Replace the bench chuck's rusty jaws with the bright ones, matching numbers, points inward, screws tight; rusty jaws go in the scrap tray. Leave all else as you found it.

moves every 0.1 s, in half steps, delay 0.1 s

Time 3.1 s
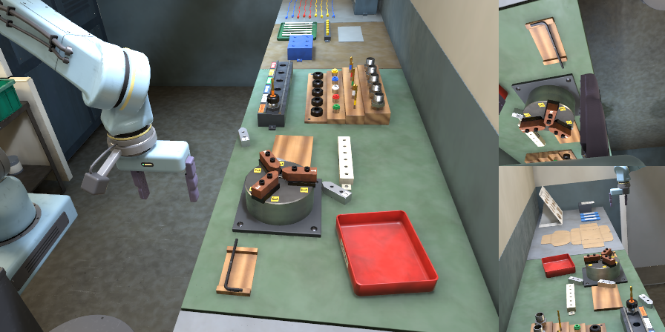C536 R451599373500600500401500517072e384531416

hold
R498500500
R494500501 B500498500
R489500502 B500495500
R487500502 B500493500
R486500501 B500491500
R479500502 B500490500
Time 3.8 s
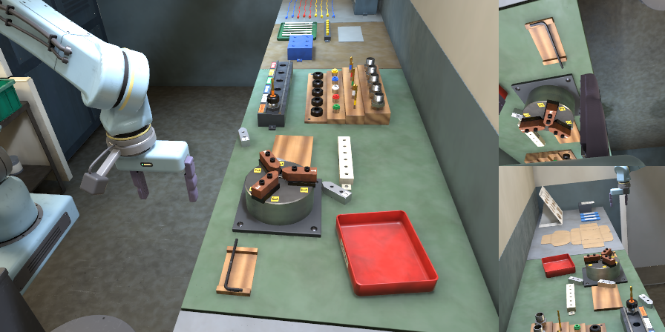C536 R451600373500600500401500517072e385530416

R477500504 B500488500
R473500505 B500487500
R473500505 B500486500
R470500507 B500485500
R471500505 B500485500
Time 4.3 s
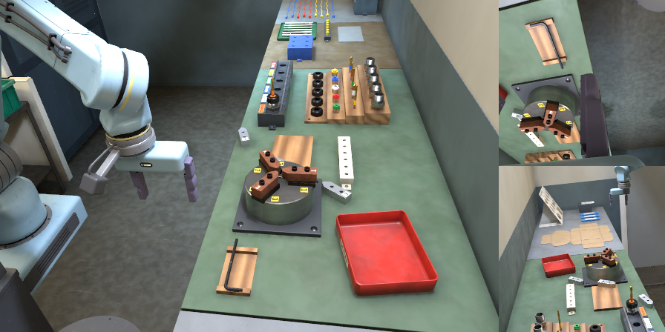C536 R451600373501600500401501517072e385527417

R469500504 B500484500
R469500504 B500485500
R471498505 B500485500
R473500505 B500486500
R473500505 B500486499
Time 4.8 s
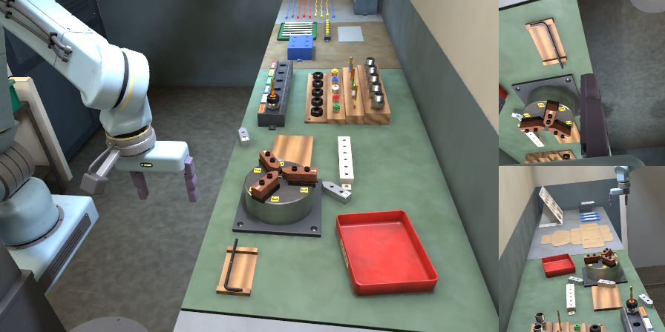C536 R451600372501600500401501517072e387524417

R477500504 B500488499
R479498502 B500490500
R483500503 B500492500
R489500502 B500494500
B500496500
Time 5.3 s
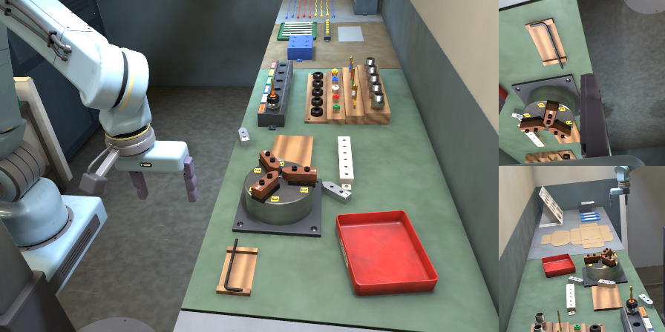C536 R451600372501600500401501517072e388522417

hold
hold
R500500502
R501500504 B500500498
R503500505500498500500 B500500497
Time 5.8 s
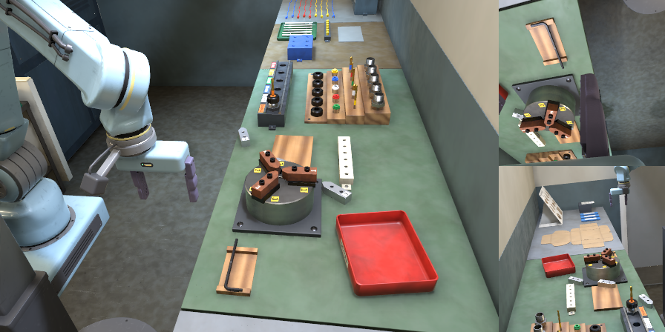C536 R451599372500600500401500517072e388522417

R503500505 B500500496
R503500507500498500500 B500500495
R503500509500498500500 B500500494
R503500509500498500500 B500500494
R505500509500496500500 B500500493
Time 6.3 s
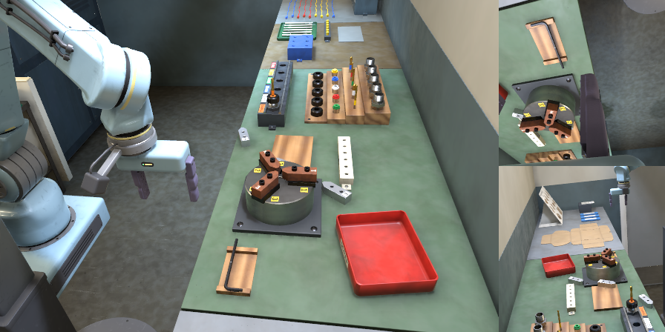C536 R451599373500600500401500517072e388522417

R504500511500496500500 B500500492
R504500513500496500500 B500500491
R506500513500496500500 B500500490
R506500515500496500500 B500500489
R506500517500496500500 B500500488
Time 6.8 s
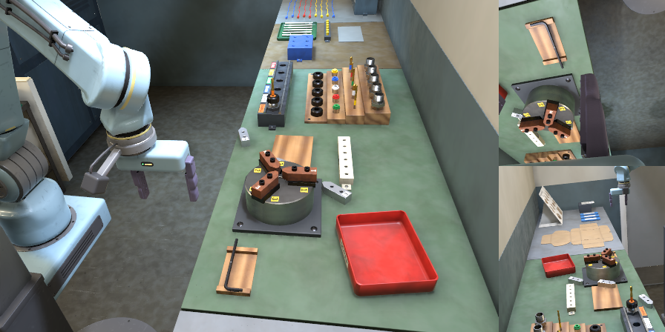C536 R451599373500600500401501517072e388522417

R506500517500494500500 B500500487
R508500517500494500500 B500500487
R508500519500494500500 B500500486
R508500521500494500500 B500500485
R508500521500494500500 B500500485
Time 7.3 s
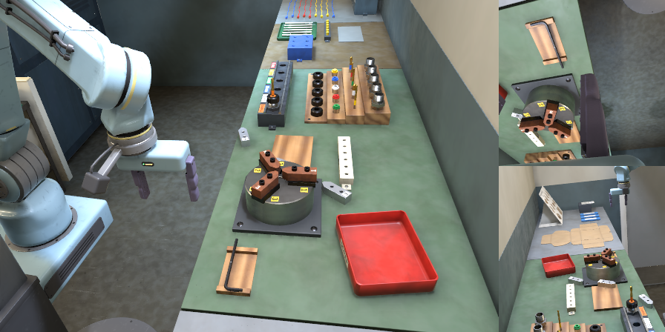C536 R451599373500600500401500516072e388521416

R509500521500494500500 B500500484
R509500523500494500500 B500500483
R509500524500492500500 B500500482
R509500524500492500500 B500500482
R510500524500492500500 B500500482
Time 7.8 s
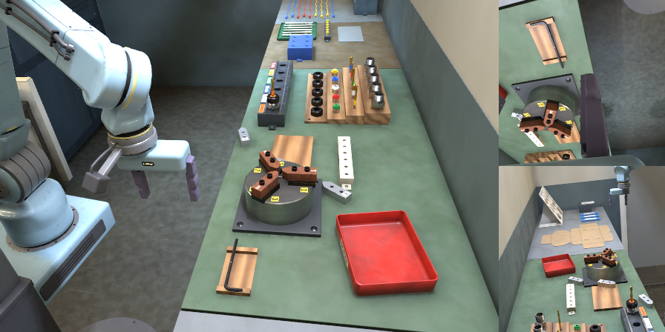C536 R451599373500600500401500516072e388521416

R510500526500492500500 B500500480
R510500528500492500500 B500500480
R511500528500492500500 B500500480
R511500528500492500500 B500500479
R512500527500492500500 B500500478
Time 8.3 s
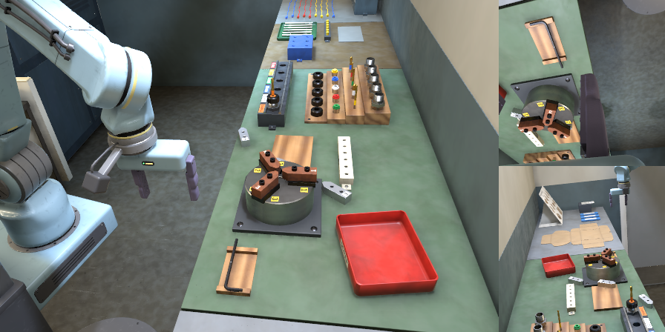C536 R451599373500600500401500516072e387521416

R512500529500492500500 B500500477
R513500531500490500500 B500500477
R511500531502490500500 B500500478
R512500531502490500500 B500500477
R513500531500490500500 B500500477
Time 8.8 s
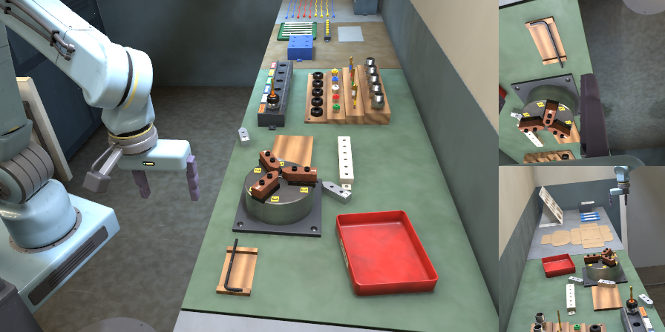C536 R451599373500600500401500516072e387520415

R511500533500490500500 B500500476
R512500532500492500500 B500500476
R513500532500492500500 B500500476
R514500534500490500500 B500500476
R512500532500490500500 B500500475
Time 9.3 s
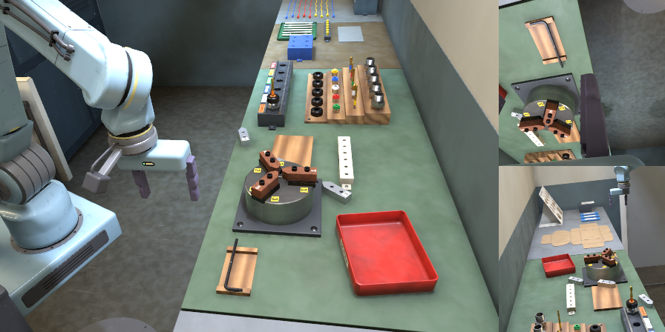C536 R451600373500600500401500516072e387520414

R512500532500490500500 B500500475
R514500534500490500500 B500500475
R512500534500490500500 B500500475
R511500534500490500500 B500500475
R512500534500490500500 B500500475
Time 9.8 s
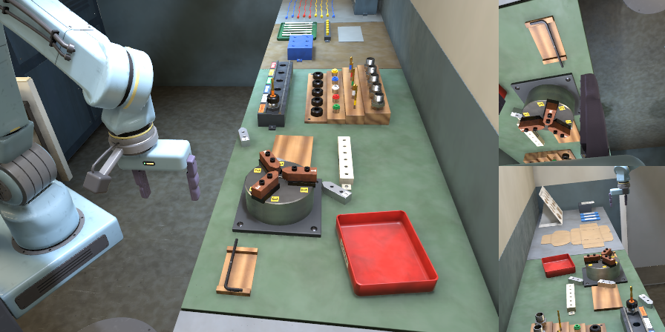C536 R451599373500600500401500516072e387520414

R512500534500490500500 B500500475
R513500534500490500500 B500500475
R514500533500490500500 B500500475
R514500533500490500500 B500500475
R512500532500490500500 B500500476
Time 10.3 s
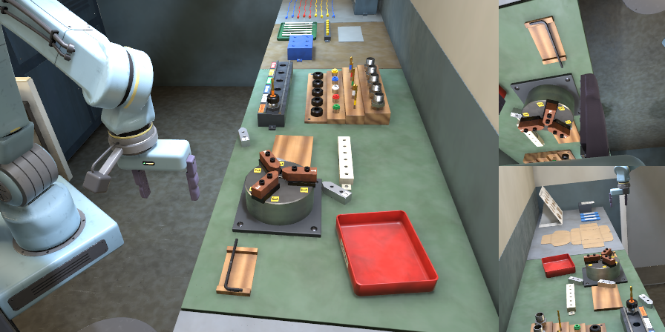C536 R451600373500600500401500516072e386519413

R511500532500490500500 B500500476
R512500532502490499500 B500500476
R512500532502490499500 B500500476
R513500532500490500500 B500500477
R512500532500490500500 B500500477
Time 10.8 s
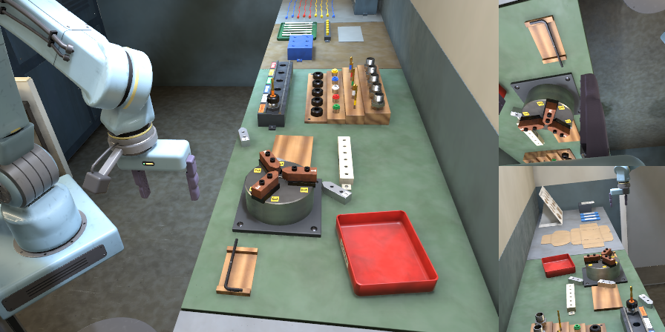C536 R451599373501600500401501516072e386519412

R511500531500492500500 B500500477
R511500529500492500500 B500500478
R512500530500492500500 B500500478
R512500528500492500500 B500500479
R511500526500492500500 B500500479
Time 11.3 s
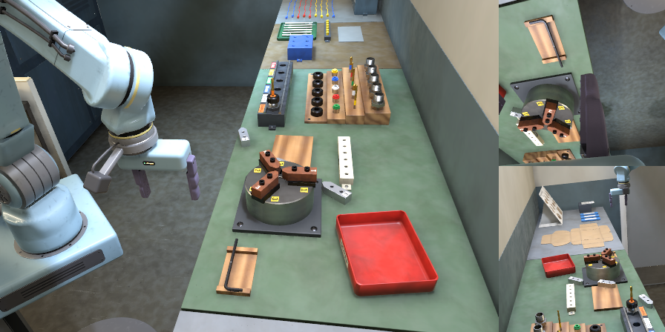C536 R451600373500600500401500516072e386519411

R510500527500492500500 B500500479
R510500527500492500500 B500500480
R510500525500492500500 B500500481
R509500524500492500500 B500500482
R509500524500492500500 B500500482
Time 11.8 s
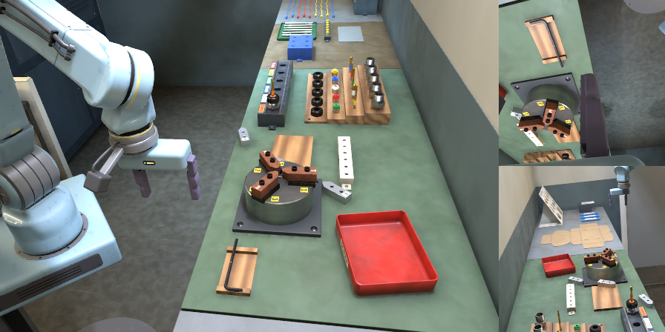C536 R452600373500600500401500516072e385519411

R509500524500492500500 B500500483
R508500522500494500500 B500500484
R507500520500494500500 B500500484
R508500520500494500500 B500500484
R508500520500494500500 B500500486
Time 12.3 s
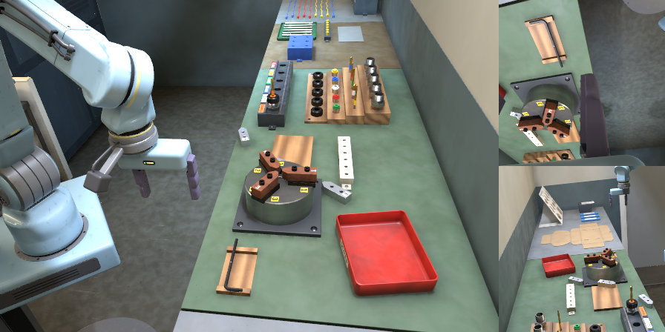C536 R451599373500600500401500516072e385519410

R507500519500494500500 B500500487
R507500516500496500500 B500500487
R507500516500496500500 B500500488
R507500515500494500500 B500500489
R506500514 B500500490
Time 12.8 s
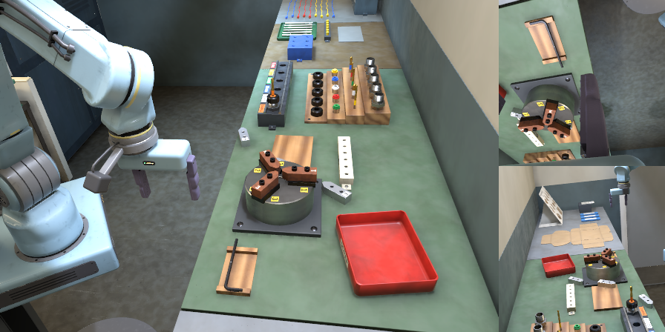C536 R451600373500600500401500516072e385519410

R505500513500496500500 B500500490
R503500511 B500500491
R503500508500498500500 B500500492
R503500508500496500500 B500500493
R503500508 B500500494
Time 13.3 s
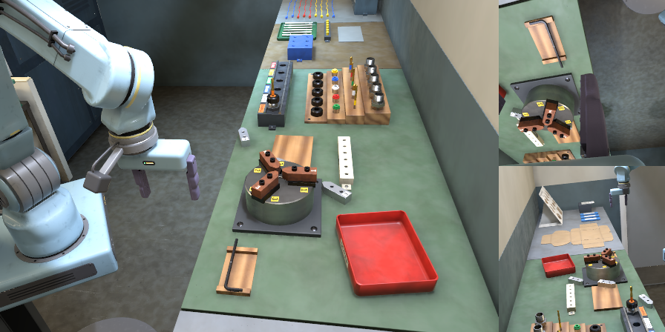C536 R451600373500600500401500516072e385519409

R503500508 B500500495
R503500505500498500500 B500500496
R502500504 B500500497
hold
B500500499
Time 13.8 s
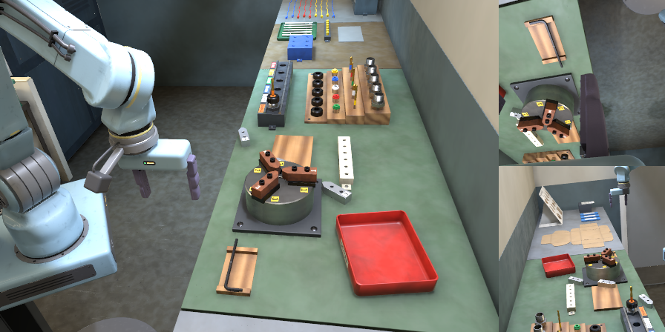C536 R451600373500600500401500516072e385519409

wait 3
E510504
E534514
E568528
E600542
E620550
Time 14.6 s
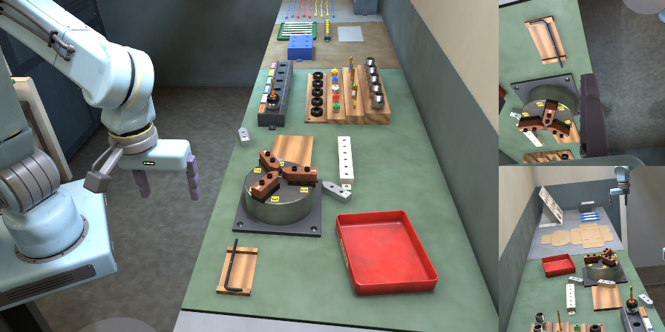C536 R451600373500600500401500516072e385518409

E623552
E610546
E581534
hold
hold
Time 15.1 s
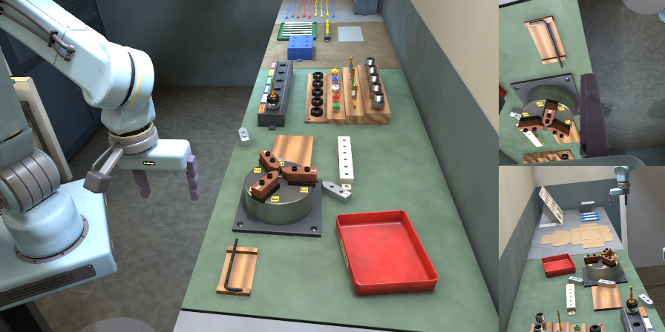C536 R451600373500600500401500516072e385519409

hold
hold
hold
hold
hold
R504516508510514501460
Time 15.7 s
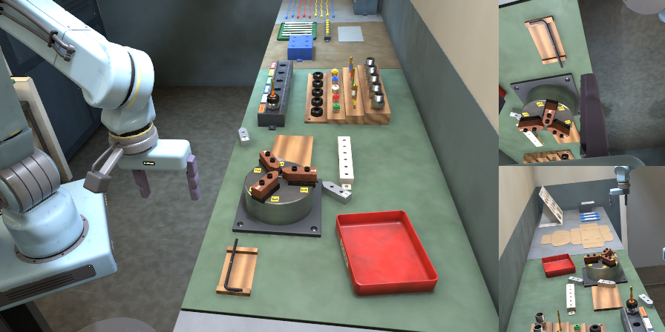C536 R451600373500600500401500516072e385519409

R511532515522530505460
R515548521537552510460
R518556527545570513460
R520558529545580519460
R520554527540584526472
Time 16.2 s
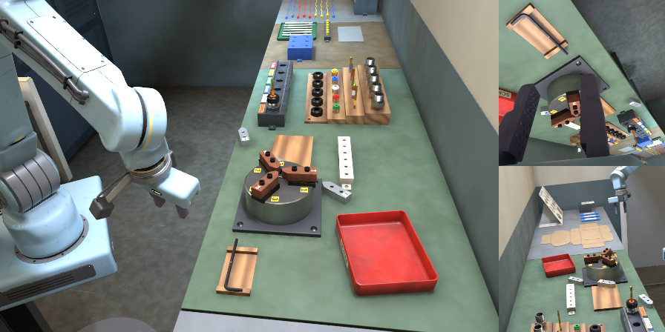C536 R455611379499596529418482555031e394521402

R517550523534586530500
R517546521530586532500
R517544519522586535500
R517546519516588535500
R519546517512588533500
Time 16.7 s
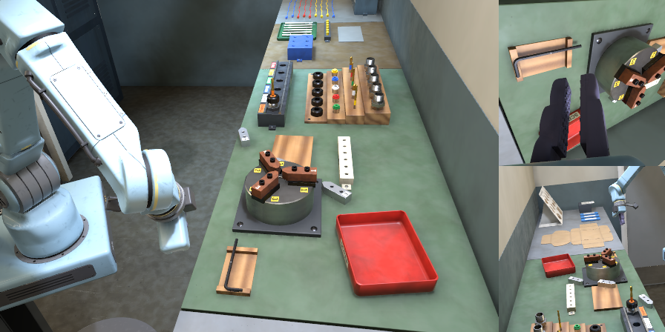C536 R460624385508584553492447585010e407527394

R519548513506592534500
R521552513502594530500
R521552513498594526500
R521552509493590518500
R520548507489582511500
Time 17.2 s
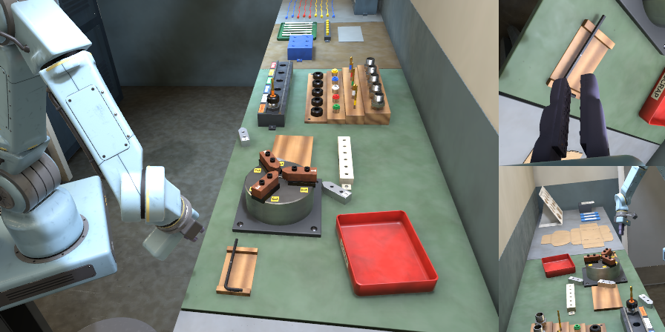C536 R466638388528587541571453553010e413529398

R516542505490568505500
R512530501492546500500e508504506
R512524499492536498500
R512522501492532496500
R510524503494532496500e528510526
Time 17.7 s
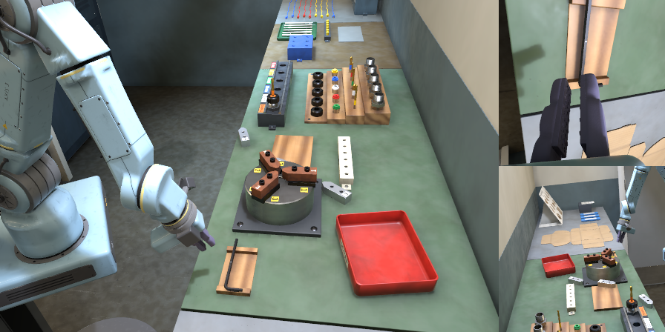C536 R470648389541590515589457514010e417530402

R510524501494532496500e537514548
R514526501494530494500e546520559
R516530499491532490500e554530571
R518532497491532488500e556538575
R518528497494520492500e547534553
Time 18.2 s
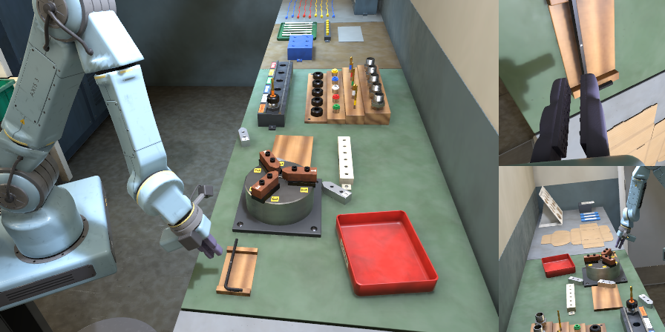C536 R473656390547588497587453490010e428535415

R514522495498508496500e535526522
R510514495e520516505
Re506506502
hold
hold
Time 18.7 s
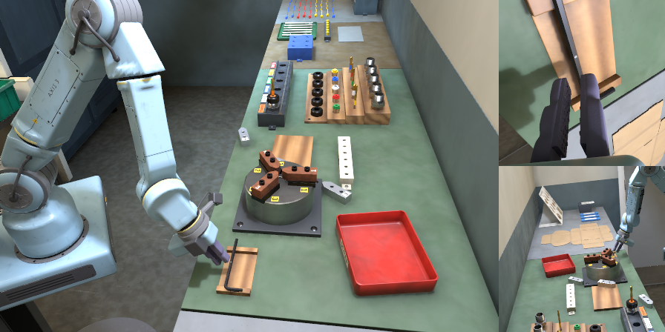C536 R476660389550587492585450485010e436541422

R506510500
R510520497
R512522497
R512520497
R510518499498500500500
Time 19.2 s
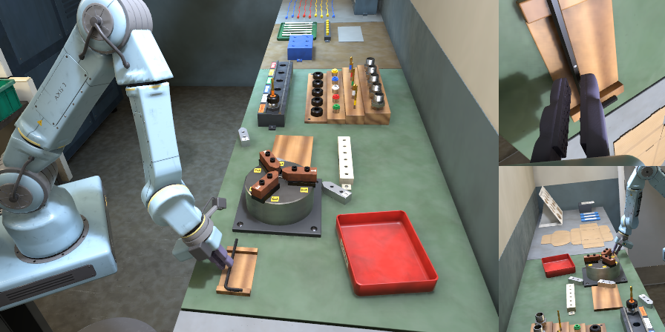C536 R478664388549587492585450485010e439544422

R508514500
R504508500
R502504498500500500490
hold
hold
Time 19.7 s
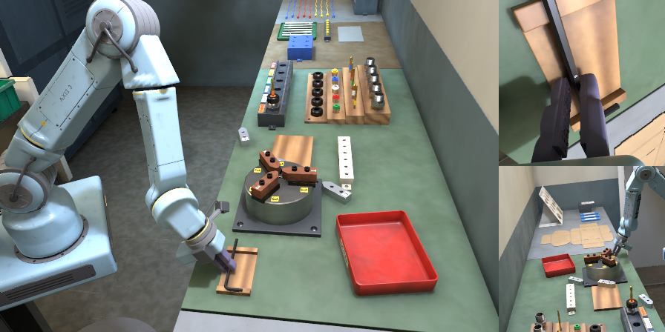C536 R479666388549587491586450486007e442547423

R498502500
hold
hold
hold
R500484500
R500466500
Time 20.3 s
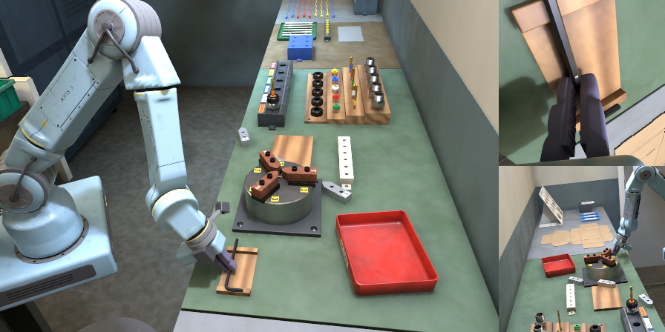C536 R479666388549586491585450486005e443547423

R500468504502498502500
R500482506502494506500
R500490506500492508500
R498488506500492508500e480482473
R500490508500492508500e480482471
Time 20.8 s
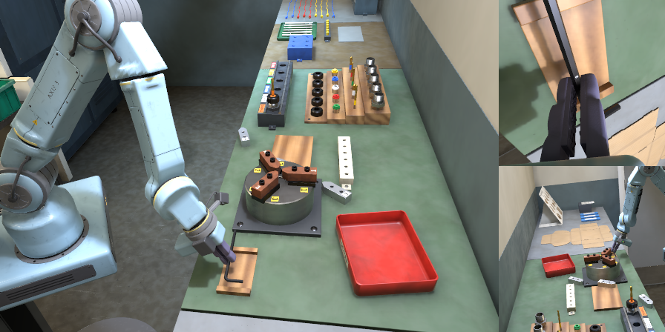C536 R479660389546588494588453489005e435540420

R500488506500492508500
R498490508502492508500
R498490508502492508500
R500490506500492508500
R502486506500492504500e481490475
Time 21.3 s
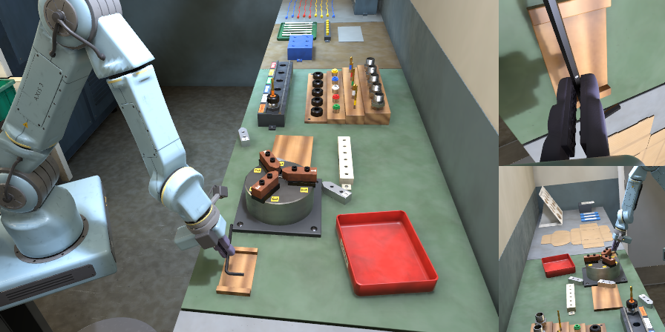C536 R479657391540592498592460495005e430536411

R504486506500492504500e490494501
R502488508500492506500e497496520
R498490506500492508500e500498530
R496488508499490512500
R499488512497486514500
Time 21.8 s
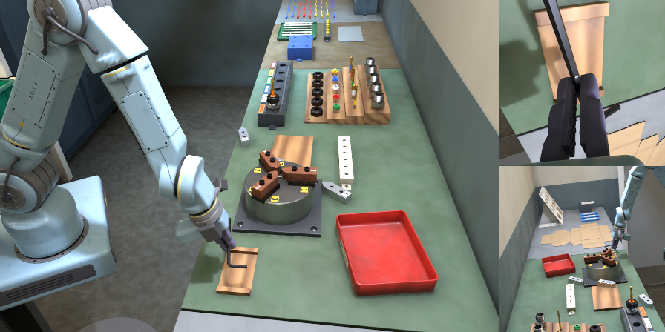C536 R479654393534594501594466502005e427534412

R501486514497484516500
R499486512499484516500e509508556
R499486514499484516500e509510554
R501486516497484516500e507510546
R499486512497486514500e504510540
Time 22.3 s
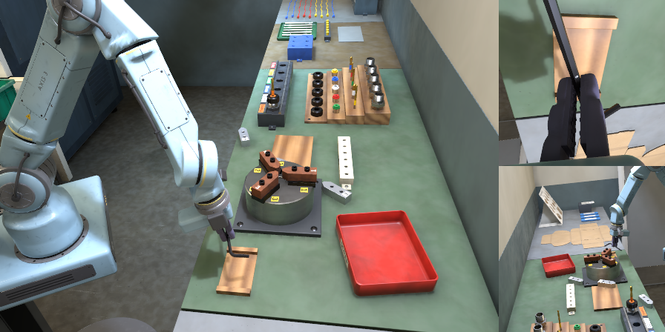C536 R479650397520598503597480516005e429536426

R499482518495478520500e507512546
R500476528490466531500
R500468534484458539500
R500464536478452543500
R502460538473446546500
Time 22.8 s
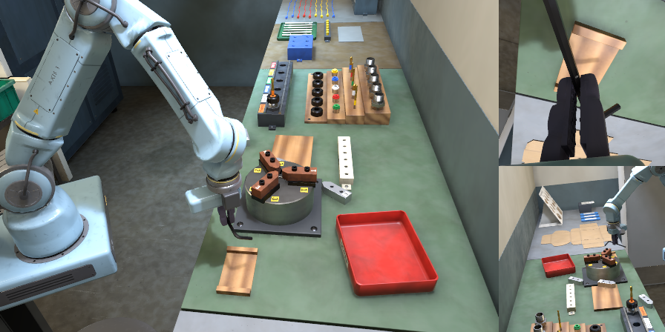C536 R479643403495600497591506542005e430539440

R504458540465442546500
R506458542458440543500
R509460546456440537500
R511458547452440533500
R515460553449442527500
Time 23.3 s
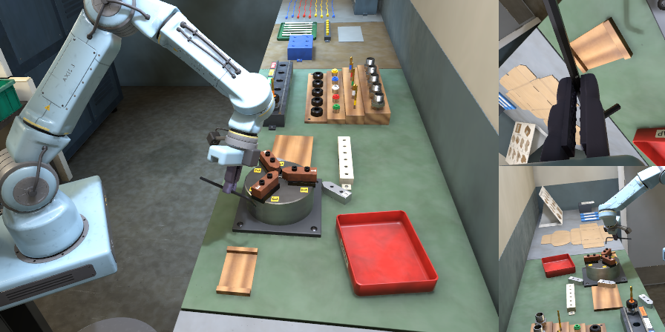C536 R480632414470584454547555569005e429547459

R517464559451446519500e459542595
R515482551459456512500
R512502539470468508500
R509516519484482505500
R502522506494492502500
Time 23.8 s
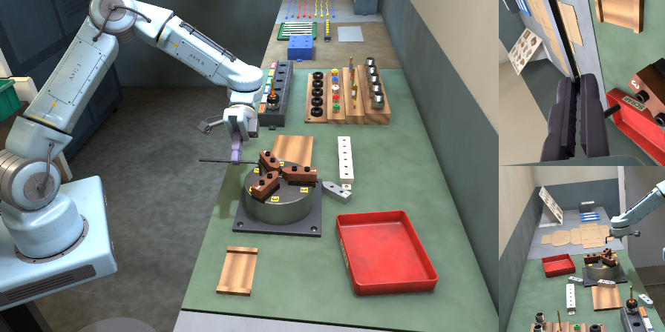C536 R484625427487553416509585552005e421557480

R500516500
hold
hold
hold
R498506500
R496512500500498500500
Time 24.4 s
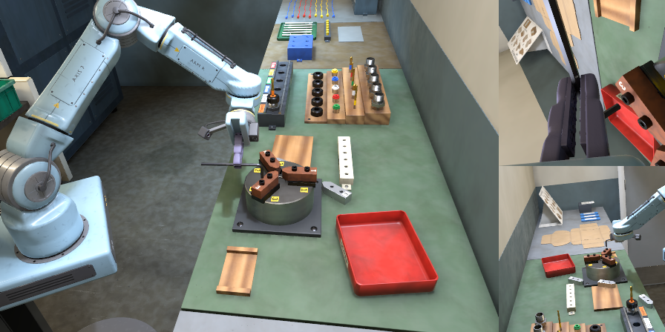C536 R484628428490550414506586550005e421559483

R496512500
R498510500
R502506502500506500500
R502502506500514500500
R502502508500518500500
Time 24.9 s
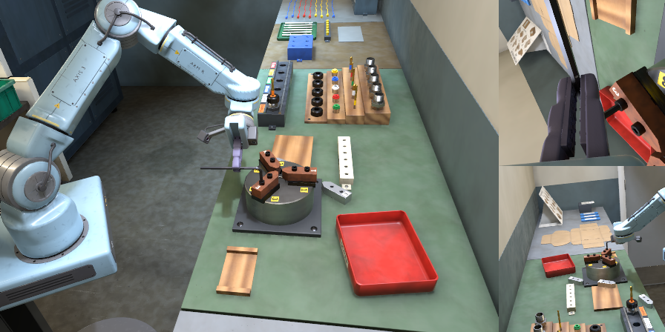C536 R484630428489550414507586550005e422561483

R500502506500514500500
R500502498500496502500
R499502490500480502500
R498504494500488500500
R498504502502504500500
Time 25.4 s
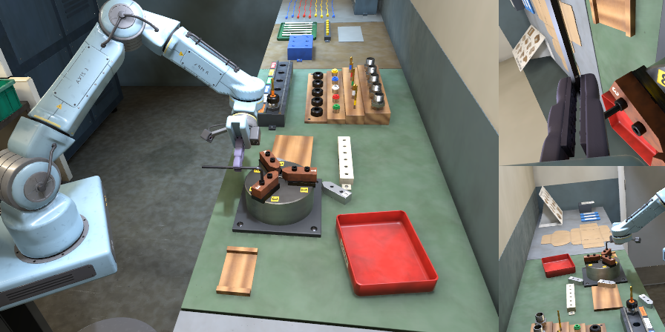C536 R484631428488550414508587549005e422561483

R500504504
hold
R500502502500500502500
hold
hold
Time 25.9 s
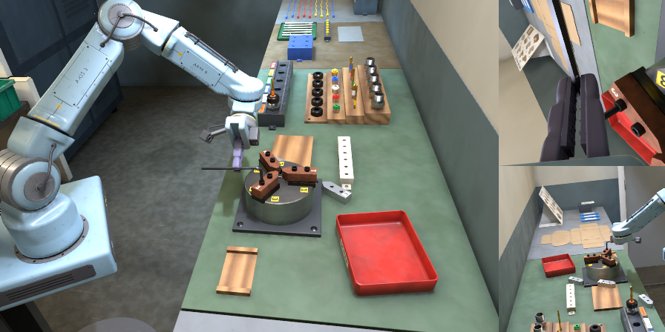C536 R484631429486550414509587549005e423562484

R500502500500498502500
R500502500498496504500
R500504504500506504500
R500504508500514502500
R500504504500508502500
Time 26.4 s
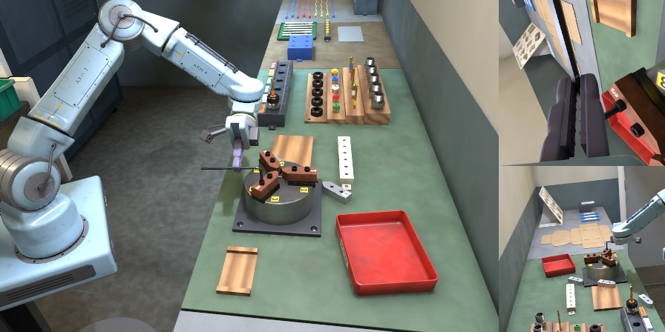C536 R484631429485549414509587548005e423563484

R500504500502496502500
R500504498
hold
hold
R500502498500496504500
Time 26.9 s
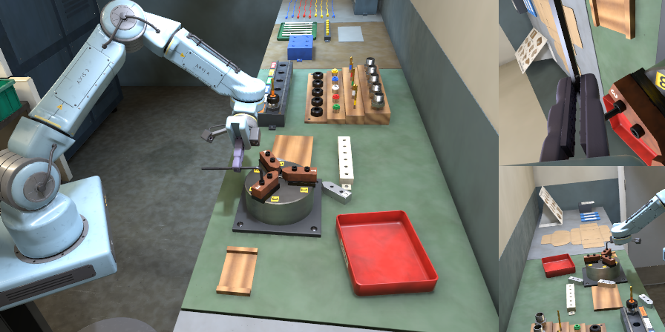C536 R484631429484549414510587548005e424563484

R500500498500494506500
R500502502502504506500
R500504508502514504500
R502504504500508502500
R500504500500496502500
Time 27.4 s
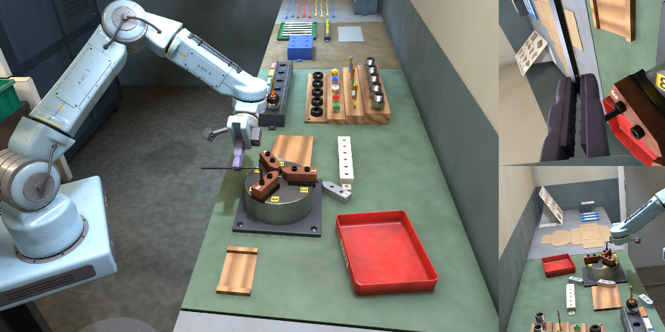C536 R484631429480549415509587548005e425564483

R500504498502494502500
hold
hold
R500498498502498504500
R500494496
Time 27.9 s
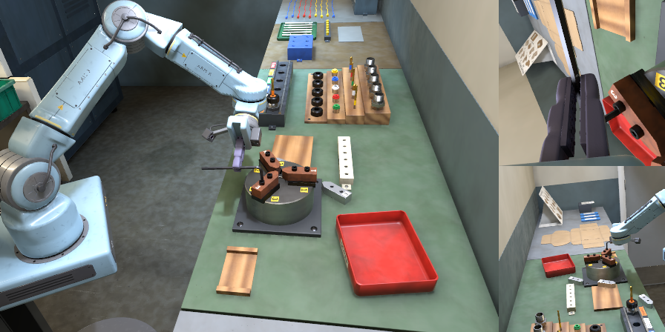C536 R484631429482549415509587548005e424563484

R500494494502496506500
R500496494502496508500
R500500496
R500504498
R500504504500506500500
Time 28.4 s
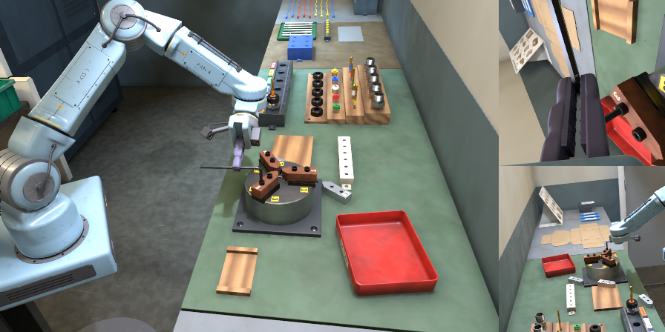C536 R484630428482550415503586550005e424562482

R502504508500514500500
R502504508500518502500
R500504506500514502500
R500504498502496502500
R500504492502480502500
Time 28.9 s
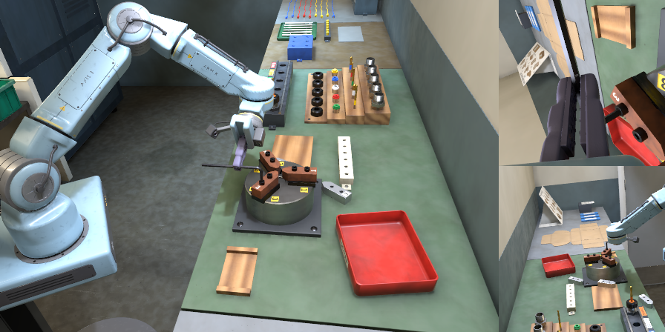C536 R484630429473549417509587549005e428565482

R498504496500488500500
R500506504500502500500
R500504504502506502500
R500504502
hold
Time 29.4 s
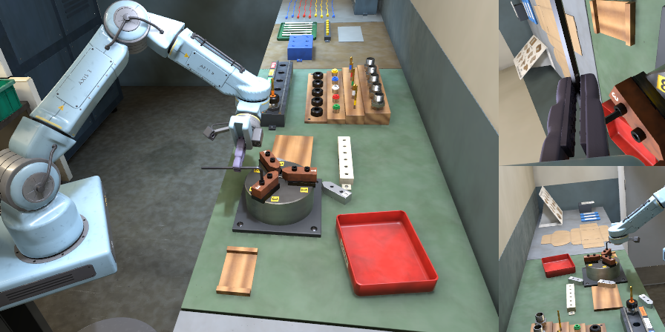C536 R484631429478550416506587550005e426563482

R500504502500500502500
hold
R500500498500496502500
R500496496500492502500
R500494492498490500500
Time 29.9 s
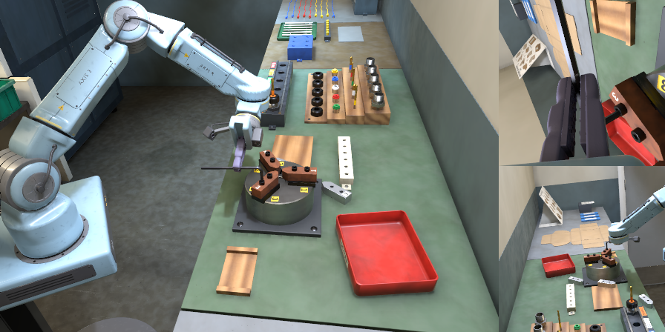C536 R484630428479550416505587550005e426563482

R499496490498488498500
R500502494498490498500
R500506498
R500504504500508500500
R500502508500516500500
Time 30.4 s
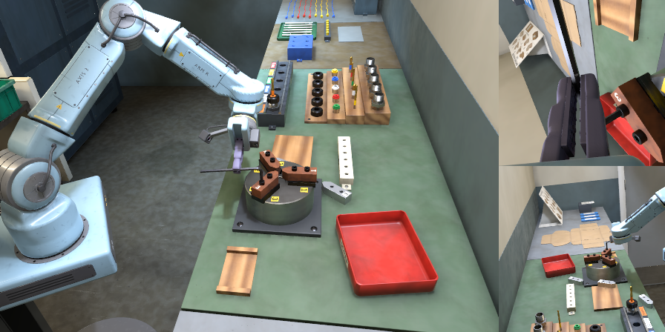C536 R484631427485548414503587549005e424562483

R500502508500518500500
R500502508500514502500
R500502498500496502500
R499500490500478500500
R500500494500486498500
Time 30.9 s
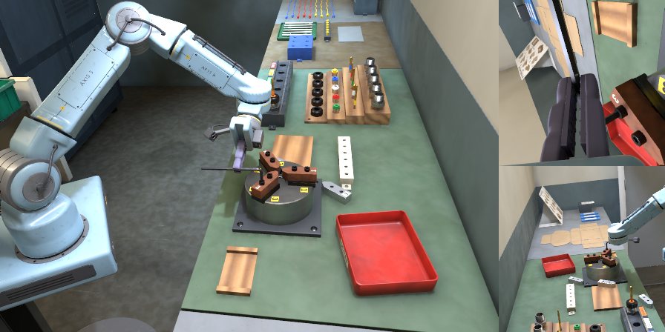C536 R484631428479548415505587548005e427564482

R500500502500504500500
R500500504
hold
hold
R500504502502502500500
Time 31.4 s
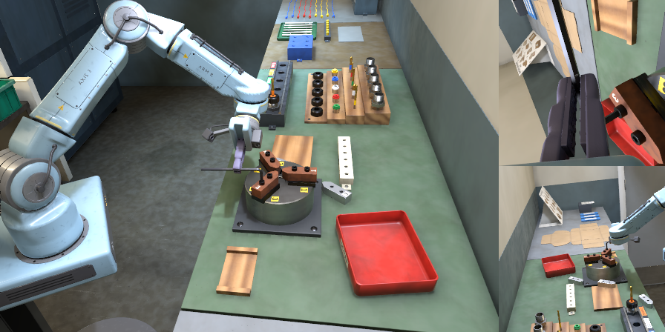C536 R484631428480549415505587549005e426563482

R500506500
R500504494502490500500
R499502488502474500500
R501502484500464500500
R503502482500460502500
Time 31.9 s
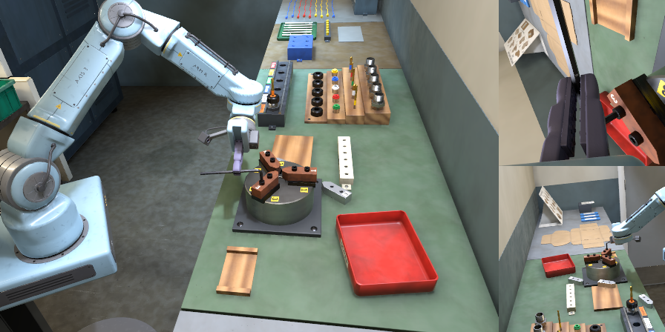C536 R484632426490550414500586550005e423561482

R505500482500458502500e464478506
R505500482500458502500
R505500486498464502500
R505500488500470500500
R504502494500482500500
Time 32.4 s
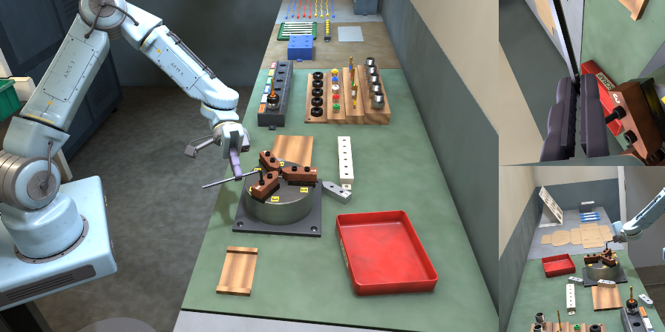C536 R485632421522550416482587546005e414555483

hold
hold
R498500504502502500500
R498498506502502496500
R498496502502500496500
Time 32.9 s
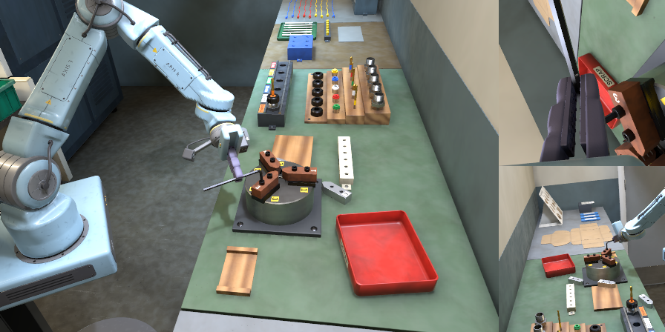C536 R485632421526550417481586546005e412554484

R500494500502498498500
R500494502500500500500
R498494504500504500500
R500492502
R500492498500500500500
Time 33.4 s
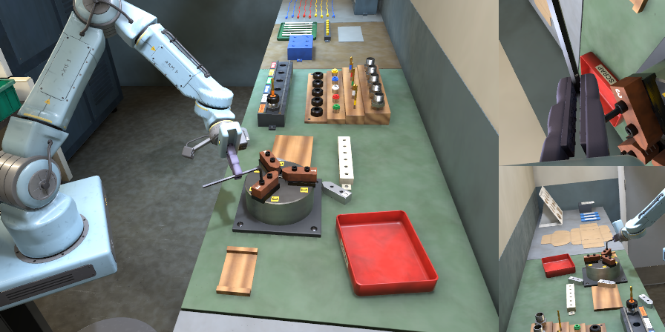C536 R485630422526550417482586547005e411553483

R500496498
hold
hold
R505498514500516500500
R510496529500536502500
R514498541500552504500e547550517
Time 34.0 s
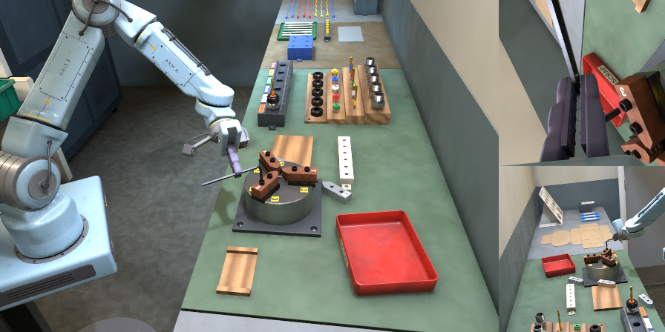C536 R485629422522550416485587548005e412553483

R515500547502558504500e550576533
R513506543502548502500e543568523
R508506532502534502500e535544508
R503502514502518500500
hold
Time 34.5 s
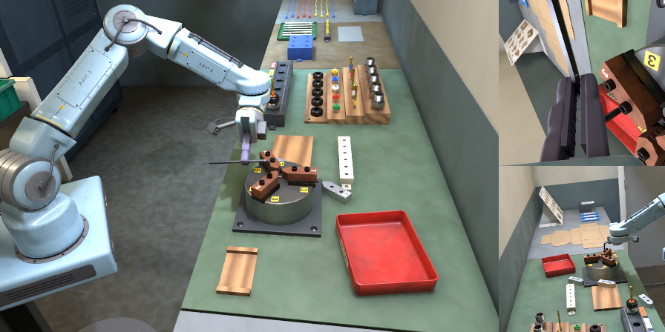C536 R488629433484551416504586551005e424568487

hold
hold
R500504498
R500508498
R500506502498506502500
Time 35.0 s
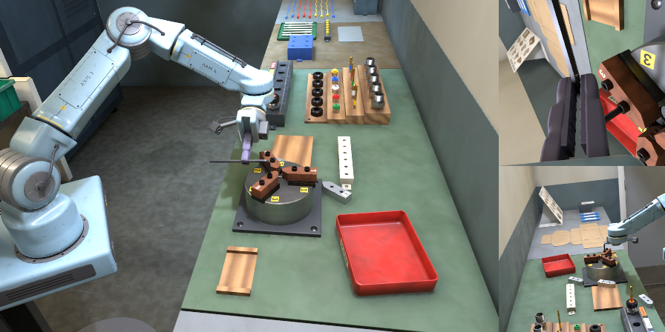C536 R489630434482552416506585552005e425568487

R500502508498514502500
R500502508500518500500
R500502506500514500500
R500500498500496500500
R500500492500480500500
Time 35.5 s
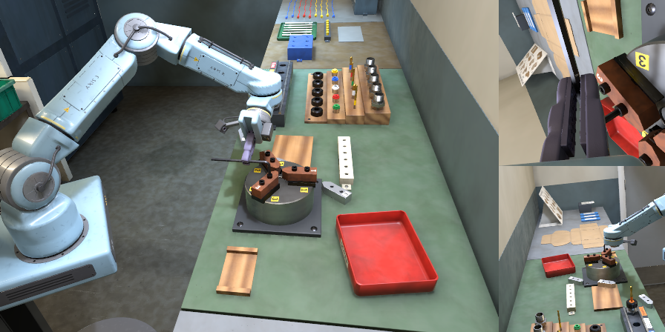C536 R489631435473551418511586550005e429572487

R498500496502488500500
R500502504502502500500
R500502504500506500500
hold
hold
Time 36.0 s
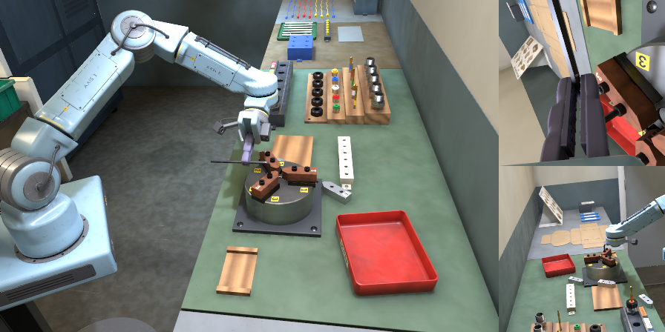C536 R489631434477551417508586551005e427570487

hold
R500502502500504502500
R500504502
R500504496500492500500
R499502490500476500500
R499502484500466502500
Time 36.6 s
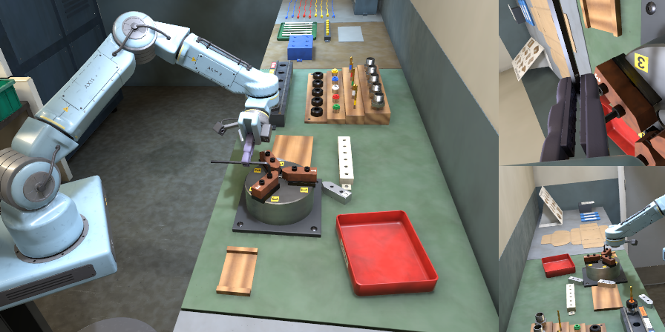C536 R489632434478551417508586551005e427571487

R501500482500460502500
R503500480500456502500
R503500482500458500500
R505500484500464500500
R503500488498470502500
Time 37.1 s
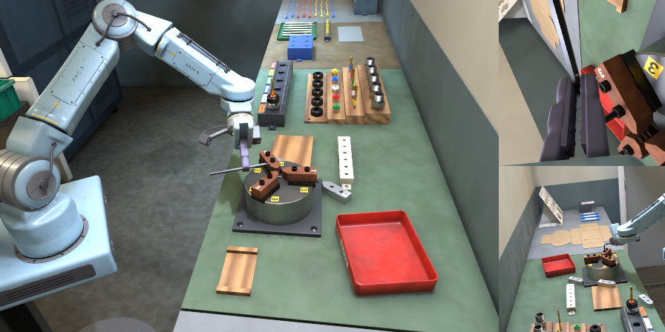C536 R489632429509551415489586550005e417562488

R502500496498484500500
R498498504500498496500
R498496502
R500494500500498500500
R500492500500500500500
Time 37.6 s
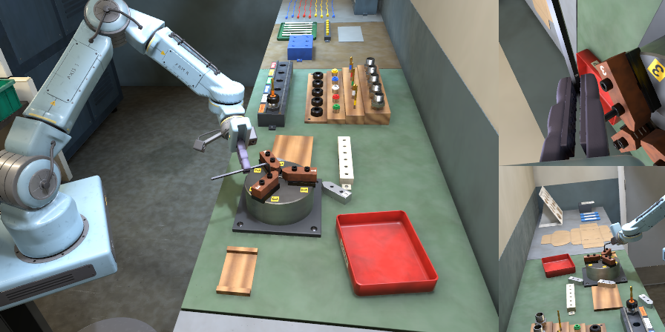C536 R490632428521550416485586548005e413561489

R498492502500506498500
R498492502500504500500
R500492500500498500500
hold
R500498500
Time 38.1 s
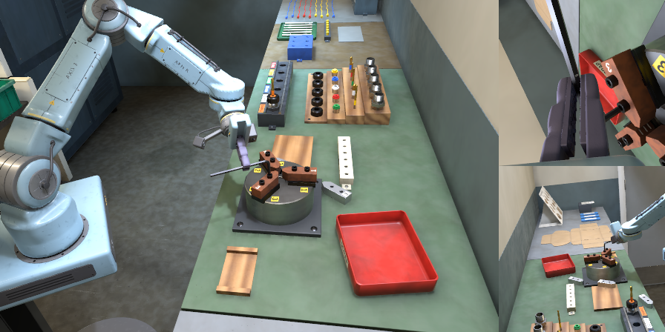C536 R489630428520550416485586548005e413560489

hold
hold
R501500514500508500500
R504498532500518500500
R507498552500530502500
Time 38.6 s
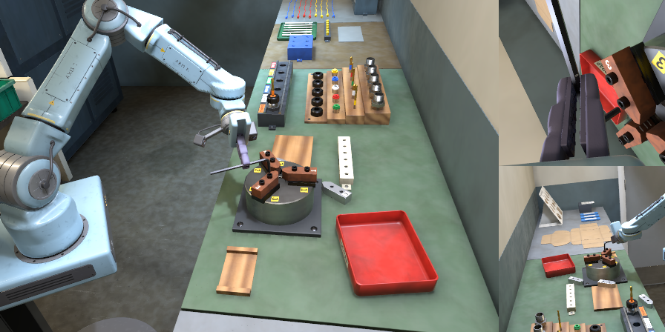C536 R489629430517550415487586549005e413560489

R506498568500540502500e531552520
R506502570502540502500e533560522
R506504564502536502500
R505504544502528502500
R502504526502516500500
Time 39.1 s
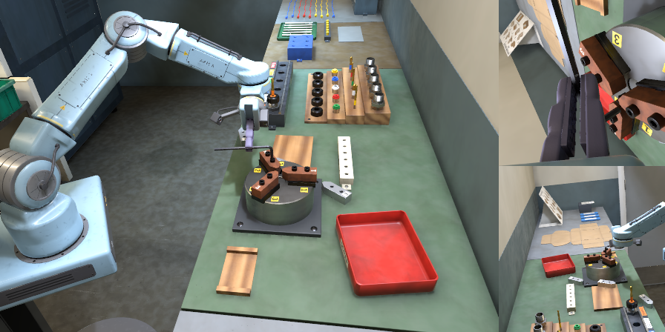C536 R491629447488551415503586551005e421572493

R501502512500508500500
R500500504
hold
hold
hold
R500504500500498500500
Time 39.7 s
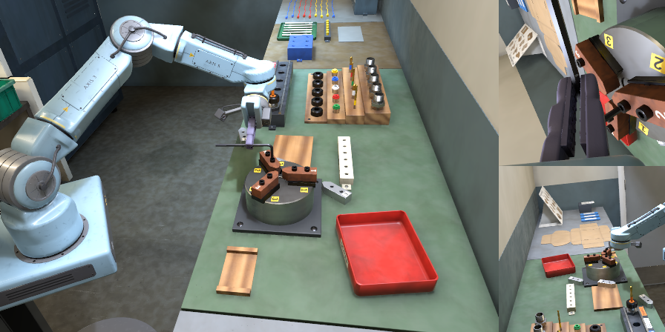C536 R491629449483551416505586551005e423575493

R500508498
R500506502500506500500
R500502506500514500500
R502502508500518500500
R502502506500514500500
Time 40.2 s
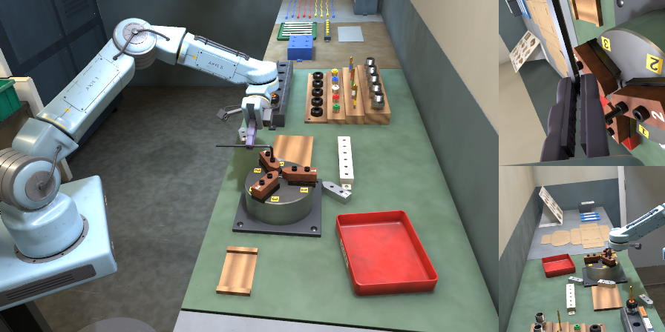C536 R491630450478551417509586551005e425576492

R500502498500496500500
R497502490500480502500
R498504494502486502500
R500504502502502500500
R502504504500506502500
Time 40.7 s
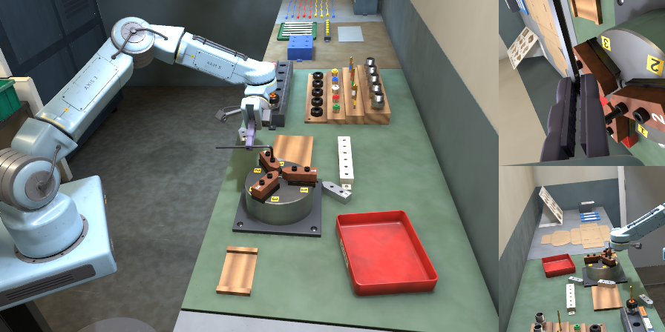C536 R491631450482552416507586551005e424576493

R502504502500504502500
hold
hold
R500502500498498502500
R500502502496500504500
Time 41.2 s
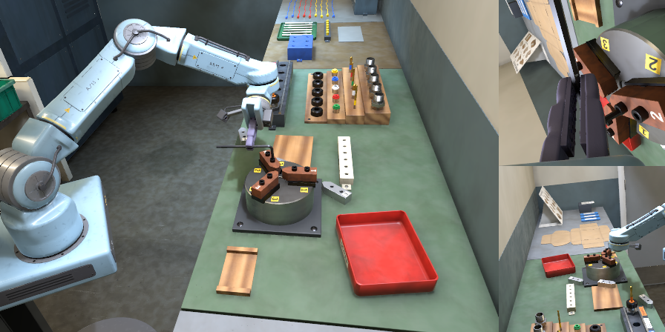C536 R491631450479551417509586550005e425577492

R500504506496508504500
R502504508500516502500
R502504504502508502500
R500504498500496502500
R498504498500494502500
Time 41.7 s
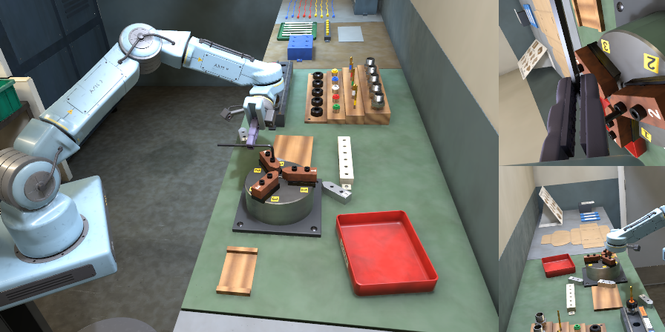C536 R492631451474549417510587548005e428580492

hold
R500504500
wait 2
R500498500
R500494498500498504500
R498492494500494504500
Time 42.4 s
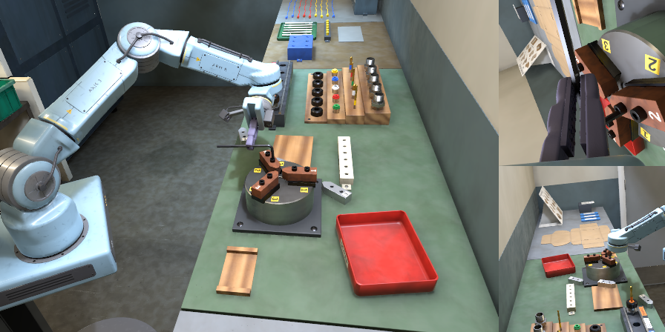C536 R491631451476549416509587548005e427579492

R498494494500492504500
R498498496
R500504498
R500504502500508500500
R500502508500516500500
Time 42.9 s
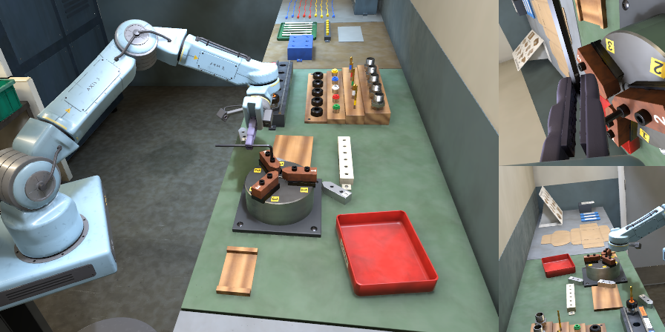C536 R491630450478548415505587549005e425577492

R502502508500518500500
R502502506500514502500
R500502498500496502500
R499502490500480500500
R498502496500488500500
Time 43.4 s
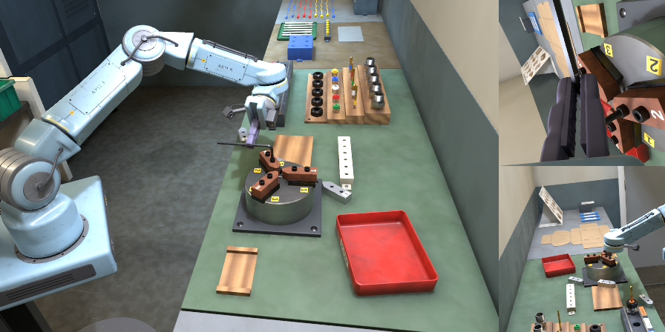C536 R491630451470548418509587548005e429580491

R498504502502502502500
R500504504502506502500
R500504502
hold
hold
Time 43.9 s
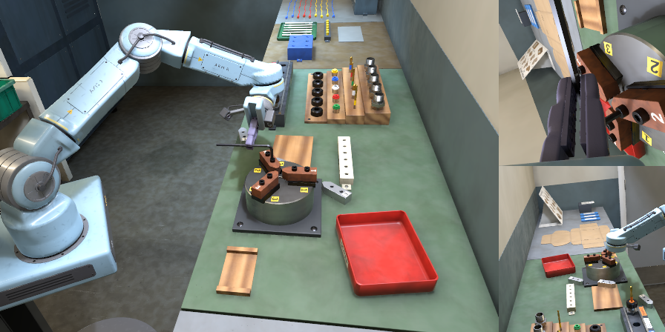C536 R491630451473548417508587548005e428579492

R500498496500492502500e488498507
R500494492502484502500
R499494490502478502500
R499498488502476502500
R500504494
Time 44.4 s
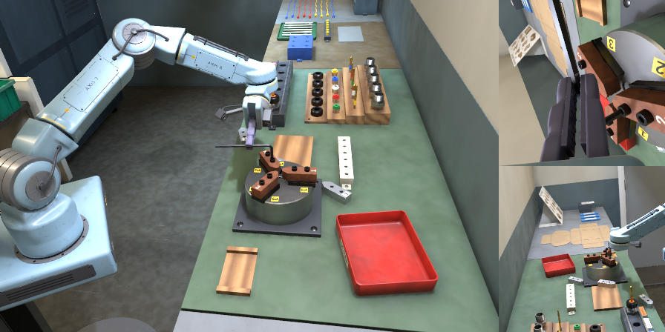C536 R491630449482549415501587550005e424576493

R500506498
R500504502500506500500
R500502506500514500500
R500502508500518502500
R500502508500516502500
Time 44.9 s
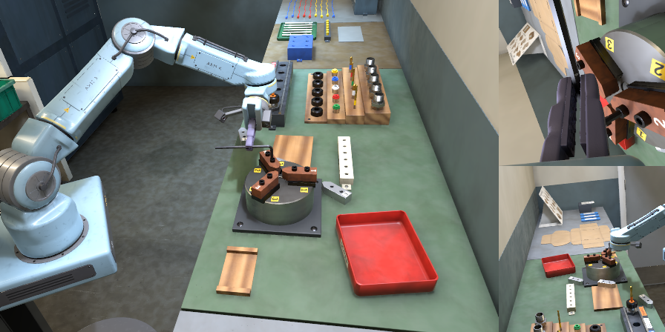C536 R491630449480549415503587550005e424576493

R500504498500498500500
R499504490500480500500
R498504496502488502500
R500504502500502502500
R502504504500506502500
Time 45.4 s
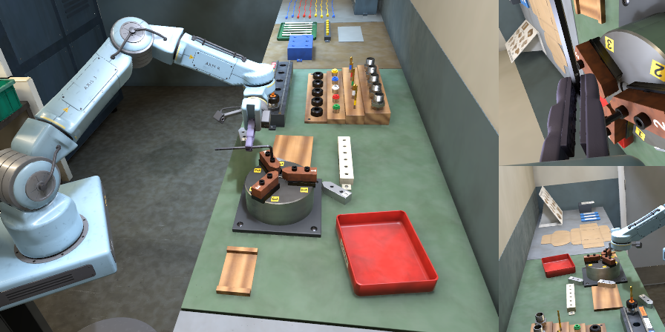C536 R491630449483549415501587550005e423576493

R500504502
hold
hold
R500500502500506502500
R500496506500514502500
R502494508500520502500
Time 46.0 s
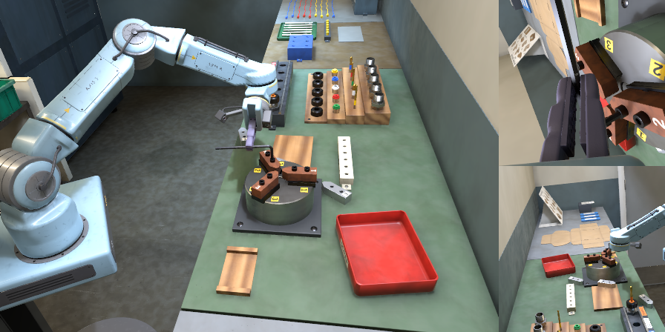C536 R491630449480549415503587549005e425577493

R502496508500522502500
R500502506500514502500
R500506502500506502500
R500504502500508500500
R500504506500514500500
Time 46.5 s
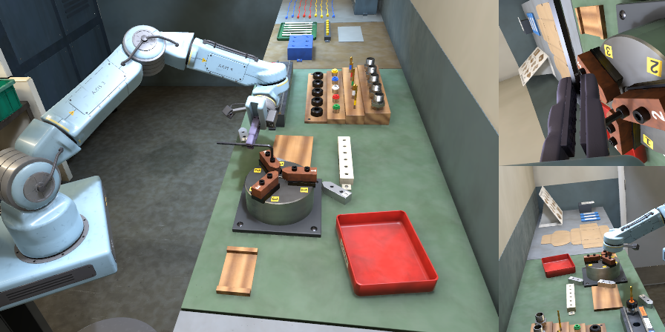C536 R491630451467549419509587549005e430581491

R502502508500518502500
R502504508500516502500
R500504498502496500500
R497504490502480502500
R496504494502488502500
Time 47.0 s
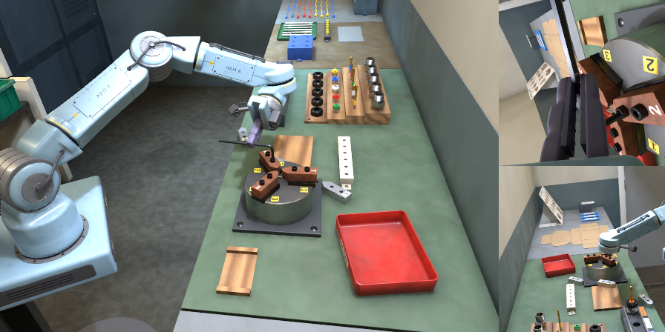C536 R492630452461548422513587547005e433583489

R500506502500502500500
hold
R500504502502502502500
hold
hold
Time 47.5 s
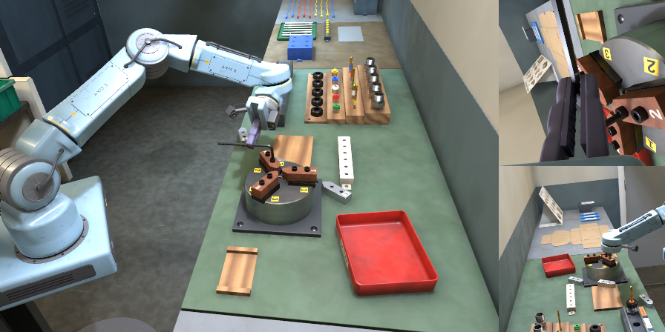C536 R491631452463549421512587548005e432582490

R500504500500498502500e496508506
hold
R500504504500506502500
R500504506500514502500
R500504504500508500500
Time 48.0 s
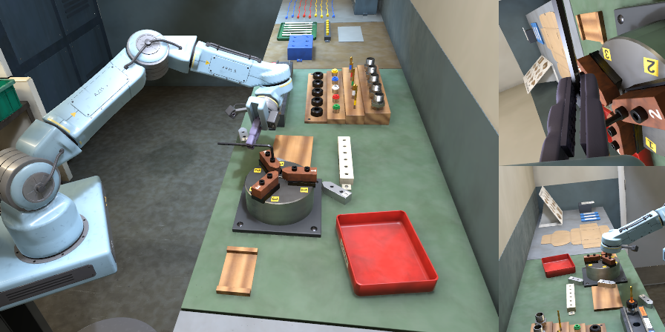C536 R491631452462548421513587547005e432584490

R500504500500496502500
R500504498502494502500
hold
hold
hold
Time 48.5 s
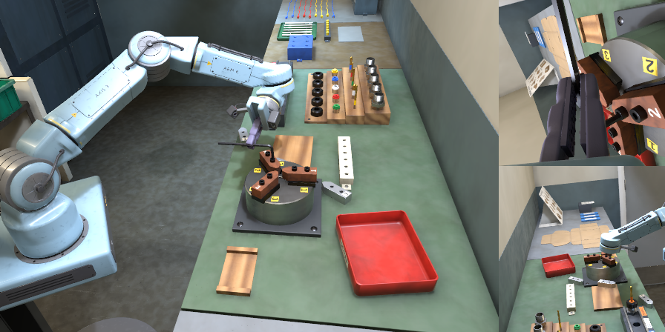C536 R491631452461548422514587547005e433584490

R500500496502492504500
R499494490502484506500
R499494488502480506500
R499496486502478504500
R499500490500486502500
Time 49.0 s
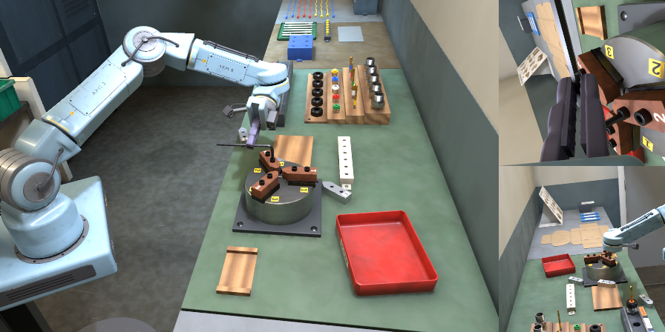C536 R491630450469548418505587549005e430581491

R500504498
R500506504500508500500
R500504506500514500500
R502502508500518500500
R500500508500516500500
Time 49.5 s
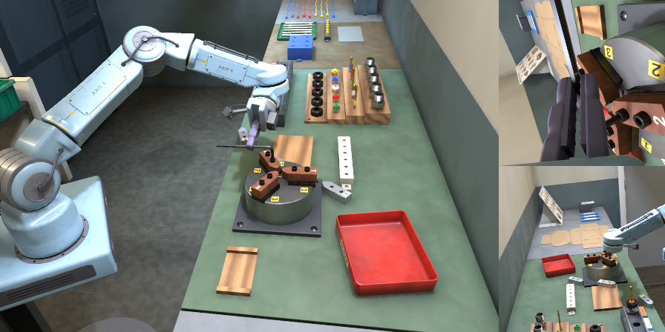C536 R491631450466548419506587549005e430581491

R500500498500496500500
R499502490500478500500
R500502494500488500500
R500502502500504500500
hold
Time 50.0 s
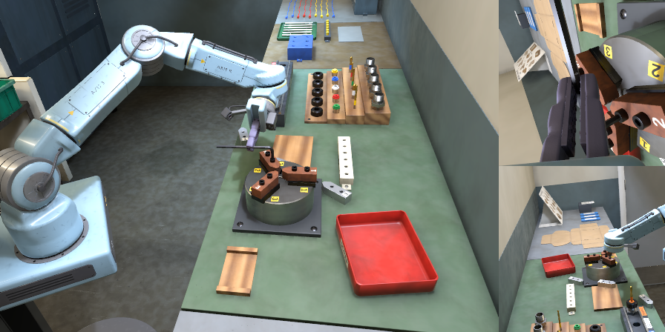C536 R491631450469548418505587549005e429580491

R500500502500502500500
hold
hold
R500502502500504498500
R498504502502506496500
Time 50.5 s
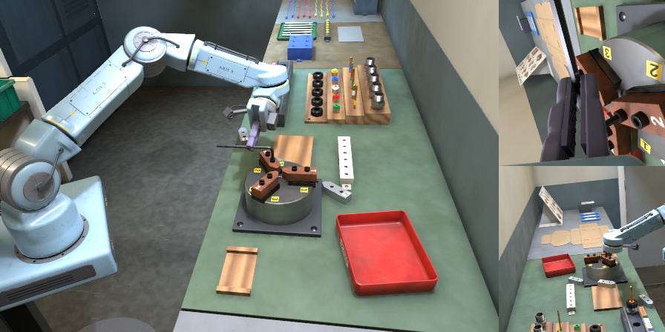C536 R491631450467548419506587549005e430581491

R498504496502494498500
R499502490502478500500
R499502484500466500500e457476519
R501500482500460500500e451470519
R503500482500458502500e453466513
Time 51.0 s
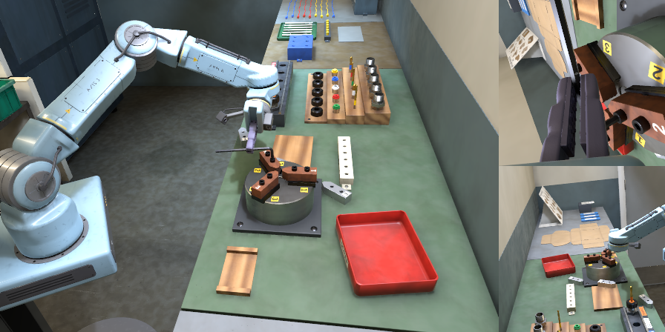C536 R491632448482550415500586550005e425578493

R503500482500458502500
R505500484500462502500
R503500488500470500500
R502500494500478496500
R500500502502486494500
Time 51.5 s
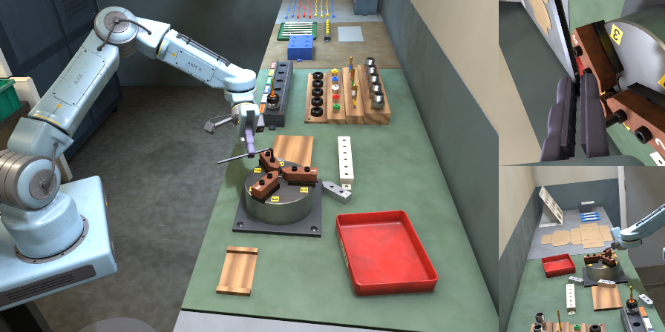C536 R492632443512550414483586548005e415569495

R498498504502490492500
R500498504502492492500
R500494504502494496500
R500492502500496498500
R500492502500500498500
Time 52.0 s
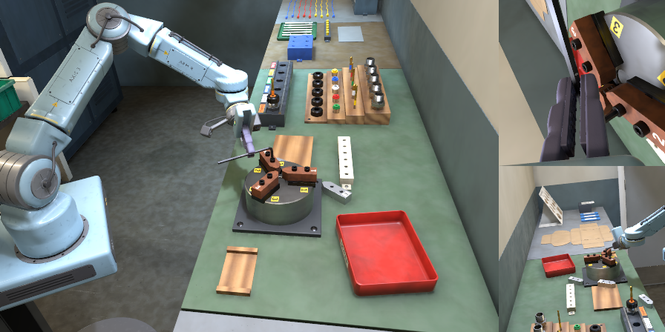C536 R492631443521550416484586548005e410567495

R498494504500504500500
R500492502
R500492498500500500500
hold
R500498500
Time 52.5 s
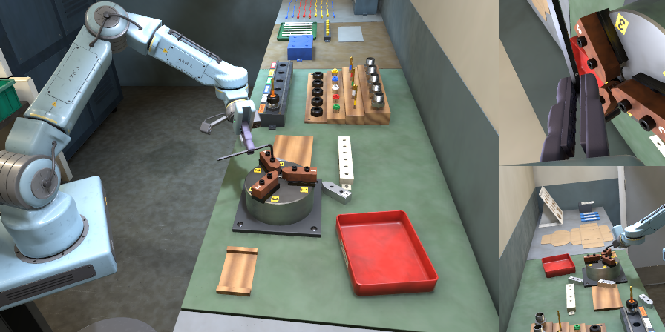C536 R492629444521550416485586548005e410566495

hold
hold
R495498514500516502500
R492498531502534502500
R490500543502544502500e535546510
R487502547502550504500e543554510
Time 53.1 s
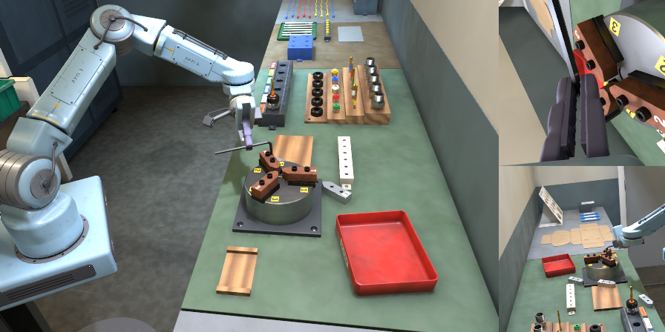C536 R491629448506551414492586550005e412568495

R488504543502544504500
R494504530502534504500
R495502516502520502500
hold
R498500500
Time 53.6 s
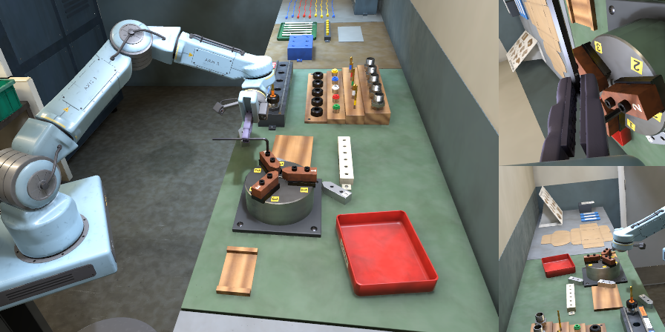C536 R489629457479552417506585552005e421578496

hold
hold
R500504500
R500508498498498500500
R500508500498502500500
R500504506500510500500
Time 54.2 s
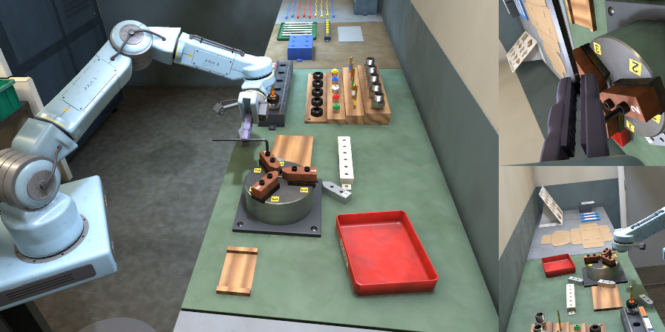C536 R489630456480552417505585552005e421578496

R502502508500516500500
R502502508500518500500
R500502502500504500500
R500502492500482500500
hold
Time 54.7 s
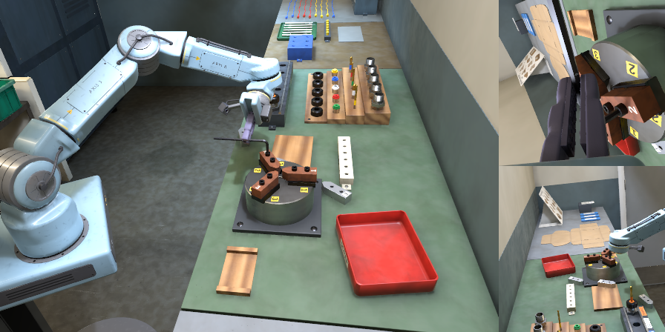C536 R489631458472552419511586551005e425581495

R500500500502500500500
R500500504
R500500502500502500500
hold
hold
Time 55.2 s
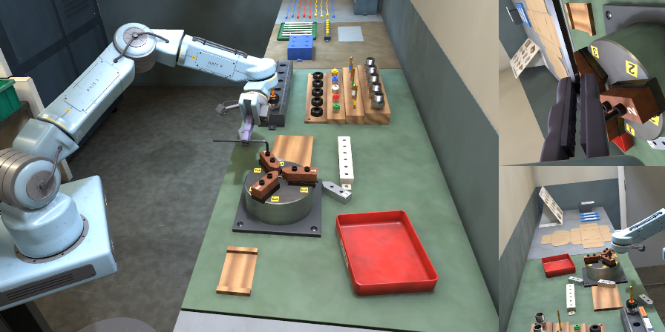C536 R489631457476552418508585552005e423580495

R500502502498504500500
R500504502
R500504496498492502500
R499502488500476502500
R499502484500466500500
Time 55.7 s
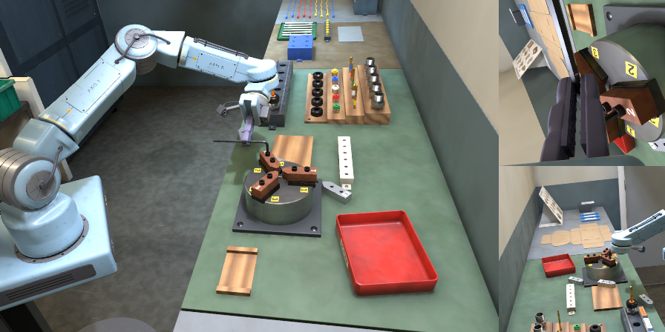C536 R489632457476551417508586550005e423581496

R501502482500460500500
R503500482500458502500e449470511
R503500482500458502500
R503500486500462502500
R503500488500470502500
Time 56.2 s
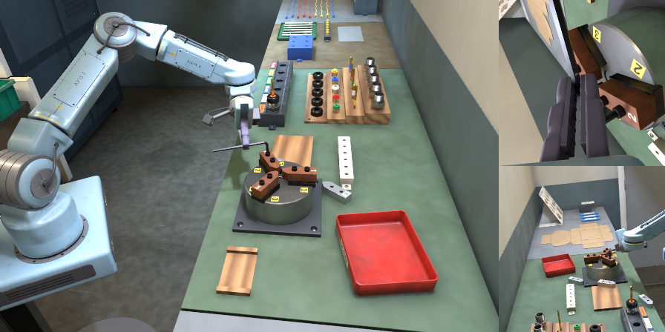C536 R489632452508551414490586550005e411573498

R502500496498484498500
R498498502498496494500
R498496504
R500494500500498500500
R500492502500500500500
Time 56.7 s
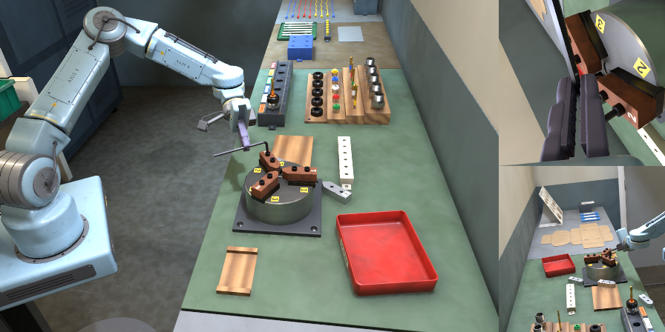C536 R490631451520550416485587548005e406570499

R498492504500504500500
R500492502
R500492498500500500500
hold
R500498500
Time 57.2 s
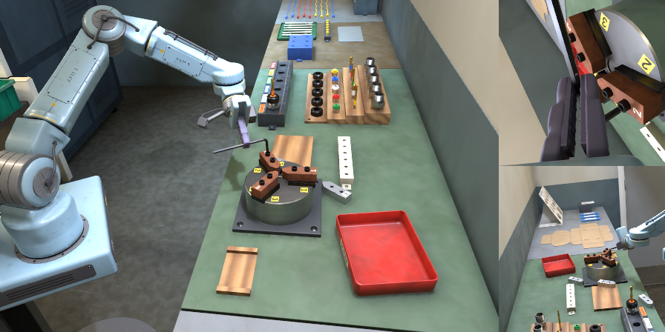C536 R490629451519550416485587548005e406569499

hold
hold
R510500491500508500500
R521498483500518500500
R538500470502532502500
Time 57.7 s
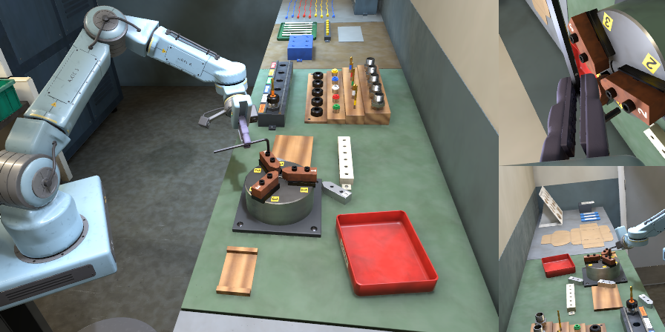C536 R491629450516550415487587548005e407569498

R548500461502542502500
R550500459502542502500
R540502466502536502500
R527504478502526502500
R517504487500516502500
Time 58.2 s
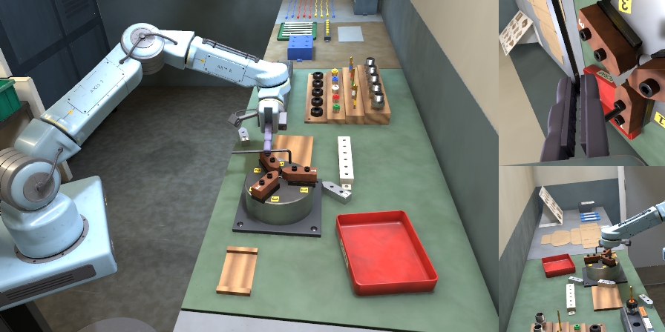C536 R502629440485552416503586552005e430579490

R508500494500506500500
hold
hold
hold
R498504500
R498508500
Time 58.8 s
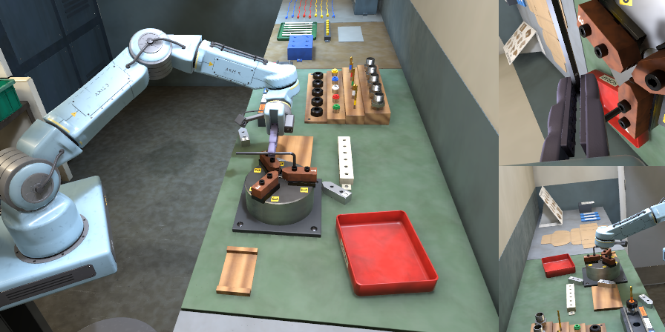C536 R504629439481552416505585552005e435582487

R500506504500506500500
R500502508500512500500
R500502508500518500500
R500502506500514500500
R502502498500496502500
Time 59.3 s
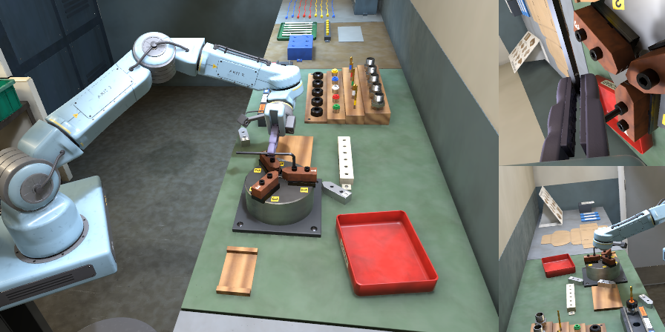C536 R504630440475551418510586551005e438584486

R499502490502480502500
R498504496502488500500
R498504504500502500500
R502504504500506502500
hold
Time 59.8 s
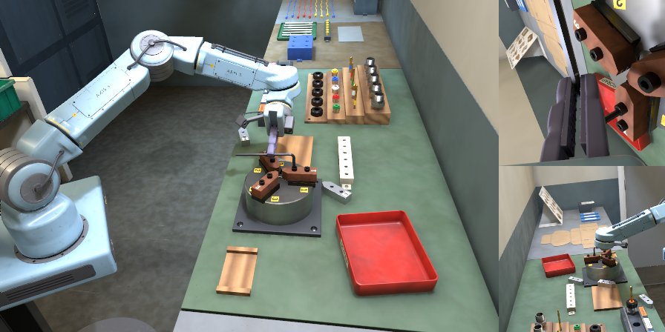C536 R504631440478551417508586551005e436583487

hold
hold
R500498500500498502500
R500494498
R500494496498494504500
R500496494496492506500
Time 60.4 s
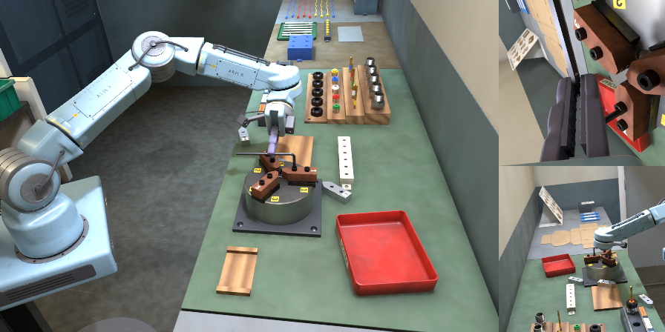C536 R504630440478551417507586551005e436583486

R500502496
R500504498
R500504502500508500500
R500504506500516500500
R502504508500518502500
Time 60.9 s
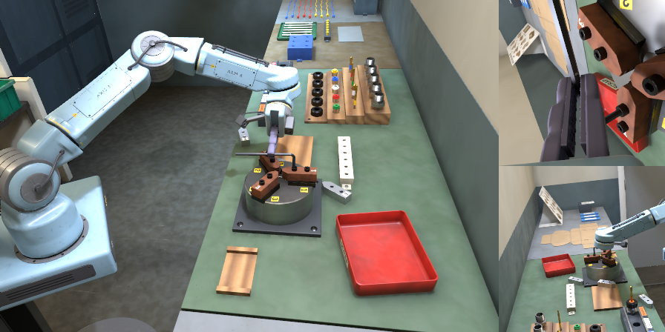C536 R504630439477549416505587550005e437584487

R500504508500514502500
R500504498500496502500e494504506
R499504490502480502500e475490519
R498504496502488500500e485490511
R500504502500502500500
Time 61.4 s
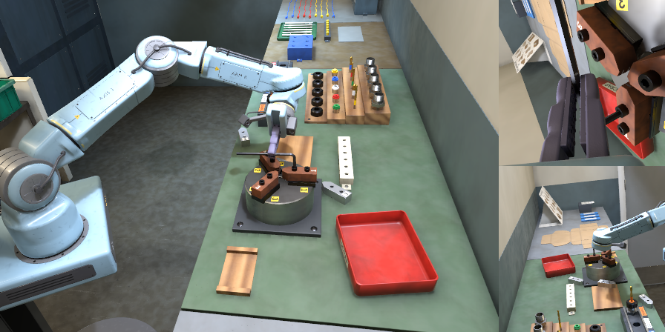C536 R504630439476549416506587549005e437586487

R500504504500506502500
hold
hold
R500500500
R500496498500498502500
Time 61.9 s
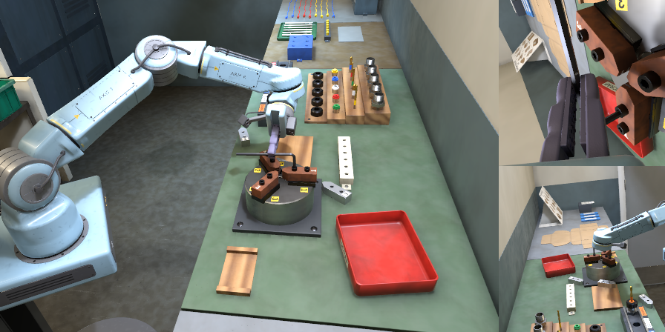C536 R504631440475549417507587549005e438586487

R500494496500496504500
R500496496500494504500
R502502496500494502500
R500506500500498500500
R500504504500508500500
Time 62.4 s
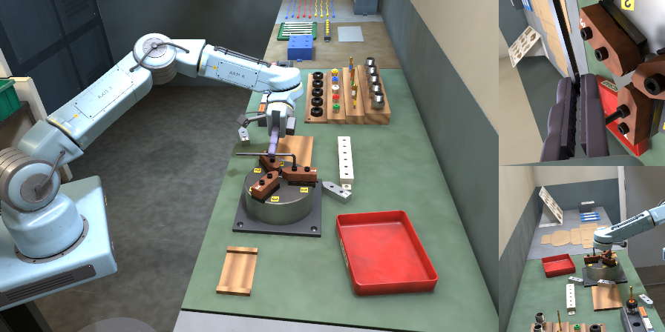C536 R504630439477549416503587549005e437585487

R500502506500516500500
R500502508500518502500
R500500506500514500500
R500502498500496500500
R499502490500480500500
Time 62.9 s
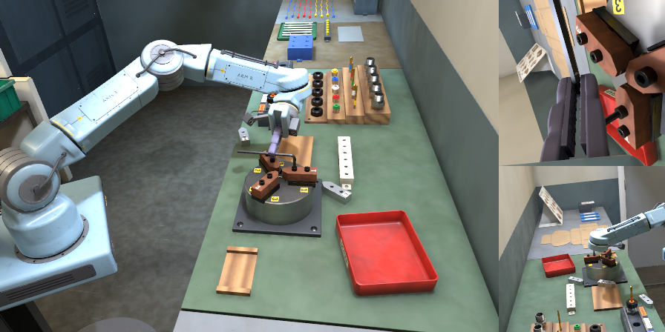C536 R504631440467549419509587549005e441588484

R500502494500488500500
R500500502500502500500
R500500504500506500500
hold
hold
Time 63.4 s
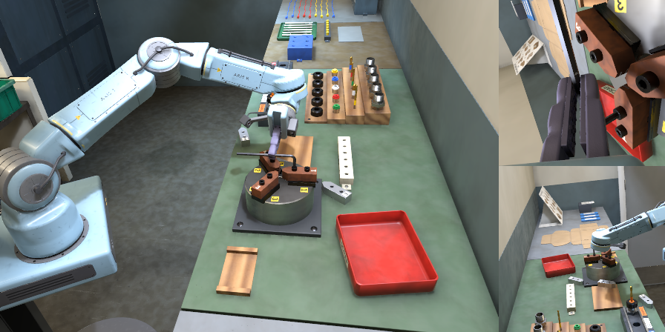C536 R504631440472549417506587549005e439587485

R498502502500504498500
R498504502502504496500
R498504496502492498500
R499502490500476500500
R499502486500466502500
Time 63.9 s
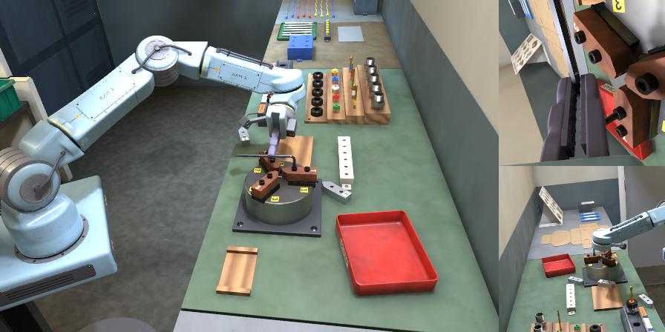C536 R504632439476550417506587550005e438586486

R501500482500462502500
R503500482500458502500e453466521
R503502482500458502500e455468519
R503500484500462502500
R503500488500470500500
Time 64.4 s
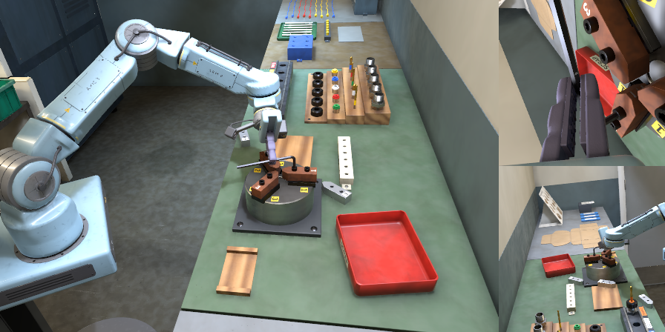C536 R504632434508550414488586549005e427577491

R502500496500480496500
R500498504502490494500
R498496504502494494500
R500494502
R500492502500500500500
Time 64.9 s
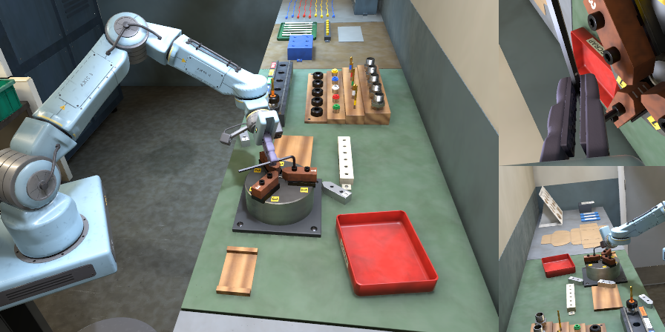C536 R505631433521550416484587548005e421573493

R498490504500504500500
R500492502
R500492500500500500500
R500496498500498500500
hold
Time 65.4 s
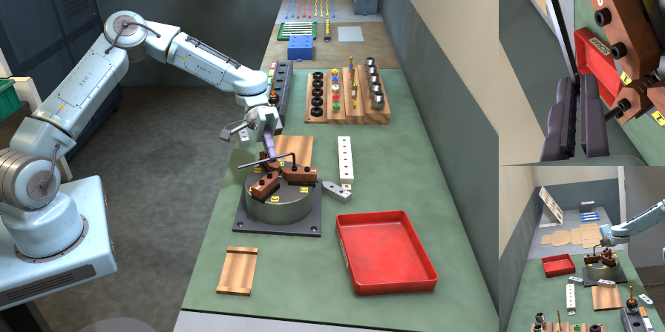C536 R505629434520550416485587548005e421572492

R500500500
hold
R502498500500502500500
R508498504500516500500
R517498509500530502500
R523500513502540502500
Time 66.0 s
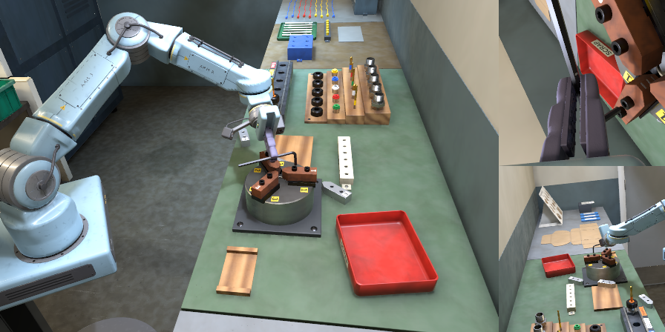C536 R506629434513550414489587549005e423573492

R525500515502546502500
R521504513502540502500
R515506511502530502500
R508502508502518502500
R504502502
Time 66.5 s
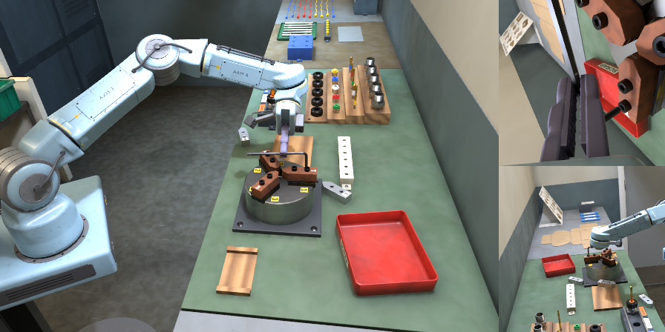C536 R511629438483551416505586551005e439585485

R500500500500502500500
hold
hold
R500502500
R500504498
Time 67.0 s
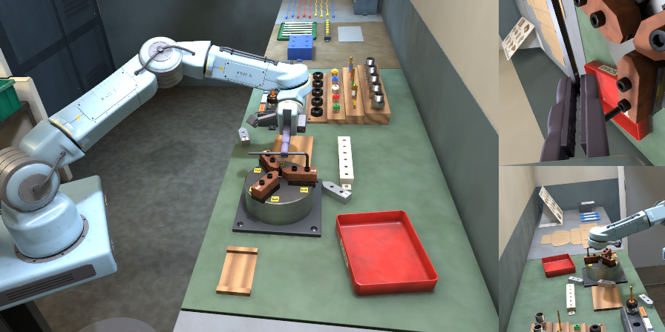C536 R511629438482551416505586551005e441586484

R500508498498500500500
R500506502498506500500
R500502508500514500500
R502502508500518500500
R500502506500514500500
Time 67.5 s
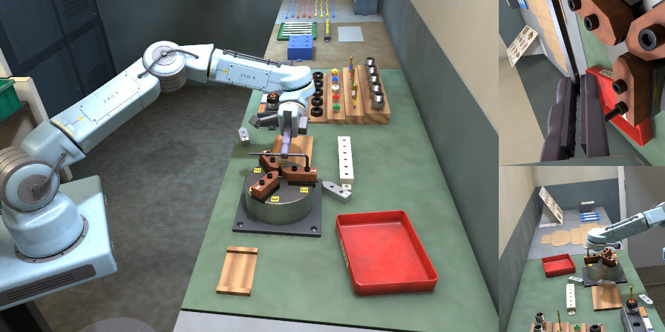C536 R511631439476551417509586550005e443588483

R500500498500494500500
R500500492500480500500
R500502496500488500500
R500502502500502500500
R500502504500506500500
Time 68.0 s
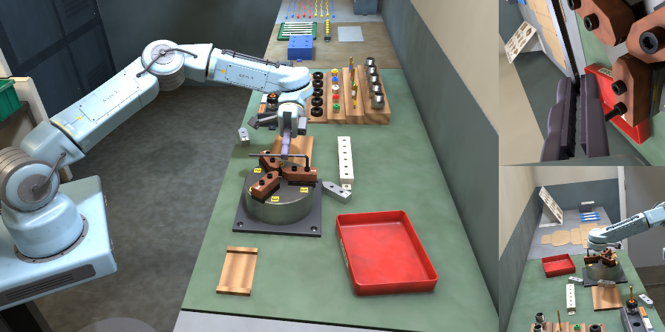C536 R511631438479551416507586551005e442588483

hold
hold
R500502500500502500500
R500504500
R500502496500492502500
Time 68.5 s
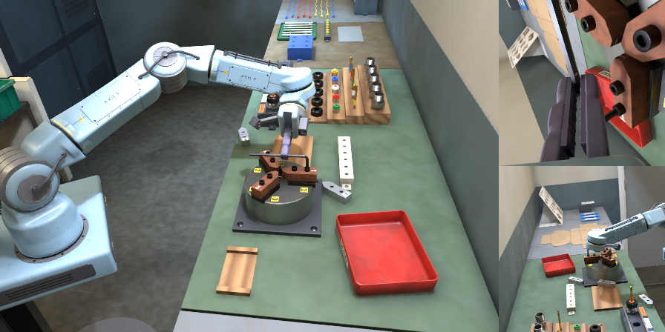C536 R511631439477551417509586550005e443589482

R499502490500478502500
R499502486500466500500e458470529
R501502482500460500500e450464529
R501502482500458502500e453462523
R503502482500458502500
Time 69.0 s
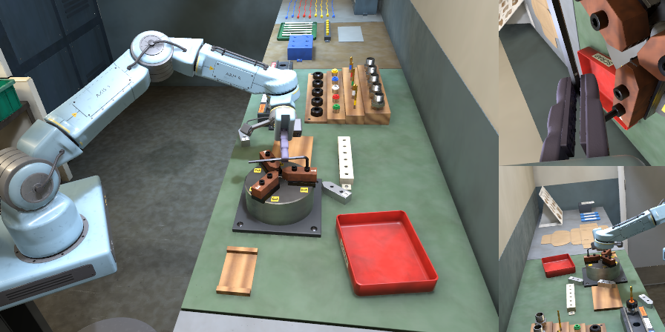C536 R512632435500551414495586551005e435583487

R503500484500464502500
R503500488500470502500
R500500496498486500500
R498498504498500496500
R498496504500500498500
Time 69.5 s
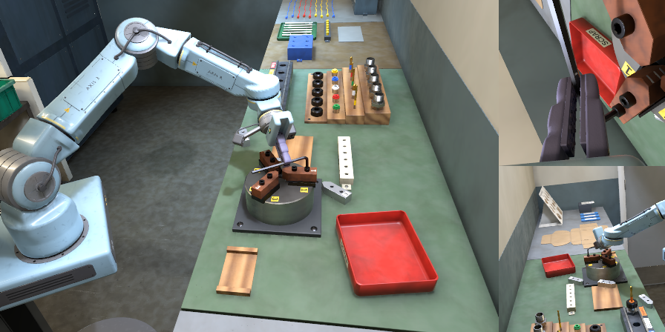C536 R512632432521550416484586548005e427576490

R500494500
R500494500500502500500
R498492502
R498492502
R500492500
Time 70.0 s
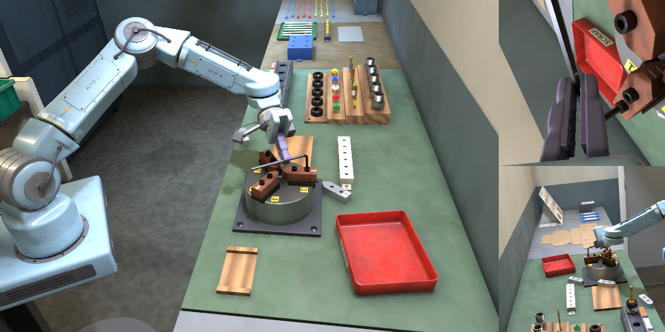C536 R512630433520550416485587548005e427575490

hold
hold
R500498500
hold
R500496500
R496484498500504504500
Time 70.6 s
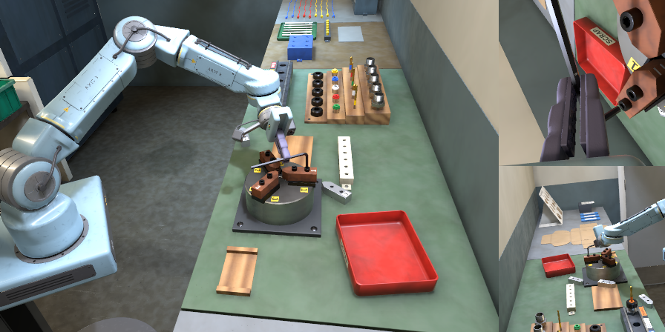C536 R512629432520550416485586548005e427575490

R492472492500512508500
R474478471505532520500
R457494454512548533500
R451508451520558537500
R449516457528564536500
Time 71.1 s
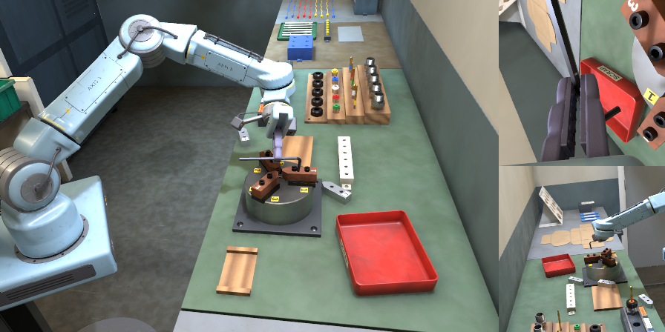C536 R505625426488556418484580557005e433572483

R450522461538568532500
R454526463546570525500
R458526466551572513500
R464526470552574503500e540484401
R466526474552574491500e525478414
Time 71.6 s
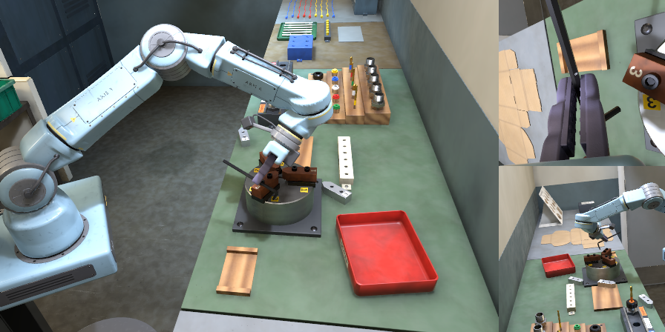C536 R493631416436571471516549586005e451572459

R473528476549572479500e510470429
R476526473542572467500e496456432
R482526471532570462500e480440431
R484526471522566459500e466432436
R486526469511564455500e464442460
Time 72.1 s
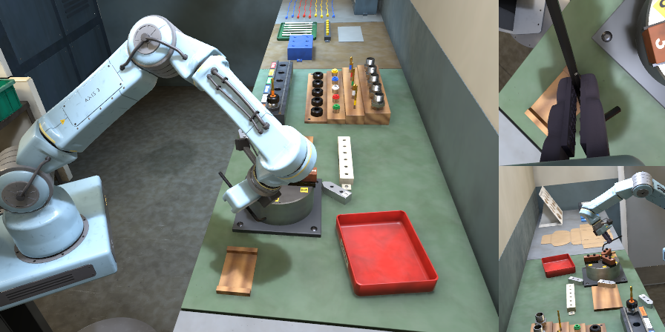C536 R486639408462583540576503565005e452562439

R488524469501562456500
R490526467494560458500
R490526463488558461500
R488530461480556465500
R486532459474554469500
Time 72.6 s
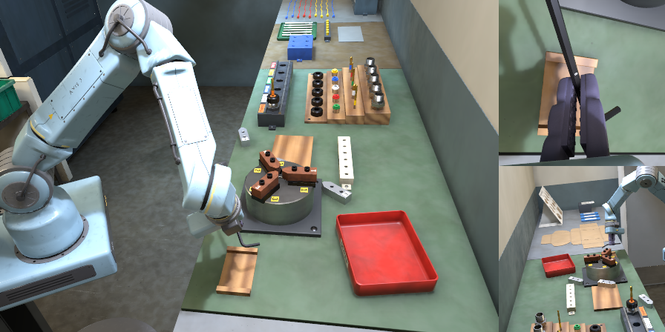C536 R483646399523588542594469515005e445552436

R483534457470552474500
R484542459469552478500
R486550465469548484500
R493544480479528491500
R500532494
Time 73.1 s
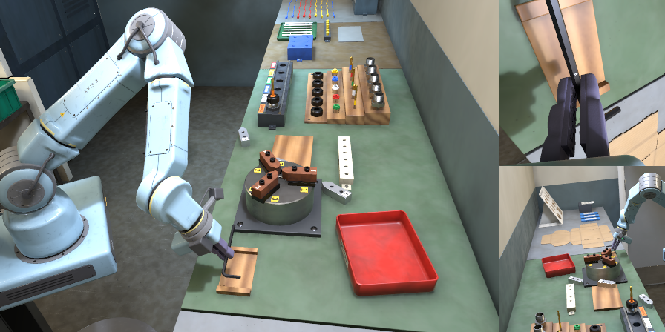C536 R478658389550586500585450484005e448562451

R502518498
R502506502500500500500
hold
hold
R502508500500498500500
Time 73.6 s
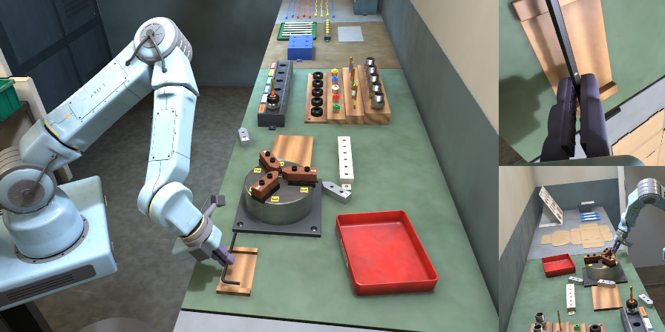C536 R478661388551586498585449484005e450567454

R502516502500496500500
R502520502
R502516502
R502512502500498500500
R500510500
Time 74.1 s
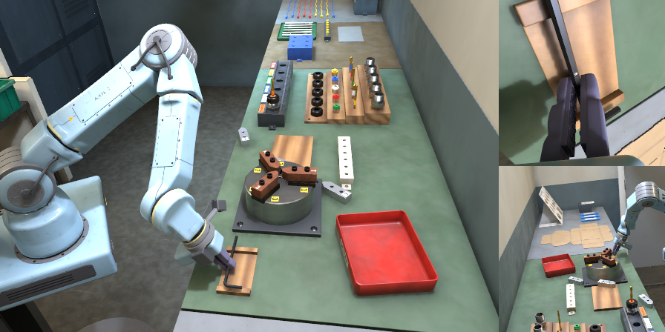C536 R479665389551586499585449485005e453570453

R500506500
R500502500500500500510
R500498500500500500504
R500496500
hold
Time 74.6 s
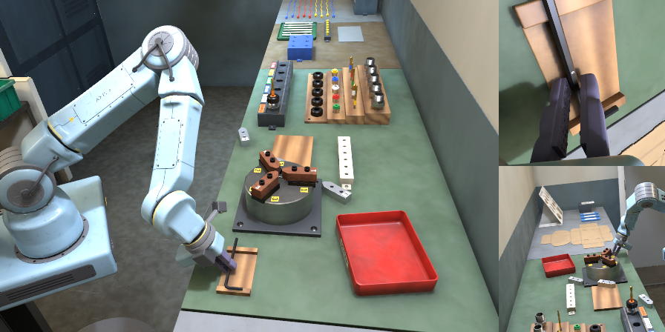C536 R479666389551586500585449486010e453571453

hold
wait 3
R490482499
R482464501500502500500
R485448513502506506500
R498442528505512512508
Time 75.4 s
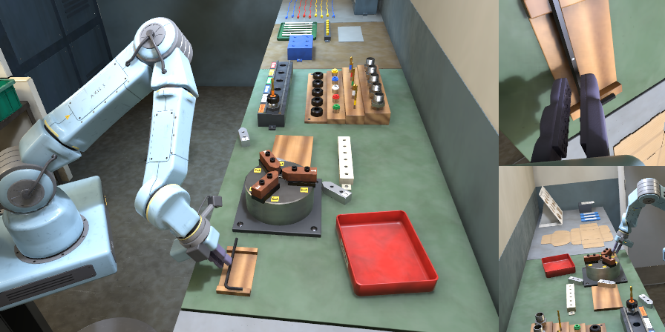C536 R476660389550586499585450485010e451567453

R512444539507518516500e441460552
R523450545507520520500e454496571
R531454548507522522500e469528580
R537454556509526523500e481552583
R542456562510530527500e488554569
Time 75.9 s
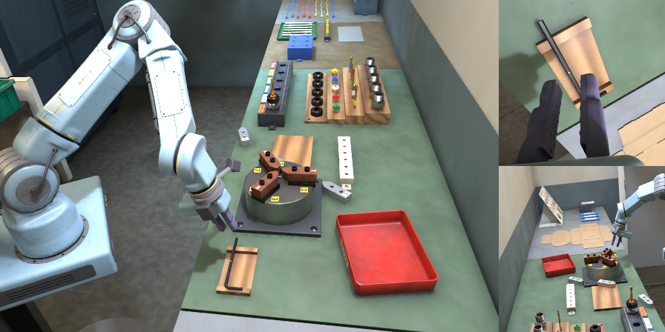C536 R481646401534594498588467466018e437561468

R548456569508532532500e491542549
R550460573508532532500e495518520
R554468573508530528500e502510506
R550482565505524524500
R537502548503518518500
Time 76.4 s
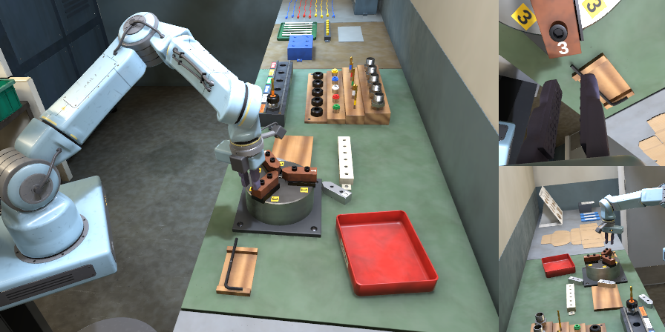C536 R495635420507600499580494441018e435570479

R522520529503510510500
R509526514502504504500
R502524504
R500516500
hold
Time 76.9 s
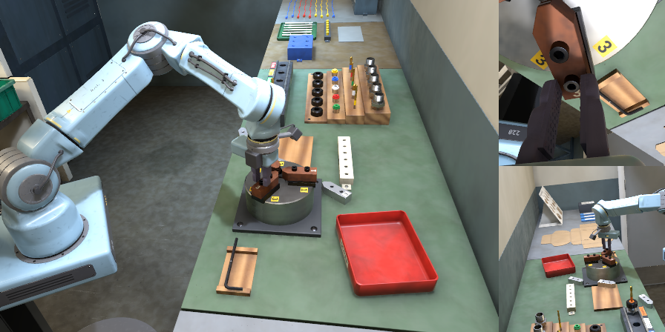C536 R499640426499600500576500435018e439576479

hold
hold
R503500516500500500496
R508500528
R511500517
R506500502502500500500
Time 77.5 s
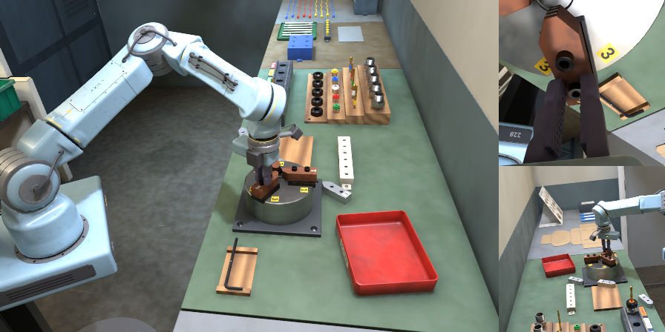C536 R500640428500600499576500435014e438577480

R492500470
R477500453
R474498467
R486498495
R508500530
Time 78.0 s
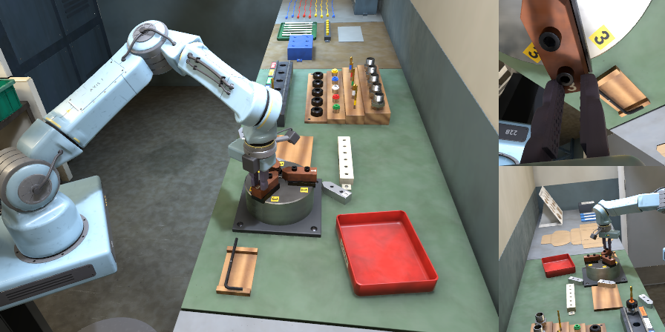C536 R497640423500600500576500435014e439574478

R523500545e495520518
R526500535
R513500509
R492500472
R477500453
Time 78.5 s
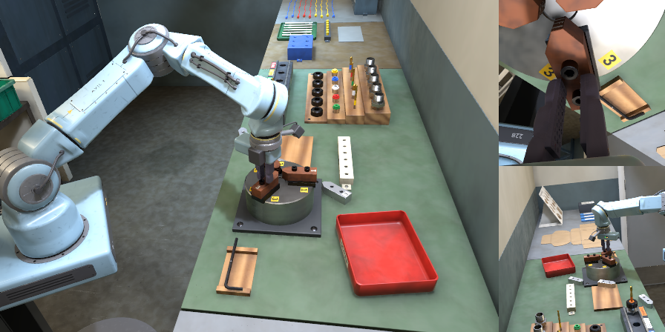C536 R501640429500600500576500435014e439577480

R476500467
R486500495
R506500530
R523498545
R526500535
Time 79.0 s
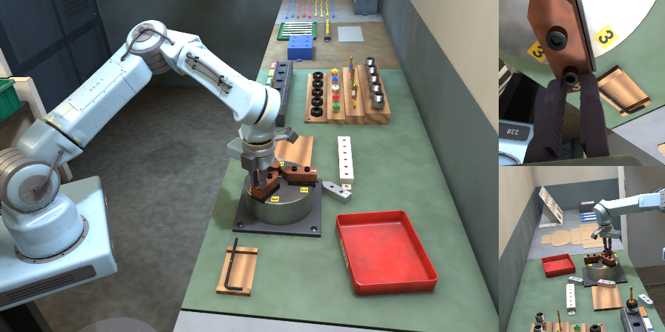C536 R497640425500600500576500435014e438575480

R512500507
R492500470
R477500453
R476500469
R486498495
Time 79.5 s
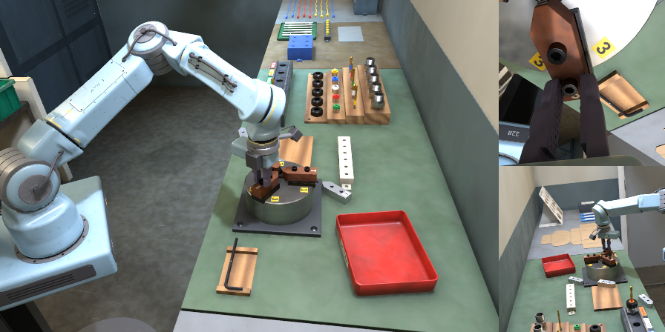C536 R498640424500600500576501435016e439575478

R506498530e491512519
R523500545
R526502535
R512500507
R492500472
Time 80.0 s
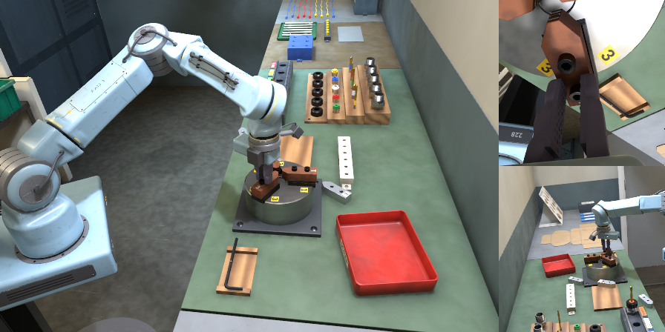C536 R501639429500600500576500435014e438577481

R477500453
R474500467
R486500497
R508500530
R523500543
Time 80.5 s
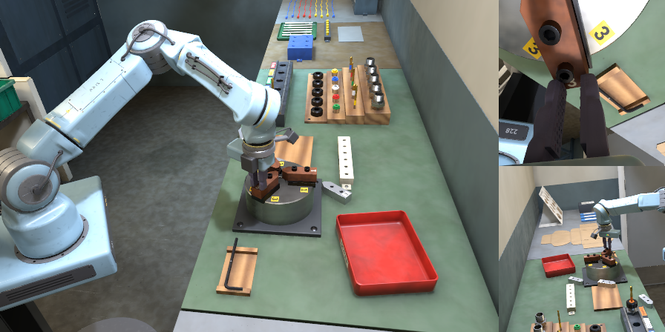C536 R497639423500600500576500435014e438575479

R524500535
R513500509
R492500472
R479500453
R476500469
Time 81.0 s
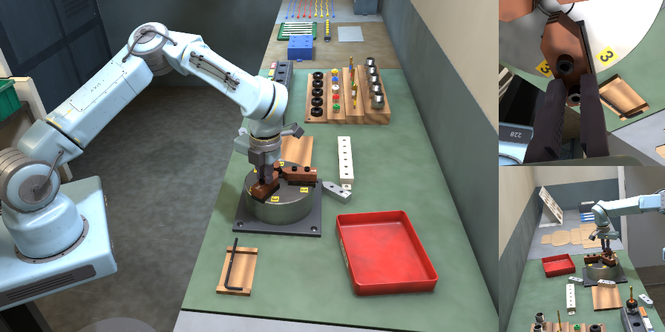C536 R500639427500600500576500435015e439576479

R486498497
R506498528
R523500545e497520518
R526500535
R513502513
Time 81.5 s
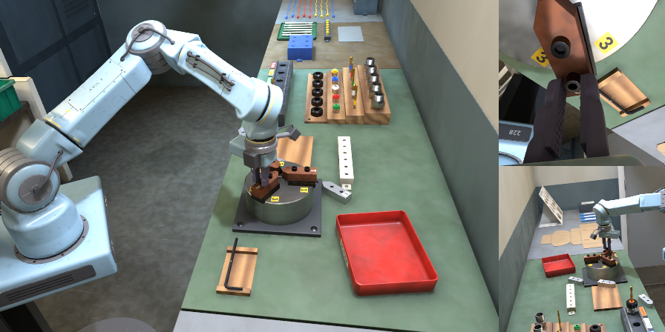C536 R499639427500600500576500435014e438576480

R495500488
R487500479
R489500485
R496500494
hold
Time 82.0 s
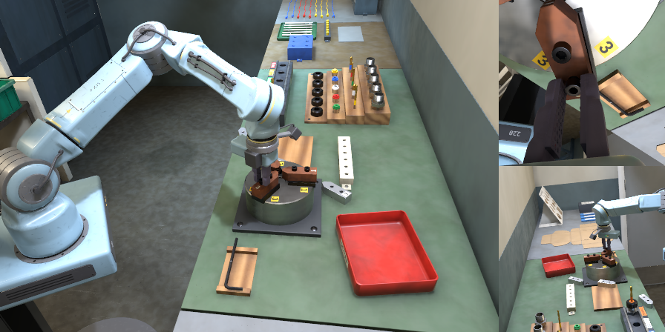C536 R499639426500600500576500435014e439576480

hold
R505500514
R510500525
R511502519
R508502504
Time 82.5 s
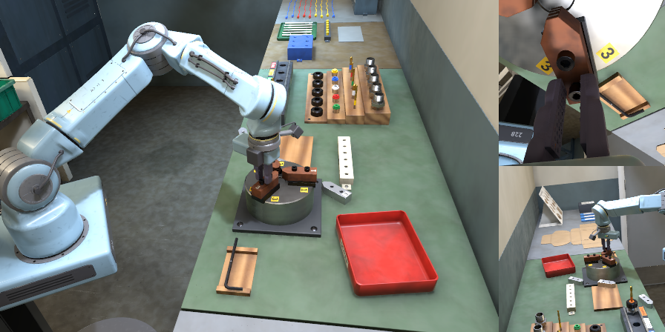C536 R500639428500600500576500435014e438576480

R494500470
R479498453
R474498467
R486498495
R508500528
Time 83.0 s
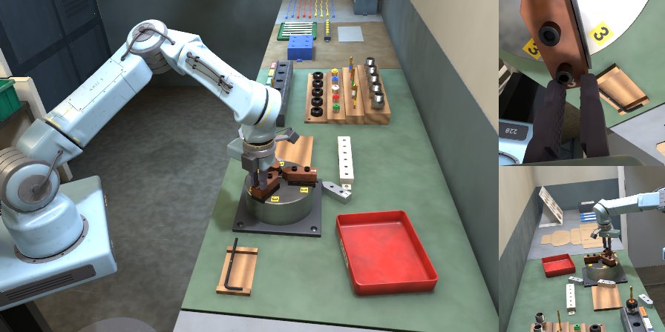C536 R497639423500600500576500435014e439574478

R523500547
R524500535
R513500509
R497500484
R487502479
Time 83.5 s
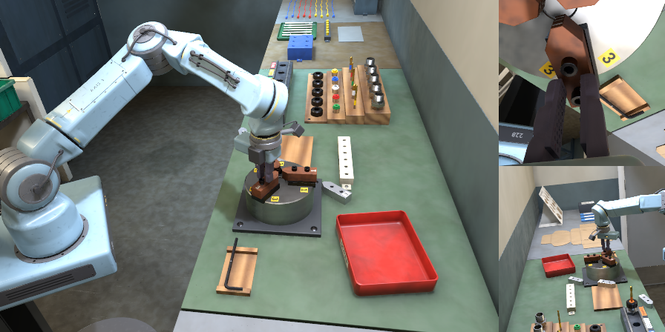C536 R501639428500600500576500435014e438576480

R487500487
hold
hold
hold
R498500500500500500486
R498500502500494500500e498502504
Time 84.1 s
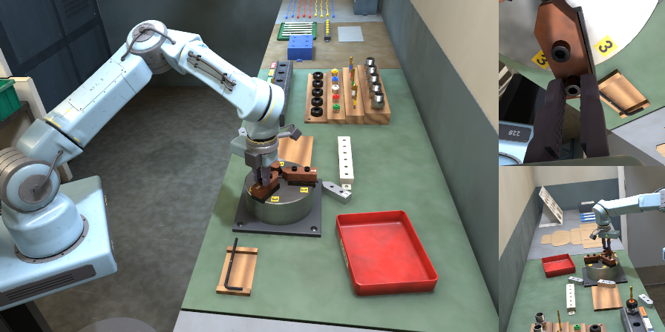C536 R499639426500600500576500435014e438575479

R500498502500462500500e496486494
R502500504500428500500
R502500504500404500500
R500500506500392500500
R498498506500388500500e488446463
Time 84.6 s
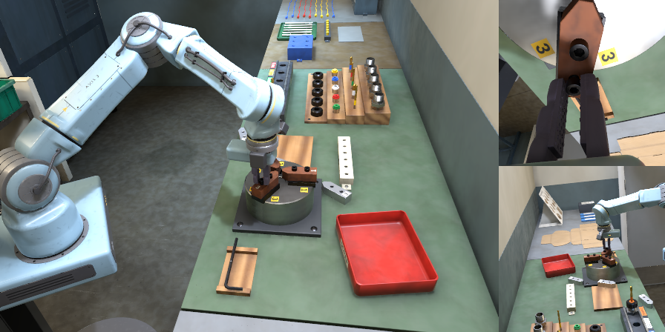C536 R499639426500600500598500478012e437568476

R498498506500386500500
R498500504500386500500
R496500504500392500500e489458457
R496496504500404500500
R496494502500424500500
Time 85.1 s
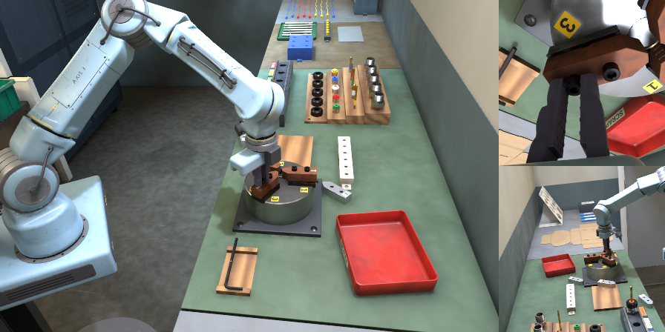C536 R499639428500600500566500575012e433554464

R498494500500456500500
hold
R500500502500498500500
hold
hold
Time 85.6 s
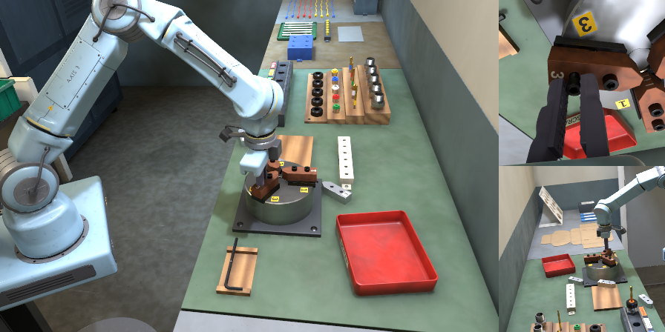C536 R498638428500600500535500594012e432550459

R500478500
R502454500500504500500
R512440507500522502500e490494507
R529442518500542504500e505514516
R556462533502566506500e533542522
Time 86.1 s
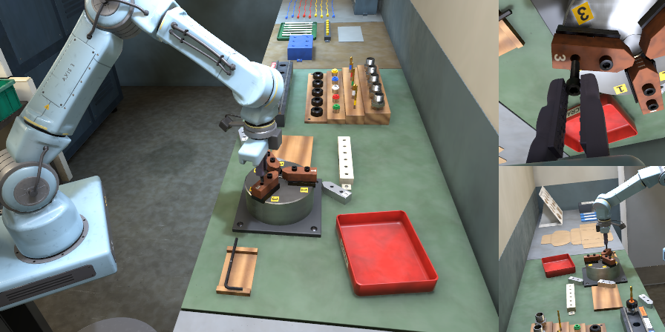C536 R499630429500600501541500591012e430547459

R579486543506584506500e557570523
R589510551506596506500
R587526551508602504500
R581532547508602502500
R575534542508596500500
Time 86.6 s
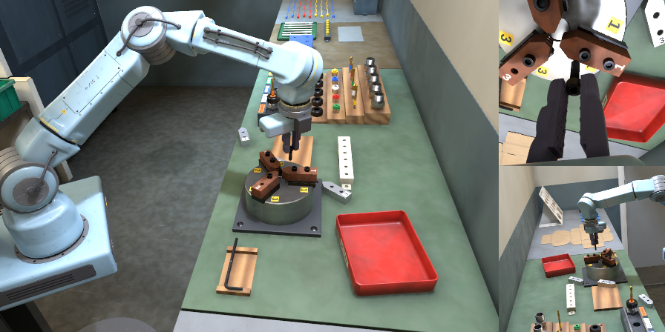C536 R519626440497600506594501534012e444566464

R570536538510592497500
R566538534508588496500e536580506
R564540532508584496500e532578502
R562542532508578496500e528580498
R558544529506572496500e528576492
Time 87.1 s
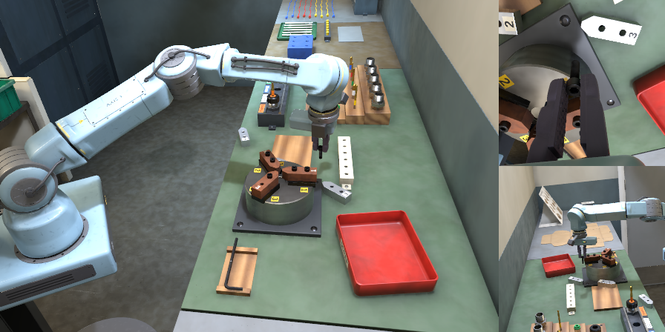C536 R538636451507599512587500451012e455588465

R556546529504566494500e525568487
R554552527504564494500
R547558523504558494500
R531550512502538496500
R514538503502518498500
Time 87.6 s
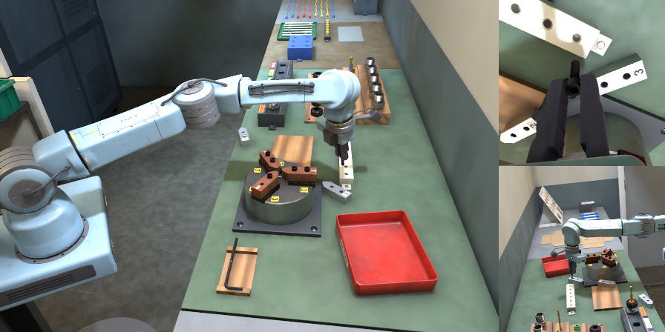C536 R552649459517598508543500409012e462606460

R504520500502506498500
hold
hold
hold
hold
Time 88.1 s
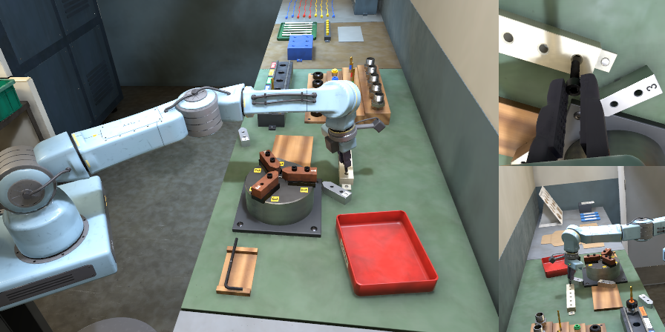C536 R554654459518598507535500406012e463609460

R500500498
R500502498500500498500
R502508500500500494500
R502516504502500494500
R504520504
R506520502
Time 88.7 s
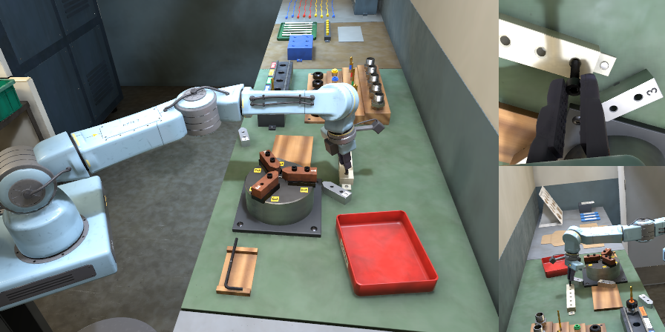C536 R554656459521597508535500406012e462610462

R506518502
R506516504
hold
hold
hold
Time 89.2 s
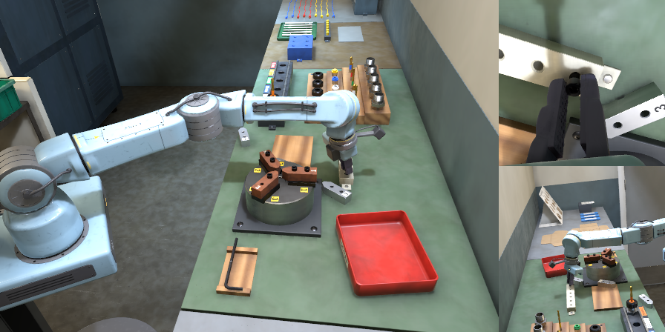C536 R555660460522597508535500406012e463613461

R500500498500500500510
R502496496500500500506
R500480496498502500500
R494462494498504500500
R475442485500508504500
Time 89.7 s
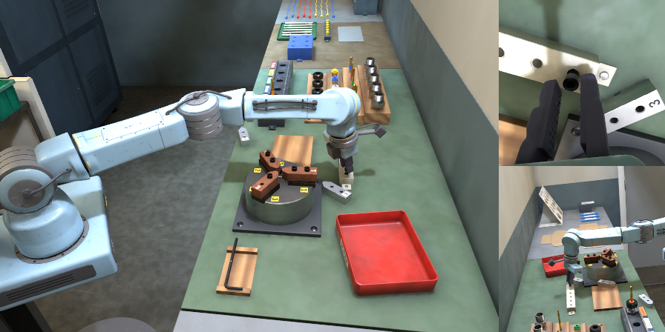C536 R555657459522597507534499406018e463612460

R454432475498514506500e476460541
R438434468496518508500
R426442462497522510500
R419450457499524512500
R415456455499526512500
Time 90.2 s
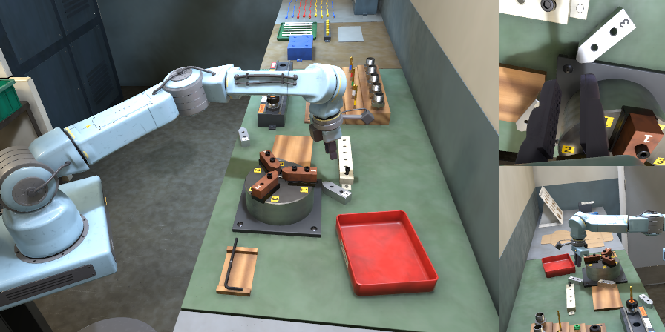C536 R540641451516599503519500402018e455600471

R413464453499526512500e464462534
R411470453499526512500e466466530
R411476453499524512500e467468526
R409482451499522512500
R415496455501520510500
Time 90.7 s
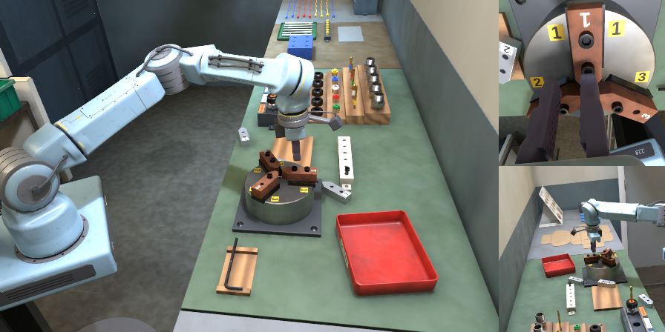C536 R516632438506600500496500400018e445589481

R426510460500518508500
R448526473500514508500
R471536484500508506500
R490534493
R498524498
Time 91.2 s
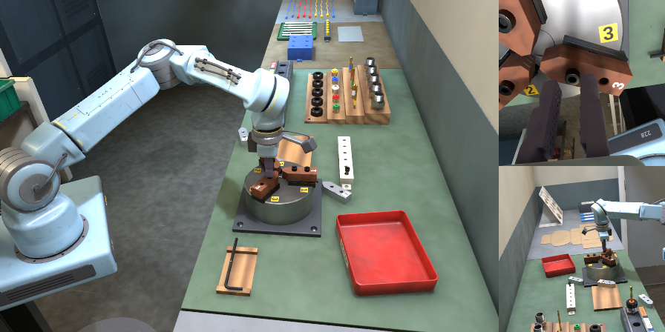C536 R502638430500600501484501401018e441587484

R500514500
hold
hold
hold
R514498507500500500496
R527498510
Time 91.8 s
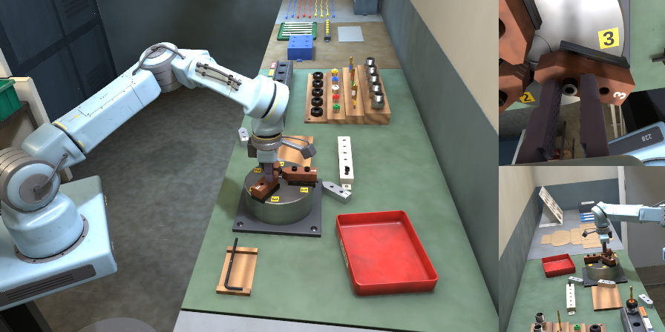C536 R502640430500600500484500401018e441590485

R520500501
R504500494
R471498490
R450498495
R458500506
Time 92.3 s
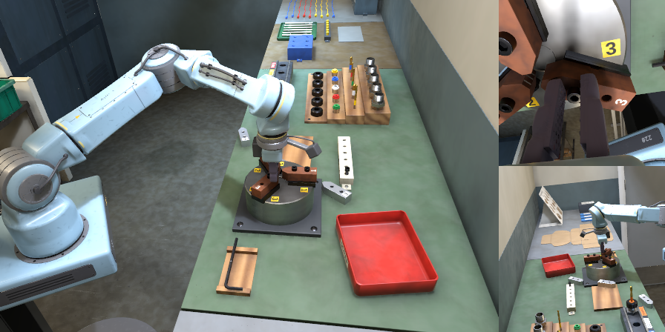C536 R503640430500600501484501401016e442589484

R490500509
R529500508
R550500503e527520480
R540500496500500500500e525516481
R510502495
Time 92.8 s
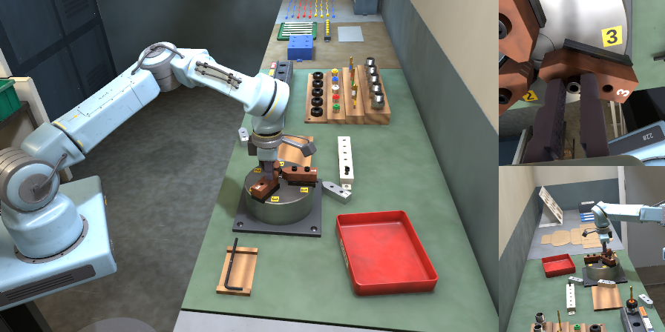C536 R504639431500600500484500401014e442590484

R471498492
R450498495
R460500504
R490500509
R529500510
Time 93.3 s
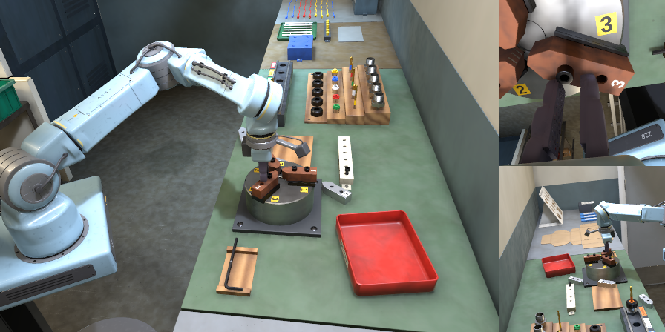C536 R498639431500600500484500401014e439589487

R550500505
R540500496
R510500495
R471498492
R452500495
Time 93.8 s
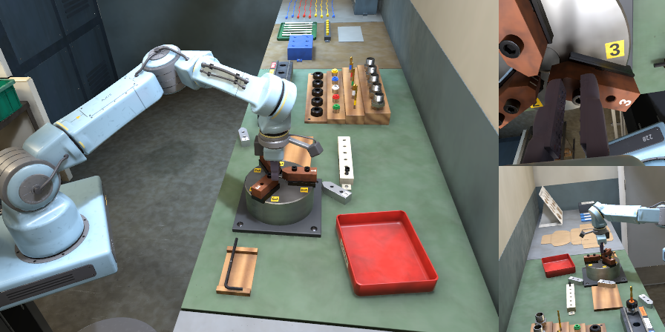C536 R505639431499600500484500401014e443590483

R462500504
R490500509
R529500510
R550500505
R540500498
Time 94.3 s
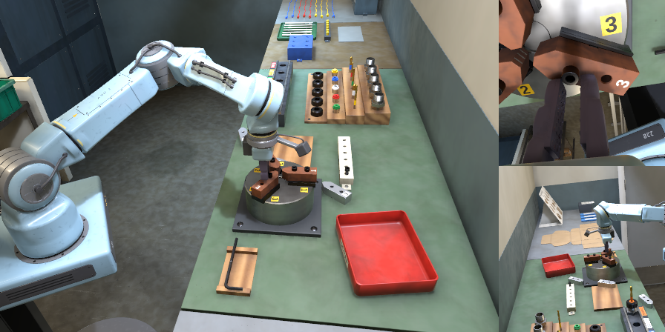C536 R500639431500600500483500401014e440589486

R510502493
R471498490
R452498495e475494523
R462500506
R490500509
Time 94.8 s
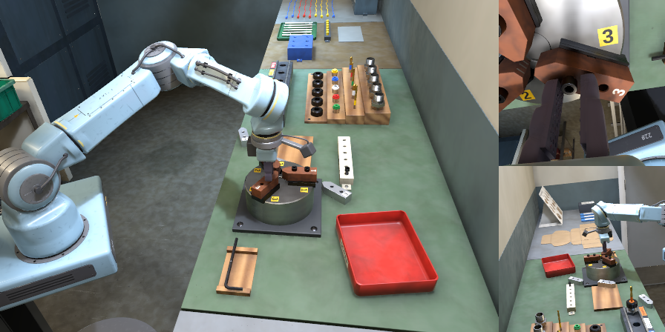C536 R500639431500600500484500401016e440589486

R529500508
R550500505
R538500498
R512502493
R471500490
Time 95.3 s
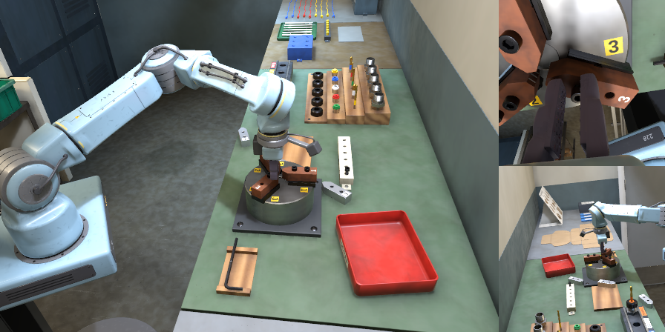C536 R505639431499600500484500401014e443590484

R450498495
R460498506
R490498509
R529500508
R548502505
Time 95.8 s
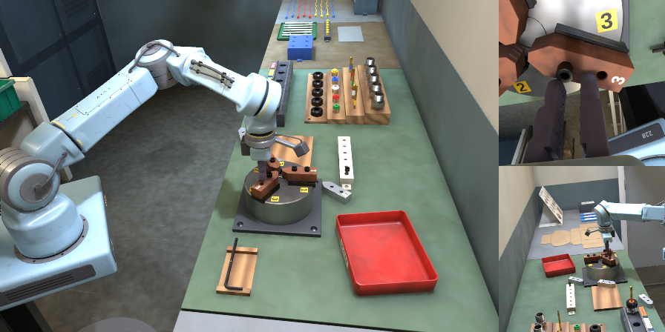C536 R499639431500600500484500401014e439588487

R538502498
R514502495
R488500495
R476498501
R482498505
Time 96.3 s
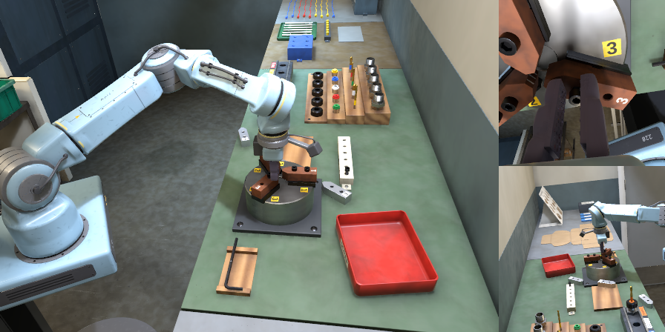C536 R504639430500600500484500401014e442589484

hold
hold
hold
R500502502500500500486
R500502502500494500500
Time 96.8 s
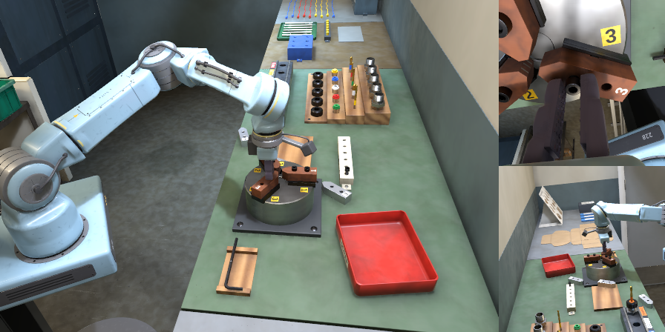C536 R502639431500600500484500401014e441589485

R502500502500464500500
R504500502500428500500e495470490
R504500502500404500500
R504500502500394500500
R504500504500388502500
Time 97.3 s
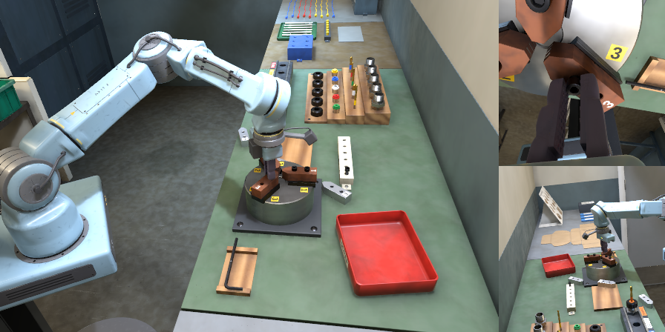C536 R503639431500600500540500408012e439582483

R504500504500386502500
R502500504500388502500e492446466
R502500504500390500500
R500500506500388500500
R498500504500388502500
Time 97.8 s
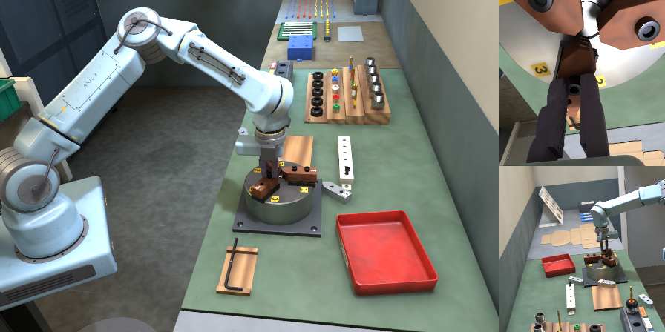C536 R504639433501600500600499491012e437566474

R498500504500386502500e494456458
R498500504500390502500
R496500504500388500500
R496500502500390500500e493464456
R496500500500388500500
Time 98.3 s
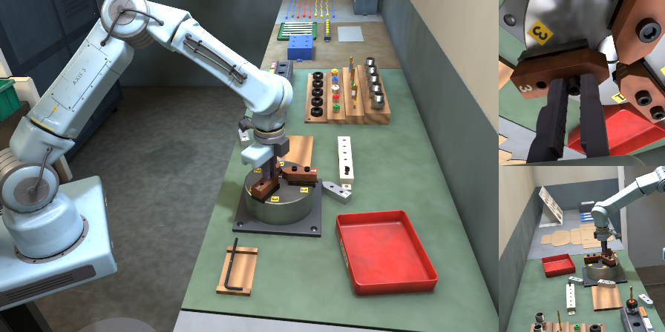C536 R503639434500600500556500583012e435554462

R496500500500388500500
R496500498500386500500e497472456
R496500498500388500500
R496500498500388500500
R498500496502386500500
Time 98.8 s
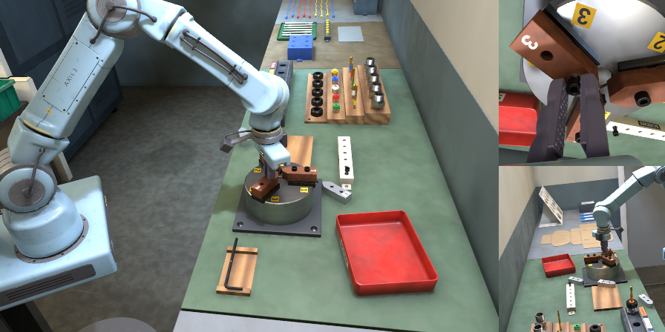C536 R501639434500600500454500589012e433546450

R498500496502390500500e502486458
R498500496500390500500
R500500496500390500500
R500500494500388500500
R502500494502388500500
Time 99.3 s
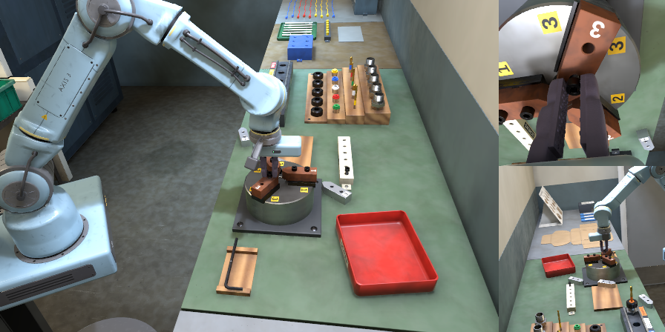C536 R501639433500600500400500501012e434542438

R502500496502392500500
R504498496500404500500e502498472
R502494498500424500500
R502496500500458500500
hold
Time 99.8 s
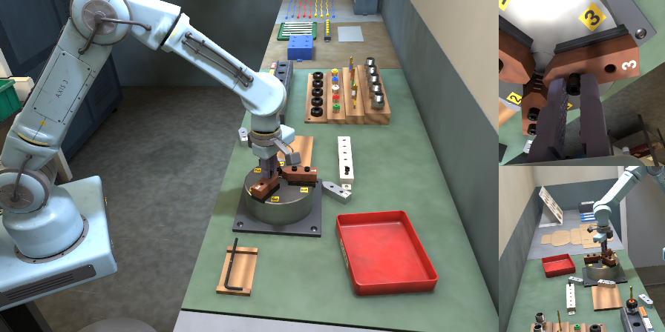C536 R501638432500600500434500425012e434540428

hold
hold
R500478500
R502456502500506500500
R510448507500534500500
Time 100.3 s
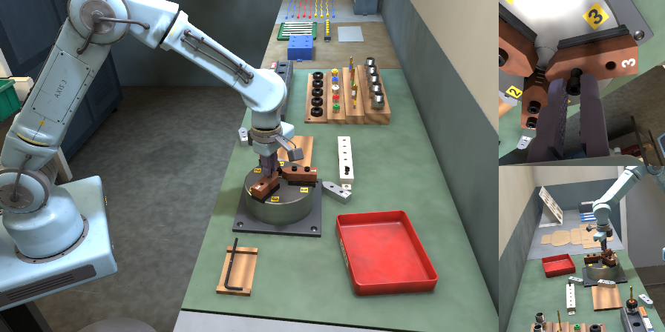C536 R502634432500600500435500424012e434540427

R523454515498566498500
R537470524496590498500
R546486529494602498500
R548500531494606498500e532542562
R544504529494606500500
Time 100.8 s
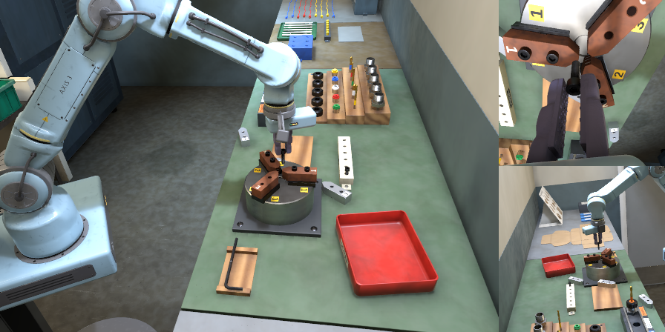C536 R510626437500600496401500488012e435542435

R540506530494608500500
R540510528494610502500
R538510526494608504500
R536512526496606504500
R534514526496608504500
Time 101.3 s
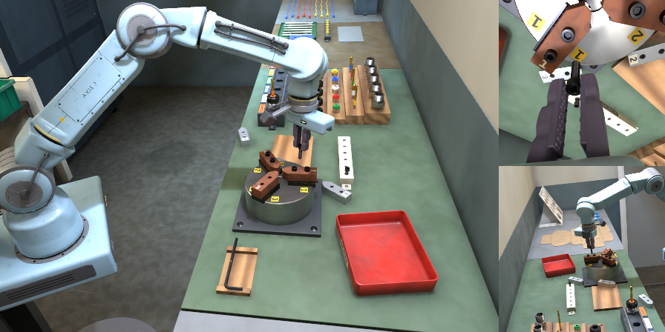C536 R521628445493600495439500579012e445556448

R534514526498608506500e541568518
R536514526500608506500e541568510
R536516526500608506500e536566502
R533516524502606504500
R534516526502602504500
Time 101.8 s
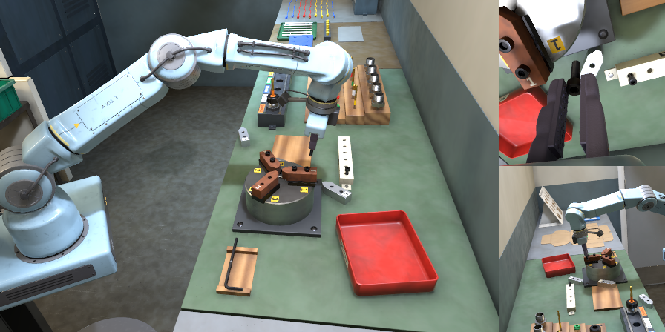C536 R531632452486599505537500593012e455575452

R533516524504598504500
R533518524504596504500
R533516522504594502500
R533520522506596500500
R535522522506594500500
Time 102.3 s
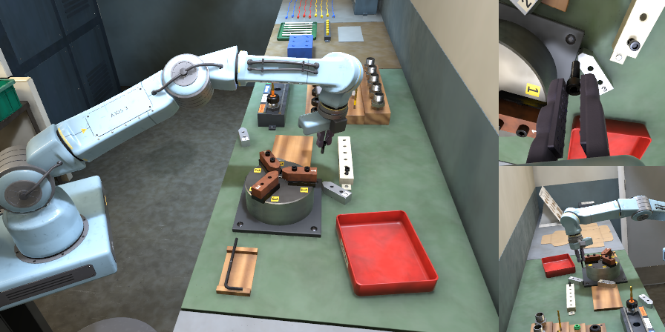C536 R540636459495598518596500527012e461586451

R535522522504592500500
R535524520504590498500
R533526520504586496500e496526530
R533528516504584496500e498536530
R533534516504584496500e498544530
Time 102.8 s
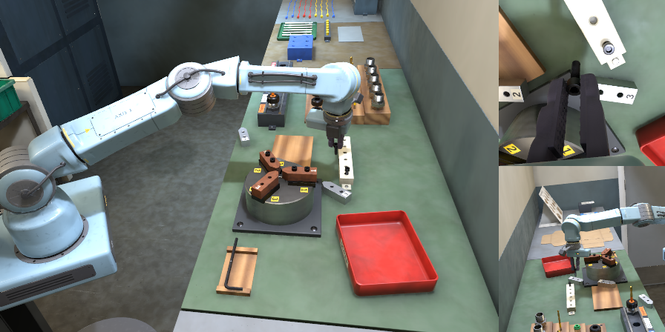C536 R549643465513597520584500445012e461593456

R529540514504582496500
R521542511502570496500
R512534503500542496500
R504524500500518498500
hold
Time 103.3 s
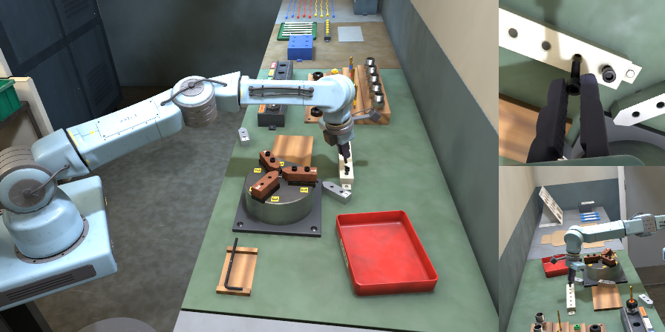C536 R555653468524596510539500408012e461603462

hold
R500500500
hold
R500504500500500498500
R500508500502500494500
R502514502504500492500
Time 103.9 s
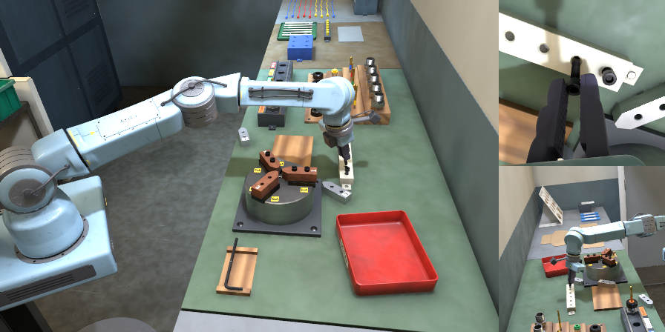C536 R555654467525596511538500408012e460604463

R504518502
R508520502
R510524503
R510524503
hold
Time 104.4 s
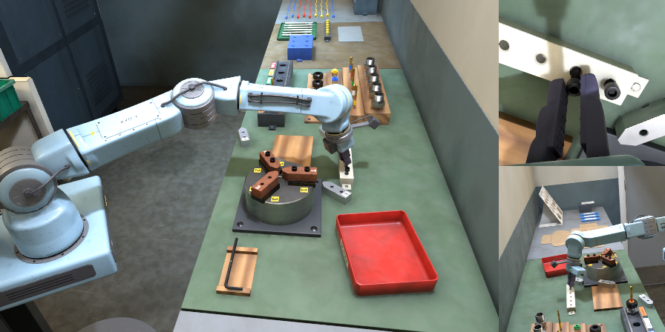C536 R556659468528595512538500408012e460606464

hold
R502500498500500500510
R504496496500500500506
R502480496
R496460494500498500500
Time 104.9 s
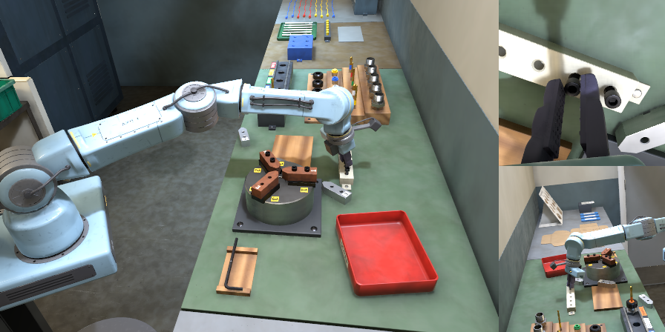C536 R557660468528595512538500408020e461607463

R475442483500492500500
R456434467500488502517e466434534
R439436457498484502500e458424537
R431444448498480502500e456422531
R425452444498480502500
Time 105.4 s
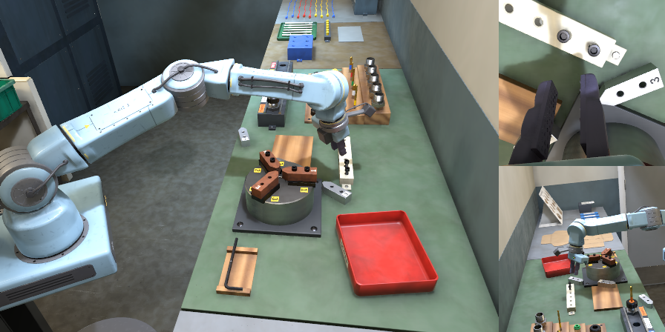C536 R549645461527595514546500411027e455593469

R423460442498480504500
R421468443498478504500
R420472441498478502500
R418476439498478502500
R418480439498478504500
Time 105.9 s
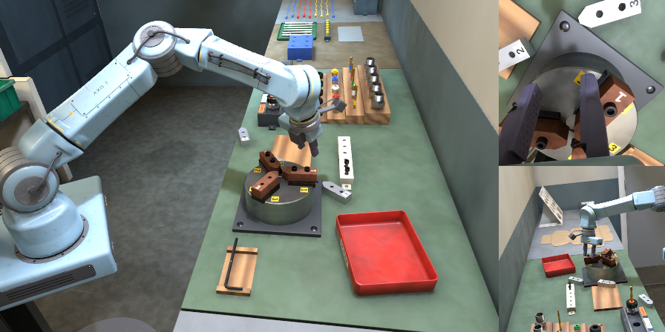C536 R528635446522596518563500422035e443571471

R418490439498480504500e471446480
R422502440498484502500
R435518450498488502500
R456532465498490502500
R477542481
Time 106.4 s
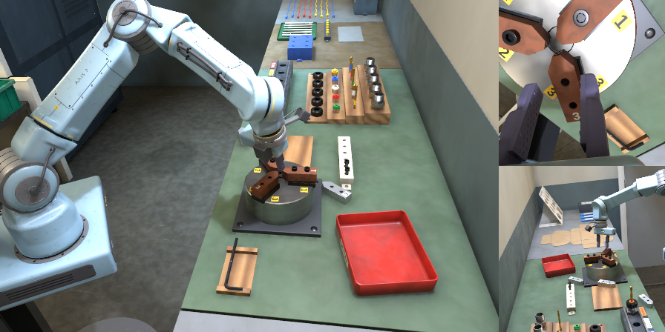C536 R507634430518596520575500434035e436557465

R492542494
R498536498
R500528500
R500516500
hold
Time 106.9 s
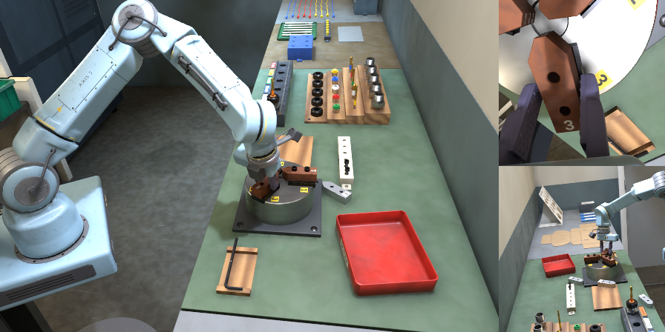C536 R504644428517597520577500436035e438560465

hold
hold
hold
R498500502500498500500
R496500504500498500465
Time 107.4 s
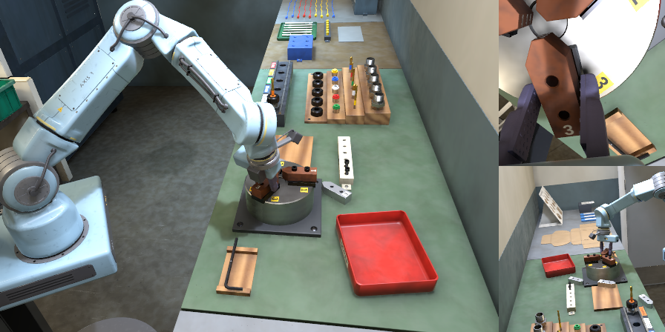C536 R504644428517597520577500436035e439560465

hold
R498498500
hold
R500496500
R500480500
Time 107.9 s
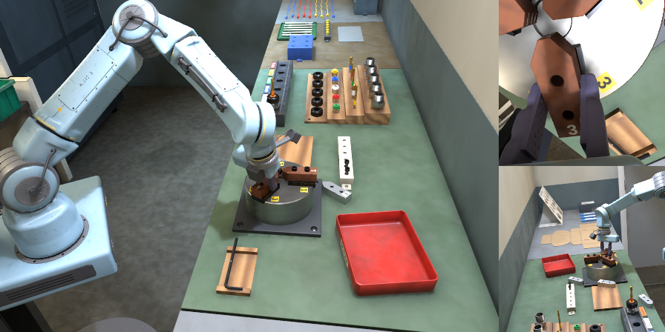C536 R503644428517597520577500437028e438560465

R500462498
R506452494500504500500
R519454487500510500500
R544470469500518500500
R567486450502526500500
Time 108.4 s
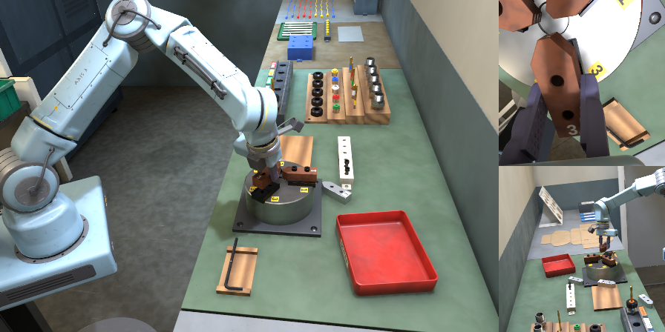C536 R505635427517597519575500434028e436556464

R579502439502534500500e562554470
R580510437500538500500
R579518441500540500500
R578520437500542498500
R579526439500542498500
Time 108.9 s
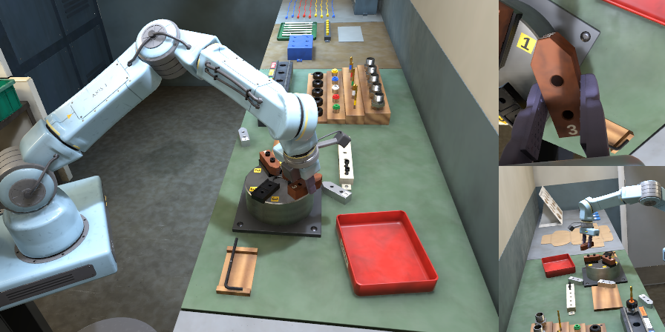C536 R525636411522597513550501414028e452571455

R577530441500542498500
R575534442500540498500
R573538444500538498500
R563546452500530500500
R548548463500524500500
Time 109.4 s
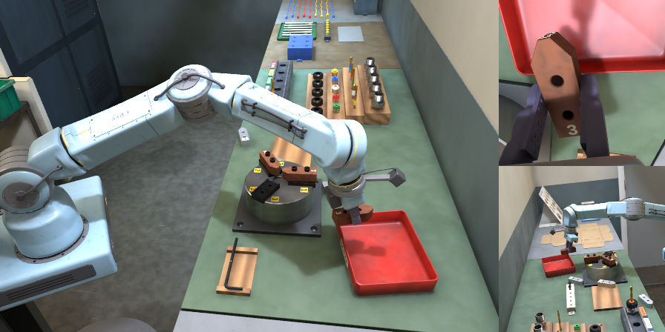C536 R546645395525597503514500401028e466591440

R527540478500514498500
R510528491500506498500
R502512498
R502502500
hold
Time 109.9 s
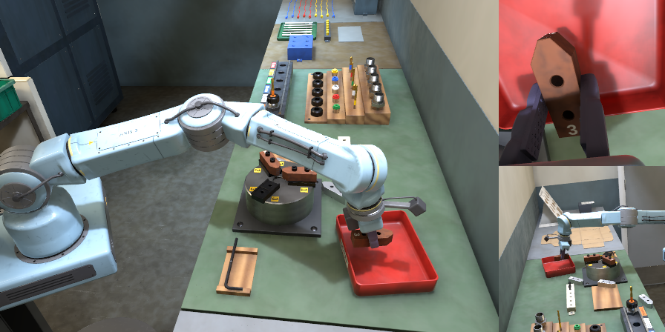C536 R553655390526597500502500400028e470601432

hold
R498516500502500500500
R500534500e504524502
R500542500
R500540500
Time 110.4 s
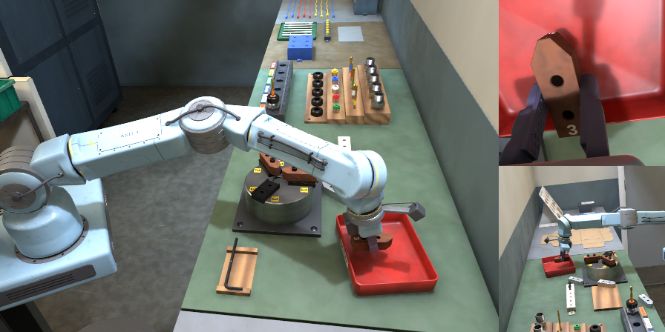C536 R553659390526597501501501400028e471603432

R498530500
R500518500
hold
R500502498500500500510
R500500496500500500505
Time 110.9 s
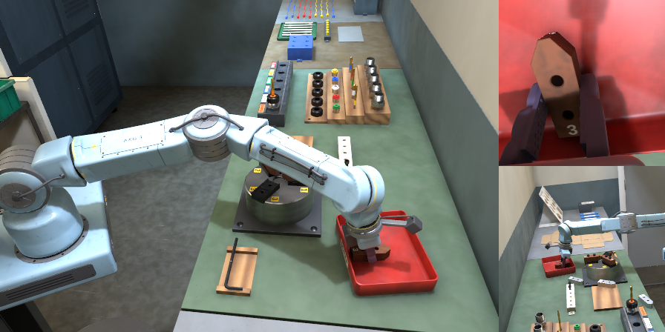C536 R553666390526597501502500400028e471608432

R500500496
hold
hold
hold
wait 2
R500480500
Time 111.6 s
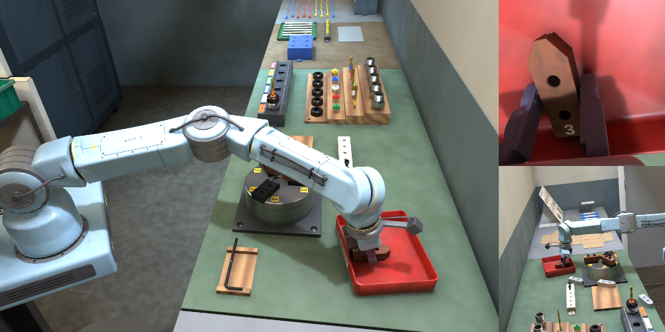C536 R553666389526597501502500400033e471608431

R500460502500494500500
R497452510500462502500
R495454522498428506500
R494462528496408508500e498474466
R492472535496398508503e498486464
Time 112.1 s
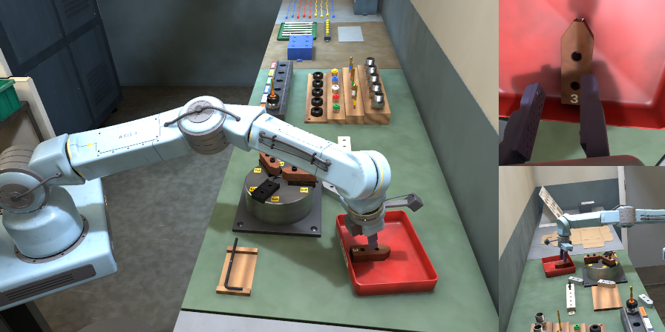C536 R553656392521597508537500407033e470601428

R490480537494396508500e502496466
R490484535494396506500
R492488533492398504500
R492488531492396502500
R492490531492398500500
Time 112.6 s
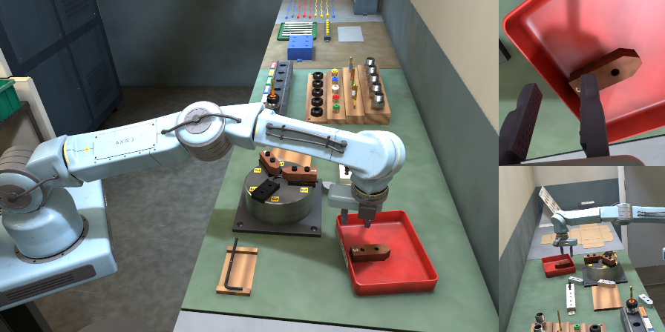C536 R550651402503599514598500480036e471599420

R492492531492398498500
R492492531492398498500
R494490528492396496500
R498492526494398494500
R498494528494398492500e491474547
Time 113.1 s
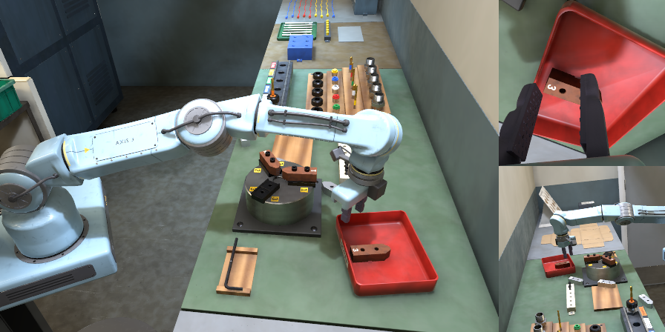C536 R548648410496600505571500570036e471598422

R496496530496398492500e487468551
R496494530497398490500
R498494528499398490500
R496496532501396490500
R496498534502398492500
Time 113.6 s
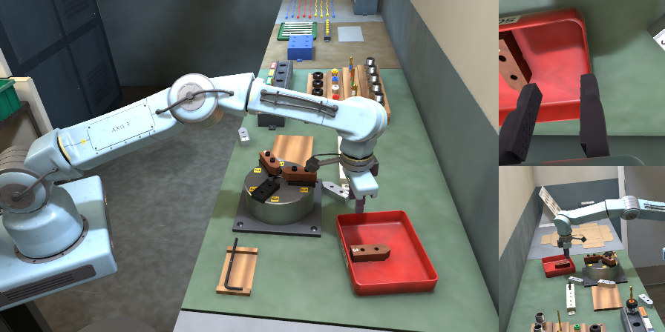C536 R548647418503600501482499598036e467589432

R496496534504396492500
R496496534506396492500e492476498
R494498534508398494500
R494500538508398496500
R494502536508400498500
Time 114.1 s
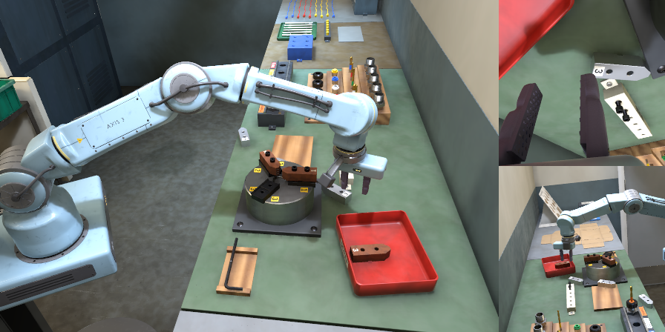C536 R546646428505599510408500540036e464581433

R492506541510398499500
R490510541510398501500
R490520535508402504500
R492528529508410504500
R495532516506444502500
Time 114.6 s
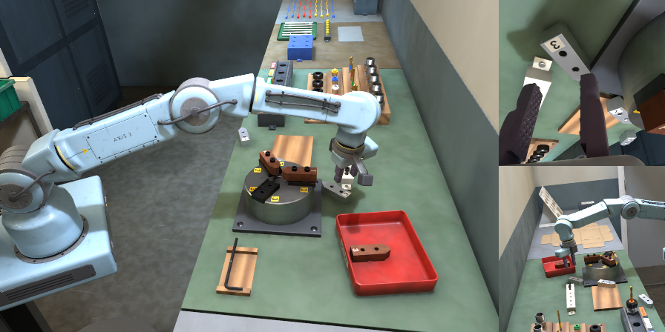C536 R544649438490598516415500448036e467589428

R498528506502478500500
R498516500500494500500
hold
R500500500
hold
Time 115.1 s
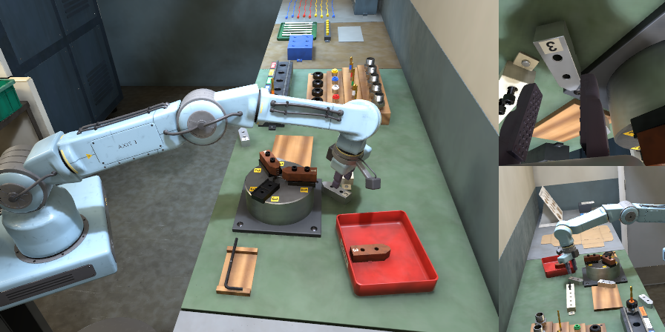C536 R543654439487598516425501433036e469595428

hold
R498500506
R497502512
R497520514502500500500
R499540510
R500546504
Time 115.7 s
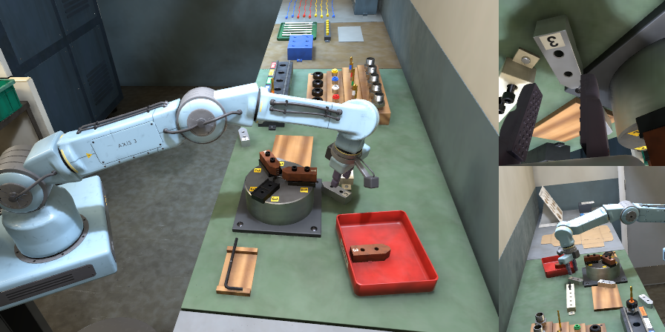C536 R543656441487598516425501433036e469595429

R500538502
R500528500
R500522500
R502514502
R504504504
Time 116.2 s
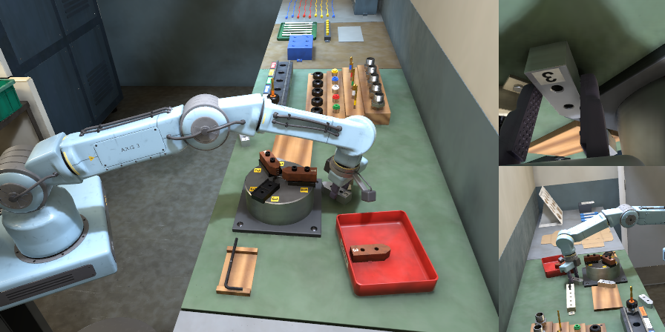C536 R543666442487598516425501434036e470599430

hold
hold
hold
R500500502500498502464
hold
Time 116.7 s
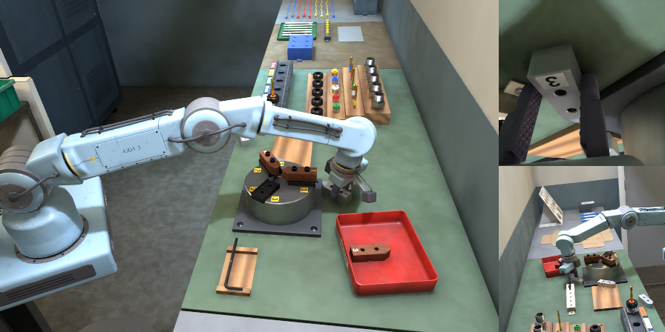C536 R544666442487598516425501433036e470601430

R500502500500500500500
hold
hold
hold
hold
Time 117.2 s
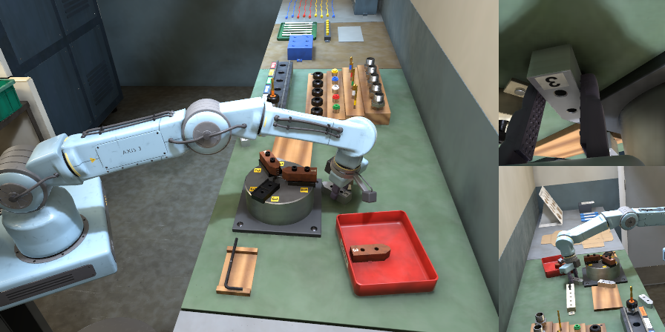C536 R544666442486598516426501433028e471602430

hold
hold
hold
R500478500500502500500
R500452500500508500500
R494422498500522500500e482438509
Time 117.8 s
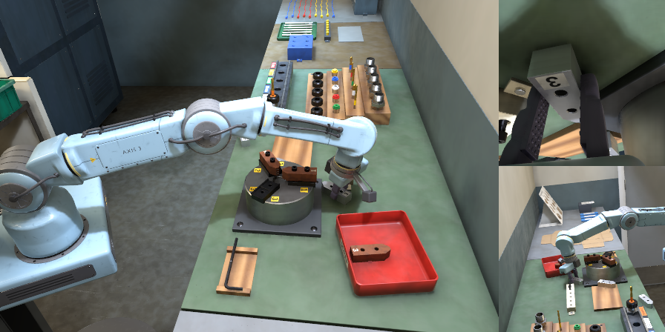C536 R544665442486598516425500434028e470601430

R486402495500536500500
R473396490500544500500
R461402486500550500500
R449416485500552500500
R439428482500554500500
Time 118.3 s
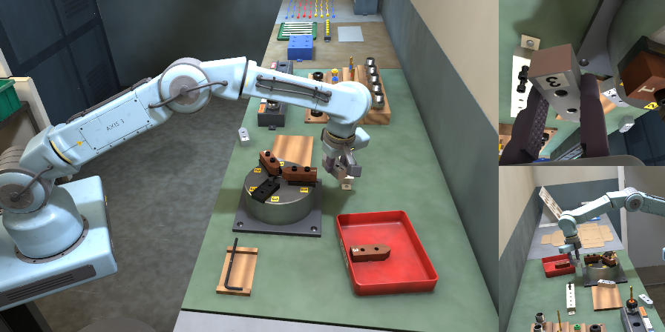C536 R538641440492598520407500463028e462575432

R428438476500556500500
R418450473500558500500e417402519
R408464471500560500500e413410521
R404480472500558502500e415422517
R402500470500556502500
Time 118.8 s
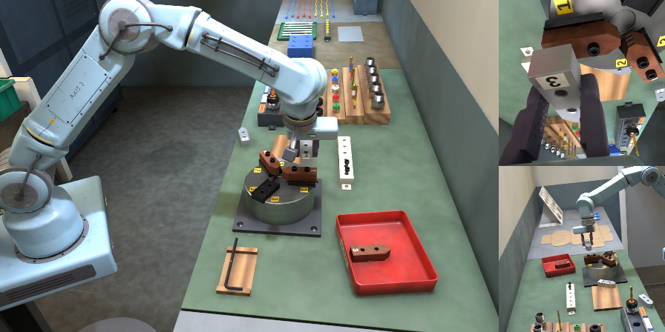C536 R517626434504598522401501517028e440547436

R406524473500552500500
R423546482498546500500
R451560493498536502500
R480558501500522502500
R496542504500510500500
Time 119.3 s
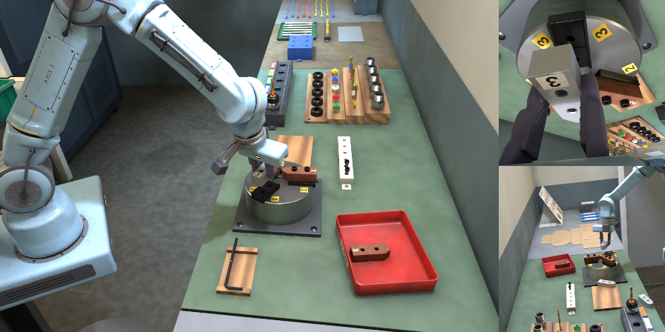C536 R495634429513598518420500560028e426536439

R502522506
hold
hold
hold
R500500500
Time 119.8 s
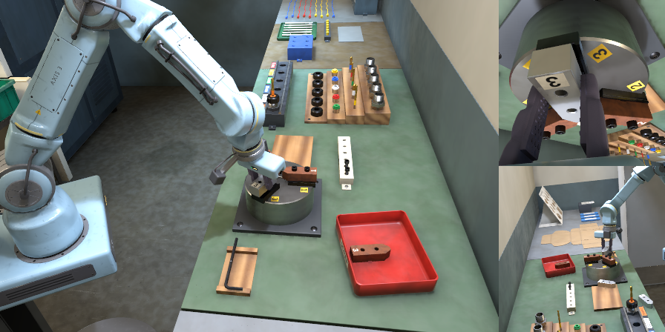C536 R495641430513598517422500563028e429538440

R504504504
R506508508
R506510508
R502510502500502498500
hold
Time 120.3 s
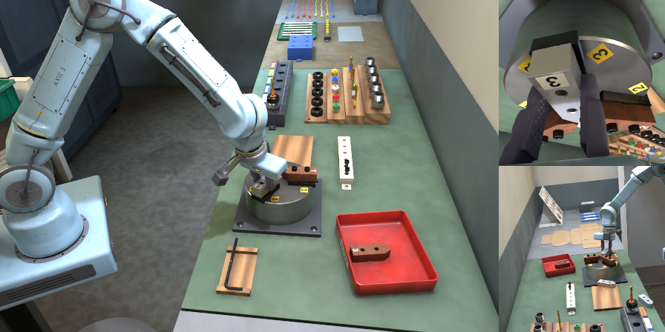C536 R496643431513598517423500563028e430540441

R500500500500500500500
hold
hold
R500502500500500500510
R500500500500500500503
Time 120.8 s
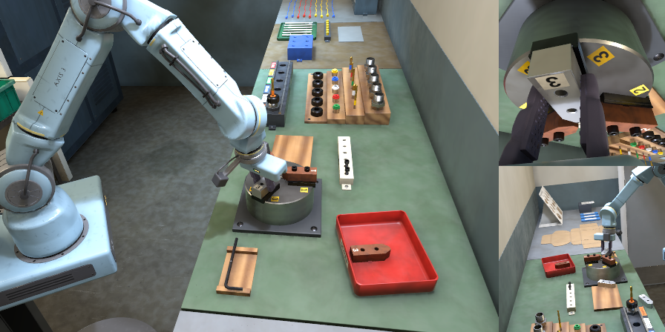C536 R496643431514598517423500564028e431540441

R500500500500500500506
R498498502
R496496504e494500508
R496480502
R498464500500506500500
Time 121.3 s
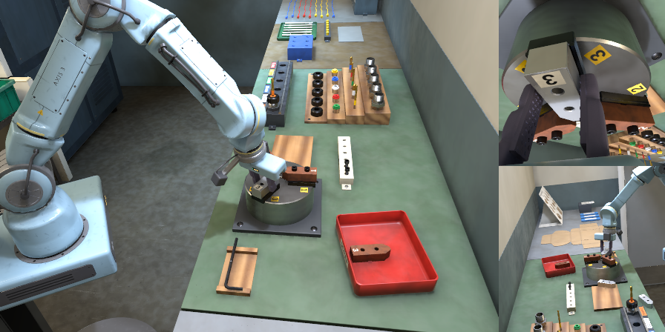C536 R496643432514598517423500564034e430540442

R502462502498540502500
R502472506498576504484
R505478512498592504500e476512574
R505484510498596504500e481526585
R505490516498598504500e487536589
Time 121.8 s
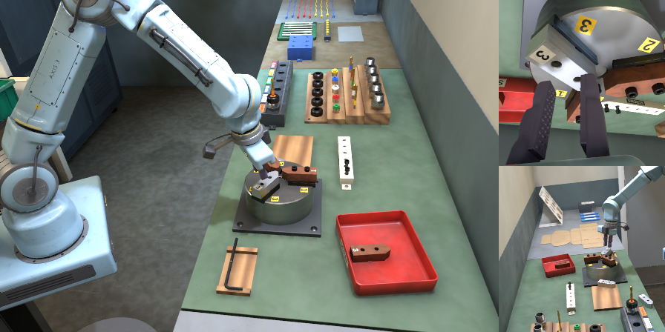C536 R496634433518598507470499595019e424539451

R503492516498600504500e493546589
R503492514500606504500e499558588
R503494516502608504500e505566578
R503496516502610504500e510570570
R501496516502610504500e515572559
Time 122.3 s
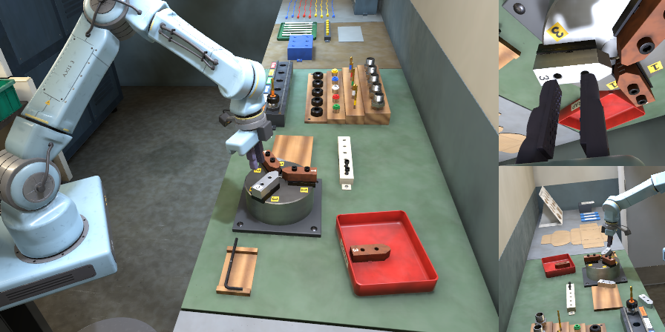C536 R497632437512599491563499578018e422552475

R501498518504610504500e521568547
R501500518506610502500e522564535
R503500516506610500500e524562527
R503500518504608500500e523558521
R501500518504608500500e523554517
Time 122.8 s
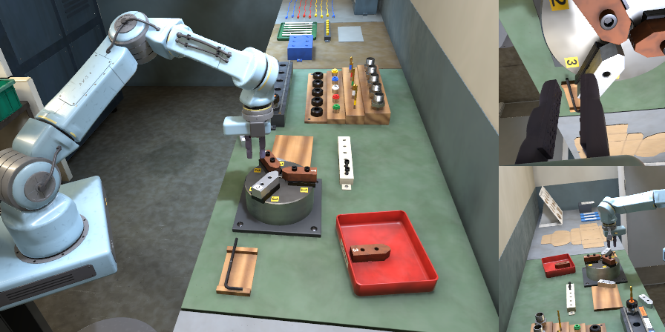C536 R497631442499599490599500483018e427571487

R501502518506608498500e521554515
R503502520504608496500e519554513
R505502522504610496500e517556513
R503502520504610496500e515558513
R503504518502610496500
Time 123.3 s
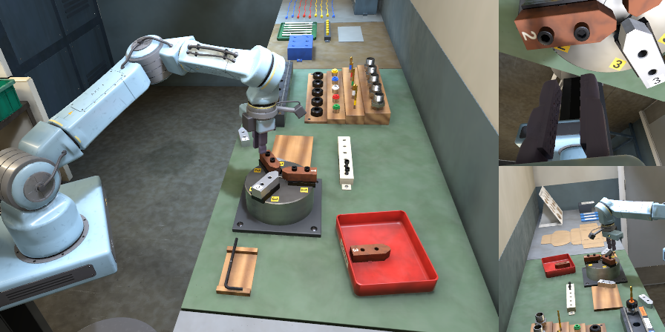C536 R498631447494600498535500406018e432587492

R505506520500610496500
R505508522500610496500
R505512520498608496500
R505516518498608496500
R505518516498600496500
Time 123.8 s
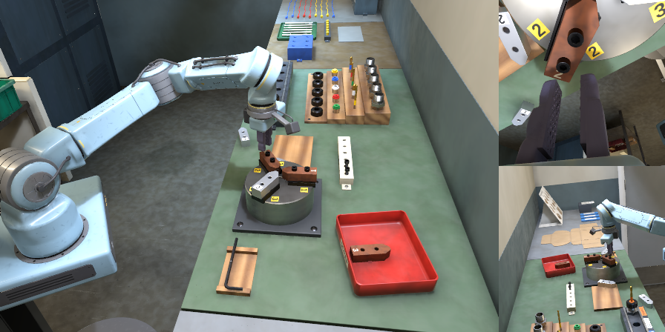C536 R500634453498600502437500423018e435604495

R503520510498580498500
R500522504498552500500
R500524500498522500500
R500518500
R500508500500500500500
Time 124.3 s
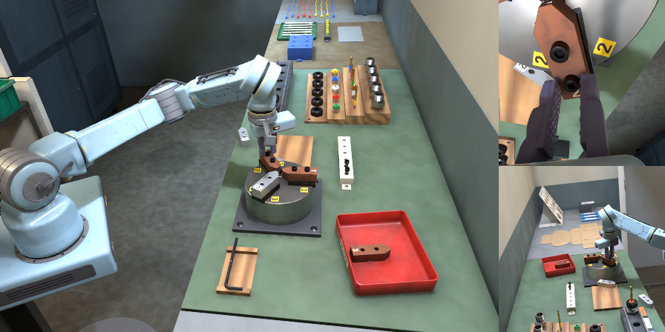C536 R500639455500600500406500465018e436619495

hold
hold
hold
R511500489500500500496
R521500481
R511500483
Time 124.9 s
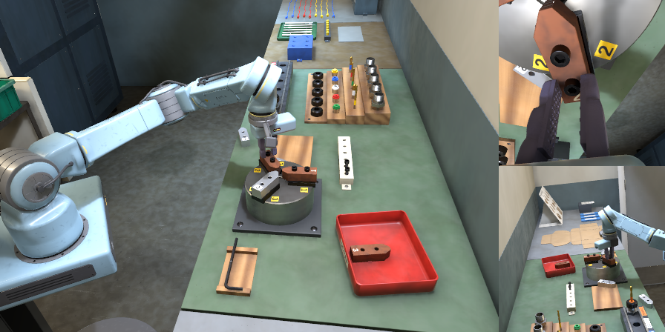C536 R501640454500600500406500465017e437620494

R496500496
R475498521
R470498542
R486500537
R505500512
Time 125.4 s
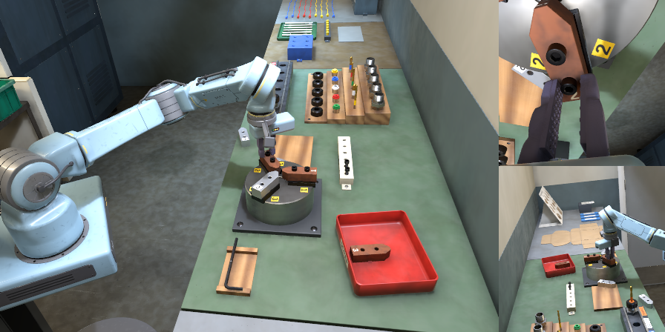C536 R499640456500600500406500466017e435620496

R523500479
R528500458
R518500465
R501500488
R477500521
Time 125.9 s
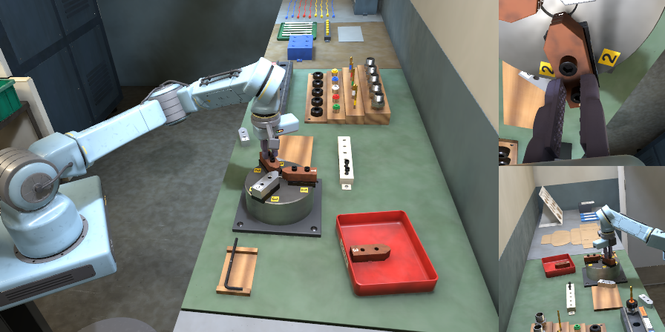C536 R502640452499600501406500466014e439620493

R470498542
R486500535
R505500514
R523500481e523506481
R528500458
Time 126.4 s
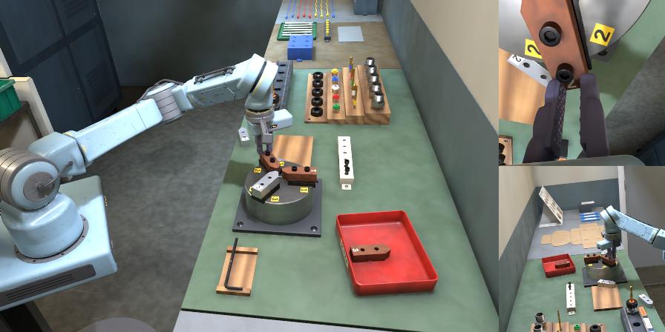C536 R499639458500600500406500465014e435620497

R518500461
R501502486
R479500521
R470498542
R486500535
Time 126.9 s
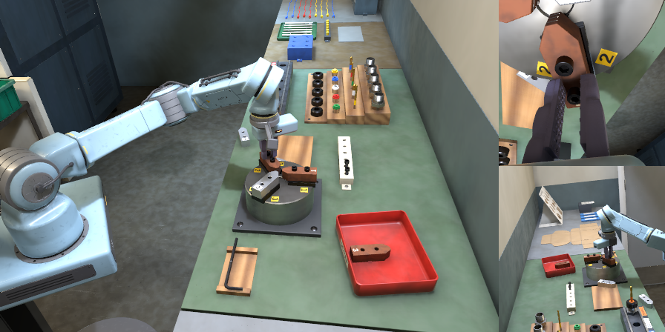C536 R500639453500600501406500466016e437620494

R505500512
R523500479
R528500458
R516500465
R501500488
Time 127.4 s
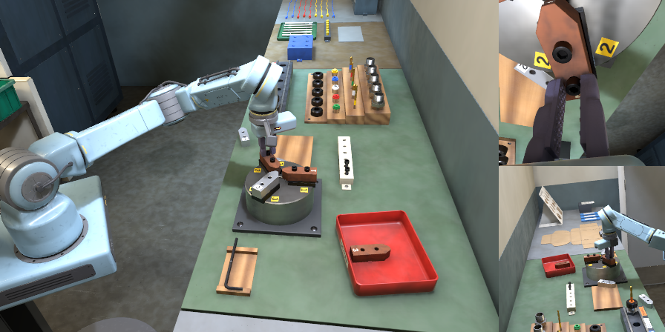C536 R501639453499600500406499465014e438620494

R479500519
R470498540
R486500537
R505500514
R521500481
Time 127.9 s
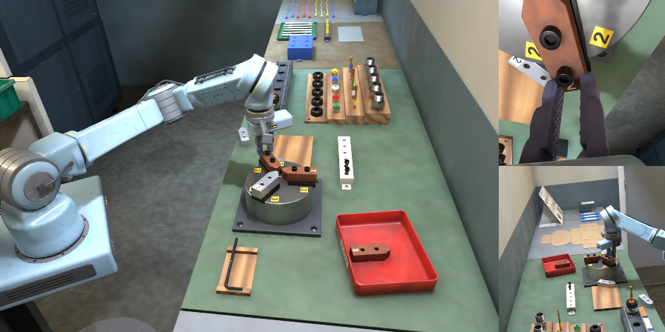C536 R499639458500600500406500465014e435621497

R528500458
R518500463
R501500486
R477500521
R470498542
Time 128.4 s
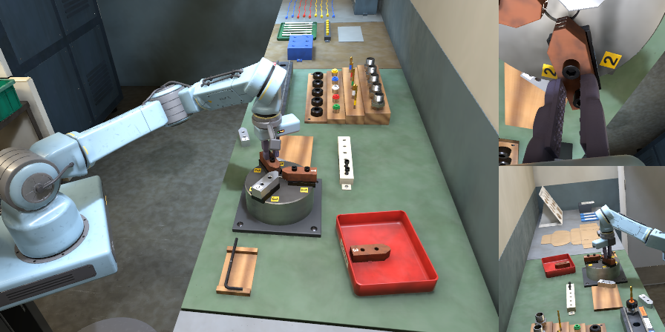C536 R502639452499600500406500465014e439620493

R486500537
R505500512
R523500479
R528500458
R518500465
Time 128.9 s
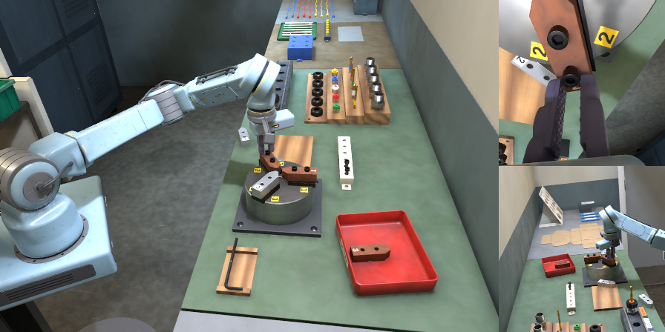C536 R500639456499600500406499465014e436620495

R503500486
R489498511
R487500521
R493502518
R498500506
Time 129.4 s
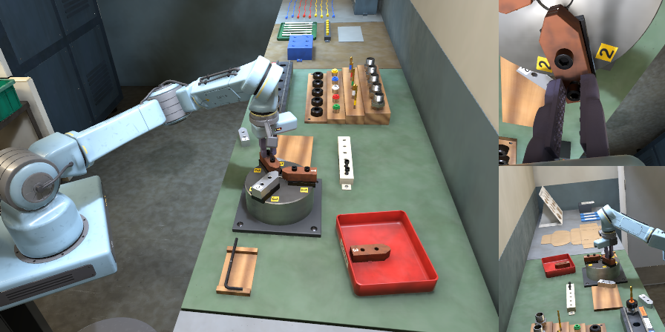C536 R501639454500600500406500465014e437620494

hold
hold
R502500502500500500486
R504498500500492500500
R502500498500462500500
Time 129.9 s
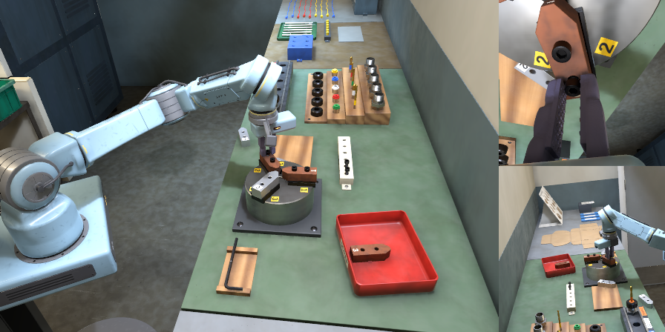C536 R501639455500600500406500465013e437620495

R502500498500428500500e488458509
R504500496500402500500
R504500496500390500500
R506500498500388500500
R506498500500388500500
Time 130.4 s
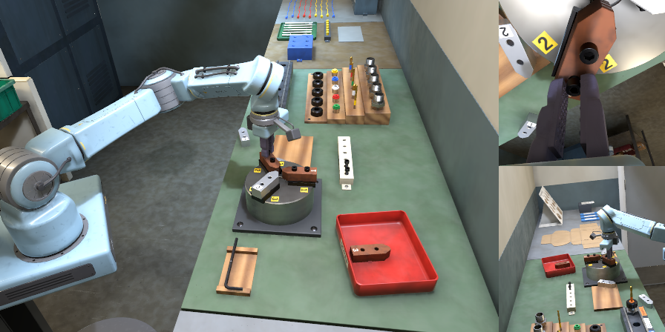C536 R501639454500600500451500413012e435609496

R506498500500386500500
R506498502502388500500e491442490
R504496502500402500500
R502494502500424500500
R502496502500458500500
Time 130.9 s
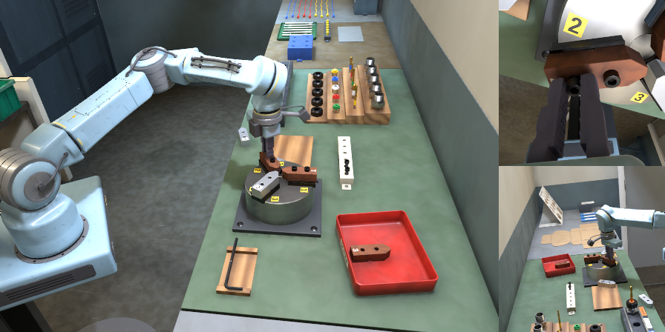C536 R503639454500600500549500413012e432593495

R502498500500486500500
R500500500
hold
hold
hold
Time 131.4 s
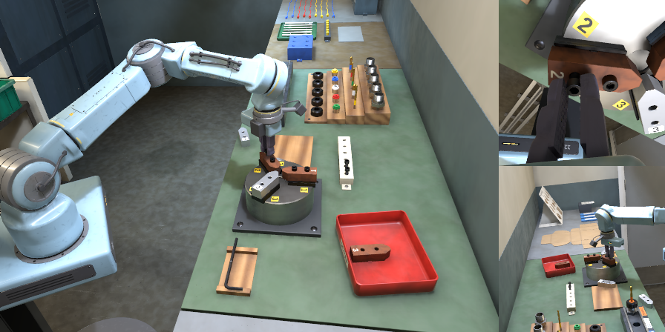C536 R503638454500600500565500424012e431590494

R500480500
R500458498500494500500
R500454492500460500500
R499462486500424500500e492436474
R499472482500404500500e492432468
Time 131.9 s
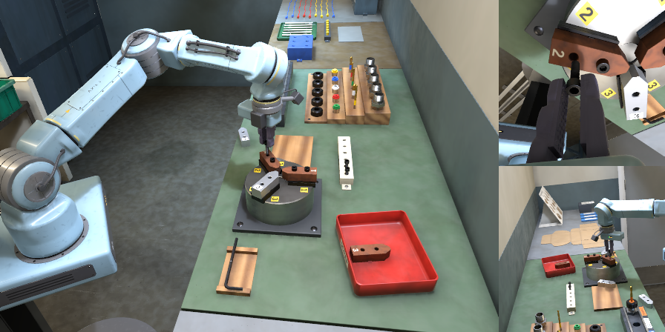C536 R503630453500600500580500440012e430582491

R497480478500394500500e492430462
R497486476500392500500
R499490476500394500500
R499492476498394500500
R497494476498394500500e497448452
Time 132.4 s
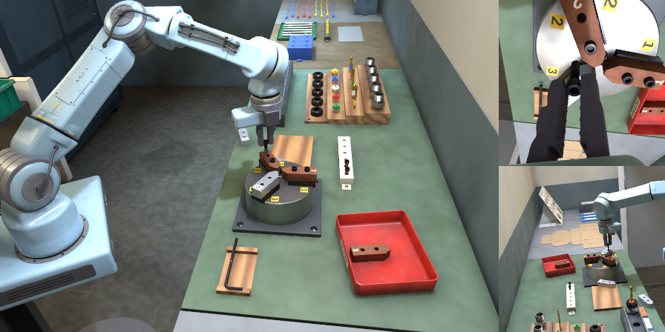C536 R503626447500600501594500535012e428563480

R497496476500392500500e497452450
R498498474500390500500e499454444
R498498474500394500500e499456444
R497500476500390500500e501460444
R496502474500392500500e501466446
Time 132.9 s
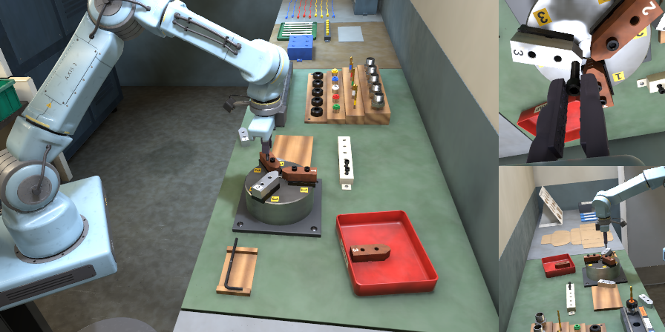C536 R502625440500600501518499598012e428550465

R498506472500392500500e503470444
R498514474500398500500e505478450
R497520480500408500500e506484458
R497522490500440500500e507494476
R500520496500472498500
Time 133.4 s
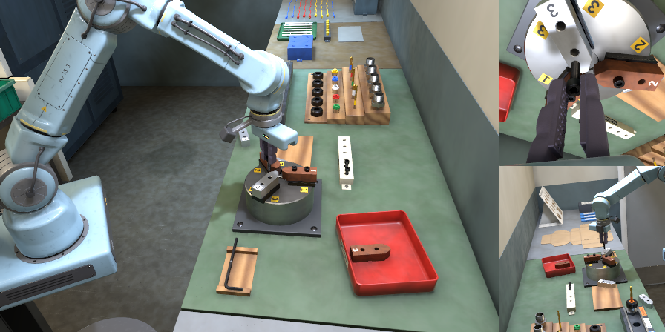C536 R501628434500600500432500573012e429543451

R500514500
R500506500500498500500
hold
hold
R500508500502500500500
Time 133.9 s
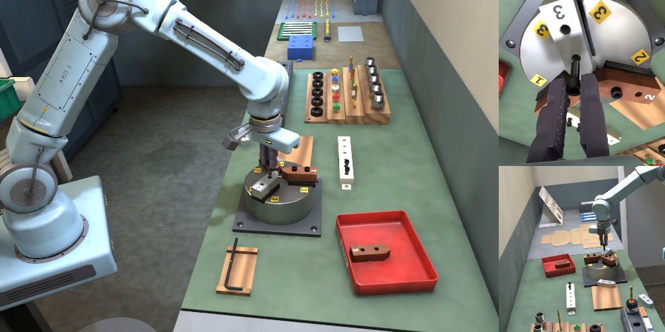C536 R501631434500600500427500568012e430543450

R500516500
R500526500
R500532500
R500528500
R500520500
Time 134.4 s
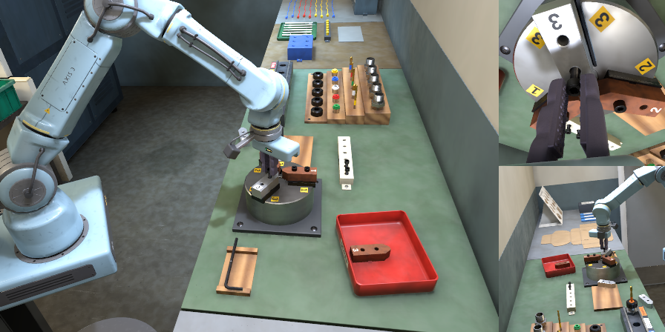C536 R501637434500600501427499568012e432545450

R498510500
hold
hold
R502502500500538500500
R502502502500576500500e500518536
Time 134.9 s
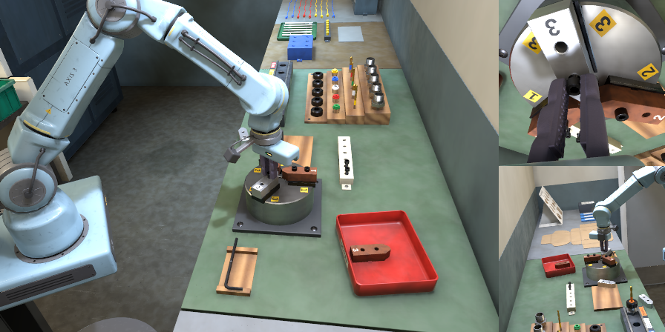C536 R501639434501600501429500570012e433546450

R504502502500598500500
R504502500500606500500
R504502500500610500500e505538552
R506502498500614502500
R504502498500612502500
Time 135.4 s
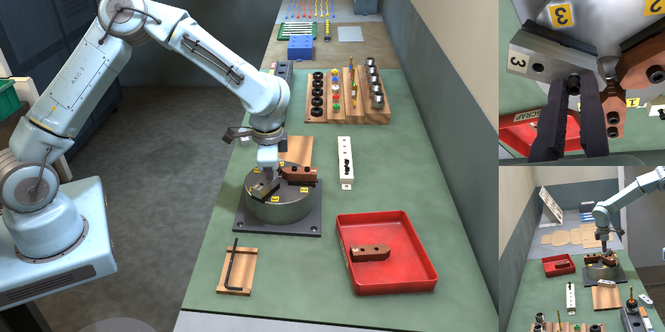C536 R503639434502600501517499599012e434552462

R504502496500612500500e509548550
R504502496500612500500
R504502496500612500500
R502502494500612500500e512556539
R500502494500612500500
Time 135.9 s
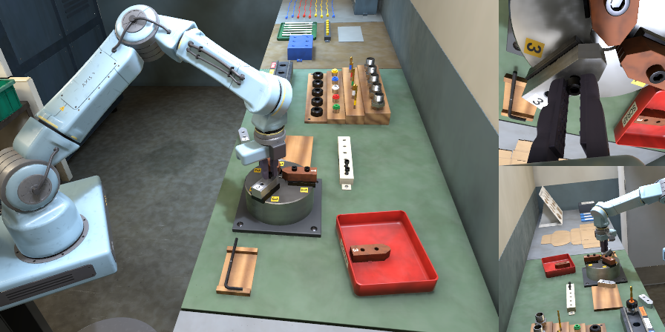C536 R504639433501600500594499534012e436565474

R500502494500612500500
R500500494500608500500e514562527
R498498496500596500500
R498496496500576500500
R500494498500542500500
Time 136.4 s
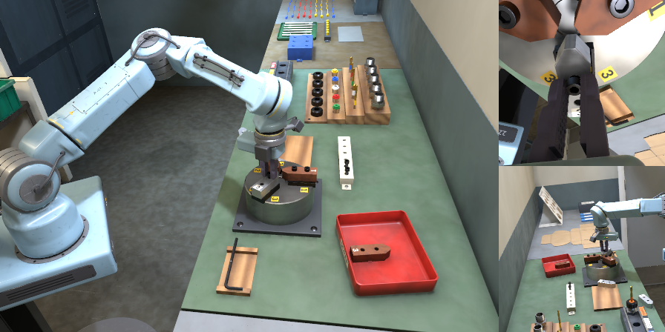C536 R503639432500600500581500441012e439580482

R500494500500514500500
hold
hold
R500496500500500500510
R498498498500500500503
R488500493502500500500
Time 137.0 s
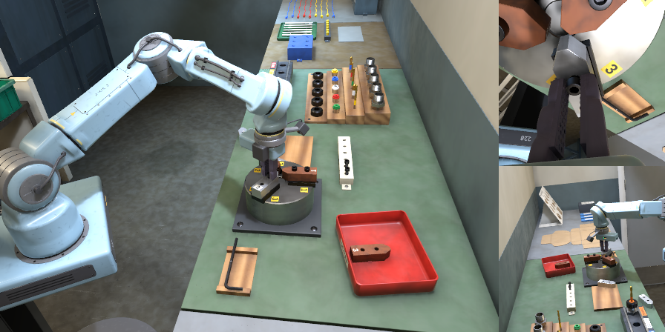C536 R503639432500600499573500432013e440583483

R477502489
R485502489
R502502494
R529502508
R542502526
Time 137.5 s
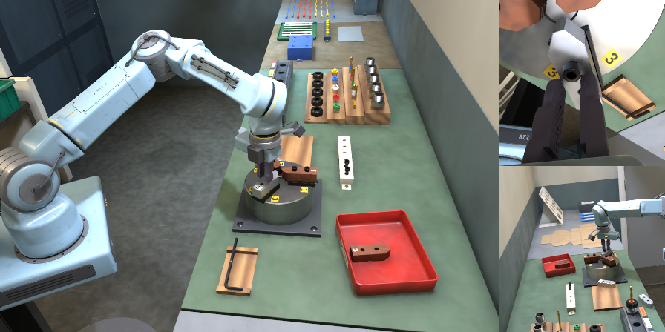C536 R501639429500600500573500432015e439581482

R528502528
R501500512
R471498490e487498513
R458500472
R473502476
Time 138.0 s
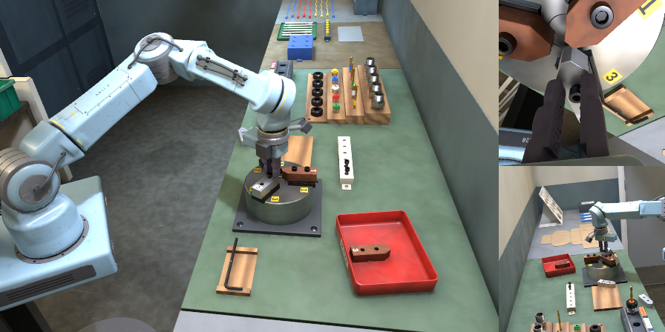C536 R504639432500600500573500432015e440583483

R495500490
R527500510
R544502526
R526500529
R499500512
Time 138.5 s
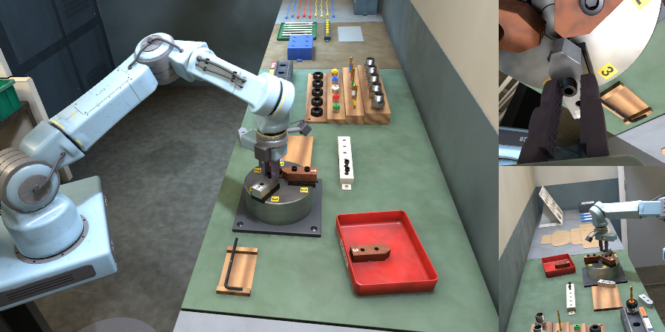C536 R505639432499600500573501432017e441583482

R471500490
R460500472
R470500472
R495500488
R529502510
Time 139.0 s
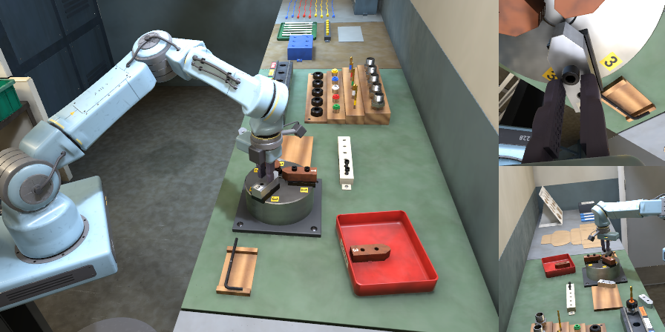C536 R501639429500600500573500432015e439581483

R542502528500500500500e516522497
R526500529
R501500514
R471500490
R460500472
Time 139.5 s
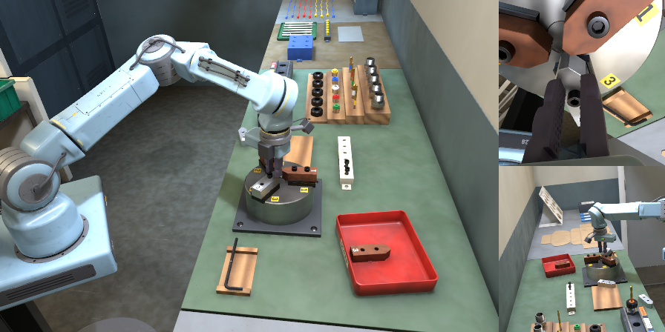C536 R506640434500600500573500432015e440584483

R470500472
R495498488
R527500510
R544502528
R526500529
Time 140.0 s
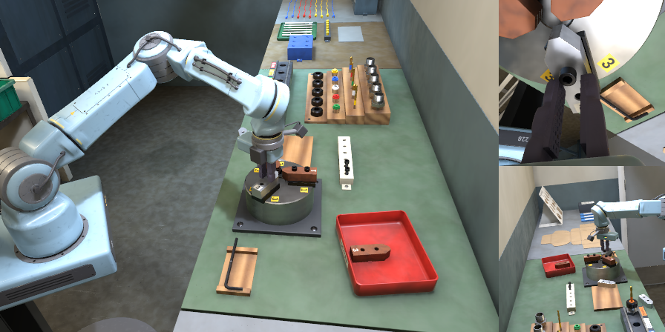C536 R503639430500600500573500432016e440582482

R501500512
R473500488
R460500470e488488505
R472500474e496496500
R495500490
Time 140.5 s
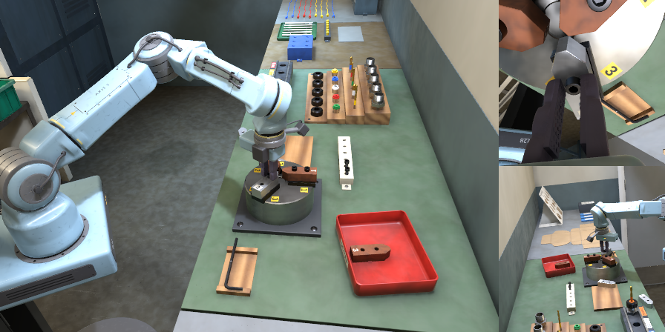C536 R502640430500600500573500432015e439582483

R527500512
R542500528
R528500530
R503502514
R473500488
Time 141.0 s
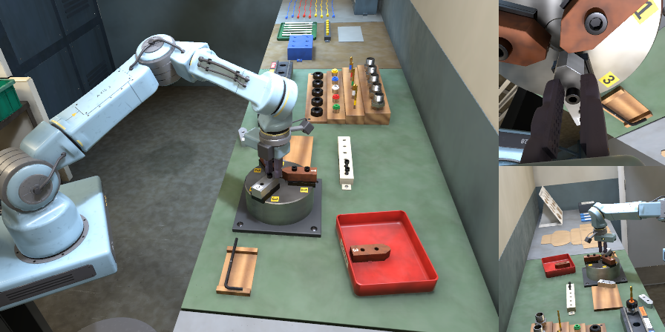C536 R506640434500600500573500432015e441584482

R460500470
R472500474
R493498488
R512500505
R517502517
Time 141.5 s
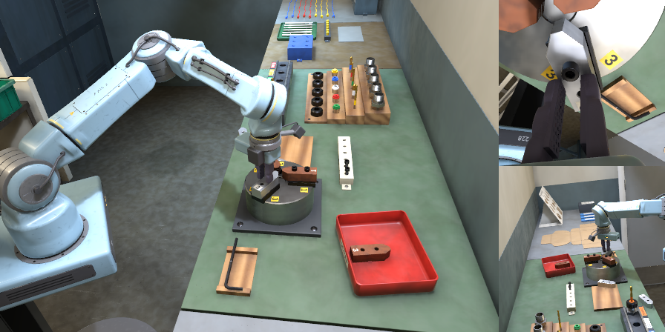C536 R501640429500600500573500432015e439582482

R511500515
hold
hold
hold
R488500493
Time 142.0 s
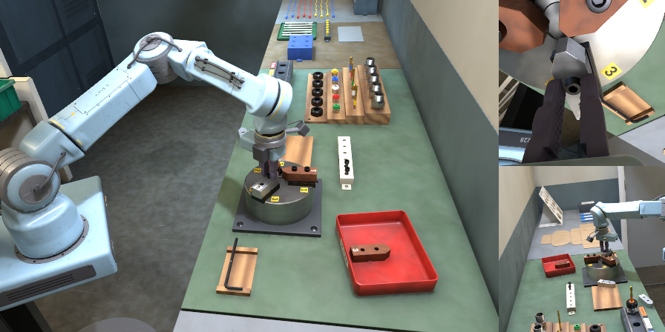C536 R503640432500600500573500432015e440583483

R475500487
R483500487e498500502
R502498494
R529500510
R540500528
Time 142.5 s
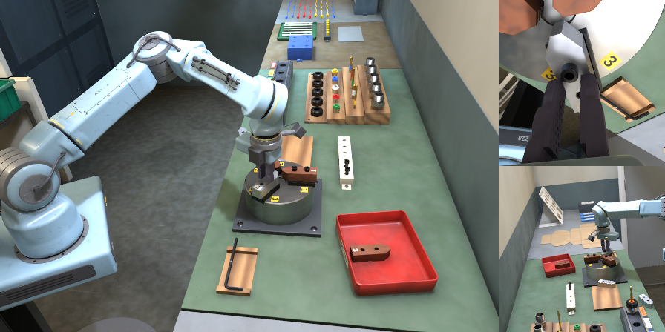C536 R502640429500600500573500432015e439582483

R526502529
R503502512
R473500488
R460498470
R472500474
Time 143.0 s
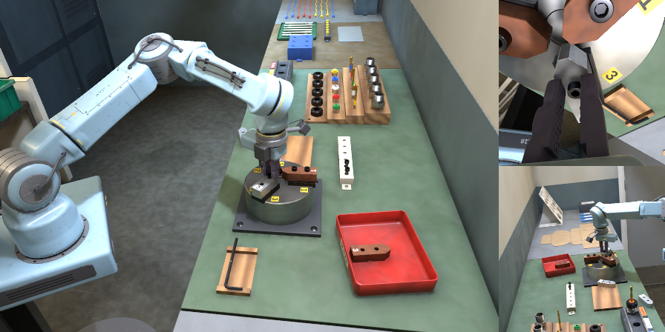C536 R503640432501600500573500432015e440583483

R491498486
R525500513
R542502528e514522497
R528502528
R505500514
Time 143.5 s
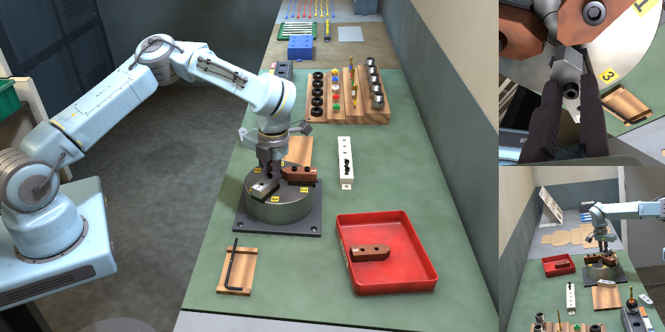C536 R506640433500600500573500432016e441584482

R488500495
R481500485
R489500487
hold
R500500500
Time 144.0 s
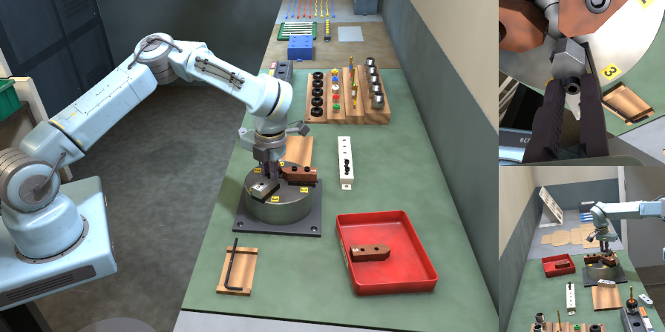C536 R504640431500600500573500432015e440583483

hold
R500498500500502500500
R500484502500510500500
R500470504500524500500
R499468516500560500500
R498476526500592500503e497540524
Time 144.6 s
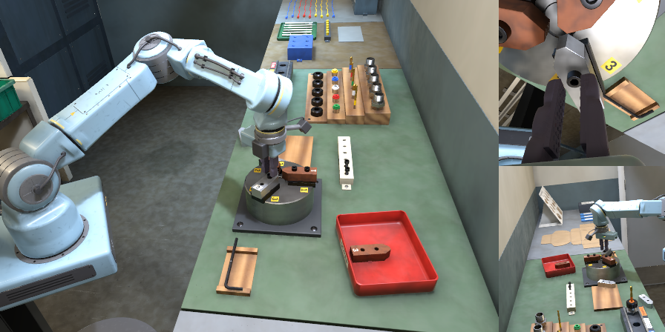C536 R504636432500600500567500425015e440582483

R498488534500606500500e502560528
R500494532500612500500e502566526
R500500532500610500500e503564520
R498502532500610500500e501562518
R498508532500610500500e501568516
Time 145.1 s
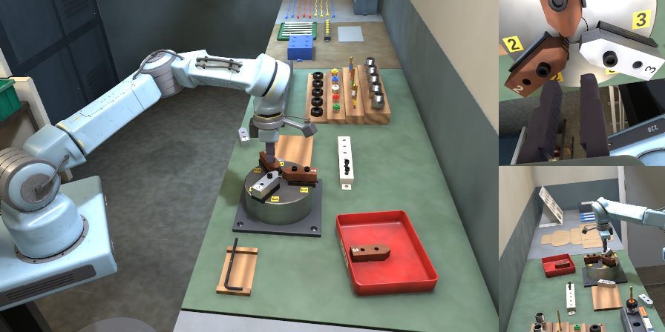C536 R503633440500600500476500403018e439597489

R498512530500606500500e503572512
R499520524500590500500e504562506
R499524516500564500500e504550502
R498524508500534500500
R500522502500512500500
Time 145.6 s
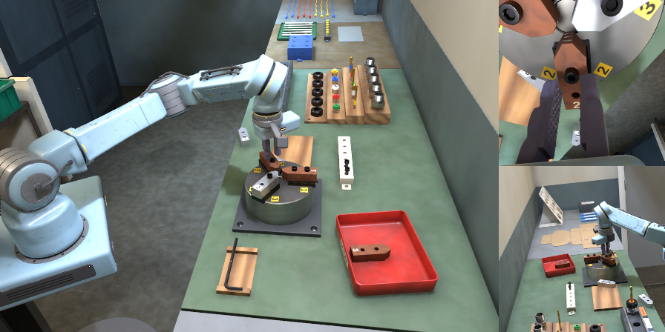C536 R503637447500600500410500457018e440614492

R500514498
hold
R500500500
hold
R502500498500498500497
R512500491
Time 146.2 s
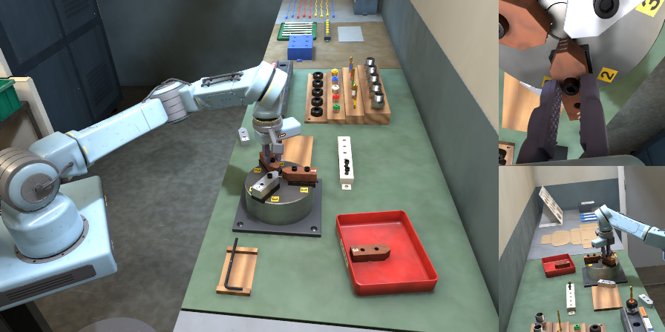C536 R503640448500600500408500462018e440617492

R521500483
R511500483
R496500496
R475498519
R470498540
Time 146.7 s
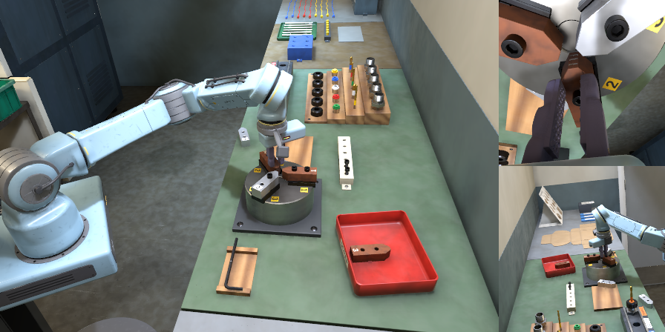C536 R505640445500600500408500461015e442617490

R484500537
R505500514
R525500481
R530500458
R518500465
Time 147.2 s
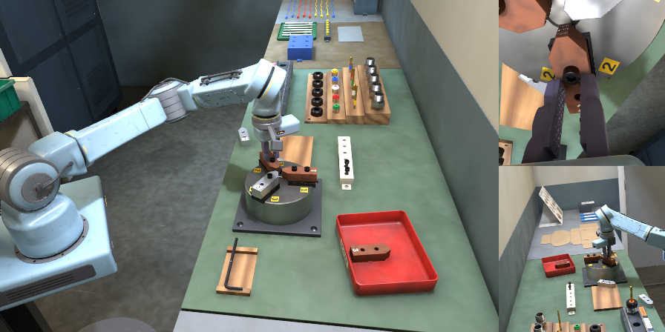C536 R503640449499600500408499461015e440617492

R501500488
R477498519
R468498540
R484500537
R505500514
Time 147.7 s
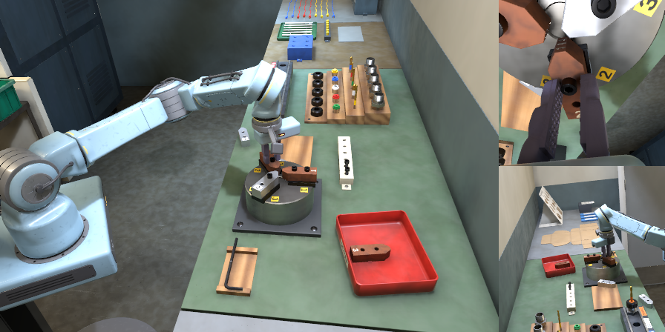C536 R502640449500600500408500461017e439617493

R523500481
R530500460
R518500465
R501502488
R477500519
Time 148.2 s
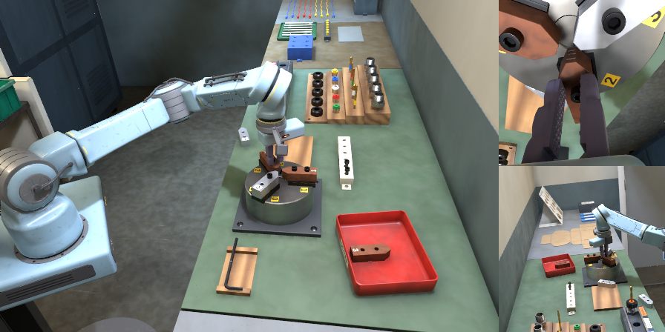C536 R505639445499600500408499461015e442616490

R468498540
R484498537
R505498514
R523500481
R530500460
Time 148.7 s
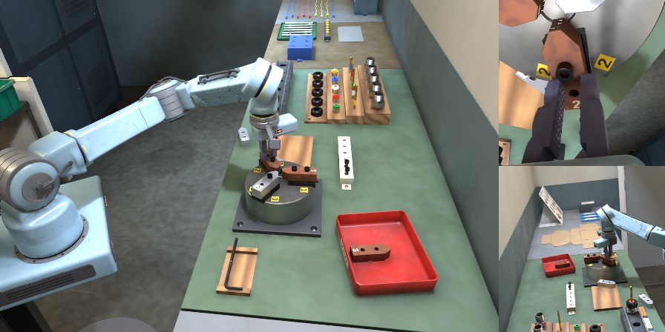C536 R502639451500600500408500461015e438617494

R518500465
R501502488
R477500519
R468498540
R486498535
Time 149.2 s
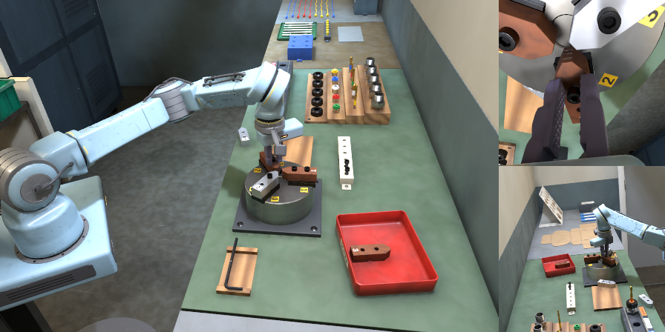C536 R503639446500600500408500461017e441616491

R505500514
R523500481
R530500460
R520500465
R503500486
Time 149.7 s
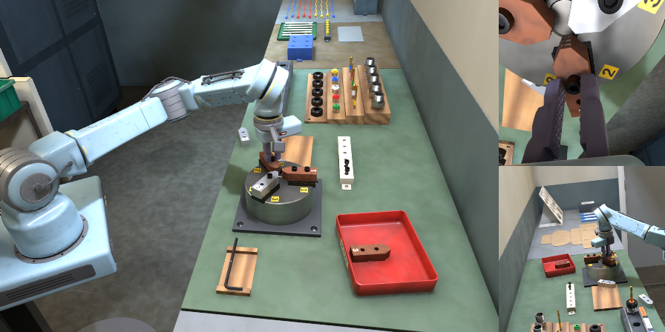C536 R504639446499600500408499461015e441616491

R488500509
R487498521
R493500518
R498500506
hold
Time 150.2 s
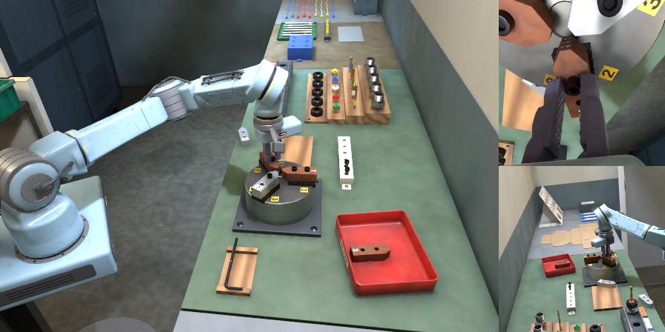C536 R503639448500600500408500461015e440616492

hold
R502500500500500500485
R502500500500494500500
R502500500500462500500
R504500498500426500500
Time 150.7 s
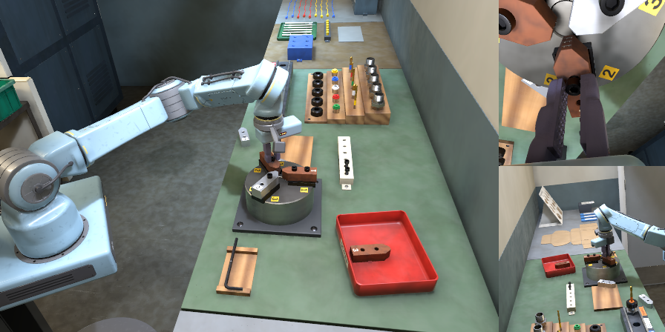C536 R503639448500600500409500459013e440616492

R504500498502402500500
R504500498502388500500e492448500
R504500500500386500500
R504500500500384500500
R504500500500386500500
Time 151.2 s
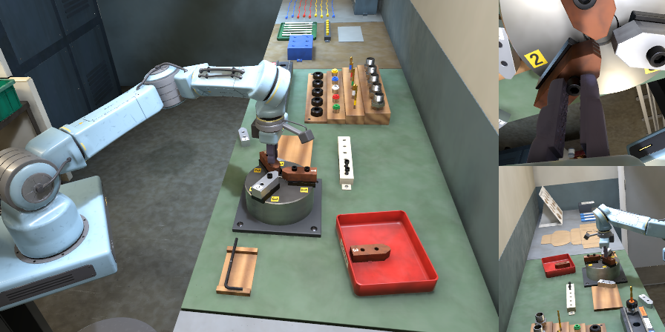C536 R505639447500600500476500403012e438604492

R504500502500386502500e491442490
R504500502500386502500
R504500504500386502500
R502500504500386500500
R502500504500386500500e491444479
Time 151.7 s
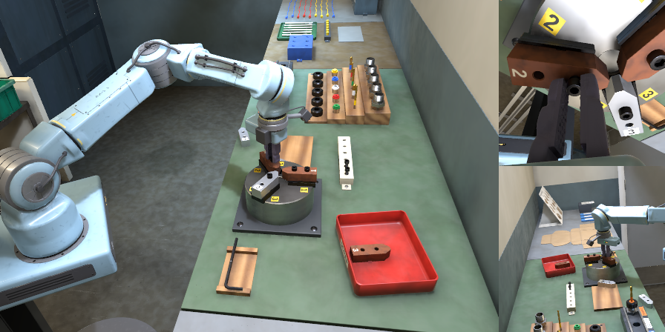C536 R506639448500600500575500434012e436587489

R500500504500384502500
R500500504500388502500
R498500504500386500500e492446472
R498500504500386500500
R496500502500384500500e494450466
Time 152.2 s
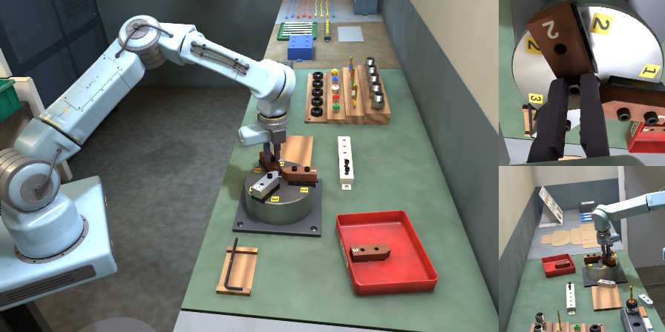C536 R506639449500600501593500536012e433571482

R496500502500388500500
R496500502500386500500
R496500500500386500500e496458458
R496500500500386500500
R494500498500384498500
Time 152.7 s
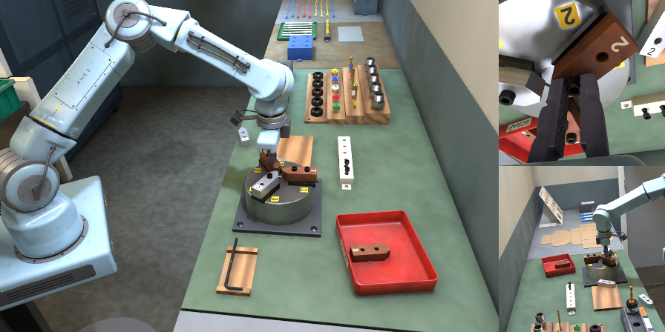C536 R505639450500600500512500599012e432558471

R496500498502386498500e499466456
R496500496500386500500
R496500496500386500500
R498500494500384500500e505476454
R500500494500386500500
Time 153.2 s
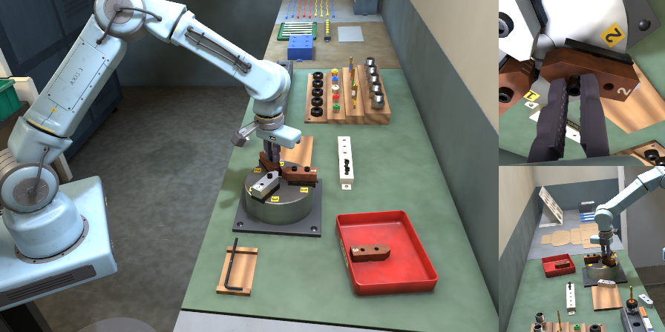C536 R504639449500600500417500555012e432549458

R500500496500386500500
R500500494502388500500e506486458
R502498496502388500500
R502496496500402500500
R502494496500422500500
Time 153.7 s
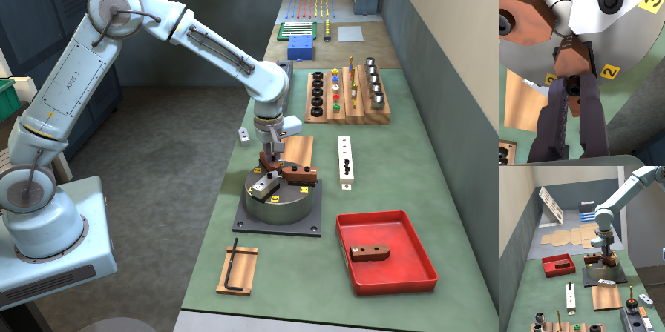C536 R504639448500600500412500453012e434545446

R502496498502454500500
hold
hold
hold
R500478500
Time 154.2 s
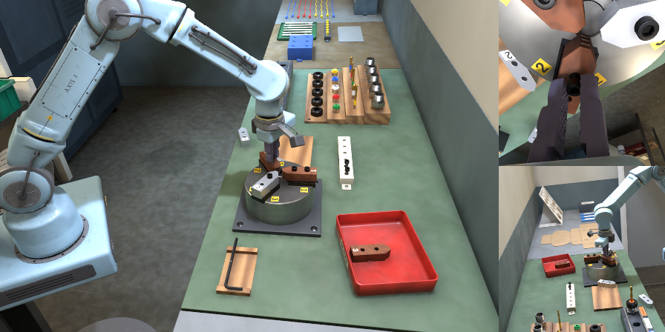C536 R504638447500600501436501423012e435544441

R500456498500506500500
R493448486500538500500
R488454473500572500500e471482512
R484468461500594502500e475486515
R481478455498606502500e479488513
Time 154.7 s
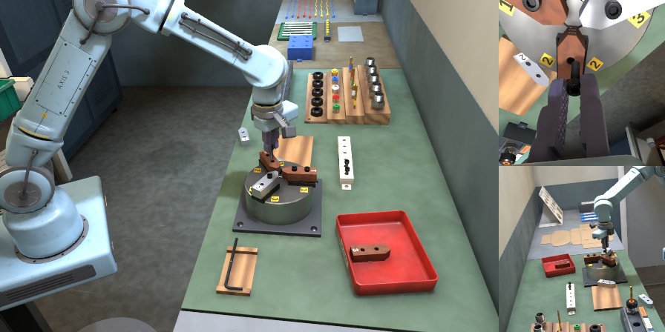C536 R503628444501600501417501445012e430540442

R481490449498612500500e485492513
R481498451500608500500e489496515
R483510453500602500500e495502516
R486522459498586500500e503510518
R490528475498558500500
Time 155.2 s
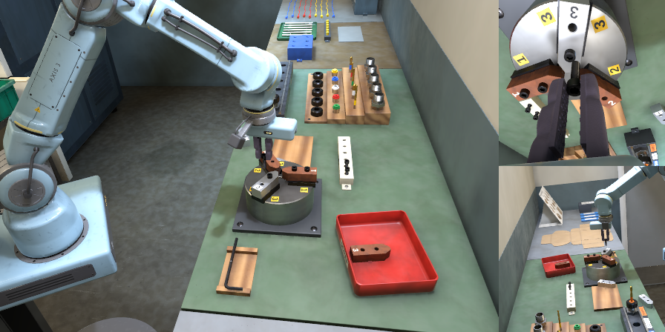C536 R498626431501600501409500541012e426538445

R495526490500526500500
R500514498
hold
hold
R500508500
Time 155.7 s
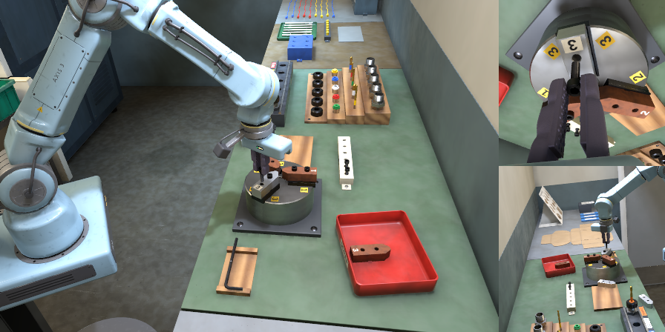C536 R496631428501600500423500564012e428540447

R500518500500500502500
R500528502
R500532502
R500528500
R500520500
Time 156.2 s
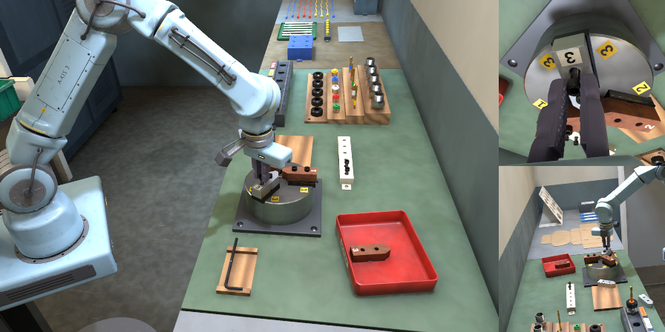C536 R496637428500600500423499564012e430542448

hold
hold
R500502500500536500500
R502502502500576500500e502518538
R504502502500598500500
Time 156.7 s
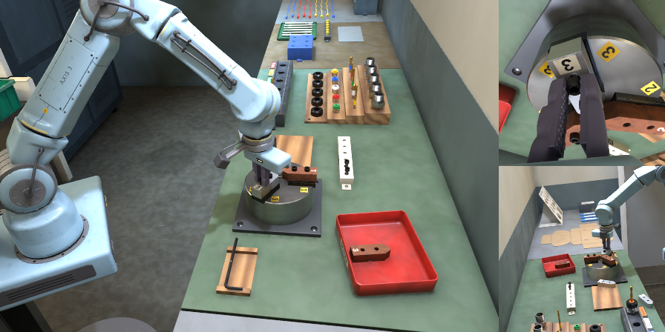C536 R497639428500600501436499577012e431544449

R504502502498606500500
R504502500498610500500e507536554
R504502500500612500500
R504502500500614502500e511546551
R504502498500612502500
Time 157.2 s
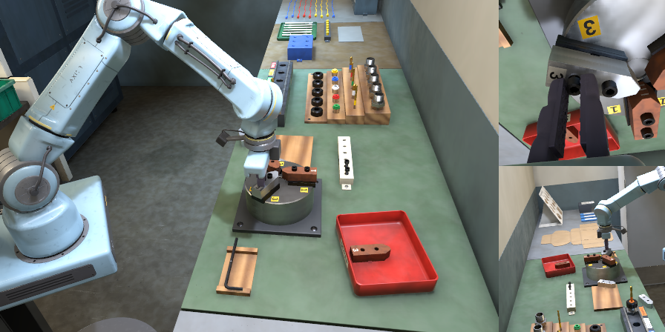C536 R498639428501600501532499595012e433552462

R504502498500612500500e513552547
R504502496500614500500
R502502496500612500500
R502502496500612500500e514560539
R500502496500610500500
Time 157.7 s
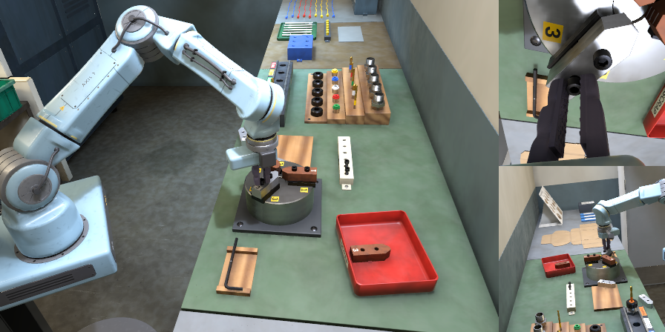C536 R499639427500600500598500518012e436565474

R500500496500608500500
R500498498500594500500e511554523
R500496498500576500500
R500494500500542500500
hold
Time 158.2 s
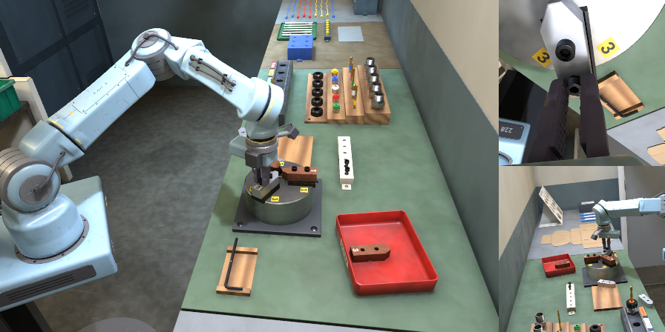C536 R499639426499600500578501437012e439580482

hold
R502496502500500498510
R500498500500500498503
R488500493
R477502485502498500500
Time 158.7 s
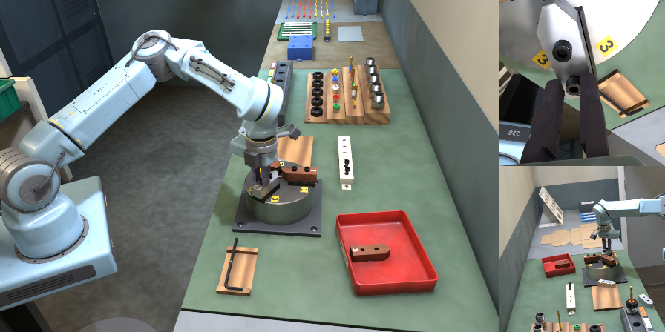C536 R499639426500600500576500435015e439581482

R485502487
R502500494
R529500512
R540500530
R526500533
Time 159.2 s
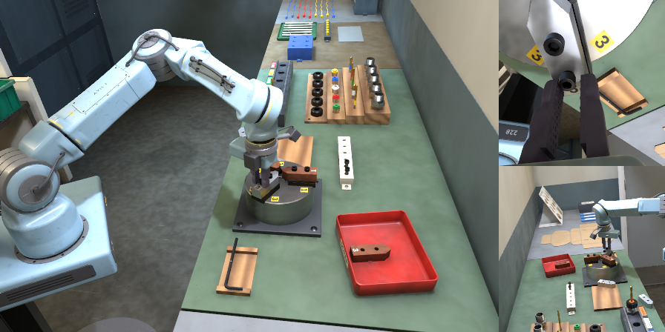C536 R500639425500600501577500436017e440580481

R499502512500500500500
R471500488e492498508
R460500470
R472500472
R495500488
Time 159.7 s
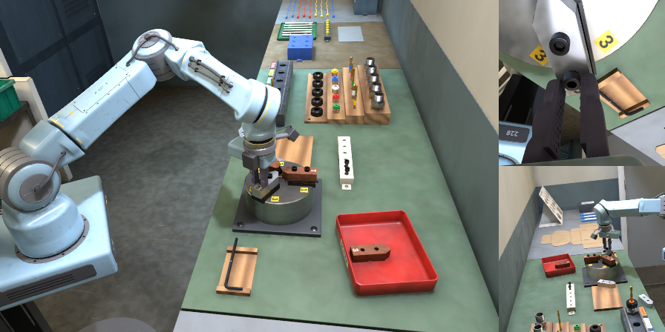C536 R497639424501600501577500436015e439581482

R527500512
R540502528
R524500529
R501500514
R473500490
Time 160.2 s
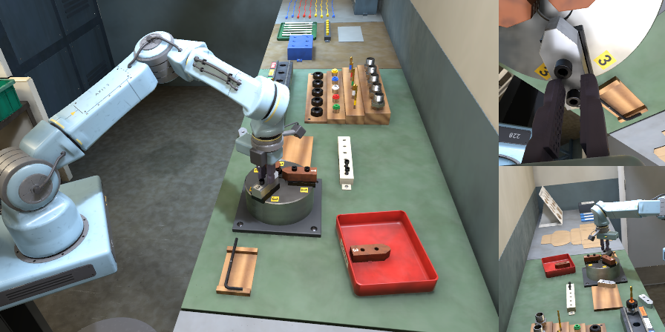C536 R502639428500600500577500436015e440582482

R460500470
R470500470
R493500486
R527500512
R542502530e510522501
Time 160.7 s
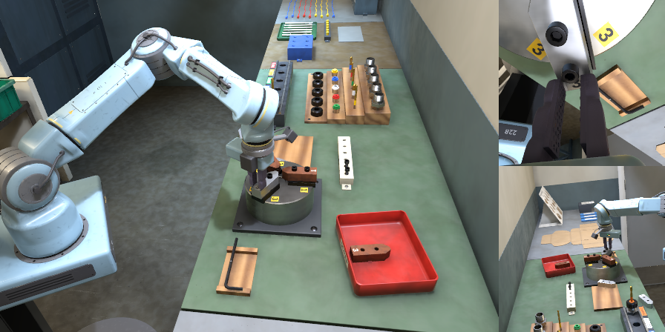C536 R497639424500600501577500436015e439580481

R526500531
R501502514
R471500488
R460500470
R472500472
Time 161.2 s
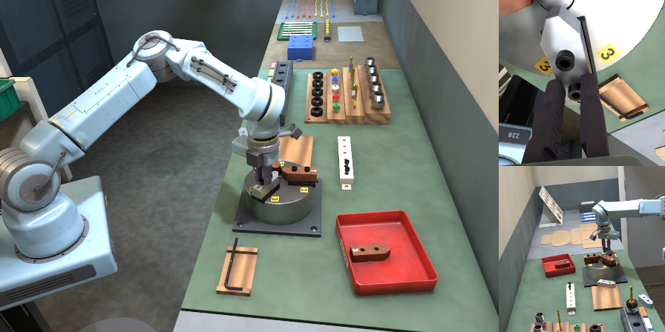C536 R499640426500600500577500436015e439581482

R495498488
R527500510
R540502528
R526500531
R501500514
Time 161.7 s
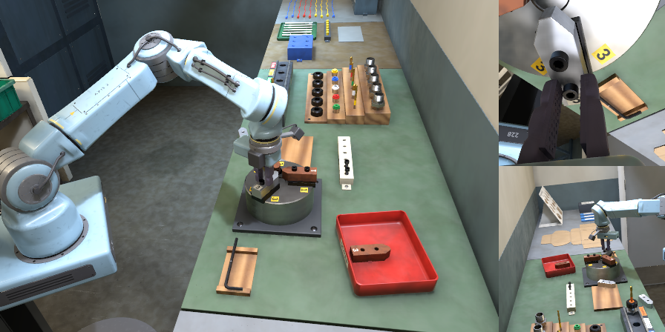C536 R501640428500600501577501436016e441581481

R473500488e492500508
R462500470e494492502
R472502472
R495500488
R525500515
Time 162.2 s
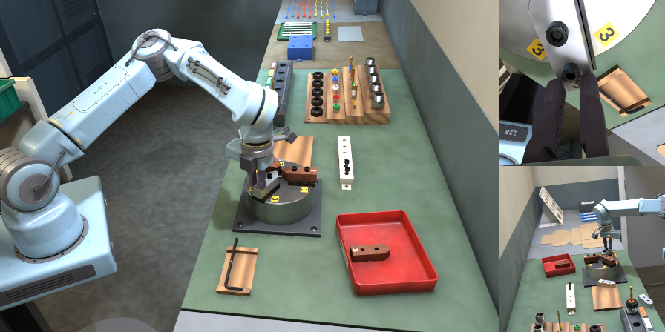C536 R496640423500600501577500436015e440581482

R540502530
R524500529
R501500512
R475500487
R462500470
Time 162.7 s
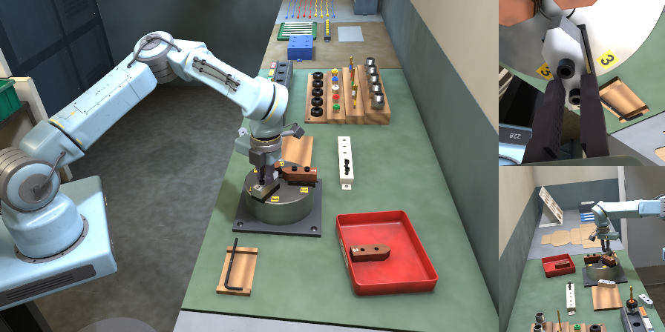C536 R500640428500600500577500436015e440582482

R472500472
R491500486
R510500505
R519500517
R511500515
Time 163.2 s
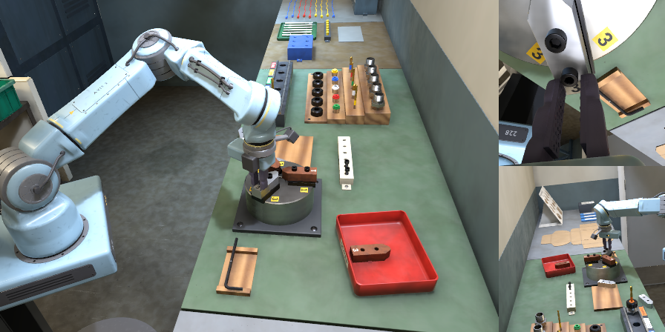C536 R498640425500600501577500436015e440580481

hold
hold
hold
R488500493e496502504
R477500485
R483500487
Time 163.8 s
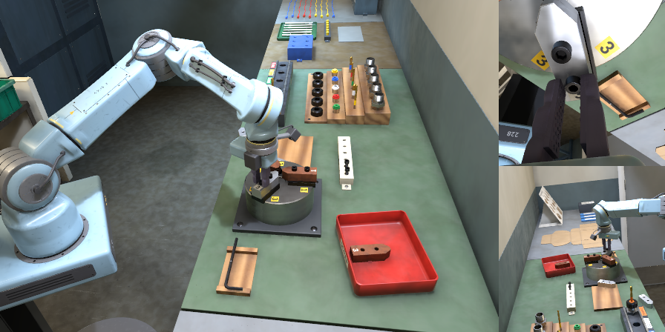C536 R498640425500600501577500436015e440581482

R502500494
R529500512
R540500530
R524500531
R501500514
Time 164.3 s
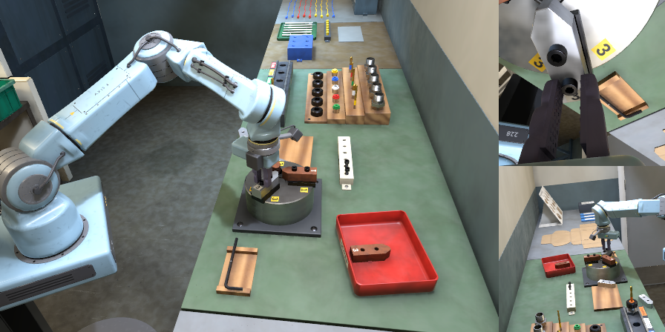C536 R500640427500600500577501436017e441582481

R475500485
R462500468
R472500470
R493498486
R525500515e510516499
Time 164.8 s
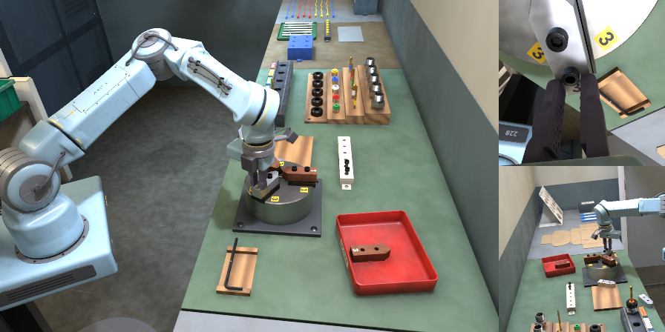C536 R496640423500600501577500436015e439580481

R540502532
R526502529
R503500514
R488500495
R483498483
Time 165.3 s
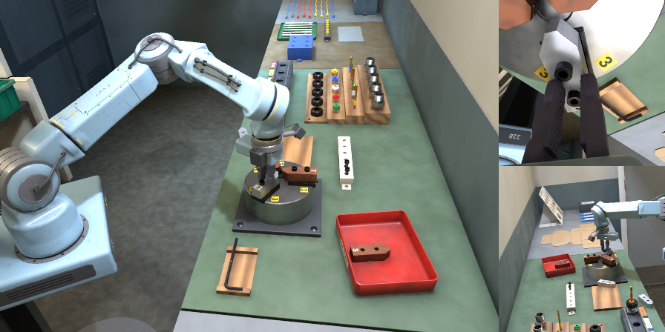C536 R501640428500600500577501436015e440583482

R489500485
R496500494
hold
hold
R500482502500498500500
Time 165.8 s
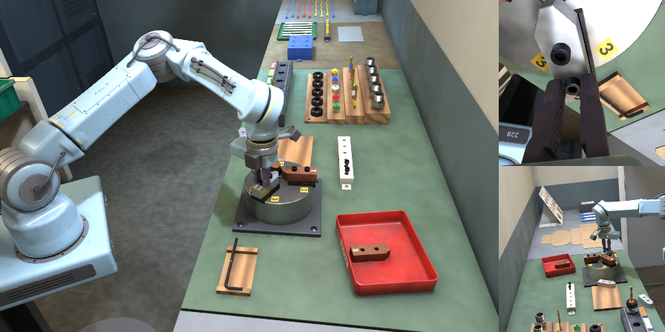C536 R499640426500600501577500436015e440581482

R502466506500492500500
R506458526500472500500
R513460549500452500520
R518472573500432500500
R523486585500418500500e472474508
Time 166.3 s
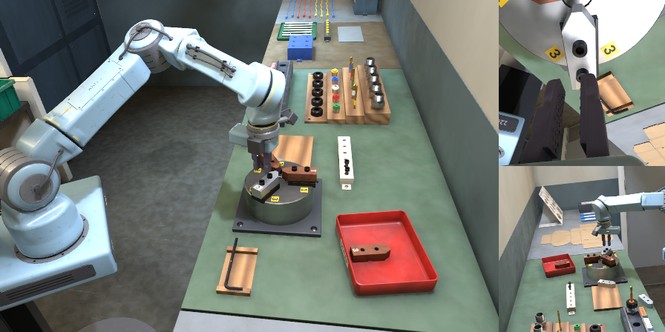C536 R500632431500600501588500453018e436574481

R523506589500416500500
R523520585500420500500
R518534565500436500500
R511542543500454500500
R505544520500476500500
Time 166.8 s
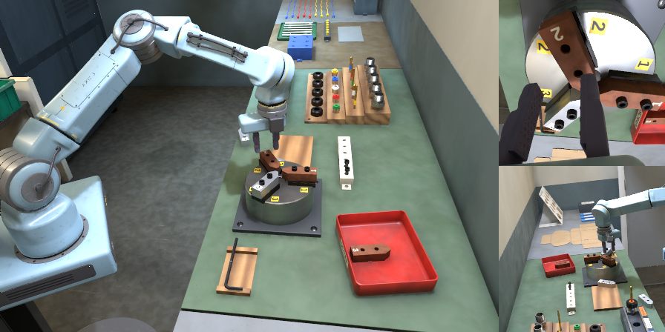C536 R506634453500600500597500524035e431570483

R500540506
R500534500500498500500
R500526500e504518508
R500514498e502512506
Re500506504
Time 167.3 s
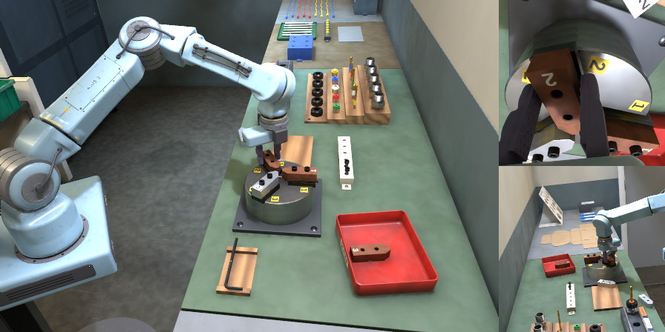C536 R507644456499600500593500536035e433574485

hold
hold
R496500500
R494500498502502500465
hold
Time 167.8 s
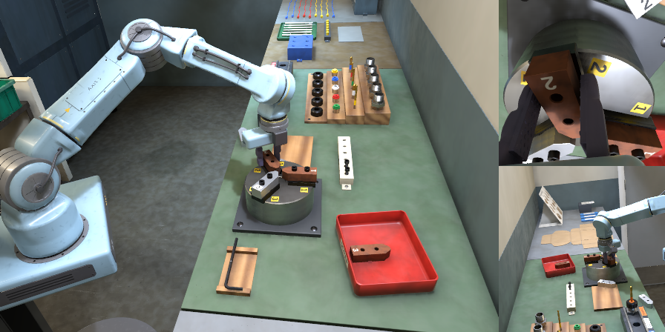C536 R506645456500600500594500535035e433575485

R500500498500500500500
hold
R500496500
R500478500
R502456498
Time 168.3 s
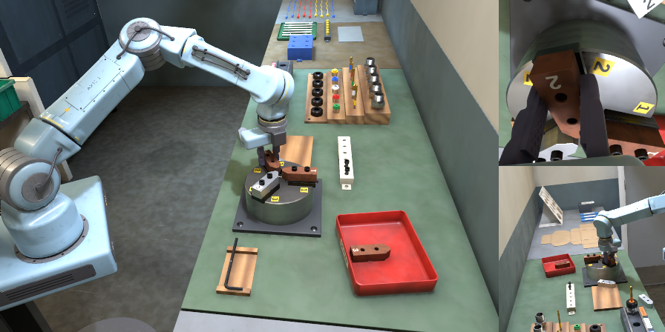C536 R506645456500600501594500535028e432575485

R507438490500490500500
R519432479500480500500
R538448460500470500500
R559470440500460498500
R570496428500452500500e566508428
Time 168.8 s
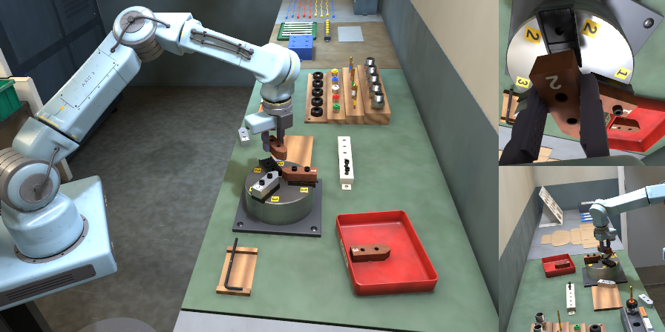C536 R510631451500600501588500548028e434566477

R570510428500448500500e568522426
R570522428500444500500e566528422
R570530426500442498500
R568536428500442498500
R566542432500444498500
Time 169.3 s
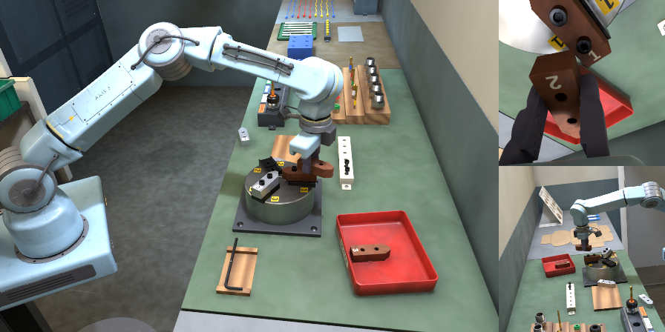C536 R530634431500600501554499584028e452571455

R564546436500448498500
R561552438500450500500
R553558445500458500500
R541558456500468498500
R525546477500480498500
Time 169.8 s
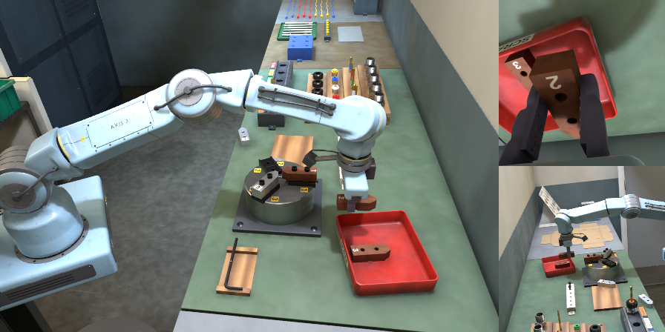C536 R546647413499600501509499600028e467589431

R510534491500490500500
R502518502
hold
hold
hold
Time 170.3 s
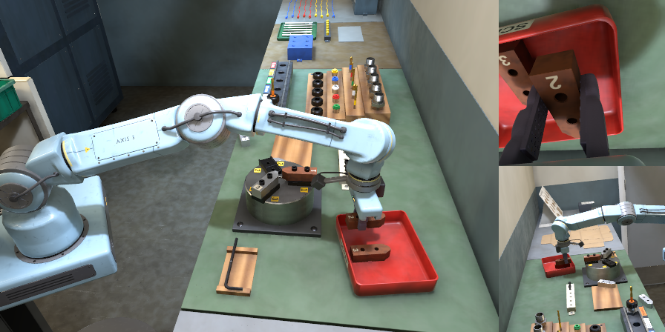C536 R550655410500600501499499600028e470597426

R500514502
R502532502498500500500
R502542502
R500540500
R500532500
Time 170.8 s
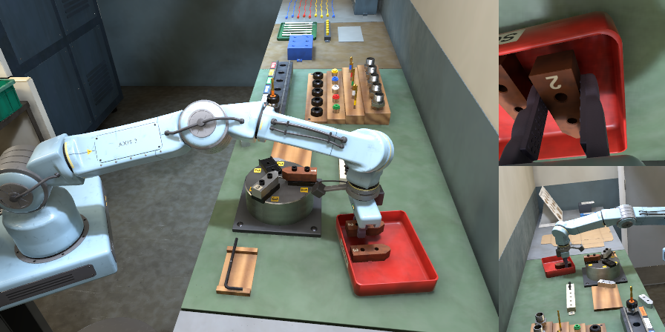C536 R550662410499600500499500600028e471600426

R500520500
R500508500
R498502500500500500510
R498500502500500500505
R500500504
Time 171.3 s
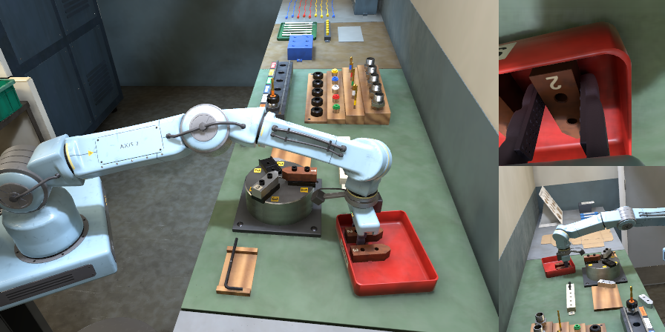C536 R550666410500600500499500600036e471603426

hold
R500502502
hold
hold
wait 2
R500480500
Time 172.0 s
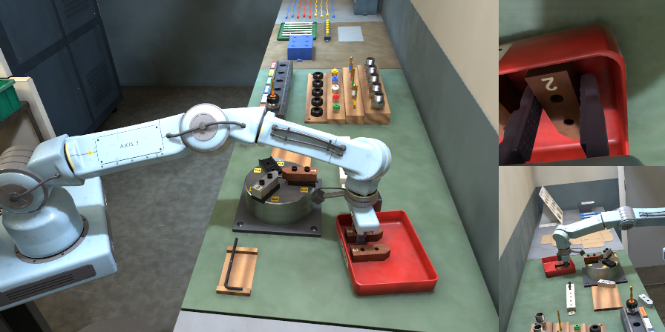C536 R550667411500600500499500600033e471603427

R498458500500496500500
R494434508500480500500e491462511
R487420519500460500500e485444521
R474416540500440500500e476424539
R463422554500428500503
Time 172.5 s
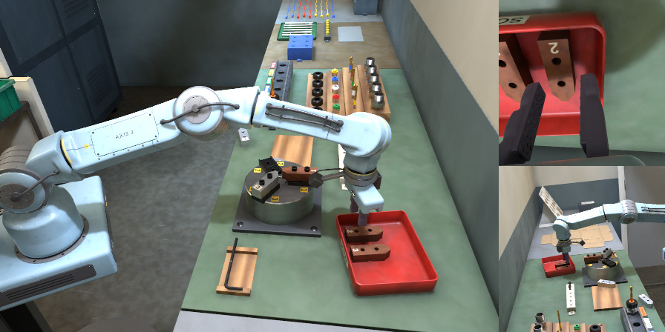C536 R548651414500600500477500597033e469594429

R456436569500418500500
R450448575500410500500
R447460579500406500500
R445468583500404500500
R443476587500400500500e448436537
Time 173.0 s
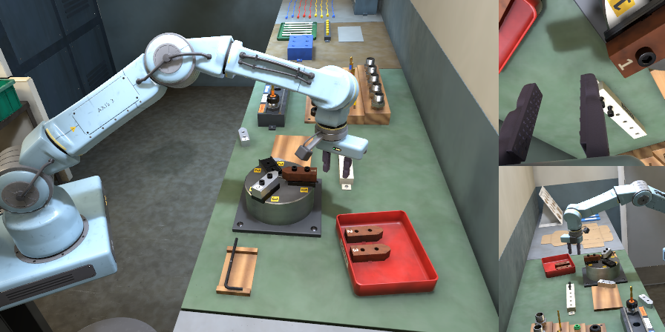C536 R535636434500600500413500549036e457570442

R441484588500400500500e450446533
R443496585500404500500
R443508583500410500500
R447526581500416500500
R450542577500422502500
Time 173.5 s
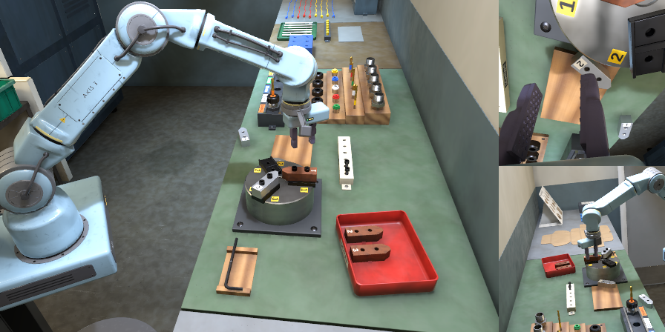C536 R519635458501600500408501461036e443556450

R463560556500436502500
R480566531500452500500
R491558513500472500500e513518509
R498538504502490500500e509514510
R500518500e504508504
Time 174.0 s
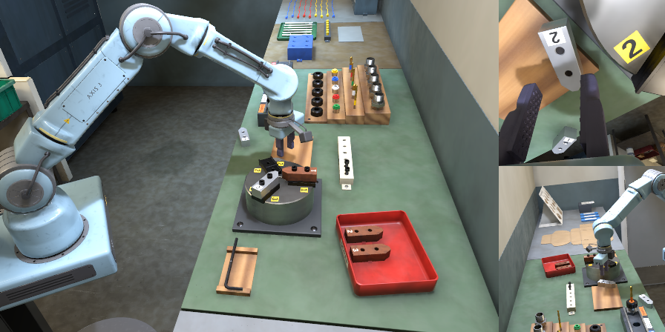C536 R512650469500600500435500424036e443557453

Re502502500
hold
hold
R498518506
R495536510
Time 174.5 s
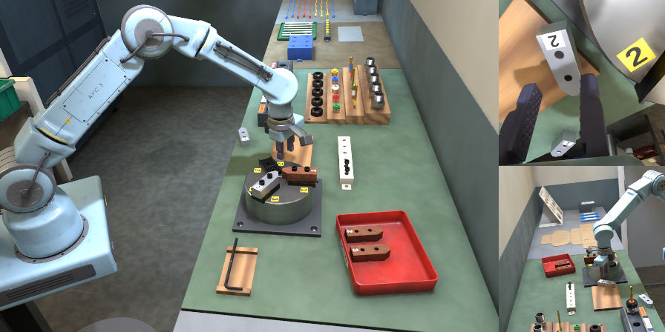C536 R512652469500600501435501424036e444558454

R495542510500498500500
R498540504
R500534500
R500526500
R500514504
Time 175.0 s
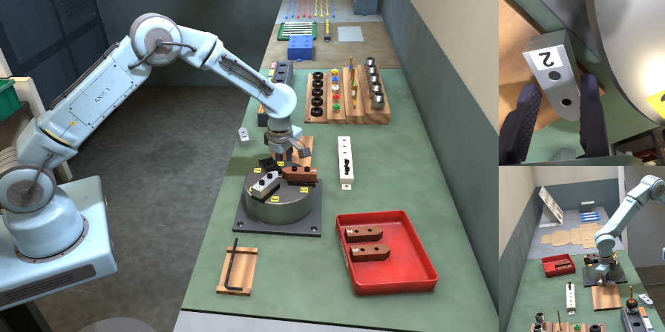C536 R511662470500600501436501423036e447563456

R504506506
hold
hold
R500498500500500500464
hold
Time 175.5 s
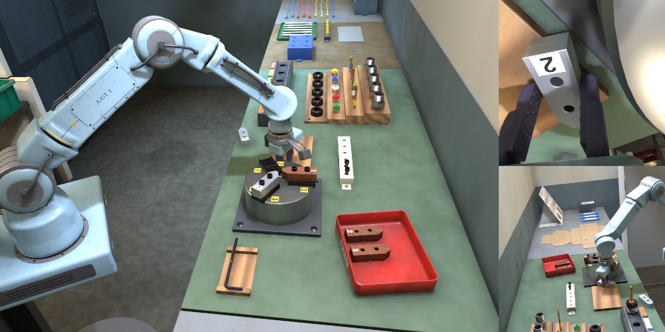C536 R512663471500600501436501423036e447564456

hold
hold
hold
hold
R500478500
R500454500500504500500
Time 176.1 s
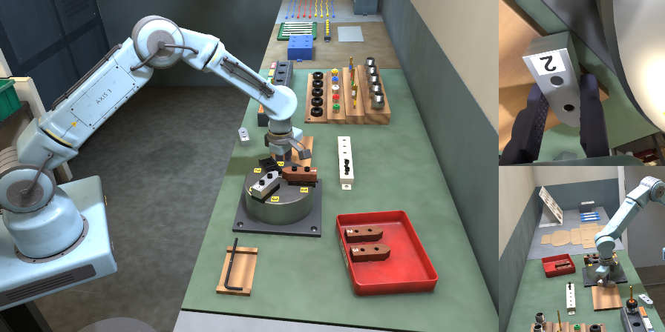C536 R512663471500600501436501423028e447564456

R500430498500520500500
R500420498500542500500
R498428498500568500500
R498442498500590500500e469484526
R498454496500598500500e472492532
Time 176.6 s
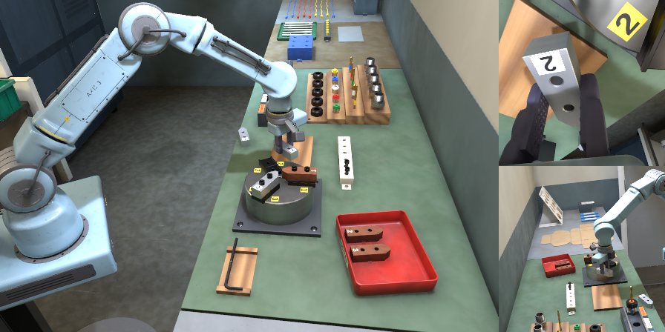C536 R511646471500600501415501447028e441556456

R498458496500600500500
R498460494500600500500
R498462494498602500500
R496464494498600500500e480502531
R496466492500600500500e480504531
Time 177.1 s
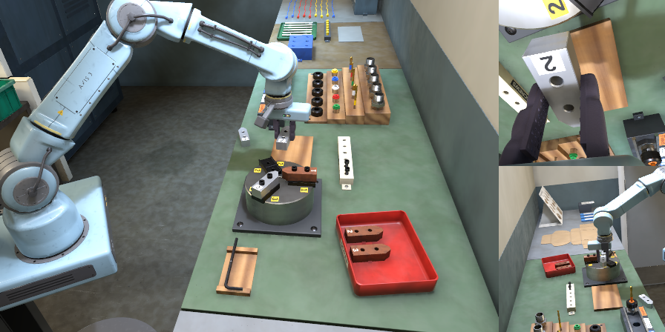C536 R511635469500600501408500539028e435555464

R493468488500600500500
R491470484500600500500
R489476479500602500500
R488486475500602502500e488512529
R488502471500602502500e492524535
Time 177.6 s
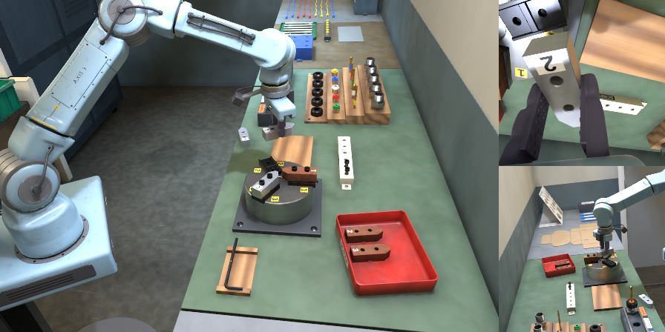C536 R508627466501600501480500598028e429555471

R488516473498602500500
R490526475498600500500
R495532476500600500500
R499538480500594500500e512554537
R499540482500586502500e514560535
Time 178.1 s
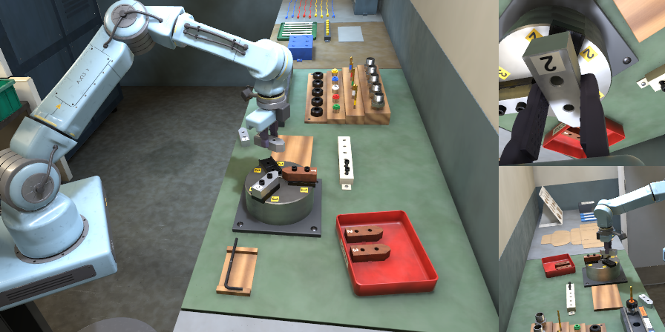C536 R506632458501600500569499572028e429564480

R501534486500558502500
R503524486500524500500
R502512492
R500504498500502500500
hold
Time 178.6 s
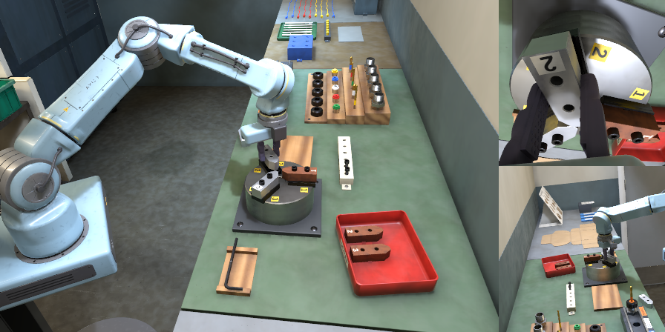C536 R506641455500600500594500535028e432574485

hold
R502502494
R503508490
R503512490
R500510496
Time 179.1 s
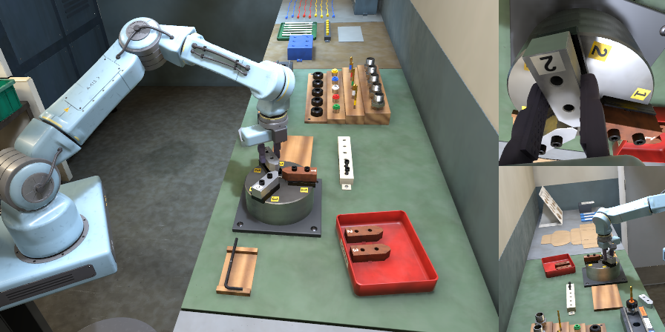C536 R507642454500600500594500534028e433575485

R500504500
hold
hold
R500500500500500500510
R500500500500500500503
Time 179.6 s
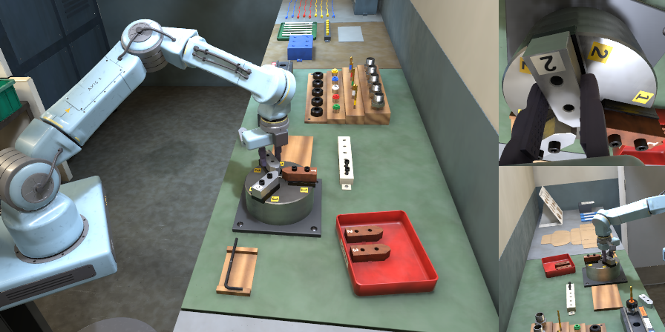C536 R507643453500600500594500535028e433575485

R500500502500500500505
R504500502
R504490502
R502472500
R504458496500518500500
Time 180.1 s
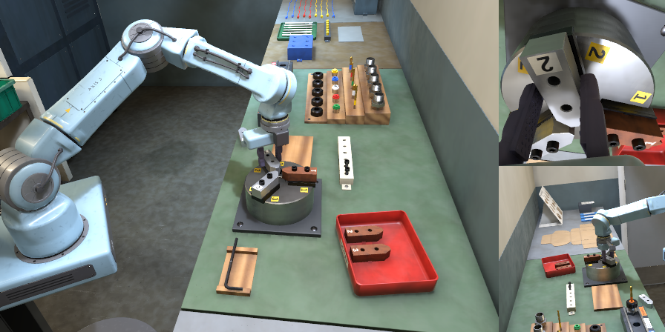C536 R508643453500600500594500534034e434575484

R513454487500552500500
R523462477500580500500e522524495
R526474470500596500500e532538494
R530486468500602500484e536546492
R530492466502606500500e541552488
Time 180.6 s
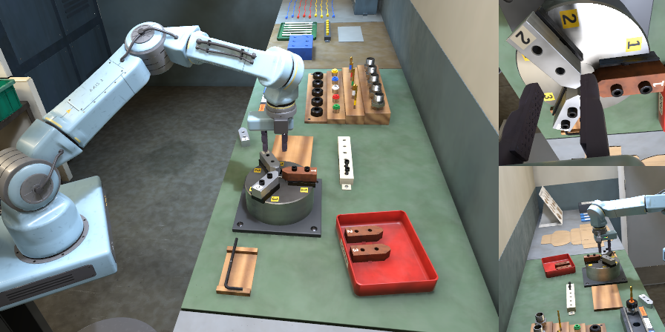C536 R512632449500600500598500481034e437578483

R530498466502608500500
R530502466500604500500
R532508466500604500500
R532514464500604498500e543564473
R526522470500590498500
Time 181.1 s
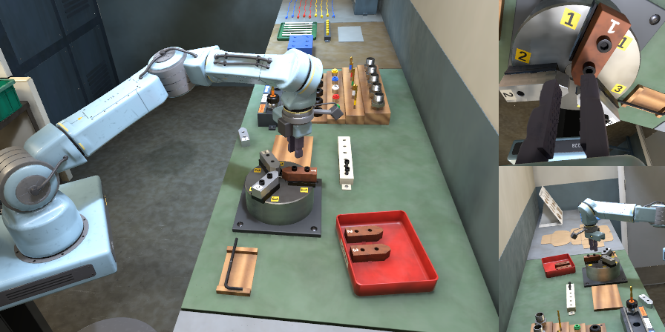C536 R520632440500600501536501407018e449592477

R517528483500564500500
R507528490500540500500
R502528496
R500518500
R500508500500500500500
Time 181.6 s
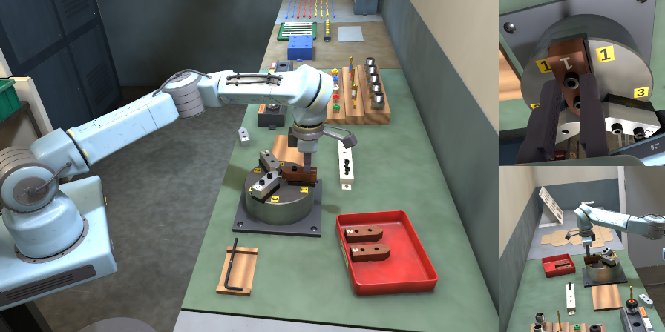C536 R524639435500600501483501401018e454604474

hold
hold
hold
R514498505500500500496
R527498508
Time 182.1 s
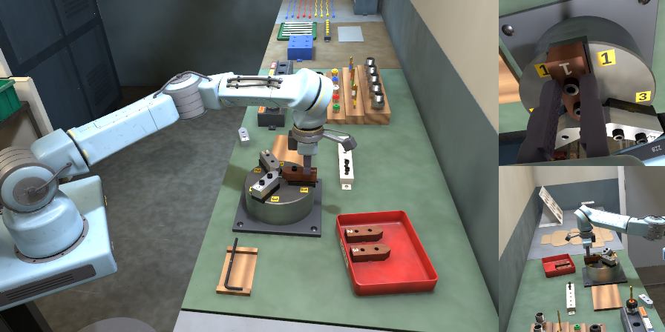C536 R525640435500600501483501401018e454605474

R520500501
R502500496
R471500492
R450500495
R460500506
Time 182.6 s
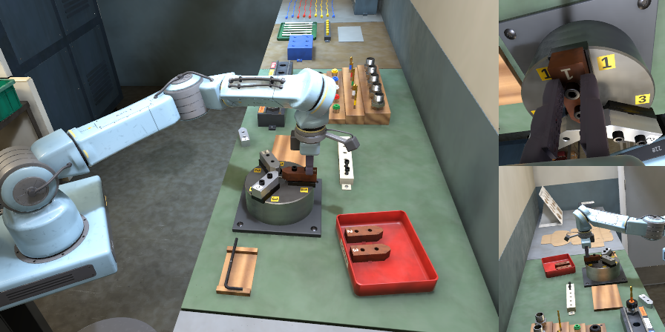C536 R524640435500600501483501401016e455605473

R490498509
R531500508e515514481
R550500503
R538502498
R510502495
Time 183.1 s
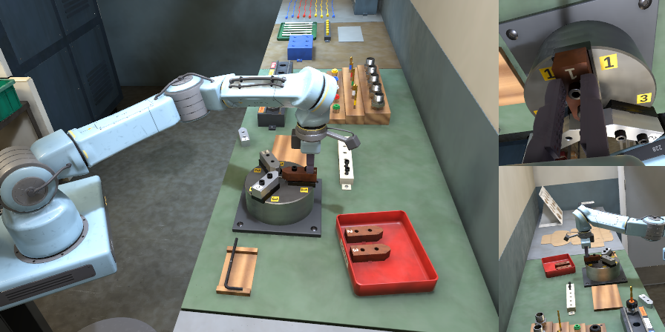C536 R527639435500600500483500402014e455606473

R471500492
R450498495
R462498506
R490498509
R529500508
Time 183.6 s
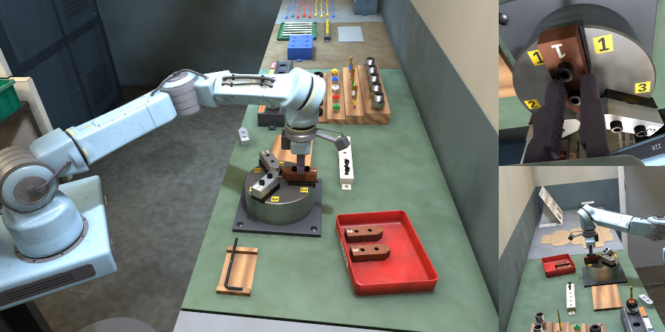C536 R521639435500600501483501401014e452605477

R550500503
R540502496
R510502495
R471498492
R450498495
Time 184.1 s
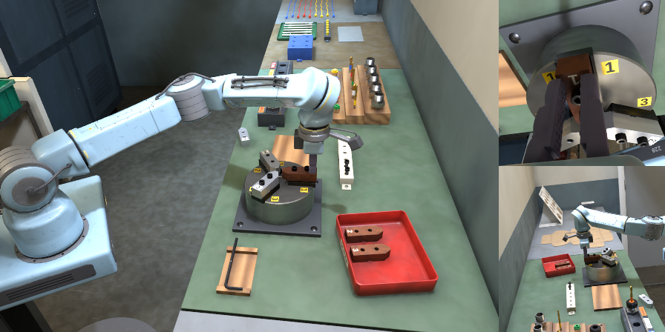C536 R527639435500600500483500401014e456605471

R460500506
R490498509
R531500508
R550500503
R540500498
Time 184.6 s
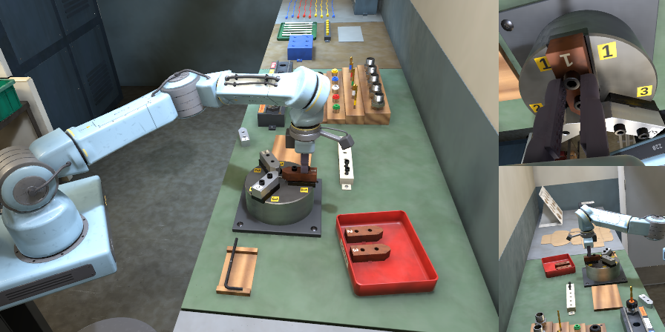C536 R524639435500600500482500402014e453604475

R512500495e509508487
R471500492
R450500495
R462500506
R492500508
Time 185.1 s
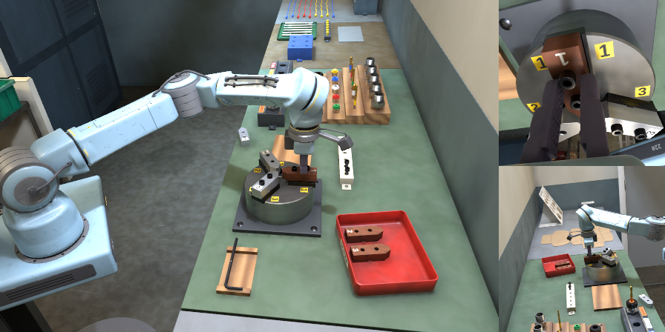C536 R521639435500600501483501401015e453605475

R529500508
R548500503
R540500498
R510500495
R471498492
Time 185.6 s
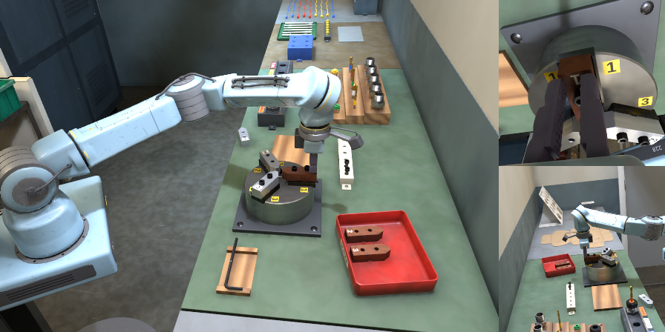C536 R528639435500600500483500401014e456605471

R450500495
R462500506
R490498509
R529500508
R550500503
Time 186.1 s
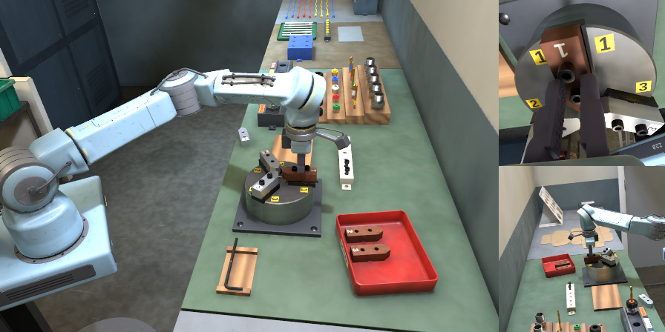C536 R522639436500600501483501401014e452604477

R540500498
R512500497
R486500497e495506510
R476500499
R482500503
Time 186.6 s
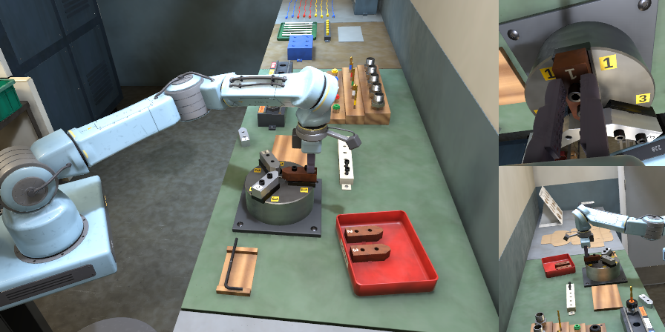C536 R526639435500600501483500401014e456605472

hold
hold
hold
R500500502500500500486
R502502502500494500500
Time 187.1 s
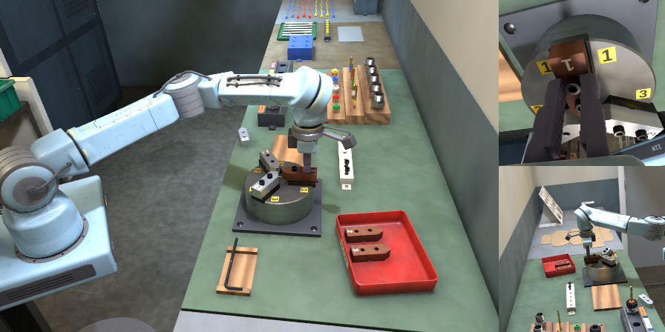C536 R524639435500600501483501401014e454605474

R502502502498462500500
R504502500500426500500
R506502502500402500500e496460494
R506502502500390500500
R504502504500386500500e494458492
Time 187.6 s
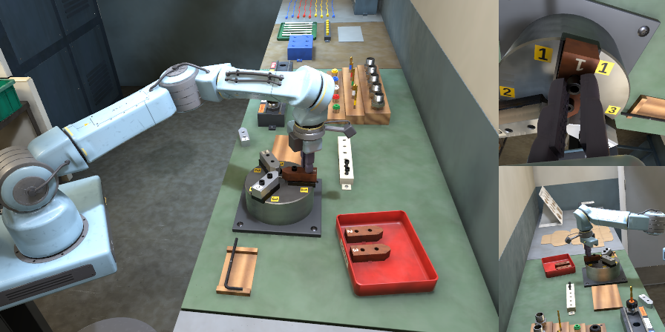C536 R525639436500600500541500409012e453599474

R504502506500384500500
R502502506500386502500
R502502506500386502500
R500502506500386500500e493460486
R498500506500386500500
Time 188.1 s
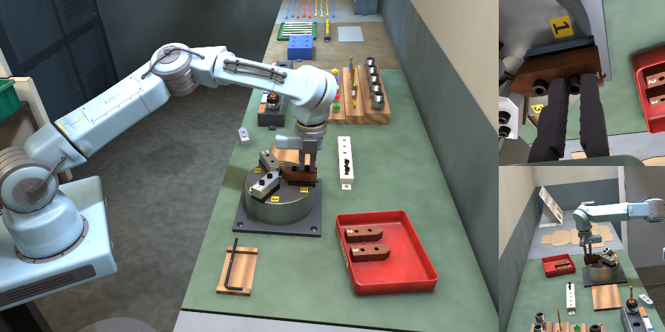C536 R526639437500600500600500495011e451586470

R498502506500388500500
R496502506500384500500e493460480
R494502504500386502500
R494502504500386502500
R494500502500386500500e492462474
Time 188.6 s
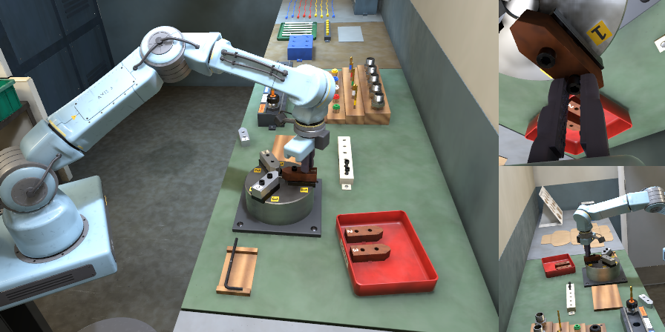C536 R525639438500600500550500586012e449575465

R494500500500388500500
R494500500500386500500
R494500498500386500500e496468466
R494500498500386500500
R494502496500384500500
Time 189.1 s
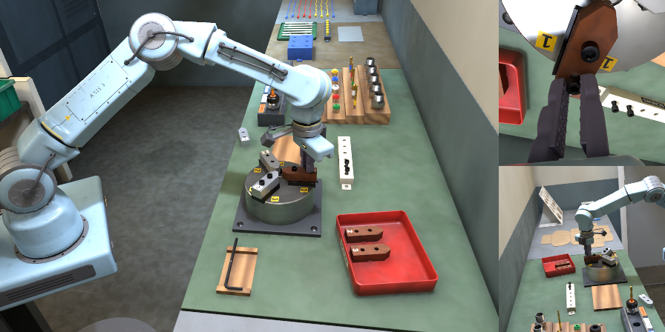C536 R524639438500600500448500585012e448565456

R496502494500384500500e500476462
R498502494500386502500
R498500494500386502500
R500500494500386500500
R502500494502386500500e504488464
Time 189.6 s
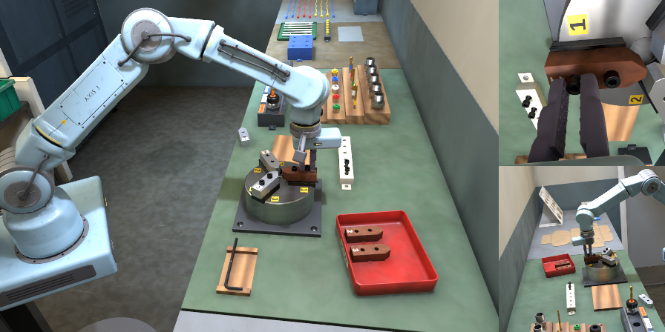C536 R523638437500600500400500492012e447558445

R502500494500390500500
R504498496500402500500
R502496496500422500500e506494458
R502496498500456500500
hold
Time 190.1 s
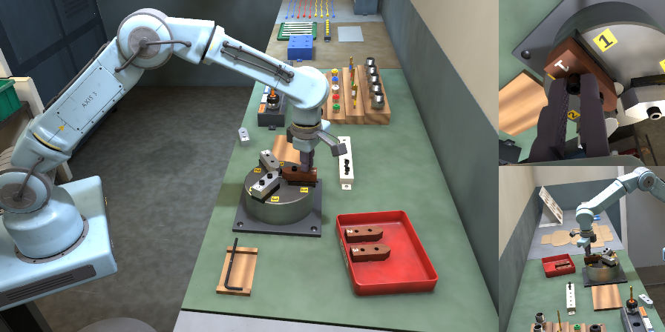C536 R524638436501600500443500418011e448555435

hold
hold
R500478500e497492486
R496456502500502500500e489480481
R482446509502516500500
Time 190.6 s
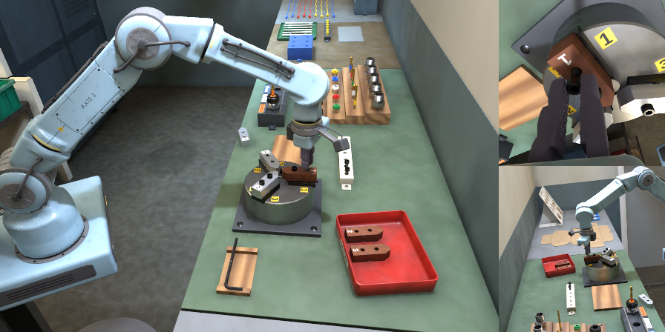C536 R524635436501600500445500417011e448555432

R465448522502534502500
R440460538500554502500
R422480545498568500500
R426502542498562500500
R442520535500548500500
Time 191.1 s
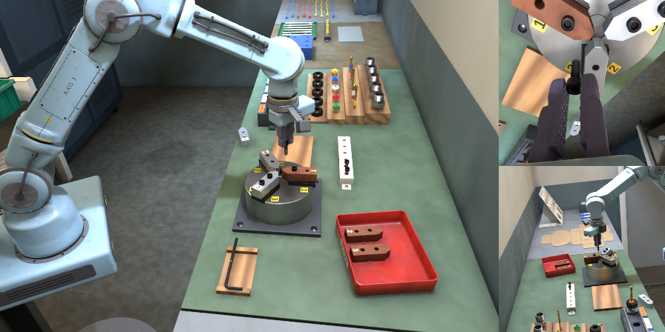C536 R509625445501600500414500449011e436543437

R469530518500526500500
R488528507500510500500
R498518500500504500500
hold
hold
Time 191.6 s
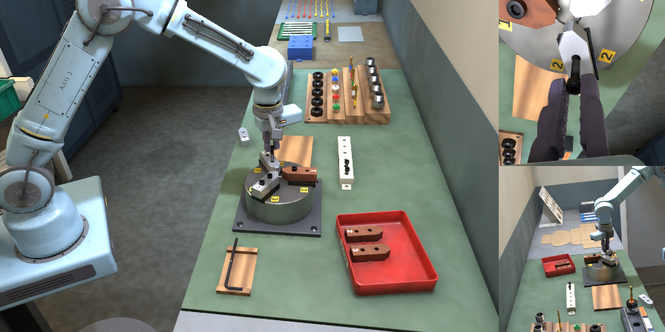C536 R503631448501600500406501465011e432541441

hold
R500506500496500500500
R500516502494500498500
R500526502
R500532500
R502528500
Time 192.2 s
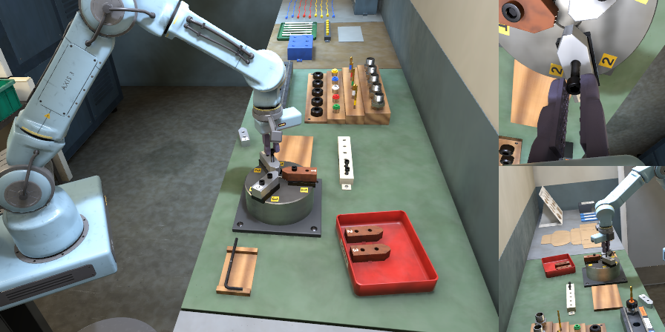C536 R503634448501600497406500465011e433542442

R500520500
hold
R500502500
hold
hold
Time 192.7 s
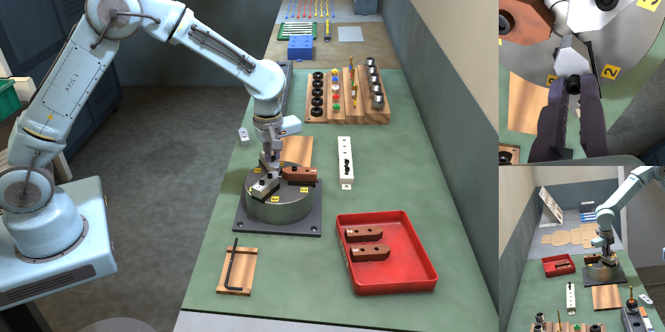C536 R504638448501600497406500465011e434544443

R500500502498536500500
R498500504498574500500e496510536
R500500506500596500500
R500500506500606500500
R502500506500610500500
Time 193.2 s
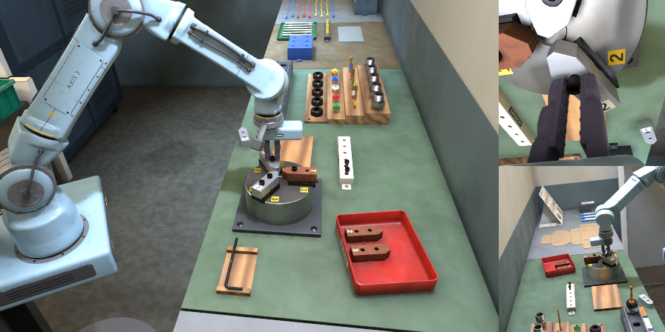C536 R503639449499600497402500521012e434545448

R502500504500610500500e499522544
R504500504500610500500
R504500504500612500500
R504500502500610500500
R504500500500610502500e502528542
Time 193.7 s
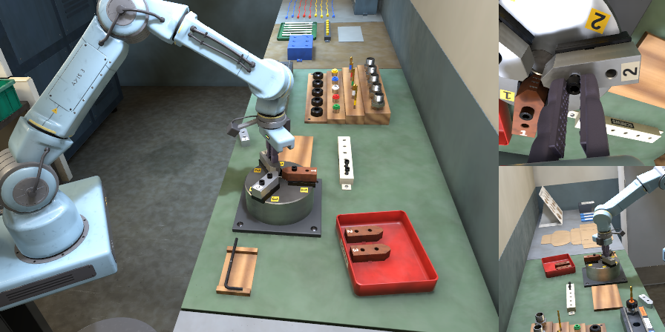C536 R505639450497600500471499596012e433551459

R504500500500610502500
R504500498500608500500
R504500498500612500500
R504500496500608502500e500538540
R502498496500594502500
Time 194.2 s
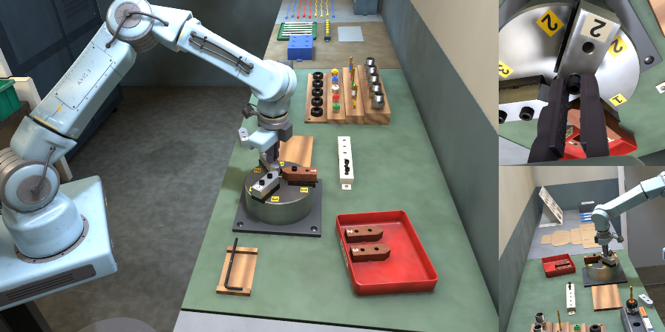C536 R506639450498600503569499573012e433558470

R502496498500574500500
R500494498500544500500
hold
hold
R500496500500500500510
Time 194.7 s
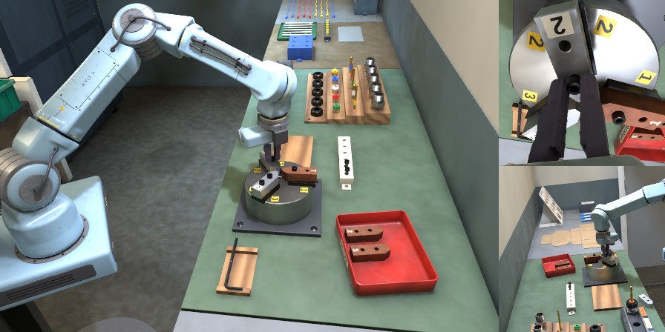C536 R506639449499600504594500535011e434564476

R500498498500500500503
R499500486496500498500
R500504474492500498500
R505504478
R506504494
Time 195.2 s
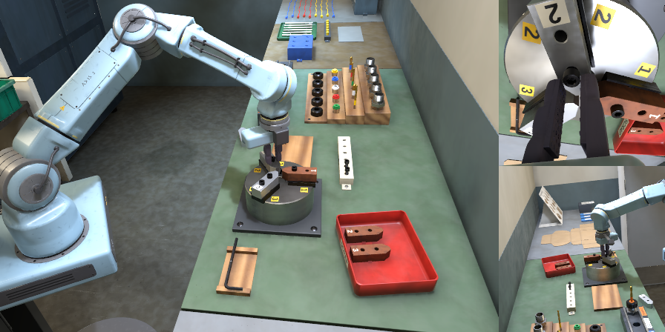C536 R507639447501600501594499535015e434565476

R502502530
R493502551
R486502541
R486502509
R496500468
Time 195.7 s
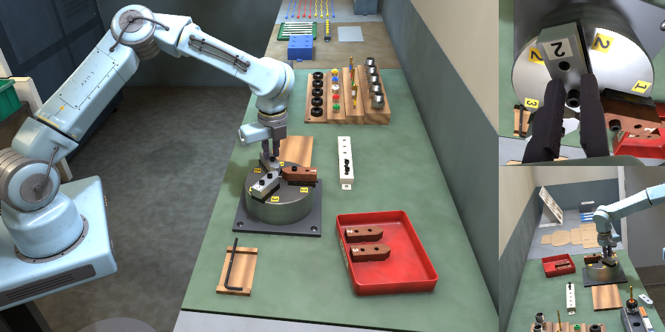C536 R506639453500600500594500535015e432566479

R507498451e519498479
R514500457e521506483
R509500485
R502500528
R495500550
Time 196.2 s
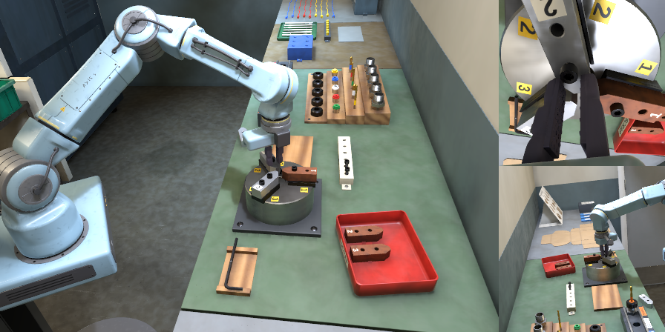C536 R508639447500600500594500535015e435566476

R486500537
R487500511
R498500470
R507500450
R512500459
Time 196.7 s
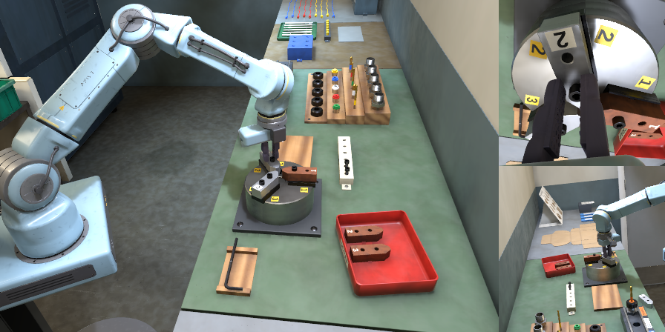C536 R506639450500600501594499535015e432565478

R509500485
R502500528
R495502550e484510527
R486500539e481504525
R486500509
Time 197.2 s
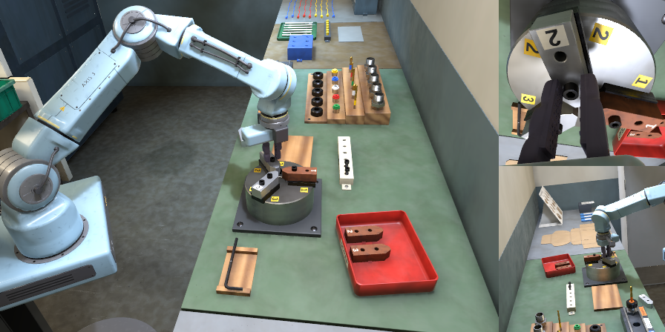C536 R506639452500600500594500535016e433566478

R496500470
R507500451
R514500457
R509500485
R502500528
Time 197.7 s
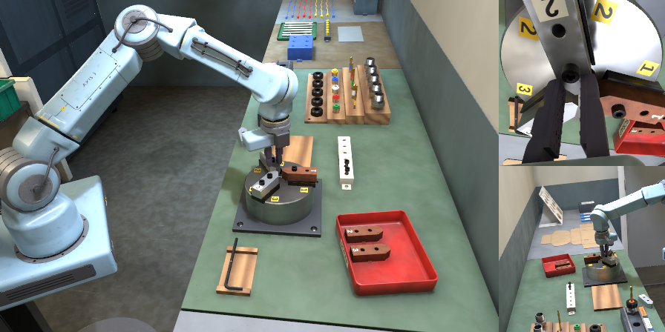C536 R507639446500600501594500535015e435565476

R493500551
R486500539
R488500509
R498500470
R509500451e519500479
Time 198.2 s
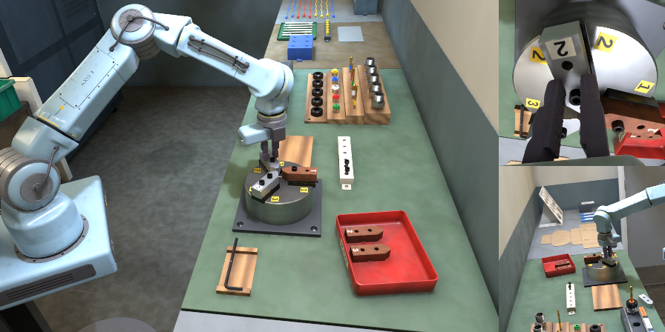C536 R505640452500600500594500535015e432565479

R514500459e521506483
R507500486
R500500528
R493502551
R486500539
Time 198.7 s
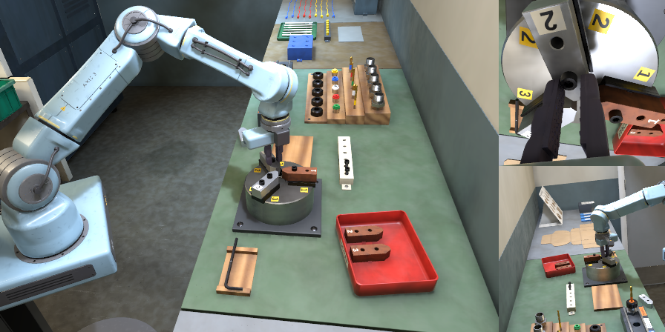C536 R507640449500600500594500535016e434566477

R488500509
R500500470
R509500451
R512500459
R509500481498500500500
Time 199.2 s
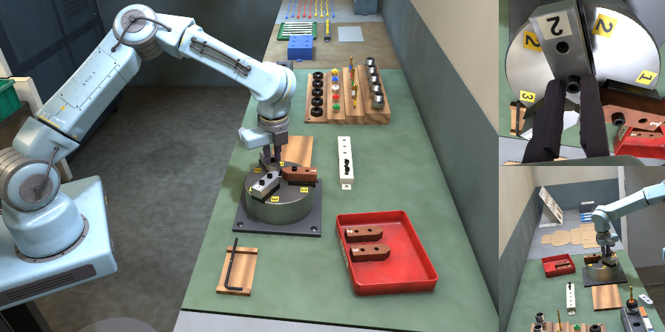C536 R507640448500600501594499535015e434565477

R500500508
R493500524
R493498516
hold
R500500500
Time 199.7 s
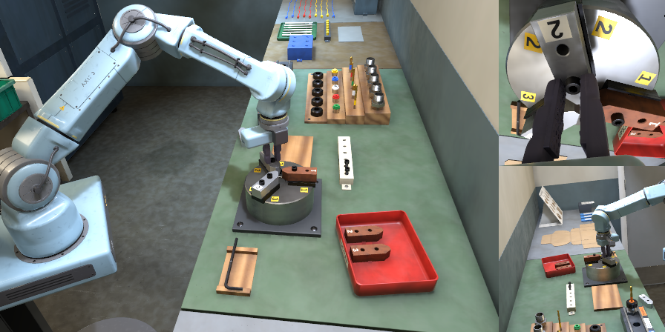C536 R507640449500600500594500535015e433565477

hold
R500498500500502500500
R500484500500512500500
R504470496500528500500e496504506
R511468487500562500500e507520510
R519478479500596500503e519538511
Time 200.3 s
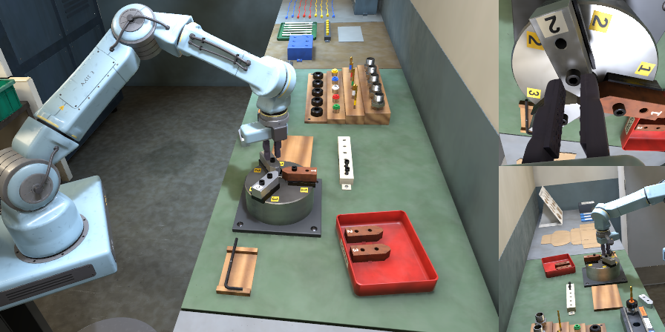C536 R507636449500600500597500525015e433565478

R520488473500610500500e527548510
R520494473500614500500e531556510
R521500475500614500500e532558506
R521504475500614500500e532560502
R520506473500614498500e534562498
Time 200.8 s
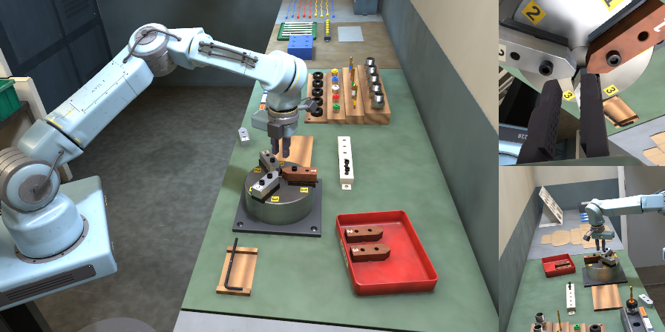C536 R512633442500600500573500432018e440578480

R519512475500610498500e534564496
R515518481500594500500e528560496
R511524485500572500500
R506526494500540498500
R502524498
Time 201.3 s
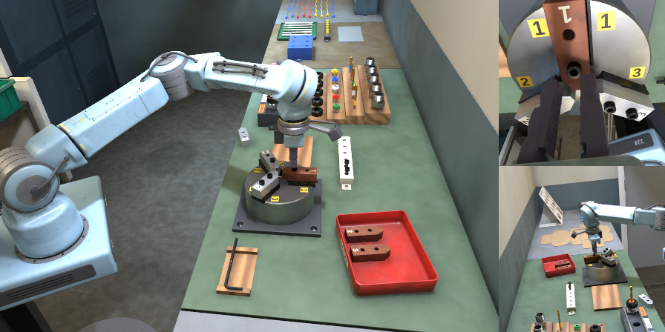C536 R517636436500600500490500401018e448595479

R500514500
hold
hold
hold
R514500505500500500497
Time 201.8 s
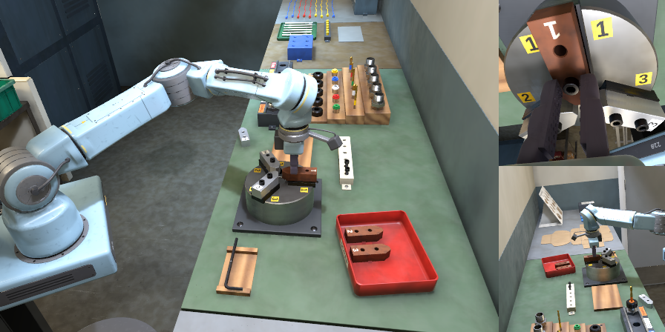C536 R517640436500600500484500401018e448598480

R527500508
R520500501
R502500494502500500500
R471500490
R452500495
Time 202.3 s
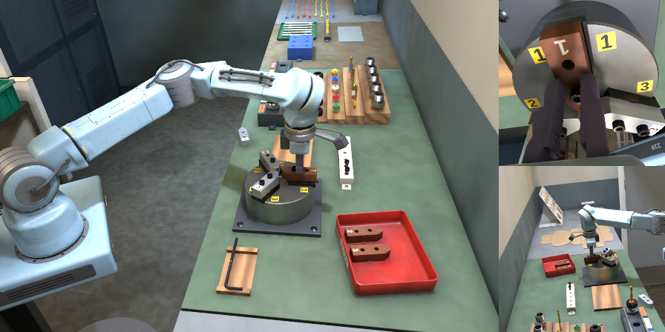C536 R519640436500600500484500401015e450598478

R462498506
R490498509
R529500510
R550500505
R538500498
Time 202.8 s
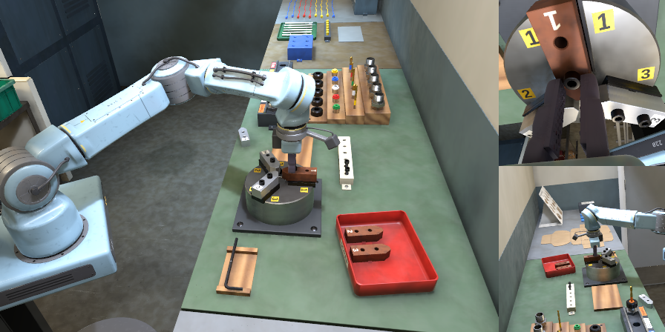C536 R517639437500600500483500401015e447597481

R508502494
R471500490
R452498495e474496532
R462498506
R490500509
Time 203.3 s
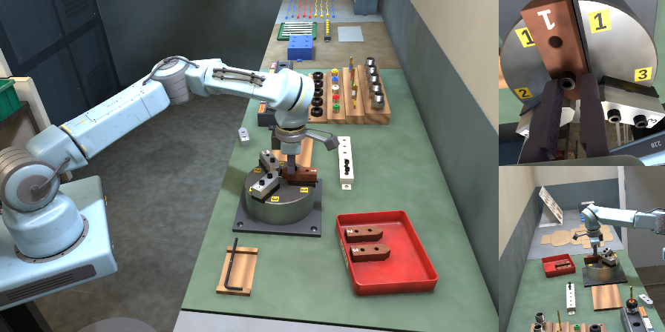C536 R514640436500600501484501401016e447597481

R529500508
R550500503
R540500496
R510500495
R471500492
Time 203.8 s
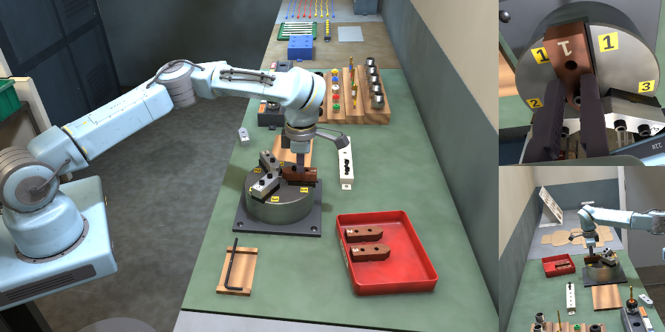C536 R521640436500600500484500401015e450598478

R450500495
R462500506
R490498509
R529500508
R550500503
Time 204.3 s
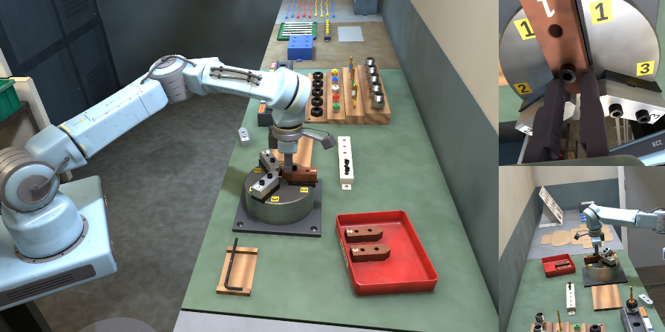C536 R514639437500600500484500401015e446596482

R540500498
R510500495
R471500492
R450500495e474496532
R460500506
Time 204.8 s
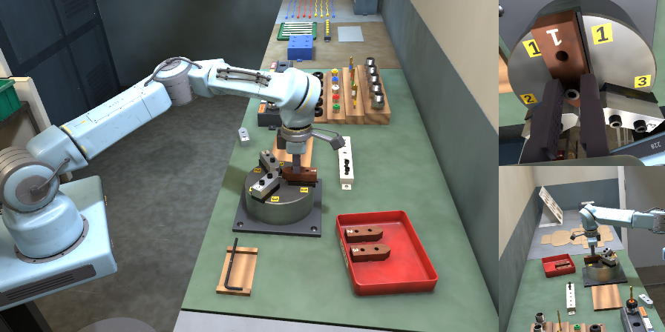C536 R517639436500600501484501401017e449597479

R490498509
R531500508
R550500503
R540502496
R510502493
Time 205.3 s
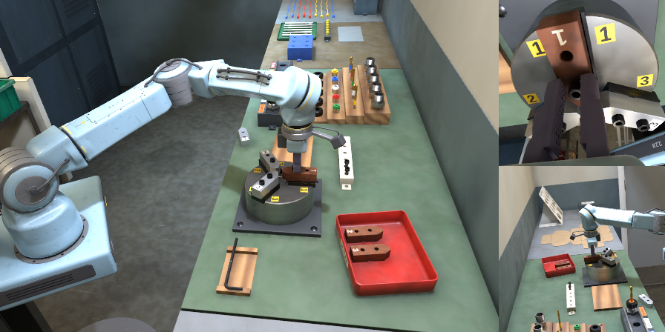C536 R520639437500600500484500401015e449598479

R471498492
R450498497
R462500506
R492500508
R529500508
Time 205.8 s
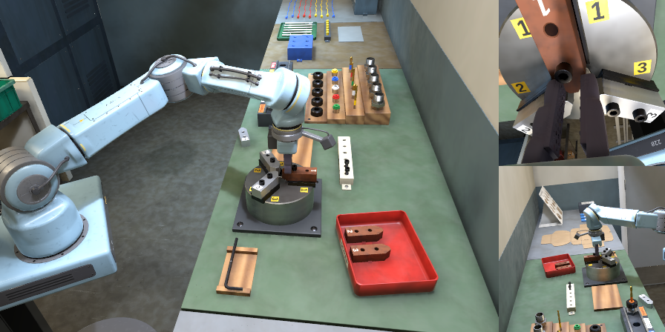C536 R513639437500600501484501401015e446596482

R548500503
R540500498
R512500495
R486498495
R476500501
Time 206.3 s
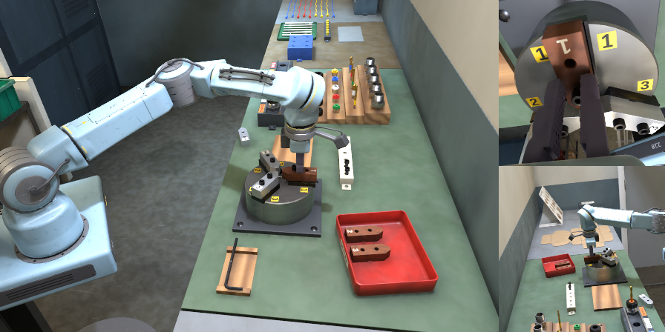C536 R520639436500600500484500401015e450597477

R482500505
hold
hold
hold
R516500503
R528500504e517514483
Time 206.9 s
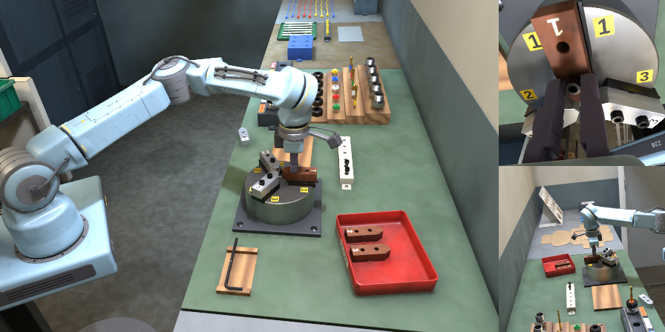C536 R517639437500600500484500401015e448596480

R520502501
R502502494
R471500490
R450500495
R460500506
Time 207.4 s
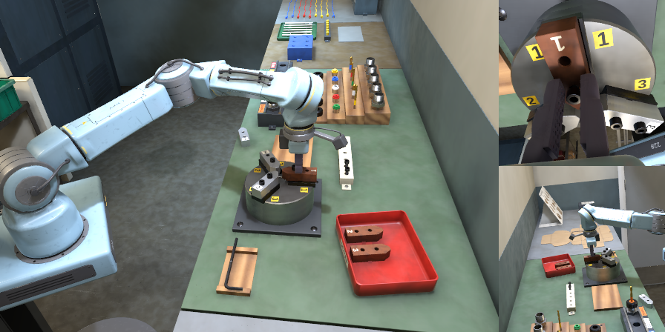C536 R518639436500600501484501401016e449597479

R488498509
R514500505
R524500499
R518500495
hold
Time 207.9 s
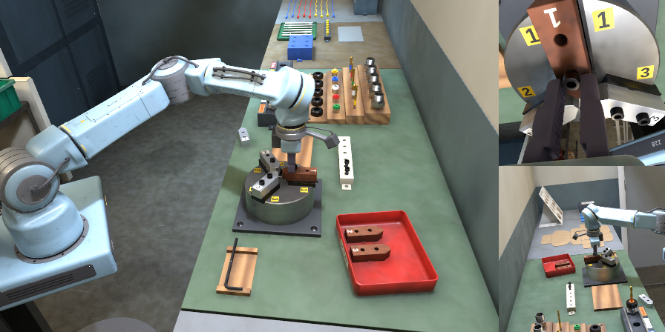C536 R516639437500600500484500401015e448597480

hold
hold
R500500502500500500485
R500500504500494500500
R502500502500464500500
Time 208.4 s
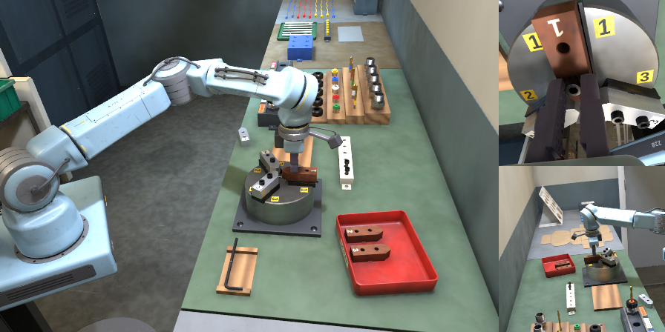C536 R517639437500600500484500401013e448597480

R502500500500430500500
R504500502500408500500e497460488
R504500502500396500500
R504500504500390500500
R504500504500392502500
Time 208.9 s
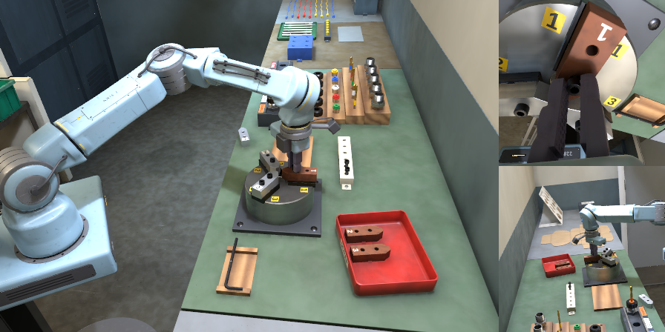C536 R518639437501600500557500418012e447588478

R502500504500392502500e495456478
R502500506500390500500
R500500506500392500500
R498500506500392500500
R498500504500392500500e494460472
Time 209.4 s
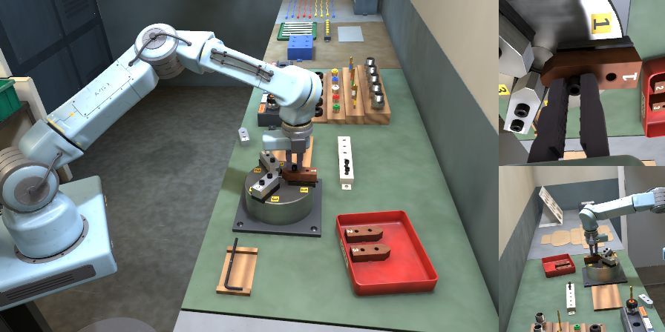C536 R519639439500600500600500508012e445575471

R496500504500392502500
R496500504500392502500
R496500504500392500500e494464468
R494500502500392500500
R494500502500390500500
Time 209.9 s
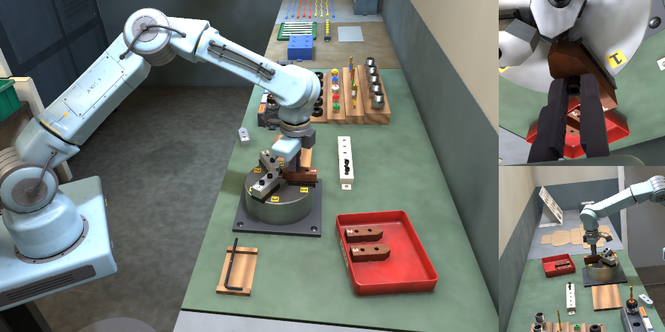C536 R518639440500600500545500590012e443564463

R494500500500390500500e496470464
R494500498500390500500
R494500498500392500500
R496500498502392500500e500478462
R496500496500394500500
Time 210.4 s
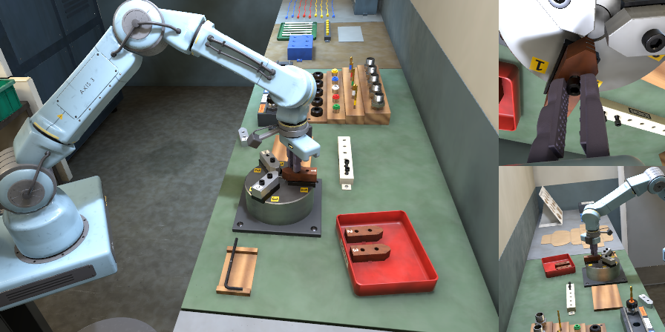C536 R516639440500600500445500583012e442556452

R498498496500394500500
R498496496500408500500
R500494496500426500500
R498496498500460500500
hold
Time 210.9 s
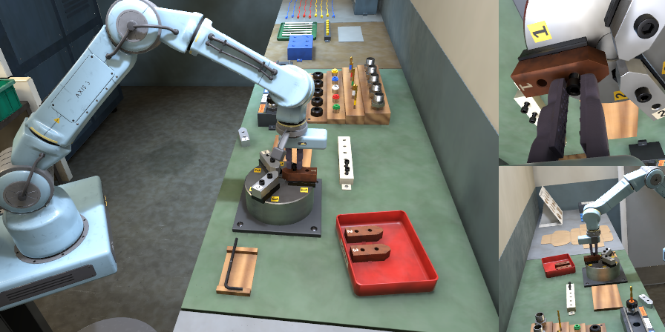C536 R516638439500600500401500515012e442551443

R500500500
R502500500500500500500
hold
R500496500
R498480500
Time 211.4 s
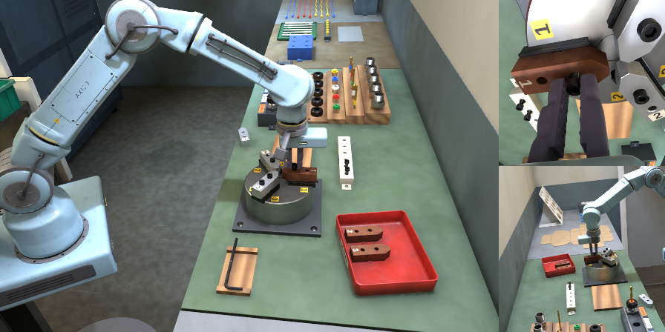C536 R516638439500600500401500513012e442551442

R498460502500498500500
R489448513500490500500
R476448527500478500500e466470508
R455460549500464500500
R442480564500456502500
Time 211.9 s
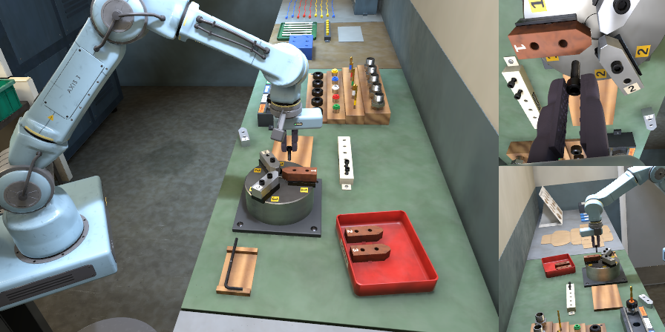C536 R512626443501600500400501501012e437546442

R443502561500458502500
R457520549500468500500
R476528527500482500500
R493526510502492500500
R500518502
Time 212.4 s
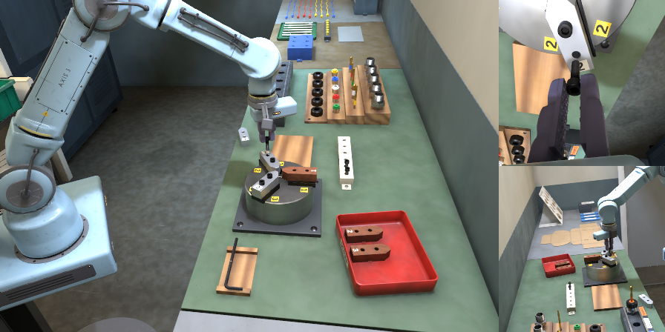C536 R501629455500600500404500472012e429540445

R500506500500500500500
hold
hold
R500508498498500500500
R500518500496500500500
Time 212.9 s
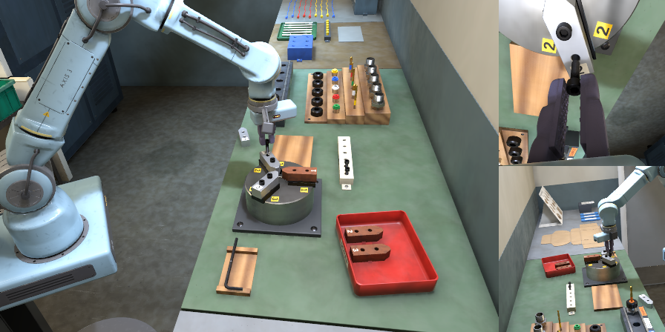C536 R501631455500600500404500472012e430541445

R500528500496500500500
R500532500
R500526500
R500520500
hold
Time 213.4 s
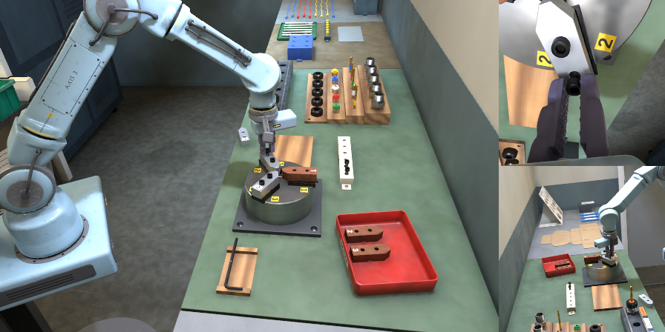C536 R501638455500600498404500472012e432543447

hold
hold
R500500502500536500500e497506520
R500500504500574500500
R500500504498596500500
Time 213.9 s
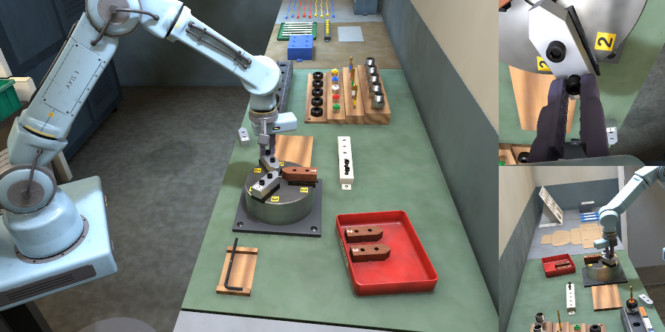C536 R501639456500600498400500491012e432544448

R500500504498606500500
R502500504498610500500
R502500504500610500500e497520544
R502500504500610500500
R504500502500612500500
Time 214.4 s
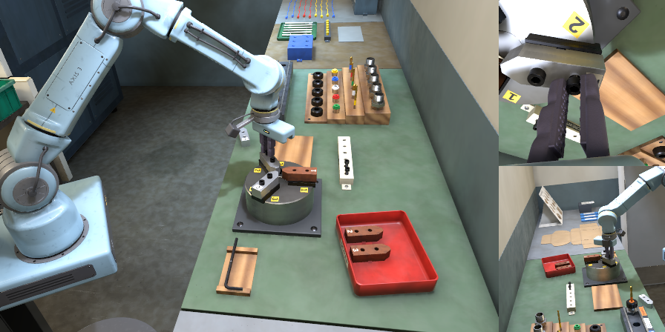C536 R501639457498600500440499580012e431548459

R504500502500610502500e498528542
R504500500500610502500
R504502500498612500500
R504502498498610500500e499534544
R504502498500612500500
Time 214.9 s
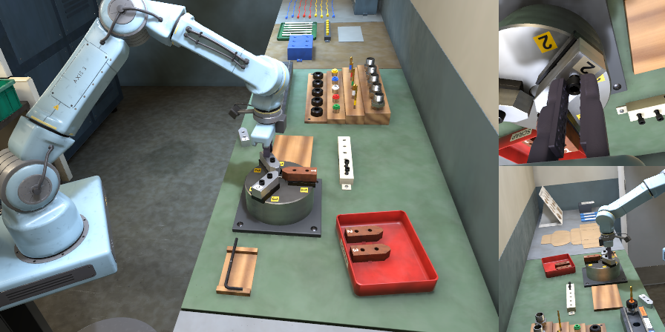C536 R503639457499600502540499592012e430555470

R502500498500608500500
R502498498500594502500e498536534
R500496498500576500500
R500496500500540500500
hold
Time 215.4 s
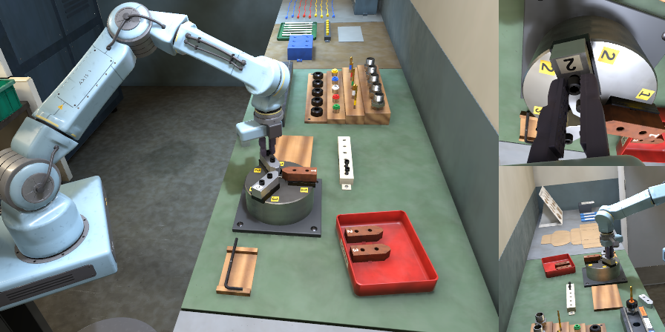C536 R504639456500600502595499530012e429565480

R500496502502500500500
hold
hold
R500498502500500500510
R500498500500500500503
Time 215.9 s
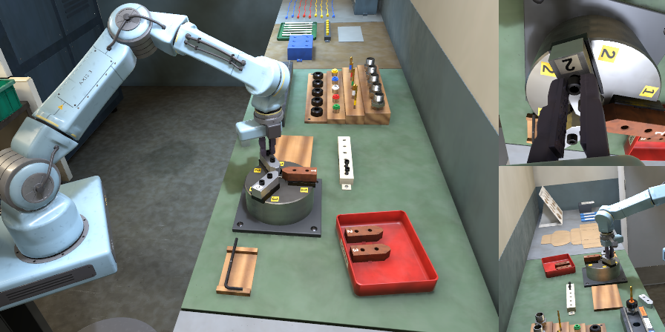C536 R504639456500600502596499528012e429565481

R499500486498498500500
R498502472496498500500
R503502478
R506502494
R504502528
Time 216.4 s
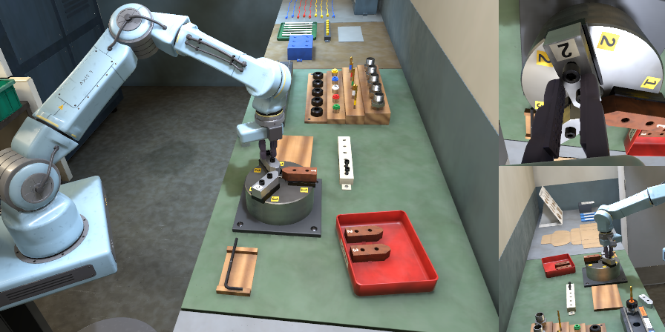C536 R504639453500600501596499528015e430565480

R497502550
R490500539
R488500509e489500511
R494500468e504498496
R503500450
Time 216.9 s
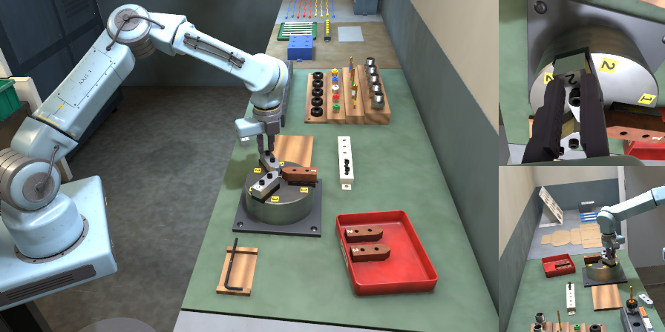C536 R503639459500600501596500528015e428566483

R510500457
R507500486
R504500528
R499502550
R490500537
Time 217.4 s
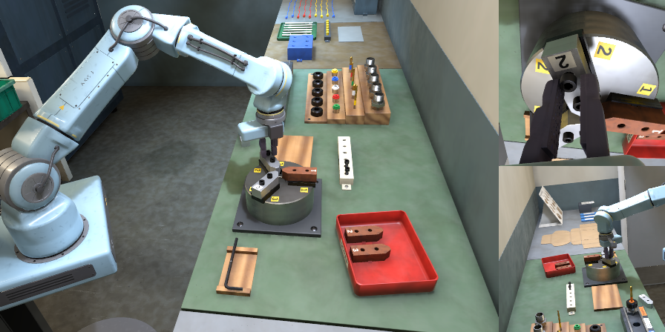C536 R505639456500600500596500528017e430566481

R487500511
R494500470
R505500452
R509500455
R507500486
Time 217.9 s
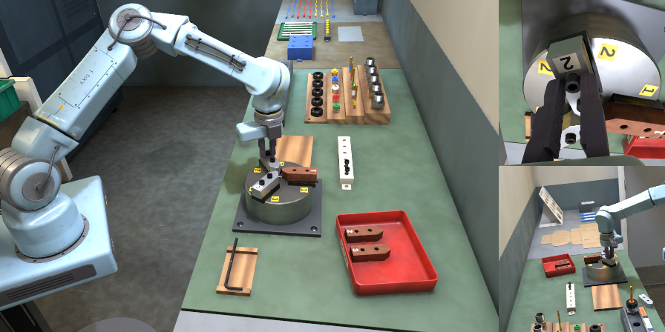C536 R504639454500600501596499528015e430565481

R504500530
R499502552
R490500537
R486500509
R494500470e502498496
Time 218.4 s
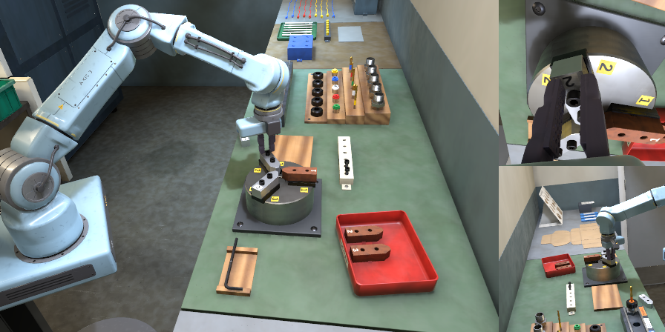C536 R503640460500600500596500528015e428566482

R505500452
R511500455
R509500483
R504500530
R497500550
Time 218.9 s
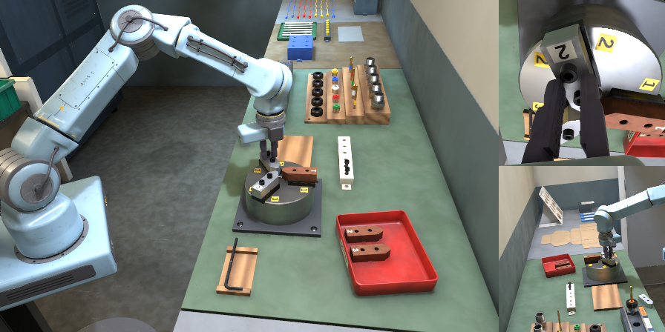C536 R505640454500600501596500528015e431566480

R490500537
R488500509
R496500470
R505500452
R510500457
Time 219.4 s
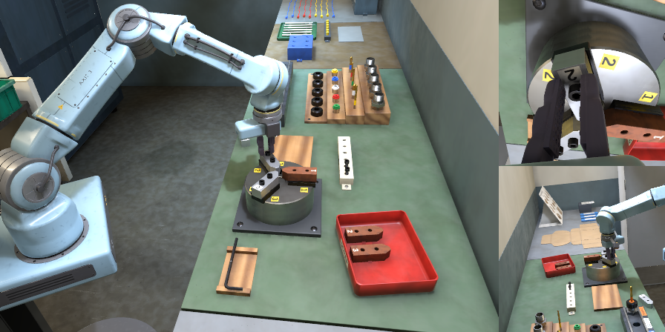C536 R504640457500600501596499529015e428566482

R507500486
R502500528
R495502552
R490500539
R491500511
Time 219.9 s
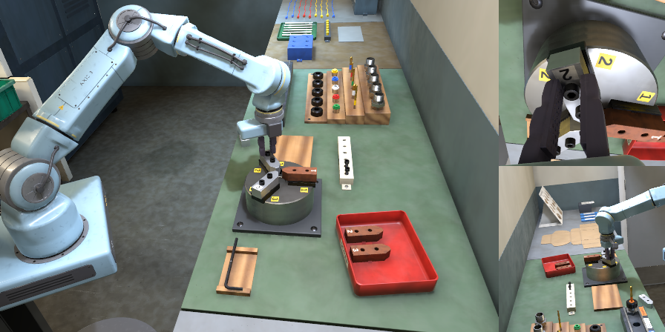C536 R504640459500600501596500528016e429566482

R496500470e504498496
R505500450
R510502459
R507500482
R501500514
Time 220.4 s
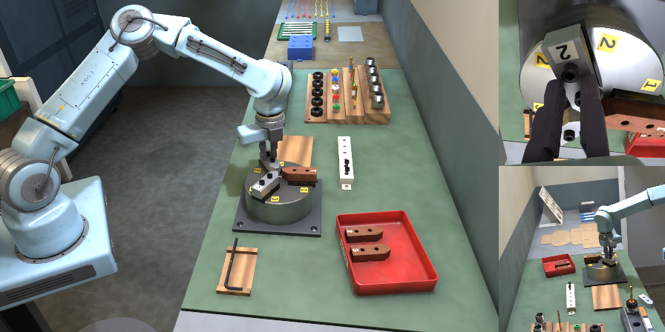C536 R505640453500600501596500528015e431566480

R495500524
R493500516
R496500506
hold
hold
R501500484
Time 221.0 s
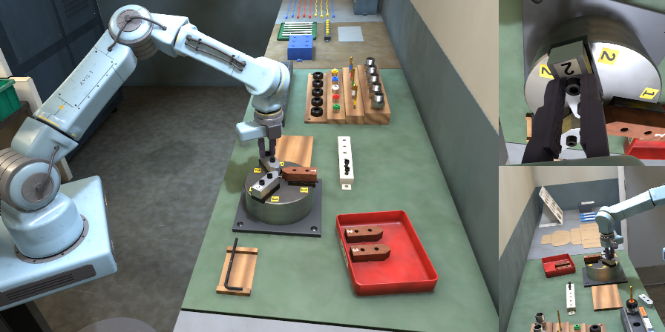C536 R504640456500600501596500528015e429566482

R500500472
R503500478
R504498496
R504500530
R497502548
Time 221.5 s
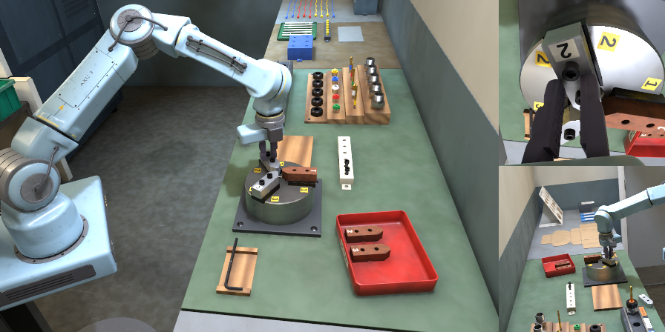C536 R505640453500600501596500528015e431566480

R490500539
R489500511
R496500472
R505500450e517498483
R509500455
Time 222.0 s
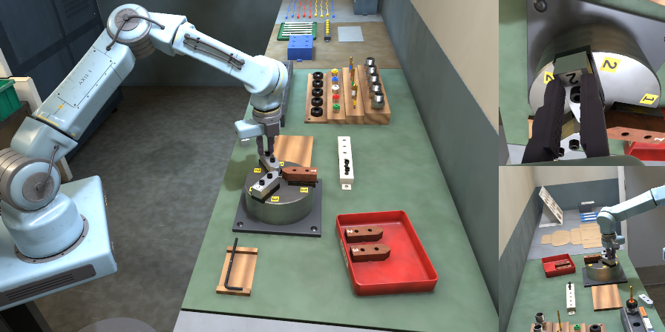C536 R503640458500600501596499529015e429566482

R507500482
R501500510
R495500524
R495498518
R498500506
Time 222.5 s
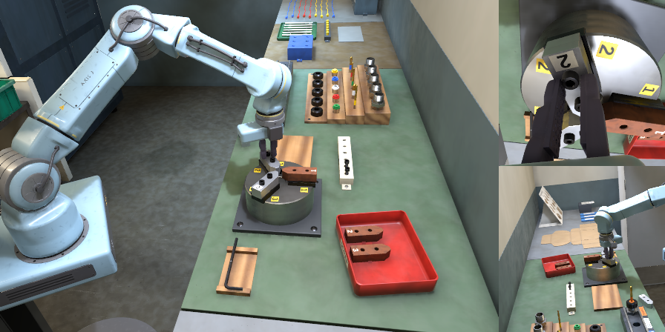C536 R504640455500600501596500528015e430566481

hold
hold
R500482498498494500500
R506464494496484498500
R525462479494456496500
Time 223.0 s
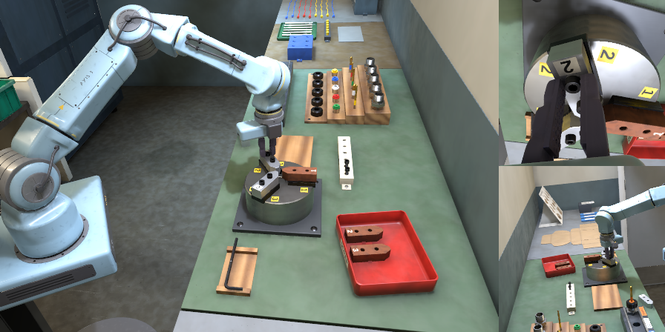C536 R504638456500600500595500530015e429566481

R544472463490426495520
R555486455487408489500e523480455
R556498457487402485500
R552516463489408485500
R548530465493420486500
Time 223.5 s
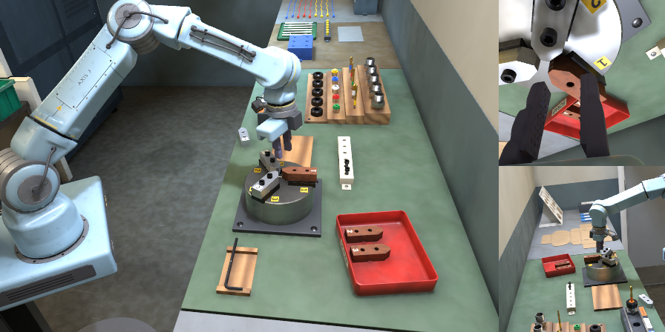C536 R515632447511599494555499583034e434559470

R527538480497450490500
R510542493500476494500
R500538502
R500532500
R500518500
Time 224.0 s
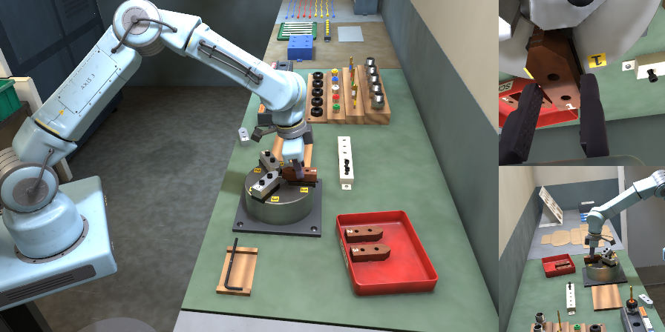C536 R522642442520598497516500599035e439559463

hold
hold
hold
R500500496
R500500494500500500465
R500500494
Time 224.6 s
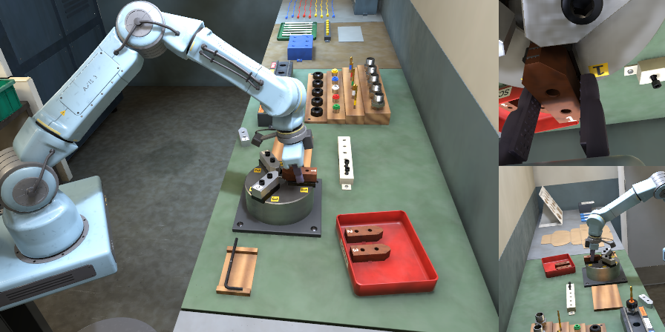C536 R522644442520598497517499599035e440560463

hold
hold
R500496500
R500480500
R500460498e488488503
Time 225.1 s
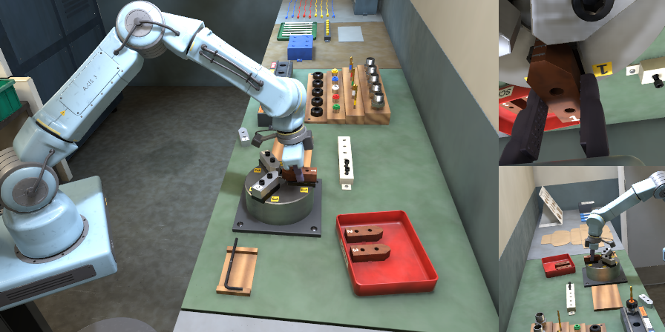C536 R522644441520598497517499599028e440560463

R505452490
R515454477498498500500
R531470446498494500500
R544486423500494500500
R551502411502494500500
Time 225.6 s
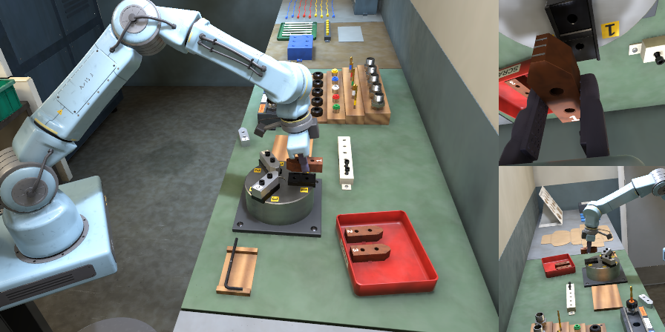C536 R525634435520598497515500599028e441557458

R551510409500492500500
R549516411500492498500
R549520411500492498500e550544435
R549524413500492500500
R549528415500492500500
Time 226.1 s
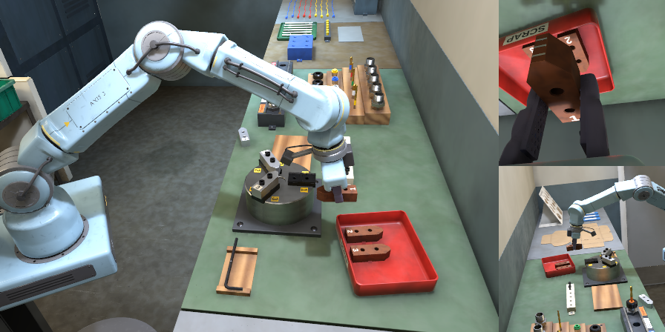C536 R539637410521598499508500600028e455566440

R549532413500492498500
R547538417500492498500
R540544430500494500500
R533548444500496500500
R520540467
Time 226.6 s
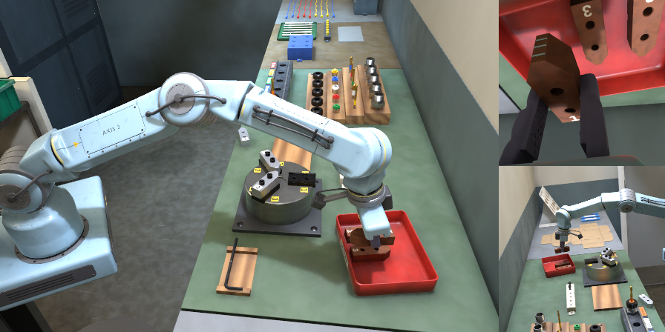C536 R552648388520598501500499600028e467584418

R507528488500498498500
R500512500
R500504500
hold
hold
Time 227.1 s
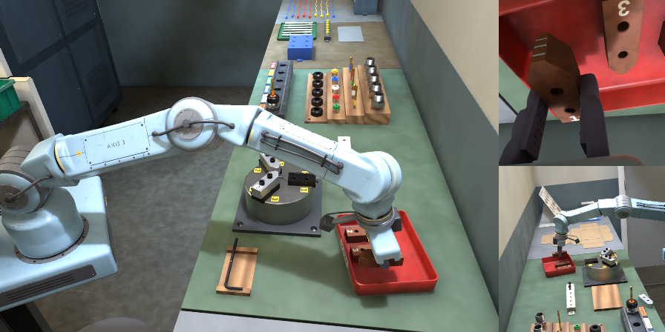C536 R555655383521598501499499600028e469592412

R498514502498500500500
R498532502
R498542502
R498540500
R498532500
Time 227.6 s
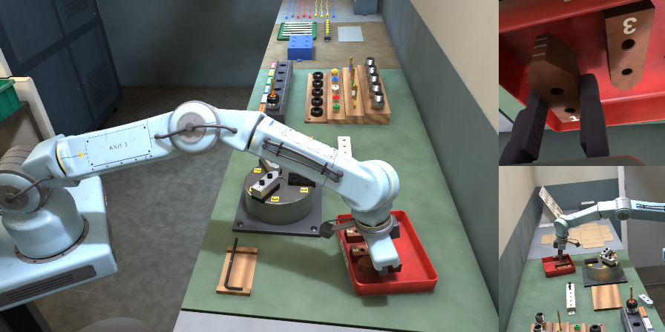C536 R554661384521598500499500600028e469594413

R500518502
R500506500
R500502500500500502510
R500500502500500502505
R498500504
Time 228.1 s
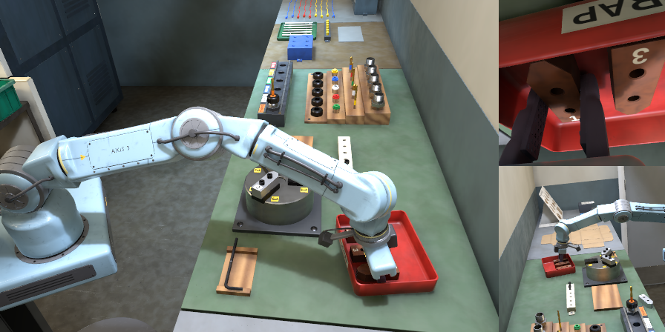C536 R554666384520598500499500600029e470597413

hold
hold
hold
hold
hold
R500480500
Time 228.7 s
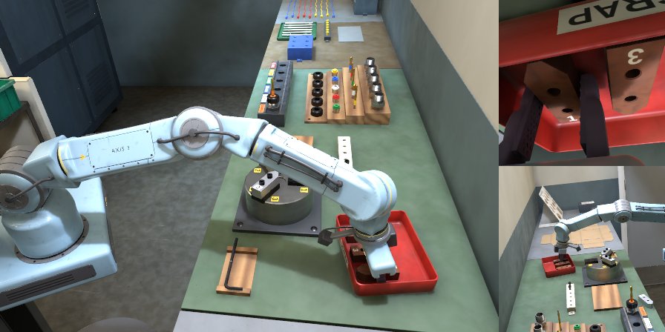C536 R554666384520598500499500600033e470597413

R500458502
R493438514500492500500e491462519
R482432531500484502500e482442531
R469434556498480502500e475424548
R458444575498476502503e467418560
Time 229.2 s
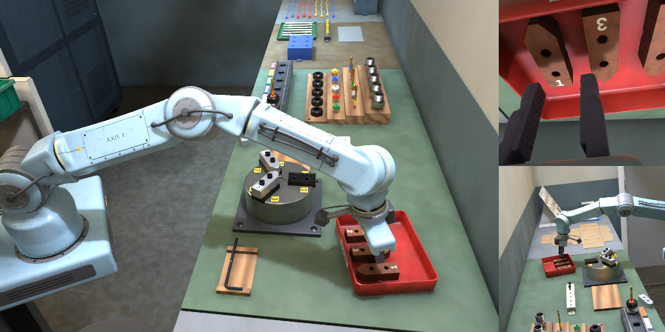C536 R552652389520598502491500600033e468588417

R451456587500470504500e462424564
R449466587500468504500e461434556
R449472589498468504500
R447476593498466504500
R447480591498464506500
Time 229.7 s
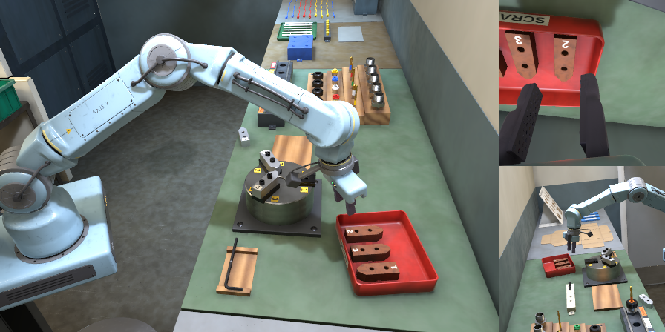C536 R538642413516599506463501593036e457568433

R447482589498464506500
R447486593498462504500
R447488593498460504500e459466545
R447490591496460504500
R447494593496460504500
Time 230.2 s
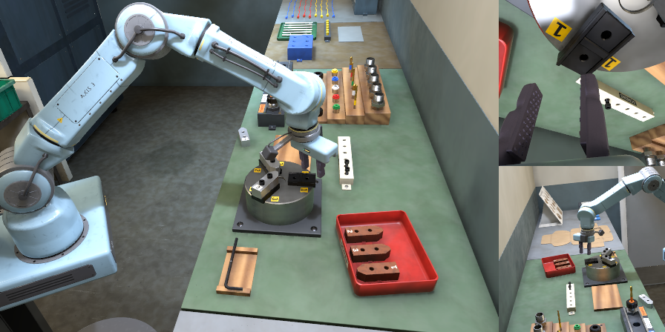C536 R523638439509599508432500573036e446556445

R445496593496460504500
R447496591496462502500
R447498593496460502500
R447502591496460502500
R447506591496462502500e468494540
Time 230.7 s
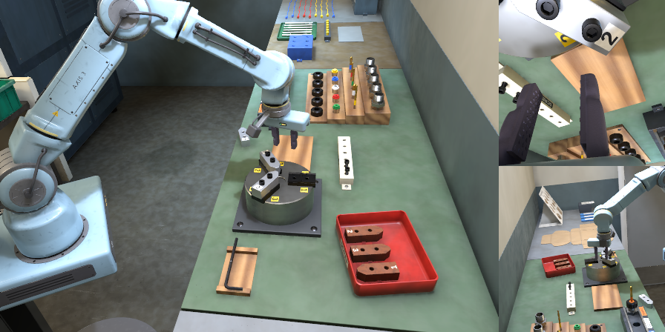C536 R508637465504600507409501542036e435549454

R447506591496464502500
R447508591496464502500
R447512591496464502500
R449518591496466500500
R449522589498468500500
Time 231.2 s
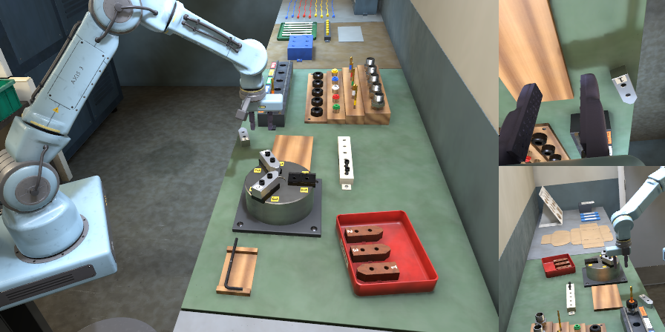C536 R494639490500600503400500508036e427548465

R451530585498472500500e479518545
R453540583496474500500
R460554570496476500500
R475560546498482500500
R487552523500490500500
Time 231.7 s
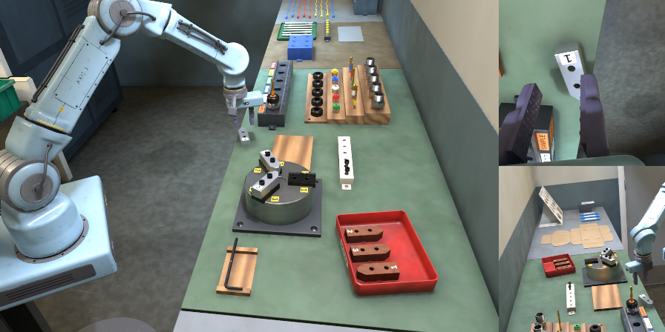C536 R482650511500600500402500483036e422554477

R496536506
R500518498
hold
hold
hold
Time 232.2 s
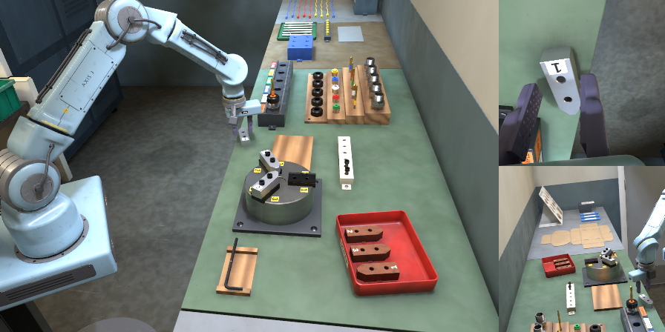C536 R481657513500600500402500480036e424559480

hold
R501506514
R502512528500504500500
R500520536500506500500
R502526530502508500500
R501530520
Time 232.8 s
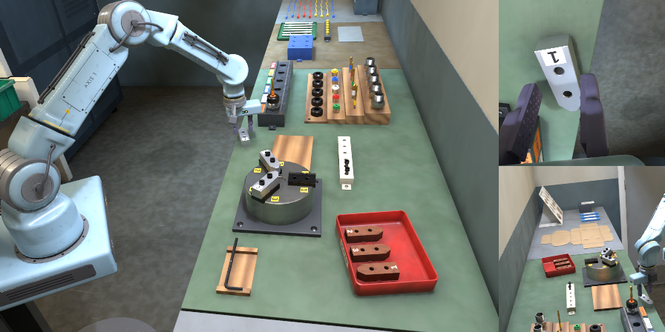C536 R481660518500600500402500483036e424562483

R500532508
R500526502
R500522498
R504512500
R506504502
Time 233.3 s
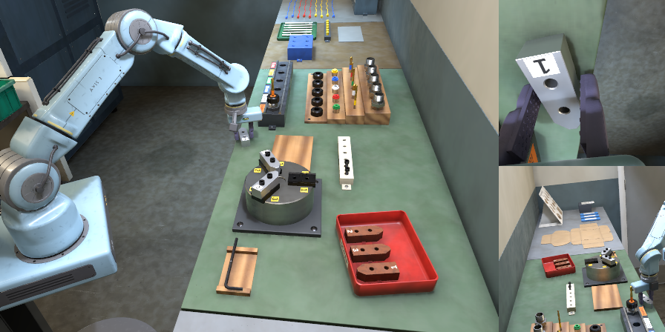C536 R481667521500600501401500485036e426567485

hold
hold
R500500498500500500464
hold
hold
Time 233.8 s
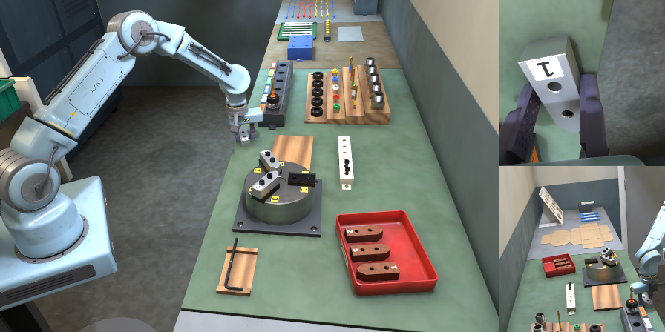C536 R482668521500600501401500485035e427568485

hold
hold
hold
R502478500500506500500e488492503
R504456494500518500500
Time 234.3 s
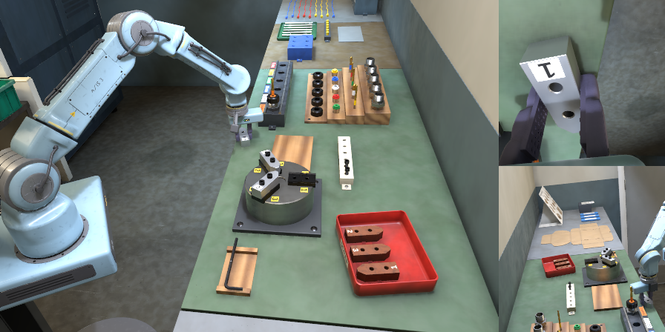C536 R482668521500600501401500485028e427568485

R514438473500548500500
R527432450500578500500
R532438438500596500500
R532448438498600500500
R532458438498602500500e490492501
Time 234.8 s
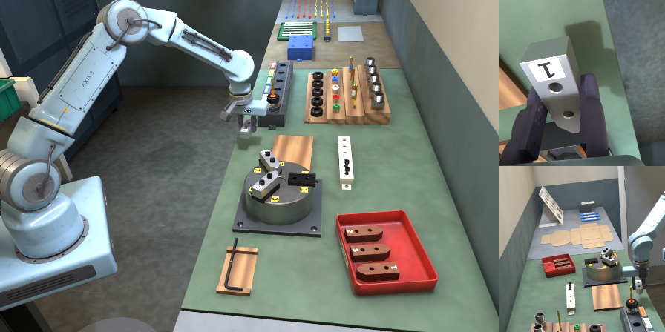C536 R487653511500600501408499538028e423560482

R532464438500604500500e492498504
R531468440500602500500
R531470442498602500500
R531472444498602500500
R529474444500602500500
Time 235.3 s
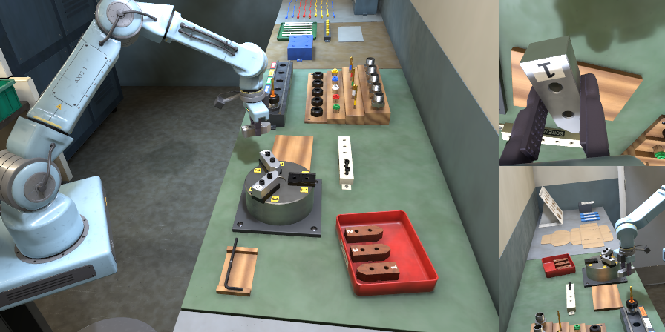C536 R495644494500600501481499598028e421560482

R529474442500602500500e509518512
R529476444498604500500
R529478446498604500500
R529480442500604500500
R529480442500602500500
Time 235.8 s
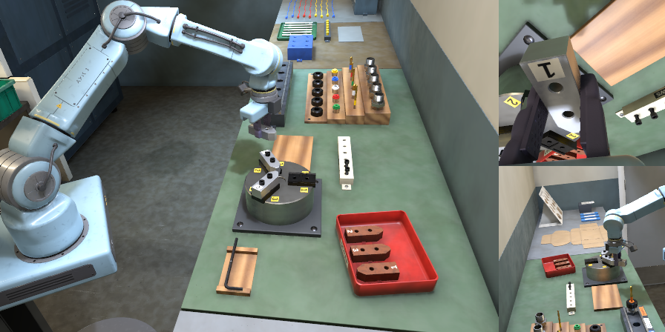C536 R503637479500600500571500570028e424565485

R529482444500600500500e528534502
R531482440500604500500
R529484440500602500500
R528486438500602500500
R530488434500602500500
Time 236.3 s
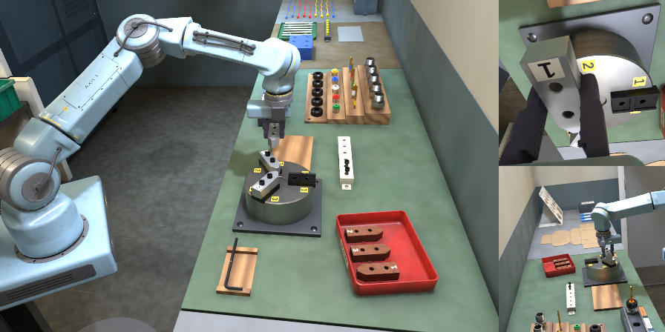C536 R511633463500600500598500479028e433573484

R532492430500602500500e547546479
R532494430500600500500
R534504426500602500500
R530514424500598500500
R520534437500586500500
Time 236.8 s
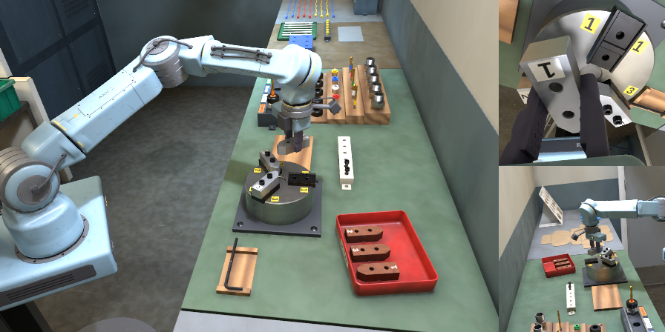C536 R520631444499600500538500407028e446585477

R510546459500566500500
R499542480498542500500e512552505
R492530494500520498500
R492514502500506498500
hold
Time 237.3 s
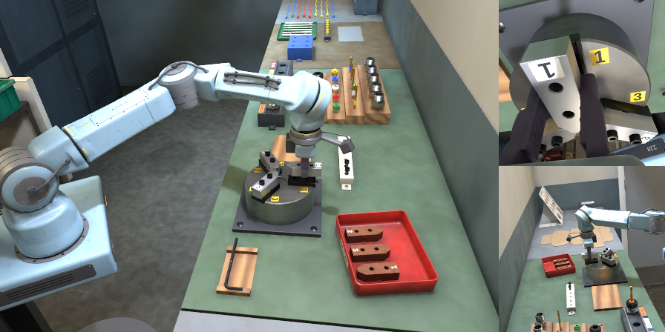C536 R522642434499600500484500401028e452598475

R500498498
hold
R498498500
R494504500
R488510503
R490512503
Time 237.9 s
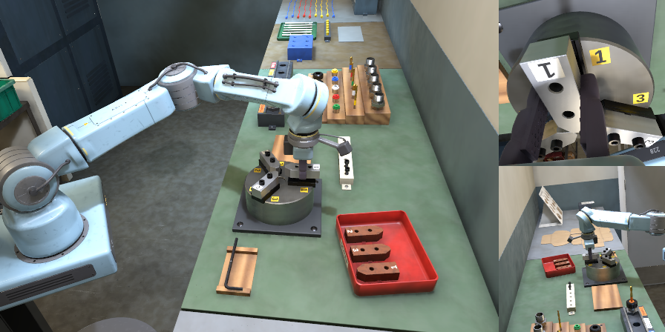C536 R521643434500600500484500401028e452599476

R496508502
R500504500
hold
hold
R500500500500500500510
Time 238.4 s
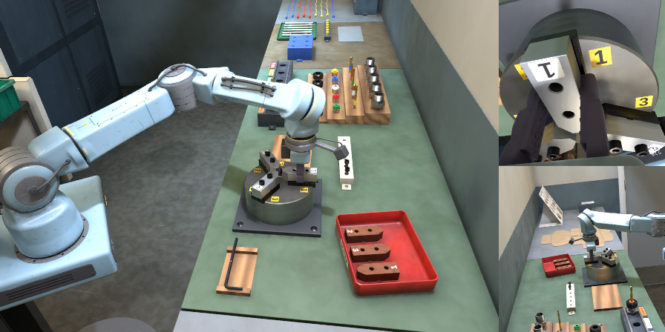C536 R520645434500600500484500401028e451600477

R500500500500500500503
R500500500500500500505
R500500498
R500496494
R500480496
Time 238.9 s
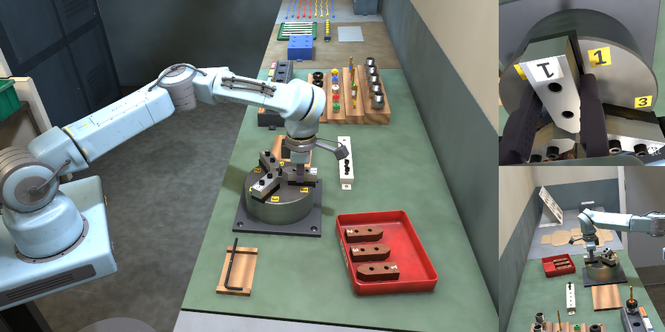C536 R520645434499600500484500401034e451600477

R502464500
R513458511500496498500
R527466522500490496494
R551484545499480490500
R570504560499474486500
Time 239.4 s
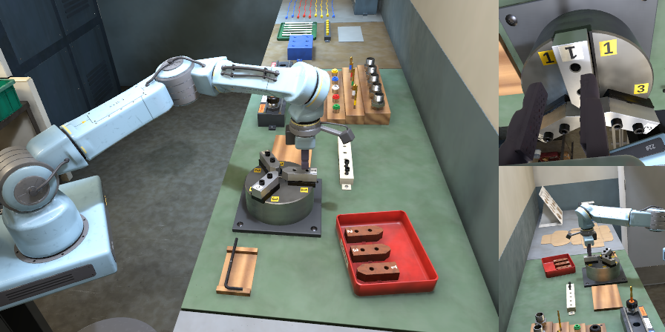C536 R525636437502600500489500401028e451595475

R578520568499470486500
R580530569501466484500e521540479
R576538568503464482500e525544477
R576546568505464482500
R572554564505468484500
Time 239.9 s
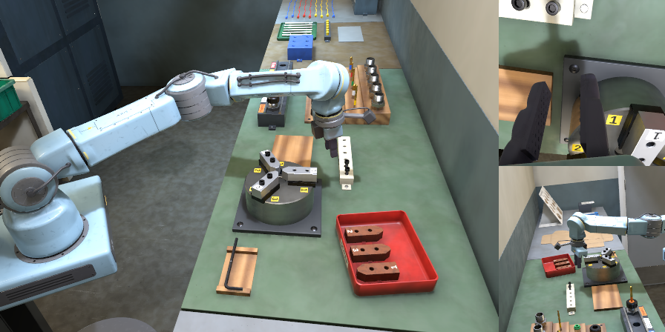C536 R545643456516599503520500402028e457603470

R563560556505472486500
R544556539505478488500
R525550521504486492500
R511540509
R504530504
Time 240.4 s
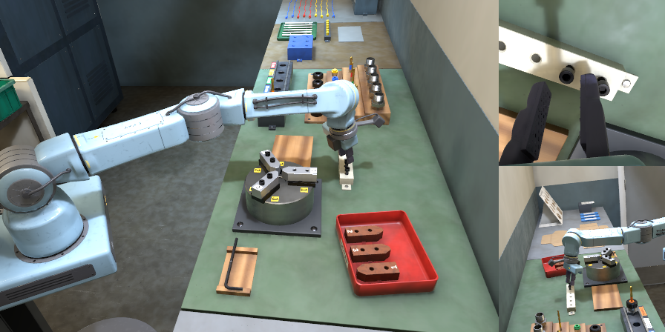C536 R557657466524597510539500408028e463612459

R500514500
hold
hold
hold
R498500508500500500492
R497502512500500500472
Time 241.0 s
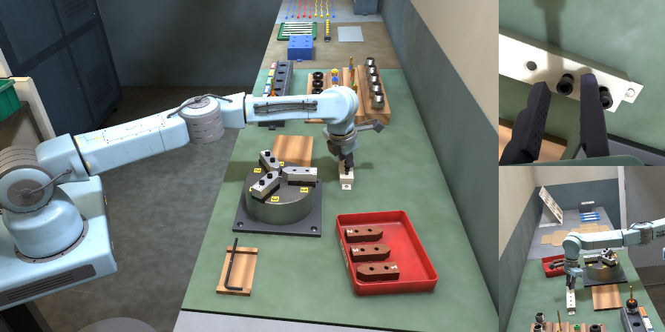C536 R558660467524596511539500408028e463614459

R497502510
hold
hold
R500498500
R498492498
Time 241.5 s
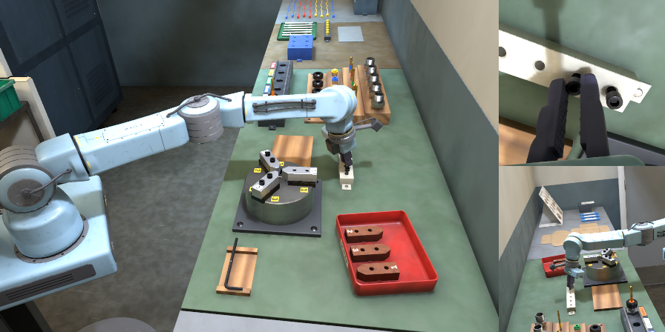C536 R557660468524596511539500408012e463614461

R494484498
R492484498
R492488498
R494492498
R494490498
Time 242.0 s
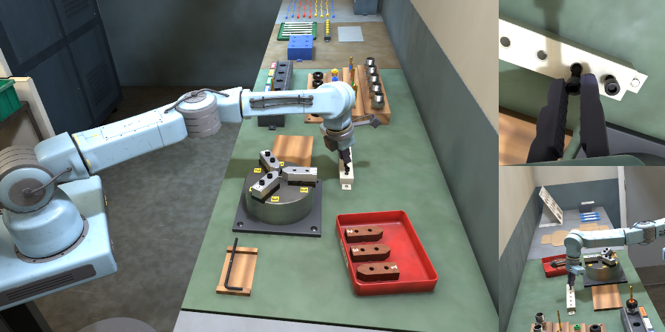C536 R556657468525596511539500408012e461612463

R496478498500496500500e500492502
R494460496500488502500
R483450487498462504500e497450490
R471444480496434506500e495424482
R463448476494422506500e495416476
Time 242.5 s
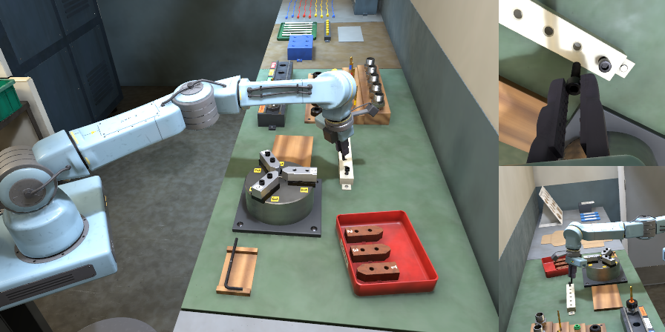C536 R552648466520597515557500418012e461606463

R460458474492418506500e492418468
R458462472492414506500e494434468
R458464472492414504500e493450478
R458470470490412503500
R458470468490410501500
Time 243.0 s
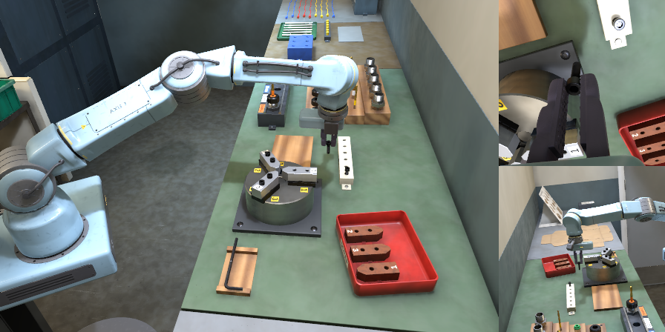C536 R541636459503598517599500484012e459586457

R458472466490408501500
R456474465490406499500
R452474461490400495500
R448474459490398493500
R445478457492400492500e450426499
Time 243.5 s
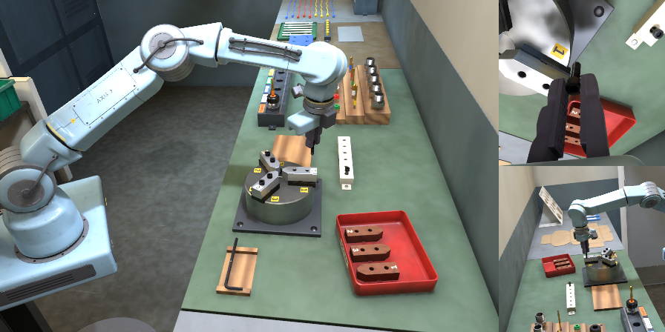C536 R529629449496600507574499568012e452571456

R447486457494410492500e451432493
R454500463496426494500e459444488
R468514474498450496500
R485524489498472498500
R496522496500490498500
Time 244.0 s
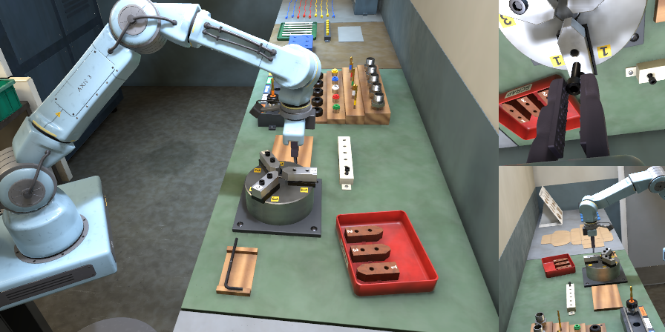C536 R518629440499600500515500599012e441555453

R500512500
R500502498500500500500
hold
hold
R502504500501500512500
R502508500503500522500
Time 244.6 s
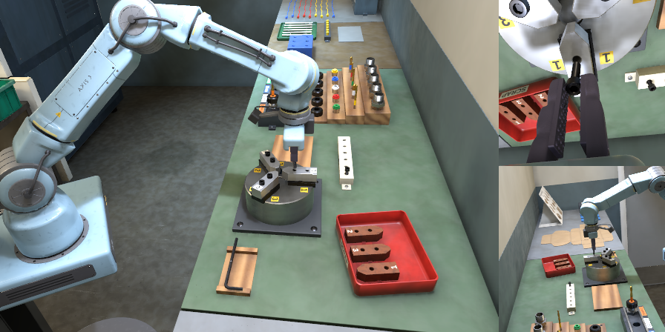C536 R517631440500600500513500599012e441555453

R504514500503500518500
R500516500500500508500
R498522502
R500528500
R500524500
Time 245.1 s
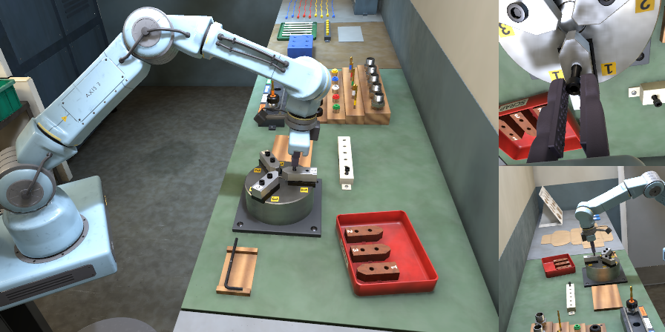C536 R518635440488599501512500599012e447560451

R500516500
R500508500
hold
hold
R500502502500500500510
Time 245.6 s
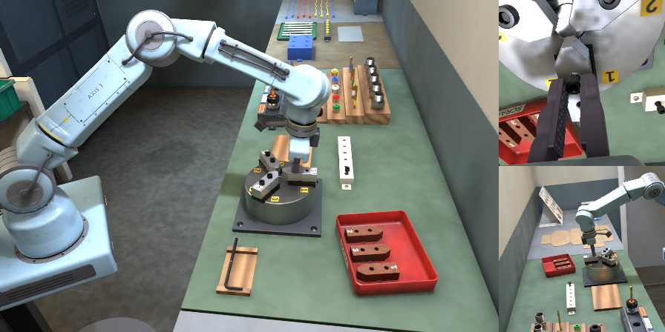C536 R518639440488599501513500599012e448562452

R500500504500500500506
R500492504500500498500
R500484502500500494500
R500488500499500486500
R500496502499500478500
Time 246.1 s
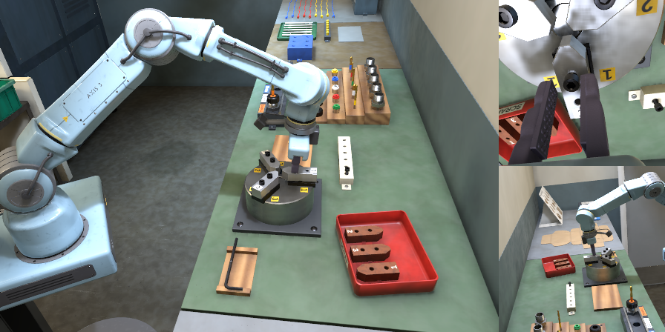C536 R518637440490599501513500599022e446560452

R498506502497500484500
R500512500
R502510500
hold
hold
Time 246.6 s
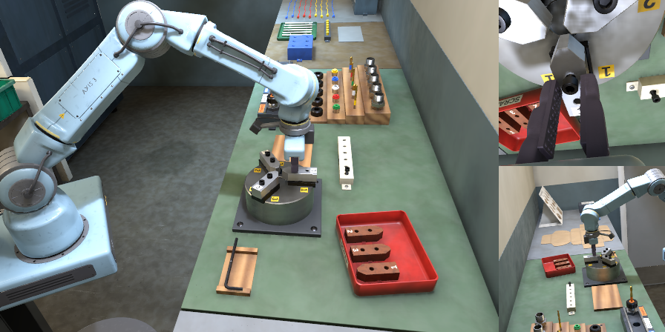C536 R518639441500600500512500599018e443557454

hold
R500502496500500500482
R500502494500506500500
R502502494500536500500
R502500498500570500500e502520528
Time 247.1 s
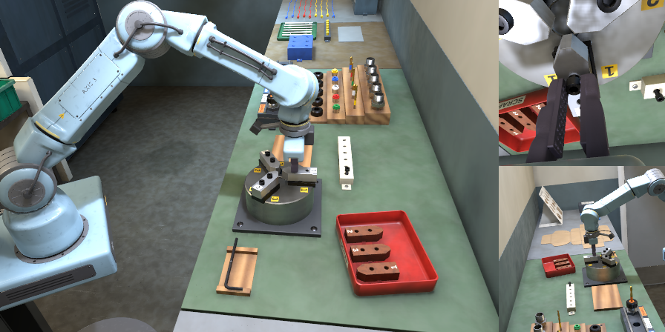C536 R518639440500600500518500598012e443557454

R504500498500596500500
R504500496500606500500
R504500496500612500500
R502500496500610500500e506538538
R502500496500610500500
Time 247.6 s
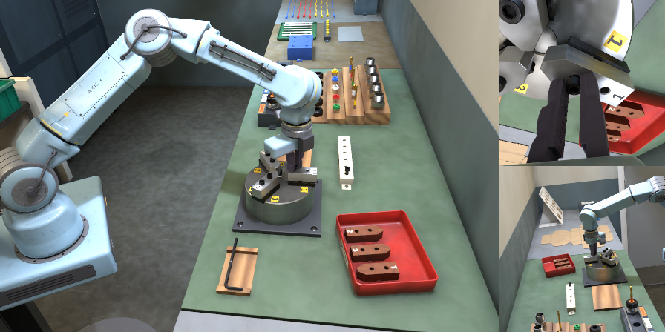C536 R519639439500600500590500543012e444564463

R500500496500612500500
R500500496500612500500
R500500496500608500500e506544530
R498500496500610498500
R498500496500610498500
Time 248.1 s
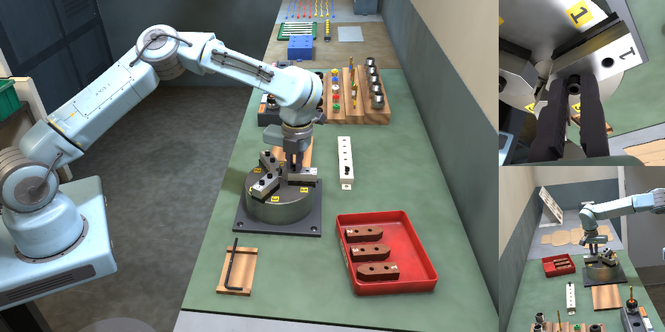C536 R518639437500600500582500443012e445576472

R496500498500610500500
R496500498500608500500e507552522
R498498500500594498500
R498496500500574498500
R500496500500544500500
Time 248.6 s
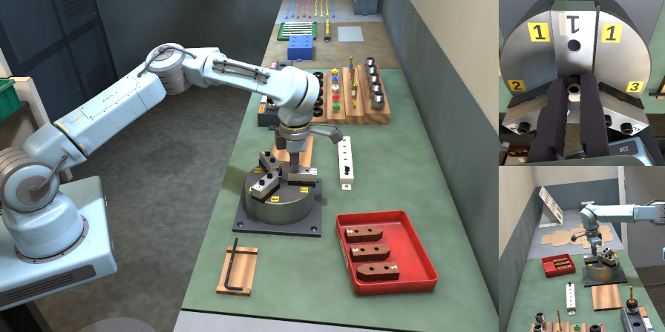C536 R517639437500600500500500400012e447588478

hold
hold
R502498500500500498510
R500500500
R488502507
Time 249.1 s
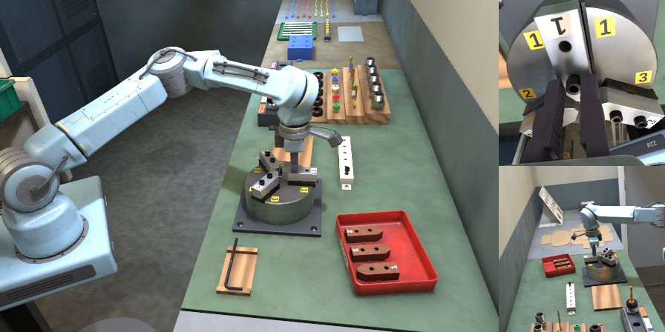C536 R517639437500600500487500401019e447591479

R477502511
R478502505
R494502496502498502493
R525502483
R547502479
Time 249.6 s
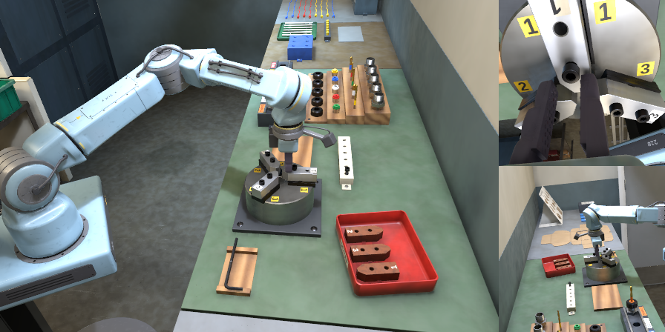C536 R515639437500600500487500401018e445590481

R538502494
R510502507
R475500517
R453500519
R462498506
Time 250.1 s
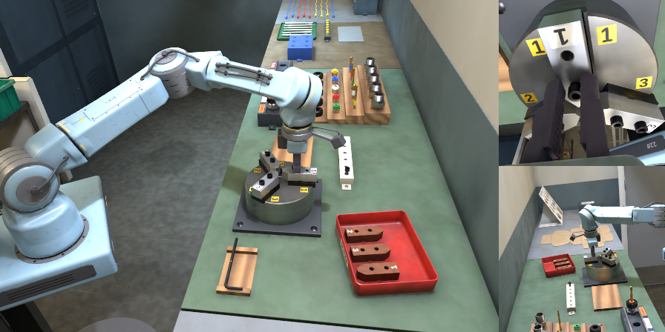C536 R517639437500600500487500401015e448591478

R488500497
R523500483
R547500481500500500500e536516464
R538500494
R510502507
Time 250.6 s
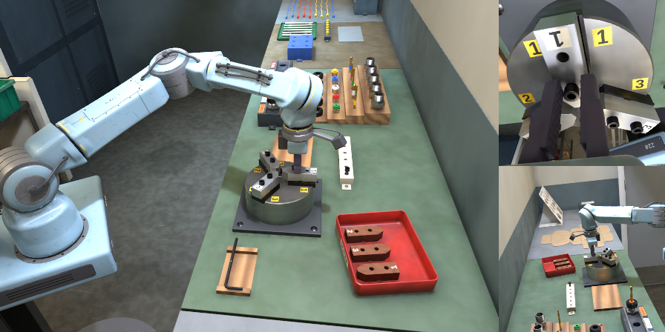C536 R520639435500600500487500401016e448591477

R475500517
R453500519
R460500508
R488500497
R525500482
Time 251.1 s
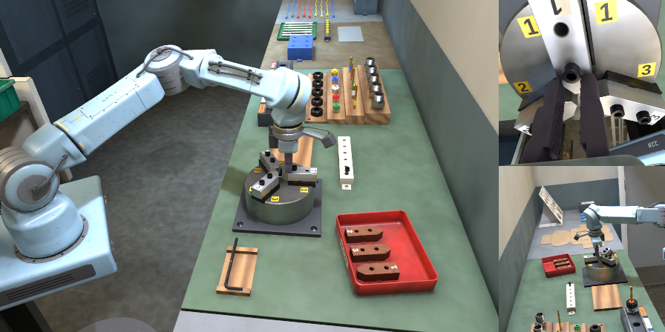C536 R514639438500600500487500401015e445590481

R547500479
R536502494
R510500507
R477500517
R453500519
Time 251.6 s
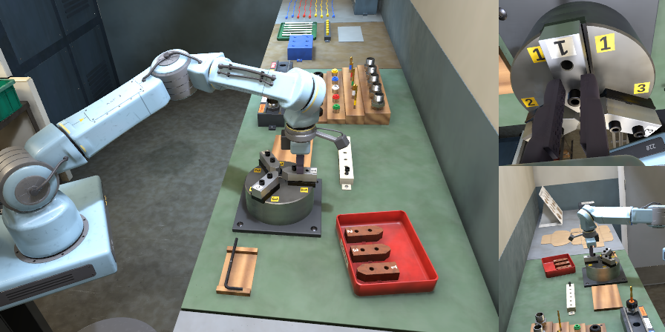C536 R520640436500600500487500401015e449591476

R462500508
R488500497
R525500482
R547500479
R536500494
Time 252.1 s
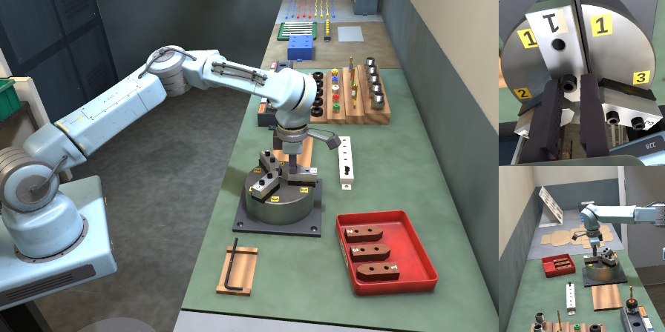C536 R517640436500600500487500401017e446590479

R510500507e504512500
R475500519
R453500519
R460500508
R488500497
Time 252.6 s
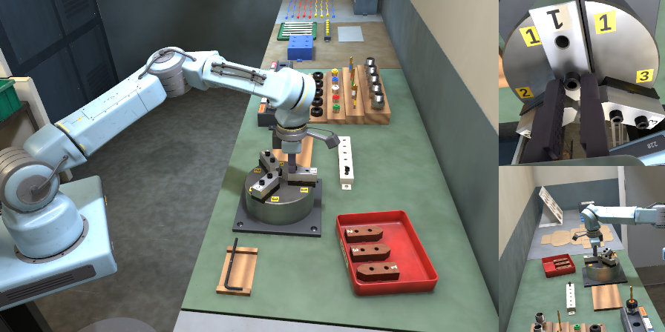C536 R514640437500600500487500401015e446591480

R525500482
R547500479
R538502494
R510502507
R475500517
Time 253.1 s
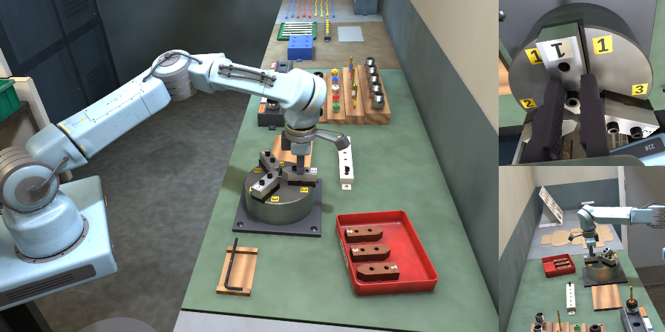C536 R521640435500600500487500401015e450591476

R453500519
R462498508
R486498499
R512500491
R524502493
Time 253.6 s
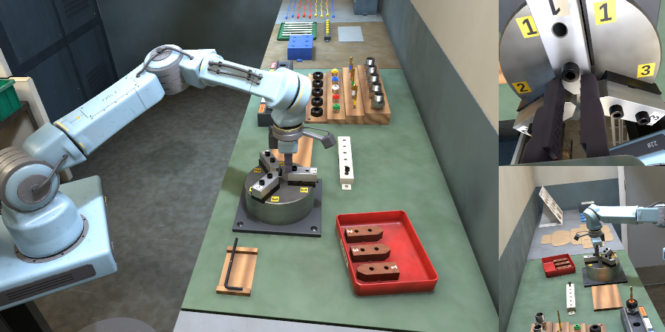C536 R514640437500600500487500401015e445590481

R518502499
hold
hold
hold
R486498509
R475498513
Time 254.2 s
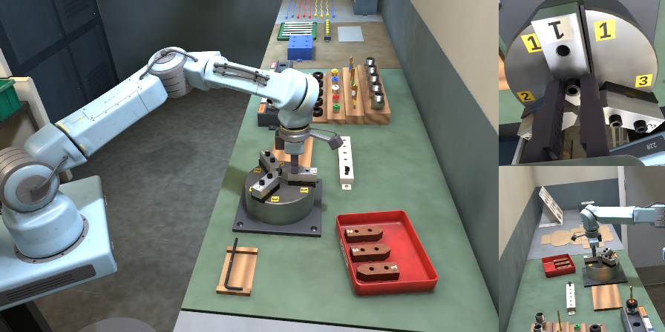C536 R517640436500600500487500401015e447591479

R480498505
R496500496
R525502483
R547502481
R536500494
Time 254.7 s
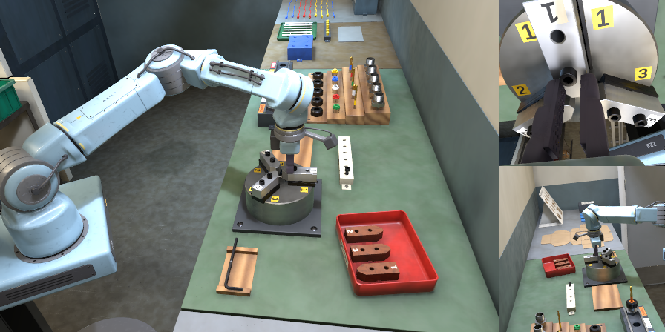C536 R516640436500600500487500401016e446590479

R512500505
R475500515e481504525
R453500517
R462498508
R490498499
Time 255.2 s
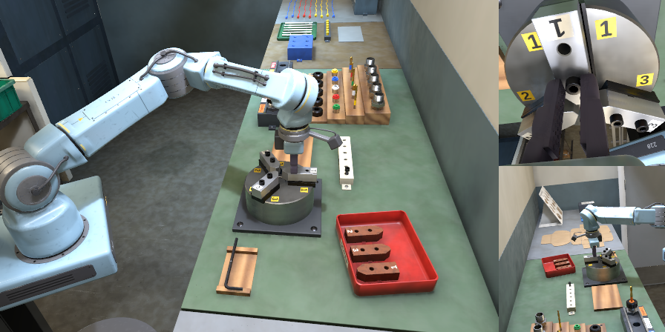C536 R515640437500600500487500401015e446591480

R525500484
R547502481
R536502494
R510500505
R475500515
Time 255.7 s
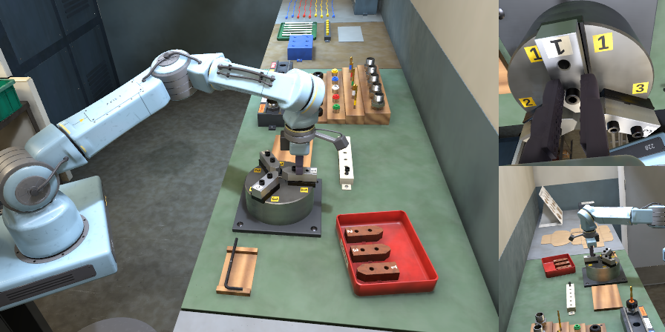C536 R520640435500600500487500401015e449592476

R453500517
R464498506
R486500499
R510500493
R524500495
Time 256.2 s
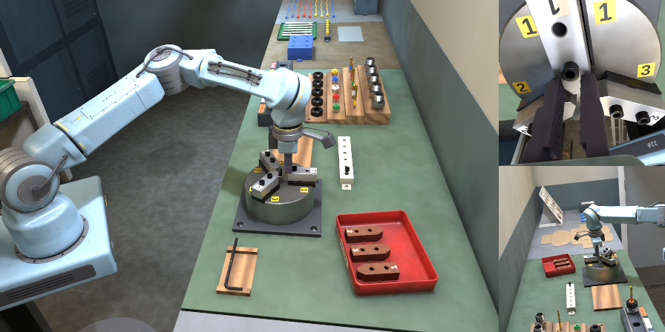C536 R514640437500600500487500401015e445590481

R520500499
hold
hold
hold
R500486500
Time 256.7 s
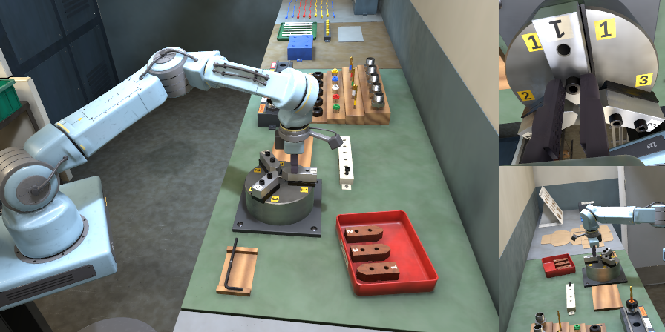C536 R517640437500600500487500401015e447591479

R504470502500498498500
R521468511500494496500
R541480522500488496513
R562500534500482494500
R577518542499476490500e535536474
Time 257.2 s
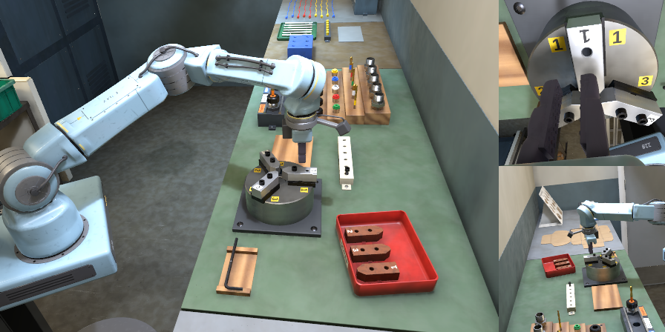C536 R523634440503600500494500400022e448588476

R583532545501472488500e534546472
R583540545501470488500
R579546543503470486500
R575552542503472486500
R566558536503474488500
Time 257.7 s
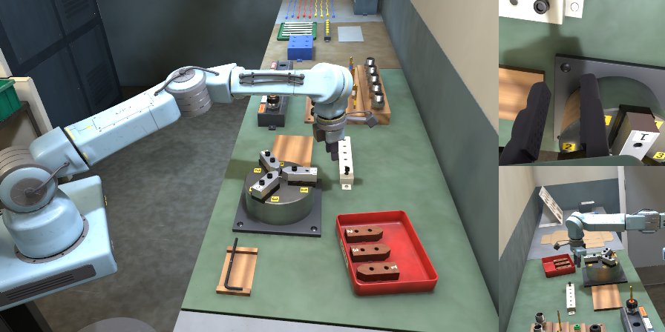C536 R545644452513599503520500402028e458599467

R556560531503478490500
R537554522504486494500
R521546511502492496500
R508534504
R502528502
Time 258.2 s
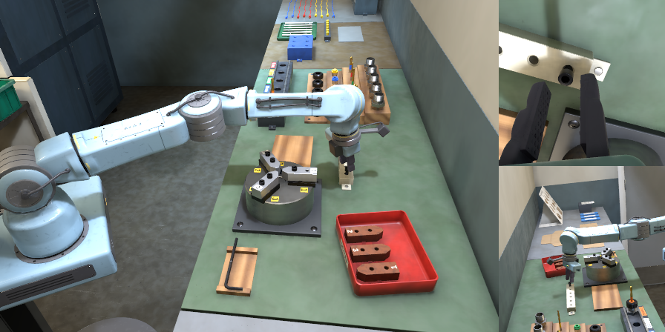C536 R556657458518598507534500406028e465609455

hold
R500504500500498500500
hold
hold
R498500506500500500492
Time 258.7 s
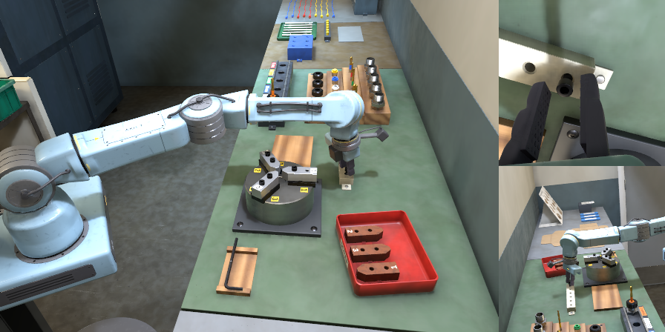C536 R556660458519598507535500406028e465611455

R497500512500500500472
R497500510
hold
hold
hold
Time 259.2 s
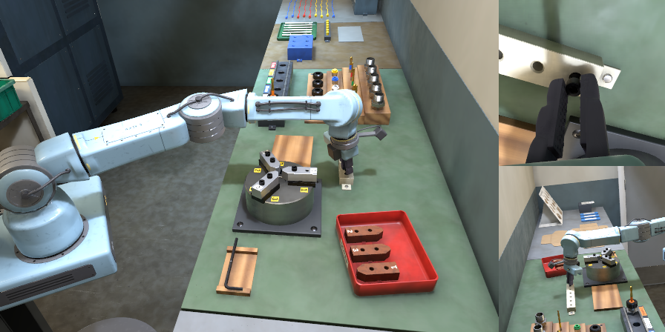C536 R556660460519598507535500406012e464611457

R496492498
R492484498
R490484499
R492490496
R494494498
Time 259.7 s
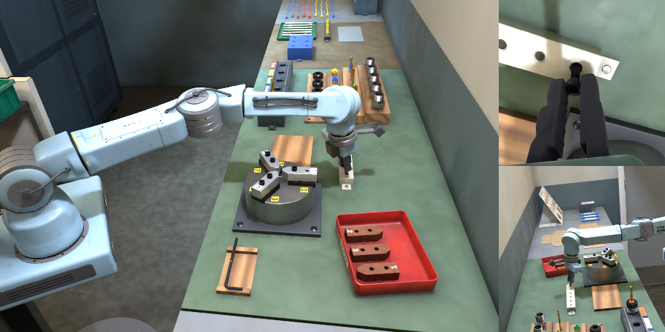C536 R554658459519598507535500406012e463609459

R494492498
R496478498500496500500e496492504
R496460498500488500500
R488448493498458502500e499448486
R477444485496428506500e500430472
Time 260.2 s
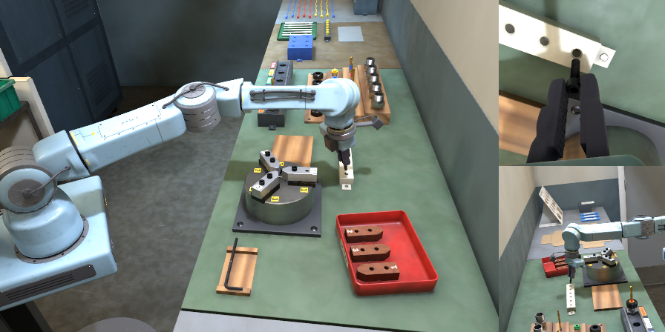C536 R552651459518598508543500410012e462606461

R473448482496416506500
R471456482496412506500
R469464482494412504500
R469464478492410502500
R469468478492410502500
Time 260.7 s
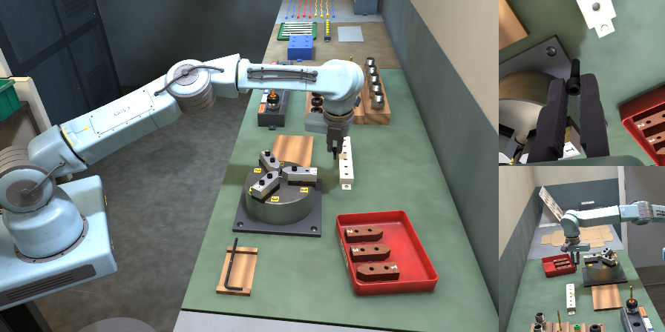C536 R545639454505599513595499469012e461591455

R467470476492408502500
R466472474492406500500e482462501
R464470472492402498500
R462472470494402496500
R458474468494402494500
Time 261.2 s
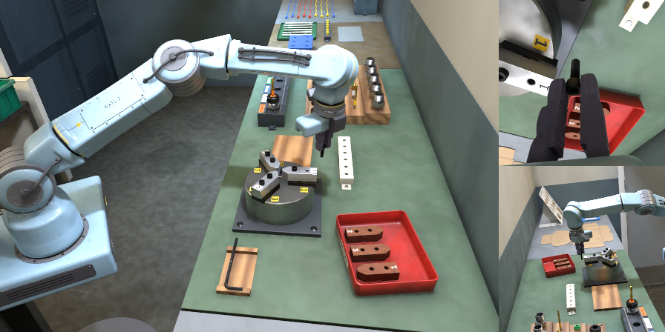C536 R536630447497600506583499555012e457579454

R456478465494404494500
R460490468496416496500
R466508474498434496500
R481520487498458496500
R492522496498480498500e494498508
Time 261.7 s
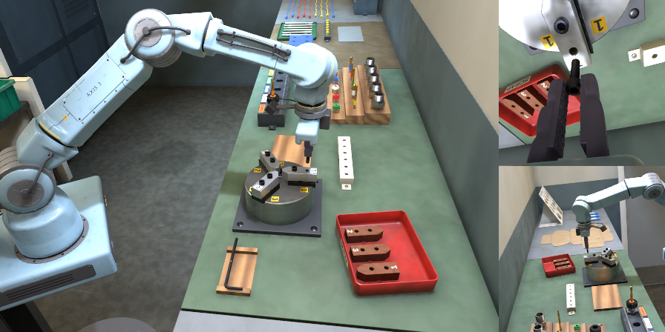C536 R525628439500600501522499597012e447562453

R498518498500492500500
hold
R502500498
hold
hold
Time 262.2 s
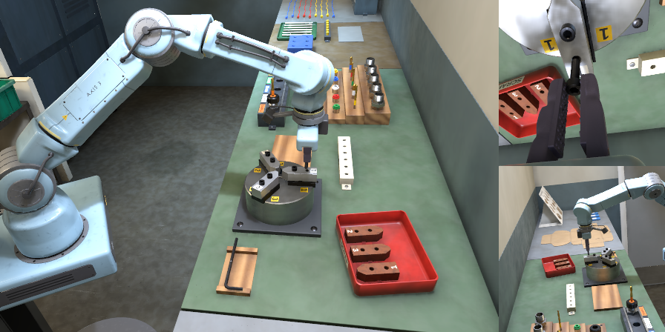C536 R525631439500600501516499599012e447562453

R500506500
R500512500500500498500
R502522500
R502530500
R500532500
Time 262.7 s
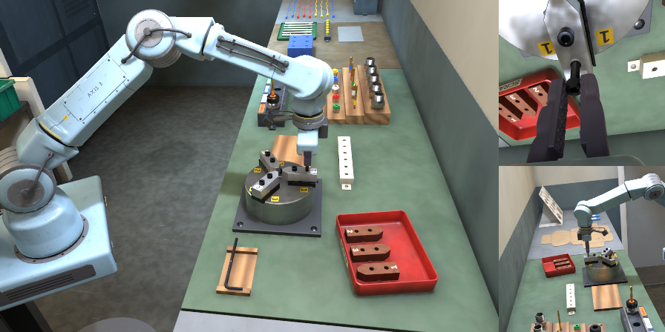C536 R525635439501600501516499599012e447562454

R498522500
R498512502
hold
hold
R502502500500538500500
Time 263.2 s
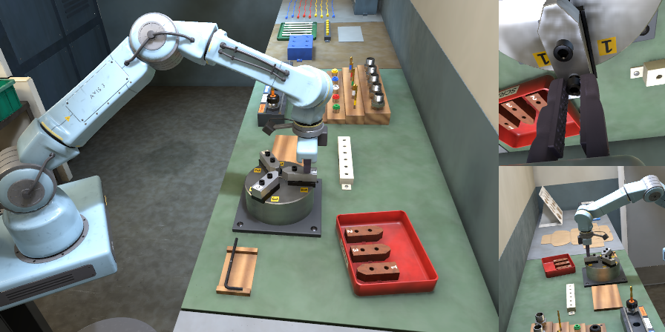C536 R525639439501600500516499599012e448564455

R504502498500576500500
R504502498500596500500e504532532
R504502496500608500500
R504502494500612500500
R502502494500612500500
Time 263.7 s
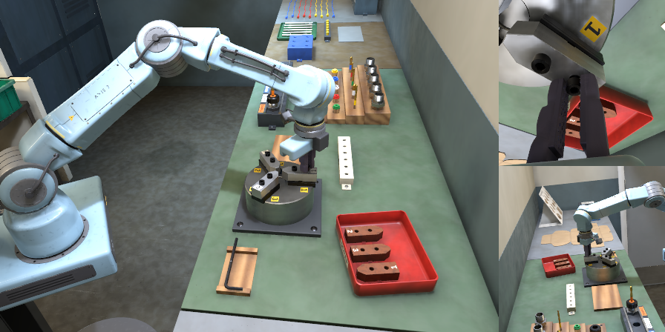C536 R526639438501600500581499558012e449570460

R502502494500612500500e508542530
R500502494500614500500
R498502494500612500500
R498502494500612500500
R496502494500612500500e507546522
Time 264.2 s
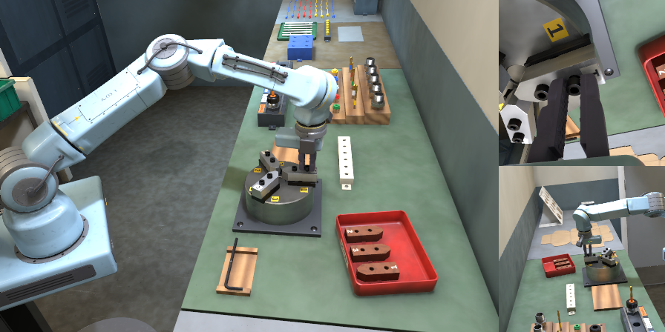C536 R526639436500600500591500458012e450580467

R496502496500610500500
R494502498500614500500
R494500498500608500500
R494498500500594500500e505540514
R496496500500576500500
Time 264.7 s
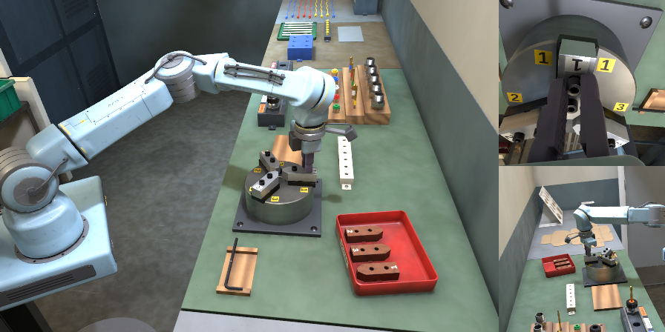C536 R525639436499600500510500401012e452591472

R498496500500542500500
hold
hold
R500498500500500500510
R498498502
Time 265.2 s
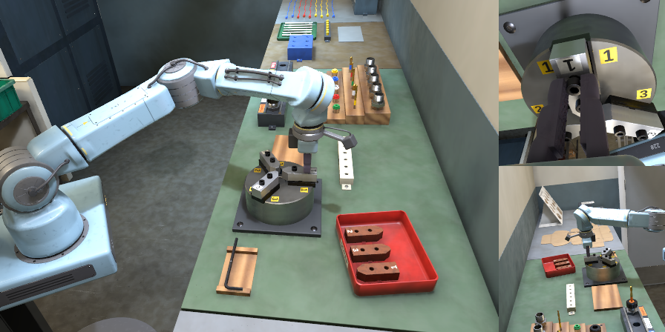C536 R524639436499600500484500401012e453596473

R486500507500500498500
R477502511
R480502507
R496502496500500500492
R525502481500500500500
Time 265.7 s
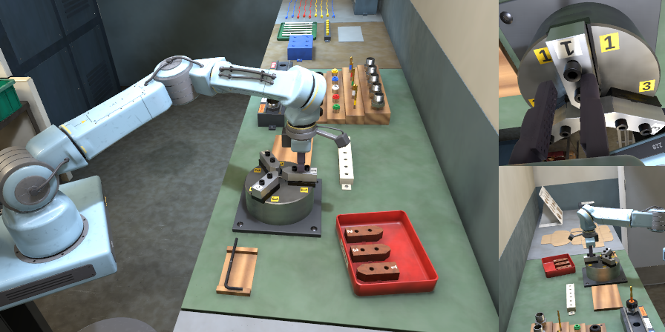C536 R521639437500600500483500401022e450595477

R547500479
R538502492
R510502505
R475500519
R453500519
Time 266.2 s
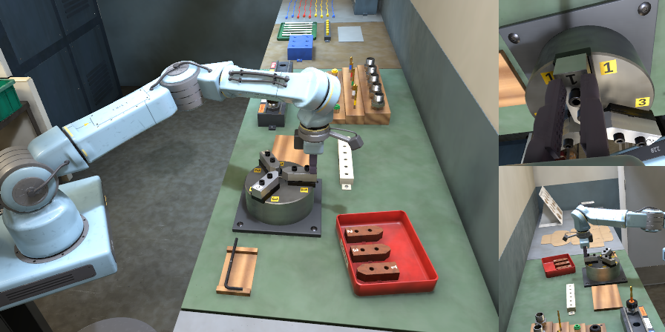C536 R527639435500600500483500401014e455596471

R463498510
R488500499
R523502481
R547500477
R538500492
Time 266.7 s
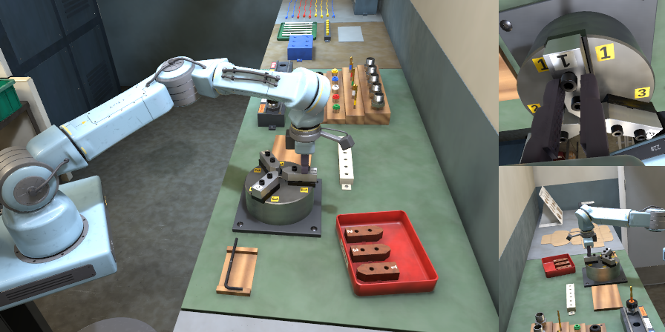C536 R524639435500600500484500401016e452595475

R512500505
R475500519e482504529
R453500521e467500548
R463500510
R490500499
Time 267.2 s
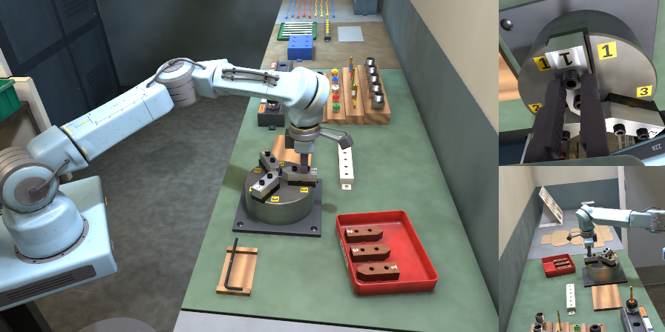C536 R522639436500600500483500401014e451596476

R523500483
R547500477
R538502492
R512502505
R477500517
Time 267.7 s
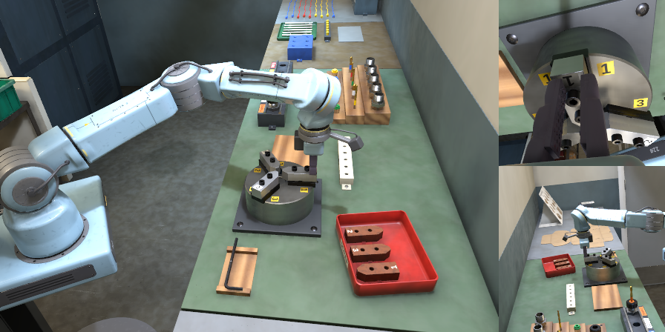C536 R528640434500600500483500401014e455597471

R453500519
R461498510
R488498499
R525502481
R547502477
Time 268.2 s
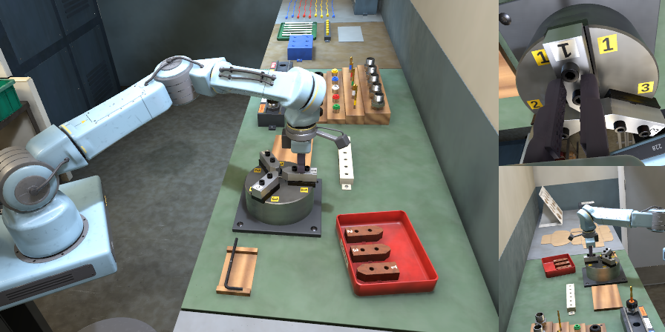C536 R522639436500600500483500401014e450595477

R536500492
R510500505
R477500519
R455500521
R463500510
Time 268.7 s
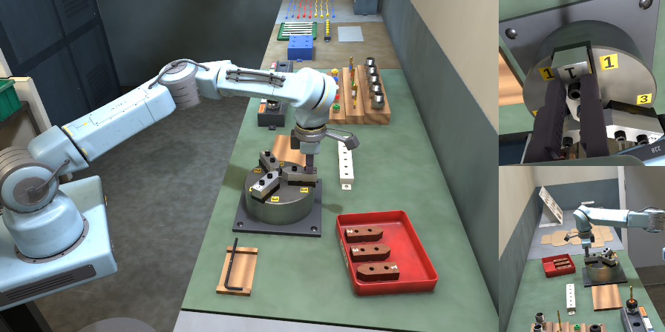C536 R524640435500600500483500401014e453596473

R488500499
R523500483e521508475
R547500477e535514454
R536502492e524510469
R510500505e504504496
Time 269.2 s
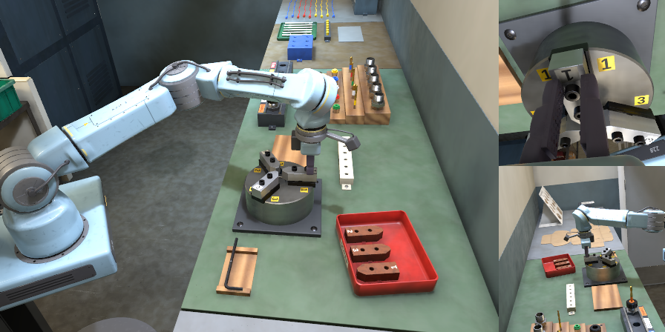C536 R527640434500600500484500401015e454597472

R477498517e482498527
R455500519
R463500510
R484500501
R510500491
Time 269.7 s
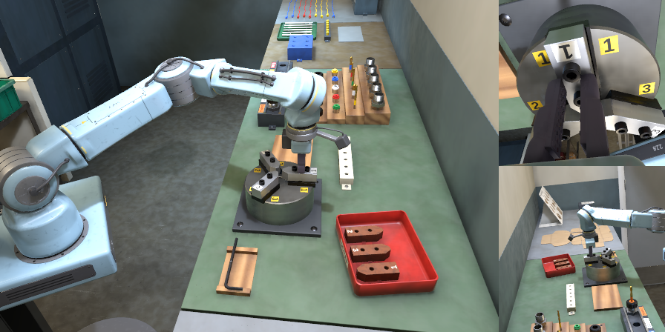C536 R521640437501600500483500401014e450596477

R524500493
R518502499
hold
R500498500
hold
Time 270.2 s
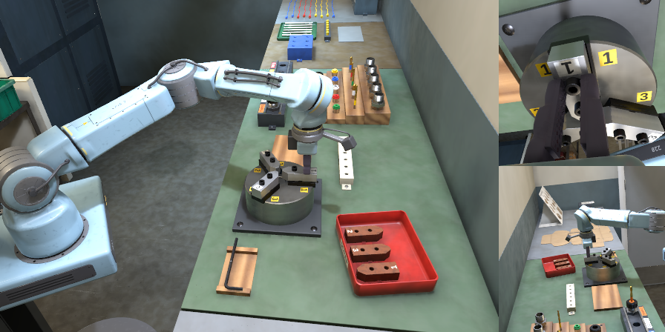C536 R524640435500600500483500401014e452597474

hold
hold
R488500509
R477500513
R480500507
R496500496
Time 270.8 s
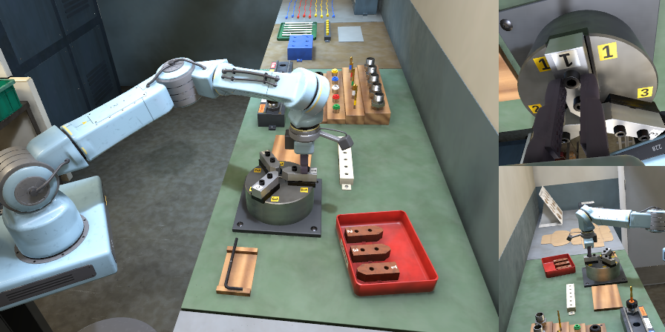C536 R522640436500600500483500401014e451596476

R525502481
R547500479
R538500492
R510500503
R475500515
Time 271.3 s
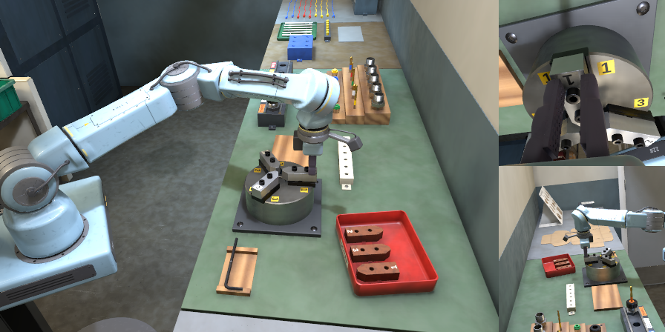C536 R528640434500600500484500401014e455597471

R453500517
R462500508
R490500499
R525500484
R547500479
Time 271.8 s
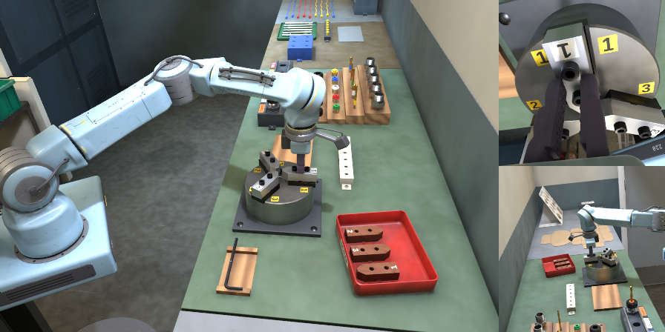C536 R521640436500600500484500401014e450595477

R537502490
R514502503
R488500509e493506514
R476500507
R482500503
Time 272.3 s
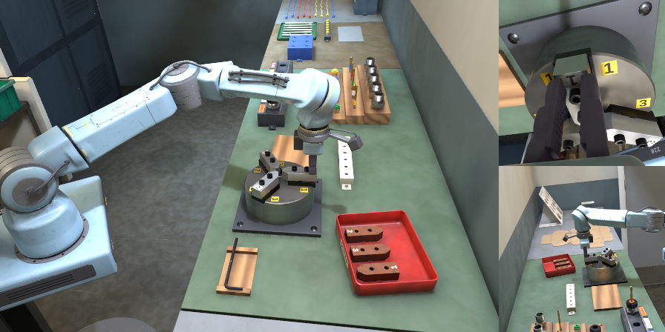C536 R527640435500600500483500401014e454597472

hold
hold
R500500500
R500496500
R498480498500498498500
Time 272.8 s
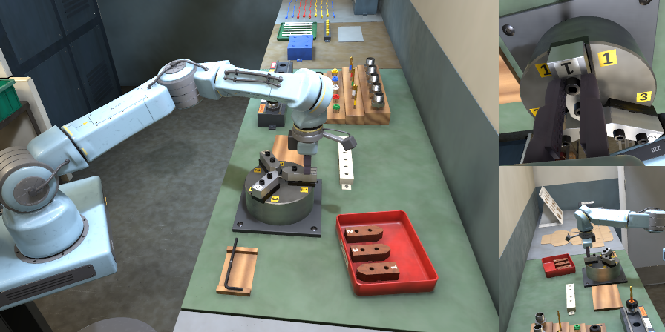C536 R524640435500600500483500401014e452597474

R494464494500492496500
R473460478497480490500
R450470459495468484496
R433486446491458479500e454466541
R428500438488450475500e454470539
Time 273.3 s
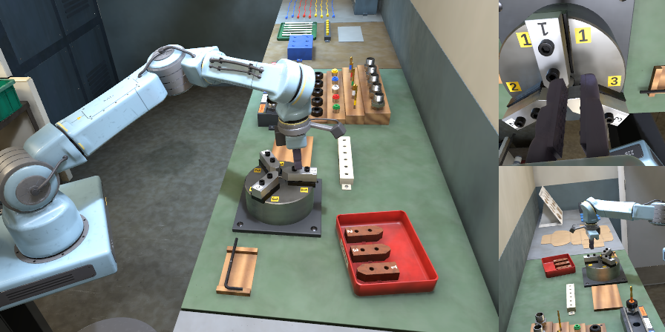C536 R517632429510599499502498400010e447589477

R428512436485444475500e458470531
R426518436479440475500e461462520
R430522440477442477500e460434500
R437522444477446481500e464408474
R441524447475448485500e469398452
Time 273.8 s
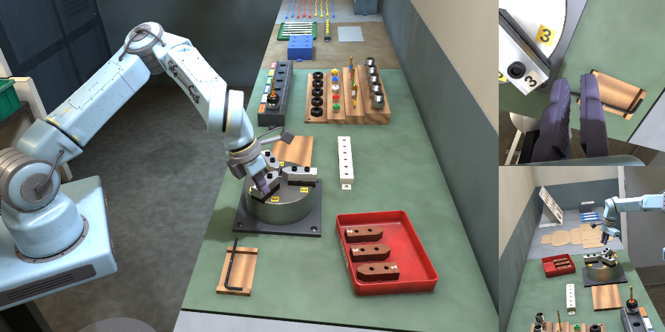C536 R497636412535593494550476416010e436577483

R445526453475452489500e479416447
R449526457477458491500
R454528459478460493500
R454532459478460495500
R455538457480460499500
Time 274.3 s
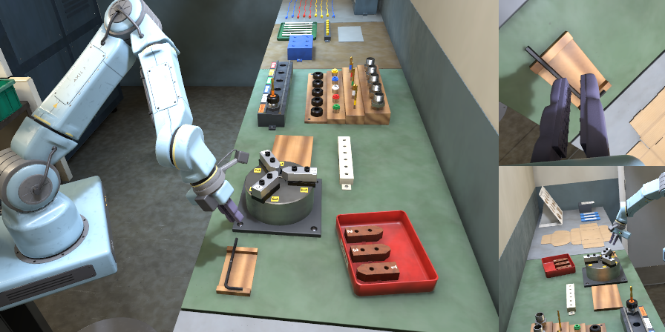C536 R483644400547588492575455451010e432559471

R457544456480462499500
R468552462480466501500e550522459
R480556471484472501500
R499546482490484501500
R510532493
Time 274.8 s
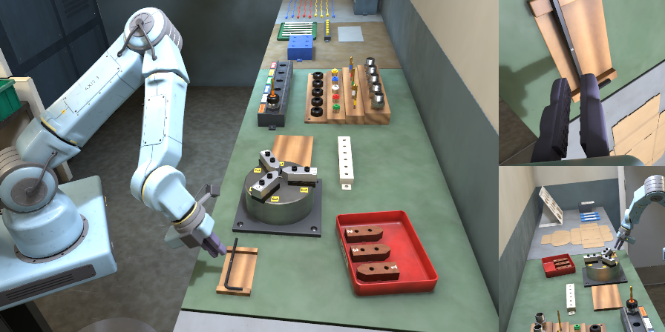C536 R474657390550586492585450484010e445563460

R508516500
hold
hold
R506510500
R512520499
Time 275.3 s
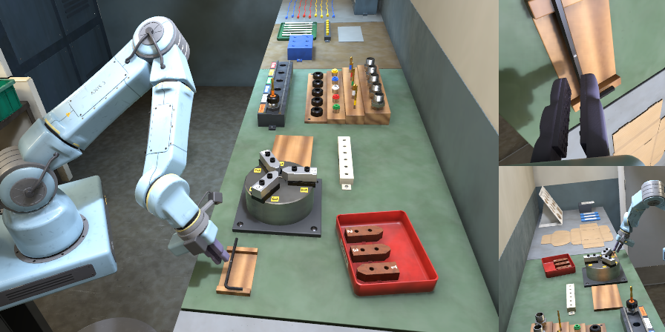C536 R476660390550586492585449485010e448568460

R514522497
R510520497
R508518498
R508514500500498500500
R506508500
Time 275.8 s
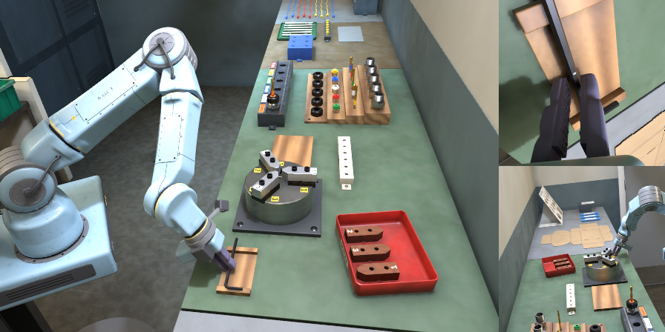C536 R479666389550586492585450485010e452574460

R502504500500500500490
hold
R500504502
hold
hold
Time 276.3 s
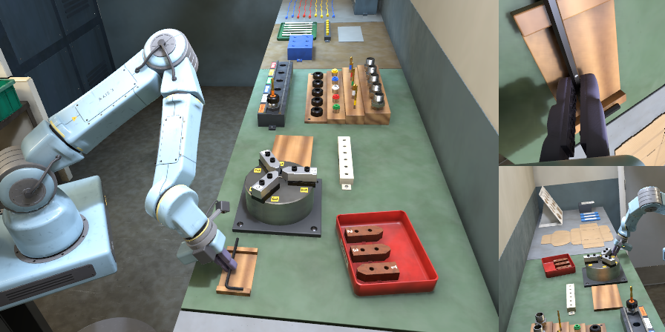C536 R479666389550586492585449485005e452575460

R500502500
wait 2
R500482500
R502460504506502502500
R511442517527510508500
R524436531545518513500
R530436538553524519500e465424446
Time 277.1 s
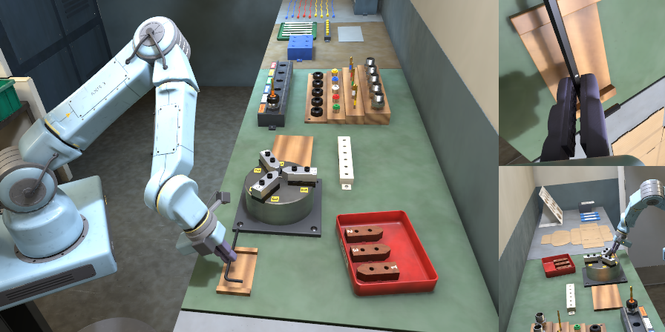C536 R480659391547588498586453478005e448565457

R533444542558526525500e479450451
R535448546560528531500e493470448
R535450548564530536500e507484448
R539450552567532544500e517498447
R541450552563534550500
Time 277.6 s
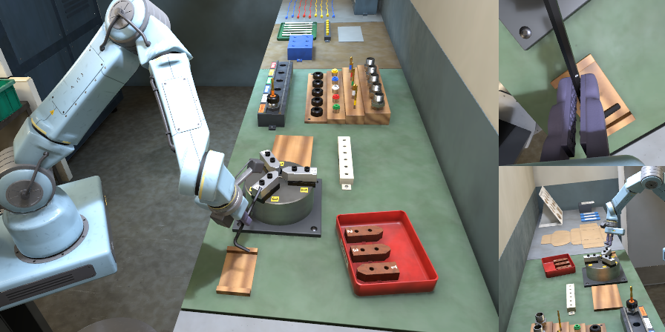C536 R489643403529588537581498442005e443552443

R541452554559534557500
R543452556556534559500
R549454557552534563500
R554458561544532564500
R554468559536530560500
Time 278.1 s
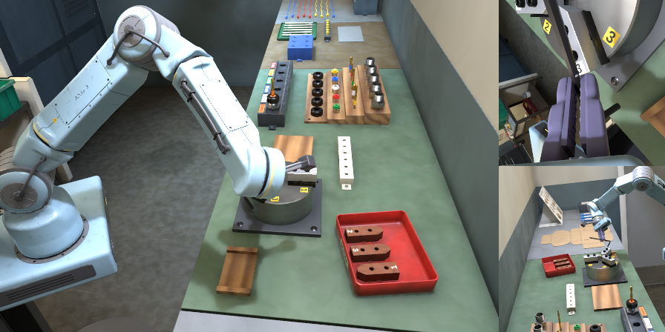C536 R501630417505567574542566438005e450556432

R543488548527524547500
R532506532518516531500
R517518517509508516500
R504520506502504506500
hold
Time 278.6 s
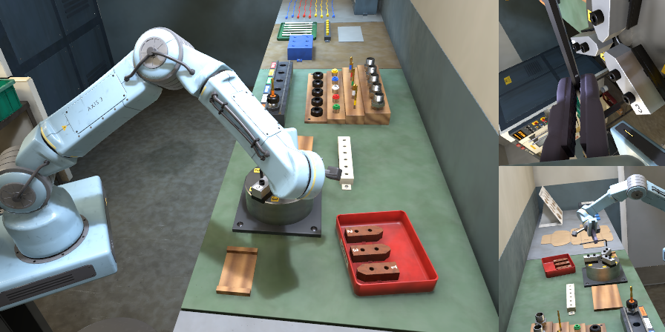C536 R511628428498550587502587450005e456565431

R500504500500500500500
hold
hold
R498504500500498500500
R498508500
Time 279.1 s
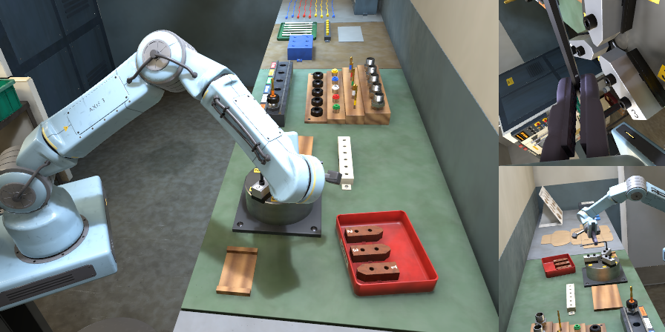C536 R511629428498550587501587450005e457566431

R500506496500506500500
R500502494500514500500
R500502492500518500500
R500500494500514500500
R498500502500496500500
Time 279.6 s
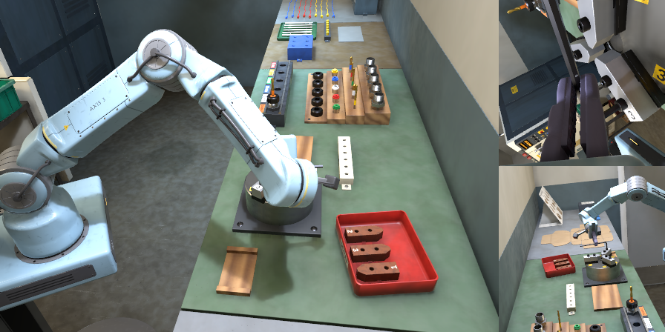C536 R511630427505550587497587450005e457566433

R498500508500480500500
R498502504500488500500
R500502498500504500500
hold
hold
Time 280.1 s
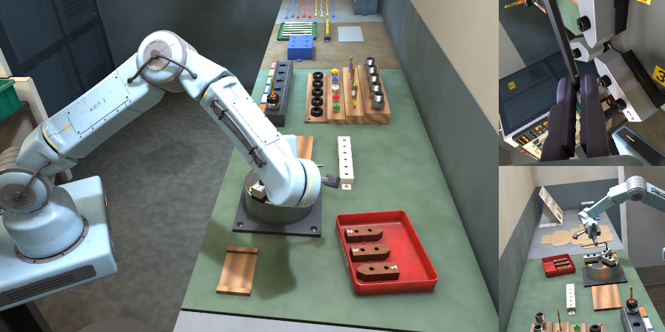C536 R511631427502550587500587450005e457567432

hold
R500502500500498500500
R500504502
R500504496500508500500
R497500490500518500500e497502520
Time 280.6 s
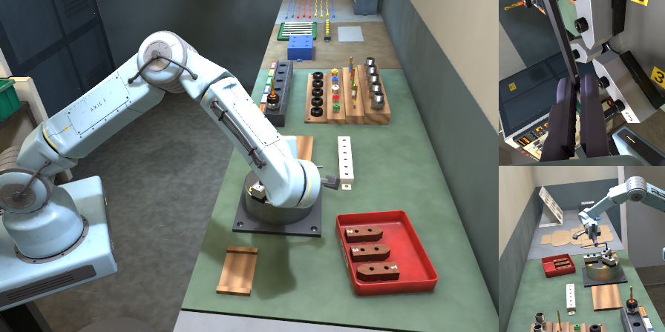C536 R511631427502550587499587450005e457567432

R497500486500524500500
R497500486500528500500
R495500484498528500500
R495500484498528502500
R493500484500528502500
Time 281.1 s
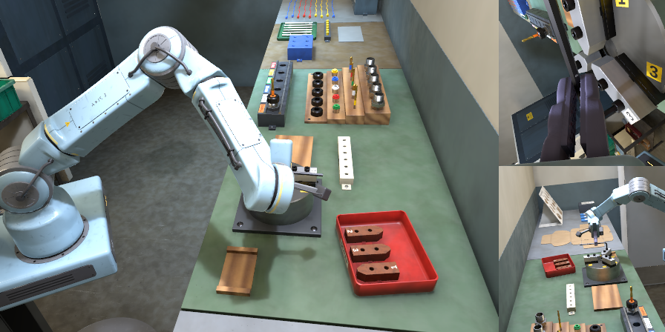C536 R510631424523550584487587452005e456567438

R493500482500528500500
R493500484500524500500
R493500486498520502500
R493500488498512502500
hold
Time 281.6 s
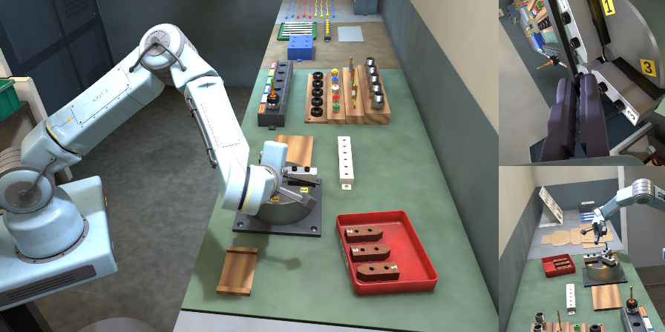C536 R510631421541550577477587456005e454568446

hold
R498500498500494502500
R500500502500488500500
R500500506500486500500
R502500508500488500500
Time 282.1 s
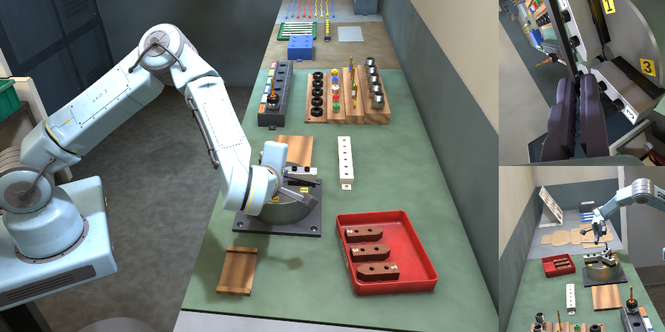C536 R510631422537549578479587455005e454568445

R500498506500492500500
R500496504500494500500
R500494500500500500500
R500492498500506500500
R500492500500504500500
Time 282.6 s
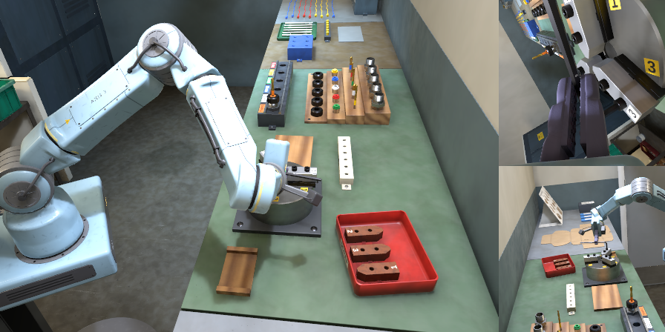C536 R510630422534550580481587454005e454567443

R500492502500498500500
R500494500
hold
hold
hold
R507498512502490500500
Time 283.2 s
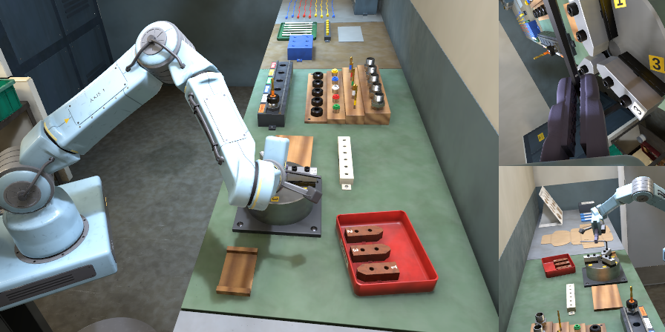C536 R510629423534550580481587454005e454566443

R513498523502478502500
R520500535500468502500
R522500539500464500500
R520500531500472500500
R511502519500482500500
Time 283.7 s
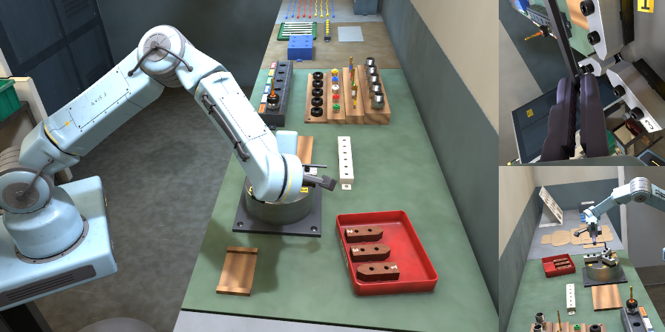C536 R514629429515549586491587451005e456567439

R505502510
hold
hold
hold
R500504500500498500500
R500508502
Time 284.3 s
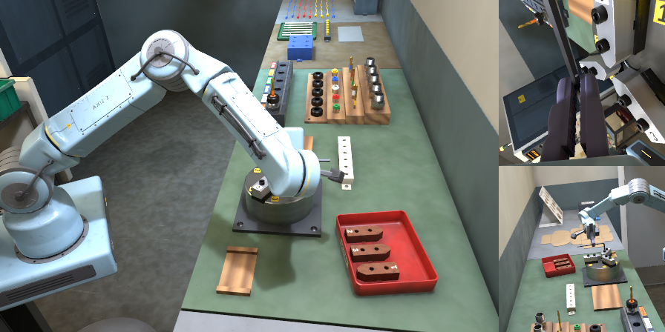C536 R515629432508550586495587451005e457569438

R500508498500506500500
R500504494500514500500
R498502492500518500500
R498500494500514500500
R498500502500496500500
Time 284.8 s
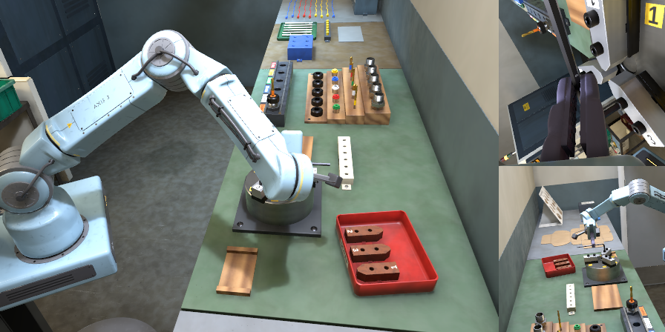C536 R515630431515549586491587452005e457569440

R501502510500480500500
R500502506
R500500498500502500500
hold
R500500498500504500500
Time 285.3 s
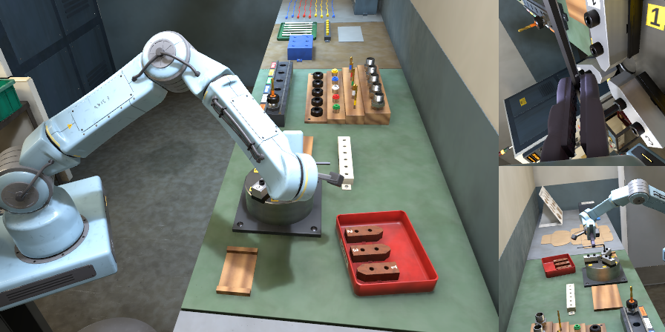C536 R515631432511549586493587451005e457569438

R500500500
hold
R500500500500498500500
R500502502500496500500
R500504502
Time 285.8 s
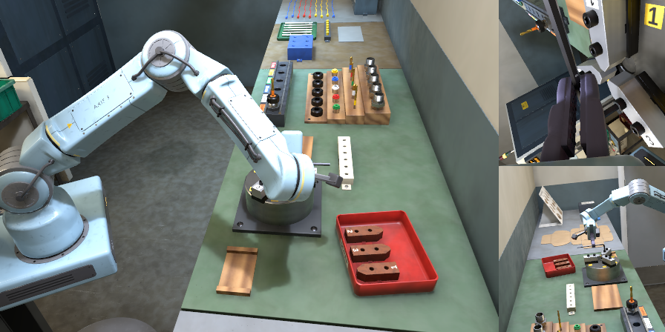C536 R515631431512549586493587451005e457569439

R498504496500508500500
R497500490500520500500e497504524
R495500486500526500500
R495500484500528500500
R493500484500530502500
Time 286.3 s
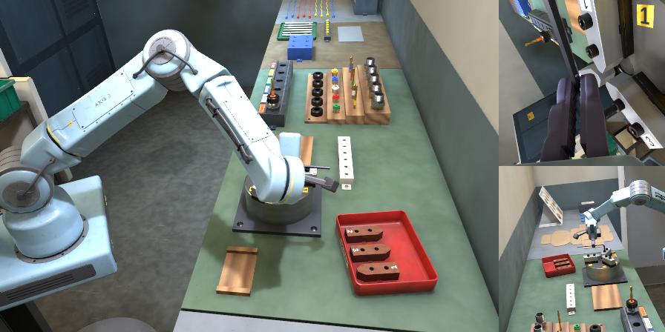C536 R515631430522549584488587453005e456570443

R493500482498532502500
R491500482498532502500
R489500483500530502500
R489500485500528502500
R489500485500524502500
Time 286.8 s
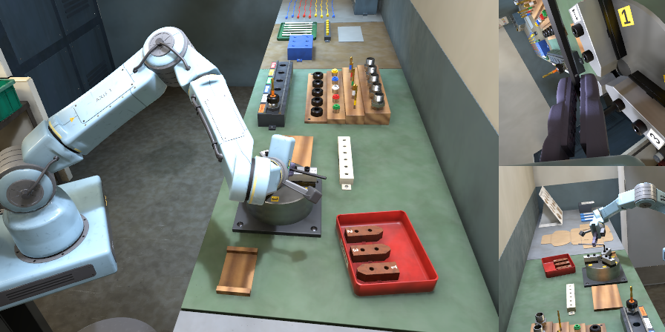C536 R514631426545549575474587458005e454572452

hold
R494500492500504500500
hold
hold
R498500498498494502500
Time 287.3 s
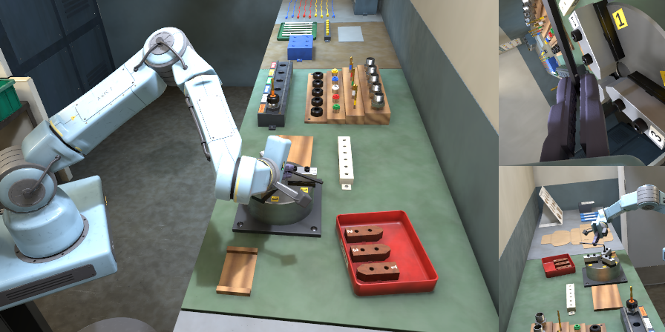C536 R513631425553548569470587462005e453573457

R500500502498488502500
R502500504500486502500
R504500506500488500500
R502498506500492500500
R500496504500496500500
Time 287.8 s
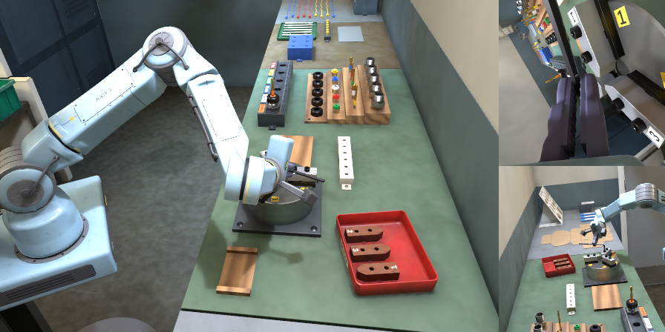C536 R514631426546549574473587458005e454572453

R500494500500500500500
R500492498500504500500
R500492498
R500492500500500500500
hold
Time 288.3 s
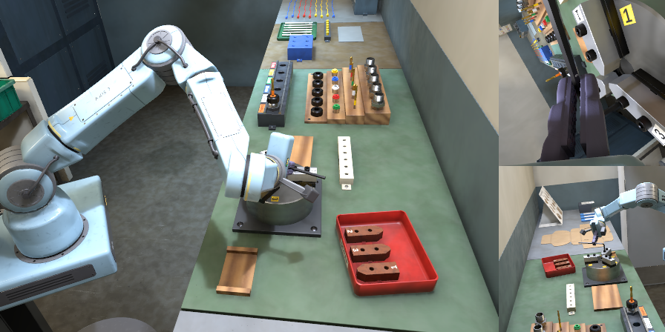C536 R514630426546550573473587458005e453571453

hold
hold
R503498516500490500500
R506498536500476500500
R511498557500462500500e503498490
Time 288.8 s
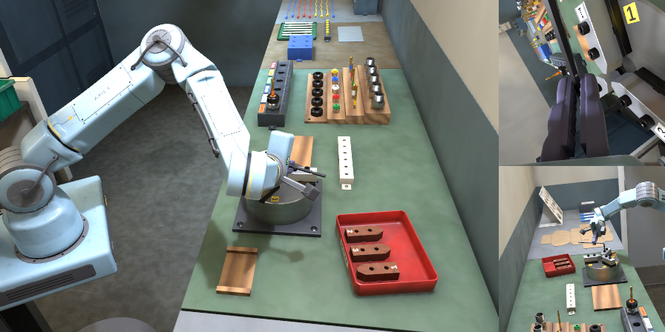C536 R514629427544550575475587457005e453570453

R514498571500452500500e507502486
R514500573502452502500e509506483
R512500563502458502500
R506502542500470500500
R503502524500484498500
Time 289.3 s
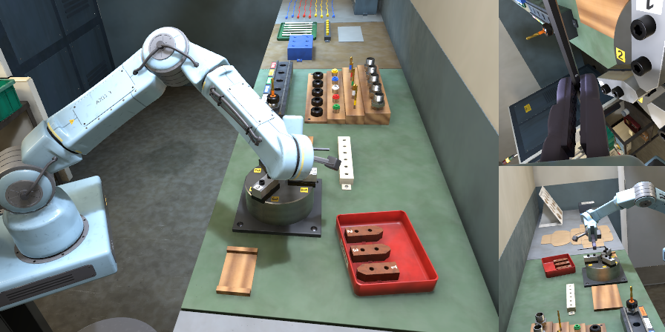C536 R517629445510549586493587451005e455571449

R503500512500492500500
hold
hold
hold
R500504500
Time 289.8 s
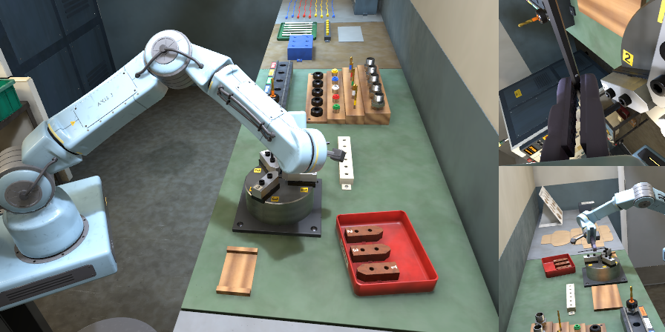C536 R518629449503550587497587450005e455572448

R500508500
R500508498502506500500
R500504494500514498500
R500502492500518500500
R498502494500514500500
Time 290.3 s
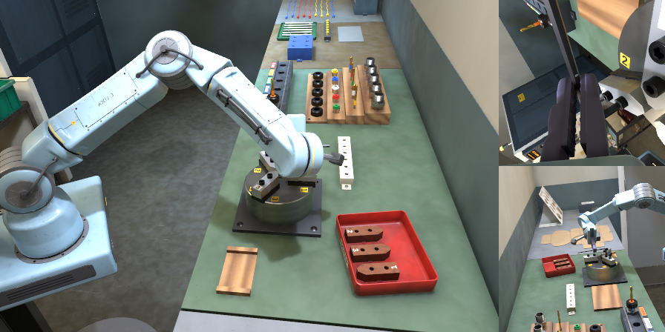C536 R518630448508549587495587451005e455572450

R500502502500496500500
R501500510498480500500
R500502506500488500500
R500500498502504500500
R500500496500506500500
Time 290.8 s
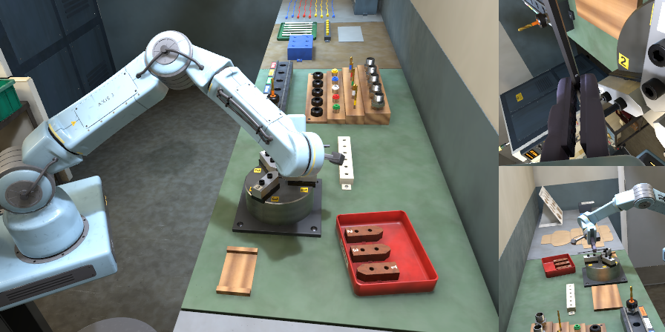C536 R518631448506549587496587451005e456573449

hold
hold
hold
R500502502500496500500
R500504502
R498504496500508500500
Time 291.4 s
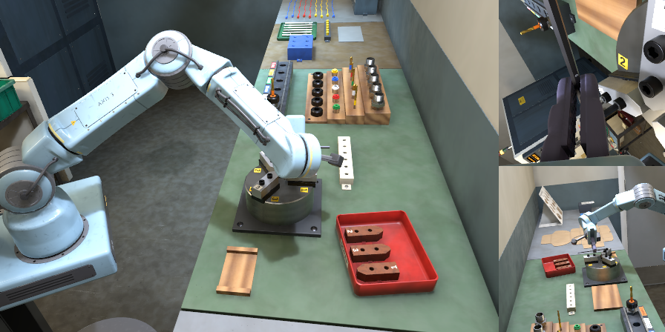C536 R518631448507549587495587451005e456573449

R497502488500520500500
R497500486500528500500
R495500484498530500500
R493500484498532500500
R493500482500532502500e486512541
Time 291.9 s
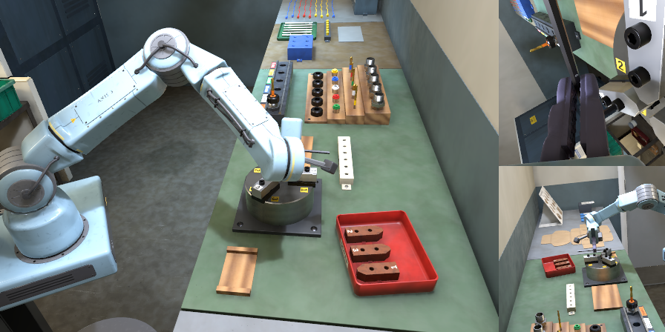C536 R518631445523549584487587453005e453573455

R491500482500532502500
R491500482500530500500
R489500485500528500500
R489500485498524502500
R491500488498514502500
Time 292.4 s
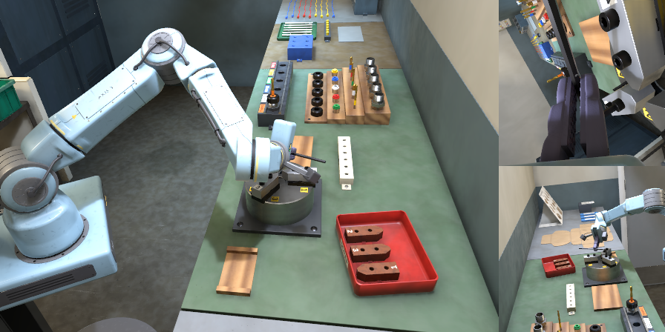C536 R516631442547549574474587459005e449576467

hold
hold
R498500498500494502500
R500500502500488502500
R502500506500486500500
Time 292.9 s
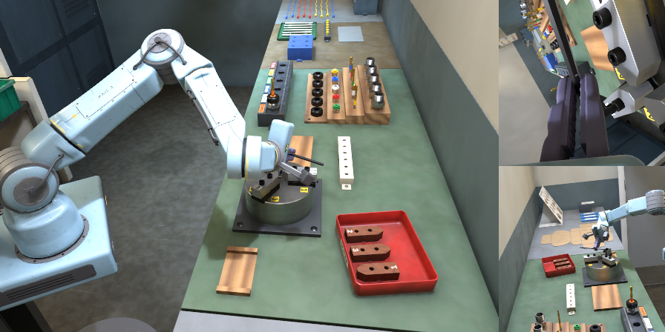C536 R516631441550549571471587460005e448577469

R504500506500488500500
R502498506500492500500
R502496504500496500500
R500492502500502500500
R500492498
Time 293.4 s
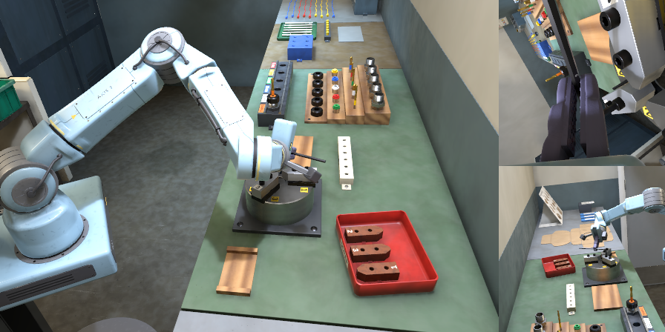C536 R516631442543550575474587457005e449575465

R500492500
R500492500
hold
hold
hold
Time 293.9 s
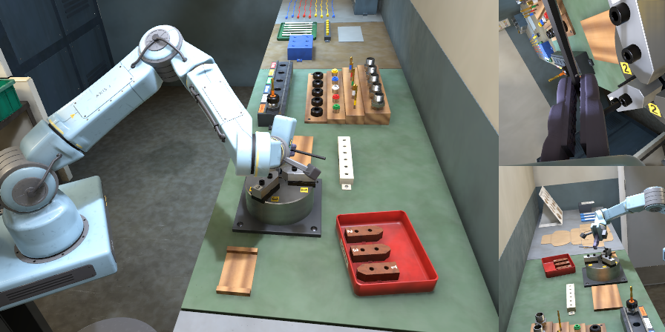C536 R516629442544550575474587458005e448574465

R501498512500486500500
R499498524500472500500
R498498534500460500500
R496498542502452500500
R496498542502450500500
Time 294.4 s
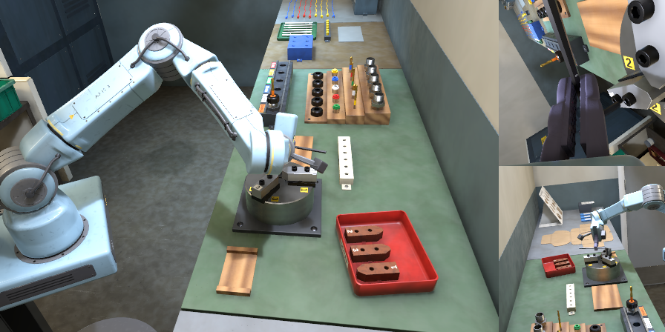C536 R516629447529550582482587454005e450572460

R496500538500452500500
R496502528500464500500
R499502516500478500500
R500500508
hold
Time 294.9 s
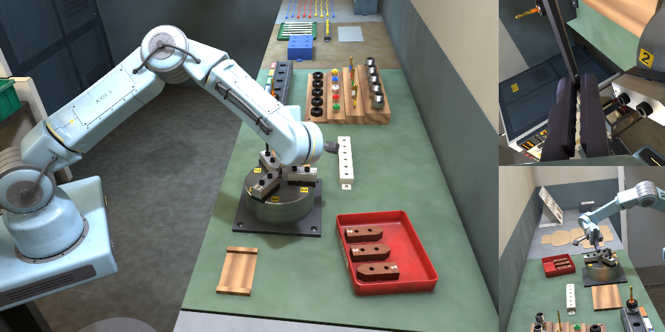C536 R515629456498549587500587451005e454570451

R498500500500500500500
hold
R500500500
R500506502500498500500
R500510502e504512506
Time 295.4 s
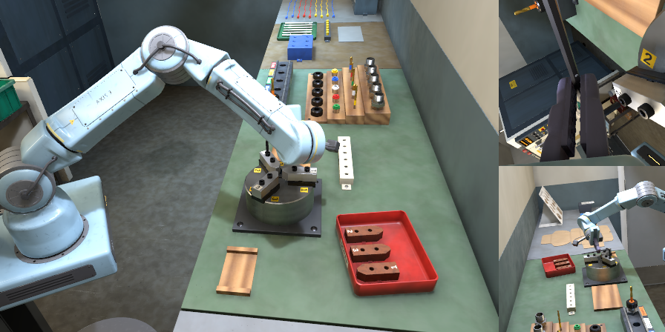C536 R515629456497549587501587451005e454570451

R500508498500506502500
R500502494500514502500
R498500492500518500500
R498502494500514500500
R500502502500496500500
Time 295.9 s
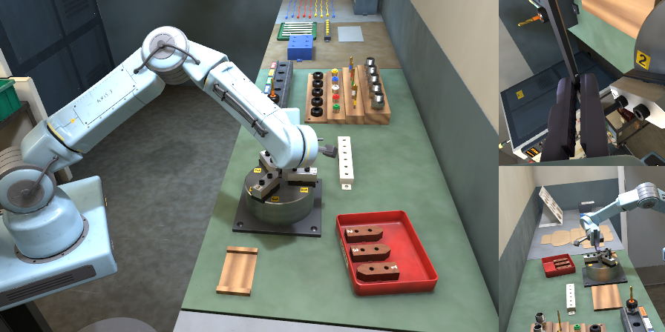C536 R515630455505549587496587451005e453572454

R499504510500480500500
R498504506
R498504498500502500500
R498502498498506498500
hold
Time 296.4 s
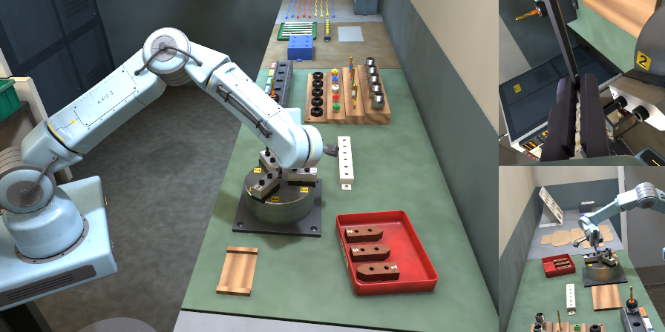C536 R516630456500548587498587452005e454572452

R498502500500500500500
hold
hold
R498498500498500498500
R498494500
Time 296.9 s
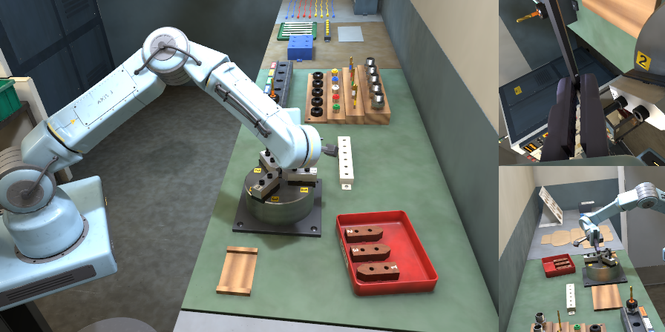C536 R515630456501549587498587451005e454572453

R500496500
R502504500500502500500
R502506498500510500500
R500502494500516500500
R498500492500518500500
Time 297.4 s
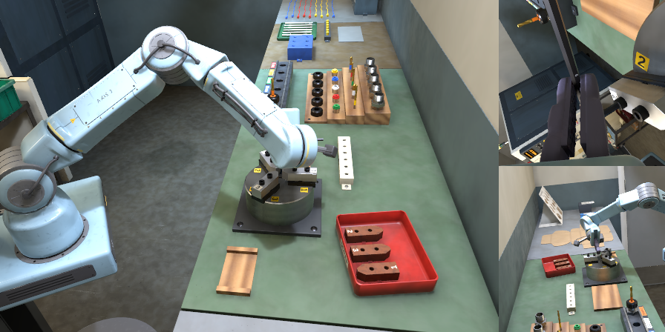C536 R515630455506549587496587451005e453572454

R498500494500514500500
R498502502500494500500
R501502510500478500500
R500502506500488500500
R500500498500504500500
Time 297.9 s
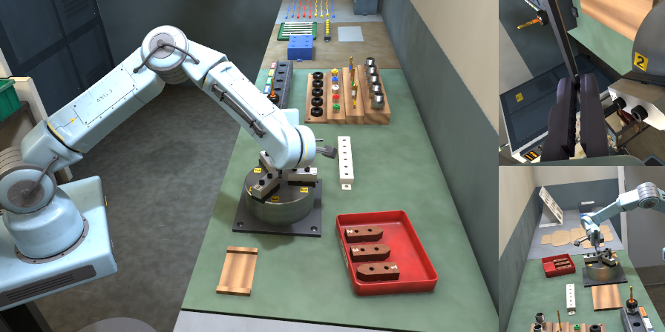C536 R515631455504549587497587451005e453571455

hold
R500500498500502500500
hold
hold
R500502502500498502500
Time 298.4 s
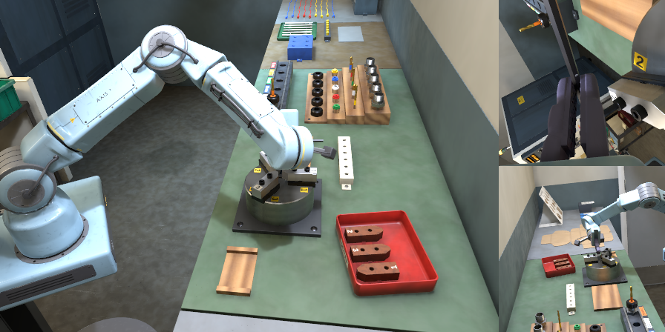C536 R515631455507549587496587451005e452571455

R500504502
R498504496500508500500
R497500488500522500500
R495500484500530500500
R495500484500532502500
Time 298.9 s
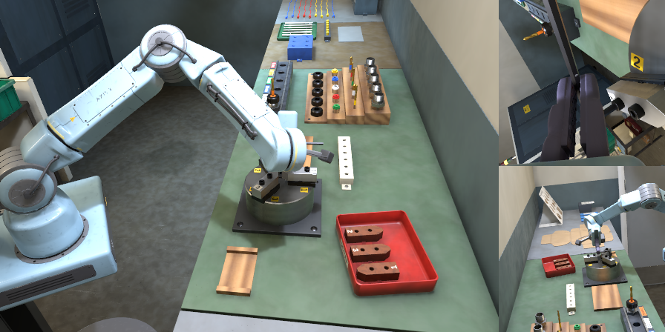C536 R515631453516549586490587452005e452572457

R493500484498532502500e484512543
R493500482498532500500
R491500482500532500500
R489500483500534502500
R489500483500530502500
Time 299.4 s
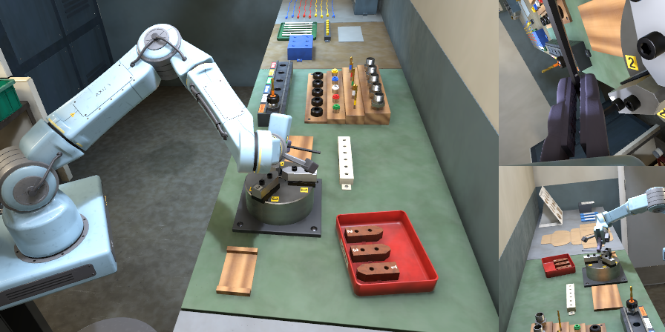C536 R514631450541549577476587457005e447574468

R489500485500524502500
R491498488500514502500
hold
R494498492
hold
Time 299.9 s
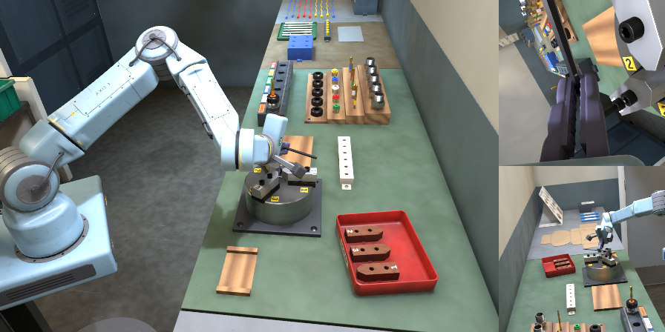C536 R513631448551549570470587461005e444577475

R496500494
R498500498498494502500
R500500502498488502500
R502500506500486500500
R504500506500488500500
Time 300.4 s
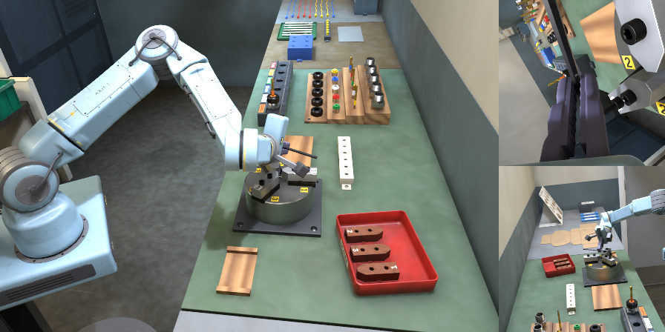C536 R513631448547550573472587459005e444576474

R502498506500490500500
R502496504
R500494500500502500500
R500492498502506500500e495506510
R500492500
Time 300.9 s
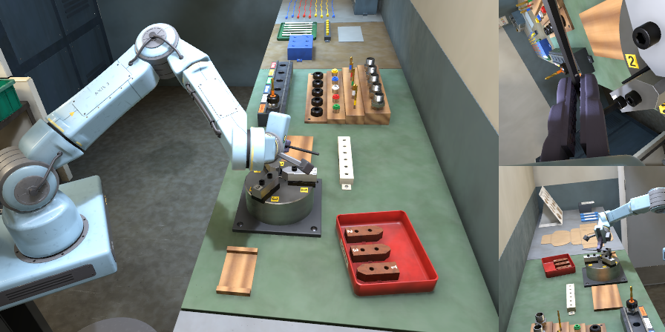C536 R514630449544550575473587458005e445575471

R500492500500498500500
R500494500
hold
hold
R514500495500482500500
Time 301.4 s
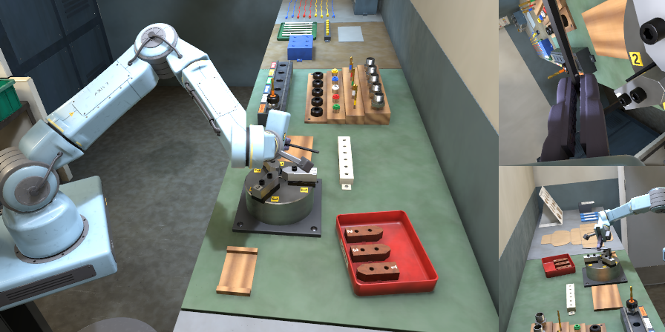C536 R514629449544549575474587458005e445575471

R527498490500464500500
R539498482500452502500
R539496482500446500500
R539498480502448500500
R535500480502454500500
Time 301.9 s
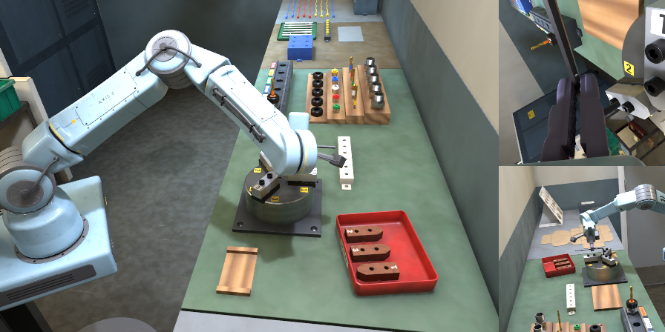C536 R522628446512550586491587451005e455573452

R531502484500458500500
R527500484500462500500
R523502487502468500500
R516500491502482500500
R506500498500494498500
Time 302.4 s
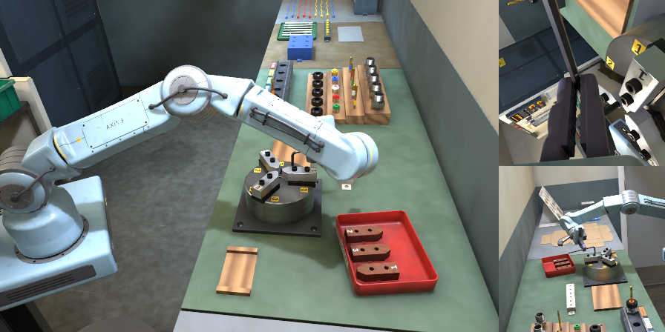C536 R530629442481549585508587452005e465583429

hold
R500500502500500500500
hold
hold
R500502500500498500500
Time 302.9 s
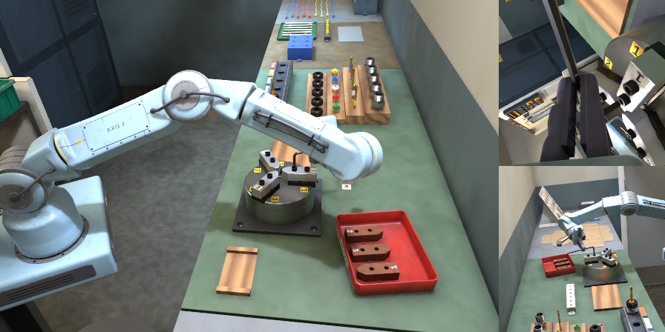C536 R530629441480549585509587452005e466584427

R500506500
R500508498500504500500
R500504496500512500500e494484506
R500500494500516500500
R500500492500518500500
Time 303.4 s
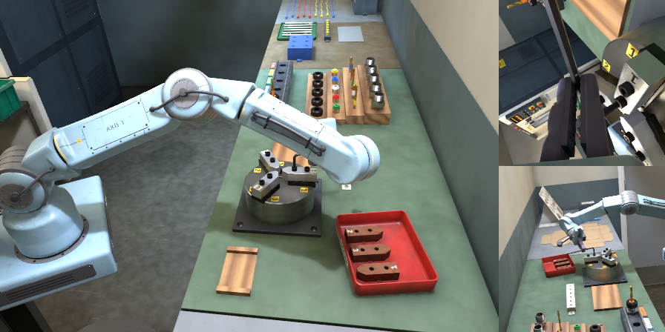C536 R530630441485549586507587452005e466584427

R500502498498504500500
R498502508498482500500
R498502508500482502500
R500500500502498500500
R500500496500508498500
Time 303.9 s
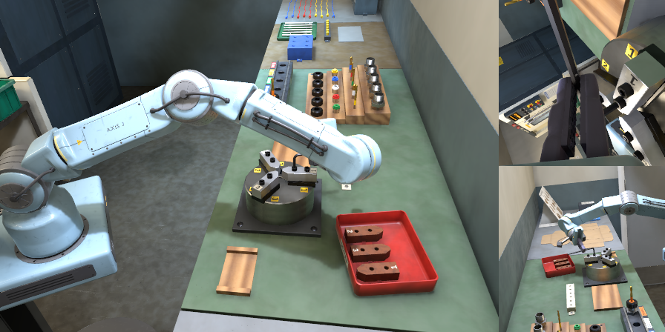C536 R530630441482549585508587451005e466584427

R500500498500506500500
hold
hold
hold
R500502502500496500500
R500504502
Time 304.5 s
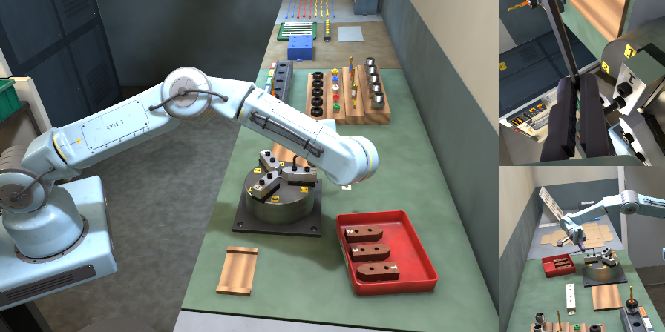C536 R530631441485549586507587451005e466583427

R500504496500508500500
R499502488500522500500
R499500484500530500500
R499500482498532502500
R499500482498532502500
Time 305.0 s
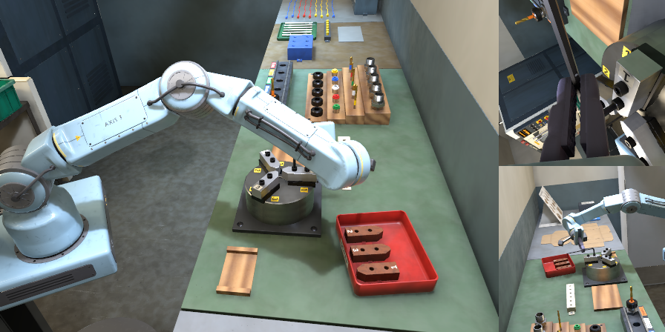C536 R530631439496549587501587451005e464580431

R497500482498532500500
R495500480498534500500
R493500478500534502500
R493500478500530502500
R493500480498526502500
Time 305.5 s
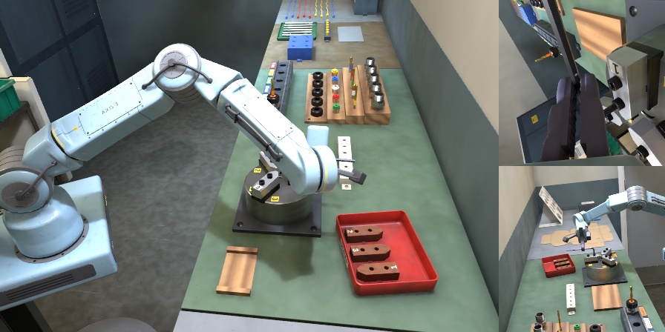C536 R530631435522549584486587453005e460576441

R493500484498516502500
hold
hold
hold
R498500496500494500500
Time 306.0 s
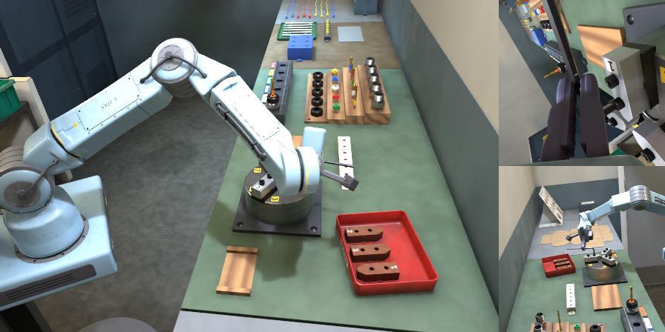C536 R530631434532549581480587455005e459575445

R500500502500488500500
R500500504498486500500
R502500506498486500500
R502498506500490500500
R500496504500494500500
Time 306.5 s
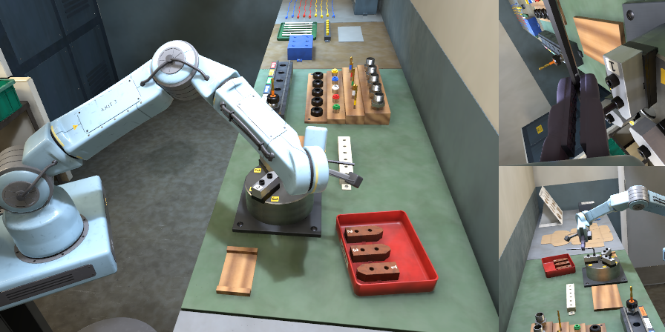C536 R530631434525550583484587453005e460576441

R500492500500500500500
R500492498500506500500
R500492498500504500500
R500492500500500500500
R500494500500498500500
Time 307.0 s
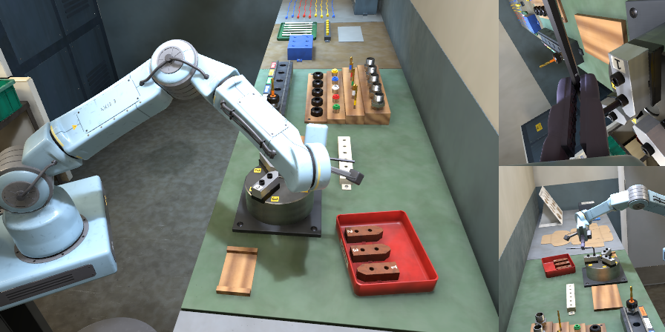C536 R530629435524550583484587453005e459575441

hold
hold
hold
R510500507500482500500
R519498515500462500500
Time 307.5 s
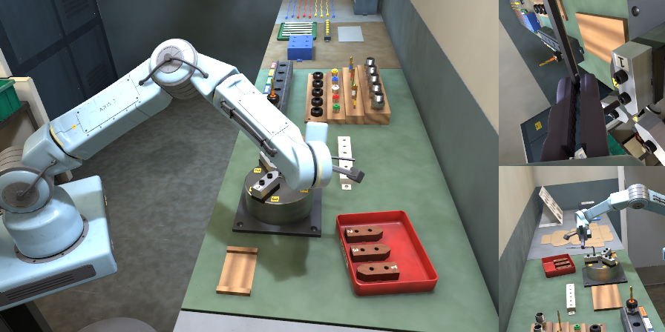C536 R530629435522550584486587452005e459574441

R521498515500458500500
R519498515500460500500
R519500515502462500500
R519502511502464500500
R517502509500470500500
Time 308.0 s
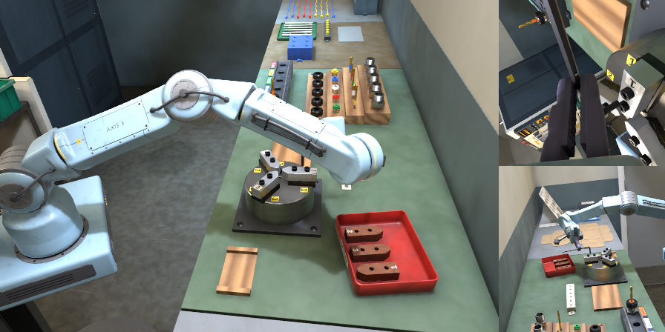C536 R536629439489550586504587450005e466584426

R510502505500480500500
hold
R500498502
hold
hold
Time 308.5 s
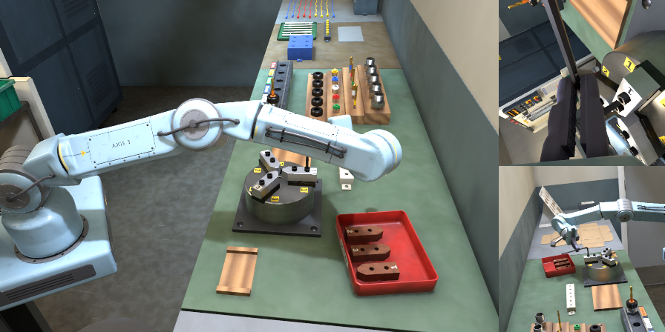C536 R537629440479550584510587451005e470595418

R500502500
R498506502500498500500
R500508500500502500500
R502504496500510500500
R502502494500516500500
R500500492500518500500
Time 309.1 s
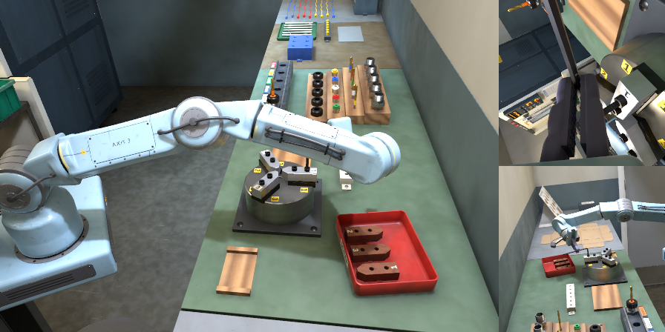C536 R537630440481550585509587451005e470594419

R500502496500506500500
R498502508500484500500
R500504508500482500500
R500504500500498500500
R500502496500506498500
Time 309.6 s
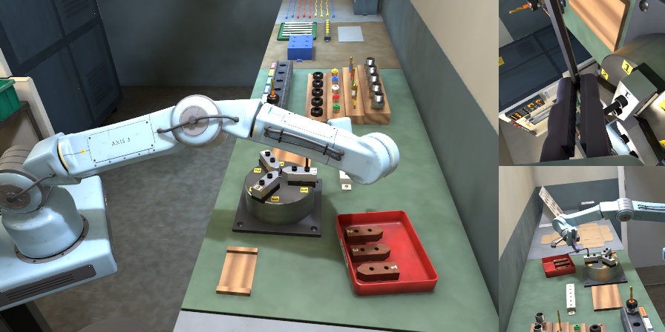C536 R537630440480549585509587451005e470594419

hold
hold
R500498500
R498494500500498500500
R498494502500494498500
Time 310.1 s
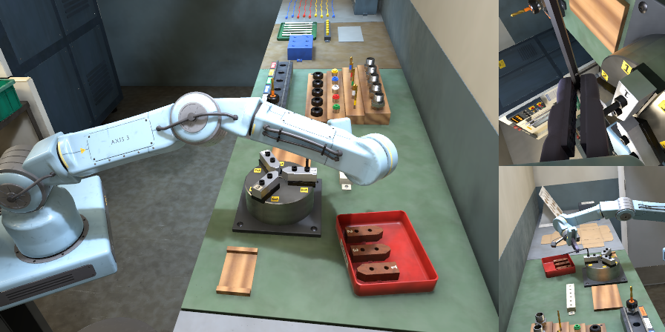C536 R537630440483550585508587451005e469593420

R498496504500492496500
R500502504
R500506502
R502506496500506500500
R502502494500514500500
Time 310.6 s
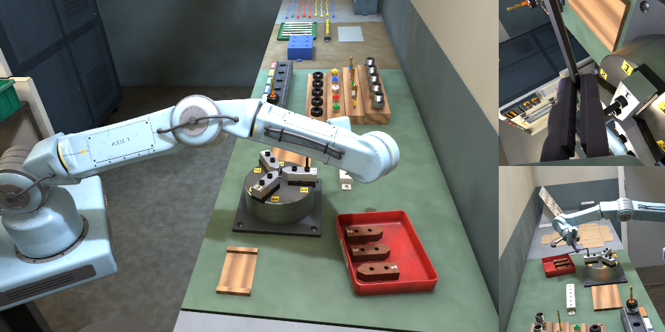C536 R537630440481550585511587451005e469594419

R500500492500518500500
R500500494500514500500
R500502502500496500500
R498502508498480500500
R498502504500488500500
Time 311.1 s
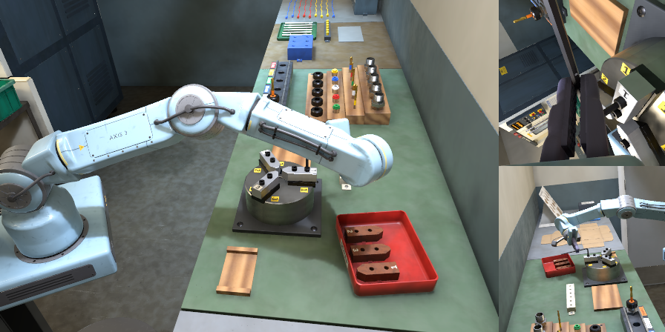C536 R537630440485550585509587451005e468590422

R500500498500502500500
R500498498500506500500
hold
R500500500
hold
hold
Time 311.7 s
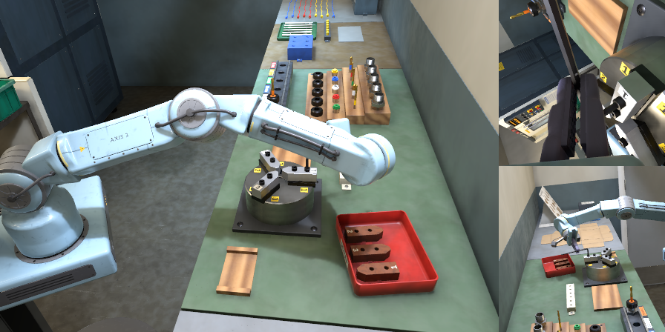C536 R537630440485550585509587451005e469591421

R500502500500498502500
R500504502
R500504496500508500500
R499500490500522500500
R499500484500530500500e486464539
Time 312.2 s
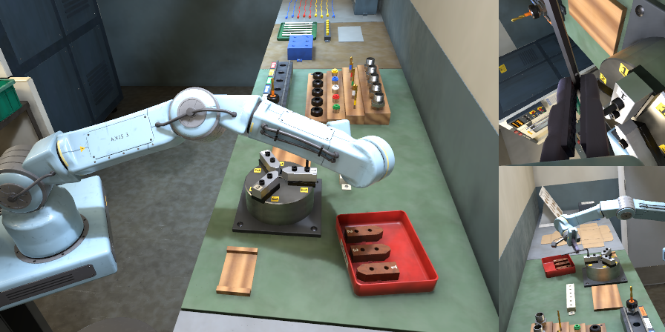C536 R538631439488550586506587451005e469591421

R499500484500532500500
R499500482498532502500
R497500482498532502500
R495500480500534500500
R493500480500532500500
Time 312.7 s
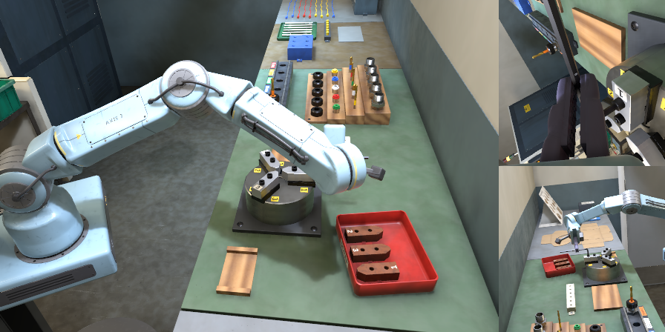C536 R538631435514549586491587452005e465582432

R493500478498530502500
R493500480498526502500
R493500484498516502500
hold
hold
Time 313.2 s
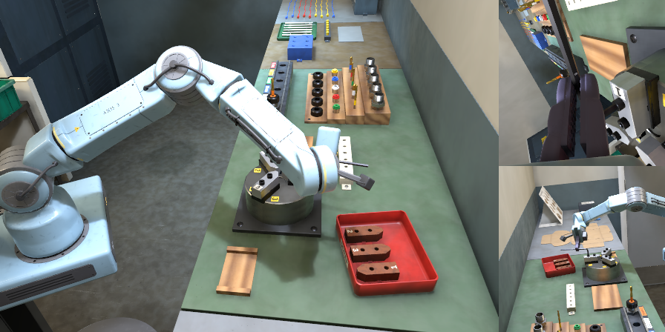C536 R537631433532549581481587454005e461578440

R498500496500492502500
R500500502500486502500
R502500504500486500500
R502500506500488500500
R502498506500492500500
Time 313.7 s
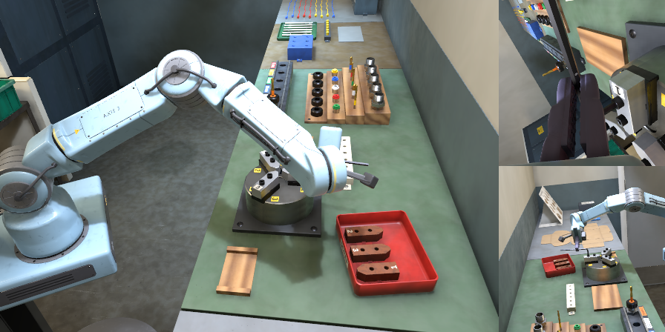C536 R537631433525549583484587453005e462579437

R502496504500496500500
R500492500500500498500
R500492498500504498500
R500492498500504500500
R500492500500500500500
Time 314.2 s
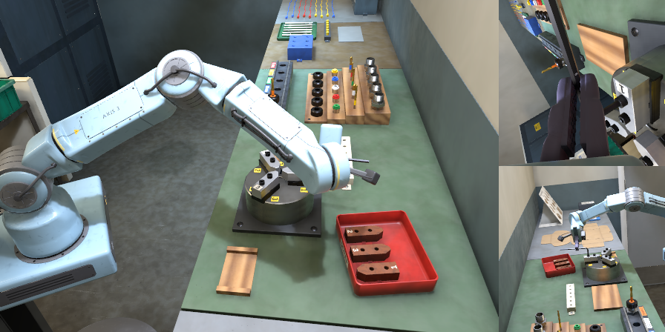C536 R537630434524550583485587453005e462578436

R500494502500498500500
hold
R500500500
hold
R500498500
R498486498498498498500
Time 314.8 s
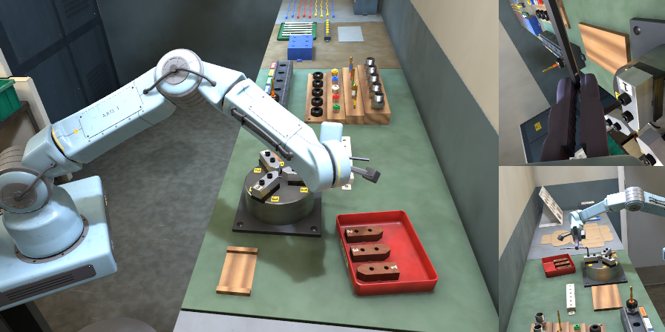C536 R537629434523550584486587452005e462578436

R494474494496496494500
R471478480487488485500e484468501
R446492463477480475500
R427508450466470464500
R419522443455462457500
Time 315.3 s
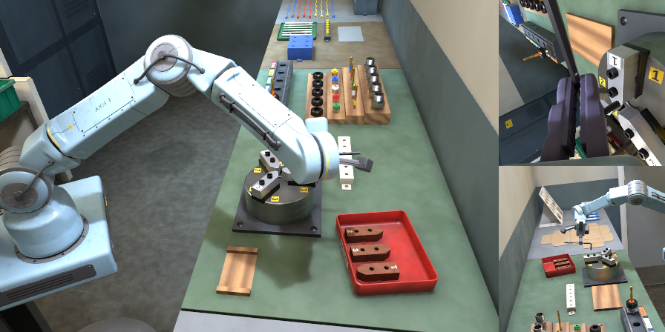C536 R529625428523557579504580441005e458571436

R416532439447458455500
R420536441443458455500
R426538442441456457500e464464534
R431538444438456462500
R433540446436458464500
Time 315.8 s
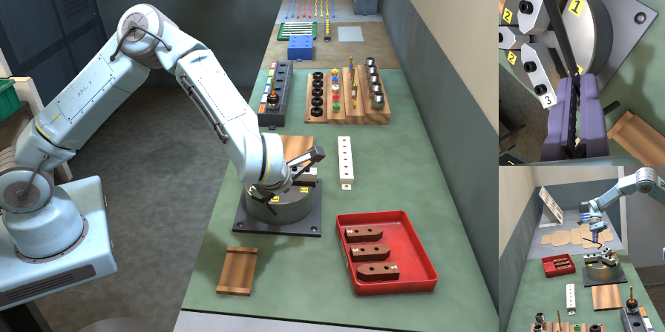C536 R508634412526581552558530424005e448557440

R431540444436458466500
R435540446438460472500
R439540447438462476500e480498537
R441542451445466479500e485496523
R447540457453472485500e490494505
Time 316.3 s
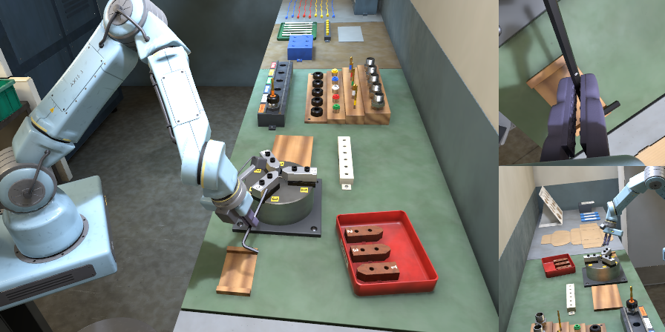C536 R490645398539591513583471452005e440552450

R454538461457476486500e502506506
R458544466461478488500
R464550474467480492500
R479546481478488495500
R492536492
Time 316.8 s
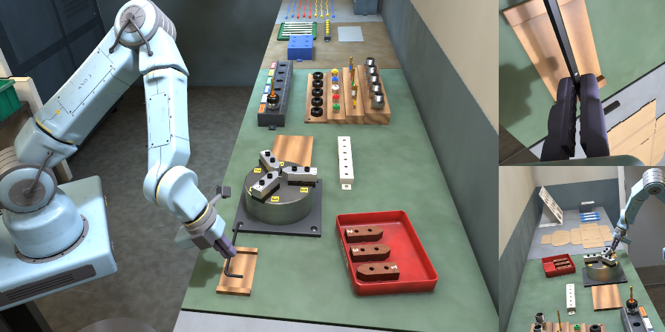C536 R479657389548587491586451484005e443557453

R498520498
R500508500
hold
hold
R500512500
R500522500
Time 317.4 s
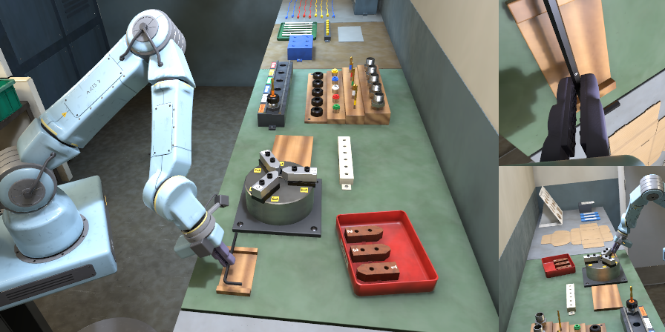C536 R479661388549587490585450485005e447563455

R500522502
R500516502500498500500
R500510500
R500504498500500500510
R500498500500500500504
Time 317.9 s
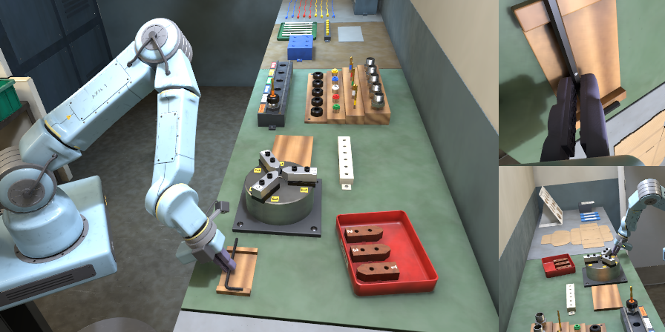C536 R479666388549587490585450486005e450568455

hold
R500498500
hold
hold
hold
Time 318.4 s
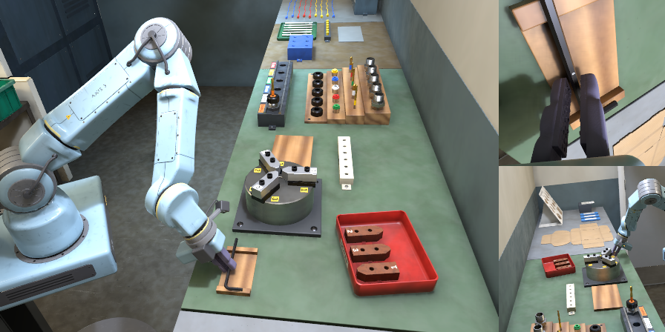C536 R479665388549587490585450486010e450567455

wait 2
R492488502
R484472503
R474450506
R470436508
R470420508
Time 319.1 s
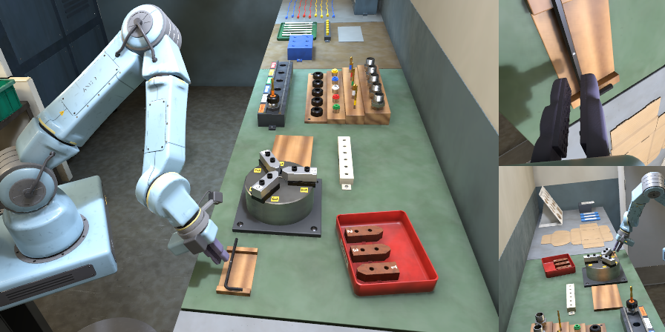C536 R475657389549587490585450486010e445561455

R474414508500502502535
R478416505
R482426505500500500500
R488446503
R492468502
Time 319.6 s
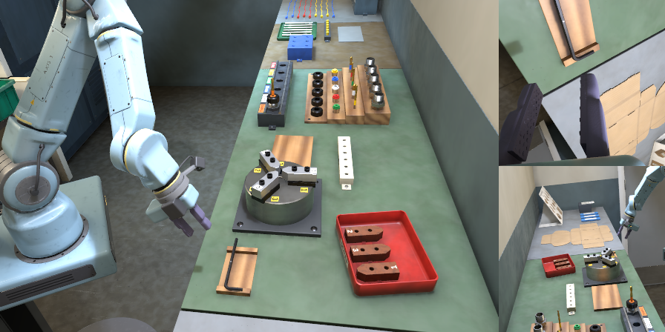C536 R468636391549587490586450486042e422538453

R498486502
hold
hold
hold
hold
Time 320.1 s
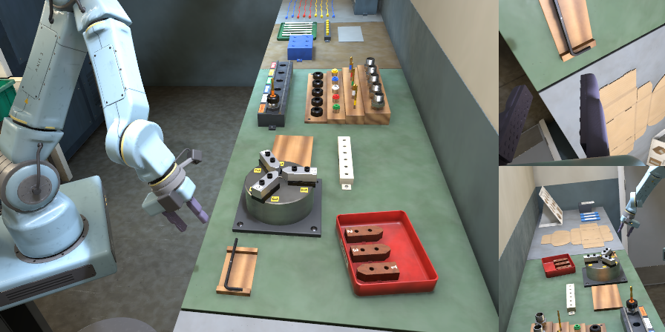C536 R468633391548587490586451486045e417535452

hold
hold
hold
hold
hold
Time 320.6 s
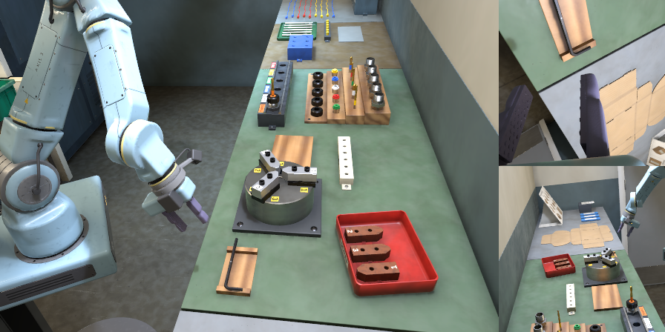C536 R468633391548587490586451486045e417535452

done
